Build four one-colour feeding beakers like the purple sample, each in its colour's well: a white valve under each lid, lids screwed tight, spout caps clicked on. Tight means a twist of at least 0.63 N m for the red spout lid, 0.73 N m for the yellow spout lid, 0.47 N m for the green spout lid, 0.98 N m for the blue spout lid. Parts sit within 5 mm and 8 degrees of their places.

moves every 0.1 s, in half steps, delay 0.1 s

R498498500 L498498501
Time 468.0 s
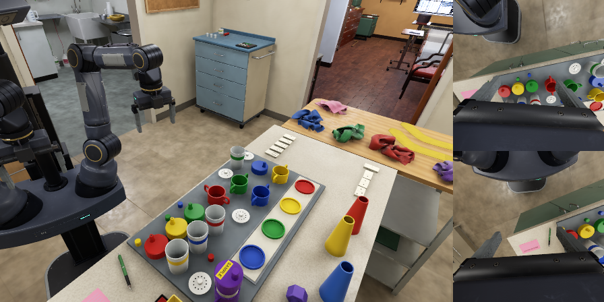C535 R378624380500600500582500558110e300570387 L445617442500600500582500557110e378572482

R498494500 L498494501
R498482501e500482500 L498482500e500482500
R498464501e500464500 L498464500e500464500
R498450501e500454500 L498450501e500454500
R498448500e500458500 L498448501e502458500
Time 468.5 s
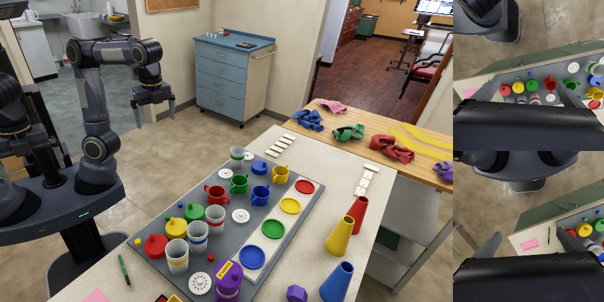C535 R378618380500600500582500557110e300564387 L445610443500600500582500557110e379566482

R498452500e500458500 L498450500e502458500
R498456501e500458500 L498454500e500458500
R498458501e500458500 L498458501e500458500
R498462501e500458500 L498462501e498458500
R498472500e498460500 L498472501e496460501
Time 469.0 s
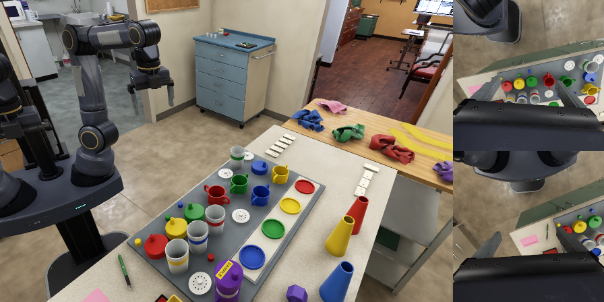C535 R378606381500600500582500558110e300553387 L445599443500600500582500557110e379555482

hold
hold
R498500501 L498500500
hold
hold
B500501501
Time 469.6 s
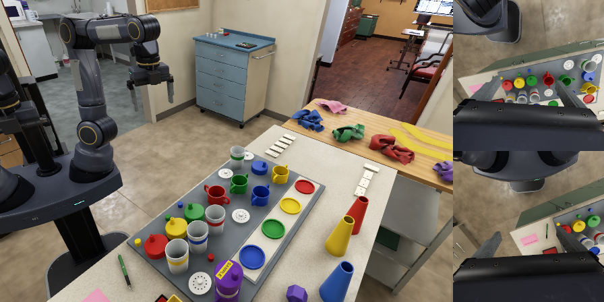C535 R378605380500600500582500557110e300551387 L445598442500600500582500557110e378552482

B502506506
B506515514
B509524523
B512533531
B514541539
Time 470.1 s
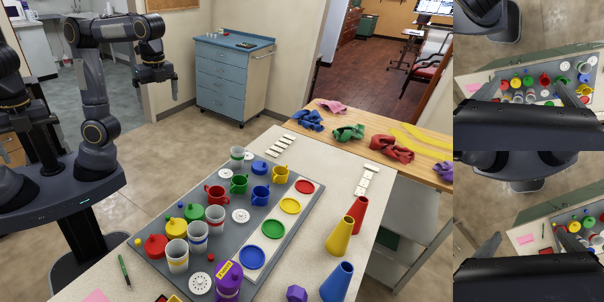C535 R388605384500600500579500561110e313551387 L452597449500600500579500561110e385552487

B517548546
B519554552
B520560558
B521564561
B521565562
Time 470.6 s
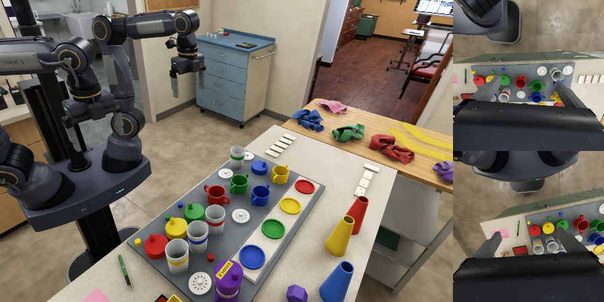C535 R426605405500600500566500575110e353551394 L476597480500600500567500575110e405552506

B522568565
B522568566
B522567564
B522566563
B520561558
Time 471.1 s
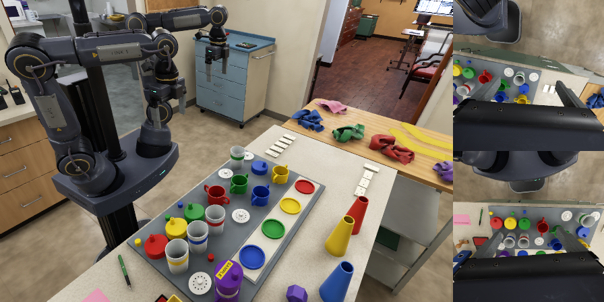C535 R467605441500600500547500588110e399551413 L499597526500600500547500588110e423552534

B519557555
B517552550
B516545543
B513538536
B511530529
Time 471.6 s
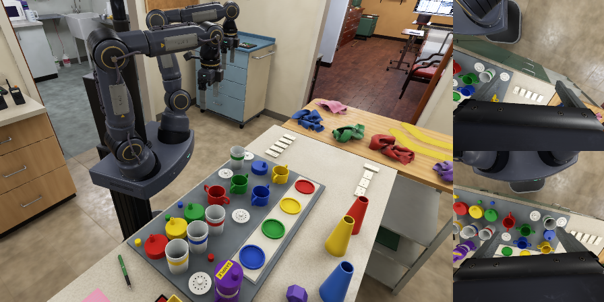C535 R493605475500600500530500595110e429551434 L508598565500600500530501595110e432552557

B508521521
B505512513
hold
hold
hold
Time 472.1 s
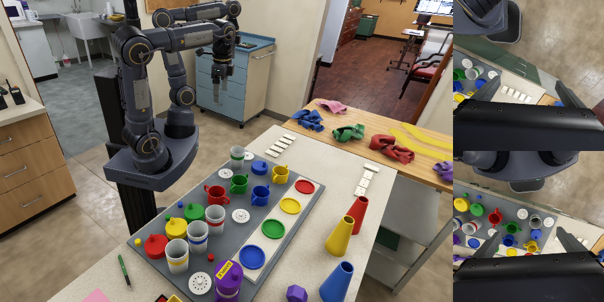C535 R499605485500600500525500597110e435551439 L509597576500600500525500597110e433552562

hold
hold
hold
hold
R506520485500496500484
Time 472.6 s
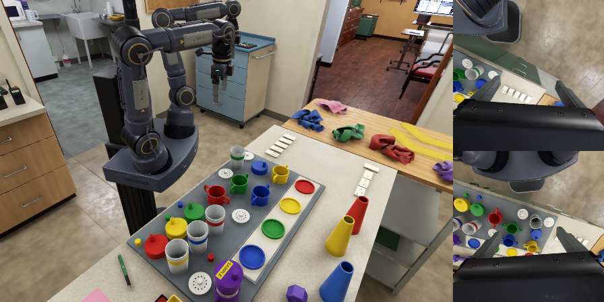C535 R499605485500600500525500597110e436551439 L509597576500600500525500597110e433552562

R515544471500492500500
R524570452500486500500
R530584443500482500500
R533594438500482500500
R535596436500482498500
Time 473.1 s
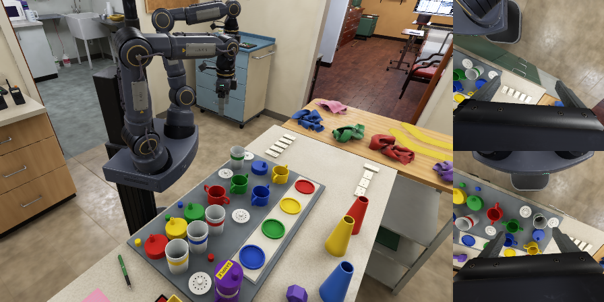C535 R505620475499600500514500599094e438551437 L509597576500600500525500597110e433552562

R536598434500480498500
R535598436500480498500
R535598436500480500500
R535598436500482500500
R532598444500484498500
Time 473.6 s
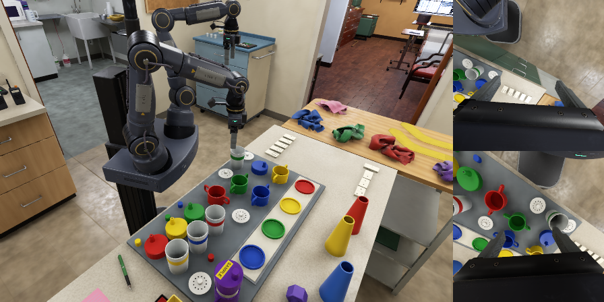C535 R515646459499600500497500600094e450554437 L509597576500600500525500597110e433552562

R526602449500484498500
R519598461499488498500
R512588476499494498500
R505574489500496500500
R499554496500498500500
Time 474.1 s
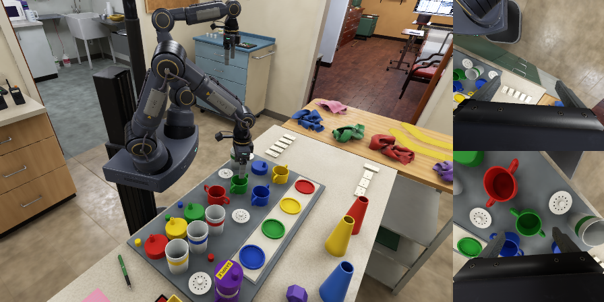C535 R521672449500600500486500599094e466561437 L509597576500600500525500597110e433552562

R498528500
hold
hold
R498498500
hold
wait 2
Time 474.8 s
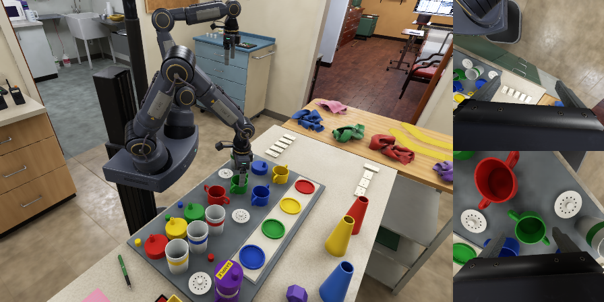C535 R521677448500600500486500599094e468562437 L509597576500600500525500597110e433552562

R496498499
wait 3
R501520504
R506544510
R504556507
R501550502500500500460
R496530499500502498460
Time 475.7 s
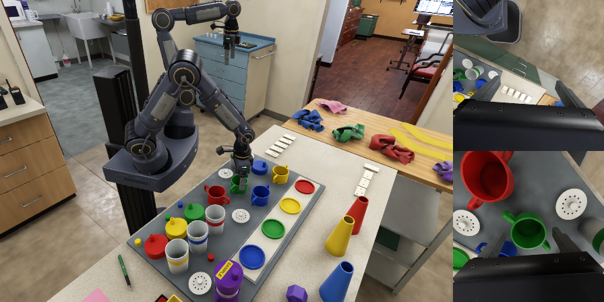C535 R522686450500600500486500599094e476566439 L509597576500600500525500597110e433552562

R496510499500502498460
hold
hold
R498498500500498500460
R498498500500498500490
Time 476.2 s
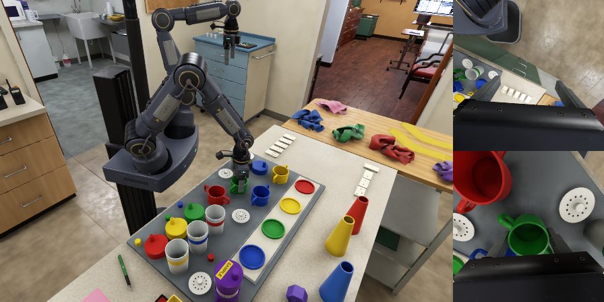C535 R522689450500600500486500599072e476567439 L509597576500600500525500597110e433552562

R498498500500500500490
R498494500500500500490
R500472500
R501444494
R510418474
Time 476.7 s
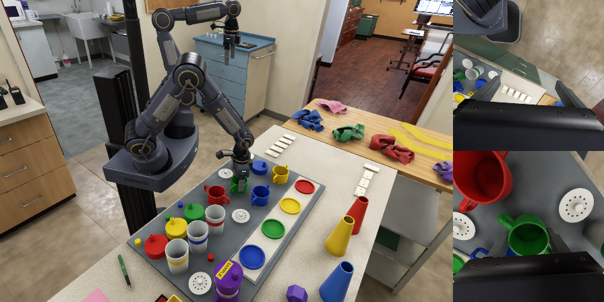C535 R522687450500600500486500599071e475566439 L509597576500600500525500597110e433552562

R522410450
R537436420
R548468398500498500500
R556492386
R556502384
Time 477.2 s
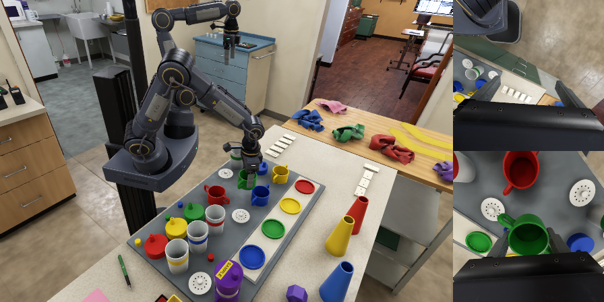C535 R531670431500600501485499599071e469565429 L509597576500600500525500597110e433552562

R556506384498498500500
R553506387
R552512391498498500500
R545522406500498498500
R529536439500498498500
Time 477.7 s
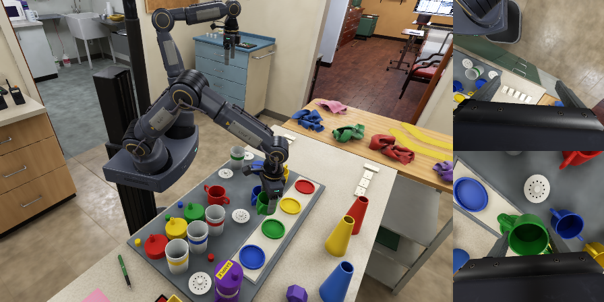C535 R546673402499600500483500599071e480578418 L509597575500600500525500597110e433552562

R513542470
R501528494
R500508500
hold
hold
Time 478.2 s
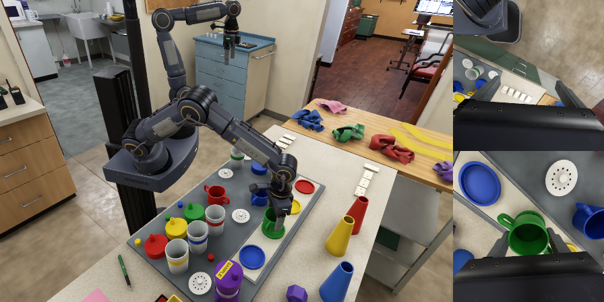C535 R549679396500600500483500598071e483582416 L509597575500600500525500597110e433552562

R498498501
hold
hold
R498498501
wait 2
R503514503
R509528504
R508532502
R502524500
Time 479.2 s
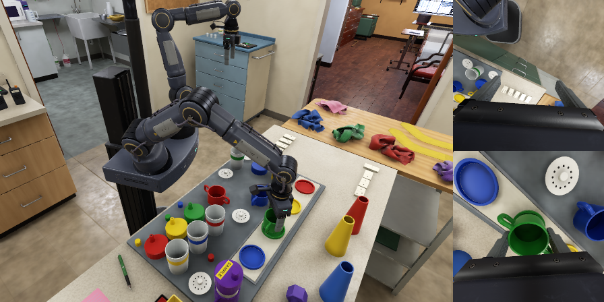C535 R550683397500600500483500598071e486585416 L509597575500600500525500597110e433552562

R498518500
R496516501
hold
hold
hold
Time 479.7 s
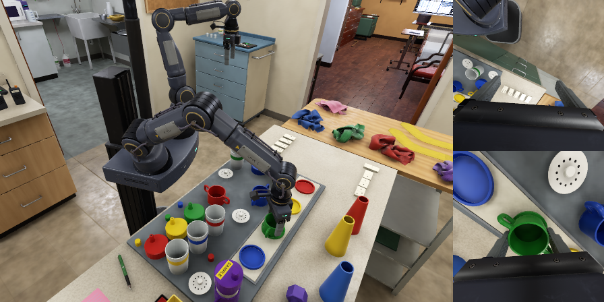C535 R550688397500600500483500598071e486587415 L509597575500600500525500597110e433552562

R500498500500500500515
hold
hold
hold
hold
hold
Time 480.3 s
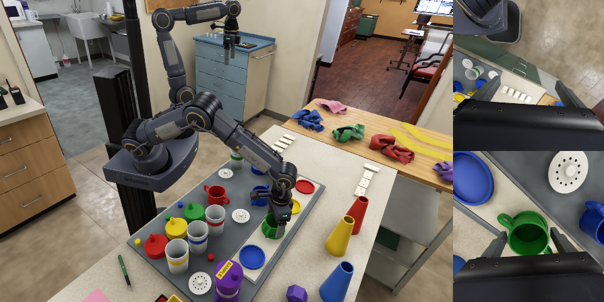C535 R551688397500600500483500598086e487587415 L509597575500600500525500597110e433552562

R498484501
R498456501
R490426506500494498500
R476404515501482496500
R451420534501460494507
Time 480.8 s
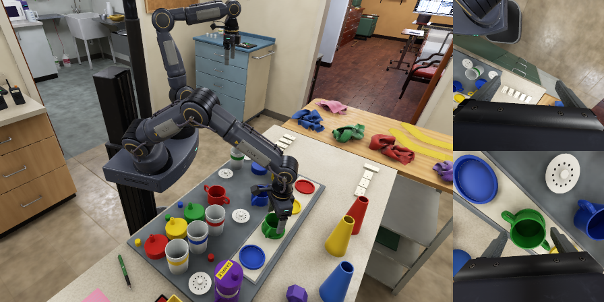C535 R550677398501600501480500598086e480579416 L509597575500600500525500597110e433552562

R421466556505432489500
R402504569507412487500
R392516575509406488500
R392518577513408489500
R390520577514406491500
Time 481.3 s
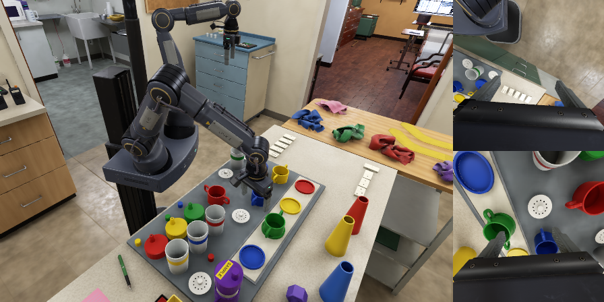C535 R527672413508599509423500563093e458566412 L509597575500600500525500597110e433552562

R392518575515408495500
R395518572515412497500
R410514561515426499500e472494496
R432510546510446500500
R459506527506468501500
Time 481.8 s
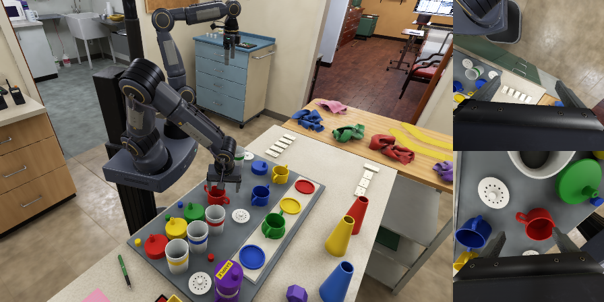C535 R501676431499597525400500493093e447563410 L509597575500600500525500597110e433552562

R481502512504486501500
hold
hold
hold
hold
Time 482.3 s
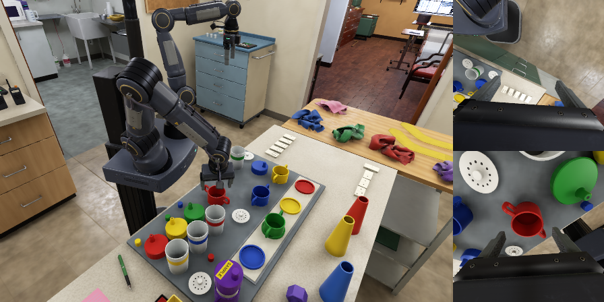C535 R498677433496596527401500483093e447564409 L509597575500600500525500597110e433552562

hold
R500500500
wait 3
R500522502500498500500
R500546502
R500556502
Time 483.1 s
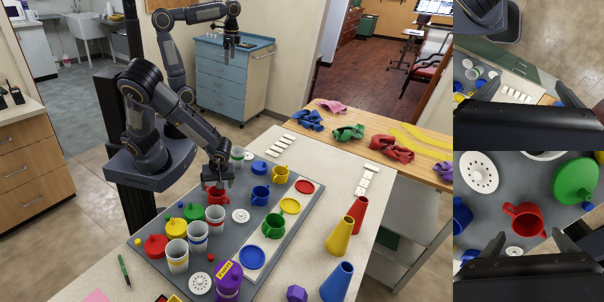C535 R498680433495596527402500482093e451566408 L509597575500600500525500597110e433552562

R500550502500500500460
R498530501500500500460
R498510500498500500460
hold
R498498501500500500460
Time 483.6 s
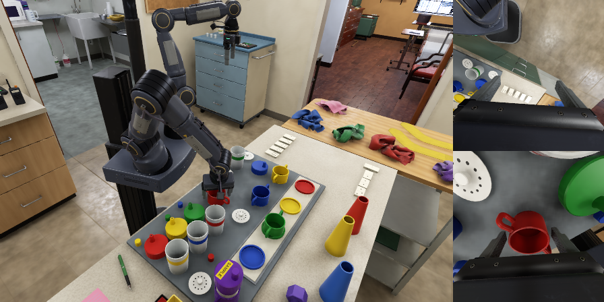C535 R498689433495596527402500482075e456569406 L509597575500600500525500597110e433552562

R498498501500500500460
R498494500500500500490
R500472500500502500490
R508448502500504500490
R535430510500516500500
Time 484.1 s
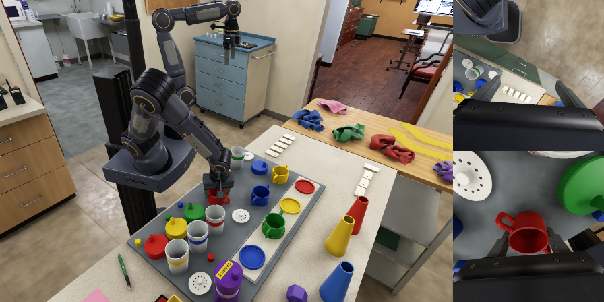C535 R499685433495596527401500483071e453567407 L509597575500600500525500597110e433552562

R566426516500530500500
R598446521500544500500
R615472525500552500500
R621490526500554500500
R621492526500556498500
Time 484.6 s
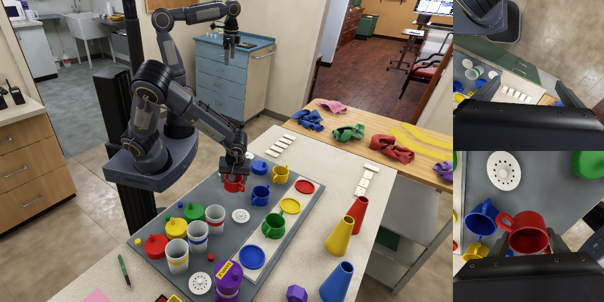C535 R521672438504596527401499517071e460567413 L509597575500600500525500597110e433552562

R624492525500558498500
R620490524500556498500
R624490525500556498500
R622492524499556498500
R624492523499558498500
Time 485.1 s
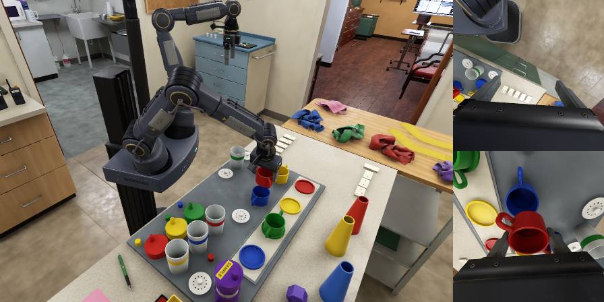C535 R554671445517596522423499563071e479574425 L509597575500600500525500597110e433552562

R620490522500556500500
R618490522500556498500
R618496522500556498500
R605516518499548498500
R583536515498540500500
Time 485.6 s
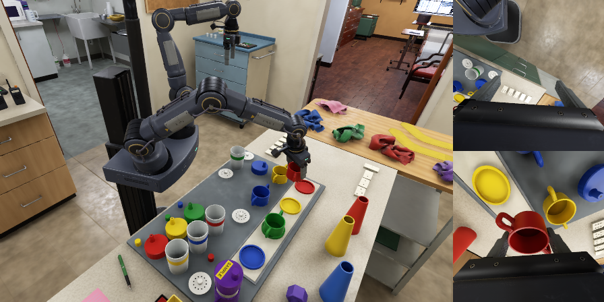C535 R585669452525596511463499593071e498590442 L509597576500600500525500597110e433552562

R551548510500526498500
R518546500500510498500
R501528494
hold
hold
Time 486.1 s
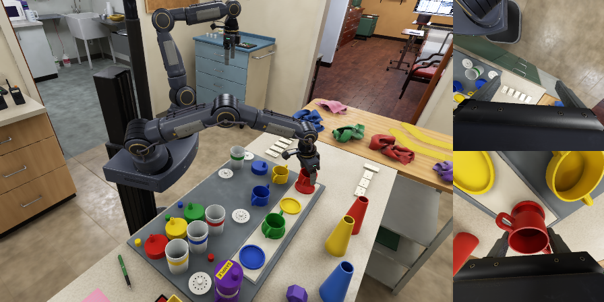C535 R595679453527596506478500597071e504601446 L509597576500600500525500597110e433552562

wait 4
R497498497
hold
hold
hold
R498514501
R497530503
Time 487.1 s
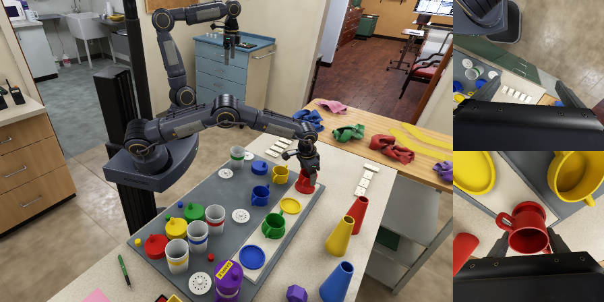C535 R595679453527596506478500597071e504601446 L509597576500600500525500597110e433552562

R498532501
R498524500
R498518500
R498516500
R496508499
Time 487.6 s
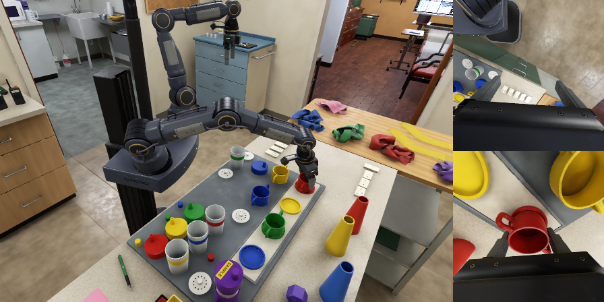C535 R595686454527596506477500597071e505604446 L509597576500600500525500597110e433552562

hold
hold
R498498500
R498498500500500500515
hold
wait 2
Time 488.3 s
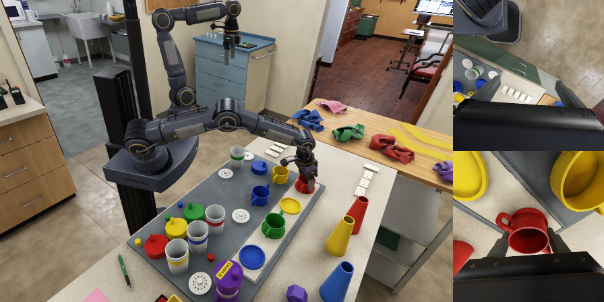C535 R595688454526596506478500597071e505605446 L509597576500600500525500597110e433552562

hold
hold
R498494500
R498474500
R496450499
R489422504500500502500
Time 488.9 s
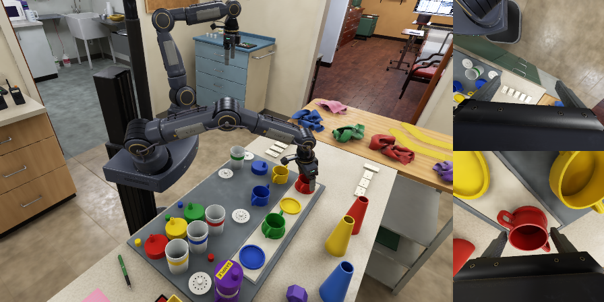C535 R595683453527596506478500597086e504602446 L509597576500600500525500597110e433552562

R477412509499500506507
R445442526497500514500
R412490541494500525500
R400520550493500529500
R405528546496500528500
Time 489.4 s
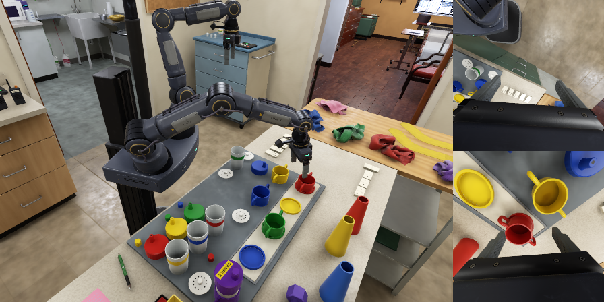C535 R579673461512599502478500597093e498590450 L509597576500600500525500597110e433552562

R424526536497500522500
R449516523496500516500
R471508512
hold
hold
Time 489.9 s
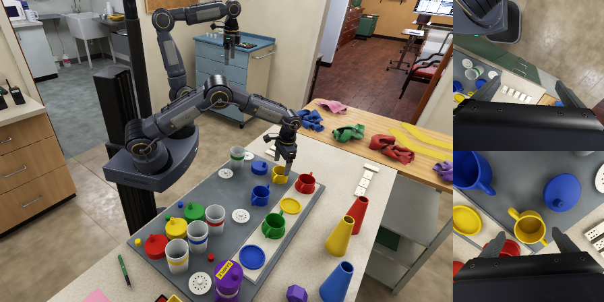C535 R568677467500600500478500597093e496587454 L509597576500600500525500597110e433552562

hold
R501522502
R505546505
R503558505
R500548502500500500460
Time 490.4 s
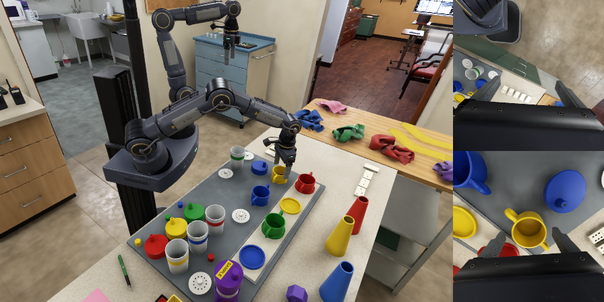C535 R569685467500600500478500597093e499592454 L509598576500600500525500597110e433552562

R496530499500500500460
R497510497500500500460
hold
R498498500500500500460
R498498500500500500460
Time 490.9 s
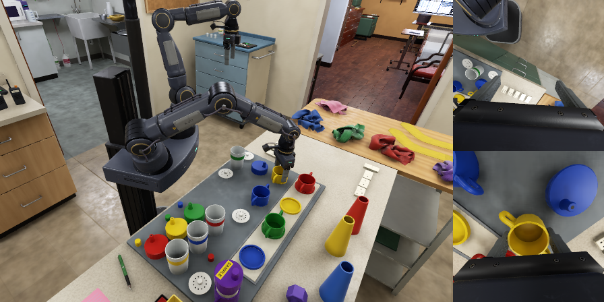C535 R568689467500600500478500597071e500594455 L509597576500600500525500597110e433552562

R499496498500500500490
R499480485502500500490
R500464465500500500490
R502462431500498498500
R505468400
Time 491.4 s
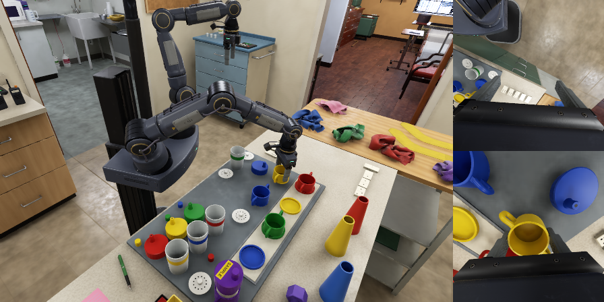C535 R569684460500600500477500597071e499591450 L509598576500600500525500597110e433552562

R507472384500498500500
R507472382500498500500
R506472386500498500500
R506478397500498500500
R504496423
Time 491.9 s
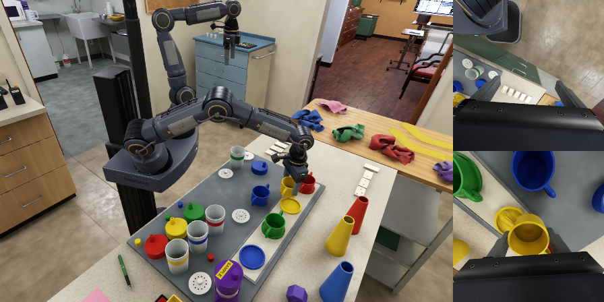C535 R571678433500600501475499597071e498592438 L509597576500600500525500597110e433552562

R502514455500498500500
R500514484
hold
hold
hold
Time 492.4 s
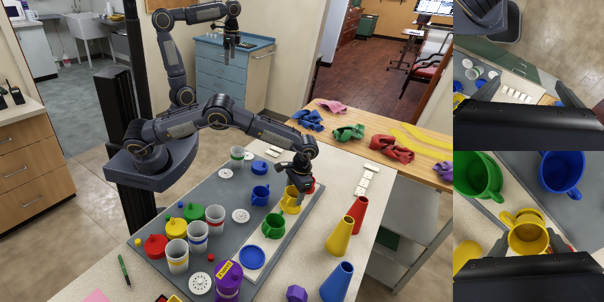C535 R572679425500600501474499597071e499595432 L509597576500600500525500597110e433552562

hold
hold
hold
R498500501
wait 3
R498514500
R499530498
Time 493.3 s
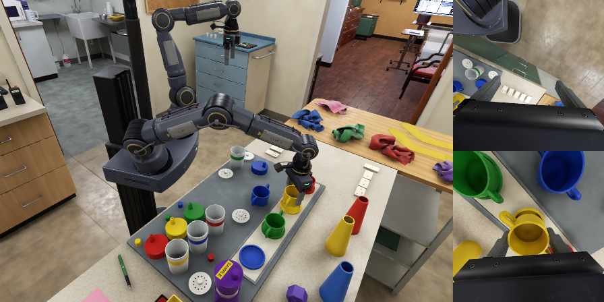C535 R572680425500600501474499597071e499595433 L509597576500600500525500597110e433552562

R499534498
R499524498
R496518499
R496514499
R498508500
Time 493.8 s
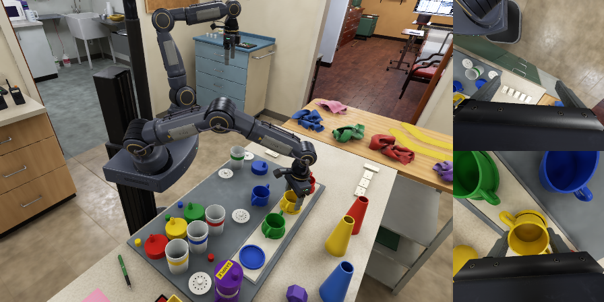C535 R572687425500600501474499597071e500599432 L509597576500600500525500597110e433552562

hold
hold
hold
R498500501500500500516
hold
hold
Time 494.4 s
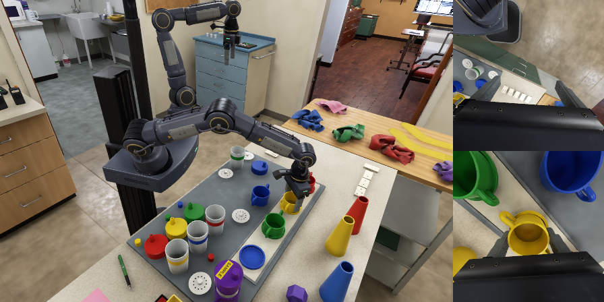C535 R572688425500600500474500597071e500599432 L509597576500600500525500597110e433552562

hold
hold
hold
R498484500
R498458500
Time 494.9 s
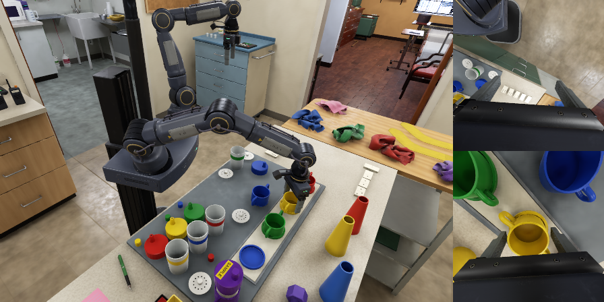C535 R572687425499600500474500597087e500599432 L509597576500600500525500597110e433552562

R491428502e483462510
R478408505
R452424513500500500507
R419472522
R398512532
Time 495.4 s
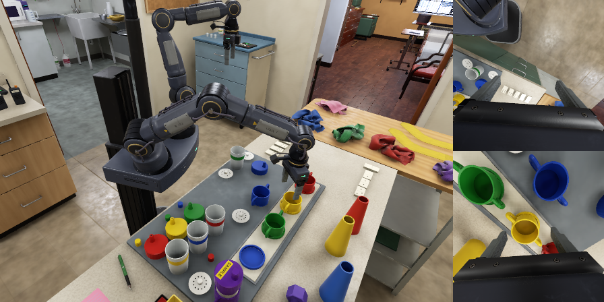C535 R566671427500600500474500597087e494587434 L509597576500600500525500597110e433552562

R391528534500500500500
R403526529
R425520521
R454514514500500500500
R478506507
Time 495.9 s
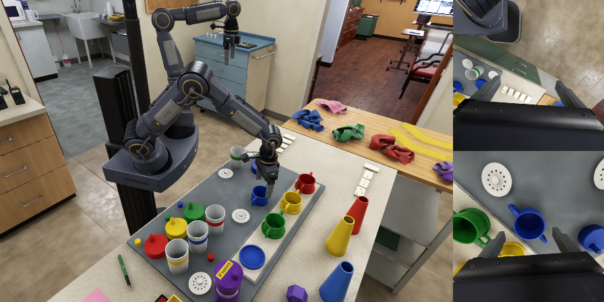C535 R543677434500600500474500597094e480571434 L509597576500600500525500597110e433552562

hold
hold
R503522497500500502500
R507546496
R507556496
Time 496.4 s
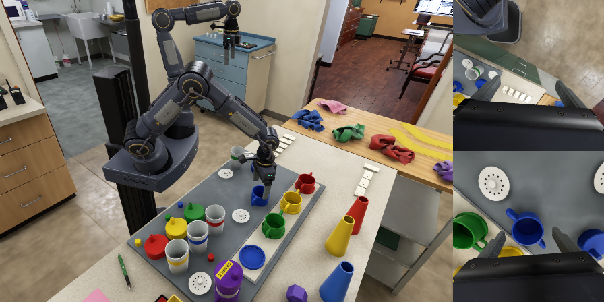C535 R542682434500600500474500597094e482573434 L509597576500600500525500597110e433552562

R502550499500500500460
R498532500500500500460
R498510501500500500460
hold
R498498500500500500460
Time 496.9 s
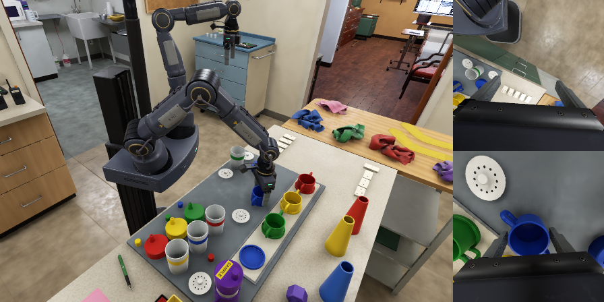C535 R543689434499600500474500597071e486577434 L509597576500600500525500597110e433552562

R498498500500500500460
R498494500500500500490
R497474497500500498490
R496450491500500498490
R491428469
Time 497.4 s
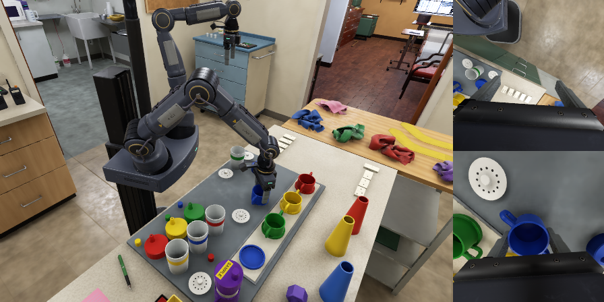C535 R543684433500600500475500597071e483574434 L509597576500600500525500597110e433552562

R485426441
R480442409
R476470394500498502500
R474484385
R472488384500498500500
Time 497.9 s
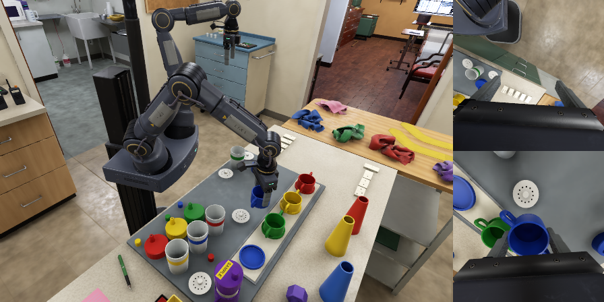C535 R538672410499600500474500596071e474570423 L509597575500600500525500597110e433552562

R472488383
R472488383498498500500
R473490387498496500500
R473494389
R476514400
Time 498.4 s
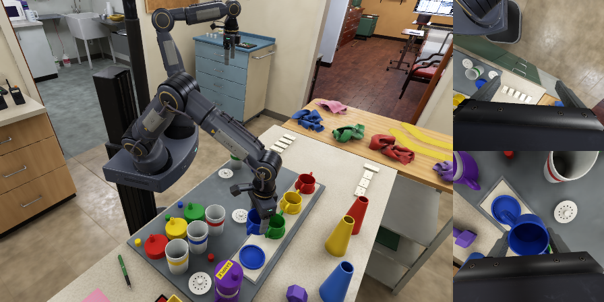C535 R532670380500600500471500596071e470574411 L509597575500600500525500597110e433552562

R480536419
R488548454
R494544482
R499526498
hold
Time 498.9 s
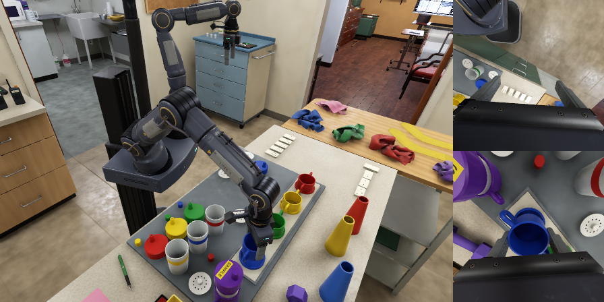C535 R529680368500600500471500596071e473581405 L509597575500600500525500597110e433552562

hold
hold
hold
R499514504
R499530504
R497534503
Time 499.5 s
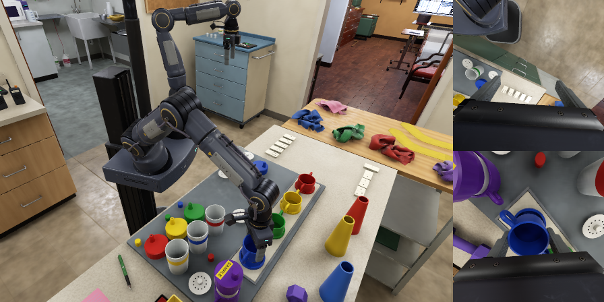C535 R529683369499600500471500596071e474582404 L509597575500600500525500597110e433552562

R498524501
R498516501
R500514502
hold
R498502500
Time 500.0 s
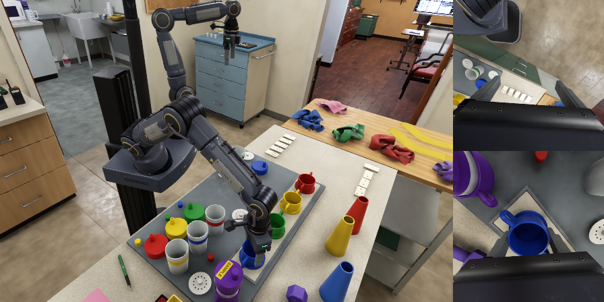C535 R529688369499600500471500596071e475584404 L509597575500600500525500597110e433552562

hold
hold
R498500500500500500516
hold
hold
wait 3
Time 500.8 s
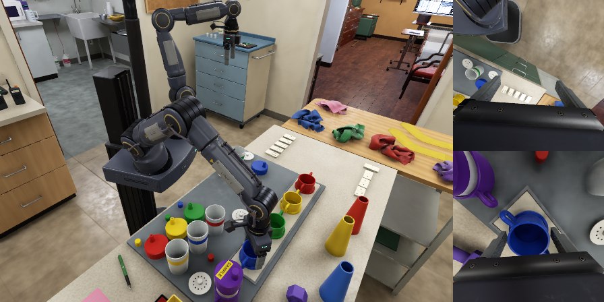C535 R529688368499600500471500596087e475585403 L509597575500600500525500597110e433552562

R498492501
R498472501
R493446503
R478422507
R454410512500498500503e449438525
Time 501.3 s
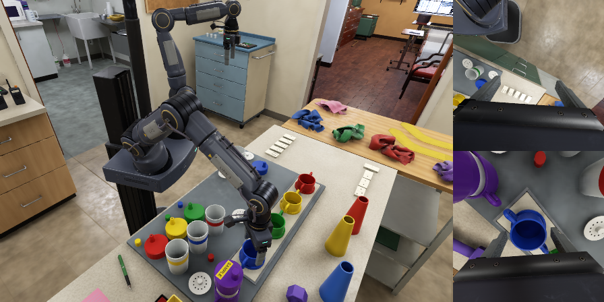C535 R527679369500600500472500596087e471579405 L509597575500600500525500597110e433552562

R424428519e432434527
R400452524
R385478526
R385490526
R385496526502502500500
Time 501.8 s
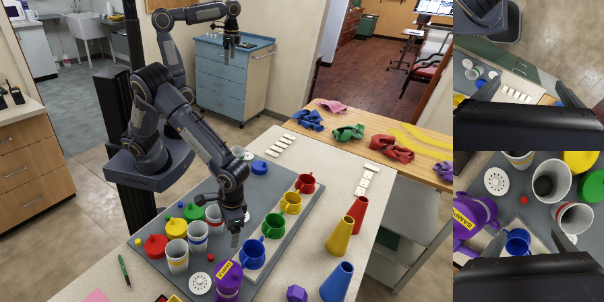C535 R503667374500600499471500596090e450563411 L509597575500600500525500597110e433552562

R394496524
R415496519
R439498514
R470498507
hold
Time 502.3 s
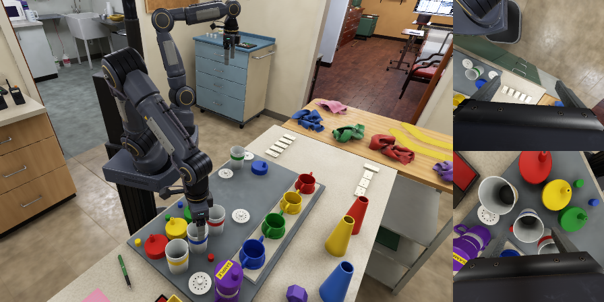C535 R484667378500600500471500596090e436558415 L509597575500600500525500597110e433552562

hold
R500500502
R500504502
R502524499
R505546497
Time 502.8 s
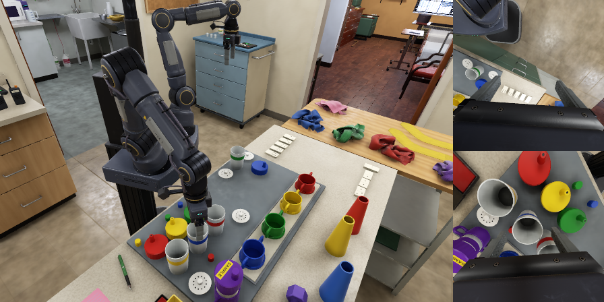C535 R484668378500600500471500596090e436558415 L509597575500600500525500597110e433552562

R502556499
R500552500
R498532501
R500512502
hold
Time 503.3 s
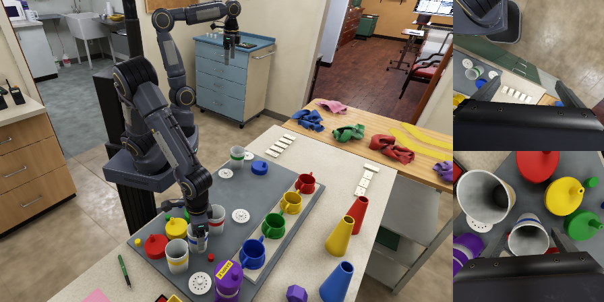C535 R485679378500600500471499596090e444562410 L509597575500600500525500597110e433552562

R498498501498500500460
R498498501498500500460
R498498501500500500460
hold
R500498500500500498460
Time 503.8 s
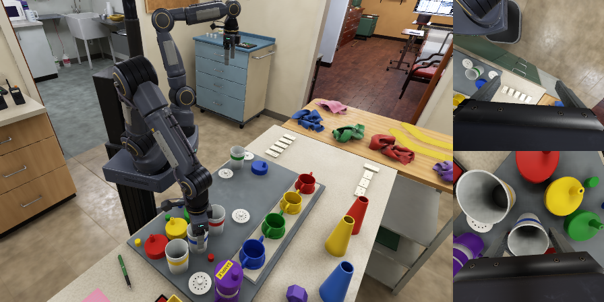C535 R485679378500600500471500596068e444562411 L509597575500600500525500597110e433552562

R500500500500500498460
R498496500500500500490
R500476500500500500490
R506452499498500500490
R526434496
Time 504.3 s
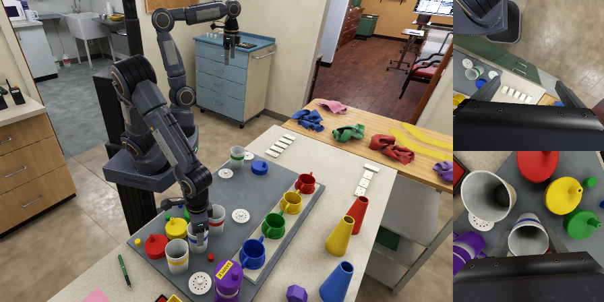C535 R485675378500600500471500596067e442560412 L509597575500600500525500597110e433552562

R549428491
R578446483
R597470480
R610486477
R610492477
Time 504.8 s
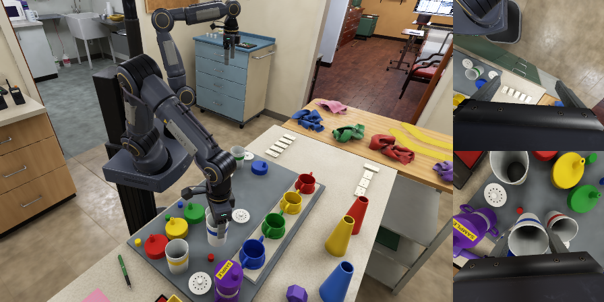C535 R506663373500600500471500596067e451564411 L509597575500600500525500597110e433552562

R602494477
R593494481
R572494484
R549496491
R526496496
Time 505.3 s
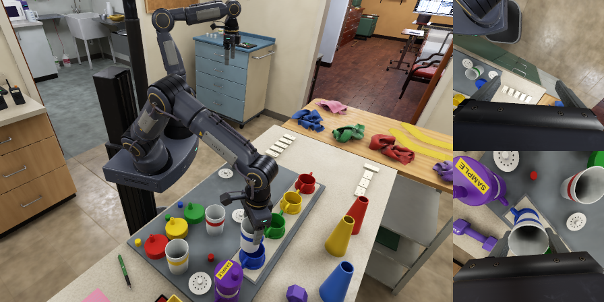C535 R528662369500600500471500596067e467574408 L509597575500600500525500597110e433552562

hold
hold
hold
R498518500
R498540500
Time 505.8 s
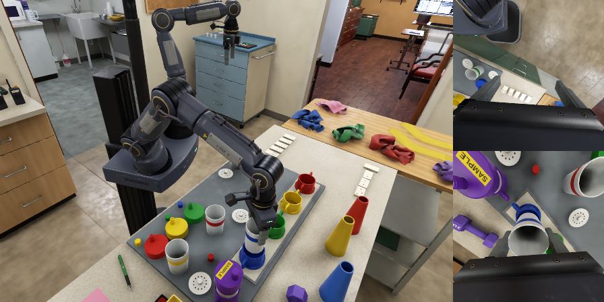C535 R529663369500600500471501596067e468575408 L509597575500600500525500597110e433552562

R498554500
R496552501
R498540501
R498526501
R498518500
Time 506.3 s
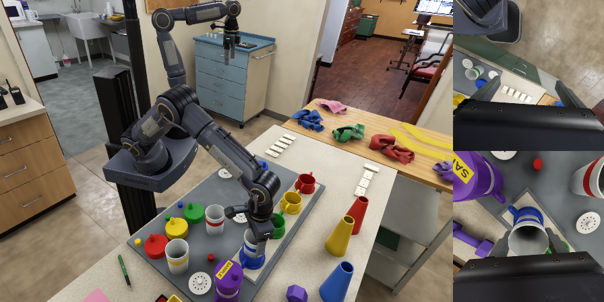C535 R529675369500600500471500596067e471579406 L509597575500600500525500597110e433552562

R498514500
R498508501
hold
R498500501
hold
R498500501500500500516
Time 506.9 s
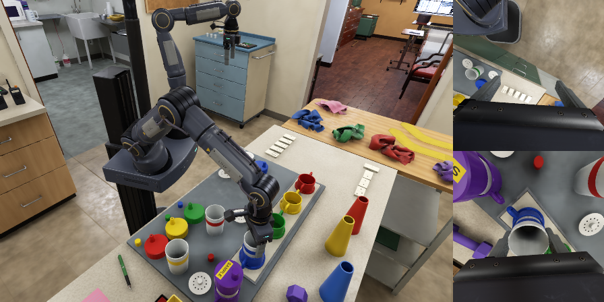C535 R529677369500600500471500596067e472579405 L509597575500600500525500597110e433552562

hold
hold
hold
R500494500
R500472500
R496444499
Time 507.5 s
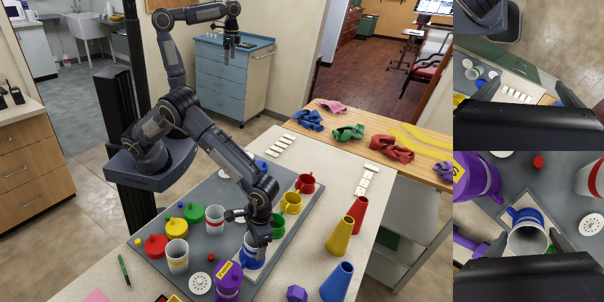C535 R529677369500600500471500596083e471579406 L509597575500600500525500597110e433552562

R484416500
R467404499500500500507
R430438494
R396484488
R378512484
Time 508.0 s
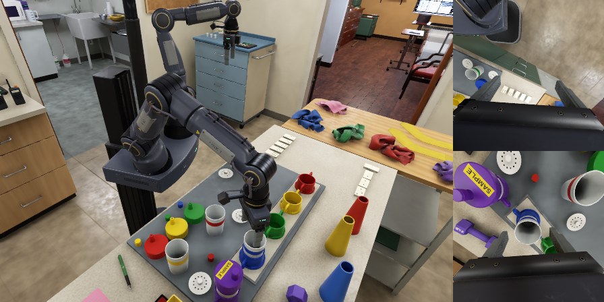C535 R522659368500600499471501596083e462570408 L509597575500600500525500597110e433552562

R376516485
R376518485
R376518485
R380518486502500500500
R388516488
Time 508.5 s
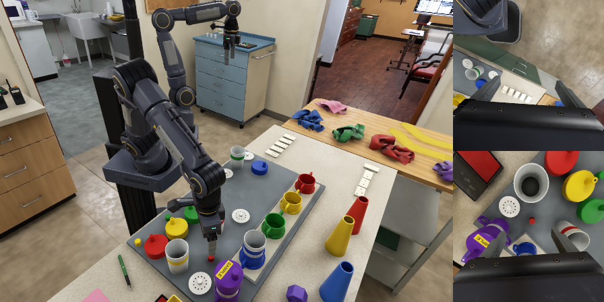C535 R487664363500600500471500596090e440562410 L509597575500600500525500597110e433552562

R414512492
R438508494
R470504497
hold
hold
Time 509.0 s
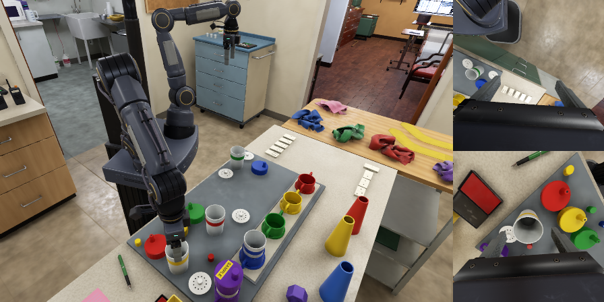C535 R470667360500600500471500596090e434560411 L509597575500600500525500597110e433552562

R500498502
hold
R500512502
R504536501
R504554499
R502558500
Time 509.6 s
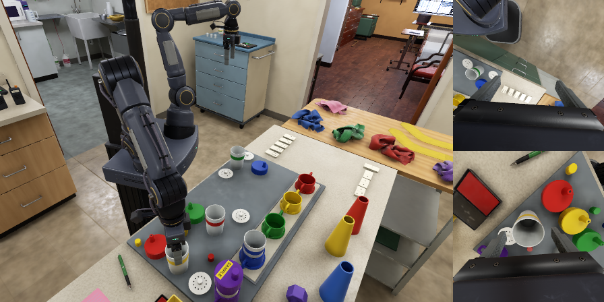C535 R471672360500600501471500596090e436561409 L509597575500600500525500597110e433552562

R498542501498500500460e526514486
R498520501498500500460
R500502502498500500460
R500498502500500500500
R500498502500500500460
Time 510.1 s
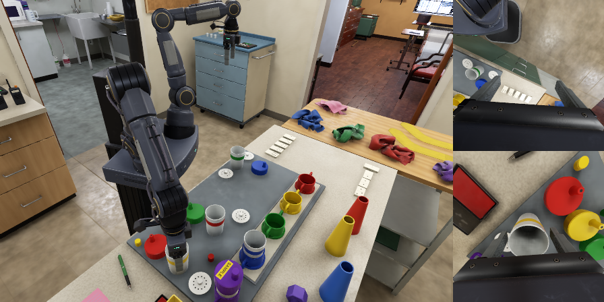C535 R471679360500600500472500596070e441564406 L509597575500600500525500597110e433552562

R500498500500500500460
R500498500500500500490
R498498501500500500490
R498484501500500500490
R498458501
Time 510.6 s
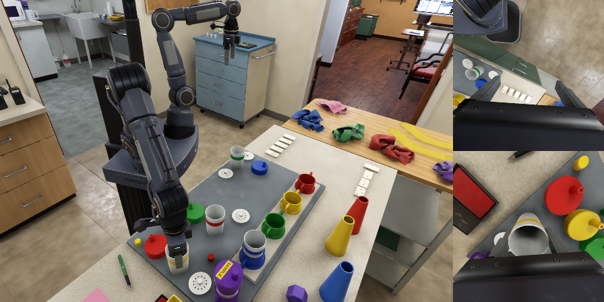C535 R471678360500600500472500596067e441564406 L509597575500600500525500597110e433552562

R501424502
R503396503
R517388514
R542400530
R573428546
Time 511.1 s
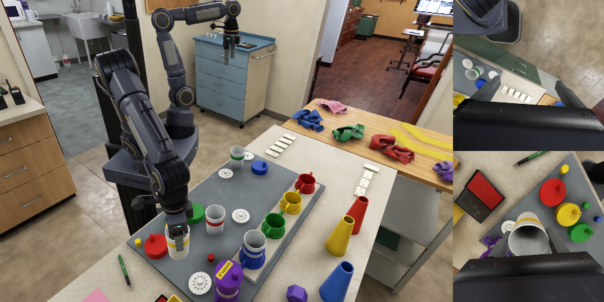C535 R475655363500600500472500596068e431557415 L509597575500600500525500597110e433552562

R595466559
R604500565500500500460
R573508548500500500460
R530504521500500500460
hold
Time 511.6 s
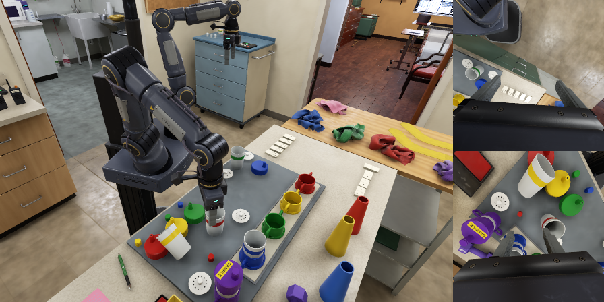C535 R495651375499600500472500596043e437558416 L509597575500600500525500597110e433552562

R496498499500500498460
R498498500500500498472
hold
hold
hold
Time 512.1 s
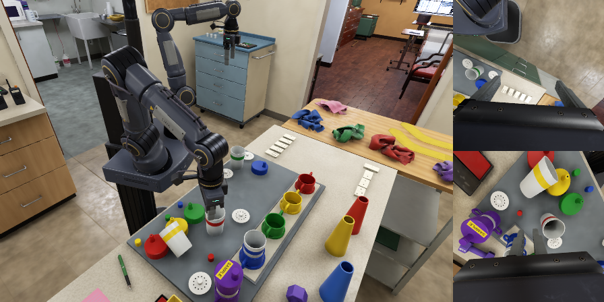C535 R495651375500600500472500596005e437558416 L509597575500600500525500597110e433552562

hold
R482508506501516496540
R463518510502532492540
R441530513501550488540
R428538516499564485540
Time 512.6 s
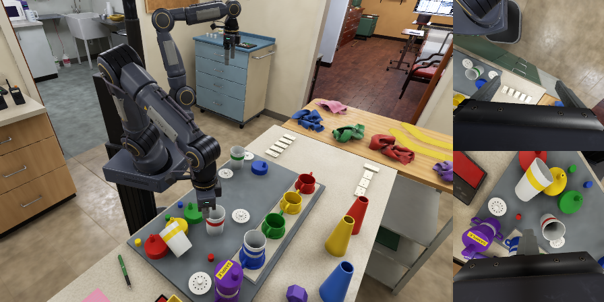C535 R488655377505600500493501600013e431556417 L509597575500600500525500597110e433552562

R420544516498574483540
R416546515496576483540
R421542514496572483540
R427538514493566486534
R444528510494550490500
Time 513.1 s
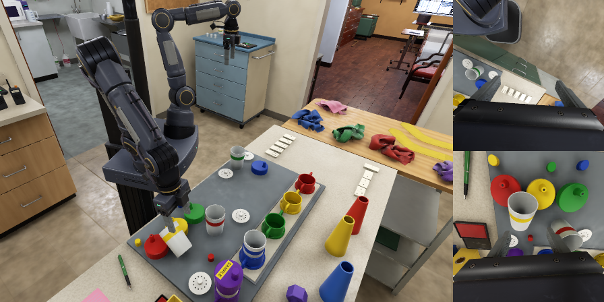C535 R468666380517598489554500584085e416554424 L509597575500600500525500597110e433552562

R461520507496534493500
R479510503497518497500
hold
hold
hold
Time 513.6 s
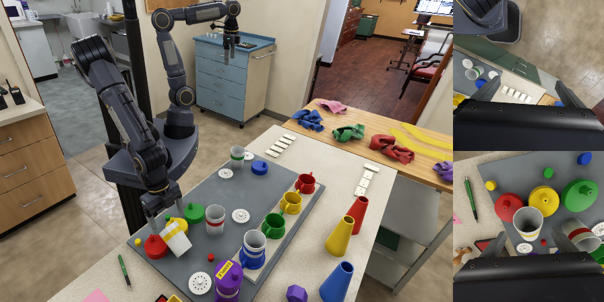C535 R463669381518597483567500574091e414554426 L509597575500600500525500597110e433552562

R500500500500500500500
R500502500
R500516502500500498500
R498534501499500498500
R498550501
R500556502
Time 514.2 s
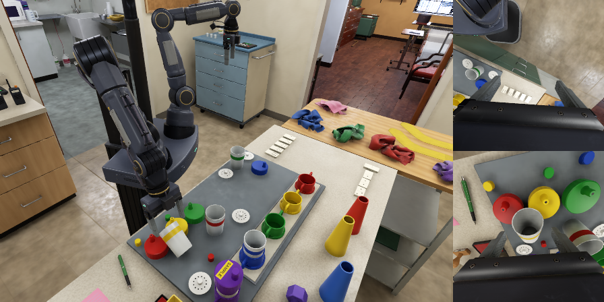C535 R462674381519597483568500574091e419555422 L509597575500600500525500597110e433552562

R500552502
R498540500500500500460
R498522500500500500460
R498506501500500500460
R500498502500500498460
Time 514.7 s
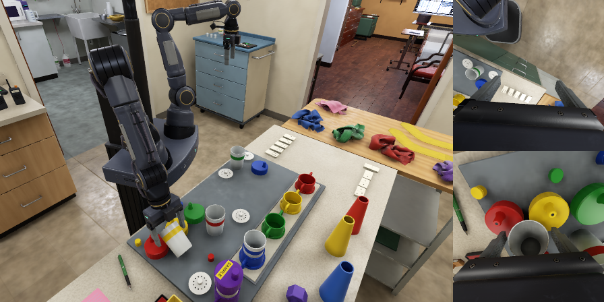C535 R462684381519597483568500574075e428557416 L509597575500600500525500597110e433552562

R500498500500500498460
R498498500500500500490
R500494500500500500490
R500472502500500500490
R500446502
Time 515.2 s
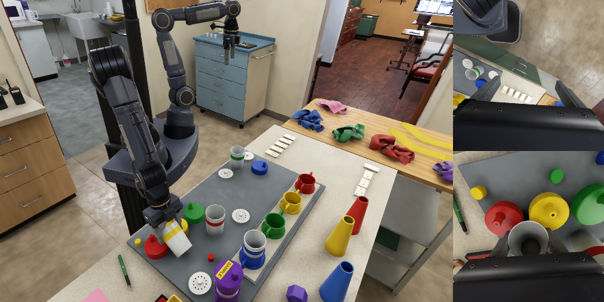C535 R463683381519597483568499574066e426556418 L509597575500600500525500597110e433552562

R500414502
R500392500
R507382504501504502500
R524388512505510505500
R556412523512520511500
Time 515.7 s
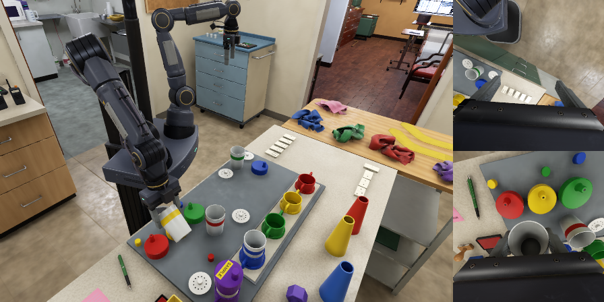C535 R464658382518597483569500572066e404555432 L509597575500600500525500597110e433552562

R584446536519528517500
R604480545525534518500
R610502548527536517500
R613510551527538515500
R611512551528536513500
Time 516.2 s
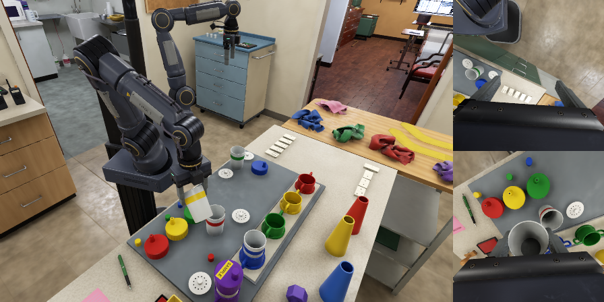C535 R487649392500600499586500550066e427555420 L509597575500600500525500597110e433552562

R611512551528536511500
R611510551531538509500
R611508551531538507500
R614508549532538505500
R616510550530538503500
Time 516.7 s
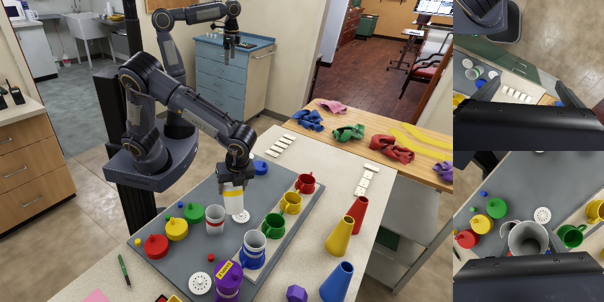C535 R517652406494596527598501518066e456565412 L509597575500600500525500597110e433552562

R614508549531536499500
R616506550531536497500
R616506548532538495500
R617506546530538493500
R619506544529538490500
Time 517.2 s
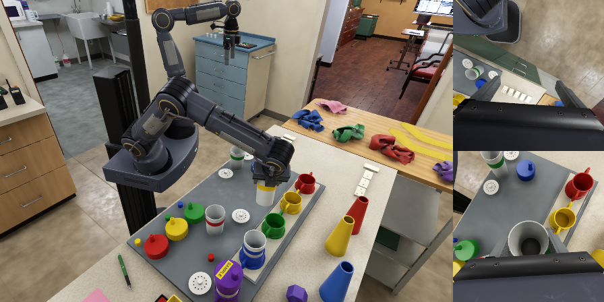C535 R548655419507584554599501485066e475579410 L509597575500600500525500597110e433552562

R614504541527536490500
R606506539527536490500
R572516525519526490500
R542526514510514494500
R516518504503506497500
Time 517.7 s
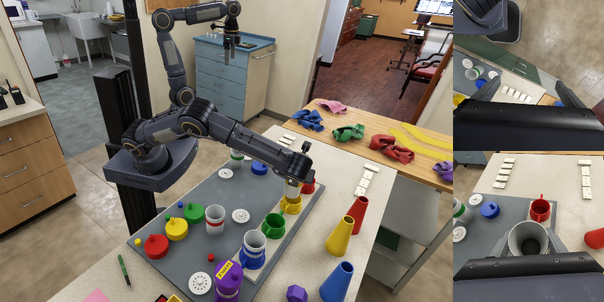C535 R573658429529570565591501459066e485591409 L509597575500600500525500597110e433552562

hold
hold
hold
hold
hold
R498520500
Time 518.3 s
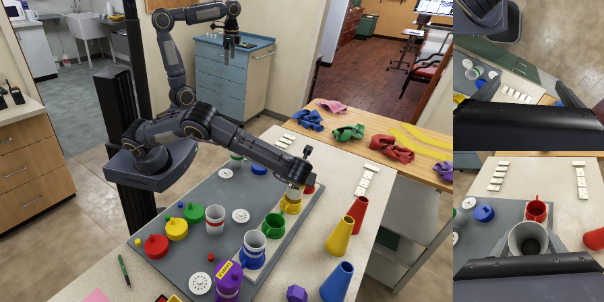C535 R575660429530569566590501457066e485591409 L509597575500600500525500597110e433552562

R496540499
R496554499
R498550500
R498540501
R498526500
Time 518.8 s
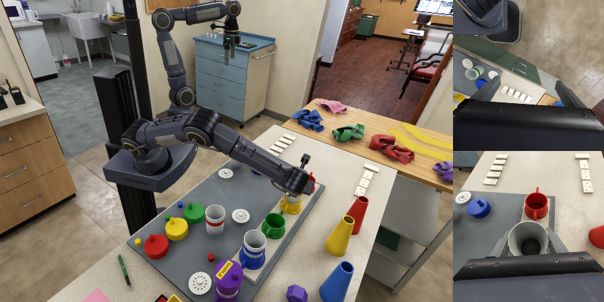C535 R574671429530569566591501458066e488597407 L509597575500600500525500597110e433552562

R498520500
R498516500
hold
hold
R498500501
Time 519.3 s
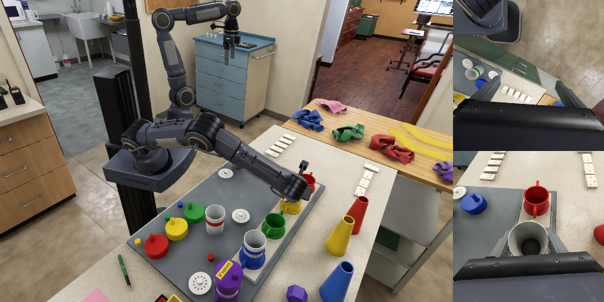C535 R574675429531569566590500457066e489599407 L509597575500600500525500597110e433552562

hold
R498500501500500500517
hold
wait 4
R498494500
R498472500
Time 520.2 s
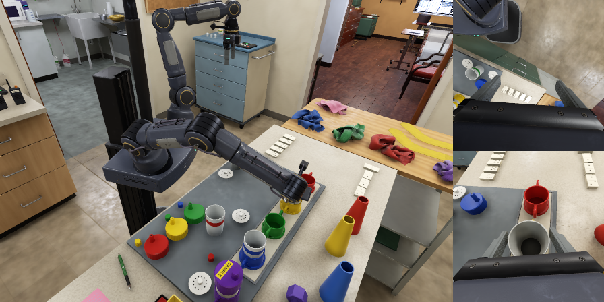C535 R574675429530569566591501458083e489599407 L509597575500600500525500597110e433552562

R498446501
R492418508496500499500
R481408520493500503507
R458434548484500508500
R434476573474500513500
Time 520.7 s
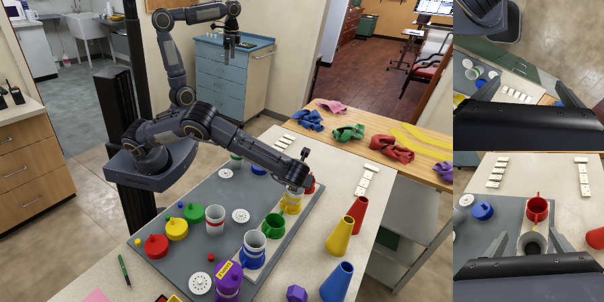C535 R572659432530572563590500457083e482584412 L509597575500600500525500597110e433552562

R423506585470500514500
R420514586470500515500
R420516586470500515500
R421516584470498515500
R418516588468498515500
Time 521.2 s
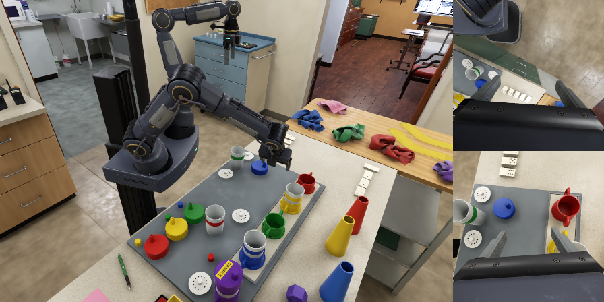C535 R552661453520589541590500457090e472567430 L509597575500600500525500597110e433552562

R418516586468500515500
R421514584470500515500
R421514584470500515500
R421514582470500515500
R429512574472500514500
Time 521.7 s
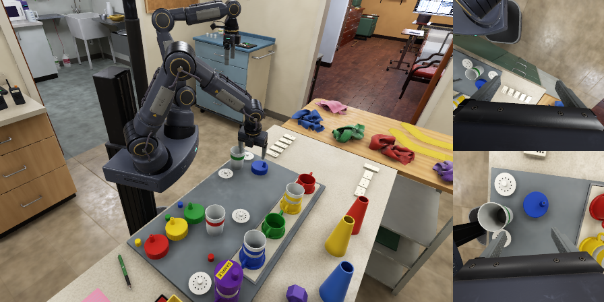C535 R531665476507599514590499457090e466559453 L509597576500600500525500597110e433552562

R444510557479500510500
R460506540486500507500
R477502519
hold
hold
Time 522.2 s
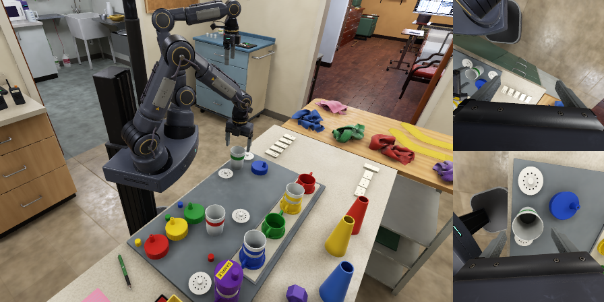C535 R520667487500600500590499457090e463559464 L509598576500600500525500597110e433552562

R498498500
R498502501
R501522506
R502546509
R503558507500500502500
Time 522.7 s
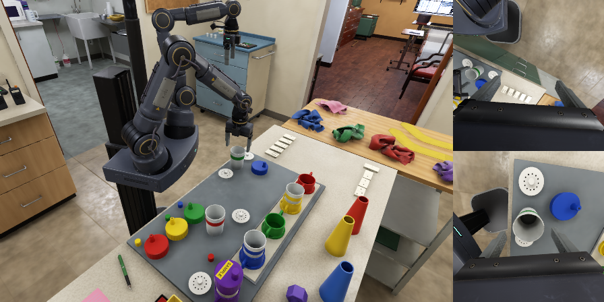C535 R521670488500600500590500457090e466561466 L509597576500600500525500597110e433552562

R500552502500500502460
R498532500500500500460
R496510499502500499460
R496500499502500499460
R498498500500500500460
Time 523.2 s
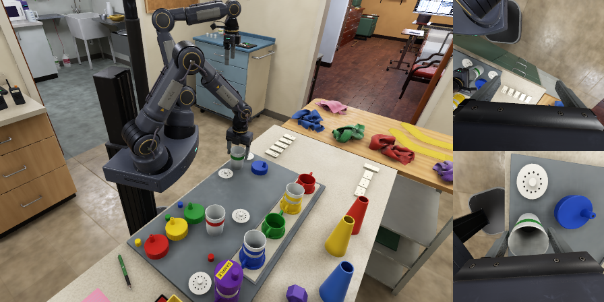C535 R521679488500600500590501457067e471564468 L509597576500600500525500597110e433552562

R498498500500500500490
R499496496500500500490
R502480482500500500490
R508466465
R518464430
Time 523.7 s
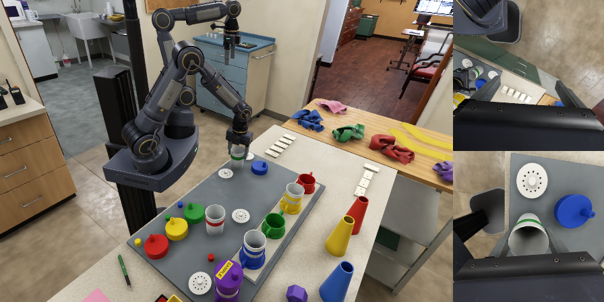C535 R521678487499600500590501457067e470564467 L509598576500600500525500597110e433552562

R530472400
R533476385
R534476381
R534476381
R534478383
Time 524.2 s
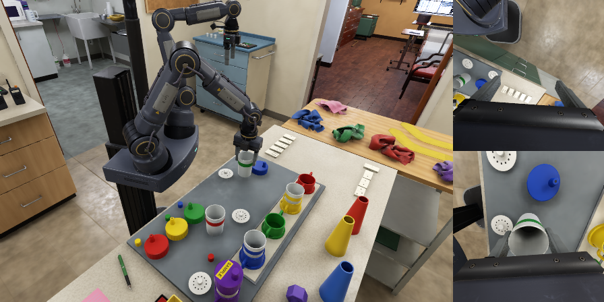C535 R530670460499600500590501457067e470562450 L509597576500600500525500597110e433552562

R534476383
R534476383e511514443
R534476381
R535476379
R536476383
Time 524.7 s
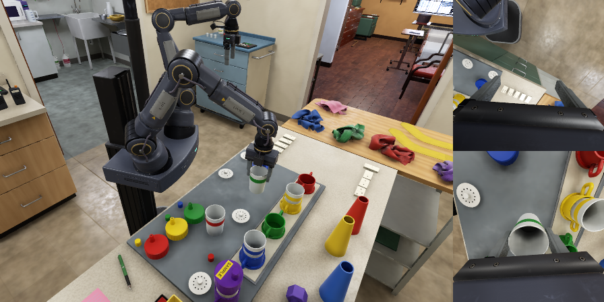C535 R540664429499600500590501457067e474566436 L509597575500600500525500597110e433552562

R536478383
R533478386
R529482396
R522498425
R512516456
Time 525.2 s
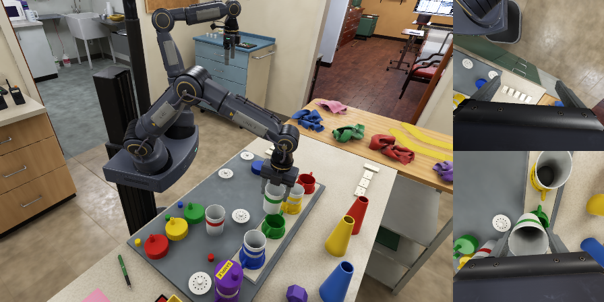C535 R549659400499600501590501457067e481575425 L509597575500600500525500597110e433552562

R504516482
hold
hold
hold
R500518500
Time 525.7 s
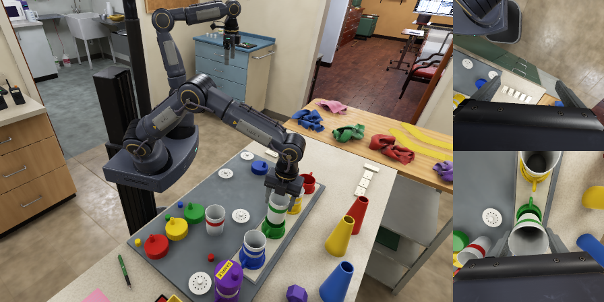C535 R550662397499600500590501457067e482577424 L509597575500600500525500597110e433552562

R502540500
R500554502
R498552501
R498540501
R498528501
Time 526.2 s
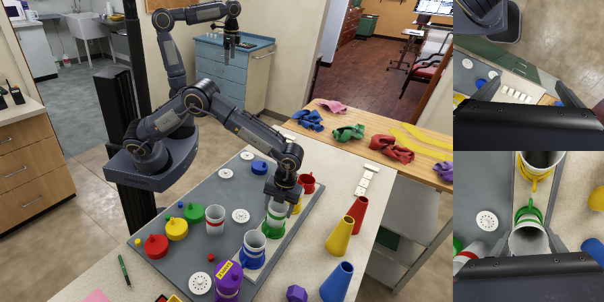C535 R551673397499600500590501457067e486581424 L509597575500600500525500597110e433552562

R498518500
R498516500
R498510500
R498502501
hold
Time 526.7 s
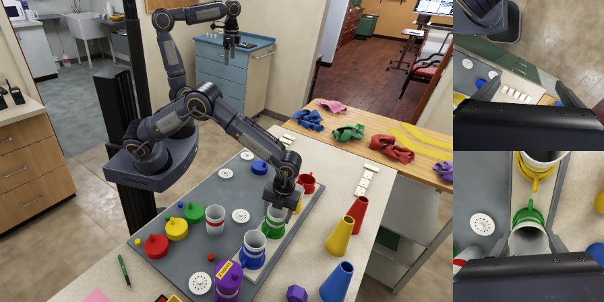C535 R551677397499600500590501457067e487582423 L509597575500600500525500597110e433552562

hold
R498500500500500500516
hold
hold
hold
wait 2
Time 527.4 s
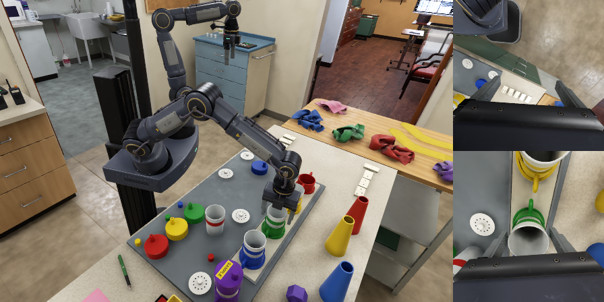C535 R551677397499600500590501457083e487582423 L509597575500600500525500597110e433552562

R498494501
R498474501
R498448501
R492420500
R478410499498500500507
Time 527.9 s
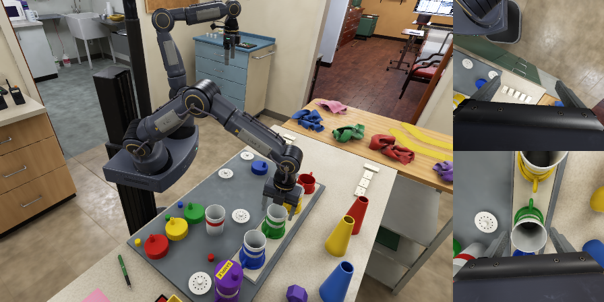C535 R551670397499600500590501457083e485580424 L509597575500600500525500597110e433552562

R441438497491500502500
R404474496486500507500
R386502496484500508500
R384514495484500507500
R384520495486500507500
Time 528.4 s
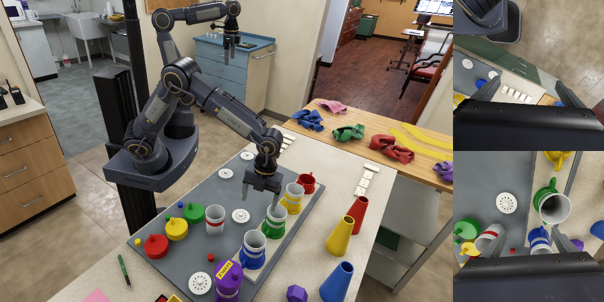C535 R527661396495599489590499457090e467564428 L509597575500600500525500597110e433552562

R386520496486500509500
R390518497486500509500
R396516498486500507500
R418512497488500506500
R443508497493500504500
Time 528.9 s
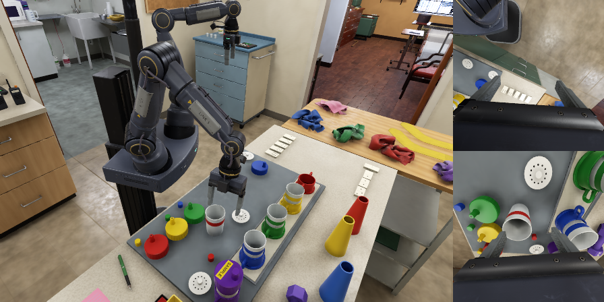C535 R501666394490597477591499458090e454557431 L509597575500600500525500597110e433552562

R469504499
hold
hold
hold
R500524500498500501500
R500548500
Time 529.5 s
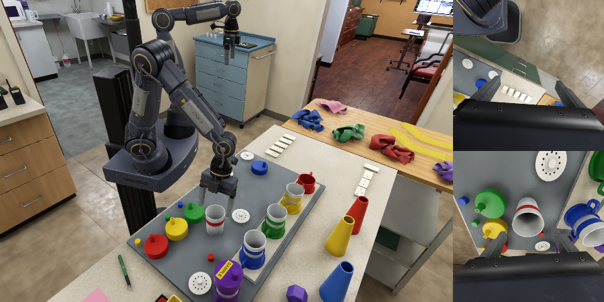C535 R497667394489596475591500457090e452556431 L509597575500600500525500597110e433552562

R498560501
R498552501500502500460
R498532501500502500460
R498510500500500500460
hold
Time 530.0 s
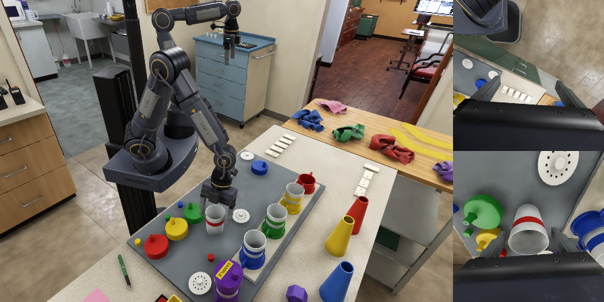C535 R498679394487596474590500457085e463560432 L509597575500600500525500597110e433552562

R498498500500500498460
R500498502500500498490
R500494502500500500490
R500472502500498500490
R505446503500496500500
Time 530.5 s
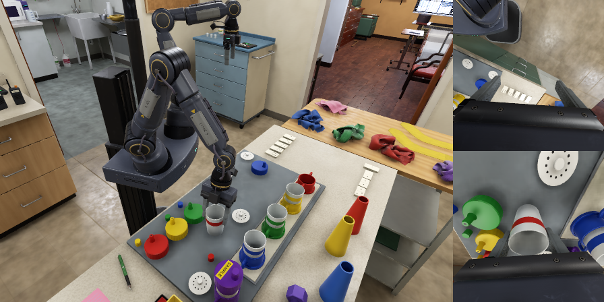C535 R498678394488596475590500457067e461559432 L509597575500600500525500597110e433552562

R525426514500484500500
R551420528500470500500
R578436545500456500500
R594456553500446500500
R605470560500440500500
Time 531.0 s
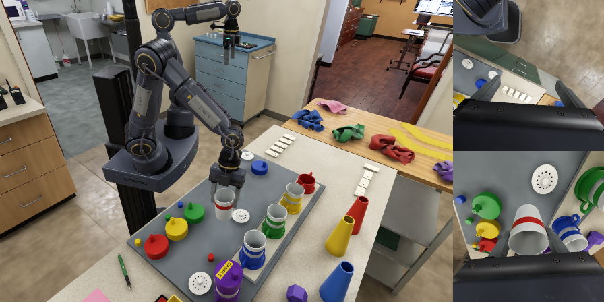C535 R510661402495596473598500481067e455556434 L509597575500600500525500597110e433552562

R605476560500440500500
R607476562500438500500
R603474561500440500500
R603474561500440498500
R607474562500438498500
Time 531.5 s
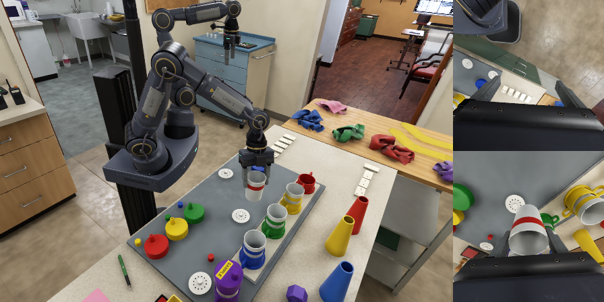C535 R538655418509596474593501536067e466561437 L509597575500600500525500597110e433552562

R605476562500440498500
R606474564500438498500
R604474563500438498500
R603474561500440500500
R602476563500440500500
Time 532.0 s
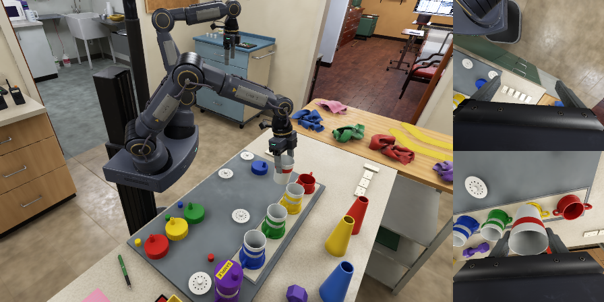C535 R566648435522596483560500580067e480570439 L509597576500600500525500597110e433552562

R602478563500440498500
R600492563500440498500
R590514554500446498500
R569546541500458498500
R540568524500476498500
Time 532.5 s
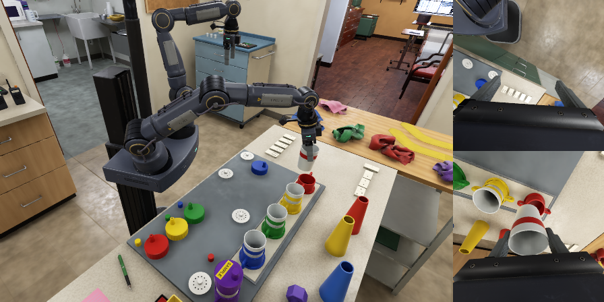C535 R592648451527596496513500599067e499592445 L509597576500600500525500597110e433552562

R516566510500488498500
R503552503
R499528498
hold
hold
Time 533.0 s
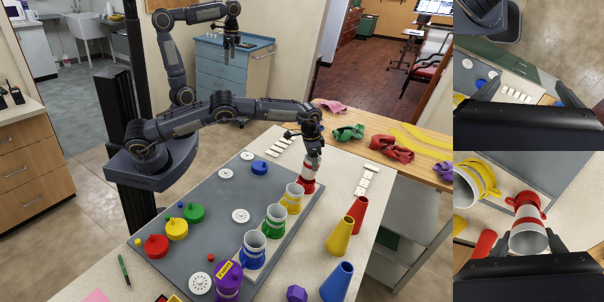C535 R595662453528596499505500600067e502597445 L509597576500600500525500597110e433552562

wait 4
R496496499
hold
hold
hold
R499520498
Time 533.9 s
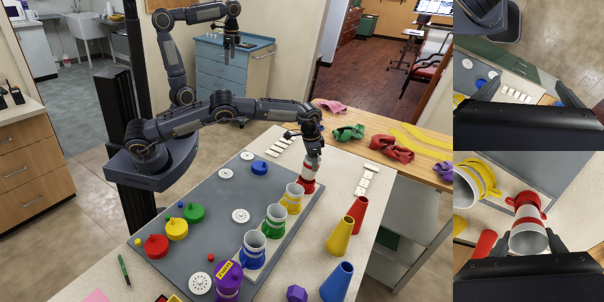C535 R595661453528596499505500600067e501597445 L509597576500600500525500597110e433552562

R500540498
R498554500
R498554500
R498540500
R498526500
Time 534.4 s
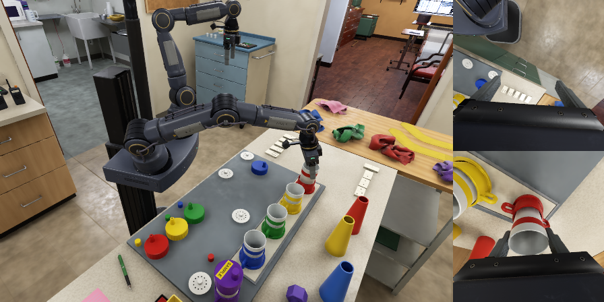C535 R596674453528596499505500600067e503600444 L509597576500600500525500597110e433552562

R496518499
R496516499
hold
R498502500
hold
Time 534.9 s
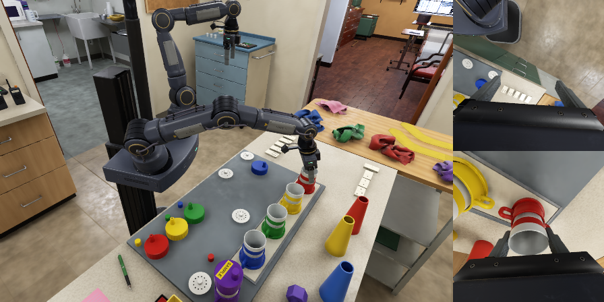C535 R596677453528596499505500600067e504601444 L509597576500600500525500597110e433552562

hold
R498500500500500500516
hold
hold
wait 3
R497482497
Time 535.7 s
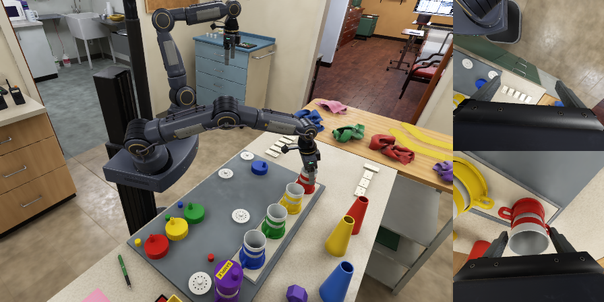C535 R596677453528596498505500600083e504602444 L509597576500600500525500597110e433552562

R497458497
R493430504
R482408514
R462426532500500500460
R433474556500500500460e458428503
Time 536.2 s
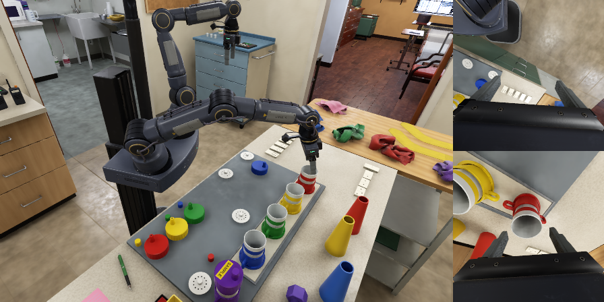C535 R592661456528596499505500600083e499592445 L509597576500600500525500597110e433552562

R415520573500500500460
R408534577
R408538577500500500461
R410540576
R410540576
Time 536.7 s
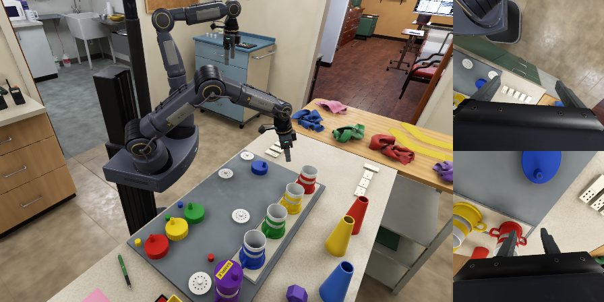C535 R569669476529596498505500600041e488577450 L509597576500600500525500597110e433552562

R410538576
R408538579
R410536576
R410538576
R413536572
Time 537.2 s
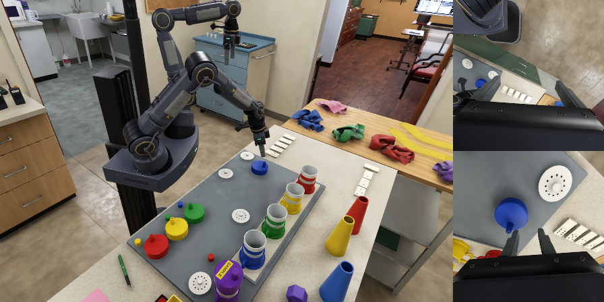C535 R546679496528596498505500600037e480571464 L509597576500600500525500597110e433552562

R426530561
R444522546
R467514527
R486506509
R494500501
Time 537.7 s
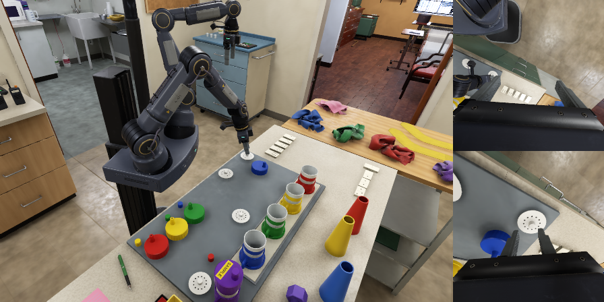C535 R534685506528596498505500600037e476570475 L509598576500600500525500597110e433552562

hold
hold
R503510507501500502500
R506522512
R504530509
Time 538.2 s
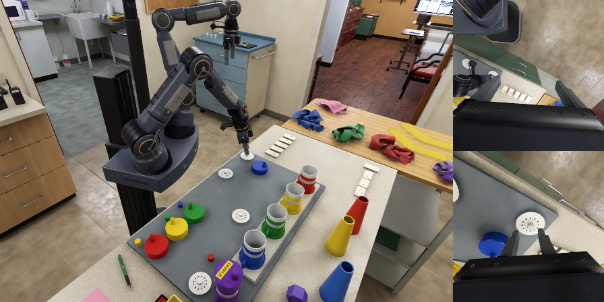C535 R535687507527596499505500600037e478572475 L509598576500600500525500597110e433552562

R499530504500500500463
R496518499
hold
R499498498
hold
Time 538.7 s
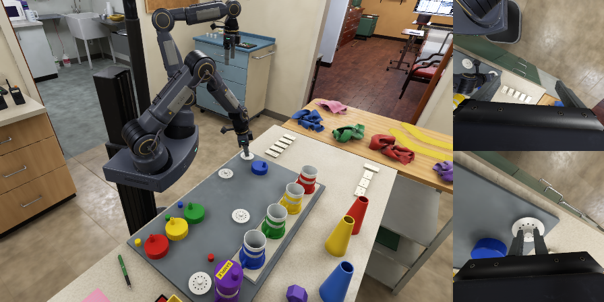C535 R535691508527596499505500600015e480574478 L509597576500600500525500597110e433552562

R498500500
R499494498
R503472495
R512448484
R538442460
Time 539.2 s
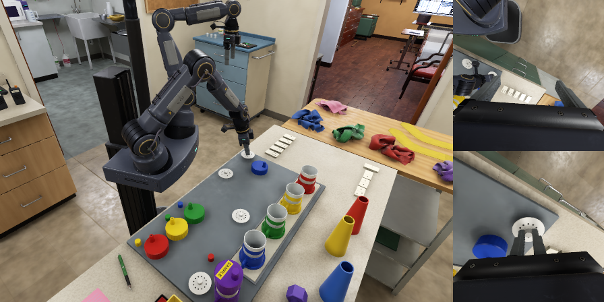C535 R536686507527596499505500600015e478572474 L509598576500600500525500597110e433552562

R565446433
R583452419
R586454415
R586456415
R588456414
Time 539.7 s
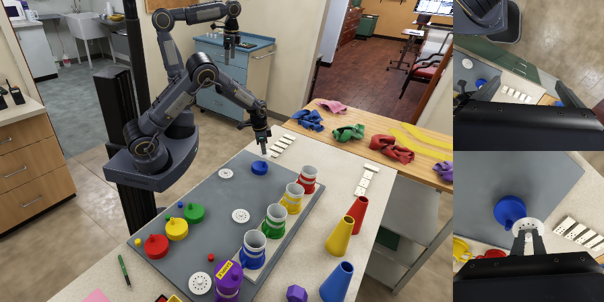C535 R555674490527596499505500600015e483572460 L509598576500600500525500597110e433552562

R586458415
R585458417
R588456414
R586458415
R585458417
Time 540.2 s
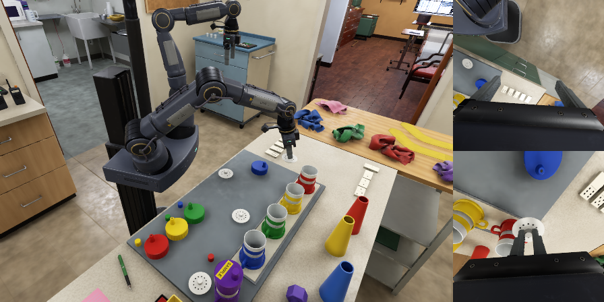C535 R581663466526596499505500600015e493582446 L509597576500600500525500597110e433552562

R577464426
R556486443
R533506465
R514510485
R503502497
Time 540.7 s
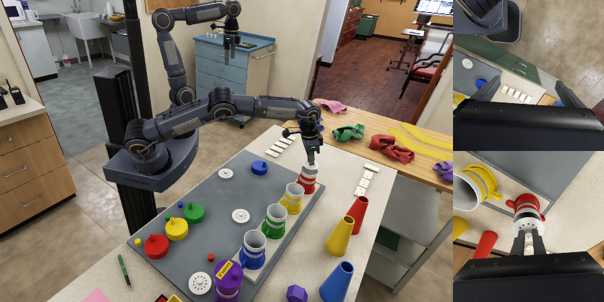C535 R594660454526596499505500600015e500594444 L509597576500600500525500597110e433552562

hold
R498498500
R498500500
R497514497501500502500
R497526497501500504500
R496528499
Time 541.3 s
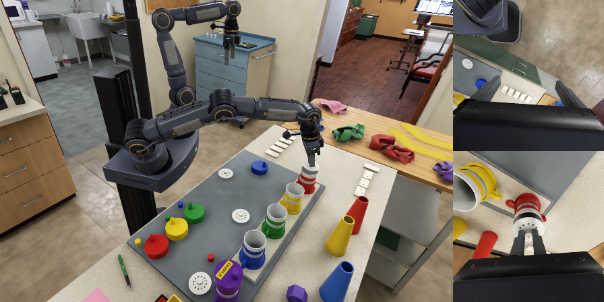C535 R594662453526597499505500600015e501596444 L509597576500600500525500597110e433552562

R498522501
R496512499
hold
hold
R498498500
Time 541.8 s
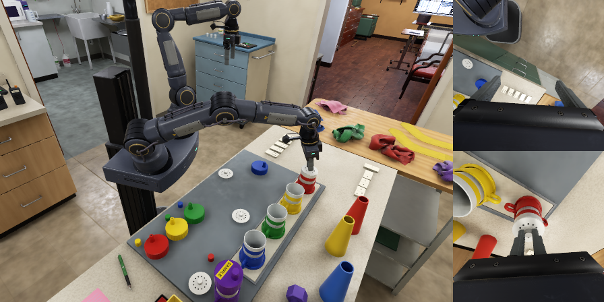C535 R594666453525597499505500600015e502598444 L509597576500600500525500597110e433552562

R498498500500500500515
hold
hold
hold
hold
hold
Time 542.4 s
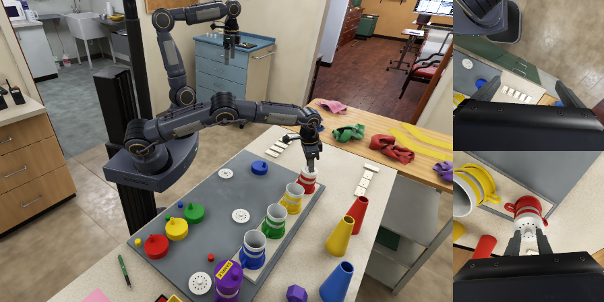C535 R594666453525597499505500600030e502598444 L509597576500600500525500597110e433552562

R496494501
R485476503500500502500
R468460505500500502507
R435476514501500504500
R403508520500500508500e448424476
R381528524502500511500
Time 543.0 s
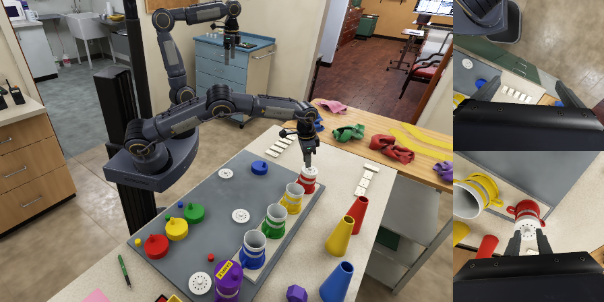C535 R585662455522597499505500600030e495586442 L509597576500600500525500597110e433552562

R375534526502500511500
R372538528502500511500
R370540529499500512500
R368538527499500512500
R370538527501500513500
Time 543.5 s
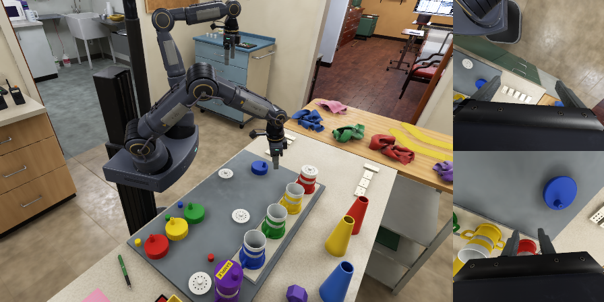C535 R553671462514599499506500600037e481571440 L509597576500600500525500597110e433552562

R370538527501500513500
R373536526502500511500
R374536528502500511500
R381534526502500511500
R401528520500500510500
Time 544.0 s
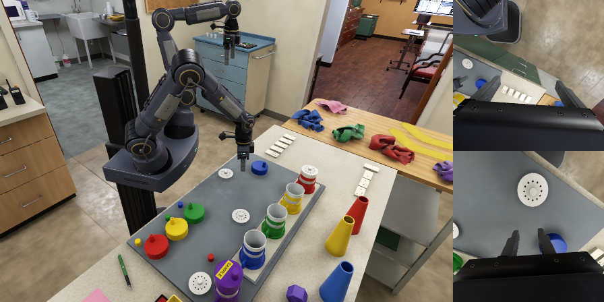C535 R520681469504600500506500600037e472564442 L509597576500600500525500597110e433552562

R427520514501500506500
R461510507501500504500
R483504502
hold
hold
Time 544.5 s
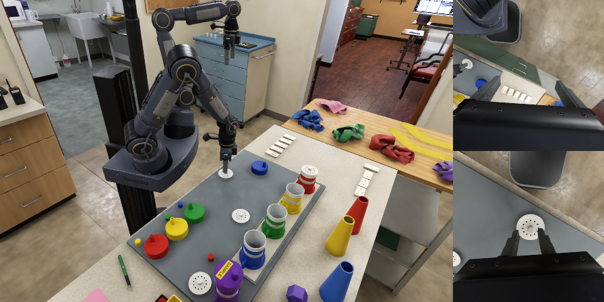C535 R507685471500600500506500600037e471563443 L509597576500600500525500597110e433552562

hold
hold
hold
R500500500
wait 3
R499512504
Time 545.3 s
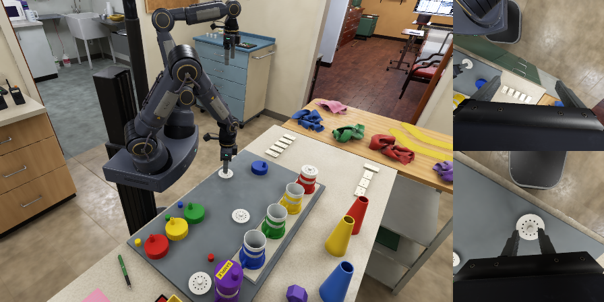C535 R507685471500600500506500600037e471563444 L509597576500600500525500597110e433552562

R501526506
R501532504
R500528502498500500463
R498516501
hold
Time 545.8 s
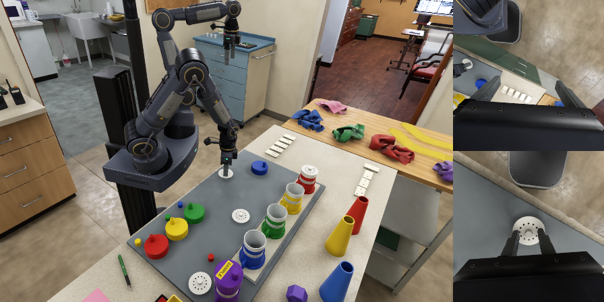C535 R508692473500600499506501600037e476566448 L509597576500600500525500597110e433552562

hold
hold
hold
hold
hold
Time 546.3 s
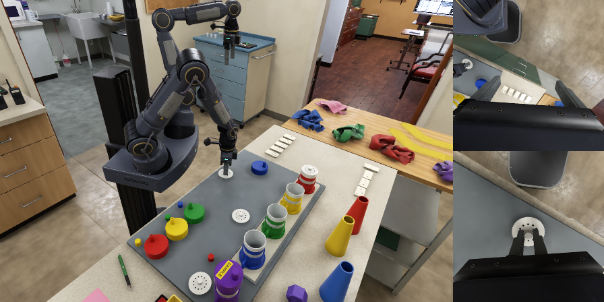C535 R508692473500600499506501600015e476566448 L509597576500600500525500597110e433552562

R499496498
R503472495
R513448487
R541440464
R571446443
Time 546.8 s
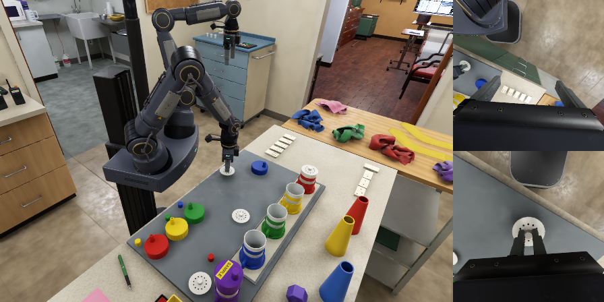C535 R512684469500600499506501600015e472563442 L509597576500600500525500597110e433552562

R591454429
R595456426
R595458428
R595456426
R593458425
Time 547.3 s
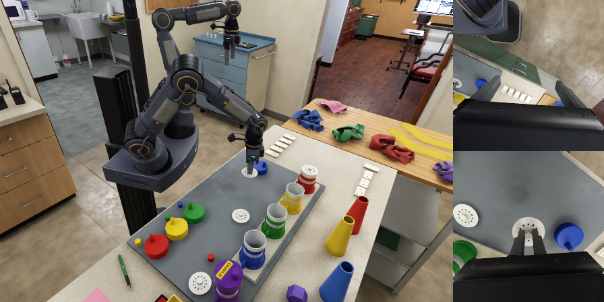C535 R537672451500600500506500600015e476568433 L509597576500600500525500597110e433552562

R595458426
R595458426500500498500
R595458428
R593458429
R587464434
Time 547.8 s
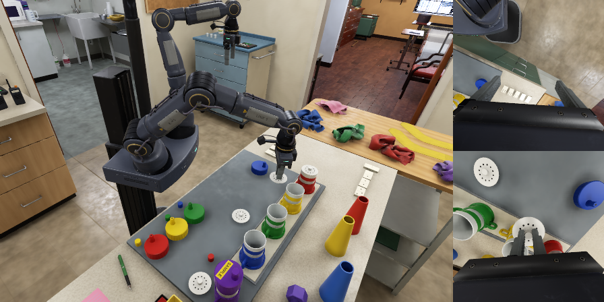C535 R562661432500600500505500600015e487580429 L509597575500600500525500597110e433552562

R565486450
R538508470
R515510487
R503502497
hold
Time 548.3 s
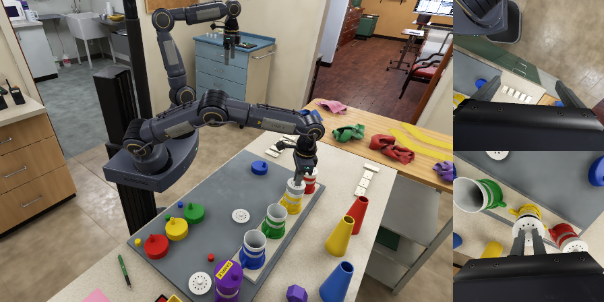C535 R572661425500600500506500600015e495590428 L509597575500600500525500597110e433552562

hold
R500514500
R500530500
R498534500
R498524500
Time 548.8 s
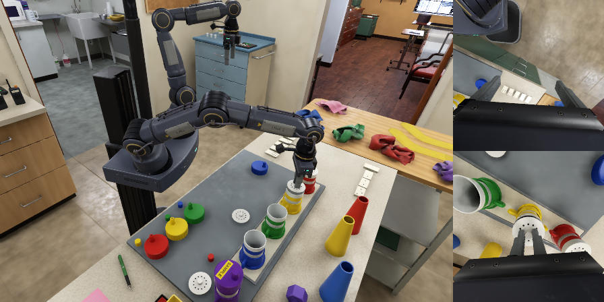C535 R573666425500600500505500600015e495592428 L509597575500600500525500597110e433552562

R496512499
hold
R498500500
hold
R498500500500500500515
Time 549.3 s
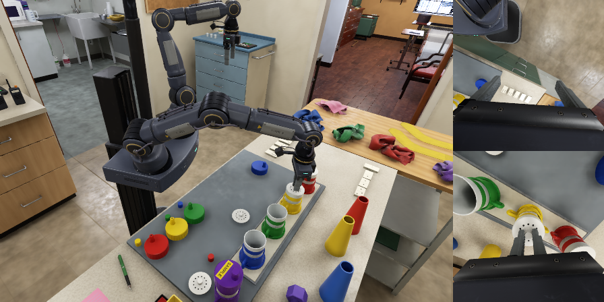C535 R573667425500600500506500600015e496592428 L509597576500600500525500597110e433552562

hold
hold
hold
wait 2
R496494499
R486476497
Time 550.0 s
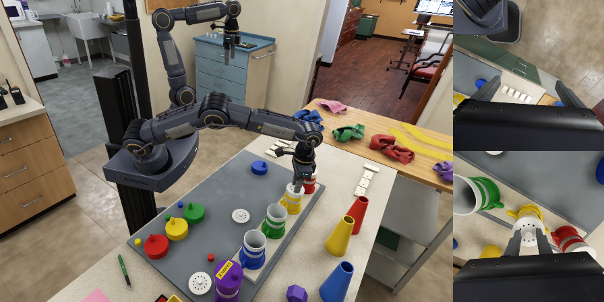C535 R573668425500600500506500600030e496592428 L509597575500600500525500597110e433552562

R471462493500500500507
R438482485
R405516478e433438462
R386540471
R386544471
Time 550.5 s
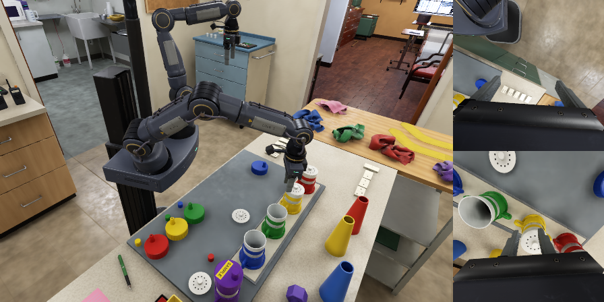C535 R558666421501600500506500600037e482578421 L509598576500600500525500597110e433553562

R384544471
R385544473
R387544474
R395544475
R426544483
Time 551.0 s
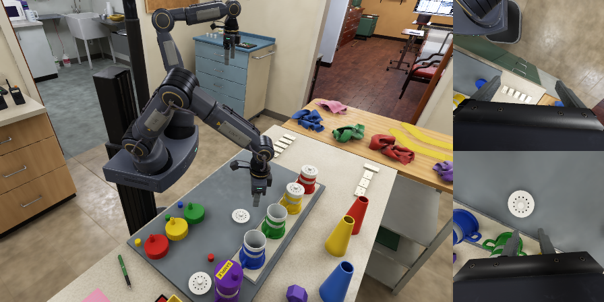C535 R532677414501600500506500600037e469570416 L509597575500600500525500597110e433553562

R457540492
R482524498
R494508499
hold
hold
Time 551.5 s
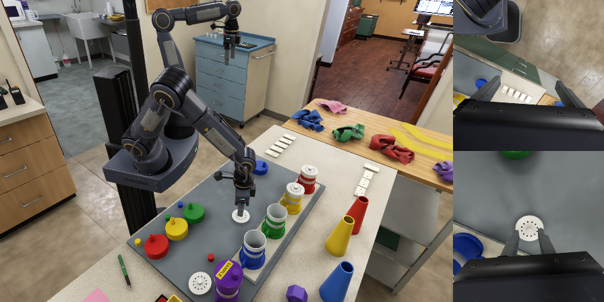C535 R521685411500600500506500600037e466570414 L509597575500600500525500597110e433553562

R503512503
R505526503
R505534503
R500528502
R498516501500500500500
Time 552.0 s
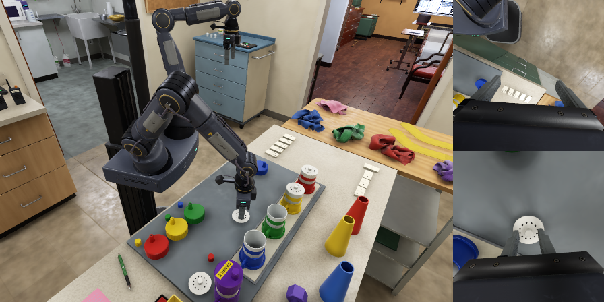C535 R522691411500600500506500600037e471573413 L509597575500600500525500597110e433553562

hold
hold
R500498500500500500463
hold
hold
hold
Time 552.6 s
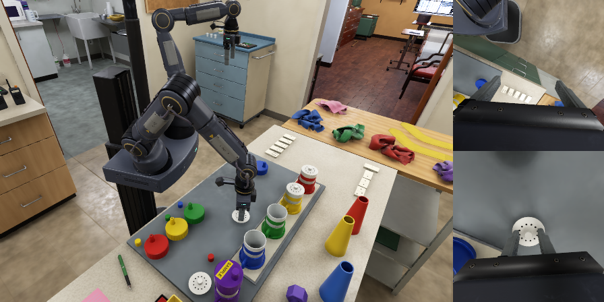C535 R522692411500600500506500600023e471574413 L509597575500600500525500597110e433553562

hold
hold
R498496500
R498476500
R498450500
R502422499
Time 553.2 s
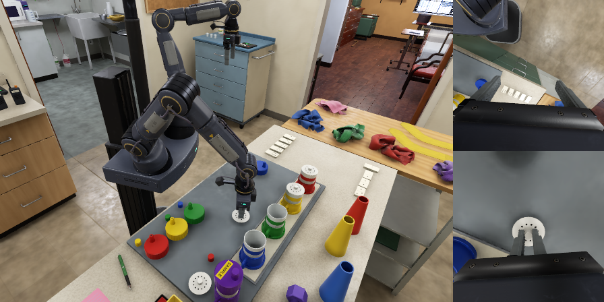C535 R522690411500600500506500600015e470573413 L509597575500600500525500597110e433553562

R510404494
R530400485
R551410475
R572428464
R585448454
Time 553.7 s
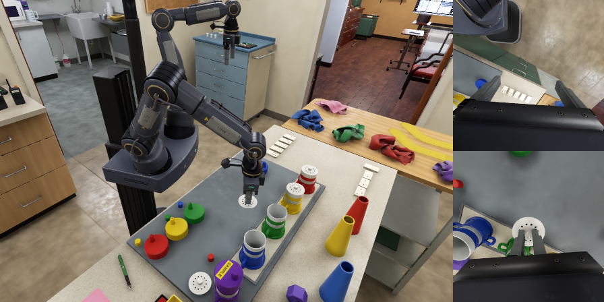C535 R530666407500600500506500600015e464568415 L509597575500600500525500597110e433553562

R587464453
R580474457
R559494469
R533512483
R512514493
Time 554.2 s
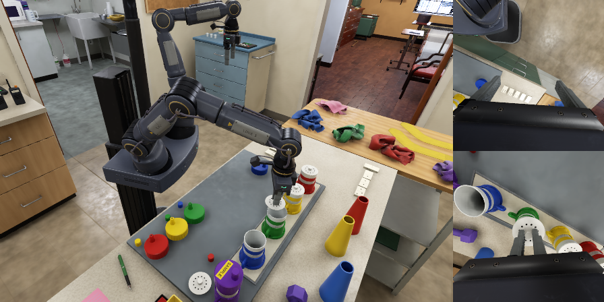C535 R550660397499600500505500600015e477579413 L509597575500600500525500597110e433553562

hold
hold
hold
R498514500
R498530500
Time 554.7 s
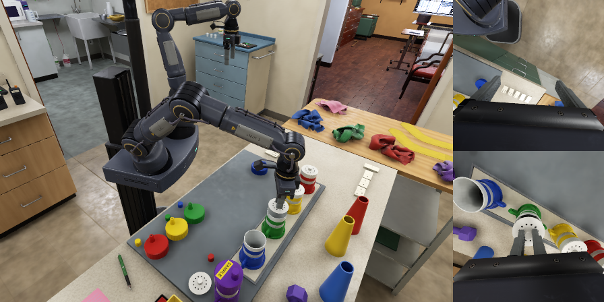C535 R551661397500600500506500600015e478579413 L509597575500600500525500597110e433553562

R498534500
R498524500
hold
R498502501
hold
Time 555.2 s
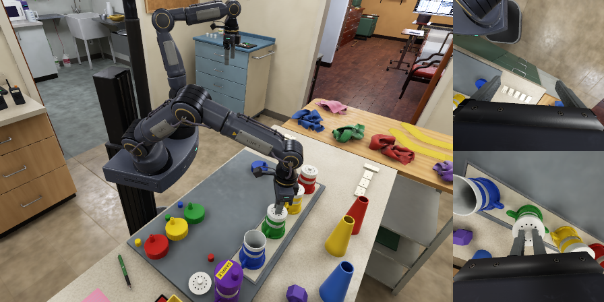C535 R551667397500600500506500600015e479581413 L509597575500600500525500597110e433553562

hold
R498500501500500500515
hold
hold
hold
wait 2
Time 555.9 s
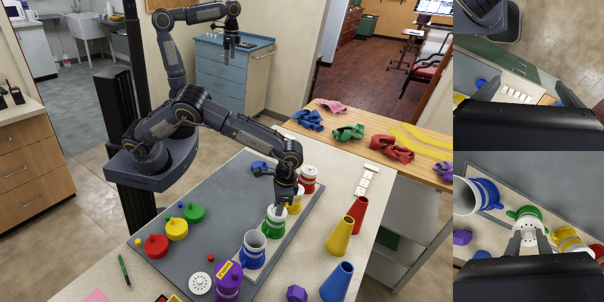C535 R551668397500600500506500600030e479581413 L509597575500600500525500597110e433553562

R495484497
R489462493500502498500
R470456479500504498507
R441468455501506496500
R417484435499510494500
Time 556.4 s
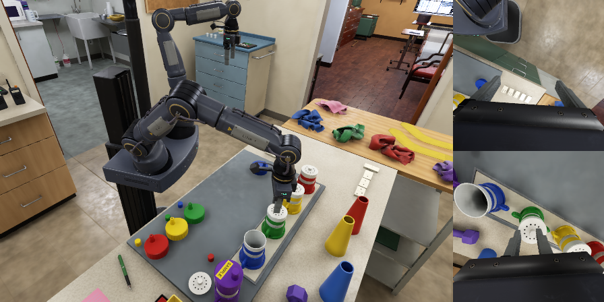C535 R545661392501600500508500600032e472576411 L509597576500600500525500597110e433553562

R404492426499512494500
R406496429499512496500
R404498426499510496500
R404500428499510494500
R402498426499512494500
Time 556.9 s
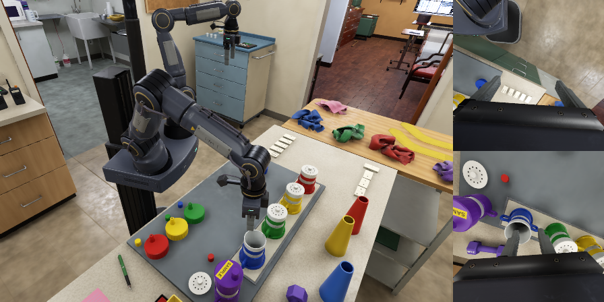C535 R521660372507600499518500598037e454568406 L509597575500600500525500597110e433553562

R404498426497512493500
R404498426497512493500
R406500429499510496500
R405504431499510496500
R421524441499510496500
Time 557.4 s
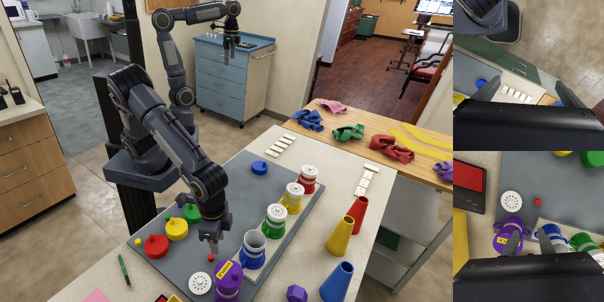C535 R496661353512599497528499596037e441565404 L509597575500600500525500597110e433553562

R446552461499508498500
R472578479
R489588493
R498582501498500500500
R500564502
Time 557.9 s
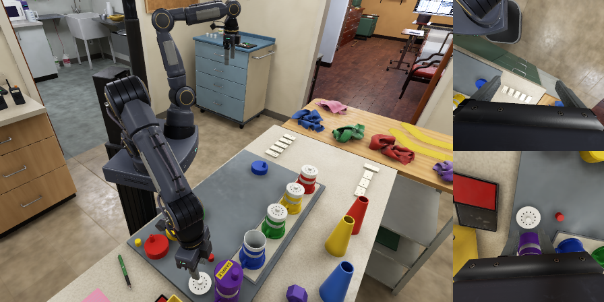C535 R489680347513599496531500595037e443572397 L509597575500600500525500597110e433553562

R498540501
R498516501
hold
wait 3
R499498504
hold
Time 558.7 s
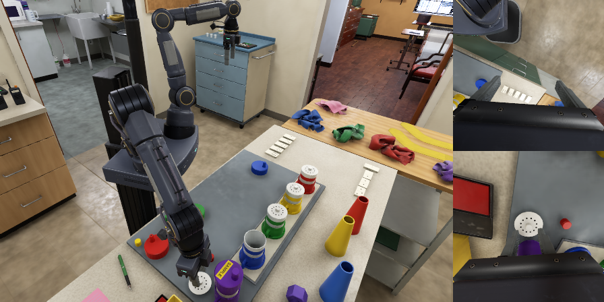C535 R489685347513599496531500595037e445574395 L509597575500600500525500597110e433553562

hold
hold
R498512500
R498526500
R498532501
R500526502500500498463
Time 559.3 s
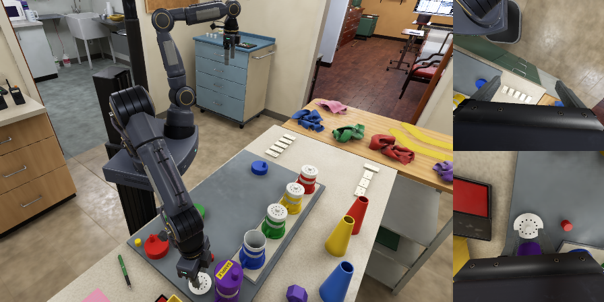C535 R489689347513599496531500595037e446576393 L509597575500600500525500597110e433553562

R500516502
hold
hold
hold
hold
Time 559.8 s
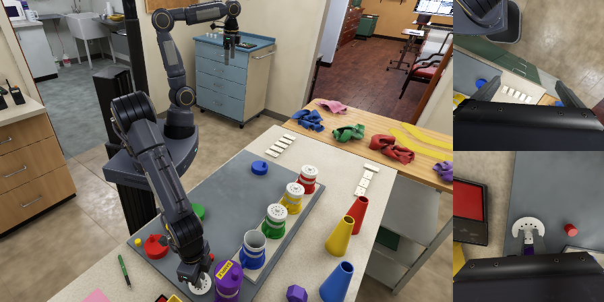C535 R489692347514599496531499595015e446577392 L509597575500600500525500597110e433553562

R498492501
R498470501
R500442502
R500408502
R500388502
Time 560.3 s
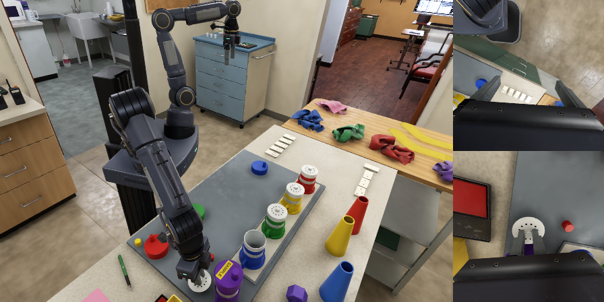C535 R489684347514599496531500595015e443572396 L509597575500600500525500597110e433553562

R498376501
R501374504
R516386512
R538404521
R569452537
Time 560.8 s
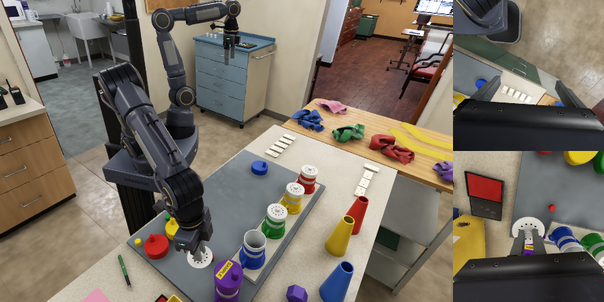C535 R491653348514599496531500595015e437563406 L509597575500600500525500597110e433553562

R595498551
R608524558
R610528559
R606526558
R593524551
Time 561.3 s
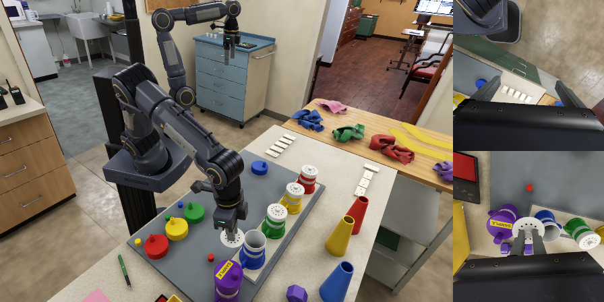C535 R514653360513599496531500595015e447566406 L509597575500600500525500597110e433553562

R566530536
R536534521
R512522509
R501506502500500500500
hold
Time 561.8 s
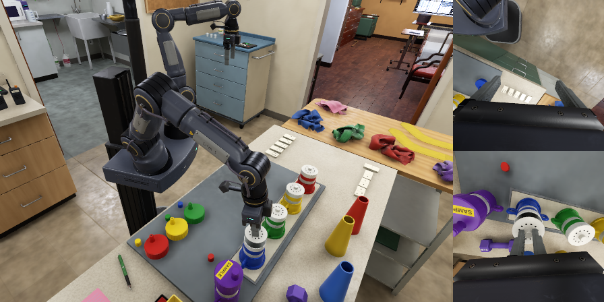C535 R529660368514599496531500595015e458571405 L509597575500600500525500597110e433553562

R498498501
R498500501
R498514501
R498530501
R498532500
R498524500
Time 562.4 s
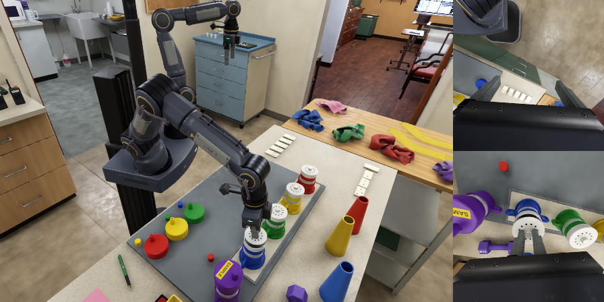C535 R529665369513599496531500595015e460572404 L509597575500600500525500597110e433553562

R498512501
hold
hold
R498500501500500500516
hold
hold
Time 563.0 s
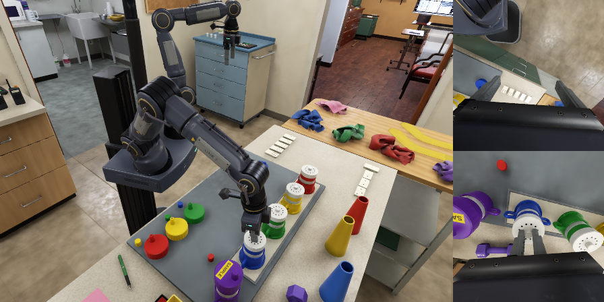C535 R529667369513599496531500595015e460573404 L509597575500600500525500597110e433553562

hold
hold
hold
R495486503500502500500 L500506492508504502476
R490464508500506500500 L505516477522508503500
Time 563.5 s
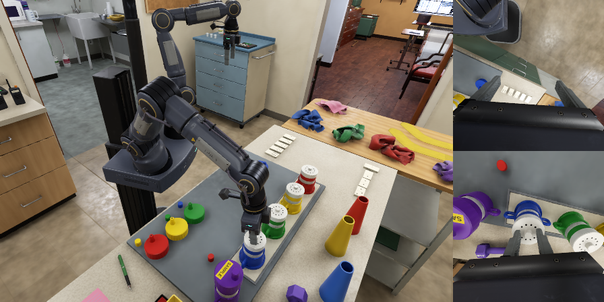C535 R529667369513599496532500595031e460572404 L509598575499600502526499597110e433553562

R469464526500520502540 L512528460537516507500
R439488549501538504540e459462527 L517536444551524510500
R423510564503550505540 L523540438557530509500
R423520564505552505540 L522536440556534507500
R426524561505548505540 L521532443550534506500
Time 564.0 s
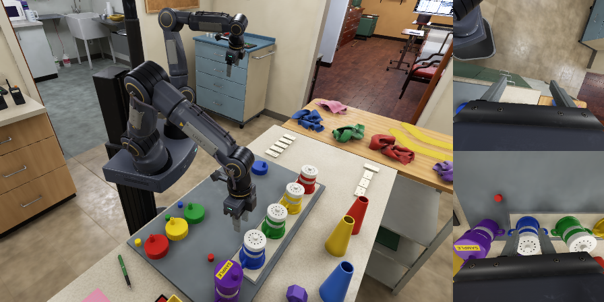C535 R515665380508599494561500579052e450563411 L514607561497589545547462579086e447553571

R441520550503538505540 L519524455538528503500
R458512537501526502533 L514516468527522500500e606524529
R464508531501522502500 L508512473524518502500e576514501
R465510529504522501500 L508512473522518501500e555504476
R467510527504522501500 L510512474522518501500e537496464
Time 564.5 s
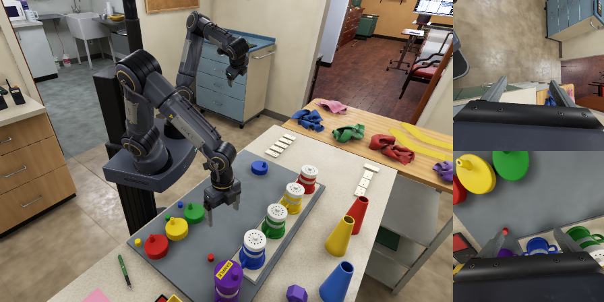C535 R503669390505600494580500560099e444560415 L519612551507573568562444554086e472557577

R462512530503524503500 L511514470526520502500e532494450
R456514537503528503500 L515516464531526501500e533494436
R449516543503532503500 L516518457534530502500e536496426
R446516547504534501500 L517518453539534501500e536498418
R438520553504540501500 L526524440547542501500e541504397
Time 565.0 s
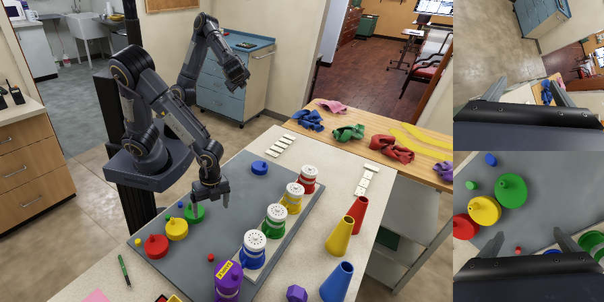C535 R492673400502600497593500537099e439557418 L523616541524551583572434520086e482556560

R430524562506546501500 L534530424559554502500e540512372
R438520553506540501500 L537532412564560501500e525518358
R454514539504530501500 L536534408566564499500e498522352
R477506521502516500500 L534534405564566497500e471526351
R489502510 L535536401565568495500e451534351
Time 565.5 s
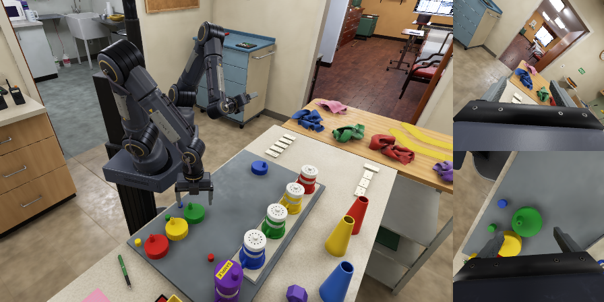C535 R478678411500600500600500508099e433555420 L533625519568503573562445445086e485561523

L534536399565568493500e428544350
L532538397566568491500e422556360
L528540400548558497500e452552405
L527548404527546508500e488538448
L528552406513536515500
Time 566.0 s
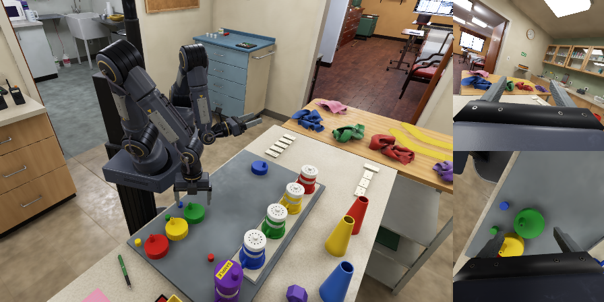C535 R478678411500600500600500507099e433555420 L542636492595476522517481403086e472574493

L527552410506530520500
L528554408505530522500
L526554407505530522500
L526554407506530520500
L523552409508528520500
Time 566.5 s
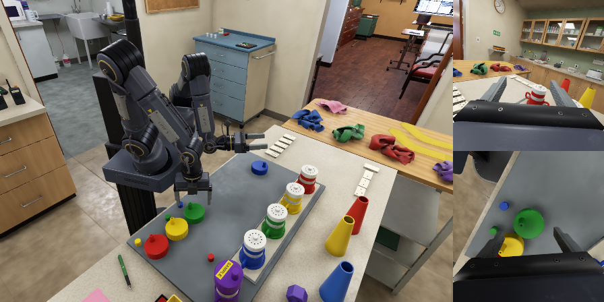C535 R478678411500600500600500507099e433555420 L549650467600492495494489401086e476579489

L524554407510528521500
L523552409510528519500
L523552411510528519500
L523552409510528519500
L523550409512528517500
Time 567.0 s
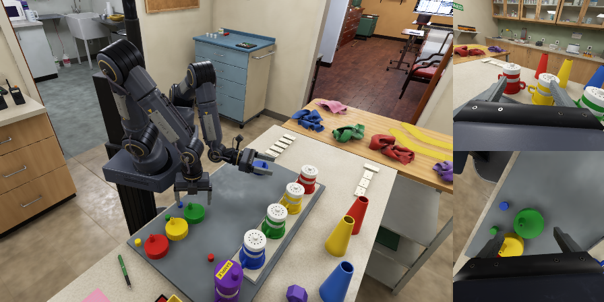C535 R478678411500600500600500508099e433555420 L556664443595510470470496405086e482586486

L522548415513528515500
L516536434509522512500
L511526453506516510500
L506514475503508507500
hold
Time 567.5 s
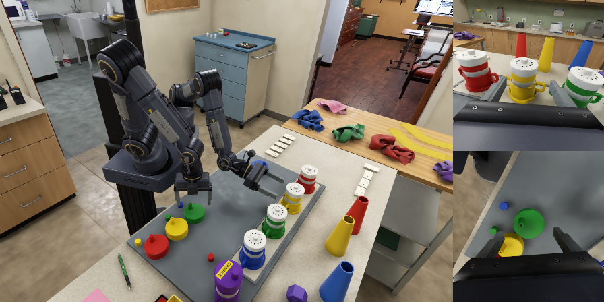C535 R478678411500600500600500508099e433555420 L560673427587522456455500411086e487592484

hold
L500496502
R500502502 L500496502500500500500
R500524502
R499552504500502502500
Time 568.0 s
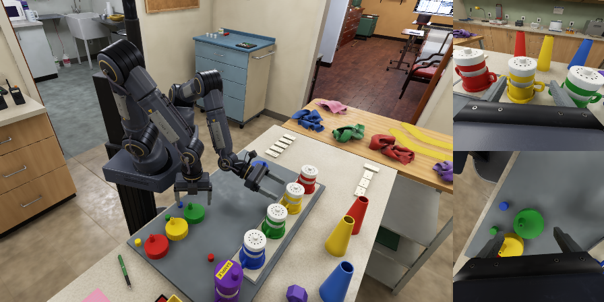C535 R478679411500600500600500508099e435556420 L560673426587523456455500411086e487592484

R499568504
R499564504500500500460
R499538504500500498460
R498514501499500498460
R500500502498500500460
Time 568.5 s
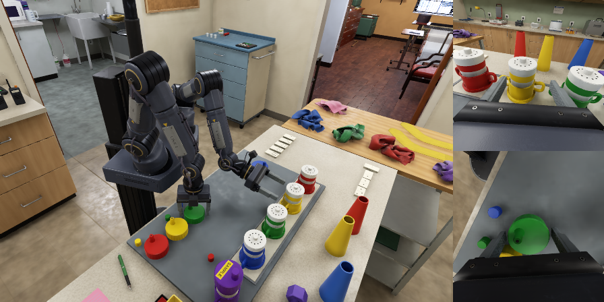C535 R478692411500600500600500507077e450560417 L560673426587523456455500411086e487592484

R499498504500500500460
R500498502500500500490
R500496502500498500490
R508480500500484500490
R521462497500466500500
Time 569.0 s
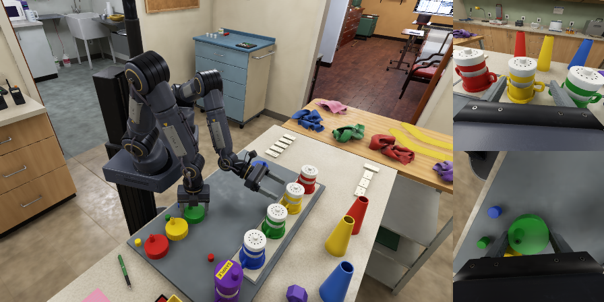C535 R479691411499600500599500511076e449560417 L560673426587523456455500411086e487592484

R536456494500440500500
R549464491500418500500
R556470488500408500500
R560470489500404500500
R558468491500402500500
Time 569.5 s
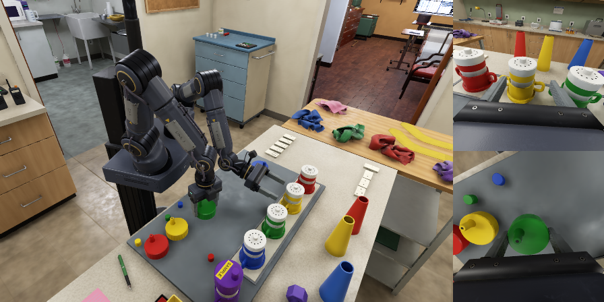C535 R490682409499600500574500567076e445560415 L560673426587523456455500411086e487592484

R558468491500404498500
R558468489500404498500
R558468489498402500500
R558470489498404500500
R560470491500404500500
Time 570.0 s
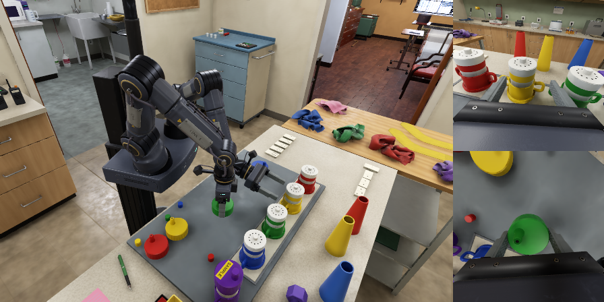C535 R508674405500600500488500599076e449563411 L560673426587523456455500411086e487592484

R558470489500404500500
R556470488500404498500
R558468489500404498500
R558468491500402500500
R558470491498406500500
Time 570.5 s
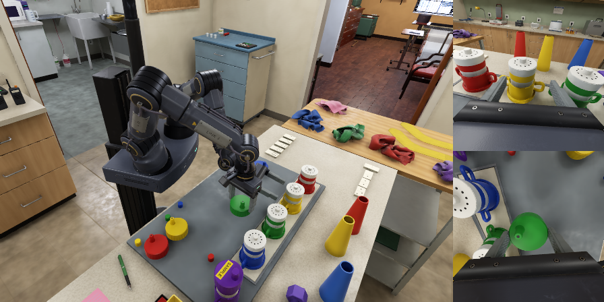C535 R523666402500600501416500554076e455569406 L560673426587523456455500411086e487592485

R558470491499406498500 L496498501
R556468490500404500500 L478496487500502500500
R556468488500402500500 L456496469500506500500
R558468489500402500500 L429492451500508500500
R558470491500404498500 L414490439500510500500
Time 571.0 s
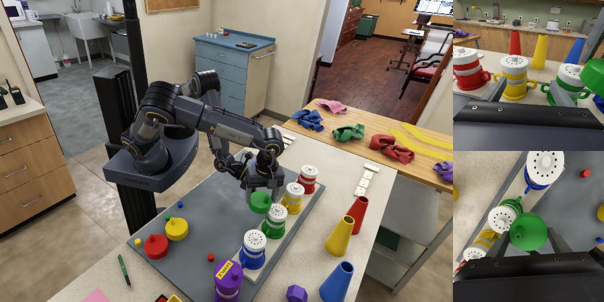C535 R539658399500600501405500470076e464577401 L552673420585523453451500413086e482591482

R558476491500406498500 L416492431500510500500
R556484490499408498500 L432496431498508500500
R540508495498432500500e537544490 L475504439500506500500
R521530499498462500500 L520510451500504500500
R508528500500484500500 L548512460
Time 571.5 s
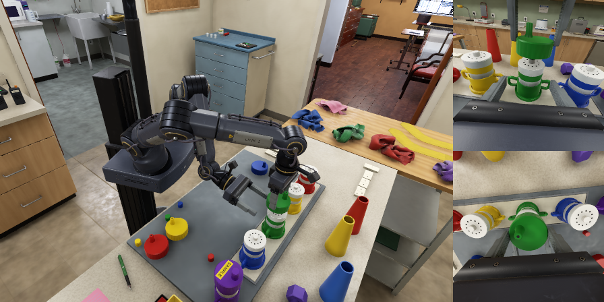C535 R551658397500600500443500418076e473587399 L541673403582523448446500416086e476596477

R501510502 L555512466
L550510471
L540510477
L524506485
hold
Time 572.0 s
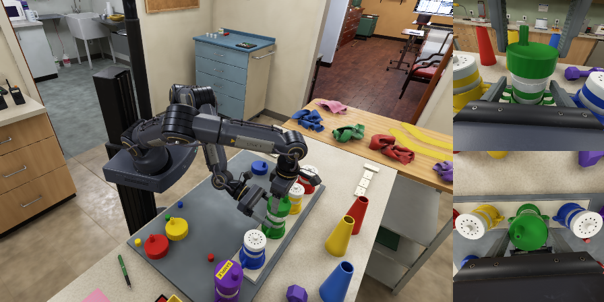C535 R551660397500600500445500417076e473588399 L553676395582523447446500416086e482605475

hold
hold
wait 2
L497496503
L497494505
hold
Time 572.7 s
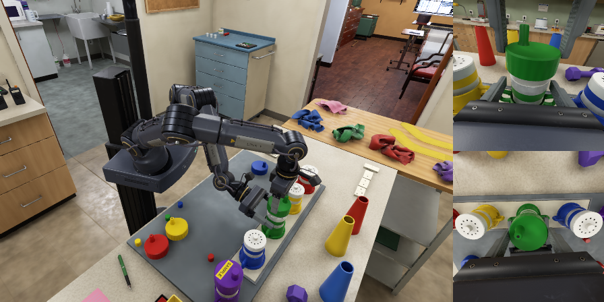C535 R551660397500600501445500417076e474588399 L553676395582523447446500416086e482605475

hold
hold
R498510501497500497500 L500502500500500500460
R498522501495500495500 L500504500500498500460
R498524501 L500502502498498500460
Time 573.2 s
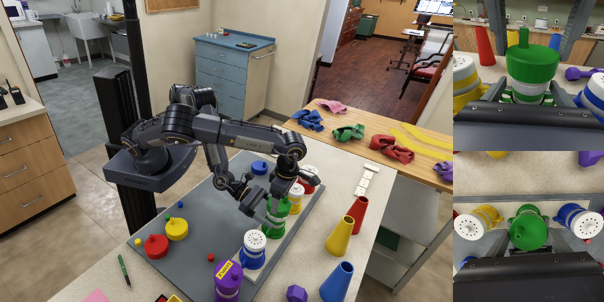C535 R551662397501600499445500417076e473587398 L553677395582523448446500416086e482606475

R498518501499508498500 L498498501498500500500
R499510504500544500500
R499504504500584500500
R498504501500606500500
R496504501500610500500 L500498502500500500460
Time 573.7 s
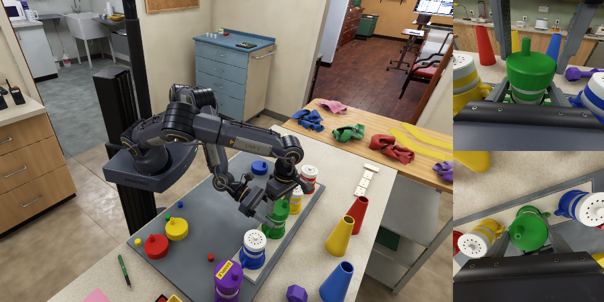C535 R551665397502600498412501453076e474586401 L553677395582522447446500416065e482606475

R496504501500608502500 L500498502500500500490
R496504501500610502500 L500498502500500500490
R496504501500610502500 L500498502500500500490
R495504503500610502500
R495504503500610502500
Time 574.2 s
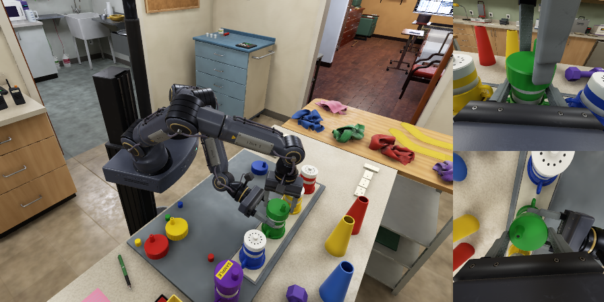C535 R551665397499600498412500547076e476583406 L553677395582522447446500416065e482606475

R495504503500610502500
R495504503500608500500
R495504503500610500500
R495504503500612500500e508500510
R495504503501610502500
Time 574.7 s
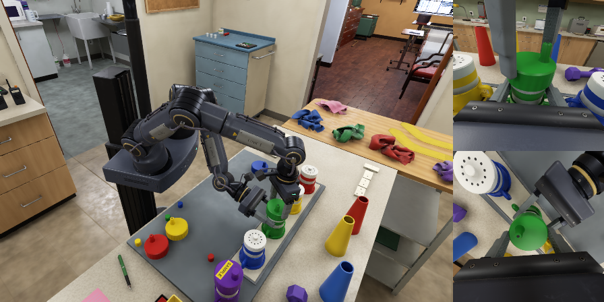C535 R551665397498600499480500598076e478582410 L553677395582522447446500416065e482606475

R495504503502610500500 L501498502
R495504505500612500500
R495504505500610502500
R497504505500608502500
R497504505500608502500
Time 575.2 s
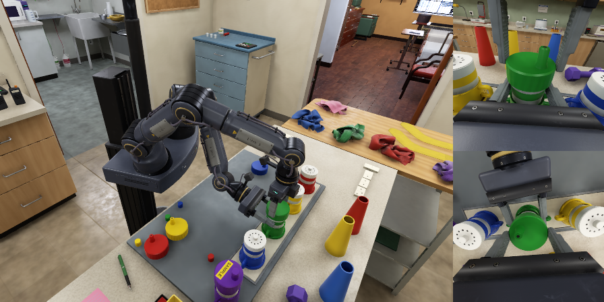C535 R551665397499600502570500571076e479580413 L553677395582522447446500416065e482606475

R497502505500612500500
R497502505500612500500
R497502505500608500500
R497502503500608500500
R497502503500612500500
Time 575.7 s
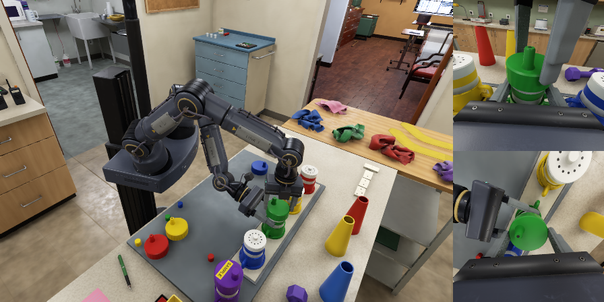C535 R551665397501600502596500471076e481578420 L553677395582522447446500416065e482606475

R497502503500610500500
R497502503500610500500
R497502503500612500500
R499502504500602500500
R499502504500566502500
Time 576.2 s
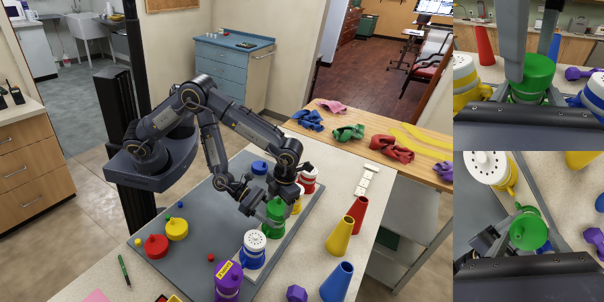C535 R551665397503600501531500405076e483577427 L553677395582522447446500416065e482606475

hold
R497502503500506500500
hold
hold
R497502503500500500513
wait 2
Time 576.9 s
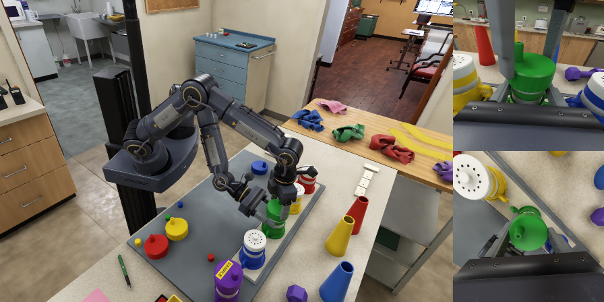C535 R551665397503600501520500402076e484577428 L553677395582522447446500416065e482606475

hold
hold
hold
R499496504498492500500
R499496504498454500500
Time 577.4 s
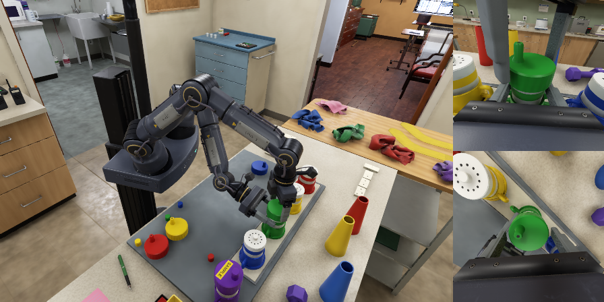C535 R551666397503600501521500402089e484577428 L553677395582522447446500416065e482606475

R497498503500414500500
R498498501500392500500
R498498501500388500500
R499496504500386500500e492510465
R499496504500384500500
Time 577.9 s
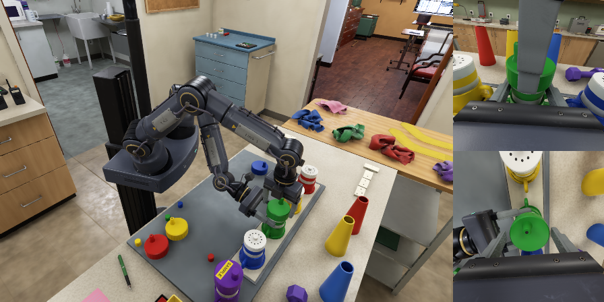C535 R551666397501600502590500457089e481578421 L553677395582522447446500416065e482606475

R498496501500388500500
R497496503500386500500
R497496503500384500500
R498498501500386500500
R498498501500386500500
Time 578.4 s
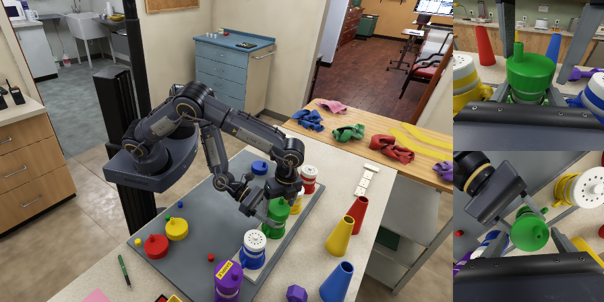C535 R551665397499600502584500555089e480580415 L553677395582522447446500416065e482606475

R498498501500386500500
R498496501500388500500
R498498501500388500500
R498498501500388500500
R498498501500386500500
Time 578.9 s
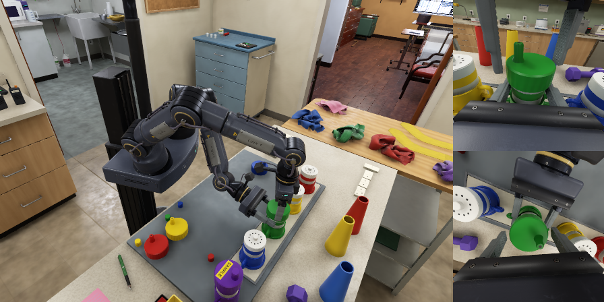C535 R550665397497600500496500600089e478582410 L553677395582522447446500416065e482606475

R500496502500388500500
R499496504500386500500
R500498502500388500500
R500498502500396498460
R500498502500432498460
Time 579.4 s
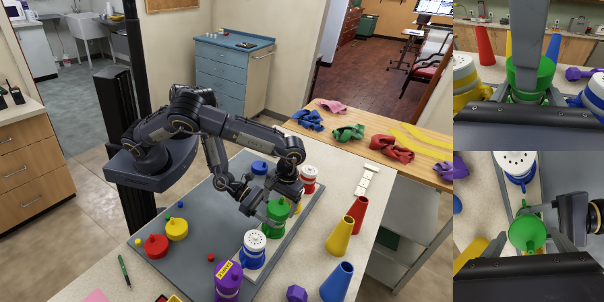C535 R551665397498600498413499550089e476584406 L553677395582522447446500416065e482606475

R498496501498476500460
R497498503498496500460
R497498505500500500460
R497498503500500500490
R497498503500508500490
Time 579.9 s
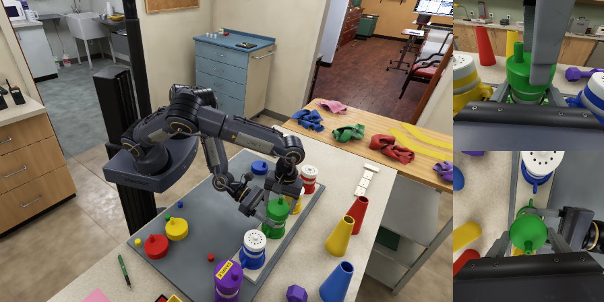C535 R551665396499600498408500540076e476583405 L553676395582522447446500416065e482606475

R497500503500546500490
R497502505500588500500e510502509
R497502505500610502500
R497502503500616500500
R497502503500616500500
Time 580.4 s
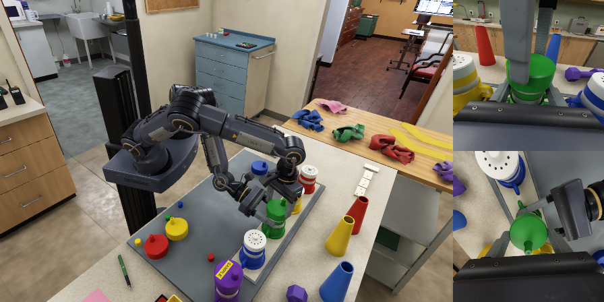C535 R551665397498600499458500591076e477583408 L553677395582522447446500416065e482606475

R497502503500616500500
R497502503500616502500
R497502503500616502500
R497502503500616502500
R497502503498614501500
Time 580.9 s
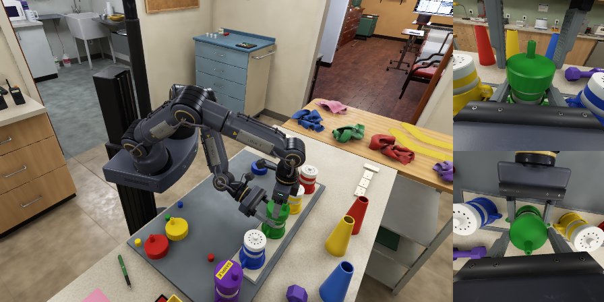C535 R551665397499600502556499583076e479581413 L553677395582523447446499416065e482606475

R497502503498618501500
R496502501500618502500
R496502501500616502500
R496502501499614504500
R496502501499616504500
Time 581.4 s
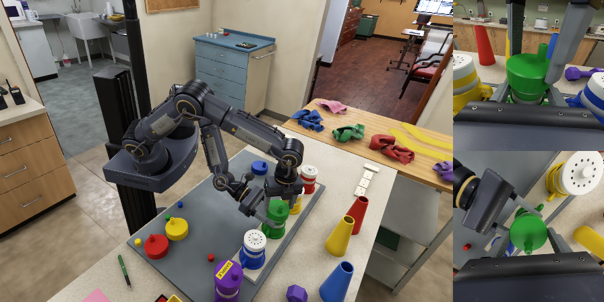C535 R551665397502600503600499493076e480578419 L553677395582523447446500416065e482606475

R496502501499616504500
R495502503500616502500e511498521
R495502503501616502500
R495502503501616502500
R495502503501610502500
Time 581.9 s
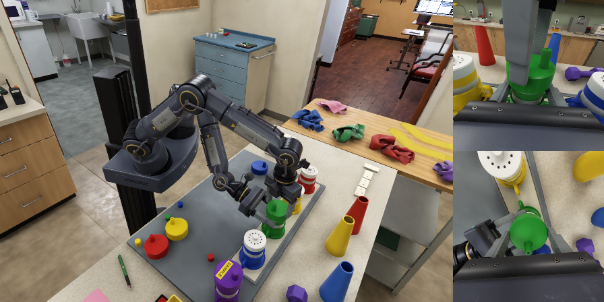C535 R551665397504600501544499410076e482577425 L553677395582523447446500416065e482606475

R495502503501568502500
hold
R495502503501504502500
hold
R495502503501504502500
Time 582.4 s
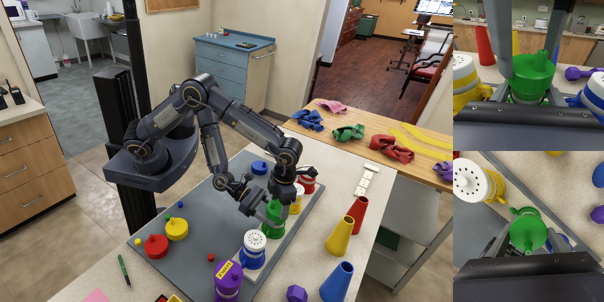C535 R551665397504600500516499401076e483577428 L553677395582523447446500416065e482606475

R495502503501524502500
R495502503501542502500
R495502503501532502500
hold
hold
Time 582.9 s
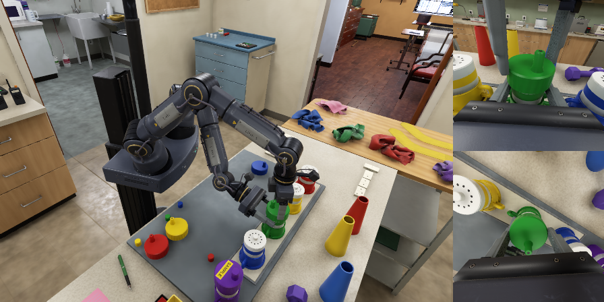C535 R551666397503600499495499400076e484577429 L553677395582523447445500416065e482606475

R495502503501502502513
hold
hold
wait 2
R497498503500500500500
R497496503500492500500
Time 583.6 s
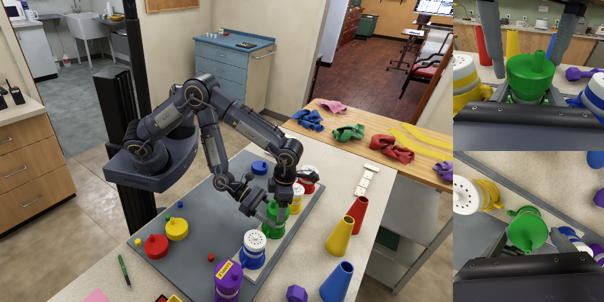C535 R551666397502600500495500400089e484577429 L553677395582522447446500416065e482606475

R499494504500456500500
R499492504500422500460
R500494502500438498460
R498496501500476498460
R497498503500496500500
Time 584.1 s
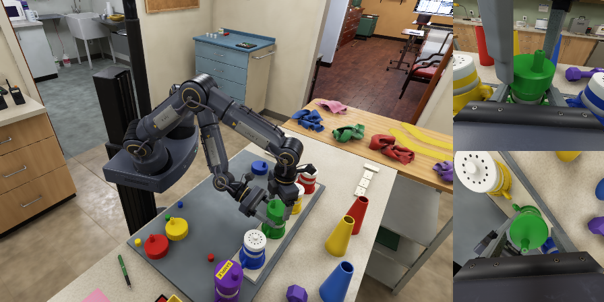C535 R551665397503600501534500406085e483577426 L553677395582522447446500416065e482606475

R499498504500500500460
R499498504500500500490
R499498504500504500490
R499500504500524500490
R499502504500542500500
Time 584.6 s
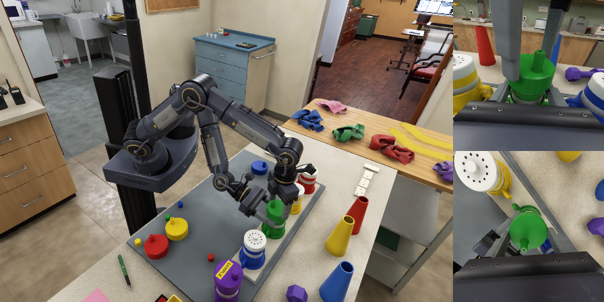C535 R551665397502600501529500404075e483577427 L553677395582522447445500416065e482606475

R499502504500534500500
hold
hold
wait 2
L497498503500494500522
hold
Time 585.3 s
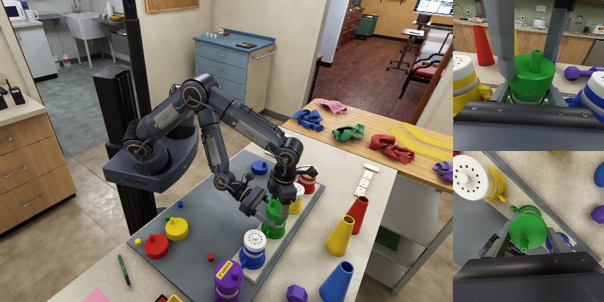C535 R551665397502600501517500402075e484577428 L553677395581523446444500417064e482606475

hold
L499496506498496500500
hold
R498500501500502500500
R498500501500490500500 L500498502
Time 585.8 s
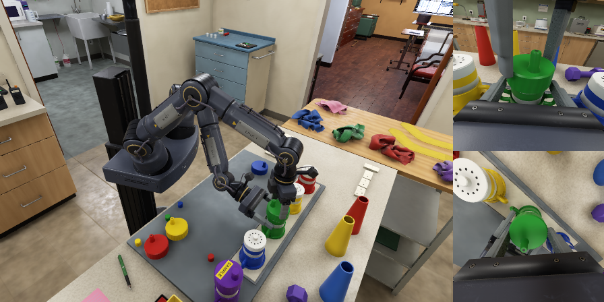C535 R551665397502600501514500401075e484577428 L553677395582522447446500416086e482606475

R498502501500466500500
R498502501500450500500
R498500501500442500500
R498500501500454500515
hold
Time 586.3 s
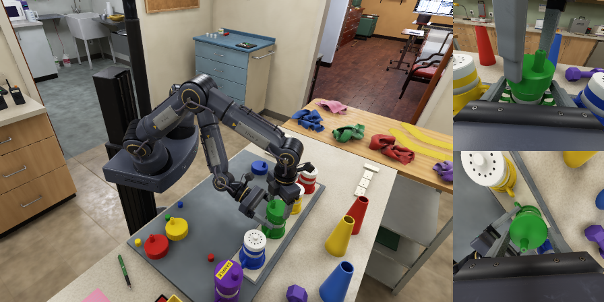C535 R551665397502600501548500412075e483577426 L553677395582522447446500416086e482606475

hold
hold
hold
hold
L488494509
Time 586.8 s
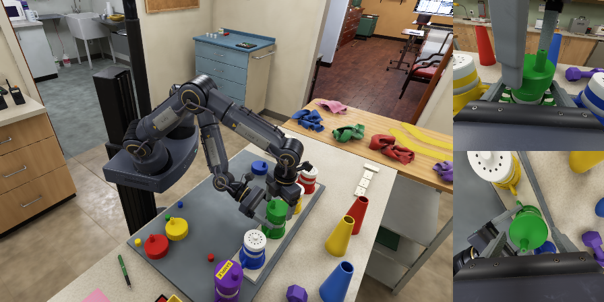C535 R551665397502600502552500415090e483577425 L553677395582522447446500416086e482606475

L468490521
R495484503498498500500 L449484533
R489456504498496500500 L441482542
R463448502500484500509 L436480547
R418468499500468500500 L435480549
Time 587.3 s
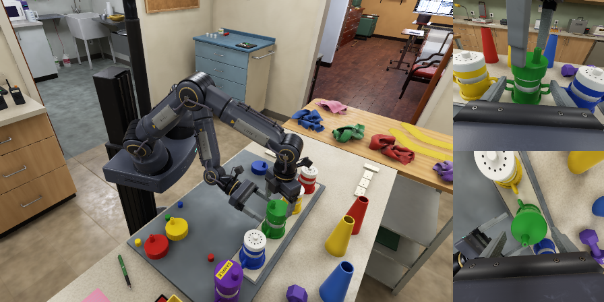C535 R548659397502600501557500418090e479573425 L541673403582522447446500416086e475596477

R384498497500456500500 L454478555500496500500
R372518501500452500500 L493476566500492500500
R372530501500450502500 L538478575500488500500
R375534499500450502500 L572478578500486500500e540474532
R369534498500450502500 L590478583500484500500e550476534
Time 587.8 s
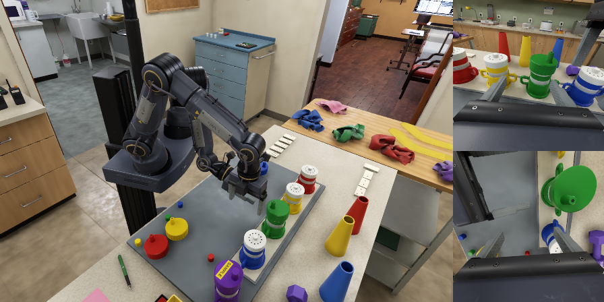C535 R519663396501600502584500445099e460562422 L540668418585522452451500413086e473588481

R370532500498450501500 L590476581500484500500
R367534500498450501500 L592476581500484500500
R372532501500450502500 L588478580500484500500
R371532499500450502500 L593480584500482500500
R377530498500452500500 L590484581500484500500
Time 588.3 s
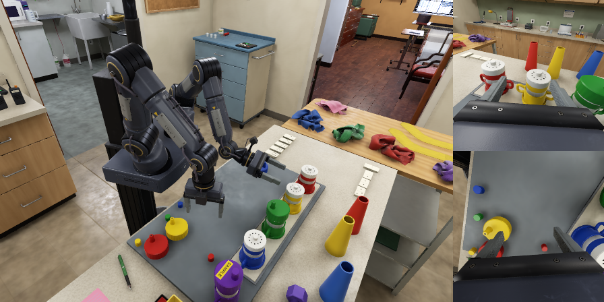C535 R483673394500600501600500492099e435556419 L566662441591523466466500406086e487582493

R393528500500458500500 L582504573500486500500
R419520502500468502500 L561536555500488500500
R451512501500482502500 L537558535
L517554516
R493500503500498500500 L504540507
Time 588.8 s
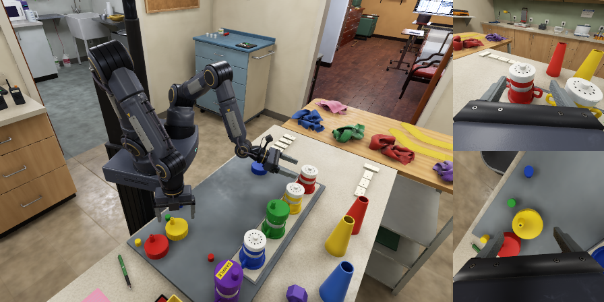C535 R465678393500600501599500516099e427555419 L581671453594523474473500404086e497589494

hold
hold
L498498501
L498500501500498500500
hold
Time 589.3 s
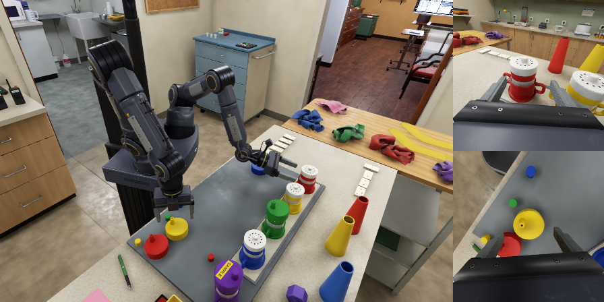C535 R465678393500600501599500517099e427555420 L581674453594523474474500403086e498591493

R500498502
hold
R500514502498500500500
R500542502498500501500
R500562502498500501500
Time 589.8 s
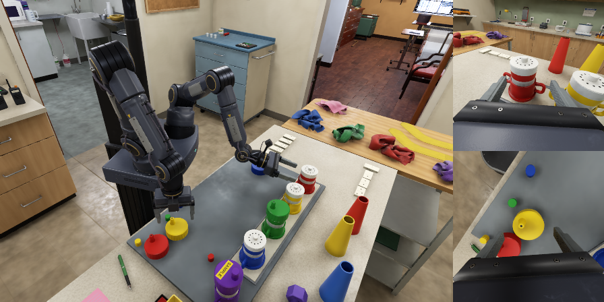C535 R465680393500600500599500517099e428555419 L581674453594523475474500403086e498591493

R500566502 L500498502
R498550501498500500460
R497522503500500500460
R499502504500500498460
hold
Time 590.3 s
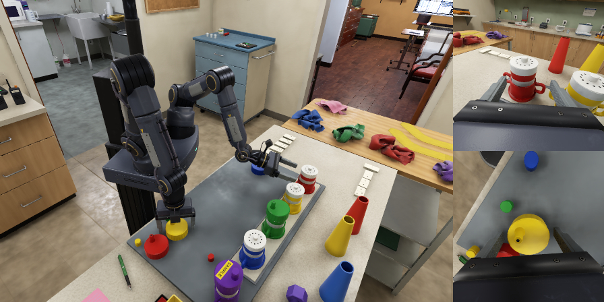C535 R465692393500600500599500516099e442560412 L581674453594523475474500403086e498591493

hold
R498498501500500500460
R498498501500500500490
R498498501500500500490
R505488503500492500490
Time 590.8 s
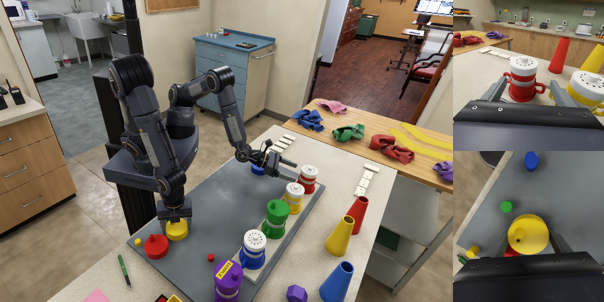C535 R465692393500600500599500517076e442560412 L581674453594523475474500403086e498591493

R517470508498480500500
R538458513498458500500
R563458521500432500500
R581462523500412500500
R586464526500406500500
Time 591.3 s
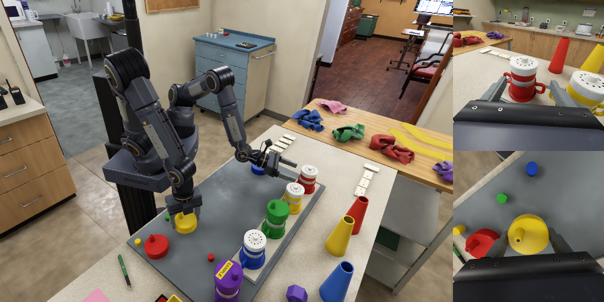C535 R475684396500600500586500551076e438558415 L581673453594523475474500403086e498591493

R586464526500406500500
R586464528500406500500
R584464526500406500500
R582464525500406500500
R584464526500406500500
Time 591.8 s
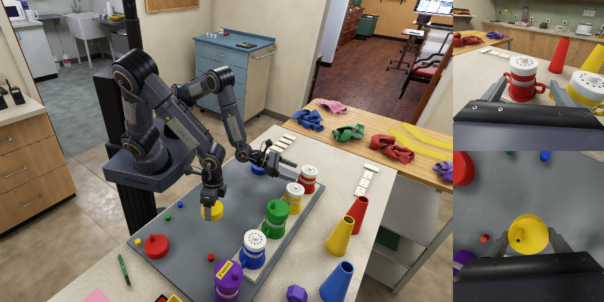C535 R497675403500600500518500598076e443559415 L581674453594523475474500403086e498591493

R586464526500406498500
R582464525500408498500
R584464526500406498500
R584464526500406500500 L486496497500502500500
R584464526500406500500e549532485 L464494485500504500500
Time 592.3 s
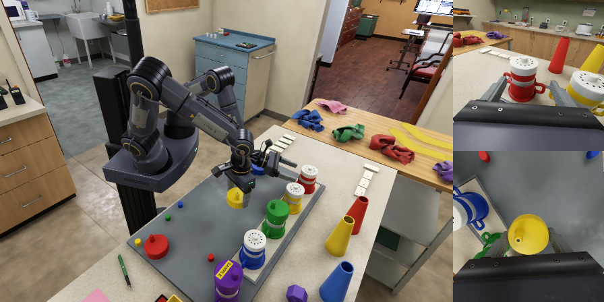C535 R522665410500600501431500572076e455565412 L580673453594523474474500404086e497590493

R582464525500408500500e549534485 L435490470498506500500
R582464525500406498500 L409488460500508498500
R582466525500408498500 L398484453500508498500
R584466526499406498500 L391484448500510500500
R582466525499406498500 L413488451500508500500
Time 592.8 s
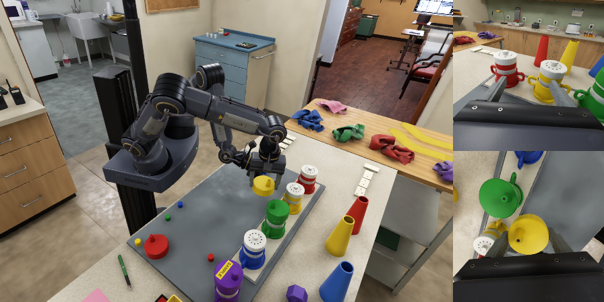C535 R544656416500600501400500496076e469574410 L558670442592522468467500406086e485586488

R584464528500404500500 L446496450500508500500
R584466526500406500500 L492504455
R584468526500408498500 L532510467
R578488525499414498500 L555514476
R567524522499424498500 L560514479
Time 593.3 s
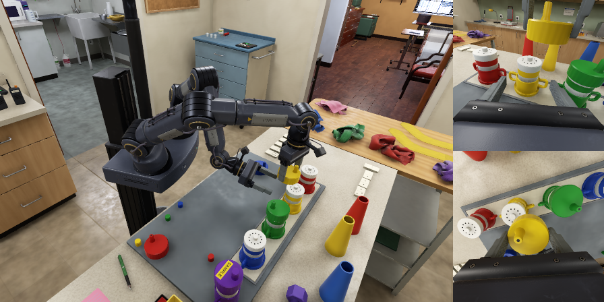C535 R566649423499600501436500423076e488588416 L557672431591523465464500407086e484590484

R548548515500444498500 L561512477
R523554507500472500500 L559512477
R505540503 L554512478
L547510482
R498502501 L535506490
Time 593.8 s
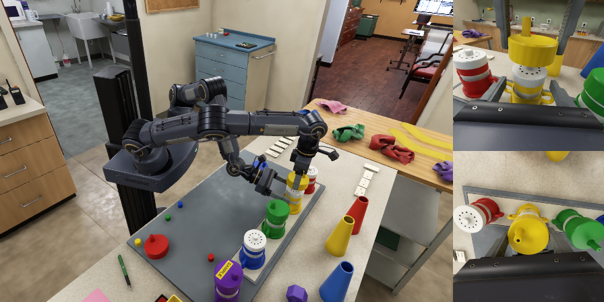C535 R573660425499600501458500409076e495597419 L573676424591523465464500407086e492599483

L515502497
hold
R497498503
hold
R497506503 L500498502498502500460
R499522504 L500498502498502500460
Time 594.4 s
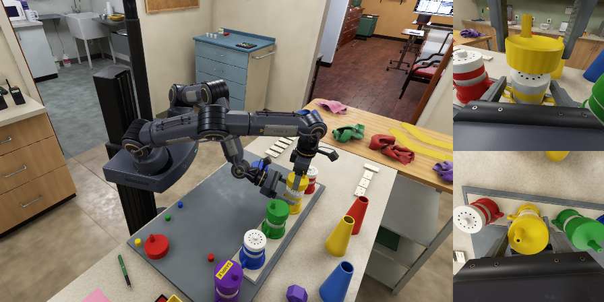C535 R573660425499600501457500409076e495597419 L575676424591522465464500407086e493600483

R499530504 L500498502500500500460
R498526501 L500498502500500500460
R498518501500500498500 L498498501500500500460
R498516501 L497498503500500500490
R497512503500524500500 L498498501500500500490
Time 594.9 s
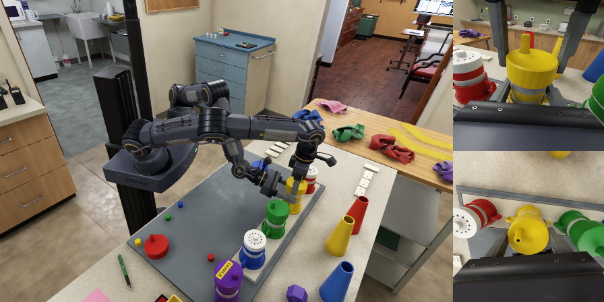C535 R573667425500600501457501409077e495599417 L575676424591522464463500407065e493600483

R498506501498566500500 L499498504500500500490
R500504502498596500500
R500504502500606500500
R500504502500610500500
R500504502498610500500
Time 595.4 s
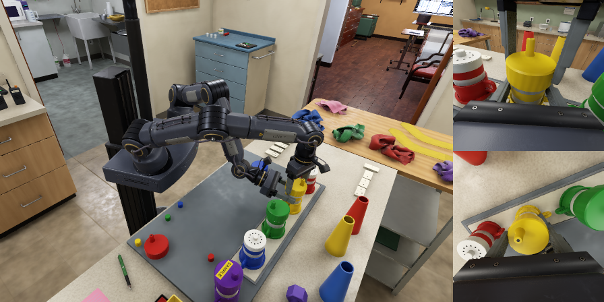C535 R573667425500600501410500456076e495597420 L575677424590523463462500407065e493600483

R500506502498612500500
R500506502498610500500e503500507
R500504502498612500500 L500496502
R500504500498610500500
R500506502498612500500
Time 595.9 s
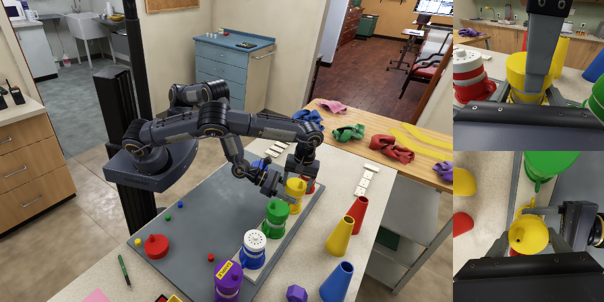C535 R573667425500600501414499551076e495595422 L575677424590523463463499407065e493600483

R498506501498612500500
R498506501498610500500
R500506500498612500500
R500506500498612500500
R500506500498612500500
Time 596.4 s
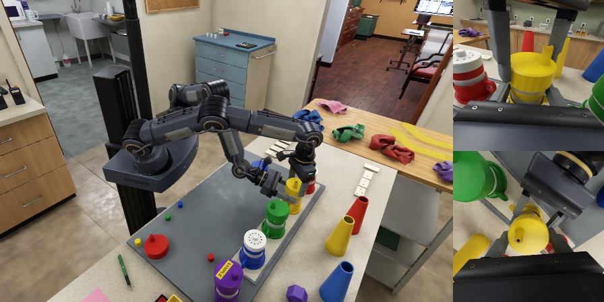C535 R573668425500600501496499600076e495593426 L575677424590523463463499407065e493600483

R498506500498614501500
R498506500498610501500
R498506500496610501500
R498506500498612501500
R498506500498610501500
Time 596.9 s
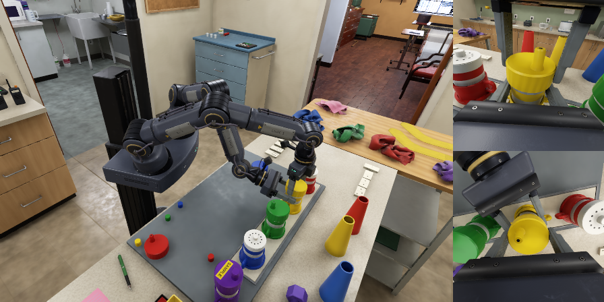C535 R573668425500600501582500558076e496592431 L575677424590523463463499407065e493600483

R496506499498612501500
R496506499498612501500
R496506501498612501500
R496506501498612501500
R496506501498612501500
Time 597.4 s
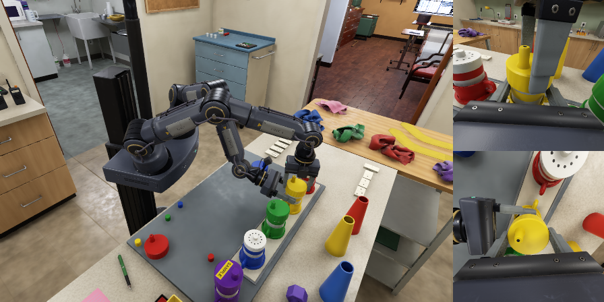C535 R573668425500600501593500464076e497591435 L575676424590523463463500407065e493600483

R496506501500612502500
R496506501500610502500
R496506501500586502500
R496506501500546502500
hold
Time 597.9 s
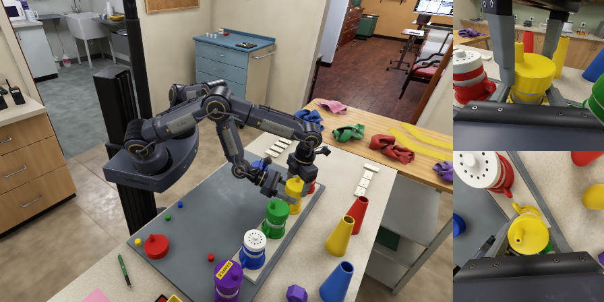C535 R573668425500600501532501405076e497591439 L575676424590523463462500407065e493600483

hold
R498506501500500502513
hold
hold
R496506501
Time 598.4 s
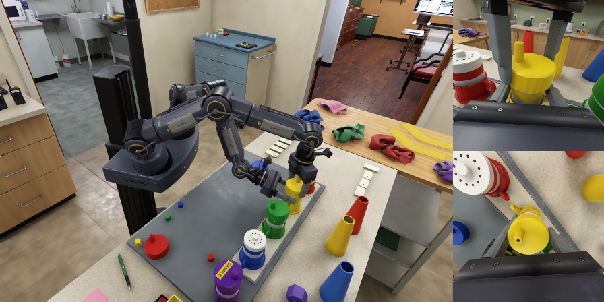C535 R573668425500600501530501405076e498591439 L575677424590523463463500407065e493600483

hold
hold
R497496503498494500500
R497496503498458500500
R499496504500418500500
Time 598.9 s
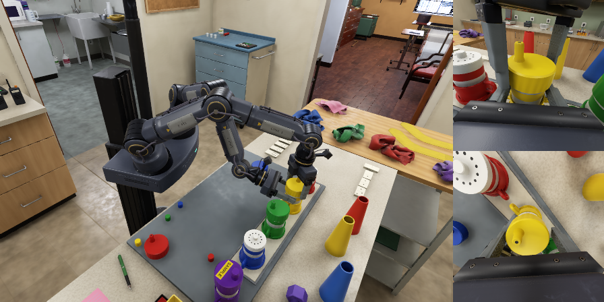C535 R573669425499600500531500405089e498591439 L575676424590522464463500407065e493600483

R498498501500398500500e498506475
R498498501500394500500
R498496501500392500500
R500496502500394500500
R498498501500392500500
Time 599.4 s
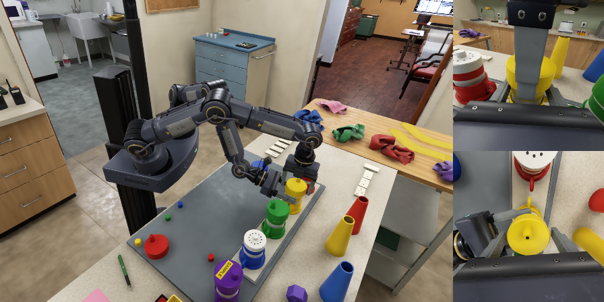C535 R573669425499600500592500462089e497591434 L575676424590523464463500407065e493600483

R498498501500394500500
R498498501500394500500
R498496501500394500500
R497496503500392500500
R498496501500392500500
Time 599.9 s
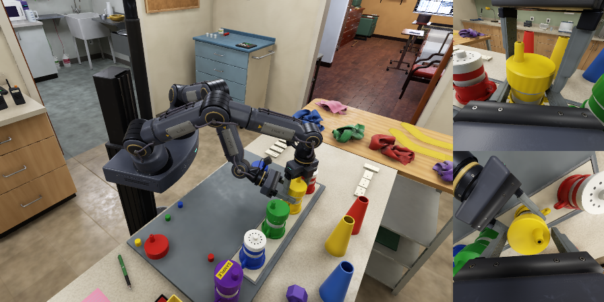C535 R573668425500600499578500563089e496592429 L575676424590523464463500407065e493600483

R500498502500394500500
R500498502500392500500
R497498503500392500500
R497496503500394500500
R498496501500392500500
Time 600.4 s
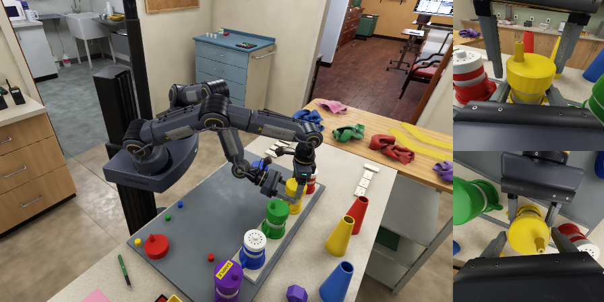C535 R573668425500600500502500600089e495593426 L575676424590523464463500407065e493600483

R498498501500394500500
R499498504500392500500
R497498503500394500500
R498498501500394500500
R498498501500398498460
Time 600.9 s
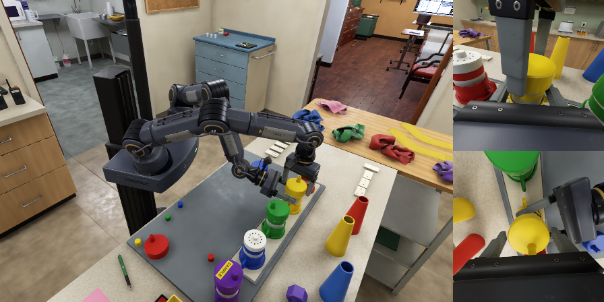C535 R573668425500600501413500550089e495595422 L575676424590523464463500407065e493600483

R500498502499436498460
R499498504498476500460
hold
R497498503500500500460
R498498501500502500460
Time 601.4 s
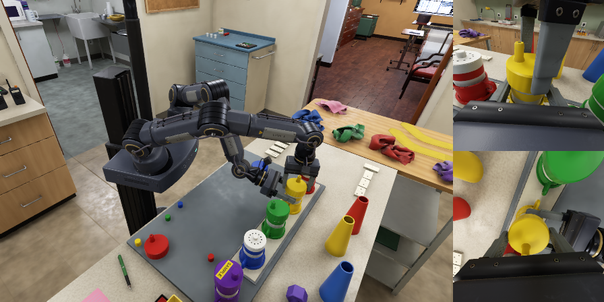C535 R573668425500600500401500513077e495596421 L575676424590523464463500407065e493600483

R498498501500508500490
R500500502500542500490
R500500502500580500490
R498500501500600500500
R498500501499604498500e503496507
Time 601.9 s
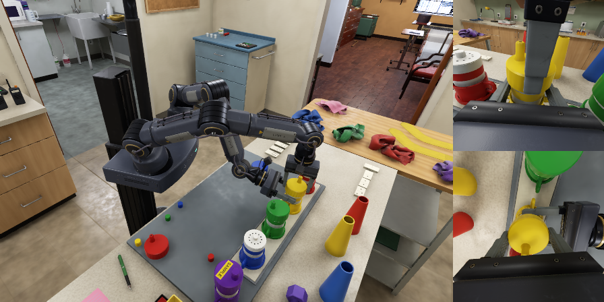C535 R573668425500600501413500549076e495595423 L575676424590523463462500407065e493600483

R498500501498606500500
R500500502498606500500
R500500502498606500500
R498500501499606498500
R498500501498604500500
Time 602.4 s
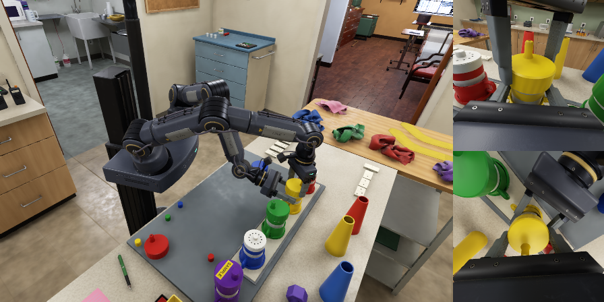C535 R573668425500600500480500598076e496594425 L575676424590522463463499407065e493600483

R498500500498604500500
R500500500498604500500
R498500501498606500500
R498500501498606501500
R498500501498606501500
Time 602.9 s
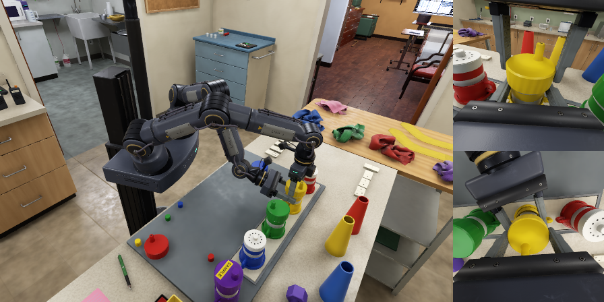C535 R573668425500600501567499574076e496592429 L575676424590523463462499407065e493600483

R498500501496602501500
R498500500496606501500
R498500501498608501500
R498500501498604501500
R496500501498606501500
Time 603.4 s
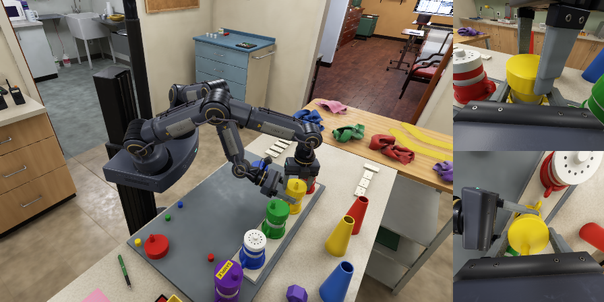C535 R573669425500600501598500478076e497591434 L575676424590523463462499407065e493600483

R496500501497604503500
R496500501497604503500
R498500501497598503500
R498500501498564501500
hold
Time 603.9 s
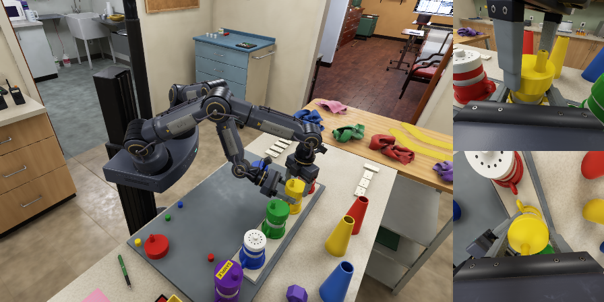C535 R573669425499600501552501414076e497591438 L575676423590523462461499408065e493600484

L499498504498496500490
L499498504498494500490
L499498504500494500490
hold
hold
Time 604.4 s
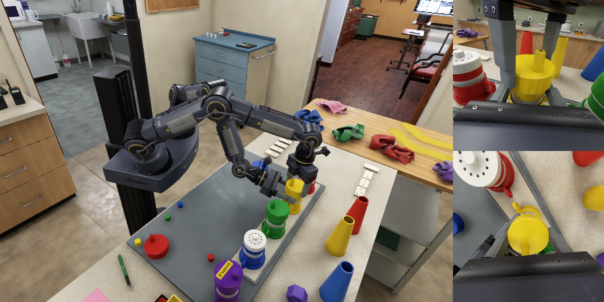C535 R573669425500600500543500410076e498591439 L575676423590522462461500408063e493600483

hold
R498500501500512500500
R498500501500516500500
hold
hold
R498500501500510500514 L499496506498492500523
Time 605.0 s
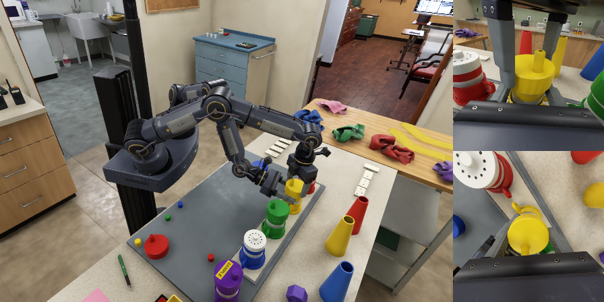C535 R573669425500600500540500408076e498591439 L575677423589523461460500408063e494600484

hold
hold
hold
hold
L500500502
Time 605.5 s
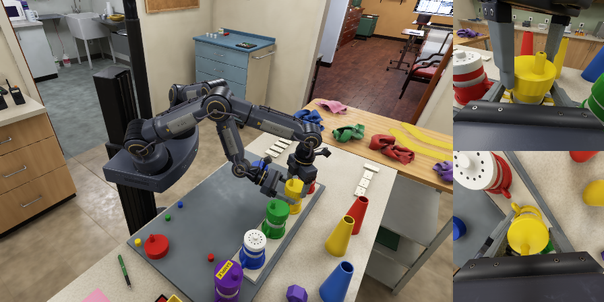C535 R573669425500600500537501407087e498591439 L575676424590522463462499408086e493600483

R499496504 L495498505
L474494513
L452486520
L436482528
L427480530
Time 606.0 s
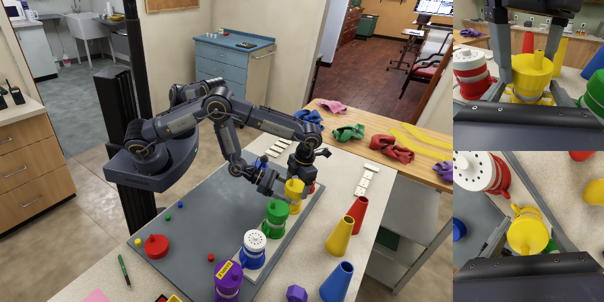C535 R573669425500600500536501407090e498591439 L568675426590522464463499407086e489595484

L426480534
L431476539500498498500
L460470558500494500500
L488462579500488500500
L518452599500484500500
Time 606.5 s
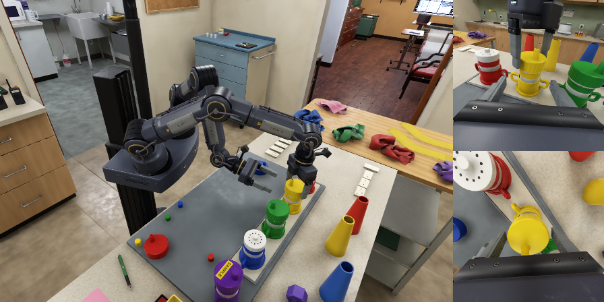C535 R573669425500600501536501407090e498591439 L553668438591522466465499406086e482583488

R498494501 L537448607500482500500
R498472501 L548448612500480500500
R497448505500496500500 L548450612500478500500
R489434522500474500500e485476501 L546448611500478500500
R480442541500450500509e478466505 L544448611500480500500
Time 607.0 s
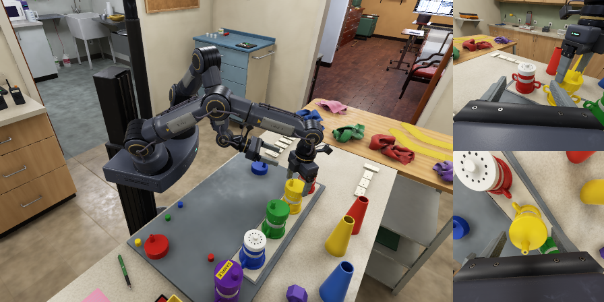C535 R572662425500600501538501407090e496588439 L563656465596522482482499402086e485571503

R474470558500428500500e475462511 L543448613500480498500
R470502567500416500500e477466511 L545448613500480498500
R467520570500410500500e479474510 L544448609500480500500
R468524568500410500500 L542448609500480500500
R468522568500410500500 L542448609500480500500
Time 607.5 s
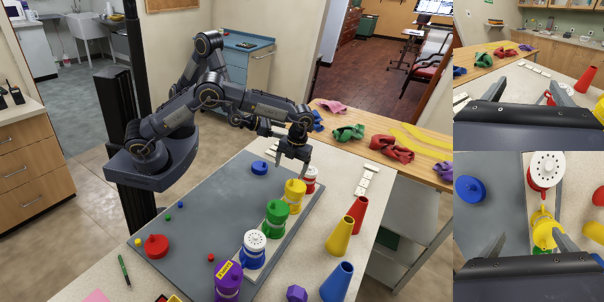C535 R565659441500600500589500454099e489579441 L575642494597522499499500400086e485561521

R468522568500410500500 L542450609500480500500
R467522570500408500500 L541450606500480500500
R468522568500410500500 L535454595500482500500
R468522568502410500500 L529462577500486500500
R468524568502408500500 L520472554500490498500
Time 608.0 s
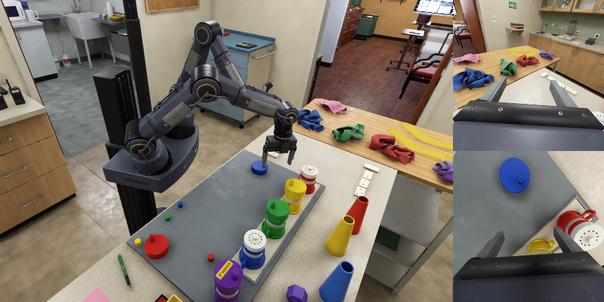C535 R557666459500600500594500535099e487576443 L586630521596523516516500401086e483557536

R468524566502410500500 L508486527500494498500
R468524568500408500500
R468522568500410500500 L498498500
R468522566500416500500e512512503
R475530547502438500500e516516502
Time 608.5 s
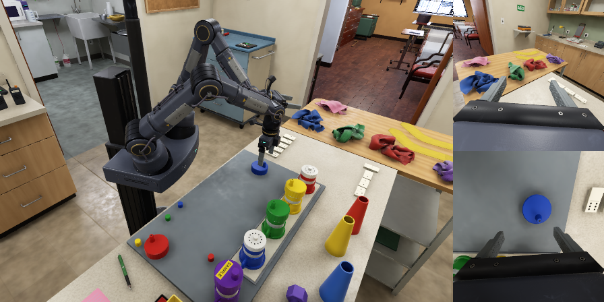C535 R549672477500600500539500592099e488577445 L588628526596522519520500402086e483557537

R486534525502464500500e516516502
R494522509500486500500
R497506503500496500500
hold
hold
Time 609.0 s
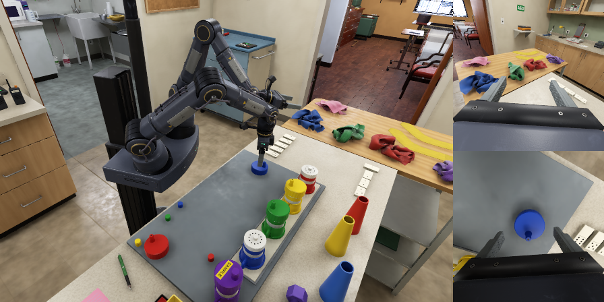C535 R547678482499600500515500599099e490579445 L588628526596522519520500402086e483556537

hold
hold
R499500498 L497498497
R497500495
hold
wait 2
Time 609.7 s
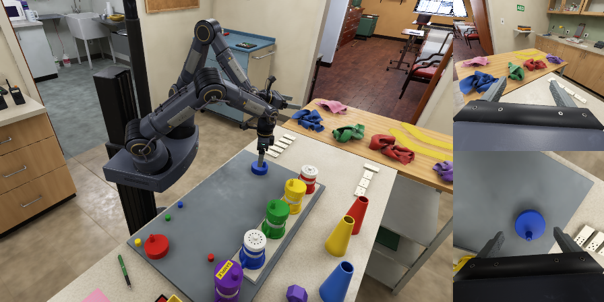C535 R547678481499600500516500599099e490579445 L588628526596522519520500402086e483556537

R501528504
R504556507500502498500
R503568505
R500562502500500498460
R496538499500500500460
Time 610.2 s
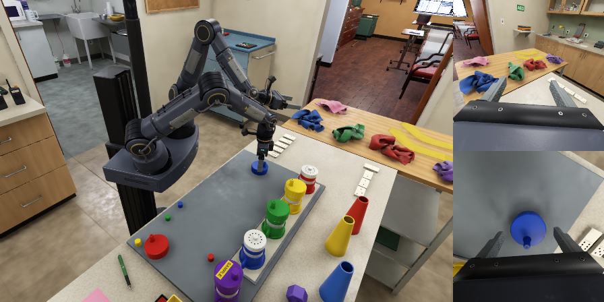C535 R547689482500600500516500599099e495585448 L588628526596522519520500402086e483556537

R496514499500500500460
hold
R498496500500500500460
R498496500500500500460
R498494500500500500490
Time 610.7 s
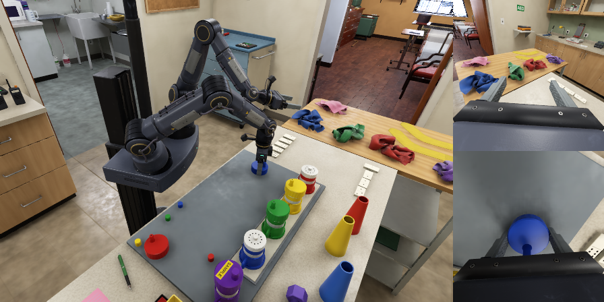C535 R547692482500600500516500599075e495586448 L588628526596522519520500402086e483556537

R497470497500500500490
R496442489500498500490 L495500495
R492428457500492498500 L486506474500504500500
R486428421500484500500 L475514447500510500500
R480438395500480500500 L463522420500516500500
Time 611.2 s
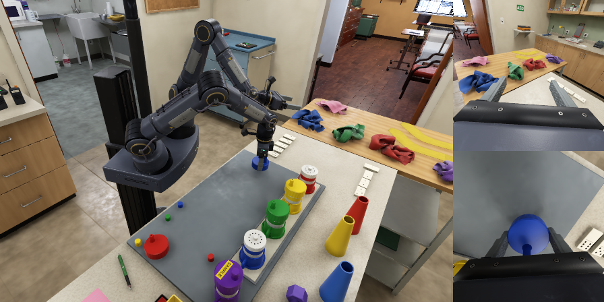C535 R547681476501600500512500599075e488578441 L586629523596522517518499402086e483557535

R476446381500478500500 L454530397500518500500e495510452
R475454377500478500500 L447532385500520500500e493512441
R477456380498478501500 L447532385502520500500e493514441
R477456380498476501500 L447534385500522500500e495518441
R478456382500476500500 L448534387500522500500
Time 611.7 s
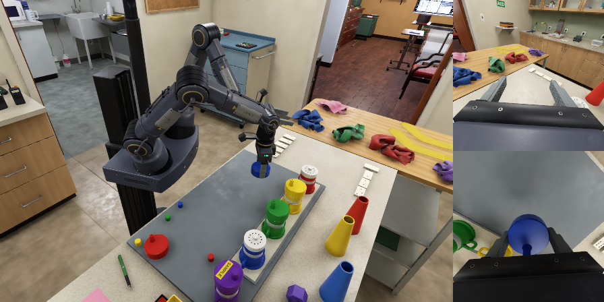C535 R541668445500600500492500600075e474571422 L574637495597522501501500400086e482560521

R479454380500476500500 L448532387500522500500
R477456380498476500500 L448532387500520500500
R476456381498476500500 L446534387500520500500
R479454380500478500500 L446534387500522500500
R480454384500478500500 L446532389500522500500
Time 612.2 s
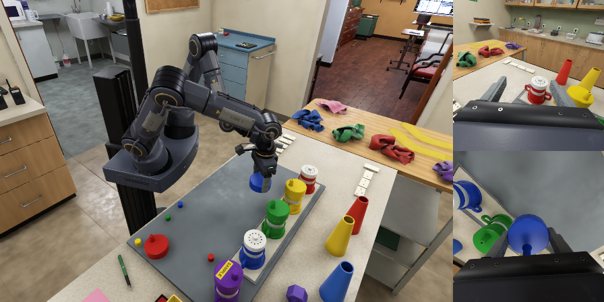C535 R537657416501600500473500596075e464569413 L563645467596522484484500401086e480565508

R478456382498476500500 L446534389500522500500
R477454380498476500500 L444534386500522500500
R478458384500476502500e488520464 L448532389500522500500
R479468386500478502500 L447532391500522502500
R480488395498480500500 L446534389500522502500
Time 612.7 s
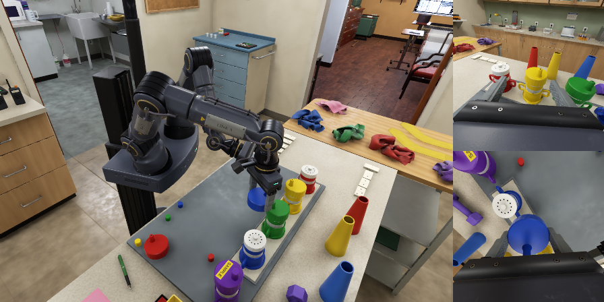C535 R531645381500600501451499587075e457572402 L548656434591522464463501407086e476577491

R485532431498486500500 L446534389500520500500
R493570468498492500500 L442534388498522500500
R499580494 L442532388498522500500
R500562502 L444532388500522500500
R497532503 L446532389500522500500
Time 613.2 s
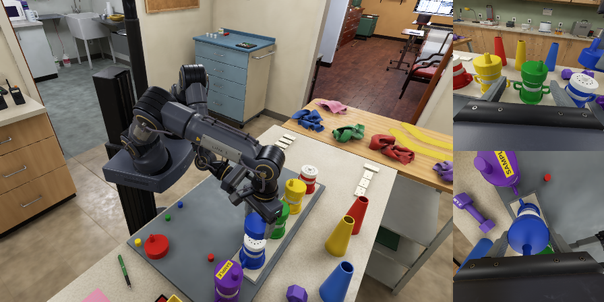C535 R529656368500600500444500583075e459577398 L535664407583523449448500414086e472587481

L446532389500522500500
L456530397500520500500
L469528404500518500500
L497522423
L522516440498506500500
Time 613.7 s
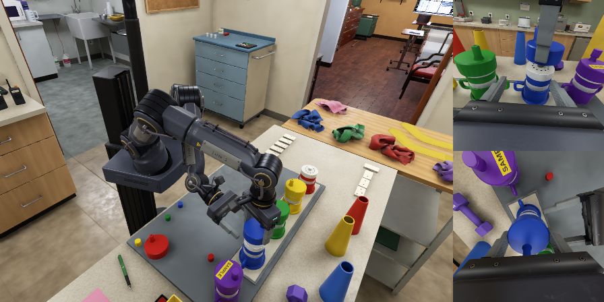C535 R529660368500600500444500583075e459578397 L524674376573523435433500425086e469608470

L535512455
R499498504 L536510469
L522502485
hold
hold
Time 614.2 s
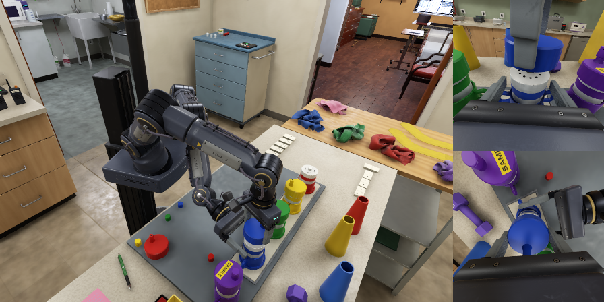C535 R529660368500600500444500583075e459578397 L531677367572523434432500426086e473618468

hold
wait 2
R499496504 L501498504
R499496506
hold
R499498504
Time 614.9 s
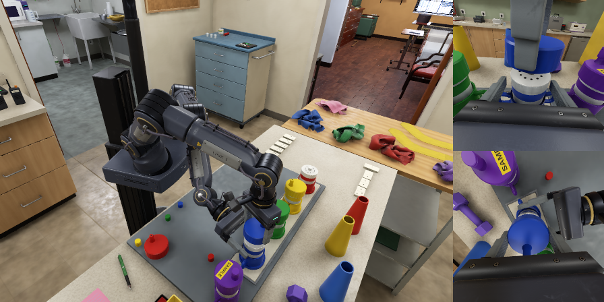C535 R529660369500600500444500583075e459578397 L531677367572522434432500426086e473618468

hold
hold
R498514501 L497498503500500500460
R498528501 L497498503500500500460
R498530500 L498498501500500500460
R498522501
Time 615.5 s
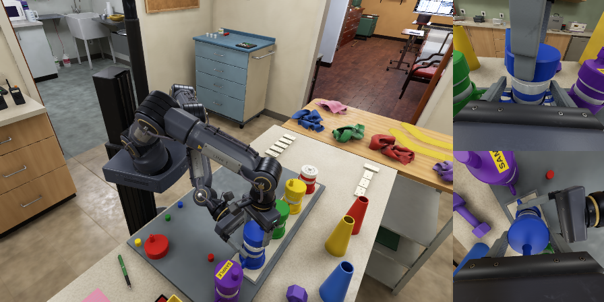C535 R529664369500600500444500583075e460579396 L531677367572523434432500426080e473618468

R498516501 L499498504500500500460
R497512503500508500500 L499498504500500500490
R500508502500544500500 L499498504500500498490
R500502502500582498500 L499496504500500498490
R500502502500602500500
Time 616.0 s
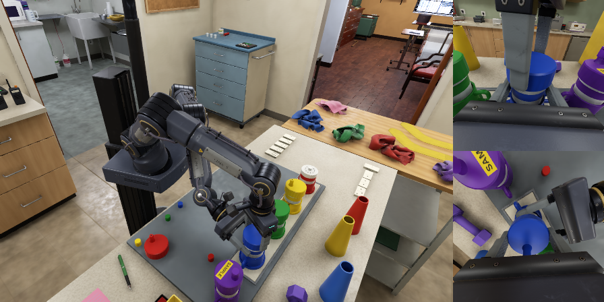C535 R529668369500600500469500595075e462580397 L531677367572523434432500427065e473618468

R500502502498610500500
R500502500498612500500
R498502500498610500500
R498502500498608500500
R498502500496608499500
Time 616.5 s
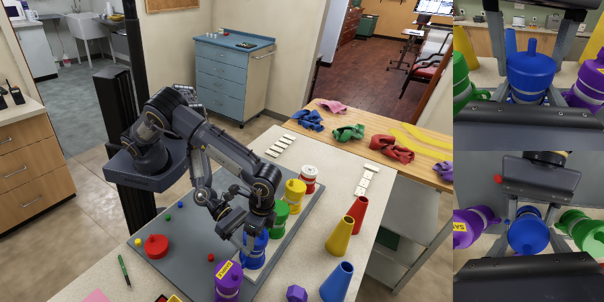C535 R529668369500600501562499579075e465578401 L531677367571522434432500427065e473618468

R498502500496608501500
R498502500498608501500e513498513
R498502500498610501500
R496502499496610501500
R496502499495610503500
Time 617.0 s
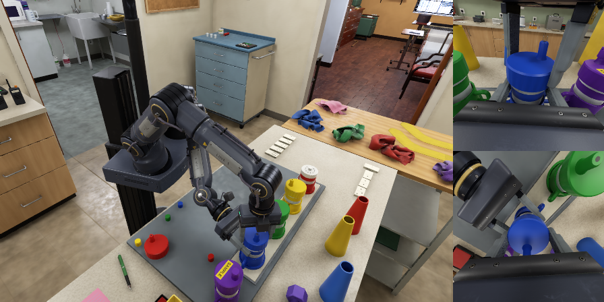C535 R529668369501600501600499493075e468576406 L531677367571523434432499427065e473618468

R496502499497608503500
R496502499497610503500
R496502499497610503500
R496502501497610503500
R496502501497610503500
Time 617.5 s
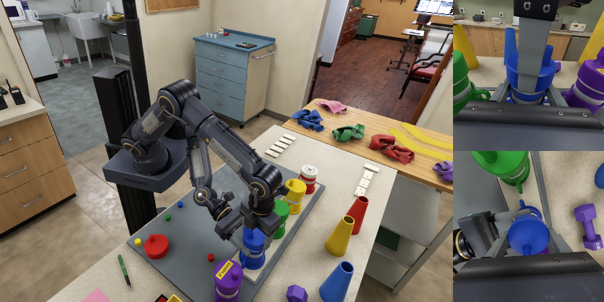C535 R530668369501600501551500414075e472575411 L531677367571523434432499427065e473618468

R496502501499612504500
R496502501499604504500
R496502501499566504500
R496502501499526504500
hold
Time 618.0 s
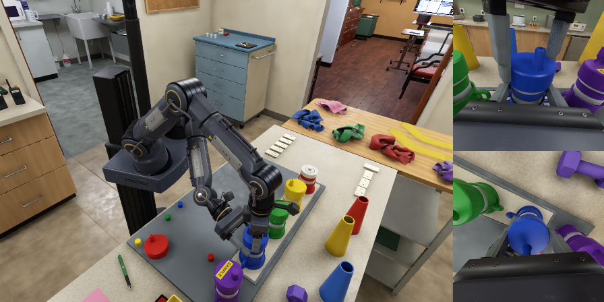C535 R530668369501600501486501401075e475575415 L531677367571523434432499427065e473618468

hold
R496502501499502504514
hold
hold
hold
R497498503
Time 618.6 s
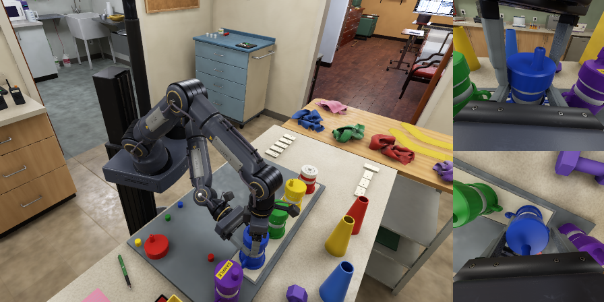C535 R529669368500600501485501401089e476576415 L531676367572522434432501426065e473618468

R497496503498500500500
R497496503498492500500
R499496504500456500500
R500498502500418500500
R498498501500396500500e482504473
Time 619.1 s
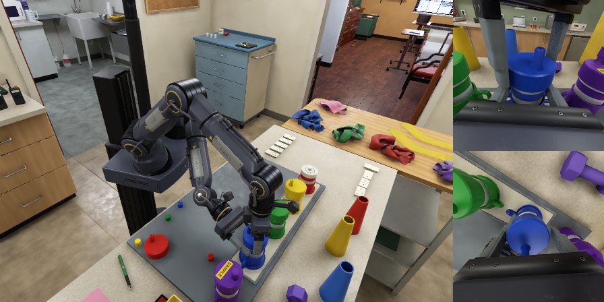C535 R529669368500600500515500401089e474576414 L531676367572523434432501426065e473618468

R497496503500392500500
R499496504500392500500
R500496502500392500500
R500498502500392500500
R498498501500392500500
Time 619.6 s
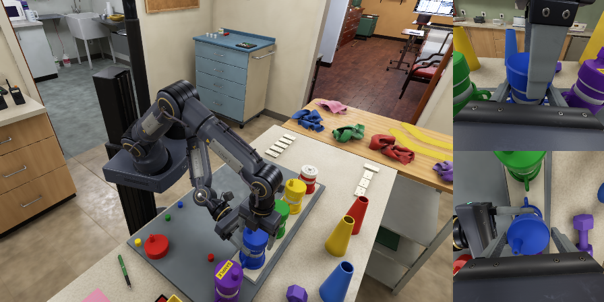C535 R529668368500600500590500457089e470576408 L531676367572523434432500426065e473618468

R497498503500392500500
R498496501500394500500
R500496502500392500500
R500498502500390500500
R499498504500392500500
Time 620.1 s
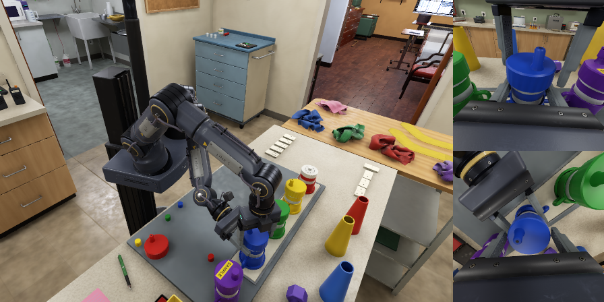C535 R529668368500600500586500551089e466577403 L531676367572523434432500426065e473618468

R497498503500392500500
R497496503500392500500
R498498501500392500500
R500498502500392500500e487514476
R499498504500390500500
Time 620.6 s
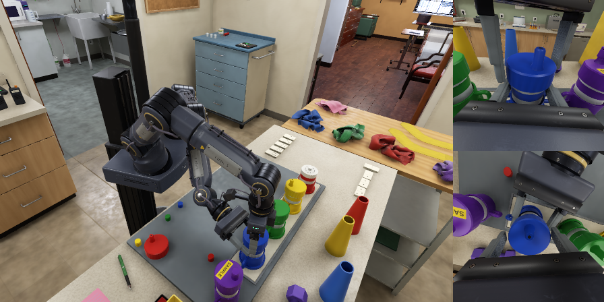C535 R529668368500600500507500600089e463579399 L531676367572523434432500426065e473618468

R499498504500390500500
R499498504500394500500
R498496501500392500500
R498496501500392500500
R500498502500392500500
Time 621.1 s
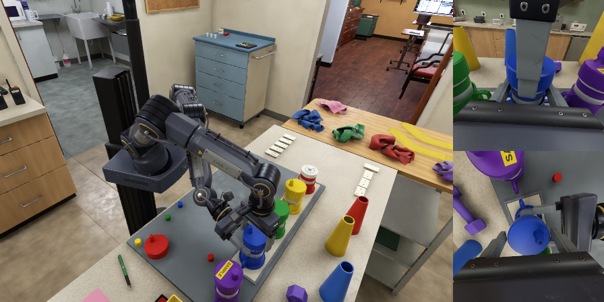C535 R529668368500600500427500569089e460581395 L531676367572523434432500426065e473618468

R500498502500392500500
R497496503500392500500
R497498503500392500500
R497498503500390500500
R500498502500398500460e490518481
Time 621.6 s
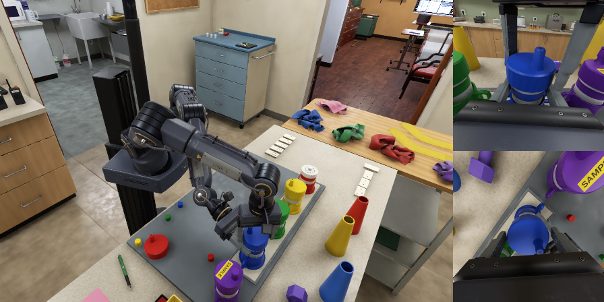C535 R529668368500600500405500468089e458584390 L531676367572523434432500426065e473618468

R500498502500436498460
R500498502500474498460
hold
R497496503500500500460
R497498503500500500490
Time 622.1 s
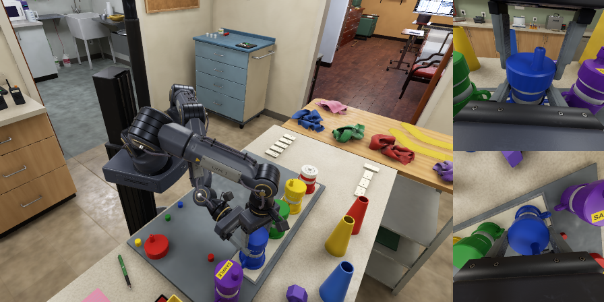C535 R529668368500600501418501442075e457586389 L531676367572522434432501426065e473618468

R497498503500508502490
R498498501500544502490
R498500501500582500500 L501498502500500500500
R497500503498604500500
R497500503498608500500 L499498504
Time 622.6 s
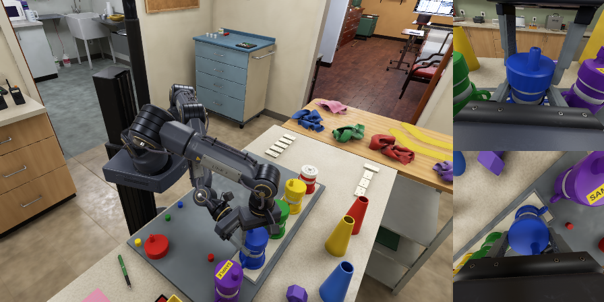C535 R529668368500600501401500488075e458584391 L531677367572522434432500427065e473618468

R497500503500606500500
R498500501500608500500
R500500502500610502500
R500500502498608501500
R500498502498606500500
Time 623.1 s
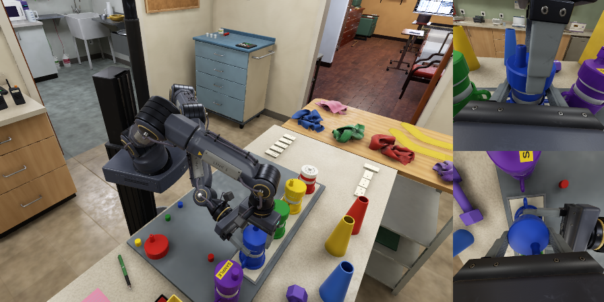C535 R529668369500600501434499575075e461581395 L531677367571523434432500427065e473618468

R498498501498608500500
R498498501498608500500e510496511
R500498502498610501500
R498498501498610501500
R500498500498606501500
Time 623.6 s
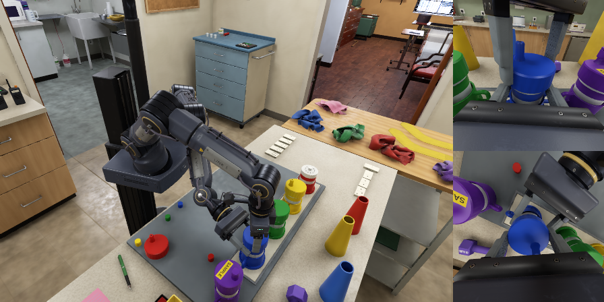C535 R529668369501600501526499597075e463579399 L531677367571523434432499427065e473618468

R498498500498606501500
R498498500498608501500
R498498500497608503500
R498498500497608503500
R498498500497608503500
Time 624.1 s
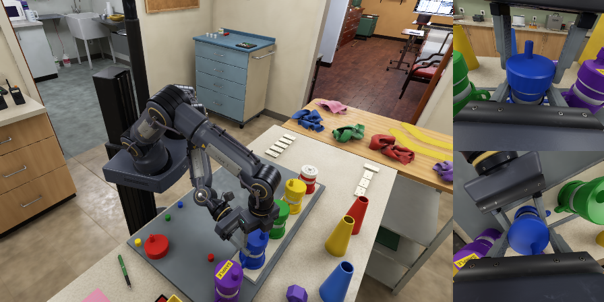C535 R529669369501600502590499544075e466577403 L531677367571523434432499427065e473618468

R498498500497608503500
R496498501497606503500
R496498501497608503500
R496498501497610503500
R496498501497608503500
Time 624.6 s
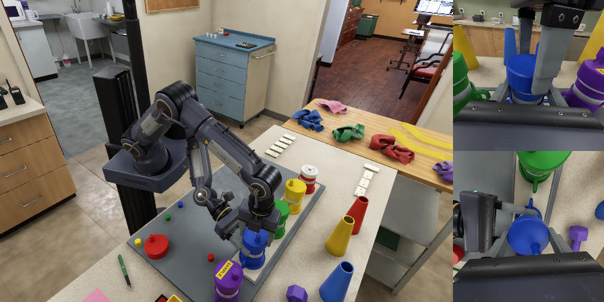C535 R529669369501600501581500441075e471576409 L531677367571523434432500427065e473618468

R496498501497606503500e517502514
R496500501500608502500
R496500501500608502500
R498498501500606502500
R497498503500610502500
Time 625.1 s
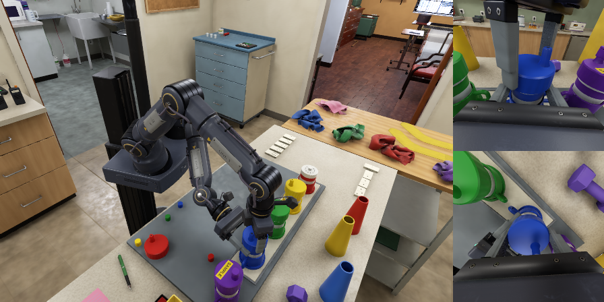C535 R529669368501600501508501400075e473576412 L531677367571523434432500427065e473618468

R497498503500600502500
R497498503500564502500
hold
R500498500
hold
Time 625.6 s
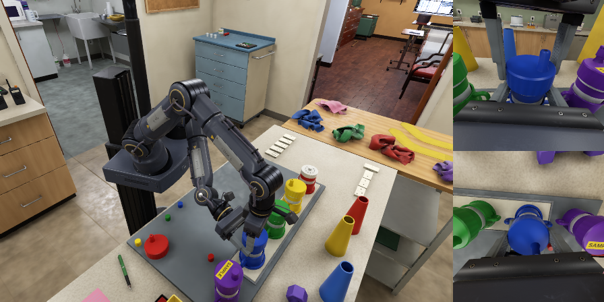C535 R529669369499600501453500412075e477576417 L531677367571523433431501428064e473618468

R498498501498502500514
hold
hold
hold
R500498502500498500500
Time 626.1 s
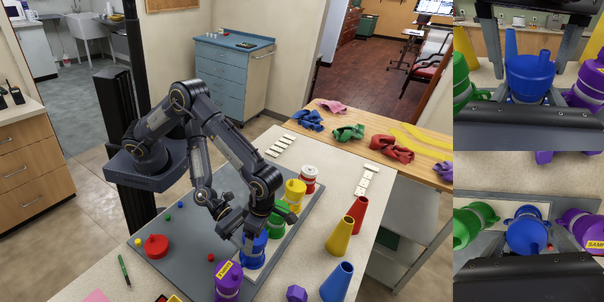C535 R529669368500600500452500412089e477576417 L531677367572523434432500426064e473618468

R499498504500474500500
R499496504500450500500
R500496502500438500500
R500494502500442498460
R500496502500462498460
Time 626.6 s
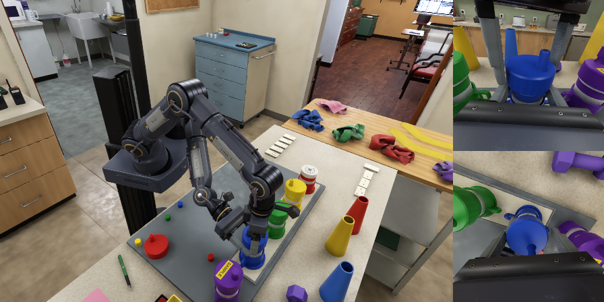C535 R529669368500600500490500401089e475576415 L531677367572523434432500426064e473618468

R497498503500486500460
R499498504500498500460
R498498500498500500490
R499498498498500500490
R499498498498502501490
R499500498498514501500
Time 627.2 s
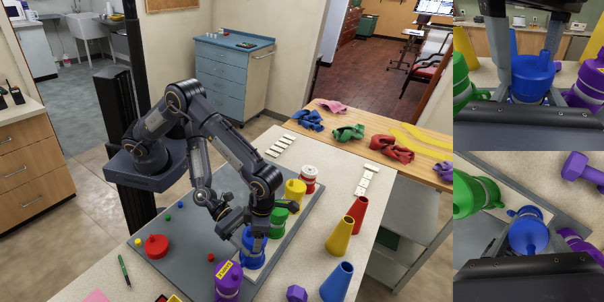C535 R529668369500600501497501400076e475576414 L531677367572523434432501426064e473618468

R498500500498524500500
R498500501498522500500
hold
R498500501
hold
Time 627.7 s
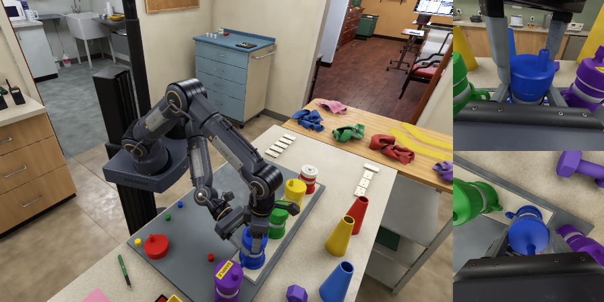C535 R530668369500600500488500401076e475576415 L531677367570523432430500428063e473618469

hold
hold
R498500501500514500500
R498500501500520500500
R495500503500518502500
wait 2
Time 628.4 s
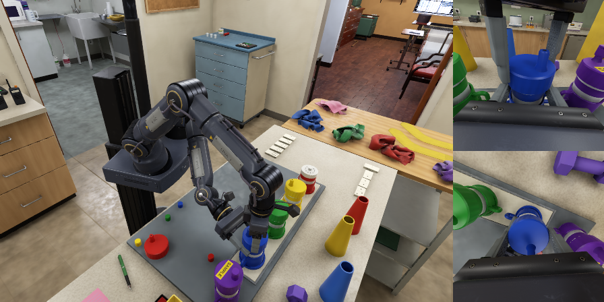C535 R529668368500600500482500402076e476576415 L531677367569523432430501429063e473617469

R497500503500510500500
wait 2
R498500501502508500515 L503496507500492500522
hold
R497500503500508500500
hold
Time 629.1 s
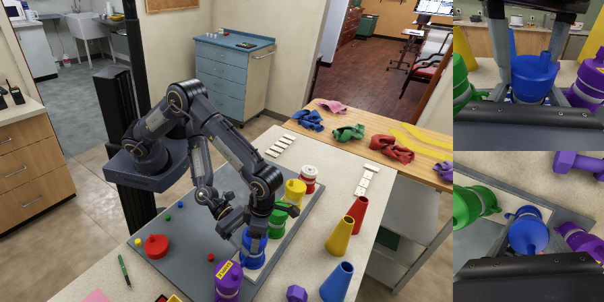C535 R529669368500600500480500402082e476576415 L531676367571523433431501428085e473617469

hold
hold
R500492502 L493498504
R498470501 L479492520
R488444499500498500500 L464486539
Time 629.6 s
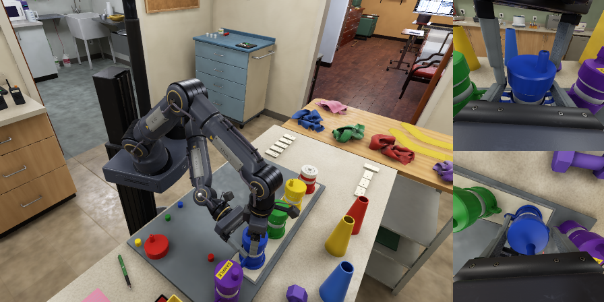C535 R529667368500600500478500402091e475575416 L530676368571523434432501427086e472616469

R459430492500490500500 L462480557498498500500
R428432481500482500509 L473482572498496500500
R400454472500474500500 L505486592500492500500
R386482469500470500500 L535492603500488500500
R378496467500468500500 L557494614500484500500e530452530
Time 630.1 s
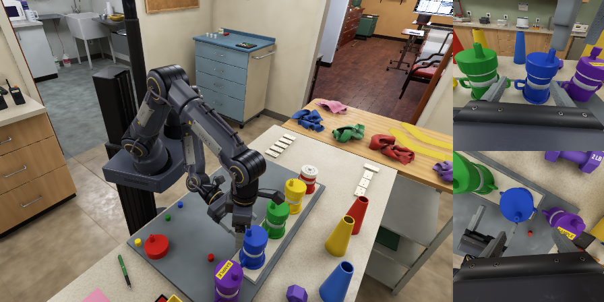C535 R510654362500600500496500400091e459565415 L527673388575523438436500423086e469599474

R378500467500468500500 L562494613500484500500
R379500465500470500500 L563492615500484500500
R379498465500470500500 L560494613500484500500
R376498467500468502500 L558494610500484500500
R376500467500468502500 L554494603500486500500
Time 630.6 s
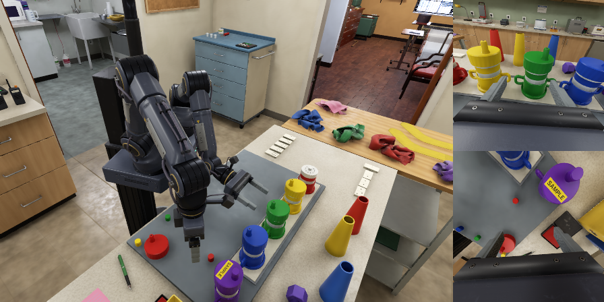C535 R482654353500600500521500402100e445561413 L541672414582523447446500416086e476591480

R378500467500468500500 L542494582500488500500
R380498468500468500500 L528496556500492500500
R377498465500468500500 L514498530
R377500465500468500500 L506498512
R381500466500468500500
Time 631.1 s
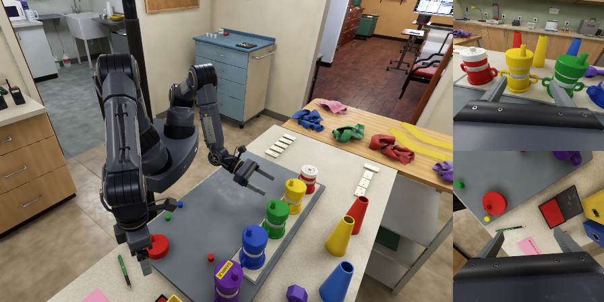C535 R447655343500600501551500414100e433560411 L549671429585523453452500412086e482586486

R380500468498468501500
R384498469498470501500
R390498470500472500500
R415498478500476500500
R438500485500482500500
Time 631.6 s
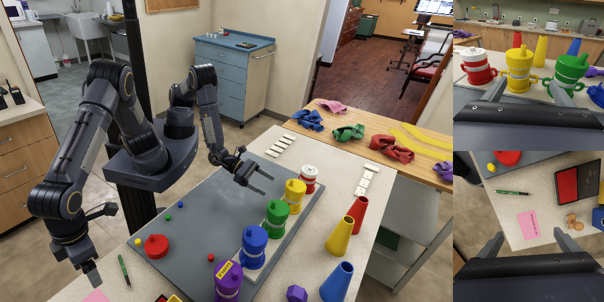C535 R419655334500600500571500429100e430563404 L549671429585523453452500412086e482586486

R466498494 L499498504
R488498499
hold
hold
B500501500
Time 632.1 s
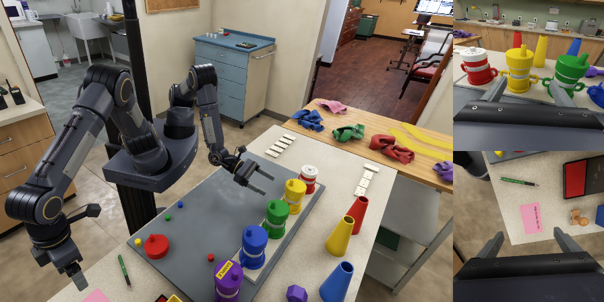C535 R415655333500600500573500432100e429564403 L549671429585523453452500412086e482586486

B503507501
B508518502
B513531502
B518543503
B522552504
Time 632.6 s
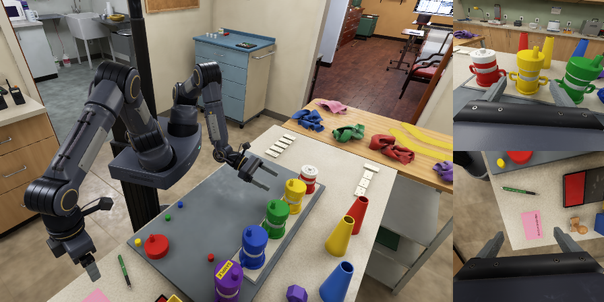C535 R423655343500600501574500432100e437564414 L557671440586523454453500412086e490586496

B524557505
B524559505
B523555505
B522552505
B519544504
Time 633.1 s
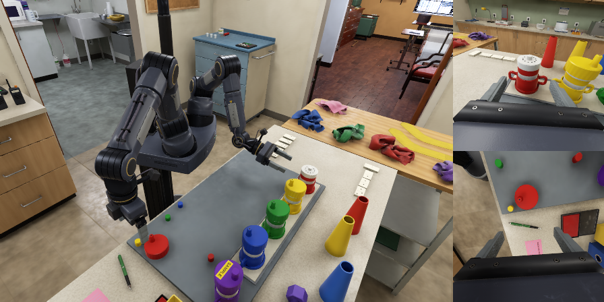C535 R445655368500600500575500434100e458565438 L578671468586523455454500411086e509586523

B514534503
B508520502
hold
R494502499500500500500
hold
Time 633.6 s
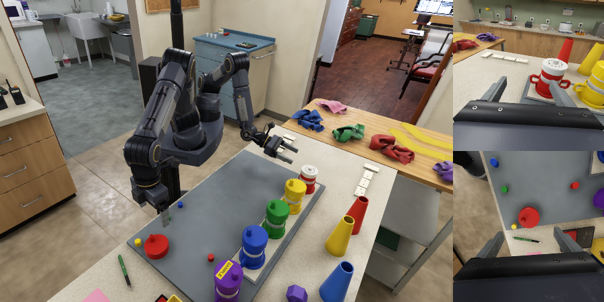C535 R452655377500600500575500434100e465565447 L584671478587523456454500411086e515586532

hold
hold
R501496504
hold
hold
hold
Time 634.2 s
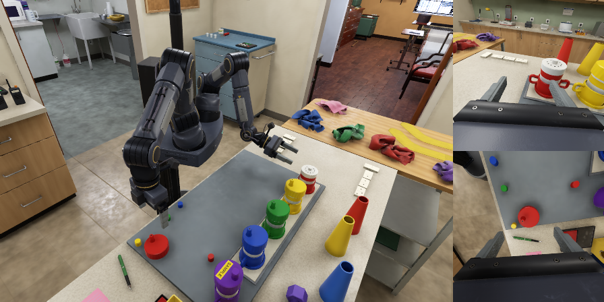C535 R452655376500600500575500434100e465564447 L584671477587523456455500411086e515586531

hold
R498516501500480500500 L497498495
R496536501500456500500 L494498488
R496554501500436500500 L494498490
R494560501500426500500
R494564501500422500500
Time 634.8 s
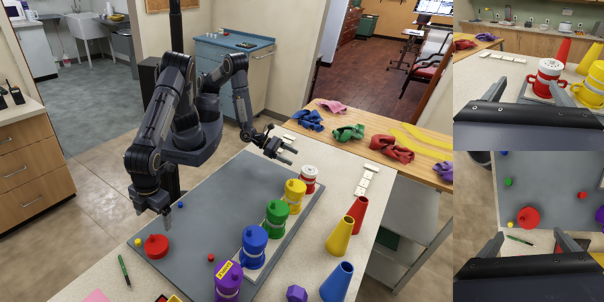C535 R452664376500600501593500463100e465568443 L584671475587523456455500411086e514587531

R494562501498424500500
R496552501499438498500
R498538501500452498500
R498518501500474500500
hold
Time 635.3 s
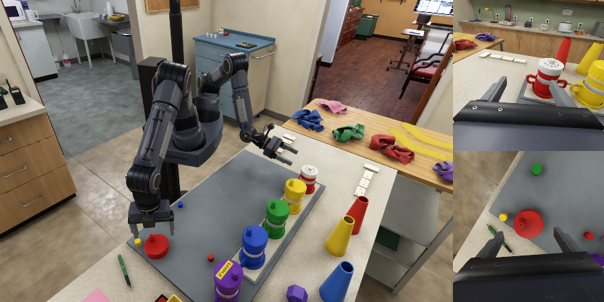C535 R451677376500600501599499516100e464572438 L584671475587523456455500411086e514587531

hold
hold
R500526502
R500556500
R498568500
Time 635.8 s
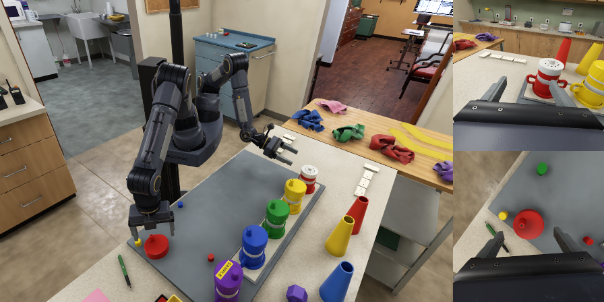C535 R451682376500600500598500520100e464575435 L584671476587523456455500411086e514587531

R498560501498500500460
R499536504498500500460
R499510504500500500460 L497498503
hold
hold
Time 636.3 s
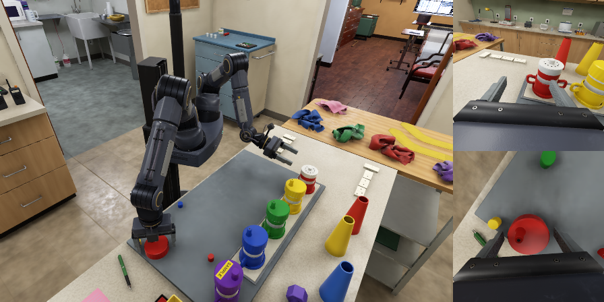C535 R451692375500600500598500520092e464579431 L583671475587523456455500411086e514587531

R500498502500500500460
R500498502500500500490
R500498502500500500490
R501494502500498500490 L499500498
R512478509498490500500 L500502475
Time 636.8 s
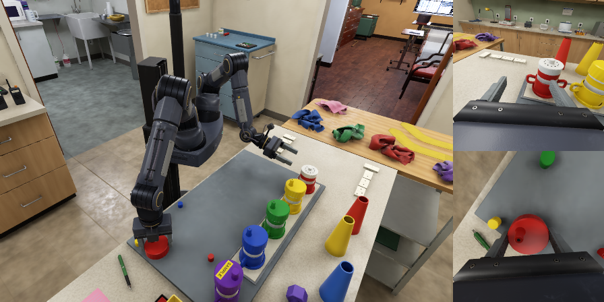C535 R451692375500600500598500520076e464579431 L583671475587523456455500411086e514587531

R528462519498476500500 L502506449498502500500
R558458534500452500500 L506510430
R587460549502428500500 L516514422
R602462557500416500500 L530514433
R605462560500414500500 L542514452
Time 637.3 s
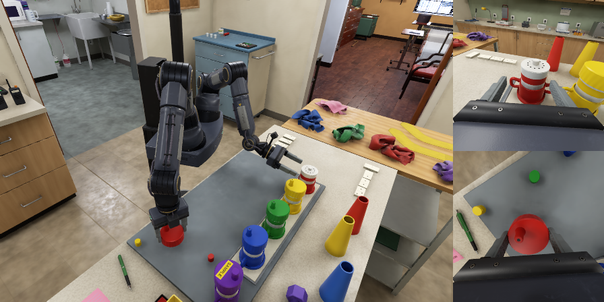C535 R466683383500600500582500558076e466571439 L586674459586522455454499411086e514594525

R605462560500414500500 L546510470
R609462560500410500500 L542508477
R605462560500412500500 L525504489
R607462560502410500500
R605462560502412500500 L500496502500500498500
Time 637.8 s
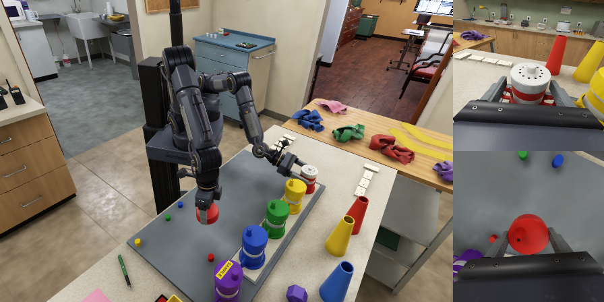C535 R494674399500600499515501599076e466563450 L596677452586522455454499411086e518604523

R609462560500412498500
R607462560500412498500
R609460560500412500500
R605462560500412500500
R609462560500410498500
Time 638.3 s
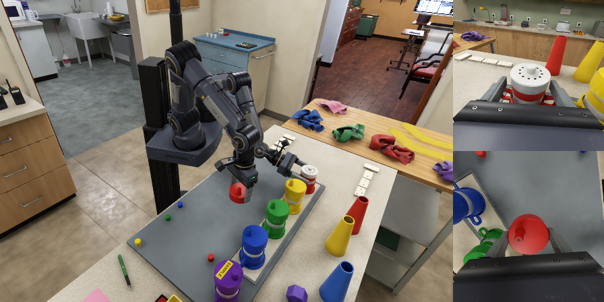C535 R522664414500600500439500579076e469561453 L596676452587522455454500411086e518604523

R609462560500410498500 L497498503
R607460560500412500500
R605462560500414500500
R607462560500412500500
R609462560500410498500
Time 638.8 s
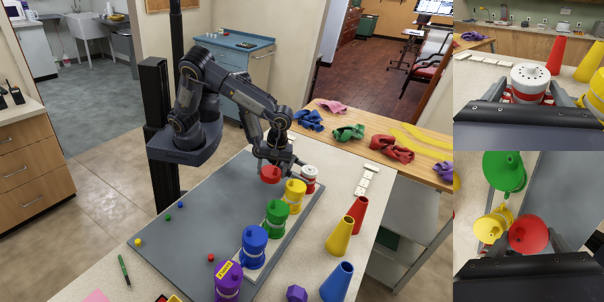C535 R554653431499600500400499501076e483566450 L596677452587522455454500411086e518604523

R606462558500412498500
R607462560500412500500
R607464560500412500500
R607476562500410498500
R598496556500416498500
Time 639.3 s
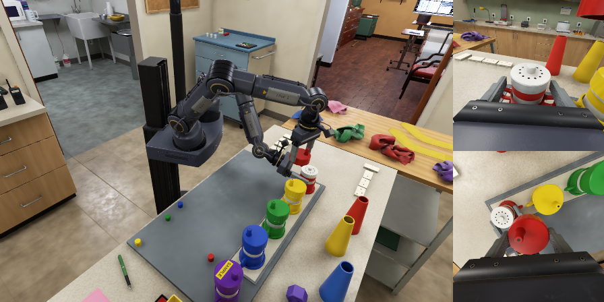C535 R582645446499600500430500429076e504576451 L596677452587522455454500411086e518604523

R578532545500434498500
R550566530498458500500
R522570513499480498500
R505556505
R498530501
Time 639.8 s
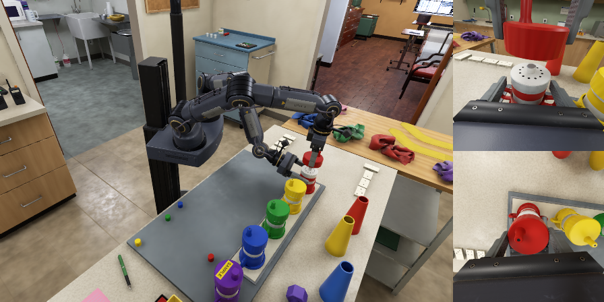C535 R594658453500600500459500409076e516587453 L596677452587522455454500411086e518604523

R497510503500500500500
hold
hold
R500512502 L501498502500500500460
R501528502 L501498502500500502460
R501530502 L501498502500500502460
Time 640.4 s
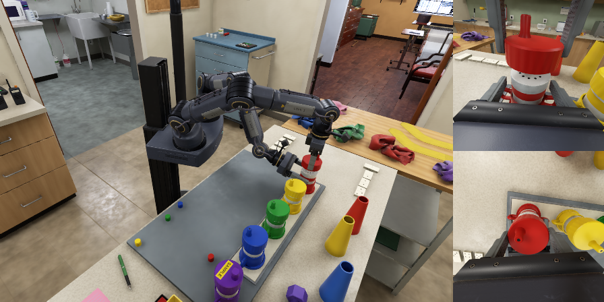C535 R594662453500600500459500409076e517588452 L596676452587522455454500411086e518604523

R500522502 L500498502500500500500
R498516501
R498514501500508500500
R498508501500544500500
R498502501500586500500 L500498502500500500460
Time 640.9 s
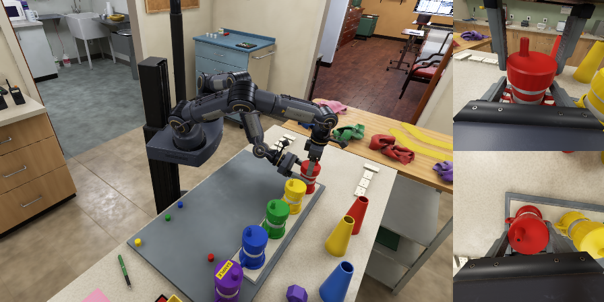C535 R594667453500600500454500411076e518589452 L596676452586523455454500411073e518604523

R497504503500606500500 L499498504500500500460
R497504503500612500500 L501498504500500500490
R497504503500614500500 L501498504500500500490
R497504503500614500500 L499498504500498500490
R497504503500614500500
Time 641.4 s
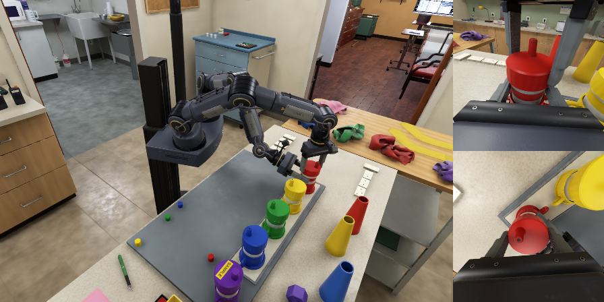C535 R594667453500600500401500485076e519586457 L596676452586522455453500412064e518604523

R498504501500614500500
R498504501500614500500 L500498502500500500500
R498504501500614500500
R500504502500614500500
R500504502500612500500
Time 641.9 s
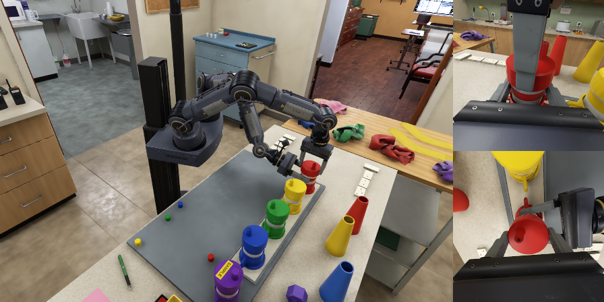C535 R594667453500600500435500576076e520584462 L596676452586523455454500411064e518604523

R500504502500612500500e507498514
R498504501498614500500
R498504501498612500500
R498504501500614500500
R498504501500610500500
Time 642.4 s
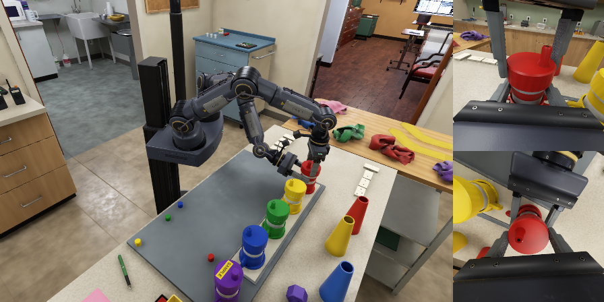C535 R594668453500600500528500596076e521583467 L596676452586523455454500411064e518604523

R498504501498614500500
R498504501498614501500
R498504500500612502500
R498504500500612500500
R496504499498614500500
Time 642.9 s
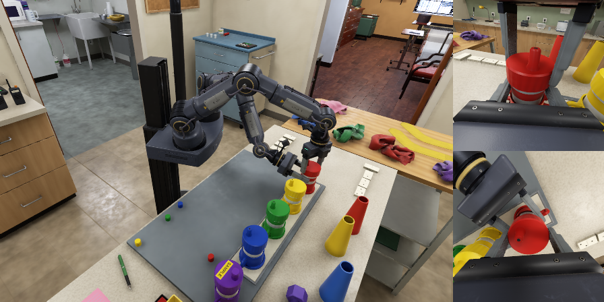C535 R595668453500600501596500527076e523582473 L596676452586523455454500411064e518604523

R496504501498612501500
R496504499500614502500
R496504501500612502500
R496504501500612502500
R496504501500612502500
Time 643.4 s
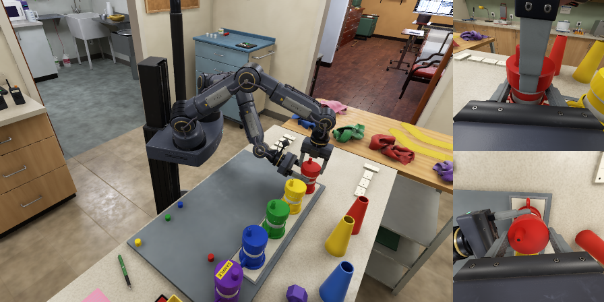C535 R595668453501600500575500434076e525582480 L596676452586523455454500411064e518604523

R496504501500606502500
R496504501500568502500
R496504501500530502500
hold
hold
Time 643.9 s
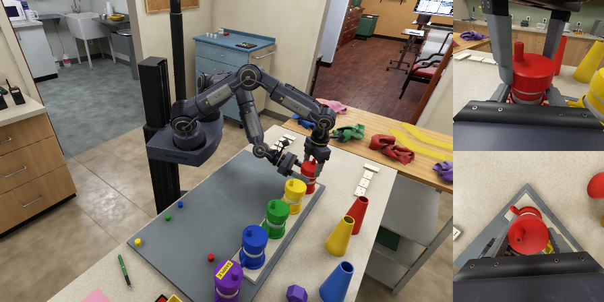C535 R595668453500600500524500403076e526583483 L596676452586523455454500411064e518604523

R496504501500500502513
hold
hold
hold
hold
hold
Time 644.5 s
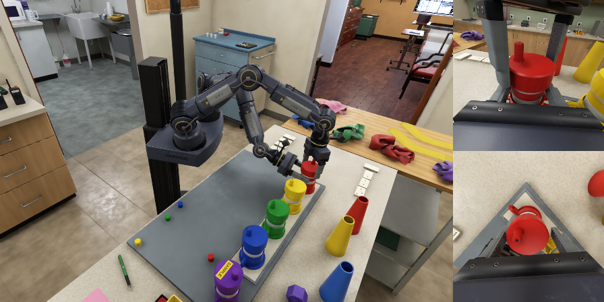C535 R594669453499600500524500403089e527583483 L596676452586523455454500411064e518604523

R497498503500494500500
R497498503500456500500
R497496503500414500500
R498496501500394498500
R498496501500390498500
R498498501500390500500
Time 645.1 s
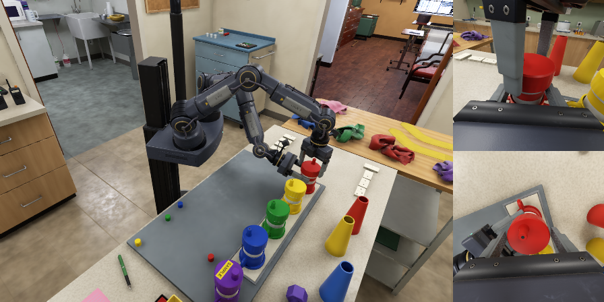C535 R594669453500600500575500434089e525582478 L596676452586522455454500411064e518604523

R499496504500390500500
R500496502500390500500
R500496502500388500500
R499498504500388500500
R497498503500390500500
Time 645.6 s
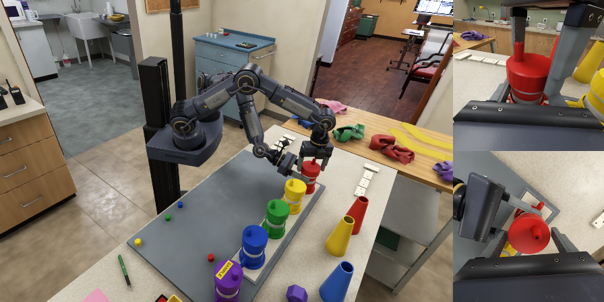C535 R594668453500600500596500528089e523582472 L596676452586523455454500411064e518604523

R498498501500390500500
R498496501500388500500
R498496501500388500500
R497496503500388500500
R499498504500388500500
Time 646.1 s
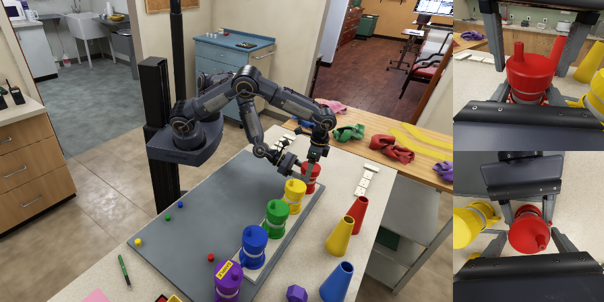C535 R594668453500600500529500596089e521583466 L596676452586523455454500411064e518604523

R499498504500388500500
R498498501500390500500
R498498501500388500500
R497498503500388500500
R499498504500396500460
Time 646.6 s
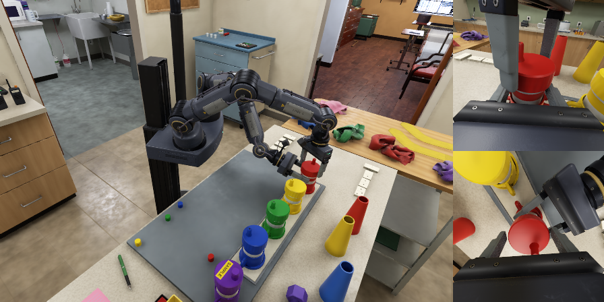C535 R594668453500600500434500575089e520585460 L596676452586523455454500411064e518604523

R499496504500434498460
R500498502500472498460
R498498501500496500500
hold
R500498502500502500460
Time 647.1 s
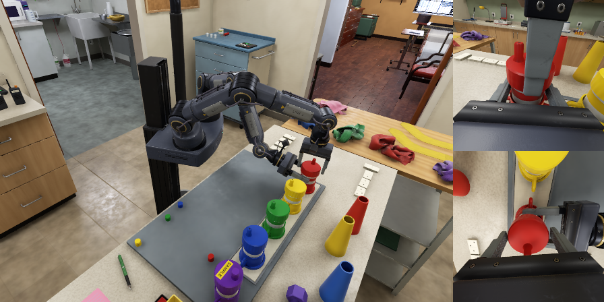C535 R594668453500600500410500543076e519585459 L596676452586522455454500411064e518604523

R499498504500508500490
R499500504500546500490
R497500503500586500490
R497502503500610500500
R499502504500614500500
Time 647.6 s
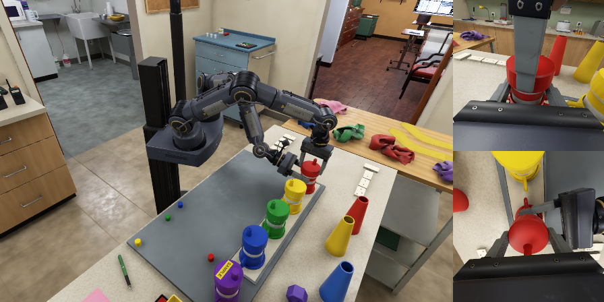C535 R594668453500600500435500576076e520584461 L596676452586523455454500411064e518604523

R500502502500612500500
R500500502500610500500
R500500502500612500500
R500502502498616500500
R498500501498612500500
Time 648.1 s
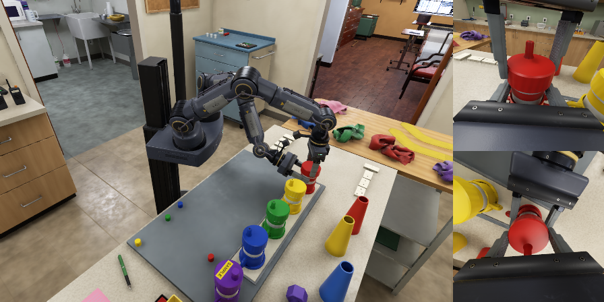C535 R594668453500600501520499598076e521583466 L596676452586523455454500411064e519604523

R498500500500612500500
R498500500500612500500
R498500500500614502500
R498500500500610502500
R498500500500614502500
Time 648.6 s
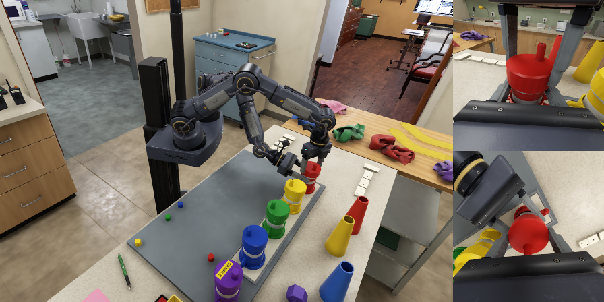C535 R595668453500600501597500524076e523582474 L596676452586523455454500411064e518604523

R496500501498612501500
R496500501498612501500
R496500501500612502500
R496500501500610500500
R496500501500610500500
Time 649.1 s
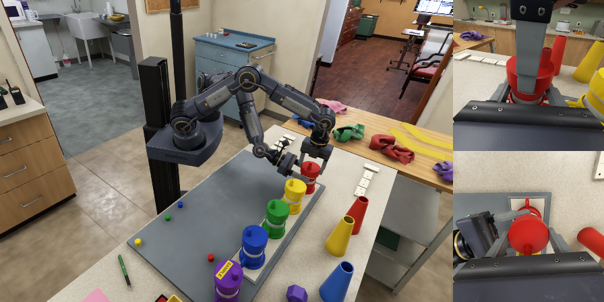C535 R595668453500600500578500437076e525582479 L596676452586523455454500411064e518604523

R496500501500604502500
R496500501500568502500
R496500501500528502500
hold
hold
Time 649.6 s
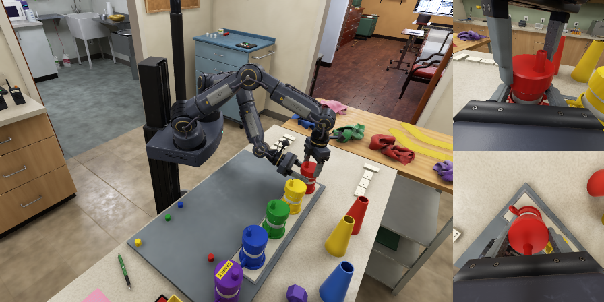C535 R595668453500600500522500402076e527583483 L596676452585522453452500413064e519603523

R495500503500506500515 L503498507500494500522
hold
hold
hold
hold
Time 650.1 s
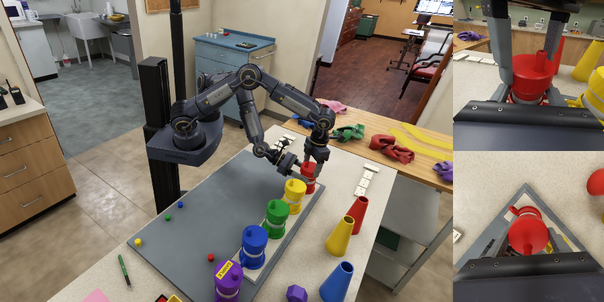C535 R594669453500600500521500402088e527583484 L596677452586522454452500412075e519604523

L498498501
R499492504
R496470501500500500500
R488446499500498500460
R455436490500492500460
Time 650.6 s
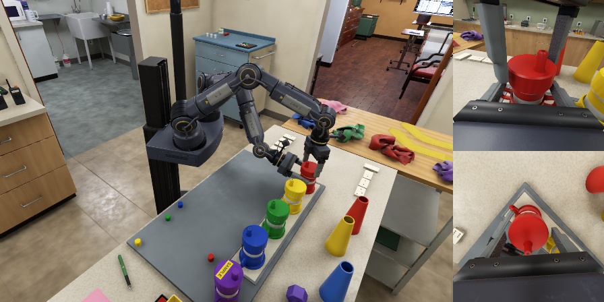C535 R593663453500600500520500402091e525580484 L596677452586523455454500411086e518604523

R419446479500484500460
R393478467500480500500
R383508464500478500500 L495496505
R381524464500478502460 L476492517
R379526465500478502500 L452486528
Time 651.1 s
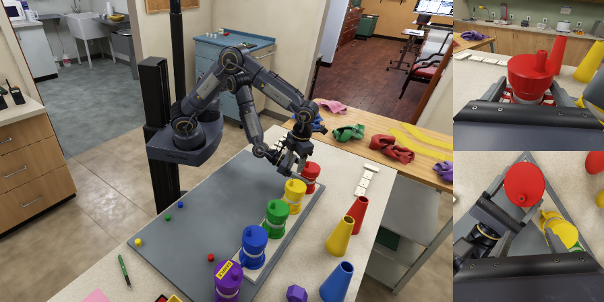C535 R568660444500600500536500407052e506565479 L595676453586523455454500411086e518602523

R379524465500478500500 L441482531
R379524463500478500500 L448486529
R377526463500478502500 L467492517
R379526463500478502500 L488496507
R381524464500478500500
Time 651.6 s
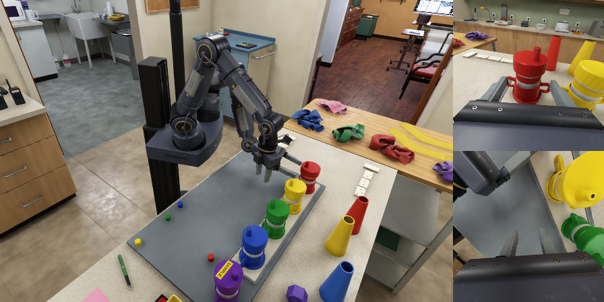C535 R536667434500600500554500416041e488558471 L584673458586523455454500411086e512595524

R377524463500478500500
R379524465500478500500
R379524465500478502500
R379526463500478502500
R381526464500478500500
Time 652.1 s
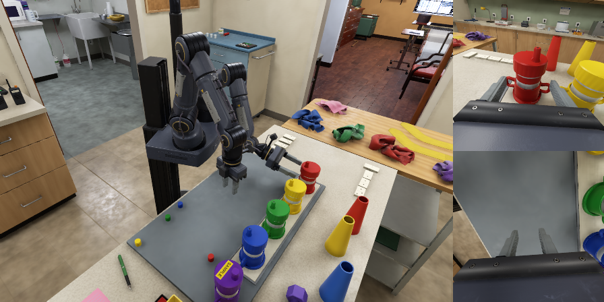C535 R505674423500600500570500429041e473556464 L584673458586523455454500411086e512595524

R379526463500478500500
R379524463498476501500
R379524463498476501500
R383524466500478500500
R383524466500478500500
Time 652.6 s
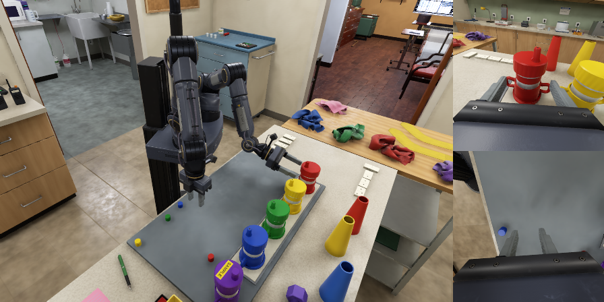C535 R477680414500600500582500443041e468557460 L584673458586523455454500411086e512595524

R389522466500478502500
R414516474500484502500
R440512484500488500500
R467506492
R488500499
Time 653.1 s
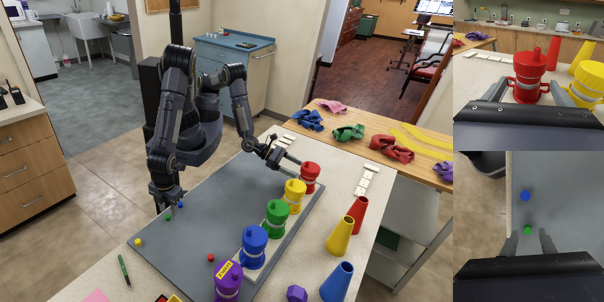C535 R454686406500600500590500456041e466563450 L584673458586523455454500411086e513595524

hold
hold
R501516502498500501500
R501532502
R501538502
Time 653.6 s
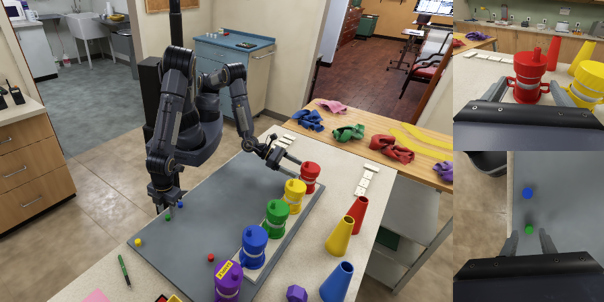C535 R454688406499600500590500456041e467563449 L584673458586523455454500411086e513595524

R500532502500498500460
R500520502
hold
hold
hold
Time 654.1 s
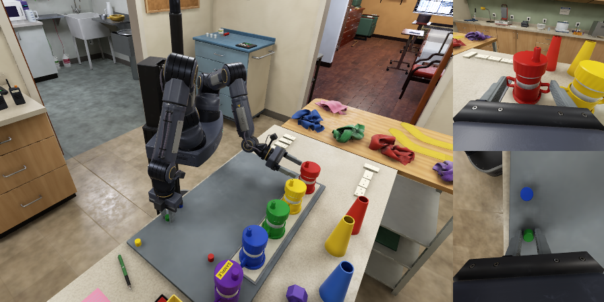C535 R455694406499600500590500456019e468567444 L584673458586523455454500411086e512595524

hold
R501496502
R523486499
R548474497
R576460493
R597450490
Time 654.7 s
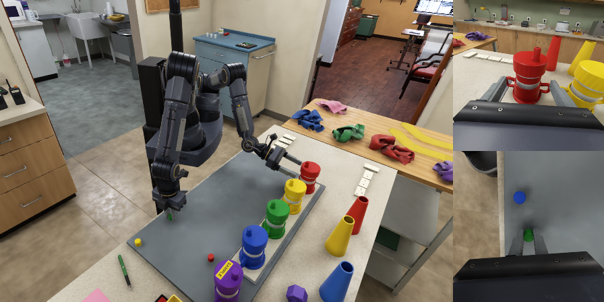C535 R462690405499600500590500456019e471564448 L584673458586523455454500411086e513595524

R605446490
R609444489
R612444487
R609444489
R609444489
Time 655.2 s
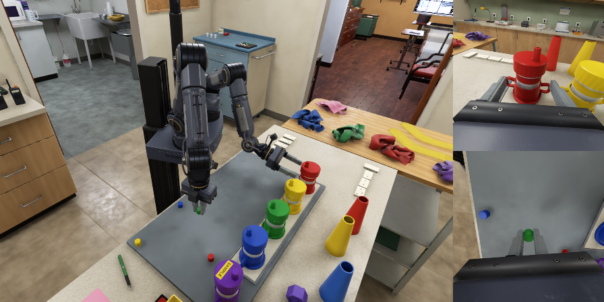C535 R487678402499600500590501456019e476561455 L584673458586523455454500411086e512595524

R611442489
R609446489
R611444489
R608446488
R608444488
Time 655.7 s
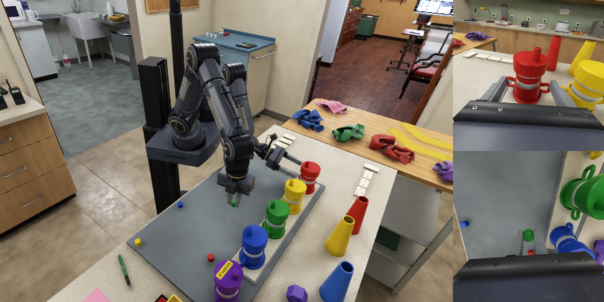C535 R519662399499600500590501456019e488563458 L584673458586523455454500411086e512595524

R603446489
R599450490
R576462493
R554472496
R527484500
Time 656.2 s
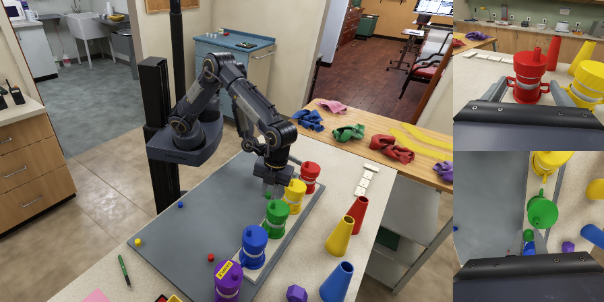C535 R544650396499600500590501456019e499569457 L585674458586523455454500411086e512595524

hold
hold
R498498501
R498502501
R499520504
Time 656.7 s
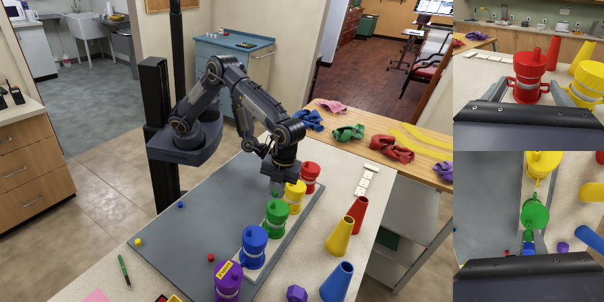C535 R546649396499600500590500456019e500570457 L584673458586523455454500411086e512595524

R500540508
R501546506
R499536504
R497526503
R499518504
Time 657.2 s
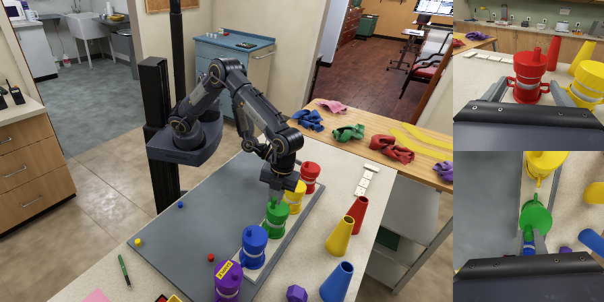C535 R546658397499600500590501457019e502572456 L584673458586523455454500411086e512595524

R500510502
hold
hold
R497510503
R497516503
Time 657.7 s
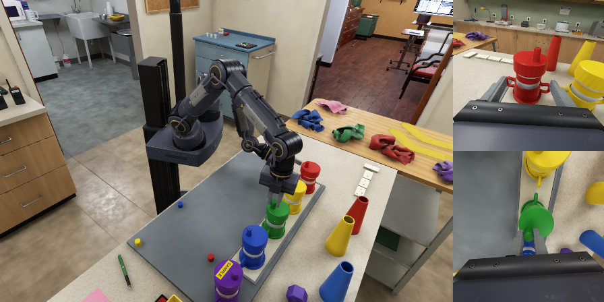C535 R546660397500600500590500456019e503572455 L584673458586523455454500411086e512595524

R499522504500502500500
R500526502
R498526501
R498524501
R497514503
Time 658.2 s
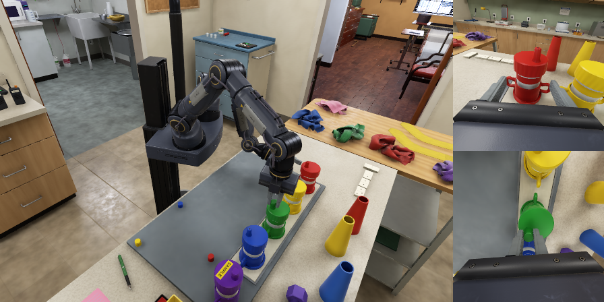C535 R546660397500600499590499456019e503573455 L584673459586522455454500411086e513596524

R497504503
R497492503
R497482503
R497482503
hold
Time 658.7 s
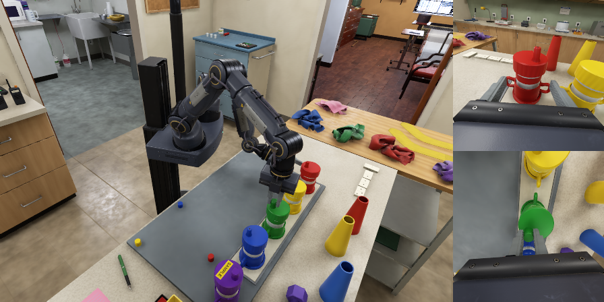C535 R546659396499600500590500456019e502572456 L585674458586523455454500411086e512596524

hold
hold
R497504503
R497510503500500500518
hold
hold
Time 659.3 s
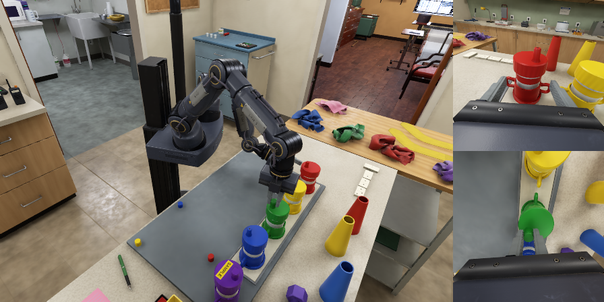C535 R546660397499600500590500456019e503572456 L584673458586523455454500411086e512595524

hold
hold
hold
R497494503
R495472503
R487450501500498500505
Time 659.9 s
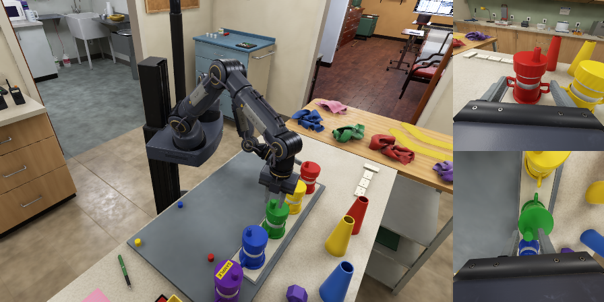C535 R546659397499600500590501456037e502571456 L584673458586523455454500411086e512595524

R456444496
R422458492500498500500
R394488488500496500500
R386520486
R384538485500496500500
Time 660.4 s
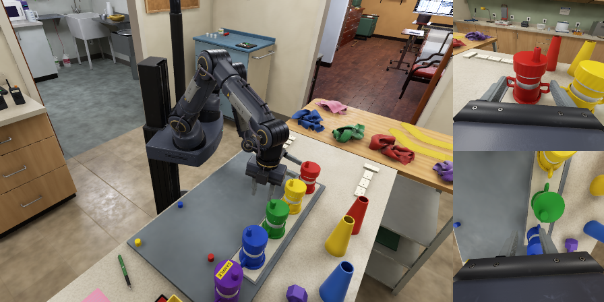C535 R529651394500600500591500458042e489564457 L584673458586522455454500411086e512595524

R384540487500496500500
R382540487500496500500
R384540487500496500500
R384540485
R386538486498496500500
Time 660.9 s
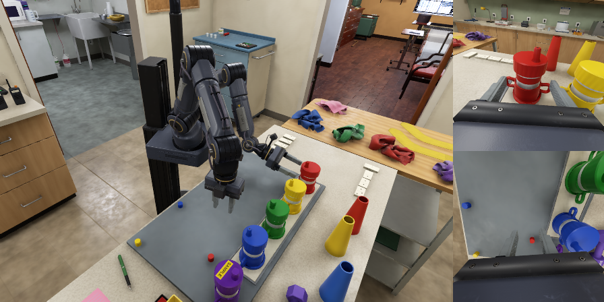C535 R501661390500600500592500461042e480562454 L584673458586523455454500411086e512595524

R384538485498496500500
R384538487500496500500
R382540487
R386538486500496500500
R386538486
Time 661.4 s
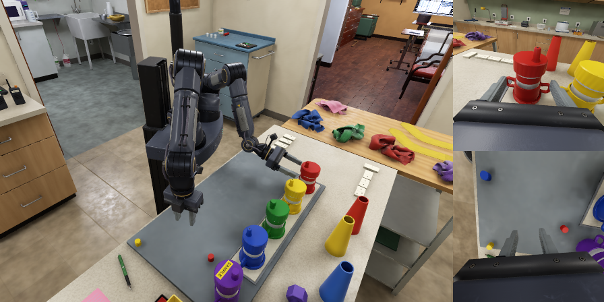C535 R471672385500600500593500464042e473565447 L584673458586523455454500411086e512595524

R384538485500496500500
R386538486498496501500
R396534488498496501500
R417526493500496500500
R444518495
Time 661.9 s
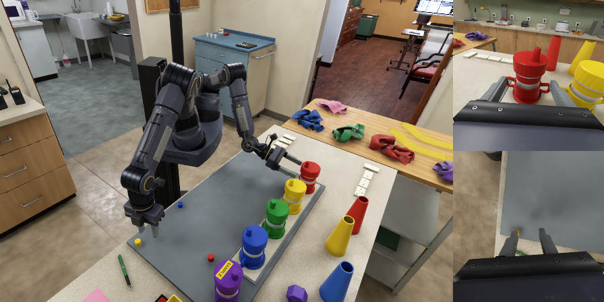C535 R440683380500600500595500467042e465575434 L584673458586523455454500411086e513595524

R471508499
hold
R498498501
hold
R498500501
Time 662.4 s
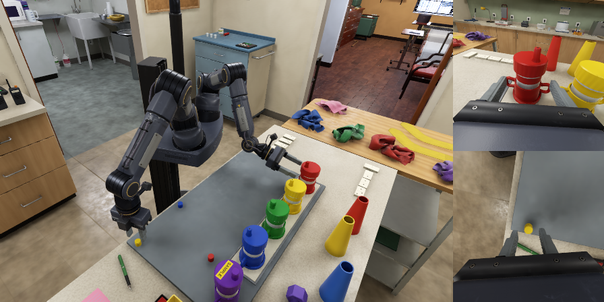C535 R435685379500600500595500468042e464577433 L585673458586523455454500411086e513595524

R500514502
R500530502
R500538502
R500534502498500501460
R498520501
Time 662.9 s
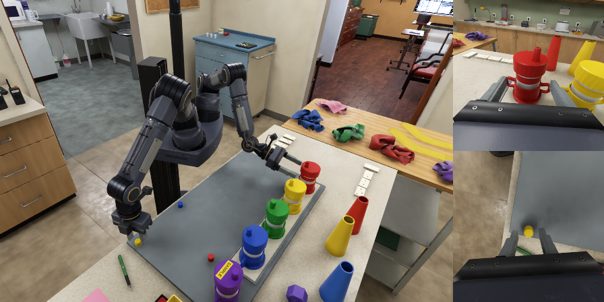C535 R435692379500600500595500468042e464581429 L584673458586523455454500411086e513595524

R497506503500500500500
hold
hold
hold
R501494502
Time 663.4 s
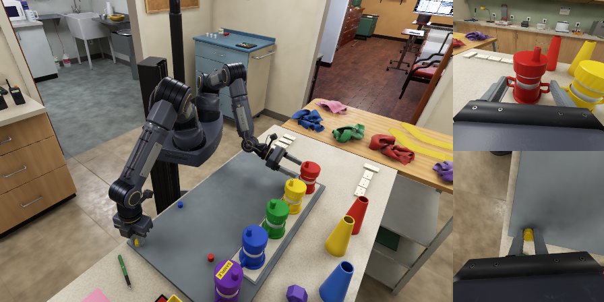C535 R434694379500600500595500468019e464581429 L584673458586523455454500411086e513595524

R515478508
R536460515
R570454525
R599460533
R612464539
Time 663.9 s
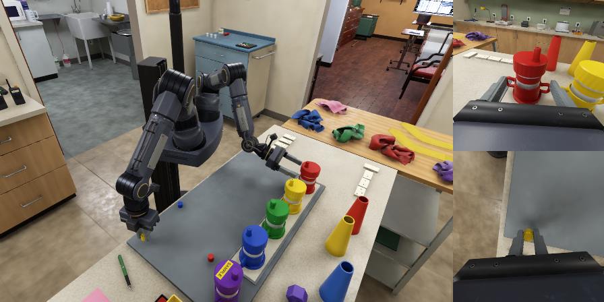C535 R445686383500600500595500468019e469572437 L584673458586523455454500411086e513595524

R616464541
R618462542
R618462540
R618462540
R620462540
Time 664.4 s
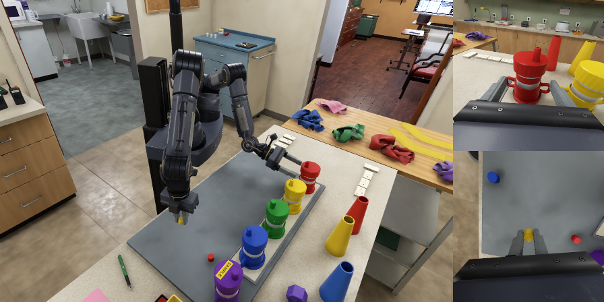C535 R476677393500600500595500468019e475563451 L584673458586523455454500411086e512595524

R618462542
R619460542
R620460540
R619462542
R618462542e542502524
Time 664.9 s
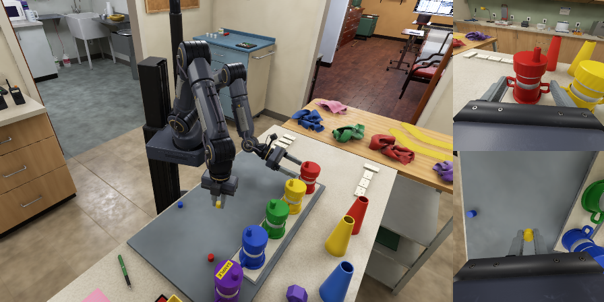C535 R504668403499600500595500468019e478560458 L584673458586523455454500411086e512595524

R616462541
R618462540
R616462540
R618462540
R616462541
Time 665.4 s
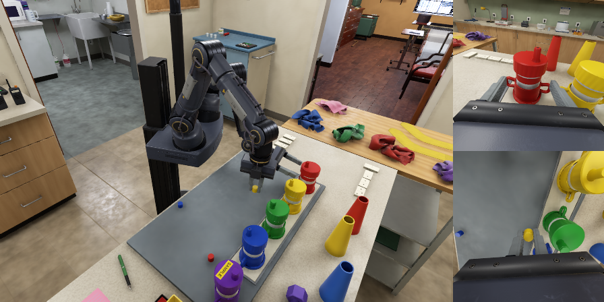C535 R538658414499600500595500468019e492562465 L584673458586523455454500411086e512595524

R616464541
R608466540
R583472530
R559480522
R530488513
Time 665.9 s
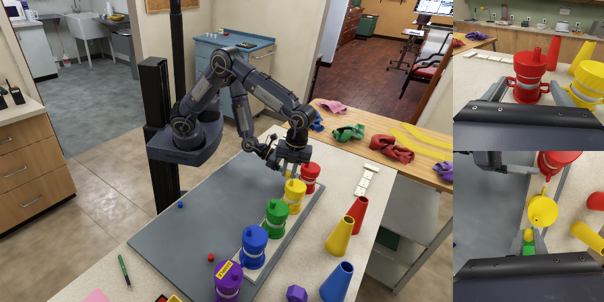C535 R565650423499600500595501468019e506568469 L585673458586523455454500411086e512595524

hold
hold
R498498501
R500502502
R499522504
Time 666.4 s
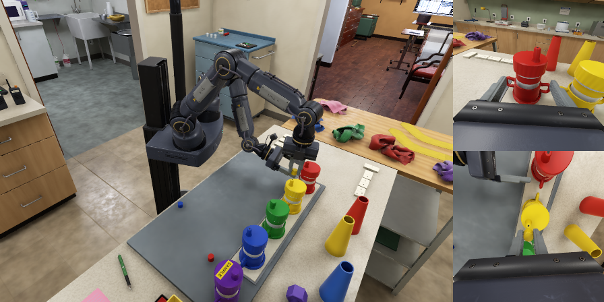C535 R567649424500600500595500468019e506568469 L584673458586523455454500411086e512595524

R499542506
R499544506
R499536504
R497526503
R497520503
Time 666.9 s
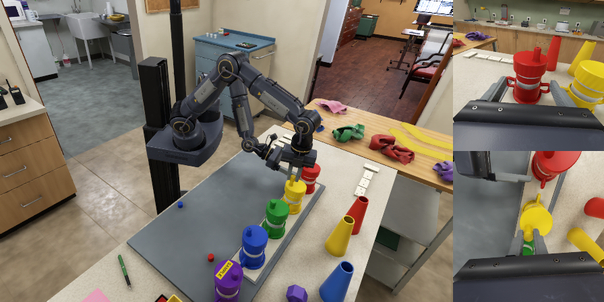C535 R568658424500600500595500468019e509570468 L584673458586523455454500411086e512595524

R497512503
hold
R500504502
hold
hold
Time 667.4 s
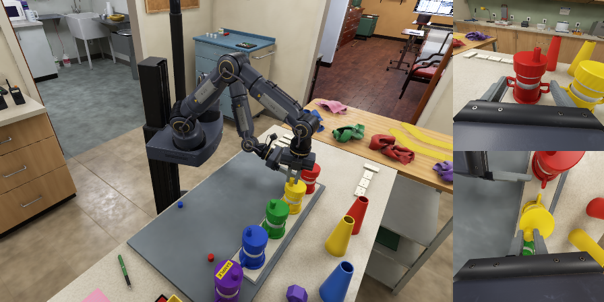C535 R567660425500600500595500468019e509571468 L584673458586523455454500411086e512595524

R500510502
R500518502
R498522501
R498528501
hold
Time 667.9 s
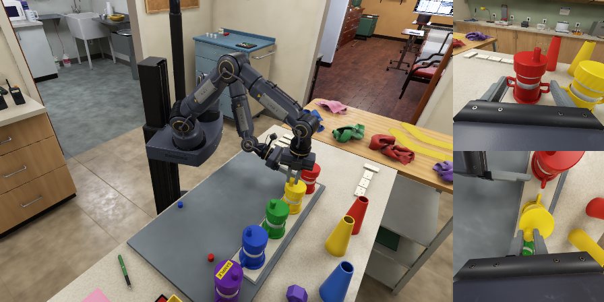C535 R568660425501600500595499468019e510571468 L584673459586522455454500411086e512596524

hold
R498512501
R497502503
R497490503
R497480503
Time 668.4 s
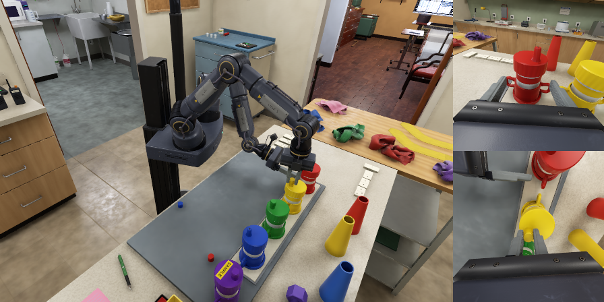C535 R568660424500600500595500468019e509571468 L585674458586523455454500411086e512596524

R497480503
hold
hold
hold
R500504502500498500500
R499512504500496500518
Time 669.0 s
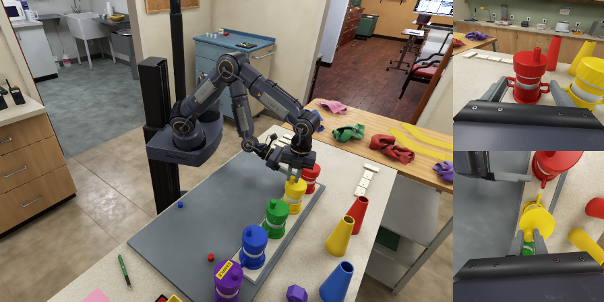C535 R567658425500600500595500468019e509570468 L584673458586523455454500411086e512595524

R499510504
hold
hold
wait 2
R498494501
R495470503
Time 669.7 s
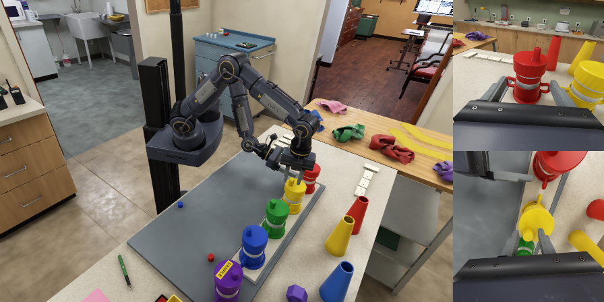C535 R568660425500600500595500470037e509571468 L584673458586523455454500411086e512595524

R485446503498500500505
R450444503500498500500
R413464502500496500500
R391498501500496500500
R381528501500496500500
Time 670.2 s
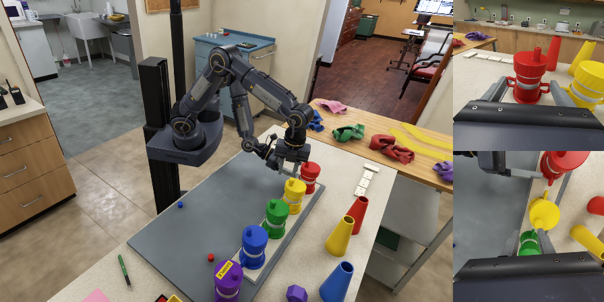C535 R555651424500600500596500471042e495561469 L584673458586523455454500411086e512595524

R376544502500496500500
R381544501500496500500
R376544502500496502500
R379544500500496502500
R380544503500496500500
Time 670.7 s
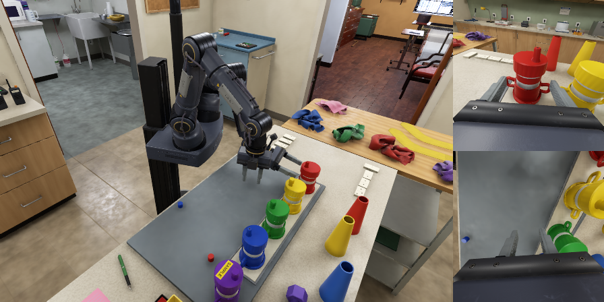C535 R524662424500600500597500475042e475556466 L584673458586523455454500411086e512595524

R383542501500496500500
R381542501500496500500
R379544500500496502500
R378544502500496502500
R382542503500496500500
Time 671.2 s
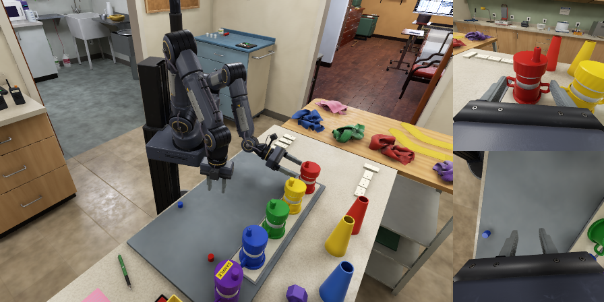C535 R492674423500600500598500479042e463555465 L584673458586523455454500411086e512595524

R383542501500496500500
R391540499500496502500
R411532502500496502500
R436522501
R467510502
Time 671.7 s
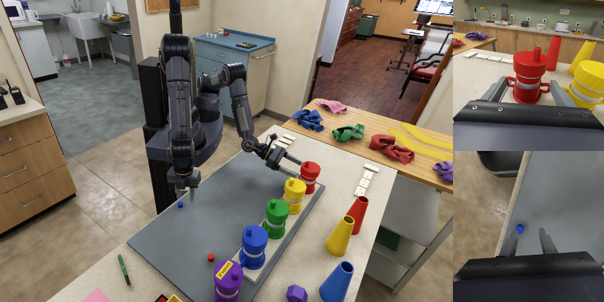C535 R466684423500600500598500482042e464557460 L584673458586523455454500411086e512595524

hold
R500498502
hold
R500500502
R502514500500498500500
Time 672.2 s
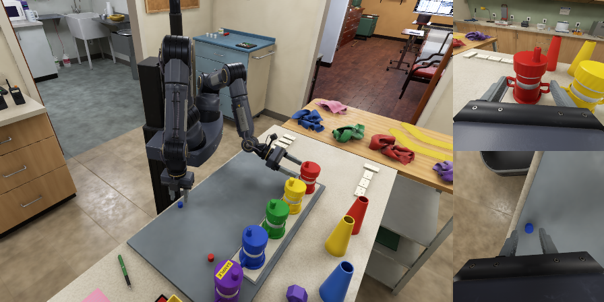C535 R463685422500600500598500482042e464557459 L584673458586523455454500411086e512595524

R502530500
R500538502
R498534501498500500460
R497518503
hold
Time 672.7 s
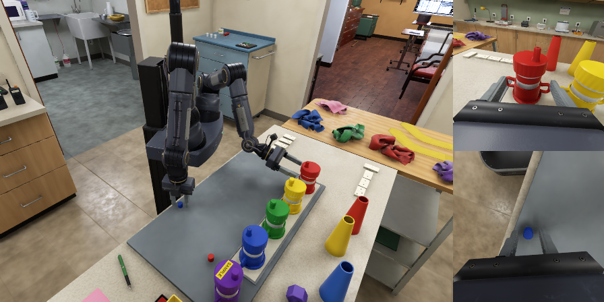C535 R463693422500600500599500483042e469562452 L584674458586523455454500411086e512595524

R499498504
hold
hold
R502496499
R518486486
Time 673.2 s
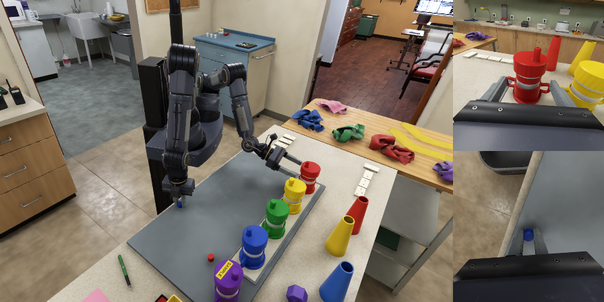C535 R464693422500600499599500483019e469562452 L584673458586523455454500411086e512595524

R536470467
R557454448
R573444435
R580440430
R583436425
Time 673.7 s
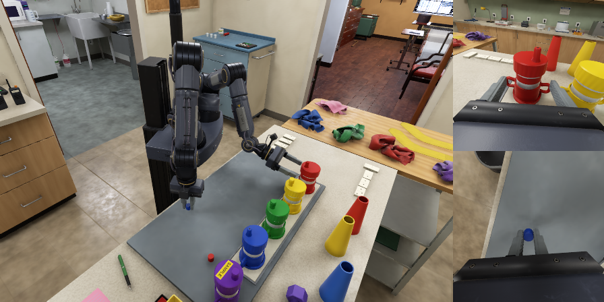C535 R477684410500600500599500483019e474560456 L584673458586523455454500411086e512595524

R583436427
R583434425
R580438428
R583436427
R583436425
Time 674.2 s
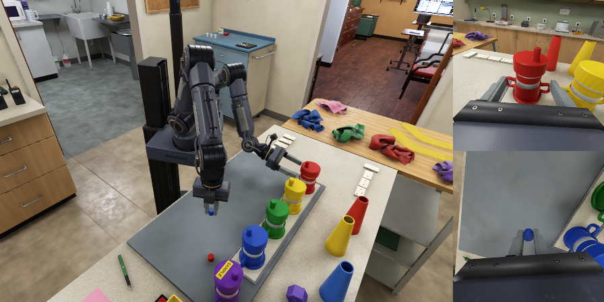C535 R499667391500600500599500483019e485565453 L584673458586523455454500411086e512595524

R581436427
R578440428
R576442431
R560454446
R542464463
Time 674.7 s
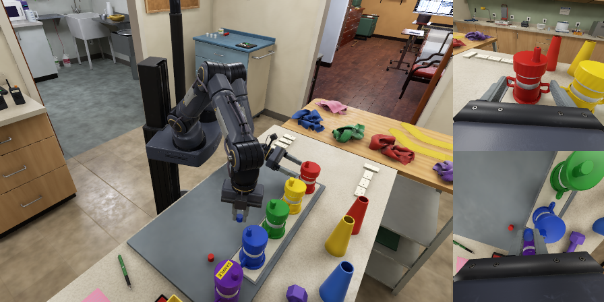C535 R521652372500600500599500483019e496577444 L584673458586523455454500411086e512595524

R519480482
hold
hold
hold
R497522505
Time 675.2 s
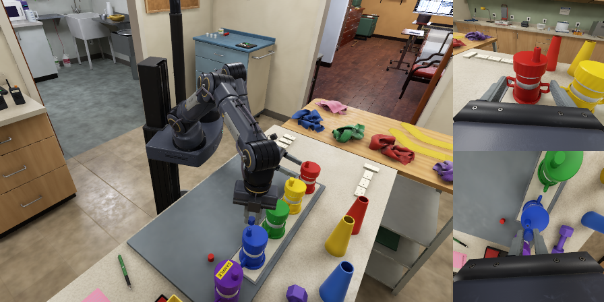C535 R524649368500600500599500483019e497580442 L584673458586523455454500411086e512595524

R496544507
R496546507e513512497
R497534503e513512497
R497526503
R497520503
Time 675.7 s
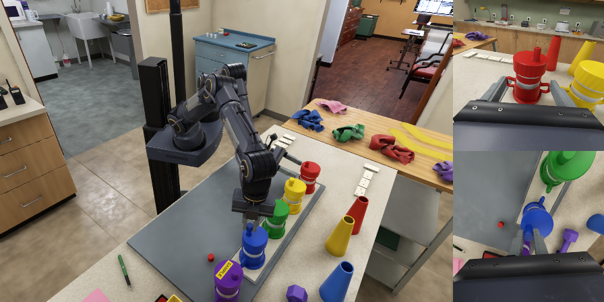C535 R524658369500600500599500483019e499581442 L584673458586523455454500411086e512595524

hold
R499504504
hold
hold
R500512502
R500518502
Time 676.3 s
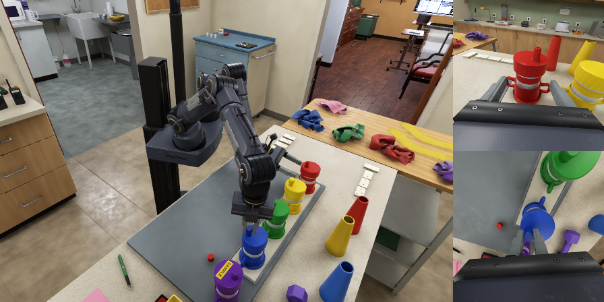C535 R524660369500600499599500483019e499581442 L584673458586523455454500411086e512595524

R499524504
R499528504502500500500
R499530504
R499526504
R499514504
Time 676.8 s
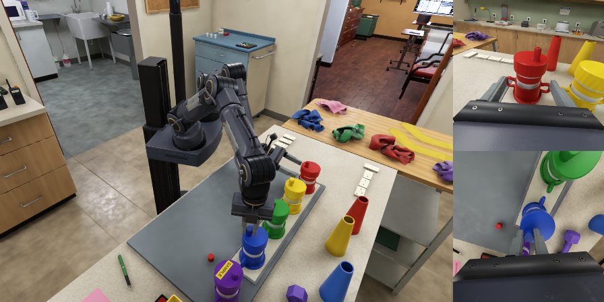C535 R524661369500600499599500483019e500582441 L584673458586522455454500411086e512596524

R497502503
R497490503
R497480503
R499480506
hold
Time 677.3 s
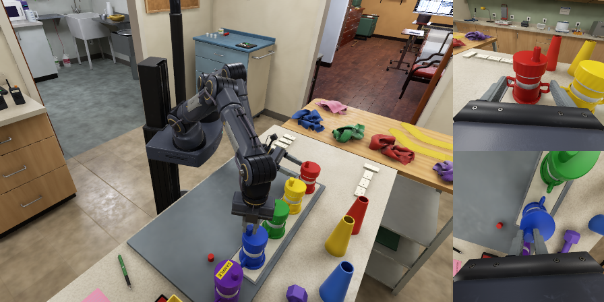C535 R524659369500600500599500483019e499581442 L584673458586523455454500411086e512595524

hold
R498496501
R498496501500498500500
R500498498500486500500
R501500496498478500500
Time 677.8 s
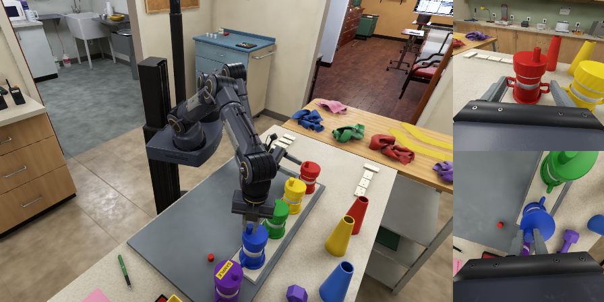C535 R524658369500600500599500487019e499581441 L584673458586523455454500411086e512595524

R501506496499482498500
R500508500500492498517
R500506502500498500500
hold
hold
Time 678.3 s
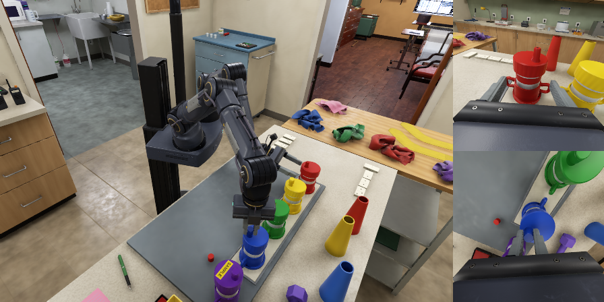C535 R525660368500600500600500495021e499582440 L584673458586523455454500411086e512595524

hold
hold
R497494503
R497474503
R495452503500496500500
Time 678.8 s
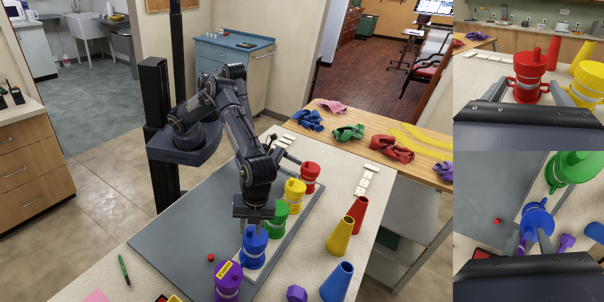C535 R524659368500600500600500495036e499582440 L584673458586523455454500411086e512595524

R477444503500478500500
R454458502500454500506
R432494501500432500500
R420534500500420500500
R418556501500414500500
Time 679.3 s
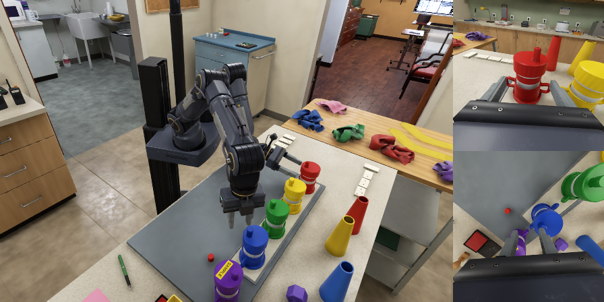C535 R512654367500600500592500539042e490576441 L584673458586522455454500411086e512595524

R418560499500414500500
R432566501500426500500
R444578501500442500500
R469586503500466500500
R487584503
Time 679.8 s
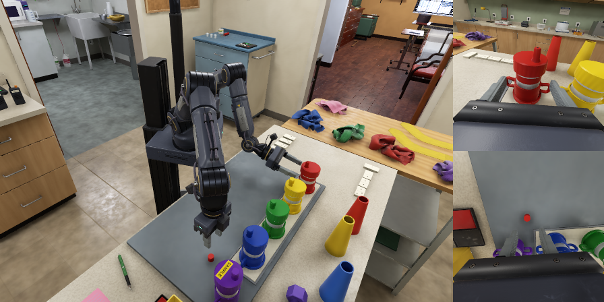C535 R496673367501600500556499583042e483578436 L584673458586523455454500411086e512595524

R495574503500496500500
R500550502
R498524501
R499508504
hold
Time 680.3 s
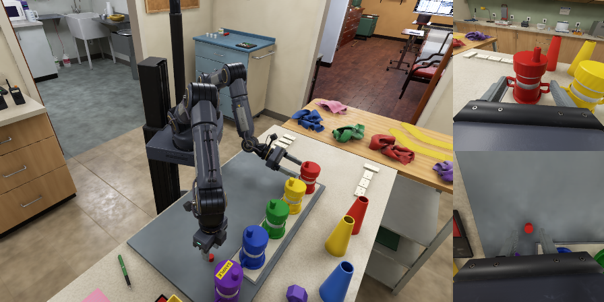C535 R496685367501600501554499584042e484584432 L584673458586523455454500411086e512595524

hold
hold
hold
R498514501498502501500e514512495
R500530502
R500538502
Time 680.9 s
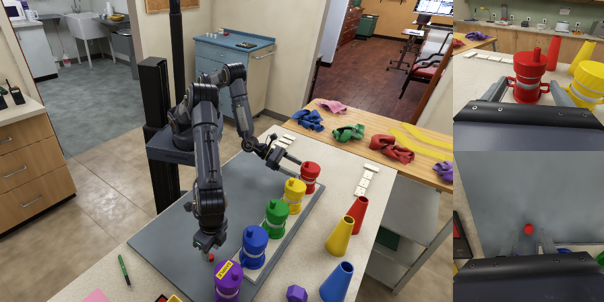C535 R496689367500600500555500584042e486585431 L584673458586523455454500411086e512595524

R498534501500500500460
R498520501500500500460
R500506502500500500460
hold
R499496504500500500467
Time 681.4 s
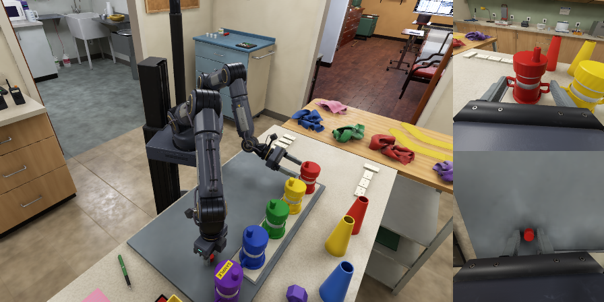C535 R496694367500600500555500584020e487588429 L584673458586523455454500411086e512595524

hold
R500492502
R498470501
R503442507
R521418523
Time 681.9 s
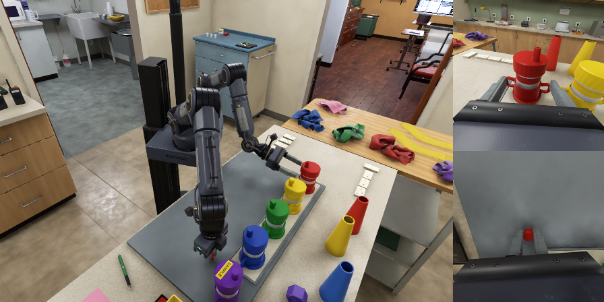C535 R496688367500600500555500584019e486585432 L584673458586523455454500411086e512595524

R543410543
R569426563
R584448579
R593462587
R593462587
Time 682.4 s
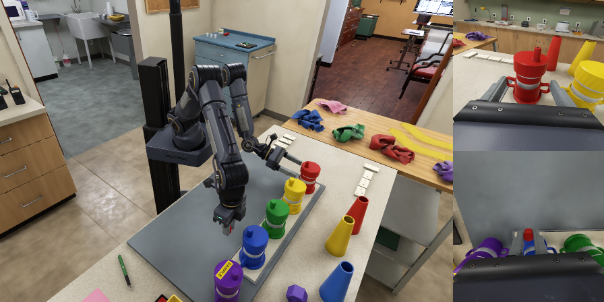C535 R514671383500600500555501584019e488571446 L585673458586523455454500411086e512595524

R593462585
R591462585
R594462588
R593460585
R595460586e531492542
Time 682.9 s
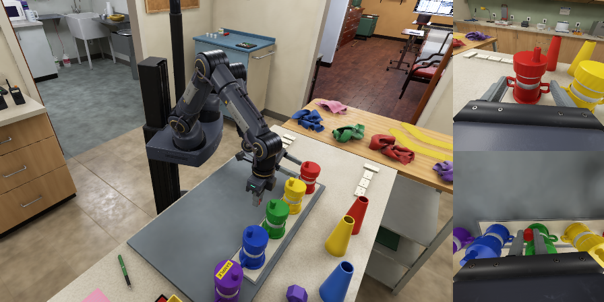C535 R536663403500600500555501583019e491566455 L584673458586523455454500411086e512595524

R595462586
R593462587
R591462585
R593460587
R591464585
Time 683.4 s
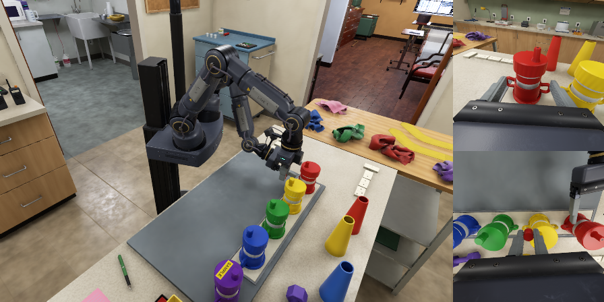C535 R563652428499600500555501583019e501565467 L584673458586523455454500411086e512595524

R593462585
R593462585
R589468585
R581482576
R555508554
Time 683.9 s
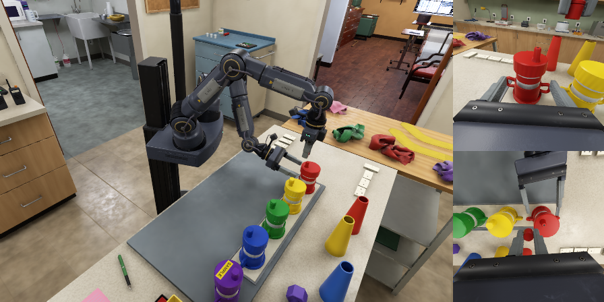C535 R587644449499600500555501584019e514572476 L584673458586523455454500411086e512595524

R527532527
R506528508
hold
hold
R497498503
hold
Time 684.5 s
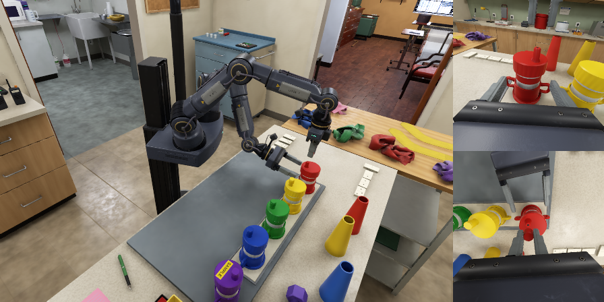C535 R590649453500600500555500584019e517574477 L584673458586523455454500411086e512595524

hold
R495522503
R493544504
R493546504
R497536503
R498526501
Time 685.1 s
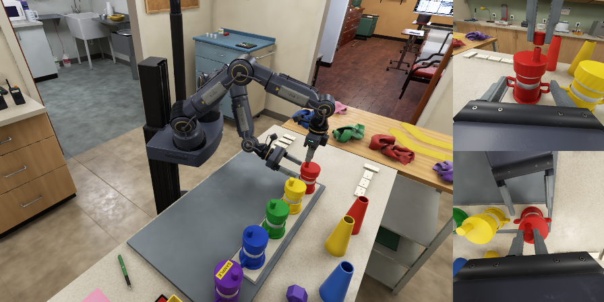C535 R589657453499600500555500584019e518575477 L584673458586523455454500411086e512595524

R498520501
hold
R499504504
hold
hold
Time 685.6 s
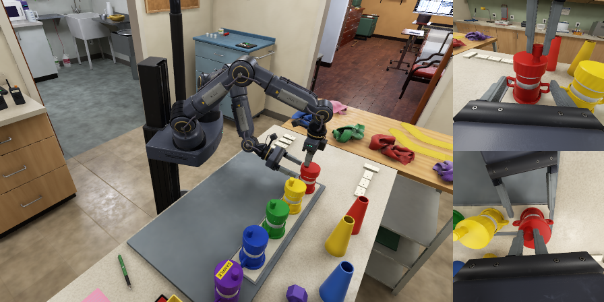C535 R589660453500600500555500584019e519576477 L584673458586523455454500411086e512595524

R497510503
R497518503
R497524503
R500528502
R500526502
hold
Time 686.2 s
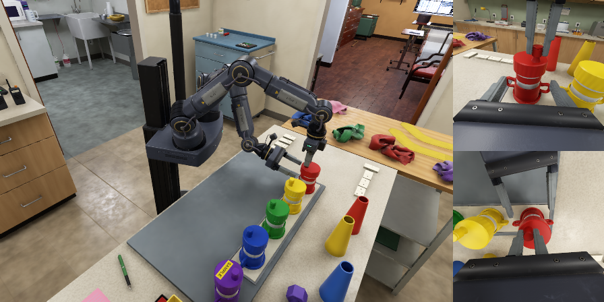C535 R590660453500600500555500584019e519577477 L584673458586522455454500411086e512596524

R497514503
R497502503
R498490501
R497482503
R497482503
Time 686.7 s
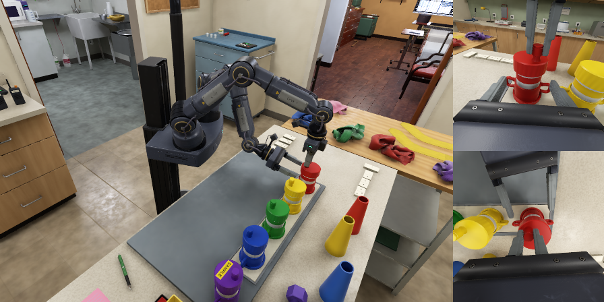C535 R590660453499600500555500584019e519576477 L585674458586523455454500411086e512596524

R497488503
hold
hold
R497504503
R497512503498500500518
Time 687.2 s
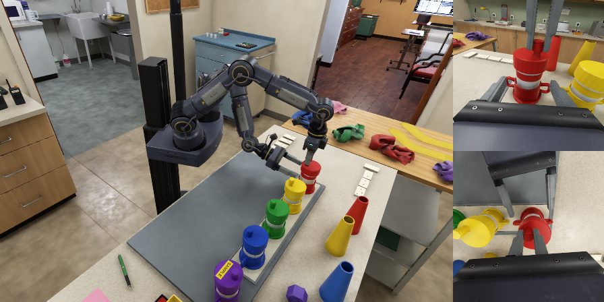C535 R589658453500600500555500584019e519576477 L584673458586523455454500411086e512595524

R497510503
hold
hold
hold
hold
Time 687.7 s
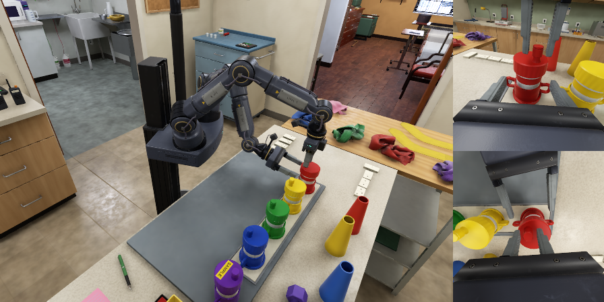C535 R589660453500600499555501584037e519576477 L584673458586523455454500411086e512595524

R498494501 L502500500
R498470501 L523504491
R501442502500500500540 L544510479
R518420504500500498540 L553514473
R530426505500500498540 L549512476
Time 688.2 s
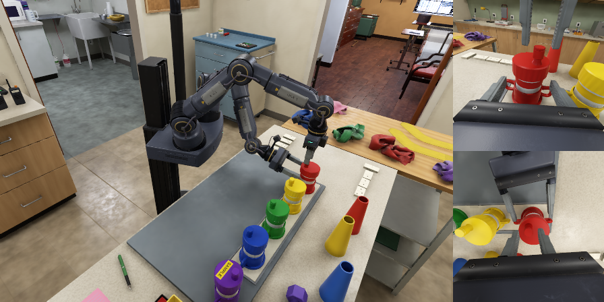C535 R590652453500600499555501584037e517574477 L591675455587522455454500411086e516601523

R521490505500500500540 L528504486500500500500
R507560504500500502540 L509500496
R499592504500500500535
R499586504e522522503
R497572503
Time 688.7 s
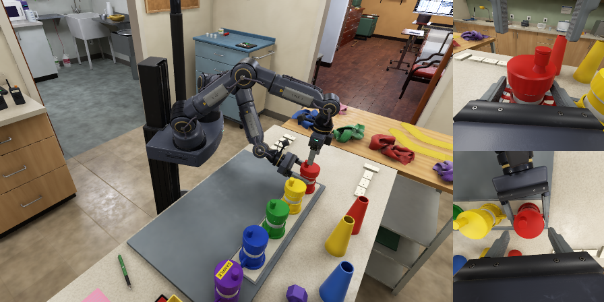C535 R594659453500600500555500584088e522579477 L596677452587523455454500411086e518604523

R497554503 L499498504
R498528501
hold
hold
R497498503500500500460 L498498501500500500460
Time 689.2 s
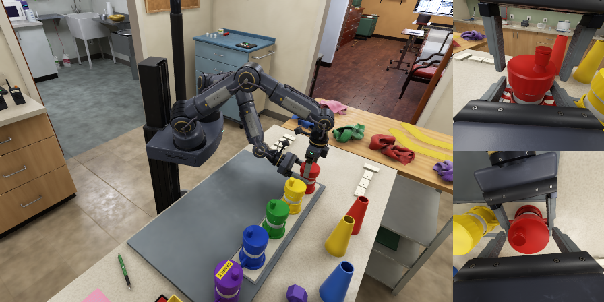C535 R594669453500600500555500584094e524581477 L596676452586523455454500411086e518604523

R497498503500500500460 L498498501500500500460
R500498502500500500460 L498498501500500500460
R500498502
hold
R497498503500500500460 L499498504500500500460
R498498501498500500490 L499498504500500500490
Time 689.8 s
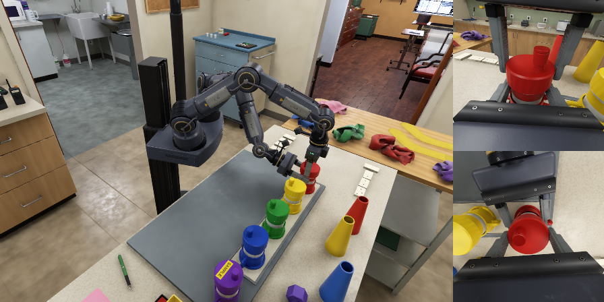C535 R594669453500600500555500584076e524582477 L596677452586523455454500411064e518604523

R498498501498500500490 L499498504500500500490
R498498500500500500490 L501498504500500500490
hold
hold
L499498504
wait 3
R498498501498526500500
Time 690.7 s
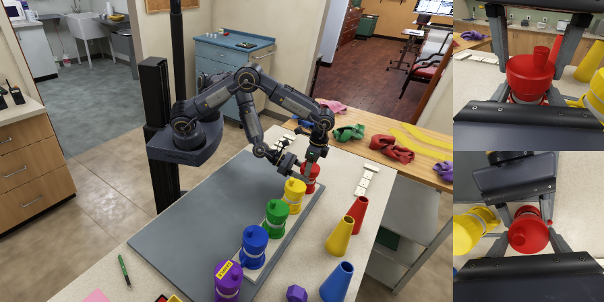C535 R594669453500600500555500584076e524582477 L596677452586523455454500411064e518604523

R498498501498552501500
R497498503500566502500
R497498503500570500500
R500498502500574500500
R498498501500570500500 L501496506499490498490
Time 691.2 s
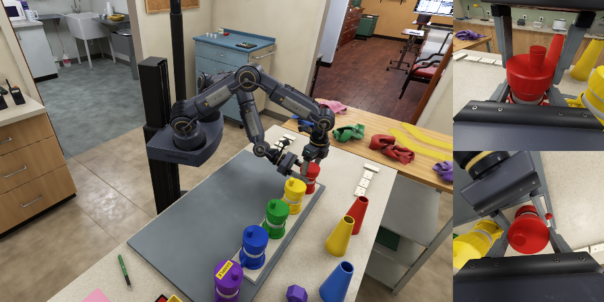C535 R594669453500600500585500553076e525582481 L596677452585523452451500413066e519603523

R498498501500546500500 L501496506499492498490
L501496504500494500490
L501496504500494500490
L501496504500492500490
hold
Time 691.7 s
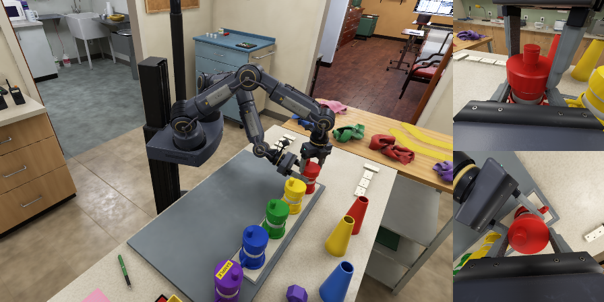C535 R594668453500600500595500531076e526582481 L596677452585523453451500413064e518603523

hold
L501496506500494498522
hold
hold
hold
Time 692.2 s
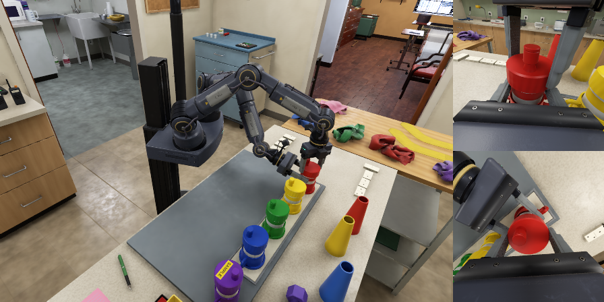C535 R594668453501600500595499531076e525582481 L596677452585523453451500413064e518603523

hold
hold
R499498504498500500515 L498500501
hold
hold
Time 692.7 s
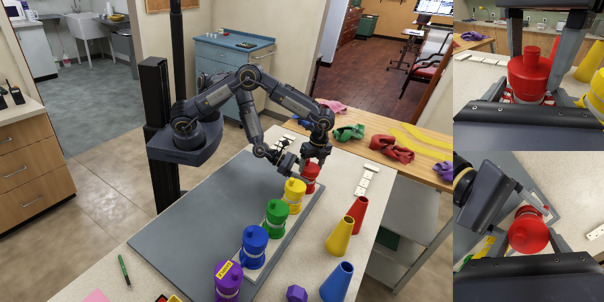C535 R594669453500600499596500528076e526582482 L596676452586523455454501411086e518604523

hold
hold
hold
R498492501 L495496505
R496468501500498500500 L478492513
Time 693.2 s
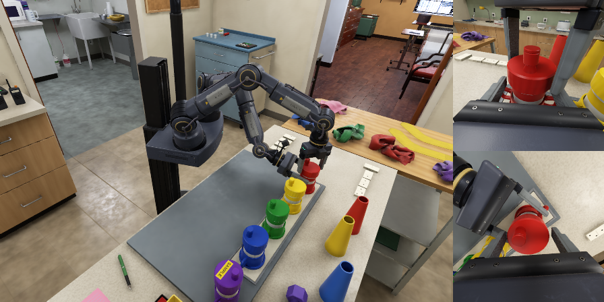C535 R594668453500600499596500528091e526582482 L596677452587523455454501411086e518604523

R491440494500494500500 L458486523
R472424471500482500500 L439484523
R450422443500468500504 L427484512498504500500
R431446418500456500500 L416486482500508500500
R425474408500450500500 L410488454500512500500
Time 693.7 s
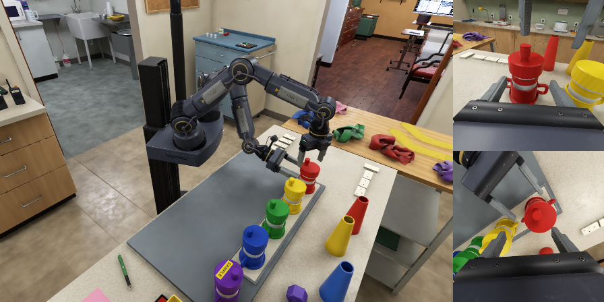C535 R587653445501600499590500544091e519576478 L583673455586522453452500412086e512597523

R424498404500450502500 L404492436500516500500
R433516419500456502500 L409494431500518500500
R458548451500472500500 L434496433500516500500
R485572486500488500500 L464500436500512500500
R500572502e525524498 L502506447
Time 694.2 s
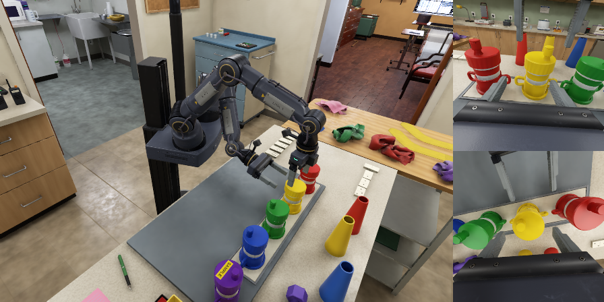C535 R572661425500600500569500573095e511573465 L562672436578523442440501420086e501598519

R500558502 L529510453500504502500
R498528501 L546512463
R497508503 L545512465
L542510469
R499498504500500500460 L535508475499500498460
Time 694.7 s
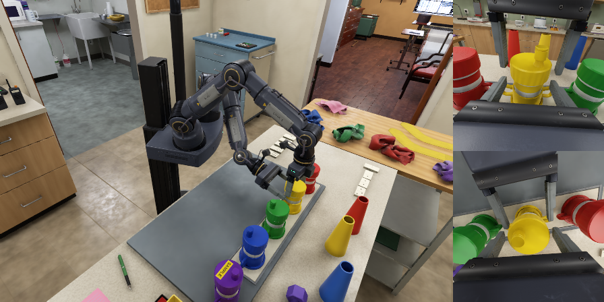C535 R572669425500600500569500573095e514576465 L572676425577523441439500421086e507610516

R499498504500500500460 L520504486499500498460
R497498503500500500460 L505500497500500500460
hold
R498496501498500500460 L499496504500500500460
R500498500498500500490 L499498504500500500460
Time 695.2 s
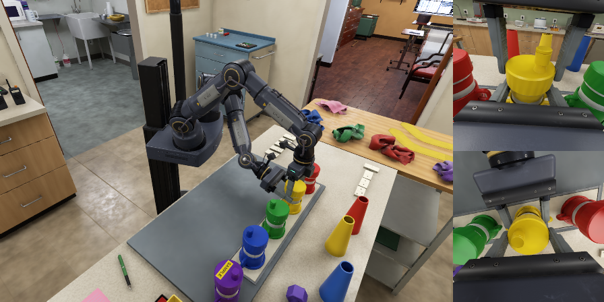C535 R572669425500600500569500573077e514576465 L574676423577523441439500421065e508613515

R500498500498500500490 L499498504500500500490
R498498501500500500490 L499498504500500500490
L497498503500500500490
hold
hold
L499498504
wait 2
R500498502498526500500
R500498502498552500500
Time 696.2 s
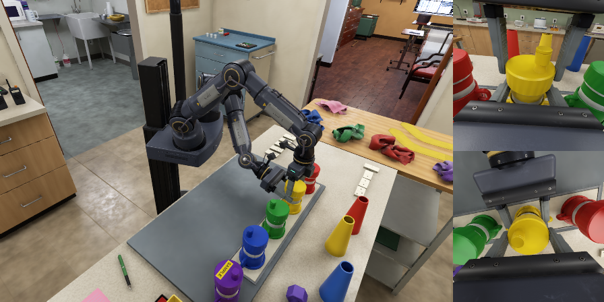C535 R572669425500600500572500569076e514576466 L574677423576523440438500421065e508613516

R500498502498566500500
R500498500498572500500
R498498501500572500500
R499498504500568498500
R497498503500546500500 L501496506499492498490
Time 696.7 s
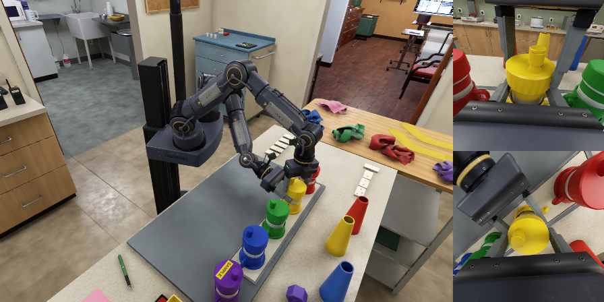C535 R573669425500600500598500521076e516576469 L574677423575523438436500423066e509612516

L501494506498492500490
R498498501500508500500 L501494506500494500490
R498498501 L501494504500494500490
L501496504500494500490
hold
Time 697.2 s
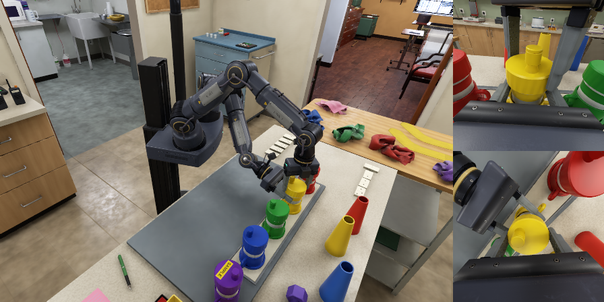C535 R572669425500600500599500514076e516576470 L574677423576523439437500422064e508613516

hold
hold
hold
L501496506498496500522
hold
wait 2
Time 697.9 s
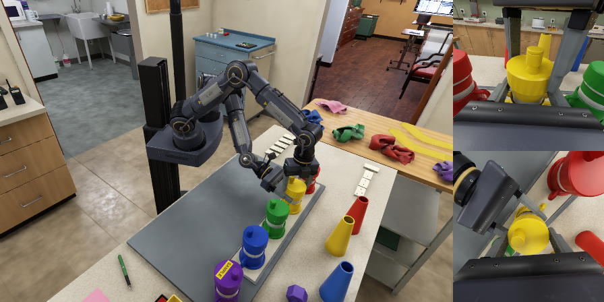C535 R572669425500600500599500512076e516576470 L575676423576523440438500422084e508613516

hold
hold
R499498504500500500514
hold
hold
hold
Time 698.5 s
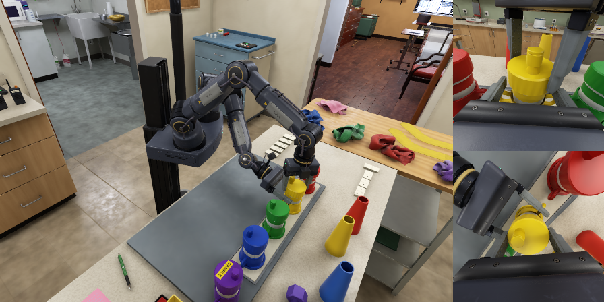C535 R572669425500600500599500511083e517576470 L575676423577523440439500421086e508613516

hold
hold
R498484501 L489496510
R498462501 L472490522e493474504
R499436504498498500500 L461484536e486458509
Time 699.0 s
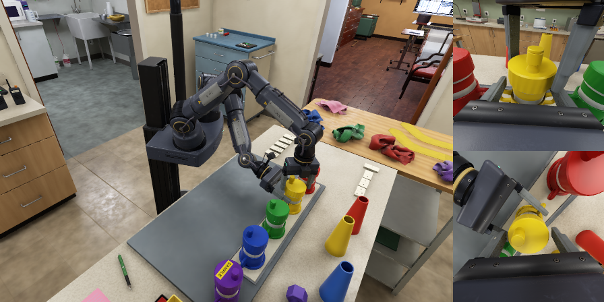C535 R572666425500600500599500511090e516575470 L572676425577523440439500421086e507610516

R502414509498494500500 L456482549500498498500e481450512
R516416528500478500504 L466484566500494498500
R538446558500452500500 L483484582500490500500
R554478578500434500500 L500486595500488500500
R555496581500428500500 L511488601500486500500
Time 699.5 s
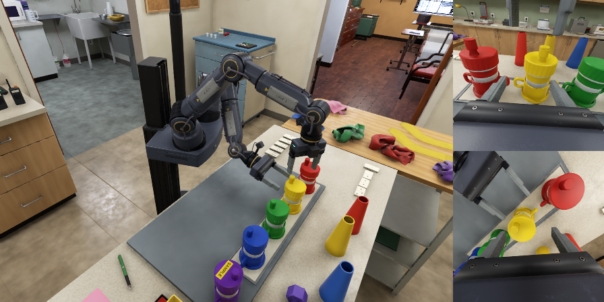C535 R579650435500600499591500541095e513572474 L566672443580523445443500418086e503596521

R544504568500440500500 L514490588500488500500
R531504550500458500500 L510492564500490500500
R519502531500474500500 L507494541
R507500516500488500500 L502496519500496500500
L501498506
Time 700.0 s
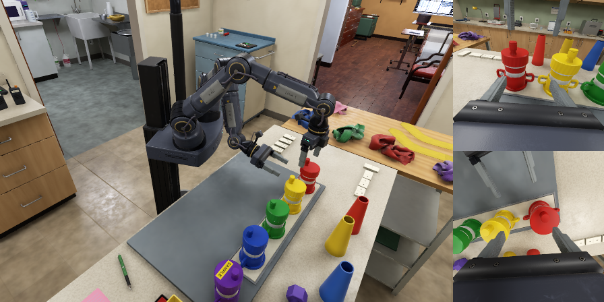C535 R587651446500600499572501569094e516573476 L568671457584523450449500414086e504590524

hold
hold
B499497500
B496489500
B491477500
B486464500
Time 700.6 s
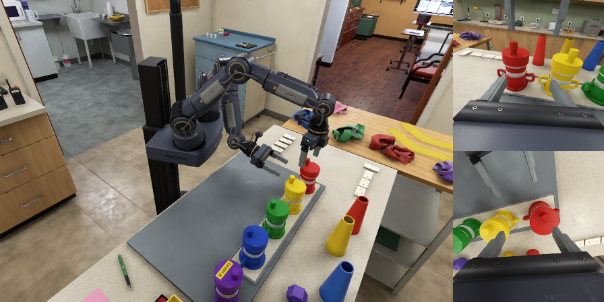C535 R586651444500600499572501570094e514573472 L567671455584523451449500414086e501590520

B482453500
B478446500
B477442499
B476439499
B477440500
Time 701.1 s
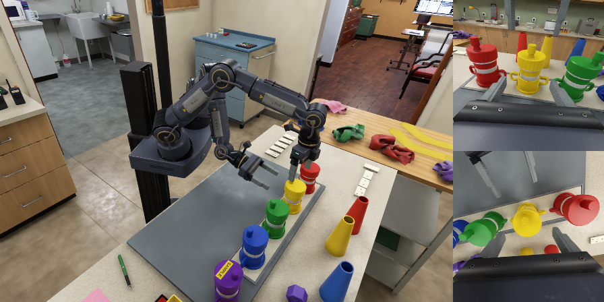C535 R569651420500600499572500569094e497573447 L550671431584523450449500414086e484590495

B478444500
B480451500
B484461499
B489470500
B494483500
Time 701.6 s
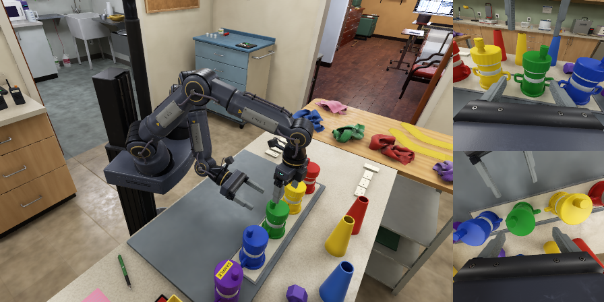C535 R554651398500600500572500569094e484574429 L535671410584523451449500414086e471590477

hold
hold
hold
hold
hold
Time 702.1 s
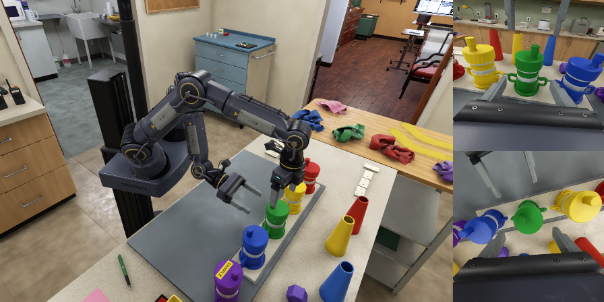C535 R552651396500600499572500569094e482574425 L533671407584523451449500414086e469590473

hold
hold
hold
R495520511 L518504494
R492542517 L539510484
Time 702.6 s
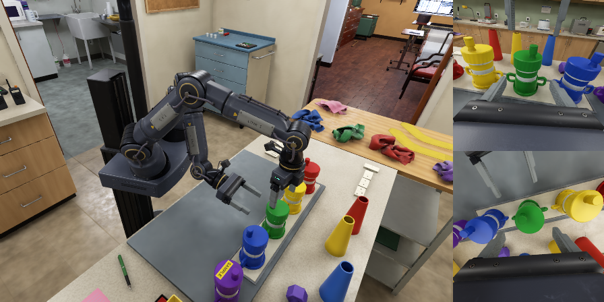C535 R552651395500600500572500569094e481573425 L533671406584523450449500414086e470591473

R494558515 L553514477
R496560507 L553512475
R497556503 L553512475
R497546503 L549512475
R498526501 L542510477
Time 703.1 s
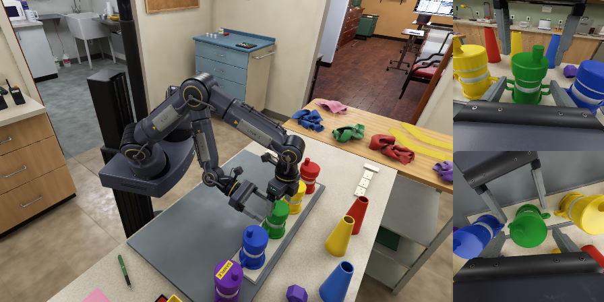C535 R551666397500600500572500569094e485577425 L547675399584523451449500414086e477600471

R498508501 L533508481
L519502490
hold
hold
R498498501500500500460 L497498503498500500460
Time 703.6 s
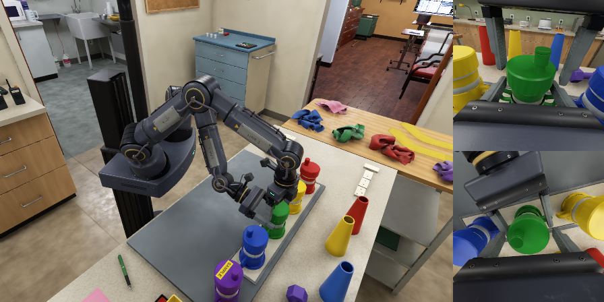C535 R551669397500600500572500569094e485577425 L553676396584523451449500414086e479603470

R498498501500500500460 L498498501498500500460
R497498503500500500460 L498498501500500500460
L498498501500500500460
R500498502500500500460 L499498504500500500460
R500496502500500500490 L499498504500500500490
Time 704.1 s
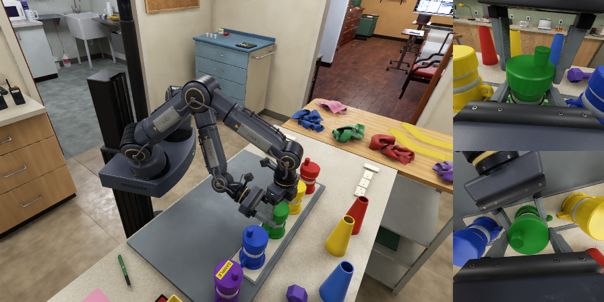C535 R551669397500600500572500569076e485577425 L553676395584523450449500414063e479603470

R500496502500500500490 L499498504500500500490
R498498501500500500490 L497498503500500500490
hold
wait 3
R500498502500526500500
R500498502500552500500
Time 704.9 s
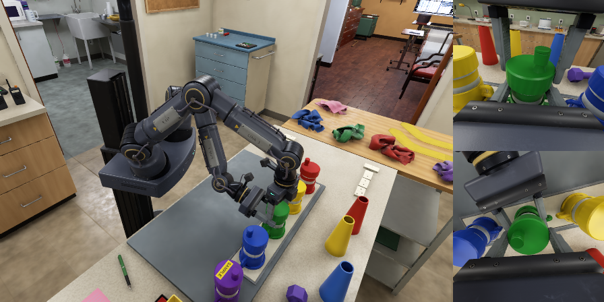C535 R551669397500600500576500566076e485577425 L553676395583523450448500414063e480603470

R500498502500566500500
R499498504500572500500
R497498503500574500500 L501496504499490498490
R497498503500568500500 L501496504499492498490
R497498503500544500500 L501496504500494500490
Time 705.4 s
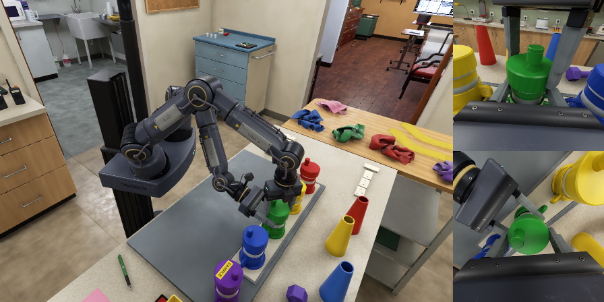C535 R551669397500600500599500516076e487578429 L553677395582522448447500415064e480603470

R499498504500522500500 L501496504500494500500
hold
R497498503
hold
hold
L501496506500492500522
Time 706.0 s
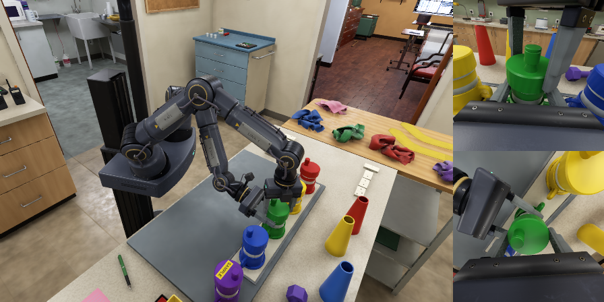C535 R551669397500600500599500510076e487578430 L553677395582523448446500416064e480603470

hold
hold
hold
hold
hold
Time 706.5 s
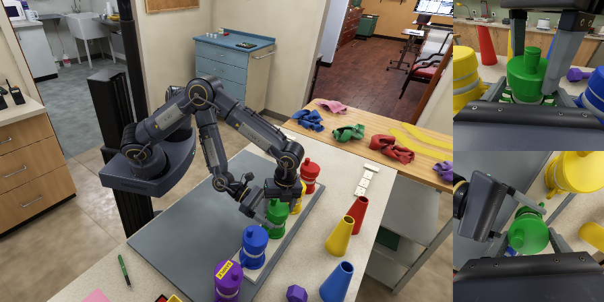C535 R551669397500600500600500506076e487578430 L553676395583523450448500414086e480603470

R500498502500500500514
hold
hold
hold
hold
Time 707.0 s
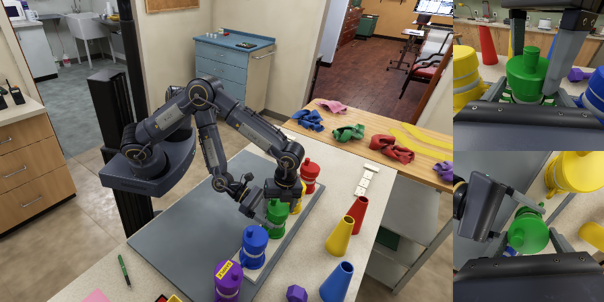C535 R551669397500600500600500506089e487578430 L553676396584523450449500414086e479603470

hold
R496482501498498500500 L486494509
R494454499498496500500 L464488522
R481428483500486500504 L436482526499502498500
R463420458500470500500 L421482514500504498500
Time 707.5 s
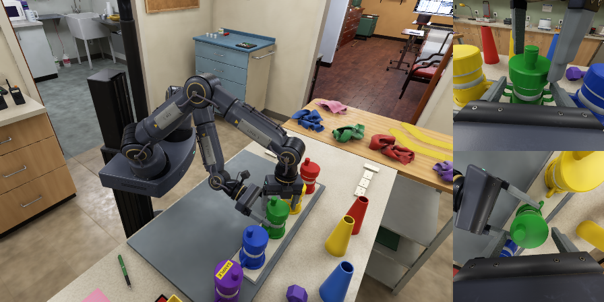C535 R550661395500600500599500511090e484575429 L546675399584522450449500414086e476599471

R443434429500452500500 L407484486500510500500
R428458411500440500500 L398488452500516500500
R423486406500436500500 L399492429500518500500
R426506411500438500500 L406494420500518500500
R446532434500454500500 L437496426500514500500
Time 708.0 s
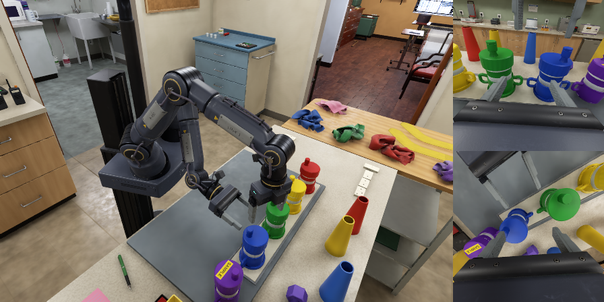C535 R533652373500600500582500558094e471569416 L521672386576522440438500422086e464597468

R474562471500476500500e511518480 L488506436500510500500
R495576497 L529510445
R499566504 L550514454
R498542501 L549512458
L541512464
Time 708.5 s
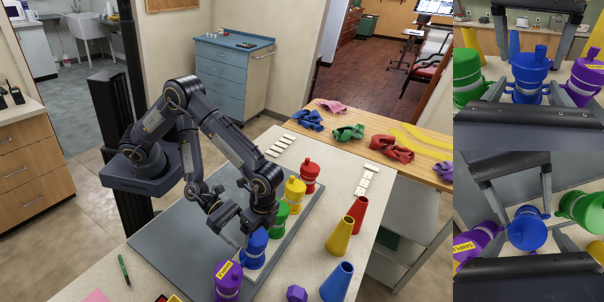C535 R529667369500600500575500566094e474573413 L526675372574523436435500424086e466606465

R497502503500500500460 L532508477498500500460
R499496504500500500460 L516502492500500500460
R499496504500500500460 L504498499500500500460
hold
R498498501498500500460 L499498504500500500460
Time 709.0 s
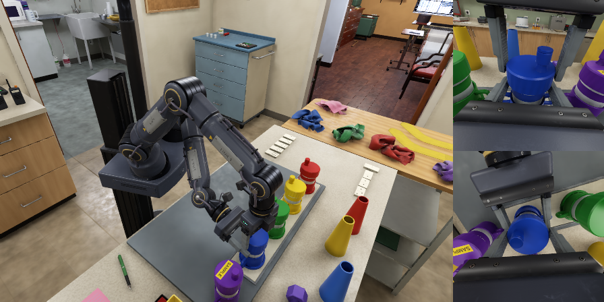C535 R529669369500600501575500566076e475573412 L531676367574522436435500424064e470614463

R498498501498500500490 L499498504500500500460
R498498501500500500490 L499498504500500500490
R498498501500500500490 L499498504500500500490
L499498504500500500490
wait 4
R498498501498526500500
R500498502498552500500
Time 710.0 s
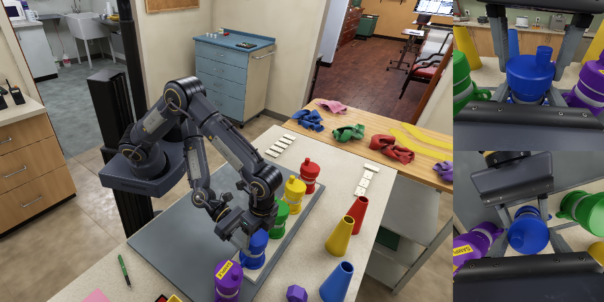C535 R529669369500600501575500566076e475573412 L531676367574523436435500424063e470614463

R499498504500568500500
R500498502500574500500
R500498502500574500500 L499496504498492500490
R497498503500568500500 L499496504498492500490
R497498505500544500500 L501494504498494500490
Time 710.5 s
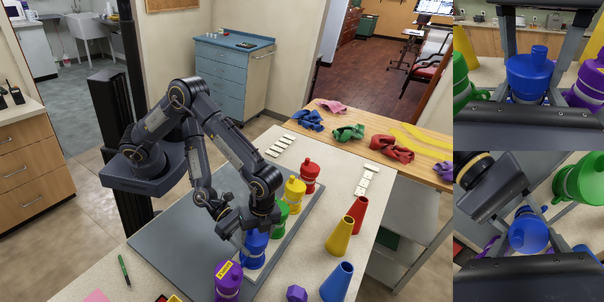C535 R529669368500600500599500515076e478574416 L531677367572523434432500426064e470613463

R499498504 L501494506500494500490
L501494506500494498490
R500500502500508500500
hold
hold
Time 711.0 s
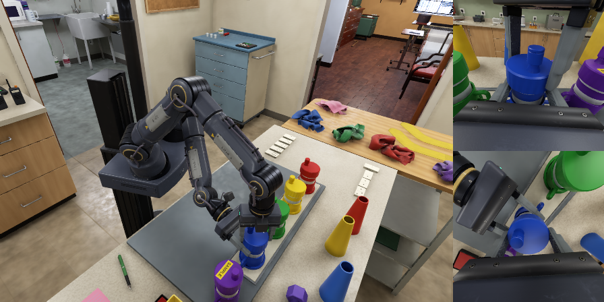C535 R529669369500600500600500505076e478574417 L531677367571523434432500427064e470613463

hold
L499494506499492498522
hold
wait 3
L497500505
hold
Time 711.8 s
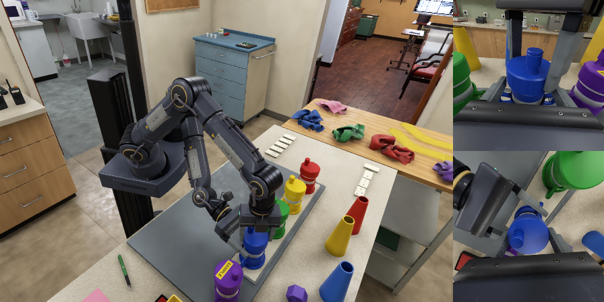C535 R530669369500600500600500501076e478574417 L531676367573522436434500425086e470613463

hold
R497498503500500500514
hold
hold
hold
hold
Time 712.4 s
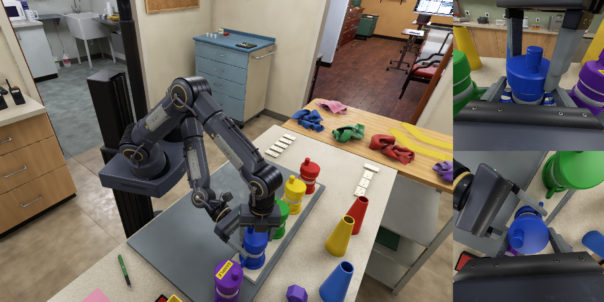C535 R529669369500600500600500501085e478574417 L531676367574522436435500424086e470614463

hold
R498484501 L489494512
R497462503 L471490526
R486438515 L458482546500500500500e485446513
R467422535 L458482566
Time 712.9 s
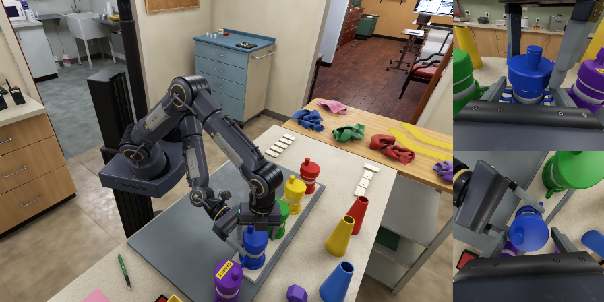C535 R529664369500600500600500502090e475571418 L527675370574522436435500424086e467607464

R448430556 L474482584500498500500
R429454574 L500486605500496500500
R421478582 L521486614500494500500
R419486584 L530488616500492500500
R418488586 L529490605
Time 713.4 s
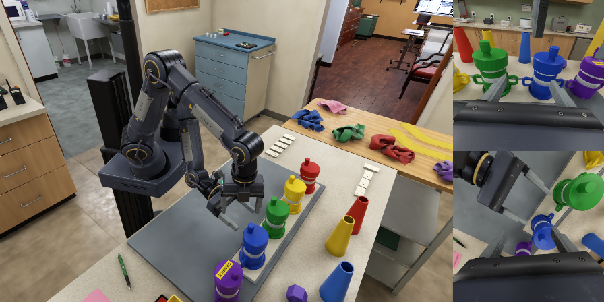C535 R513652385501600500600499502090e453556426 L525671394575522438437500423086e468591472

R421488582 L520492581500496500500
R433490568 L511494550
R449494552
R470496532500500502500 L503498505500498500500
L501500502
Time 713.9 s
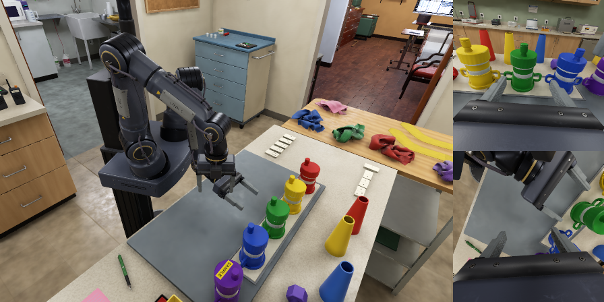C535 R496650402501600500600499502090e431552423 L529670409577522440439500421086e470587476

hold
hold
hold
R497498503
hold
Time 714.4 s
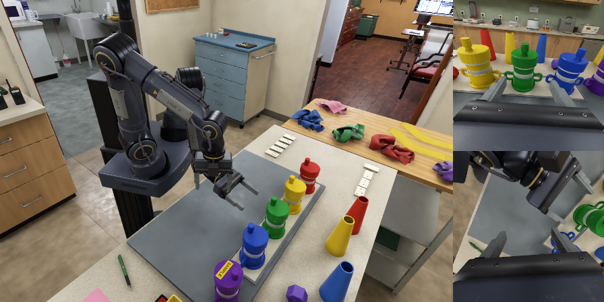C535 R496650403500600500600500502090e430552423 L529670409577522441439500421086e470587476

hold
hold
hold
hold
hold
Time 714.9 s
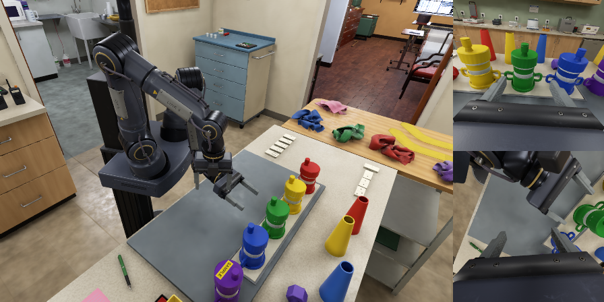C535 R495650403500600500600500502090e430552423 L529670409577522441439500421086e470587476

done
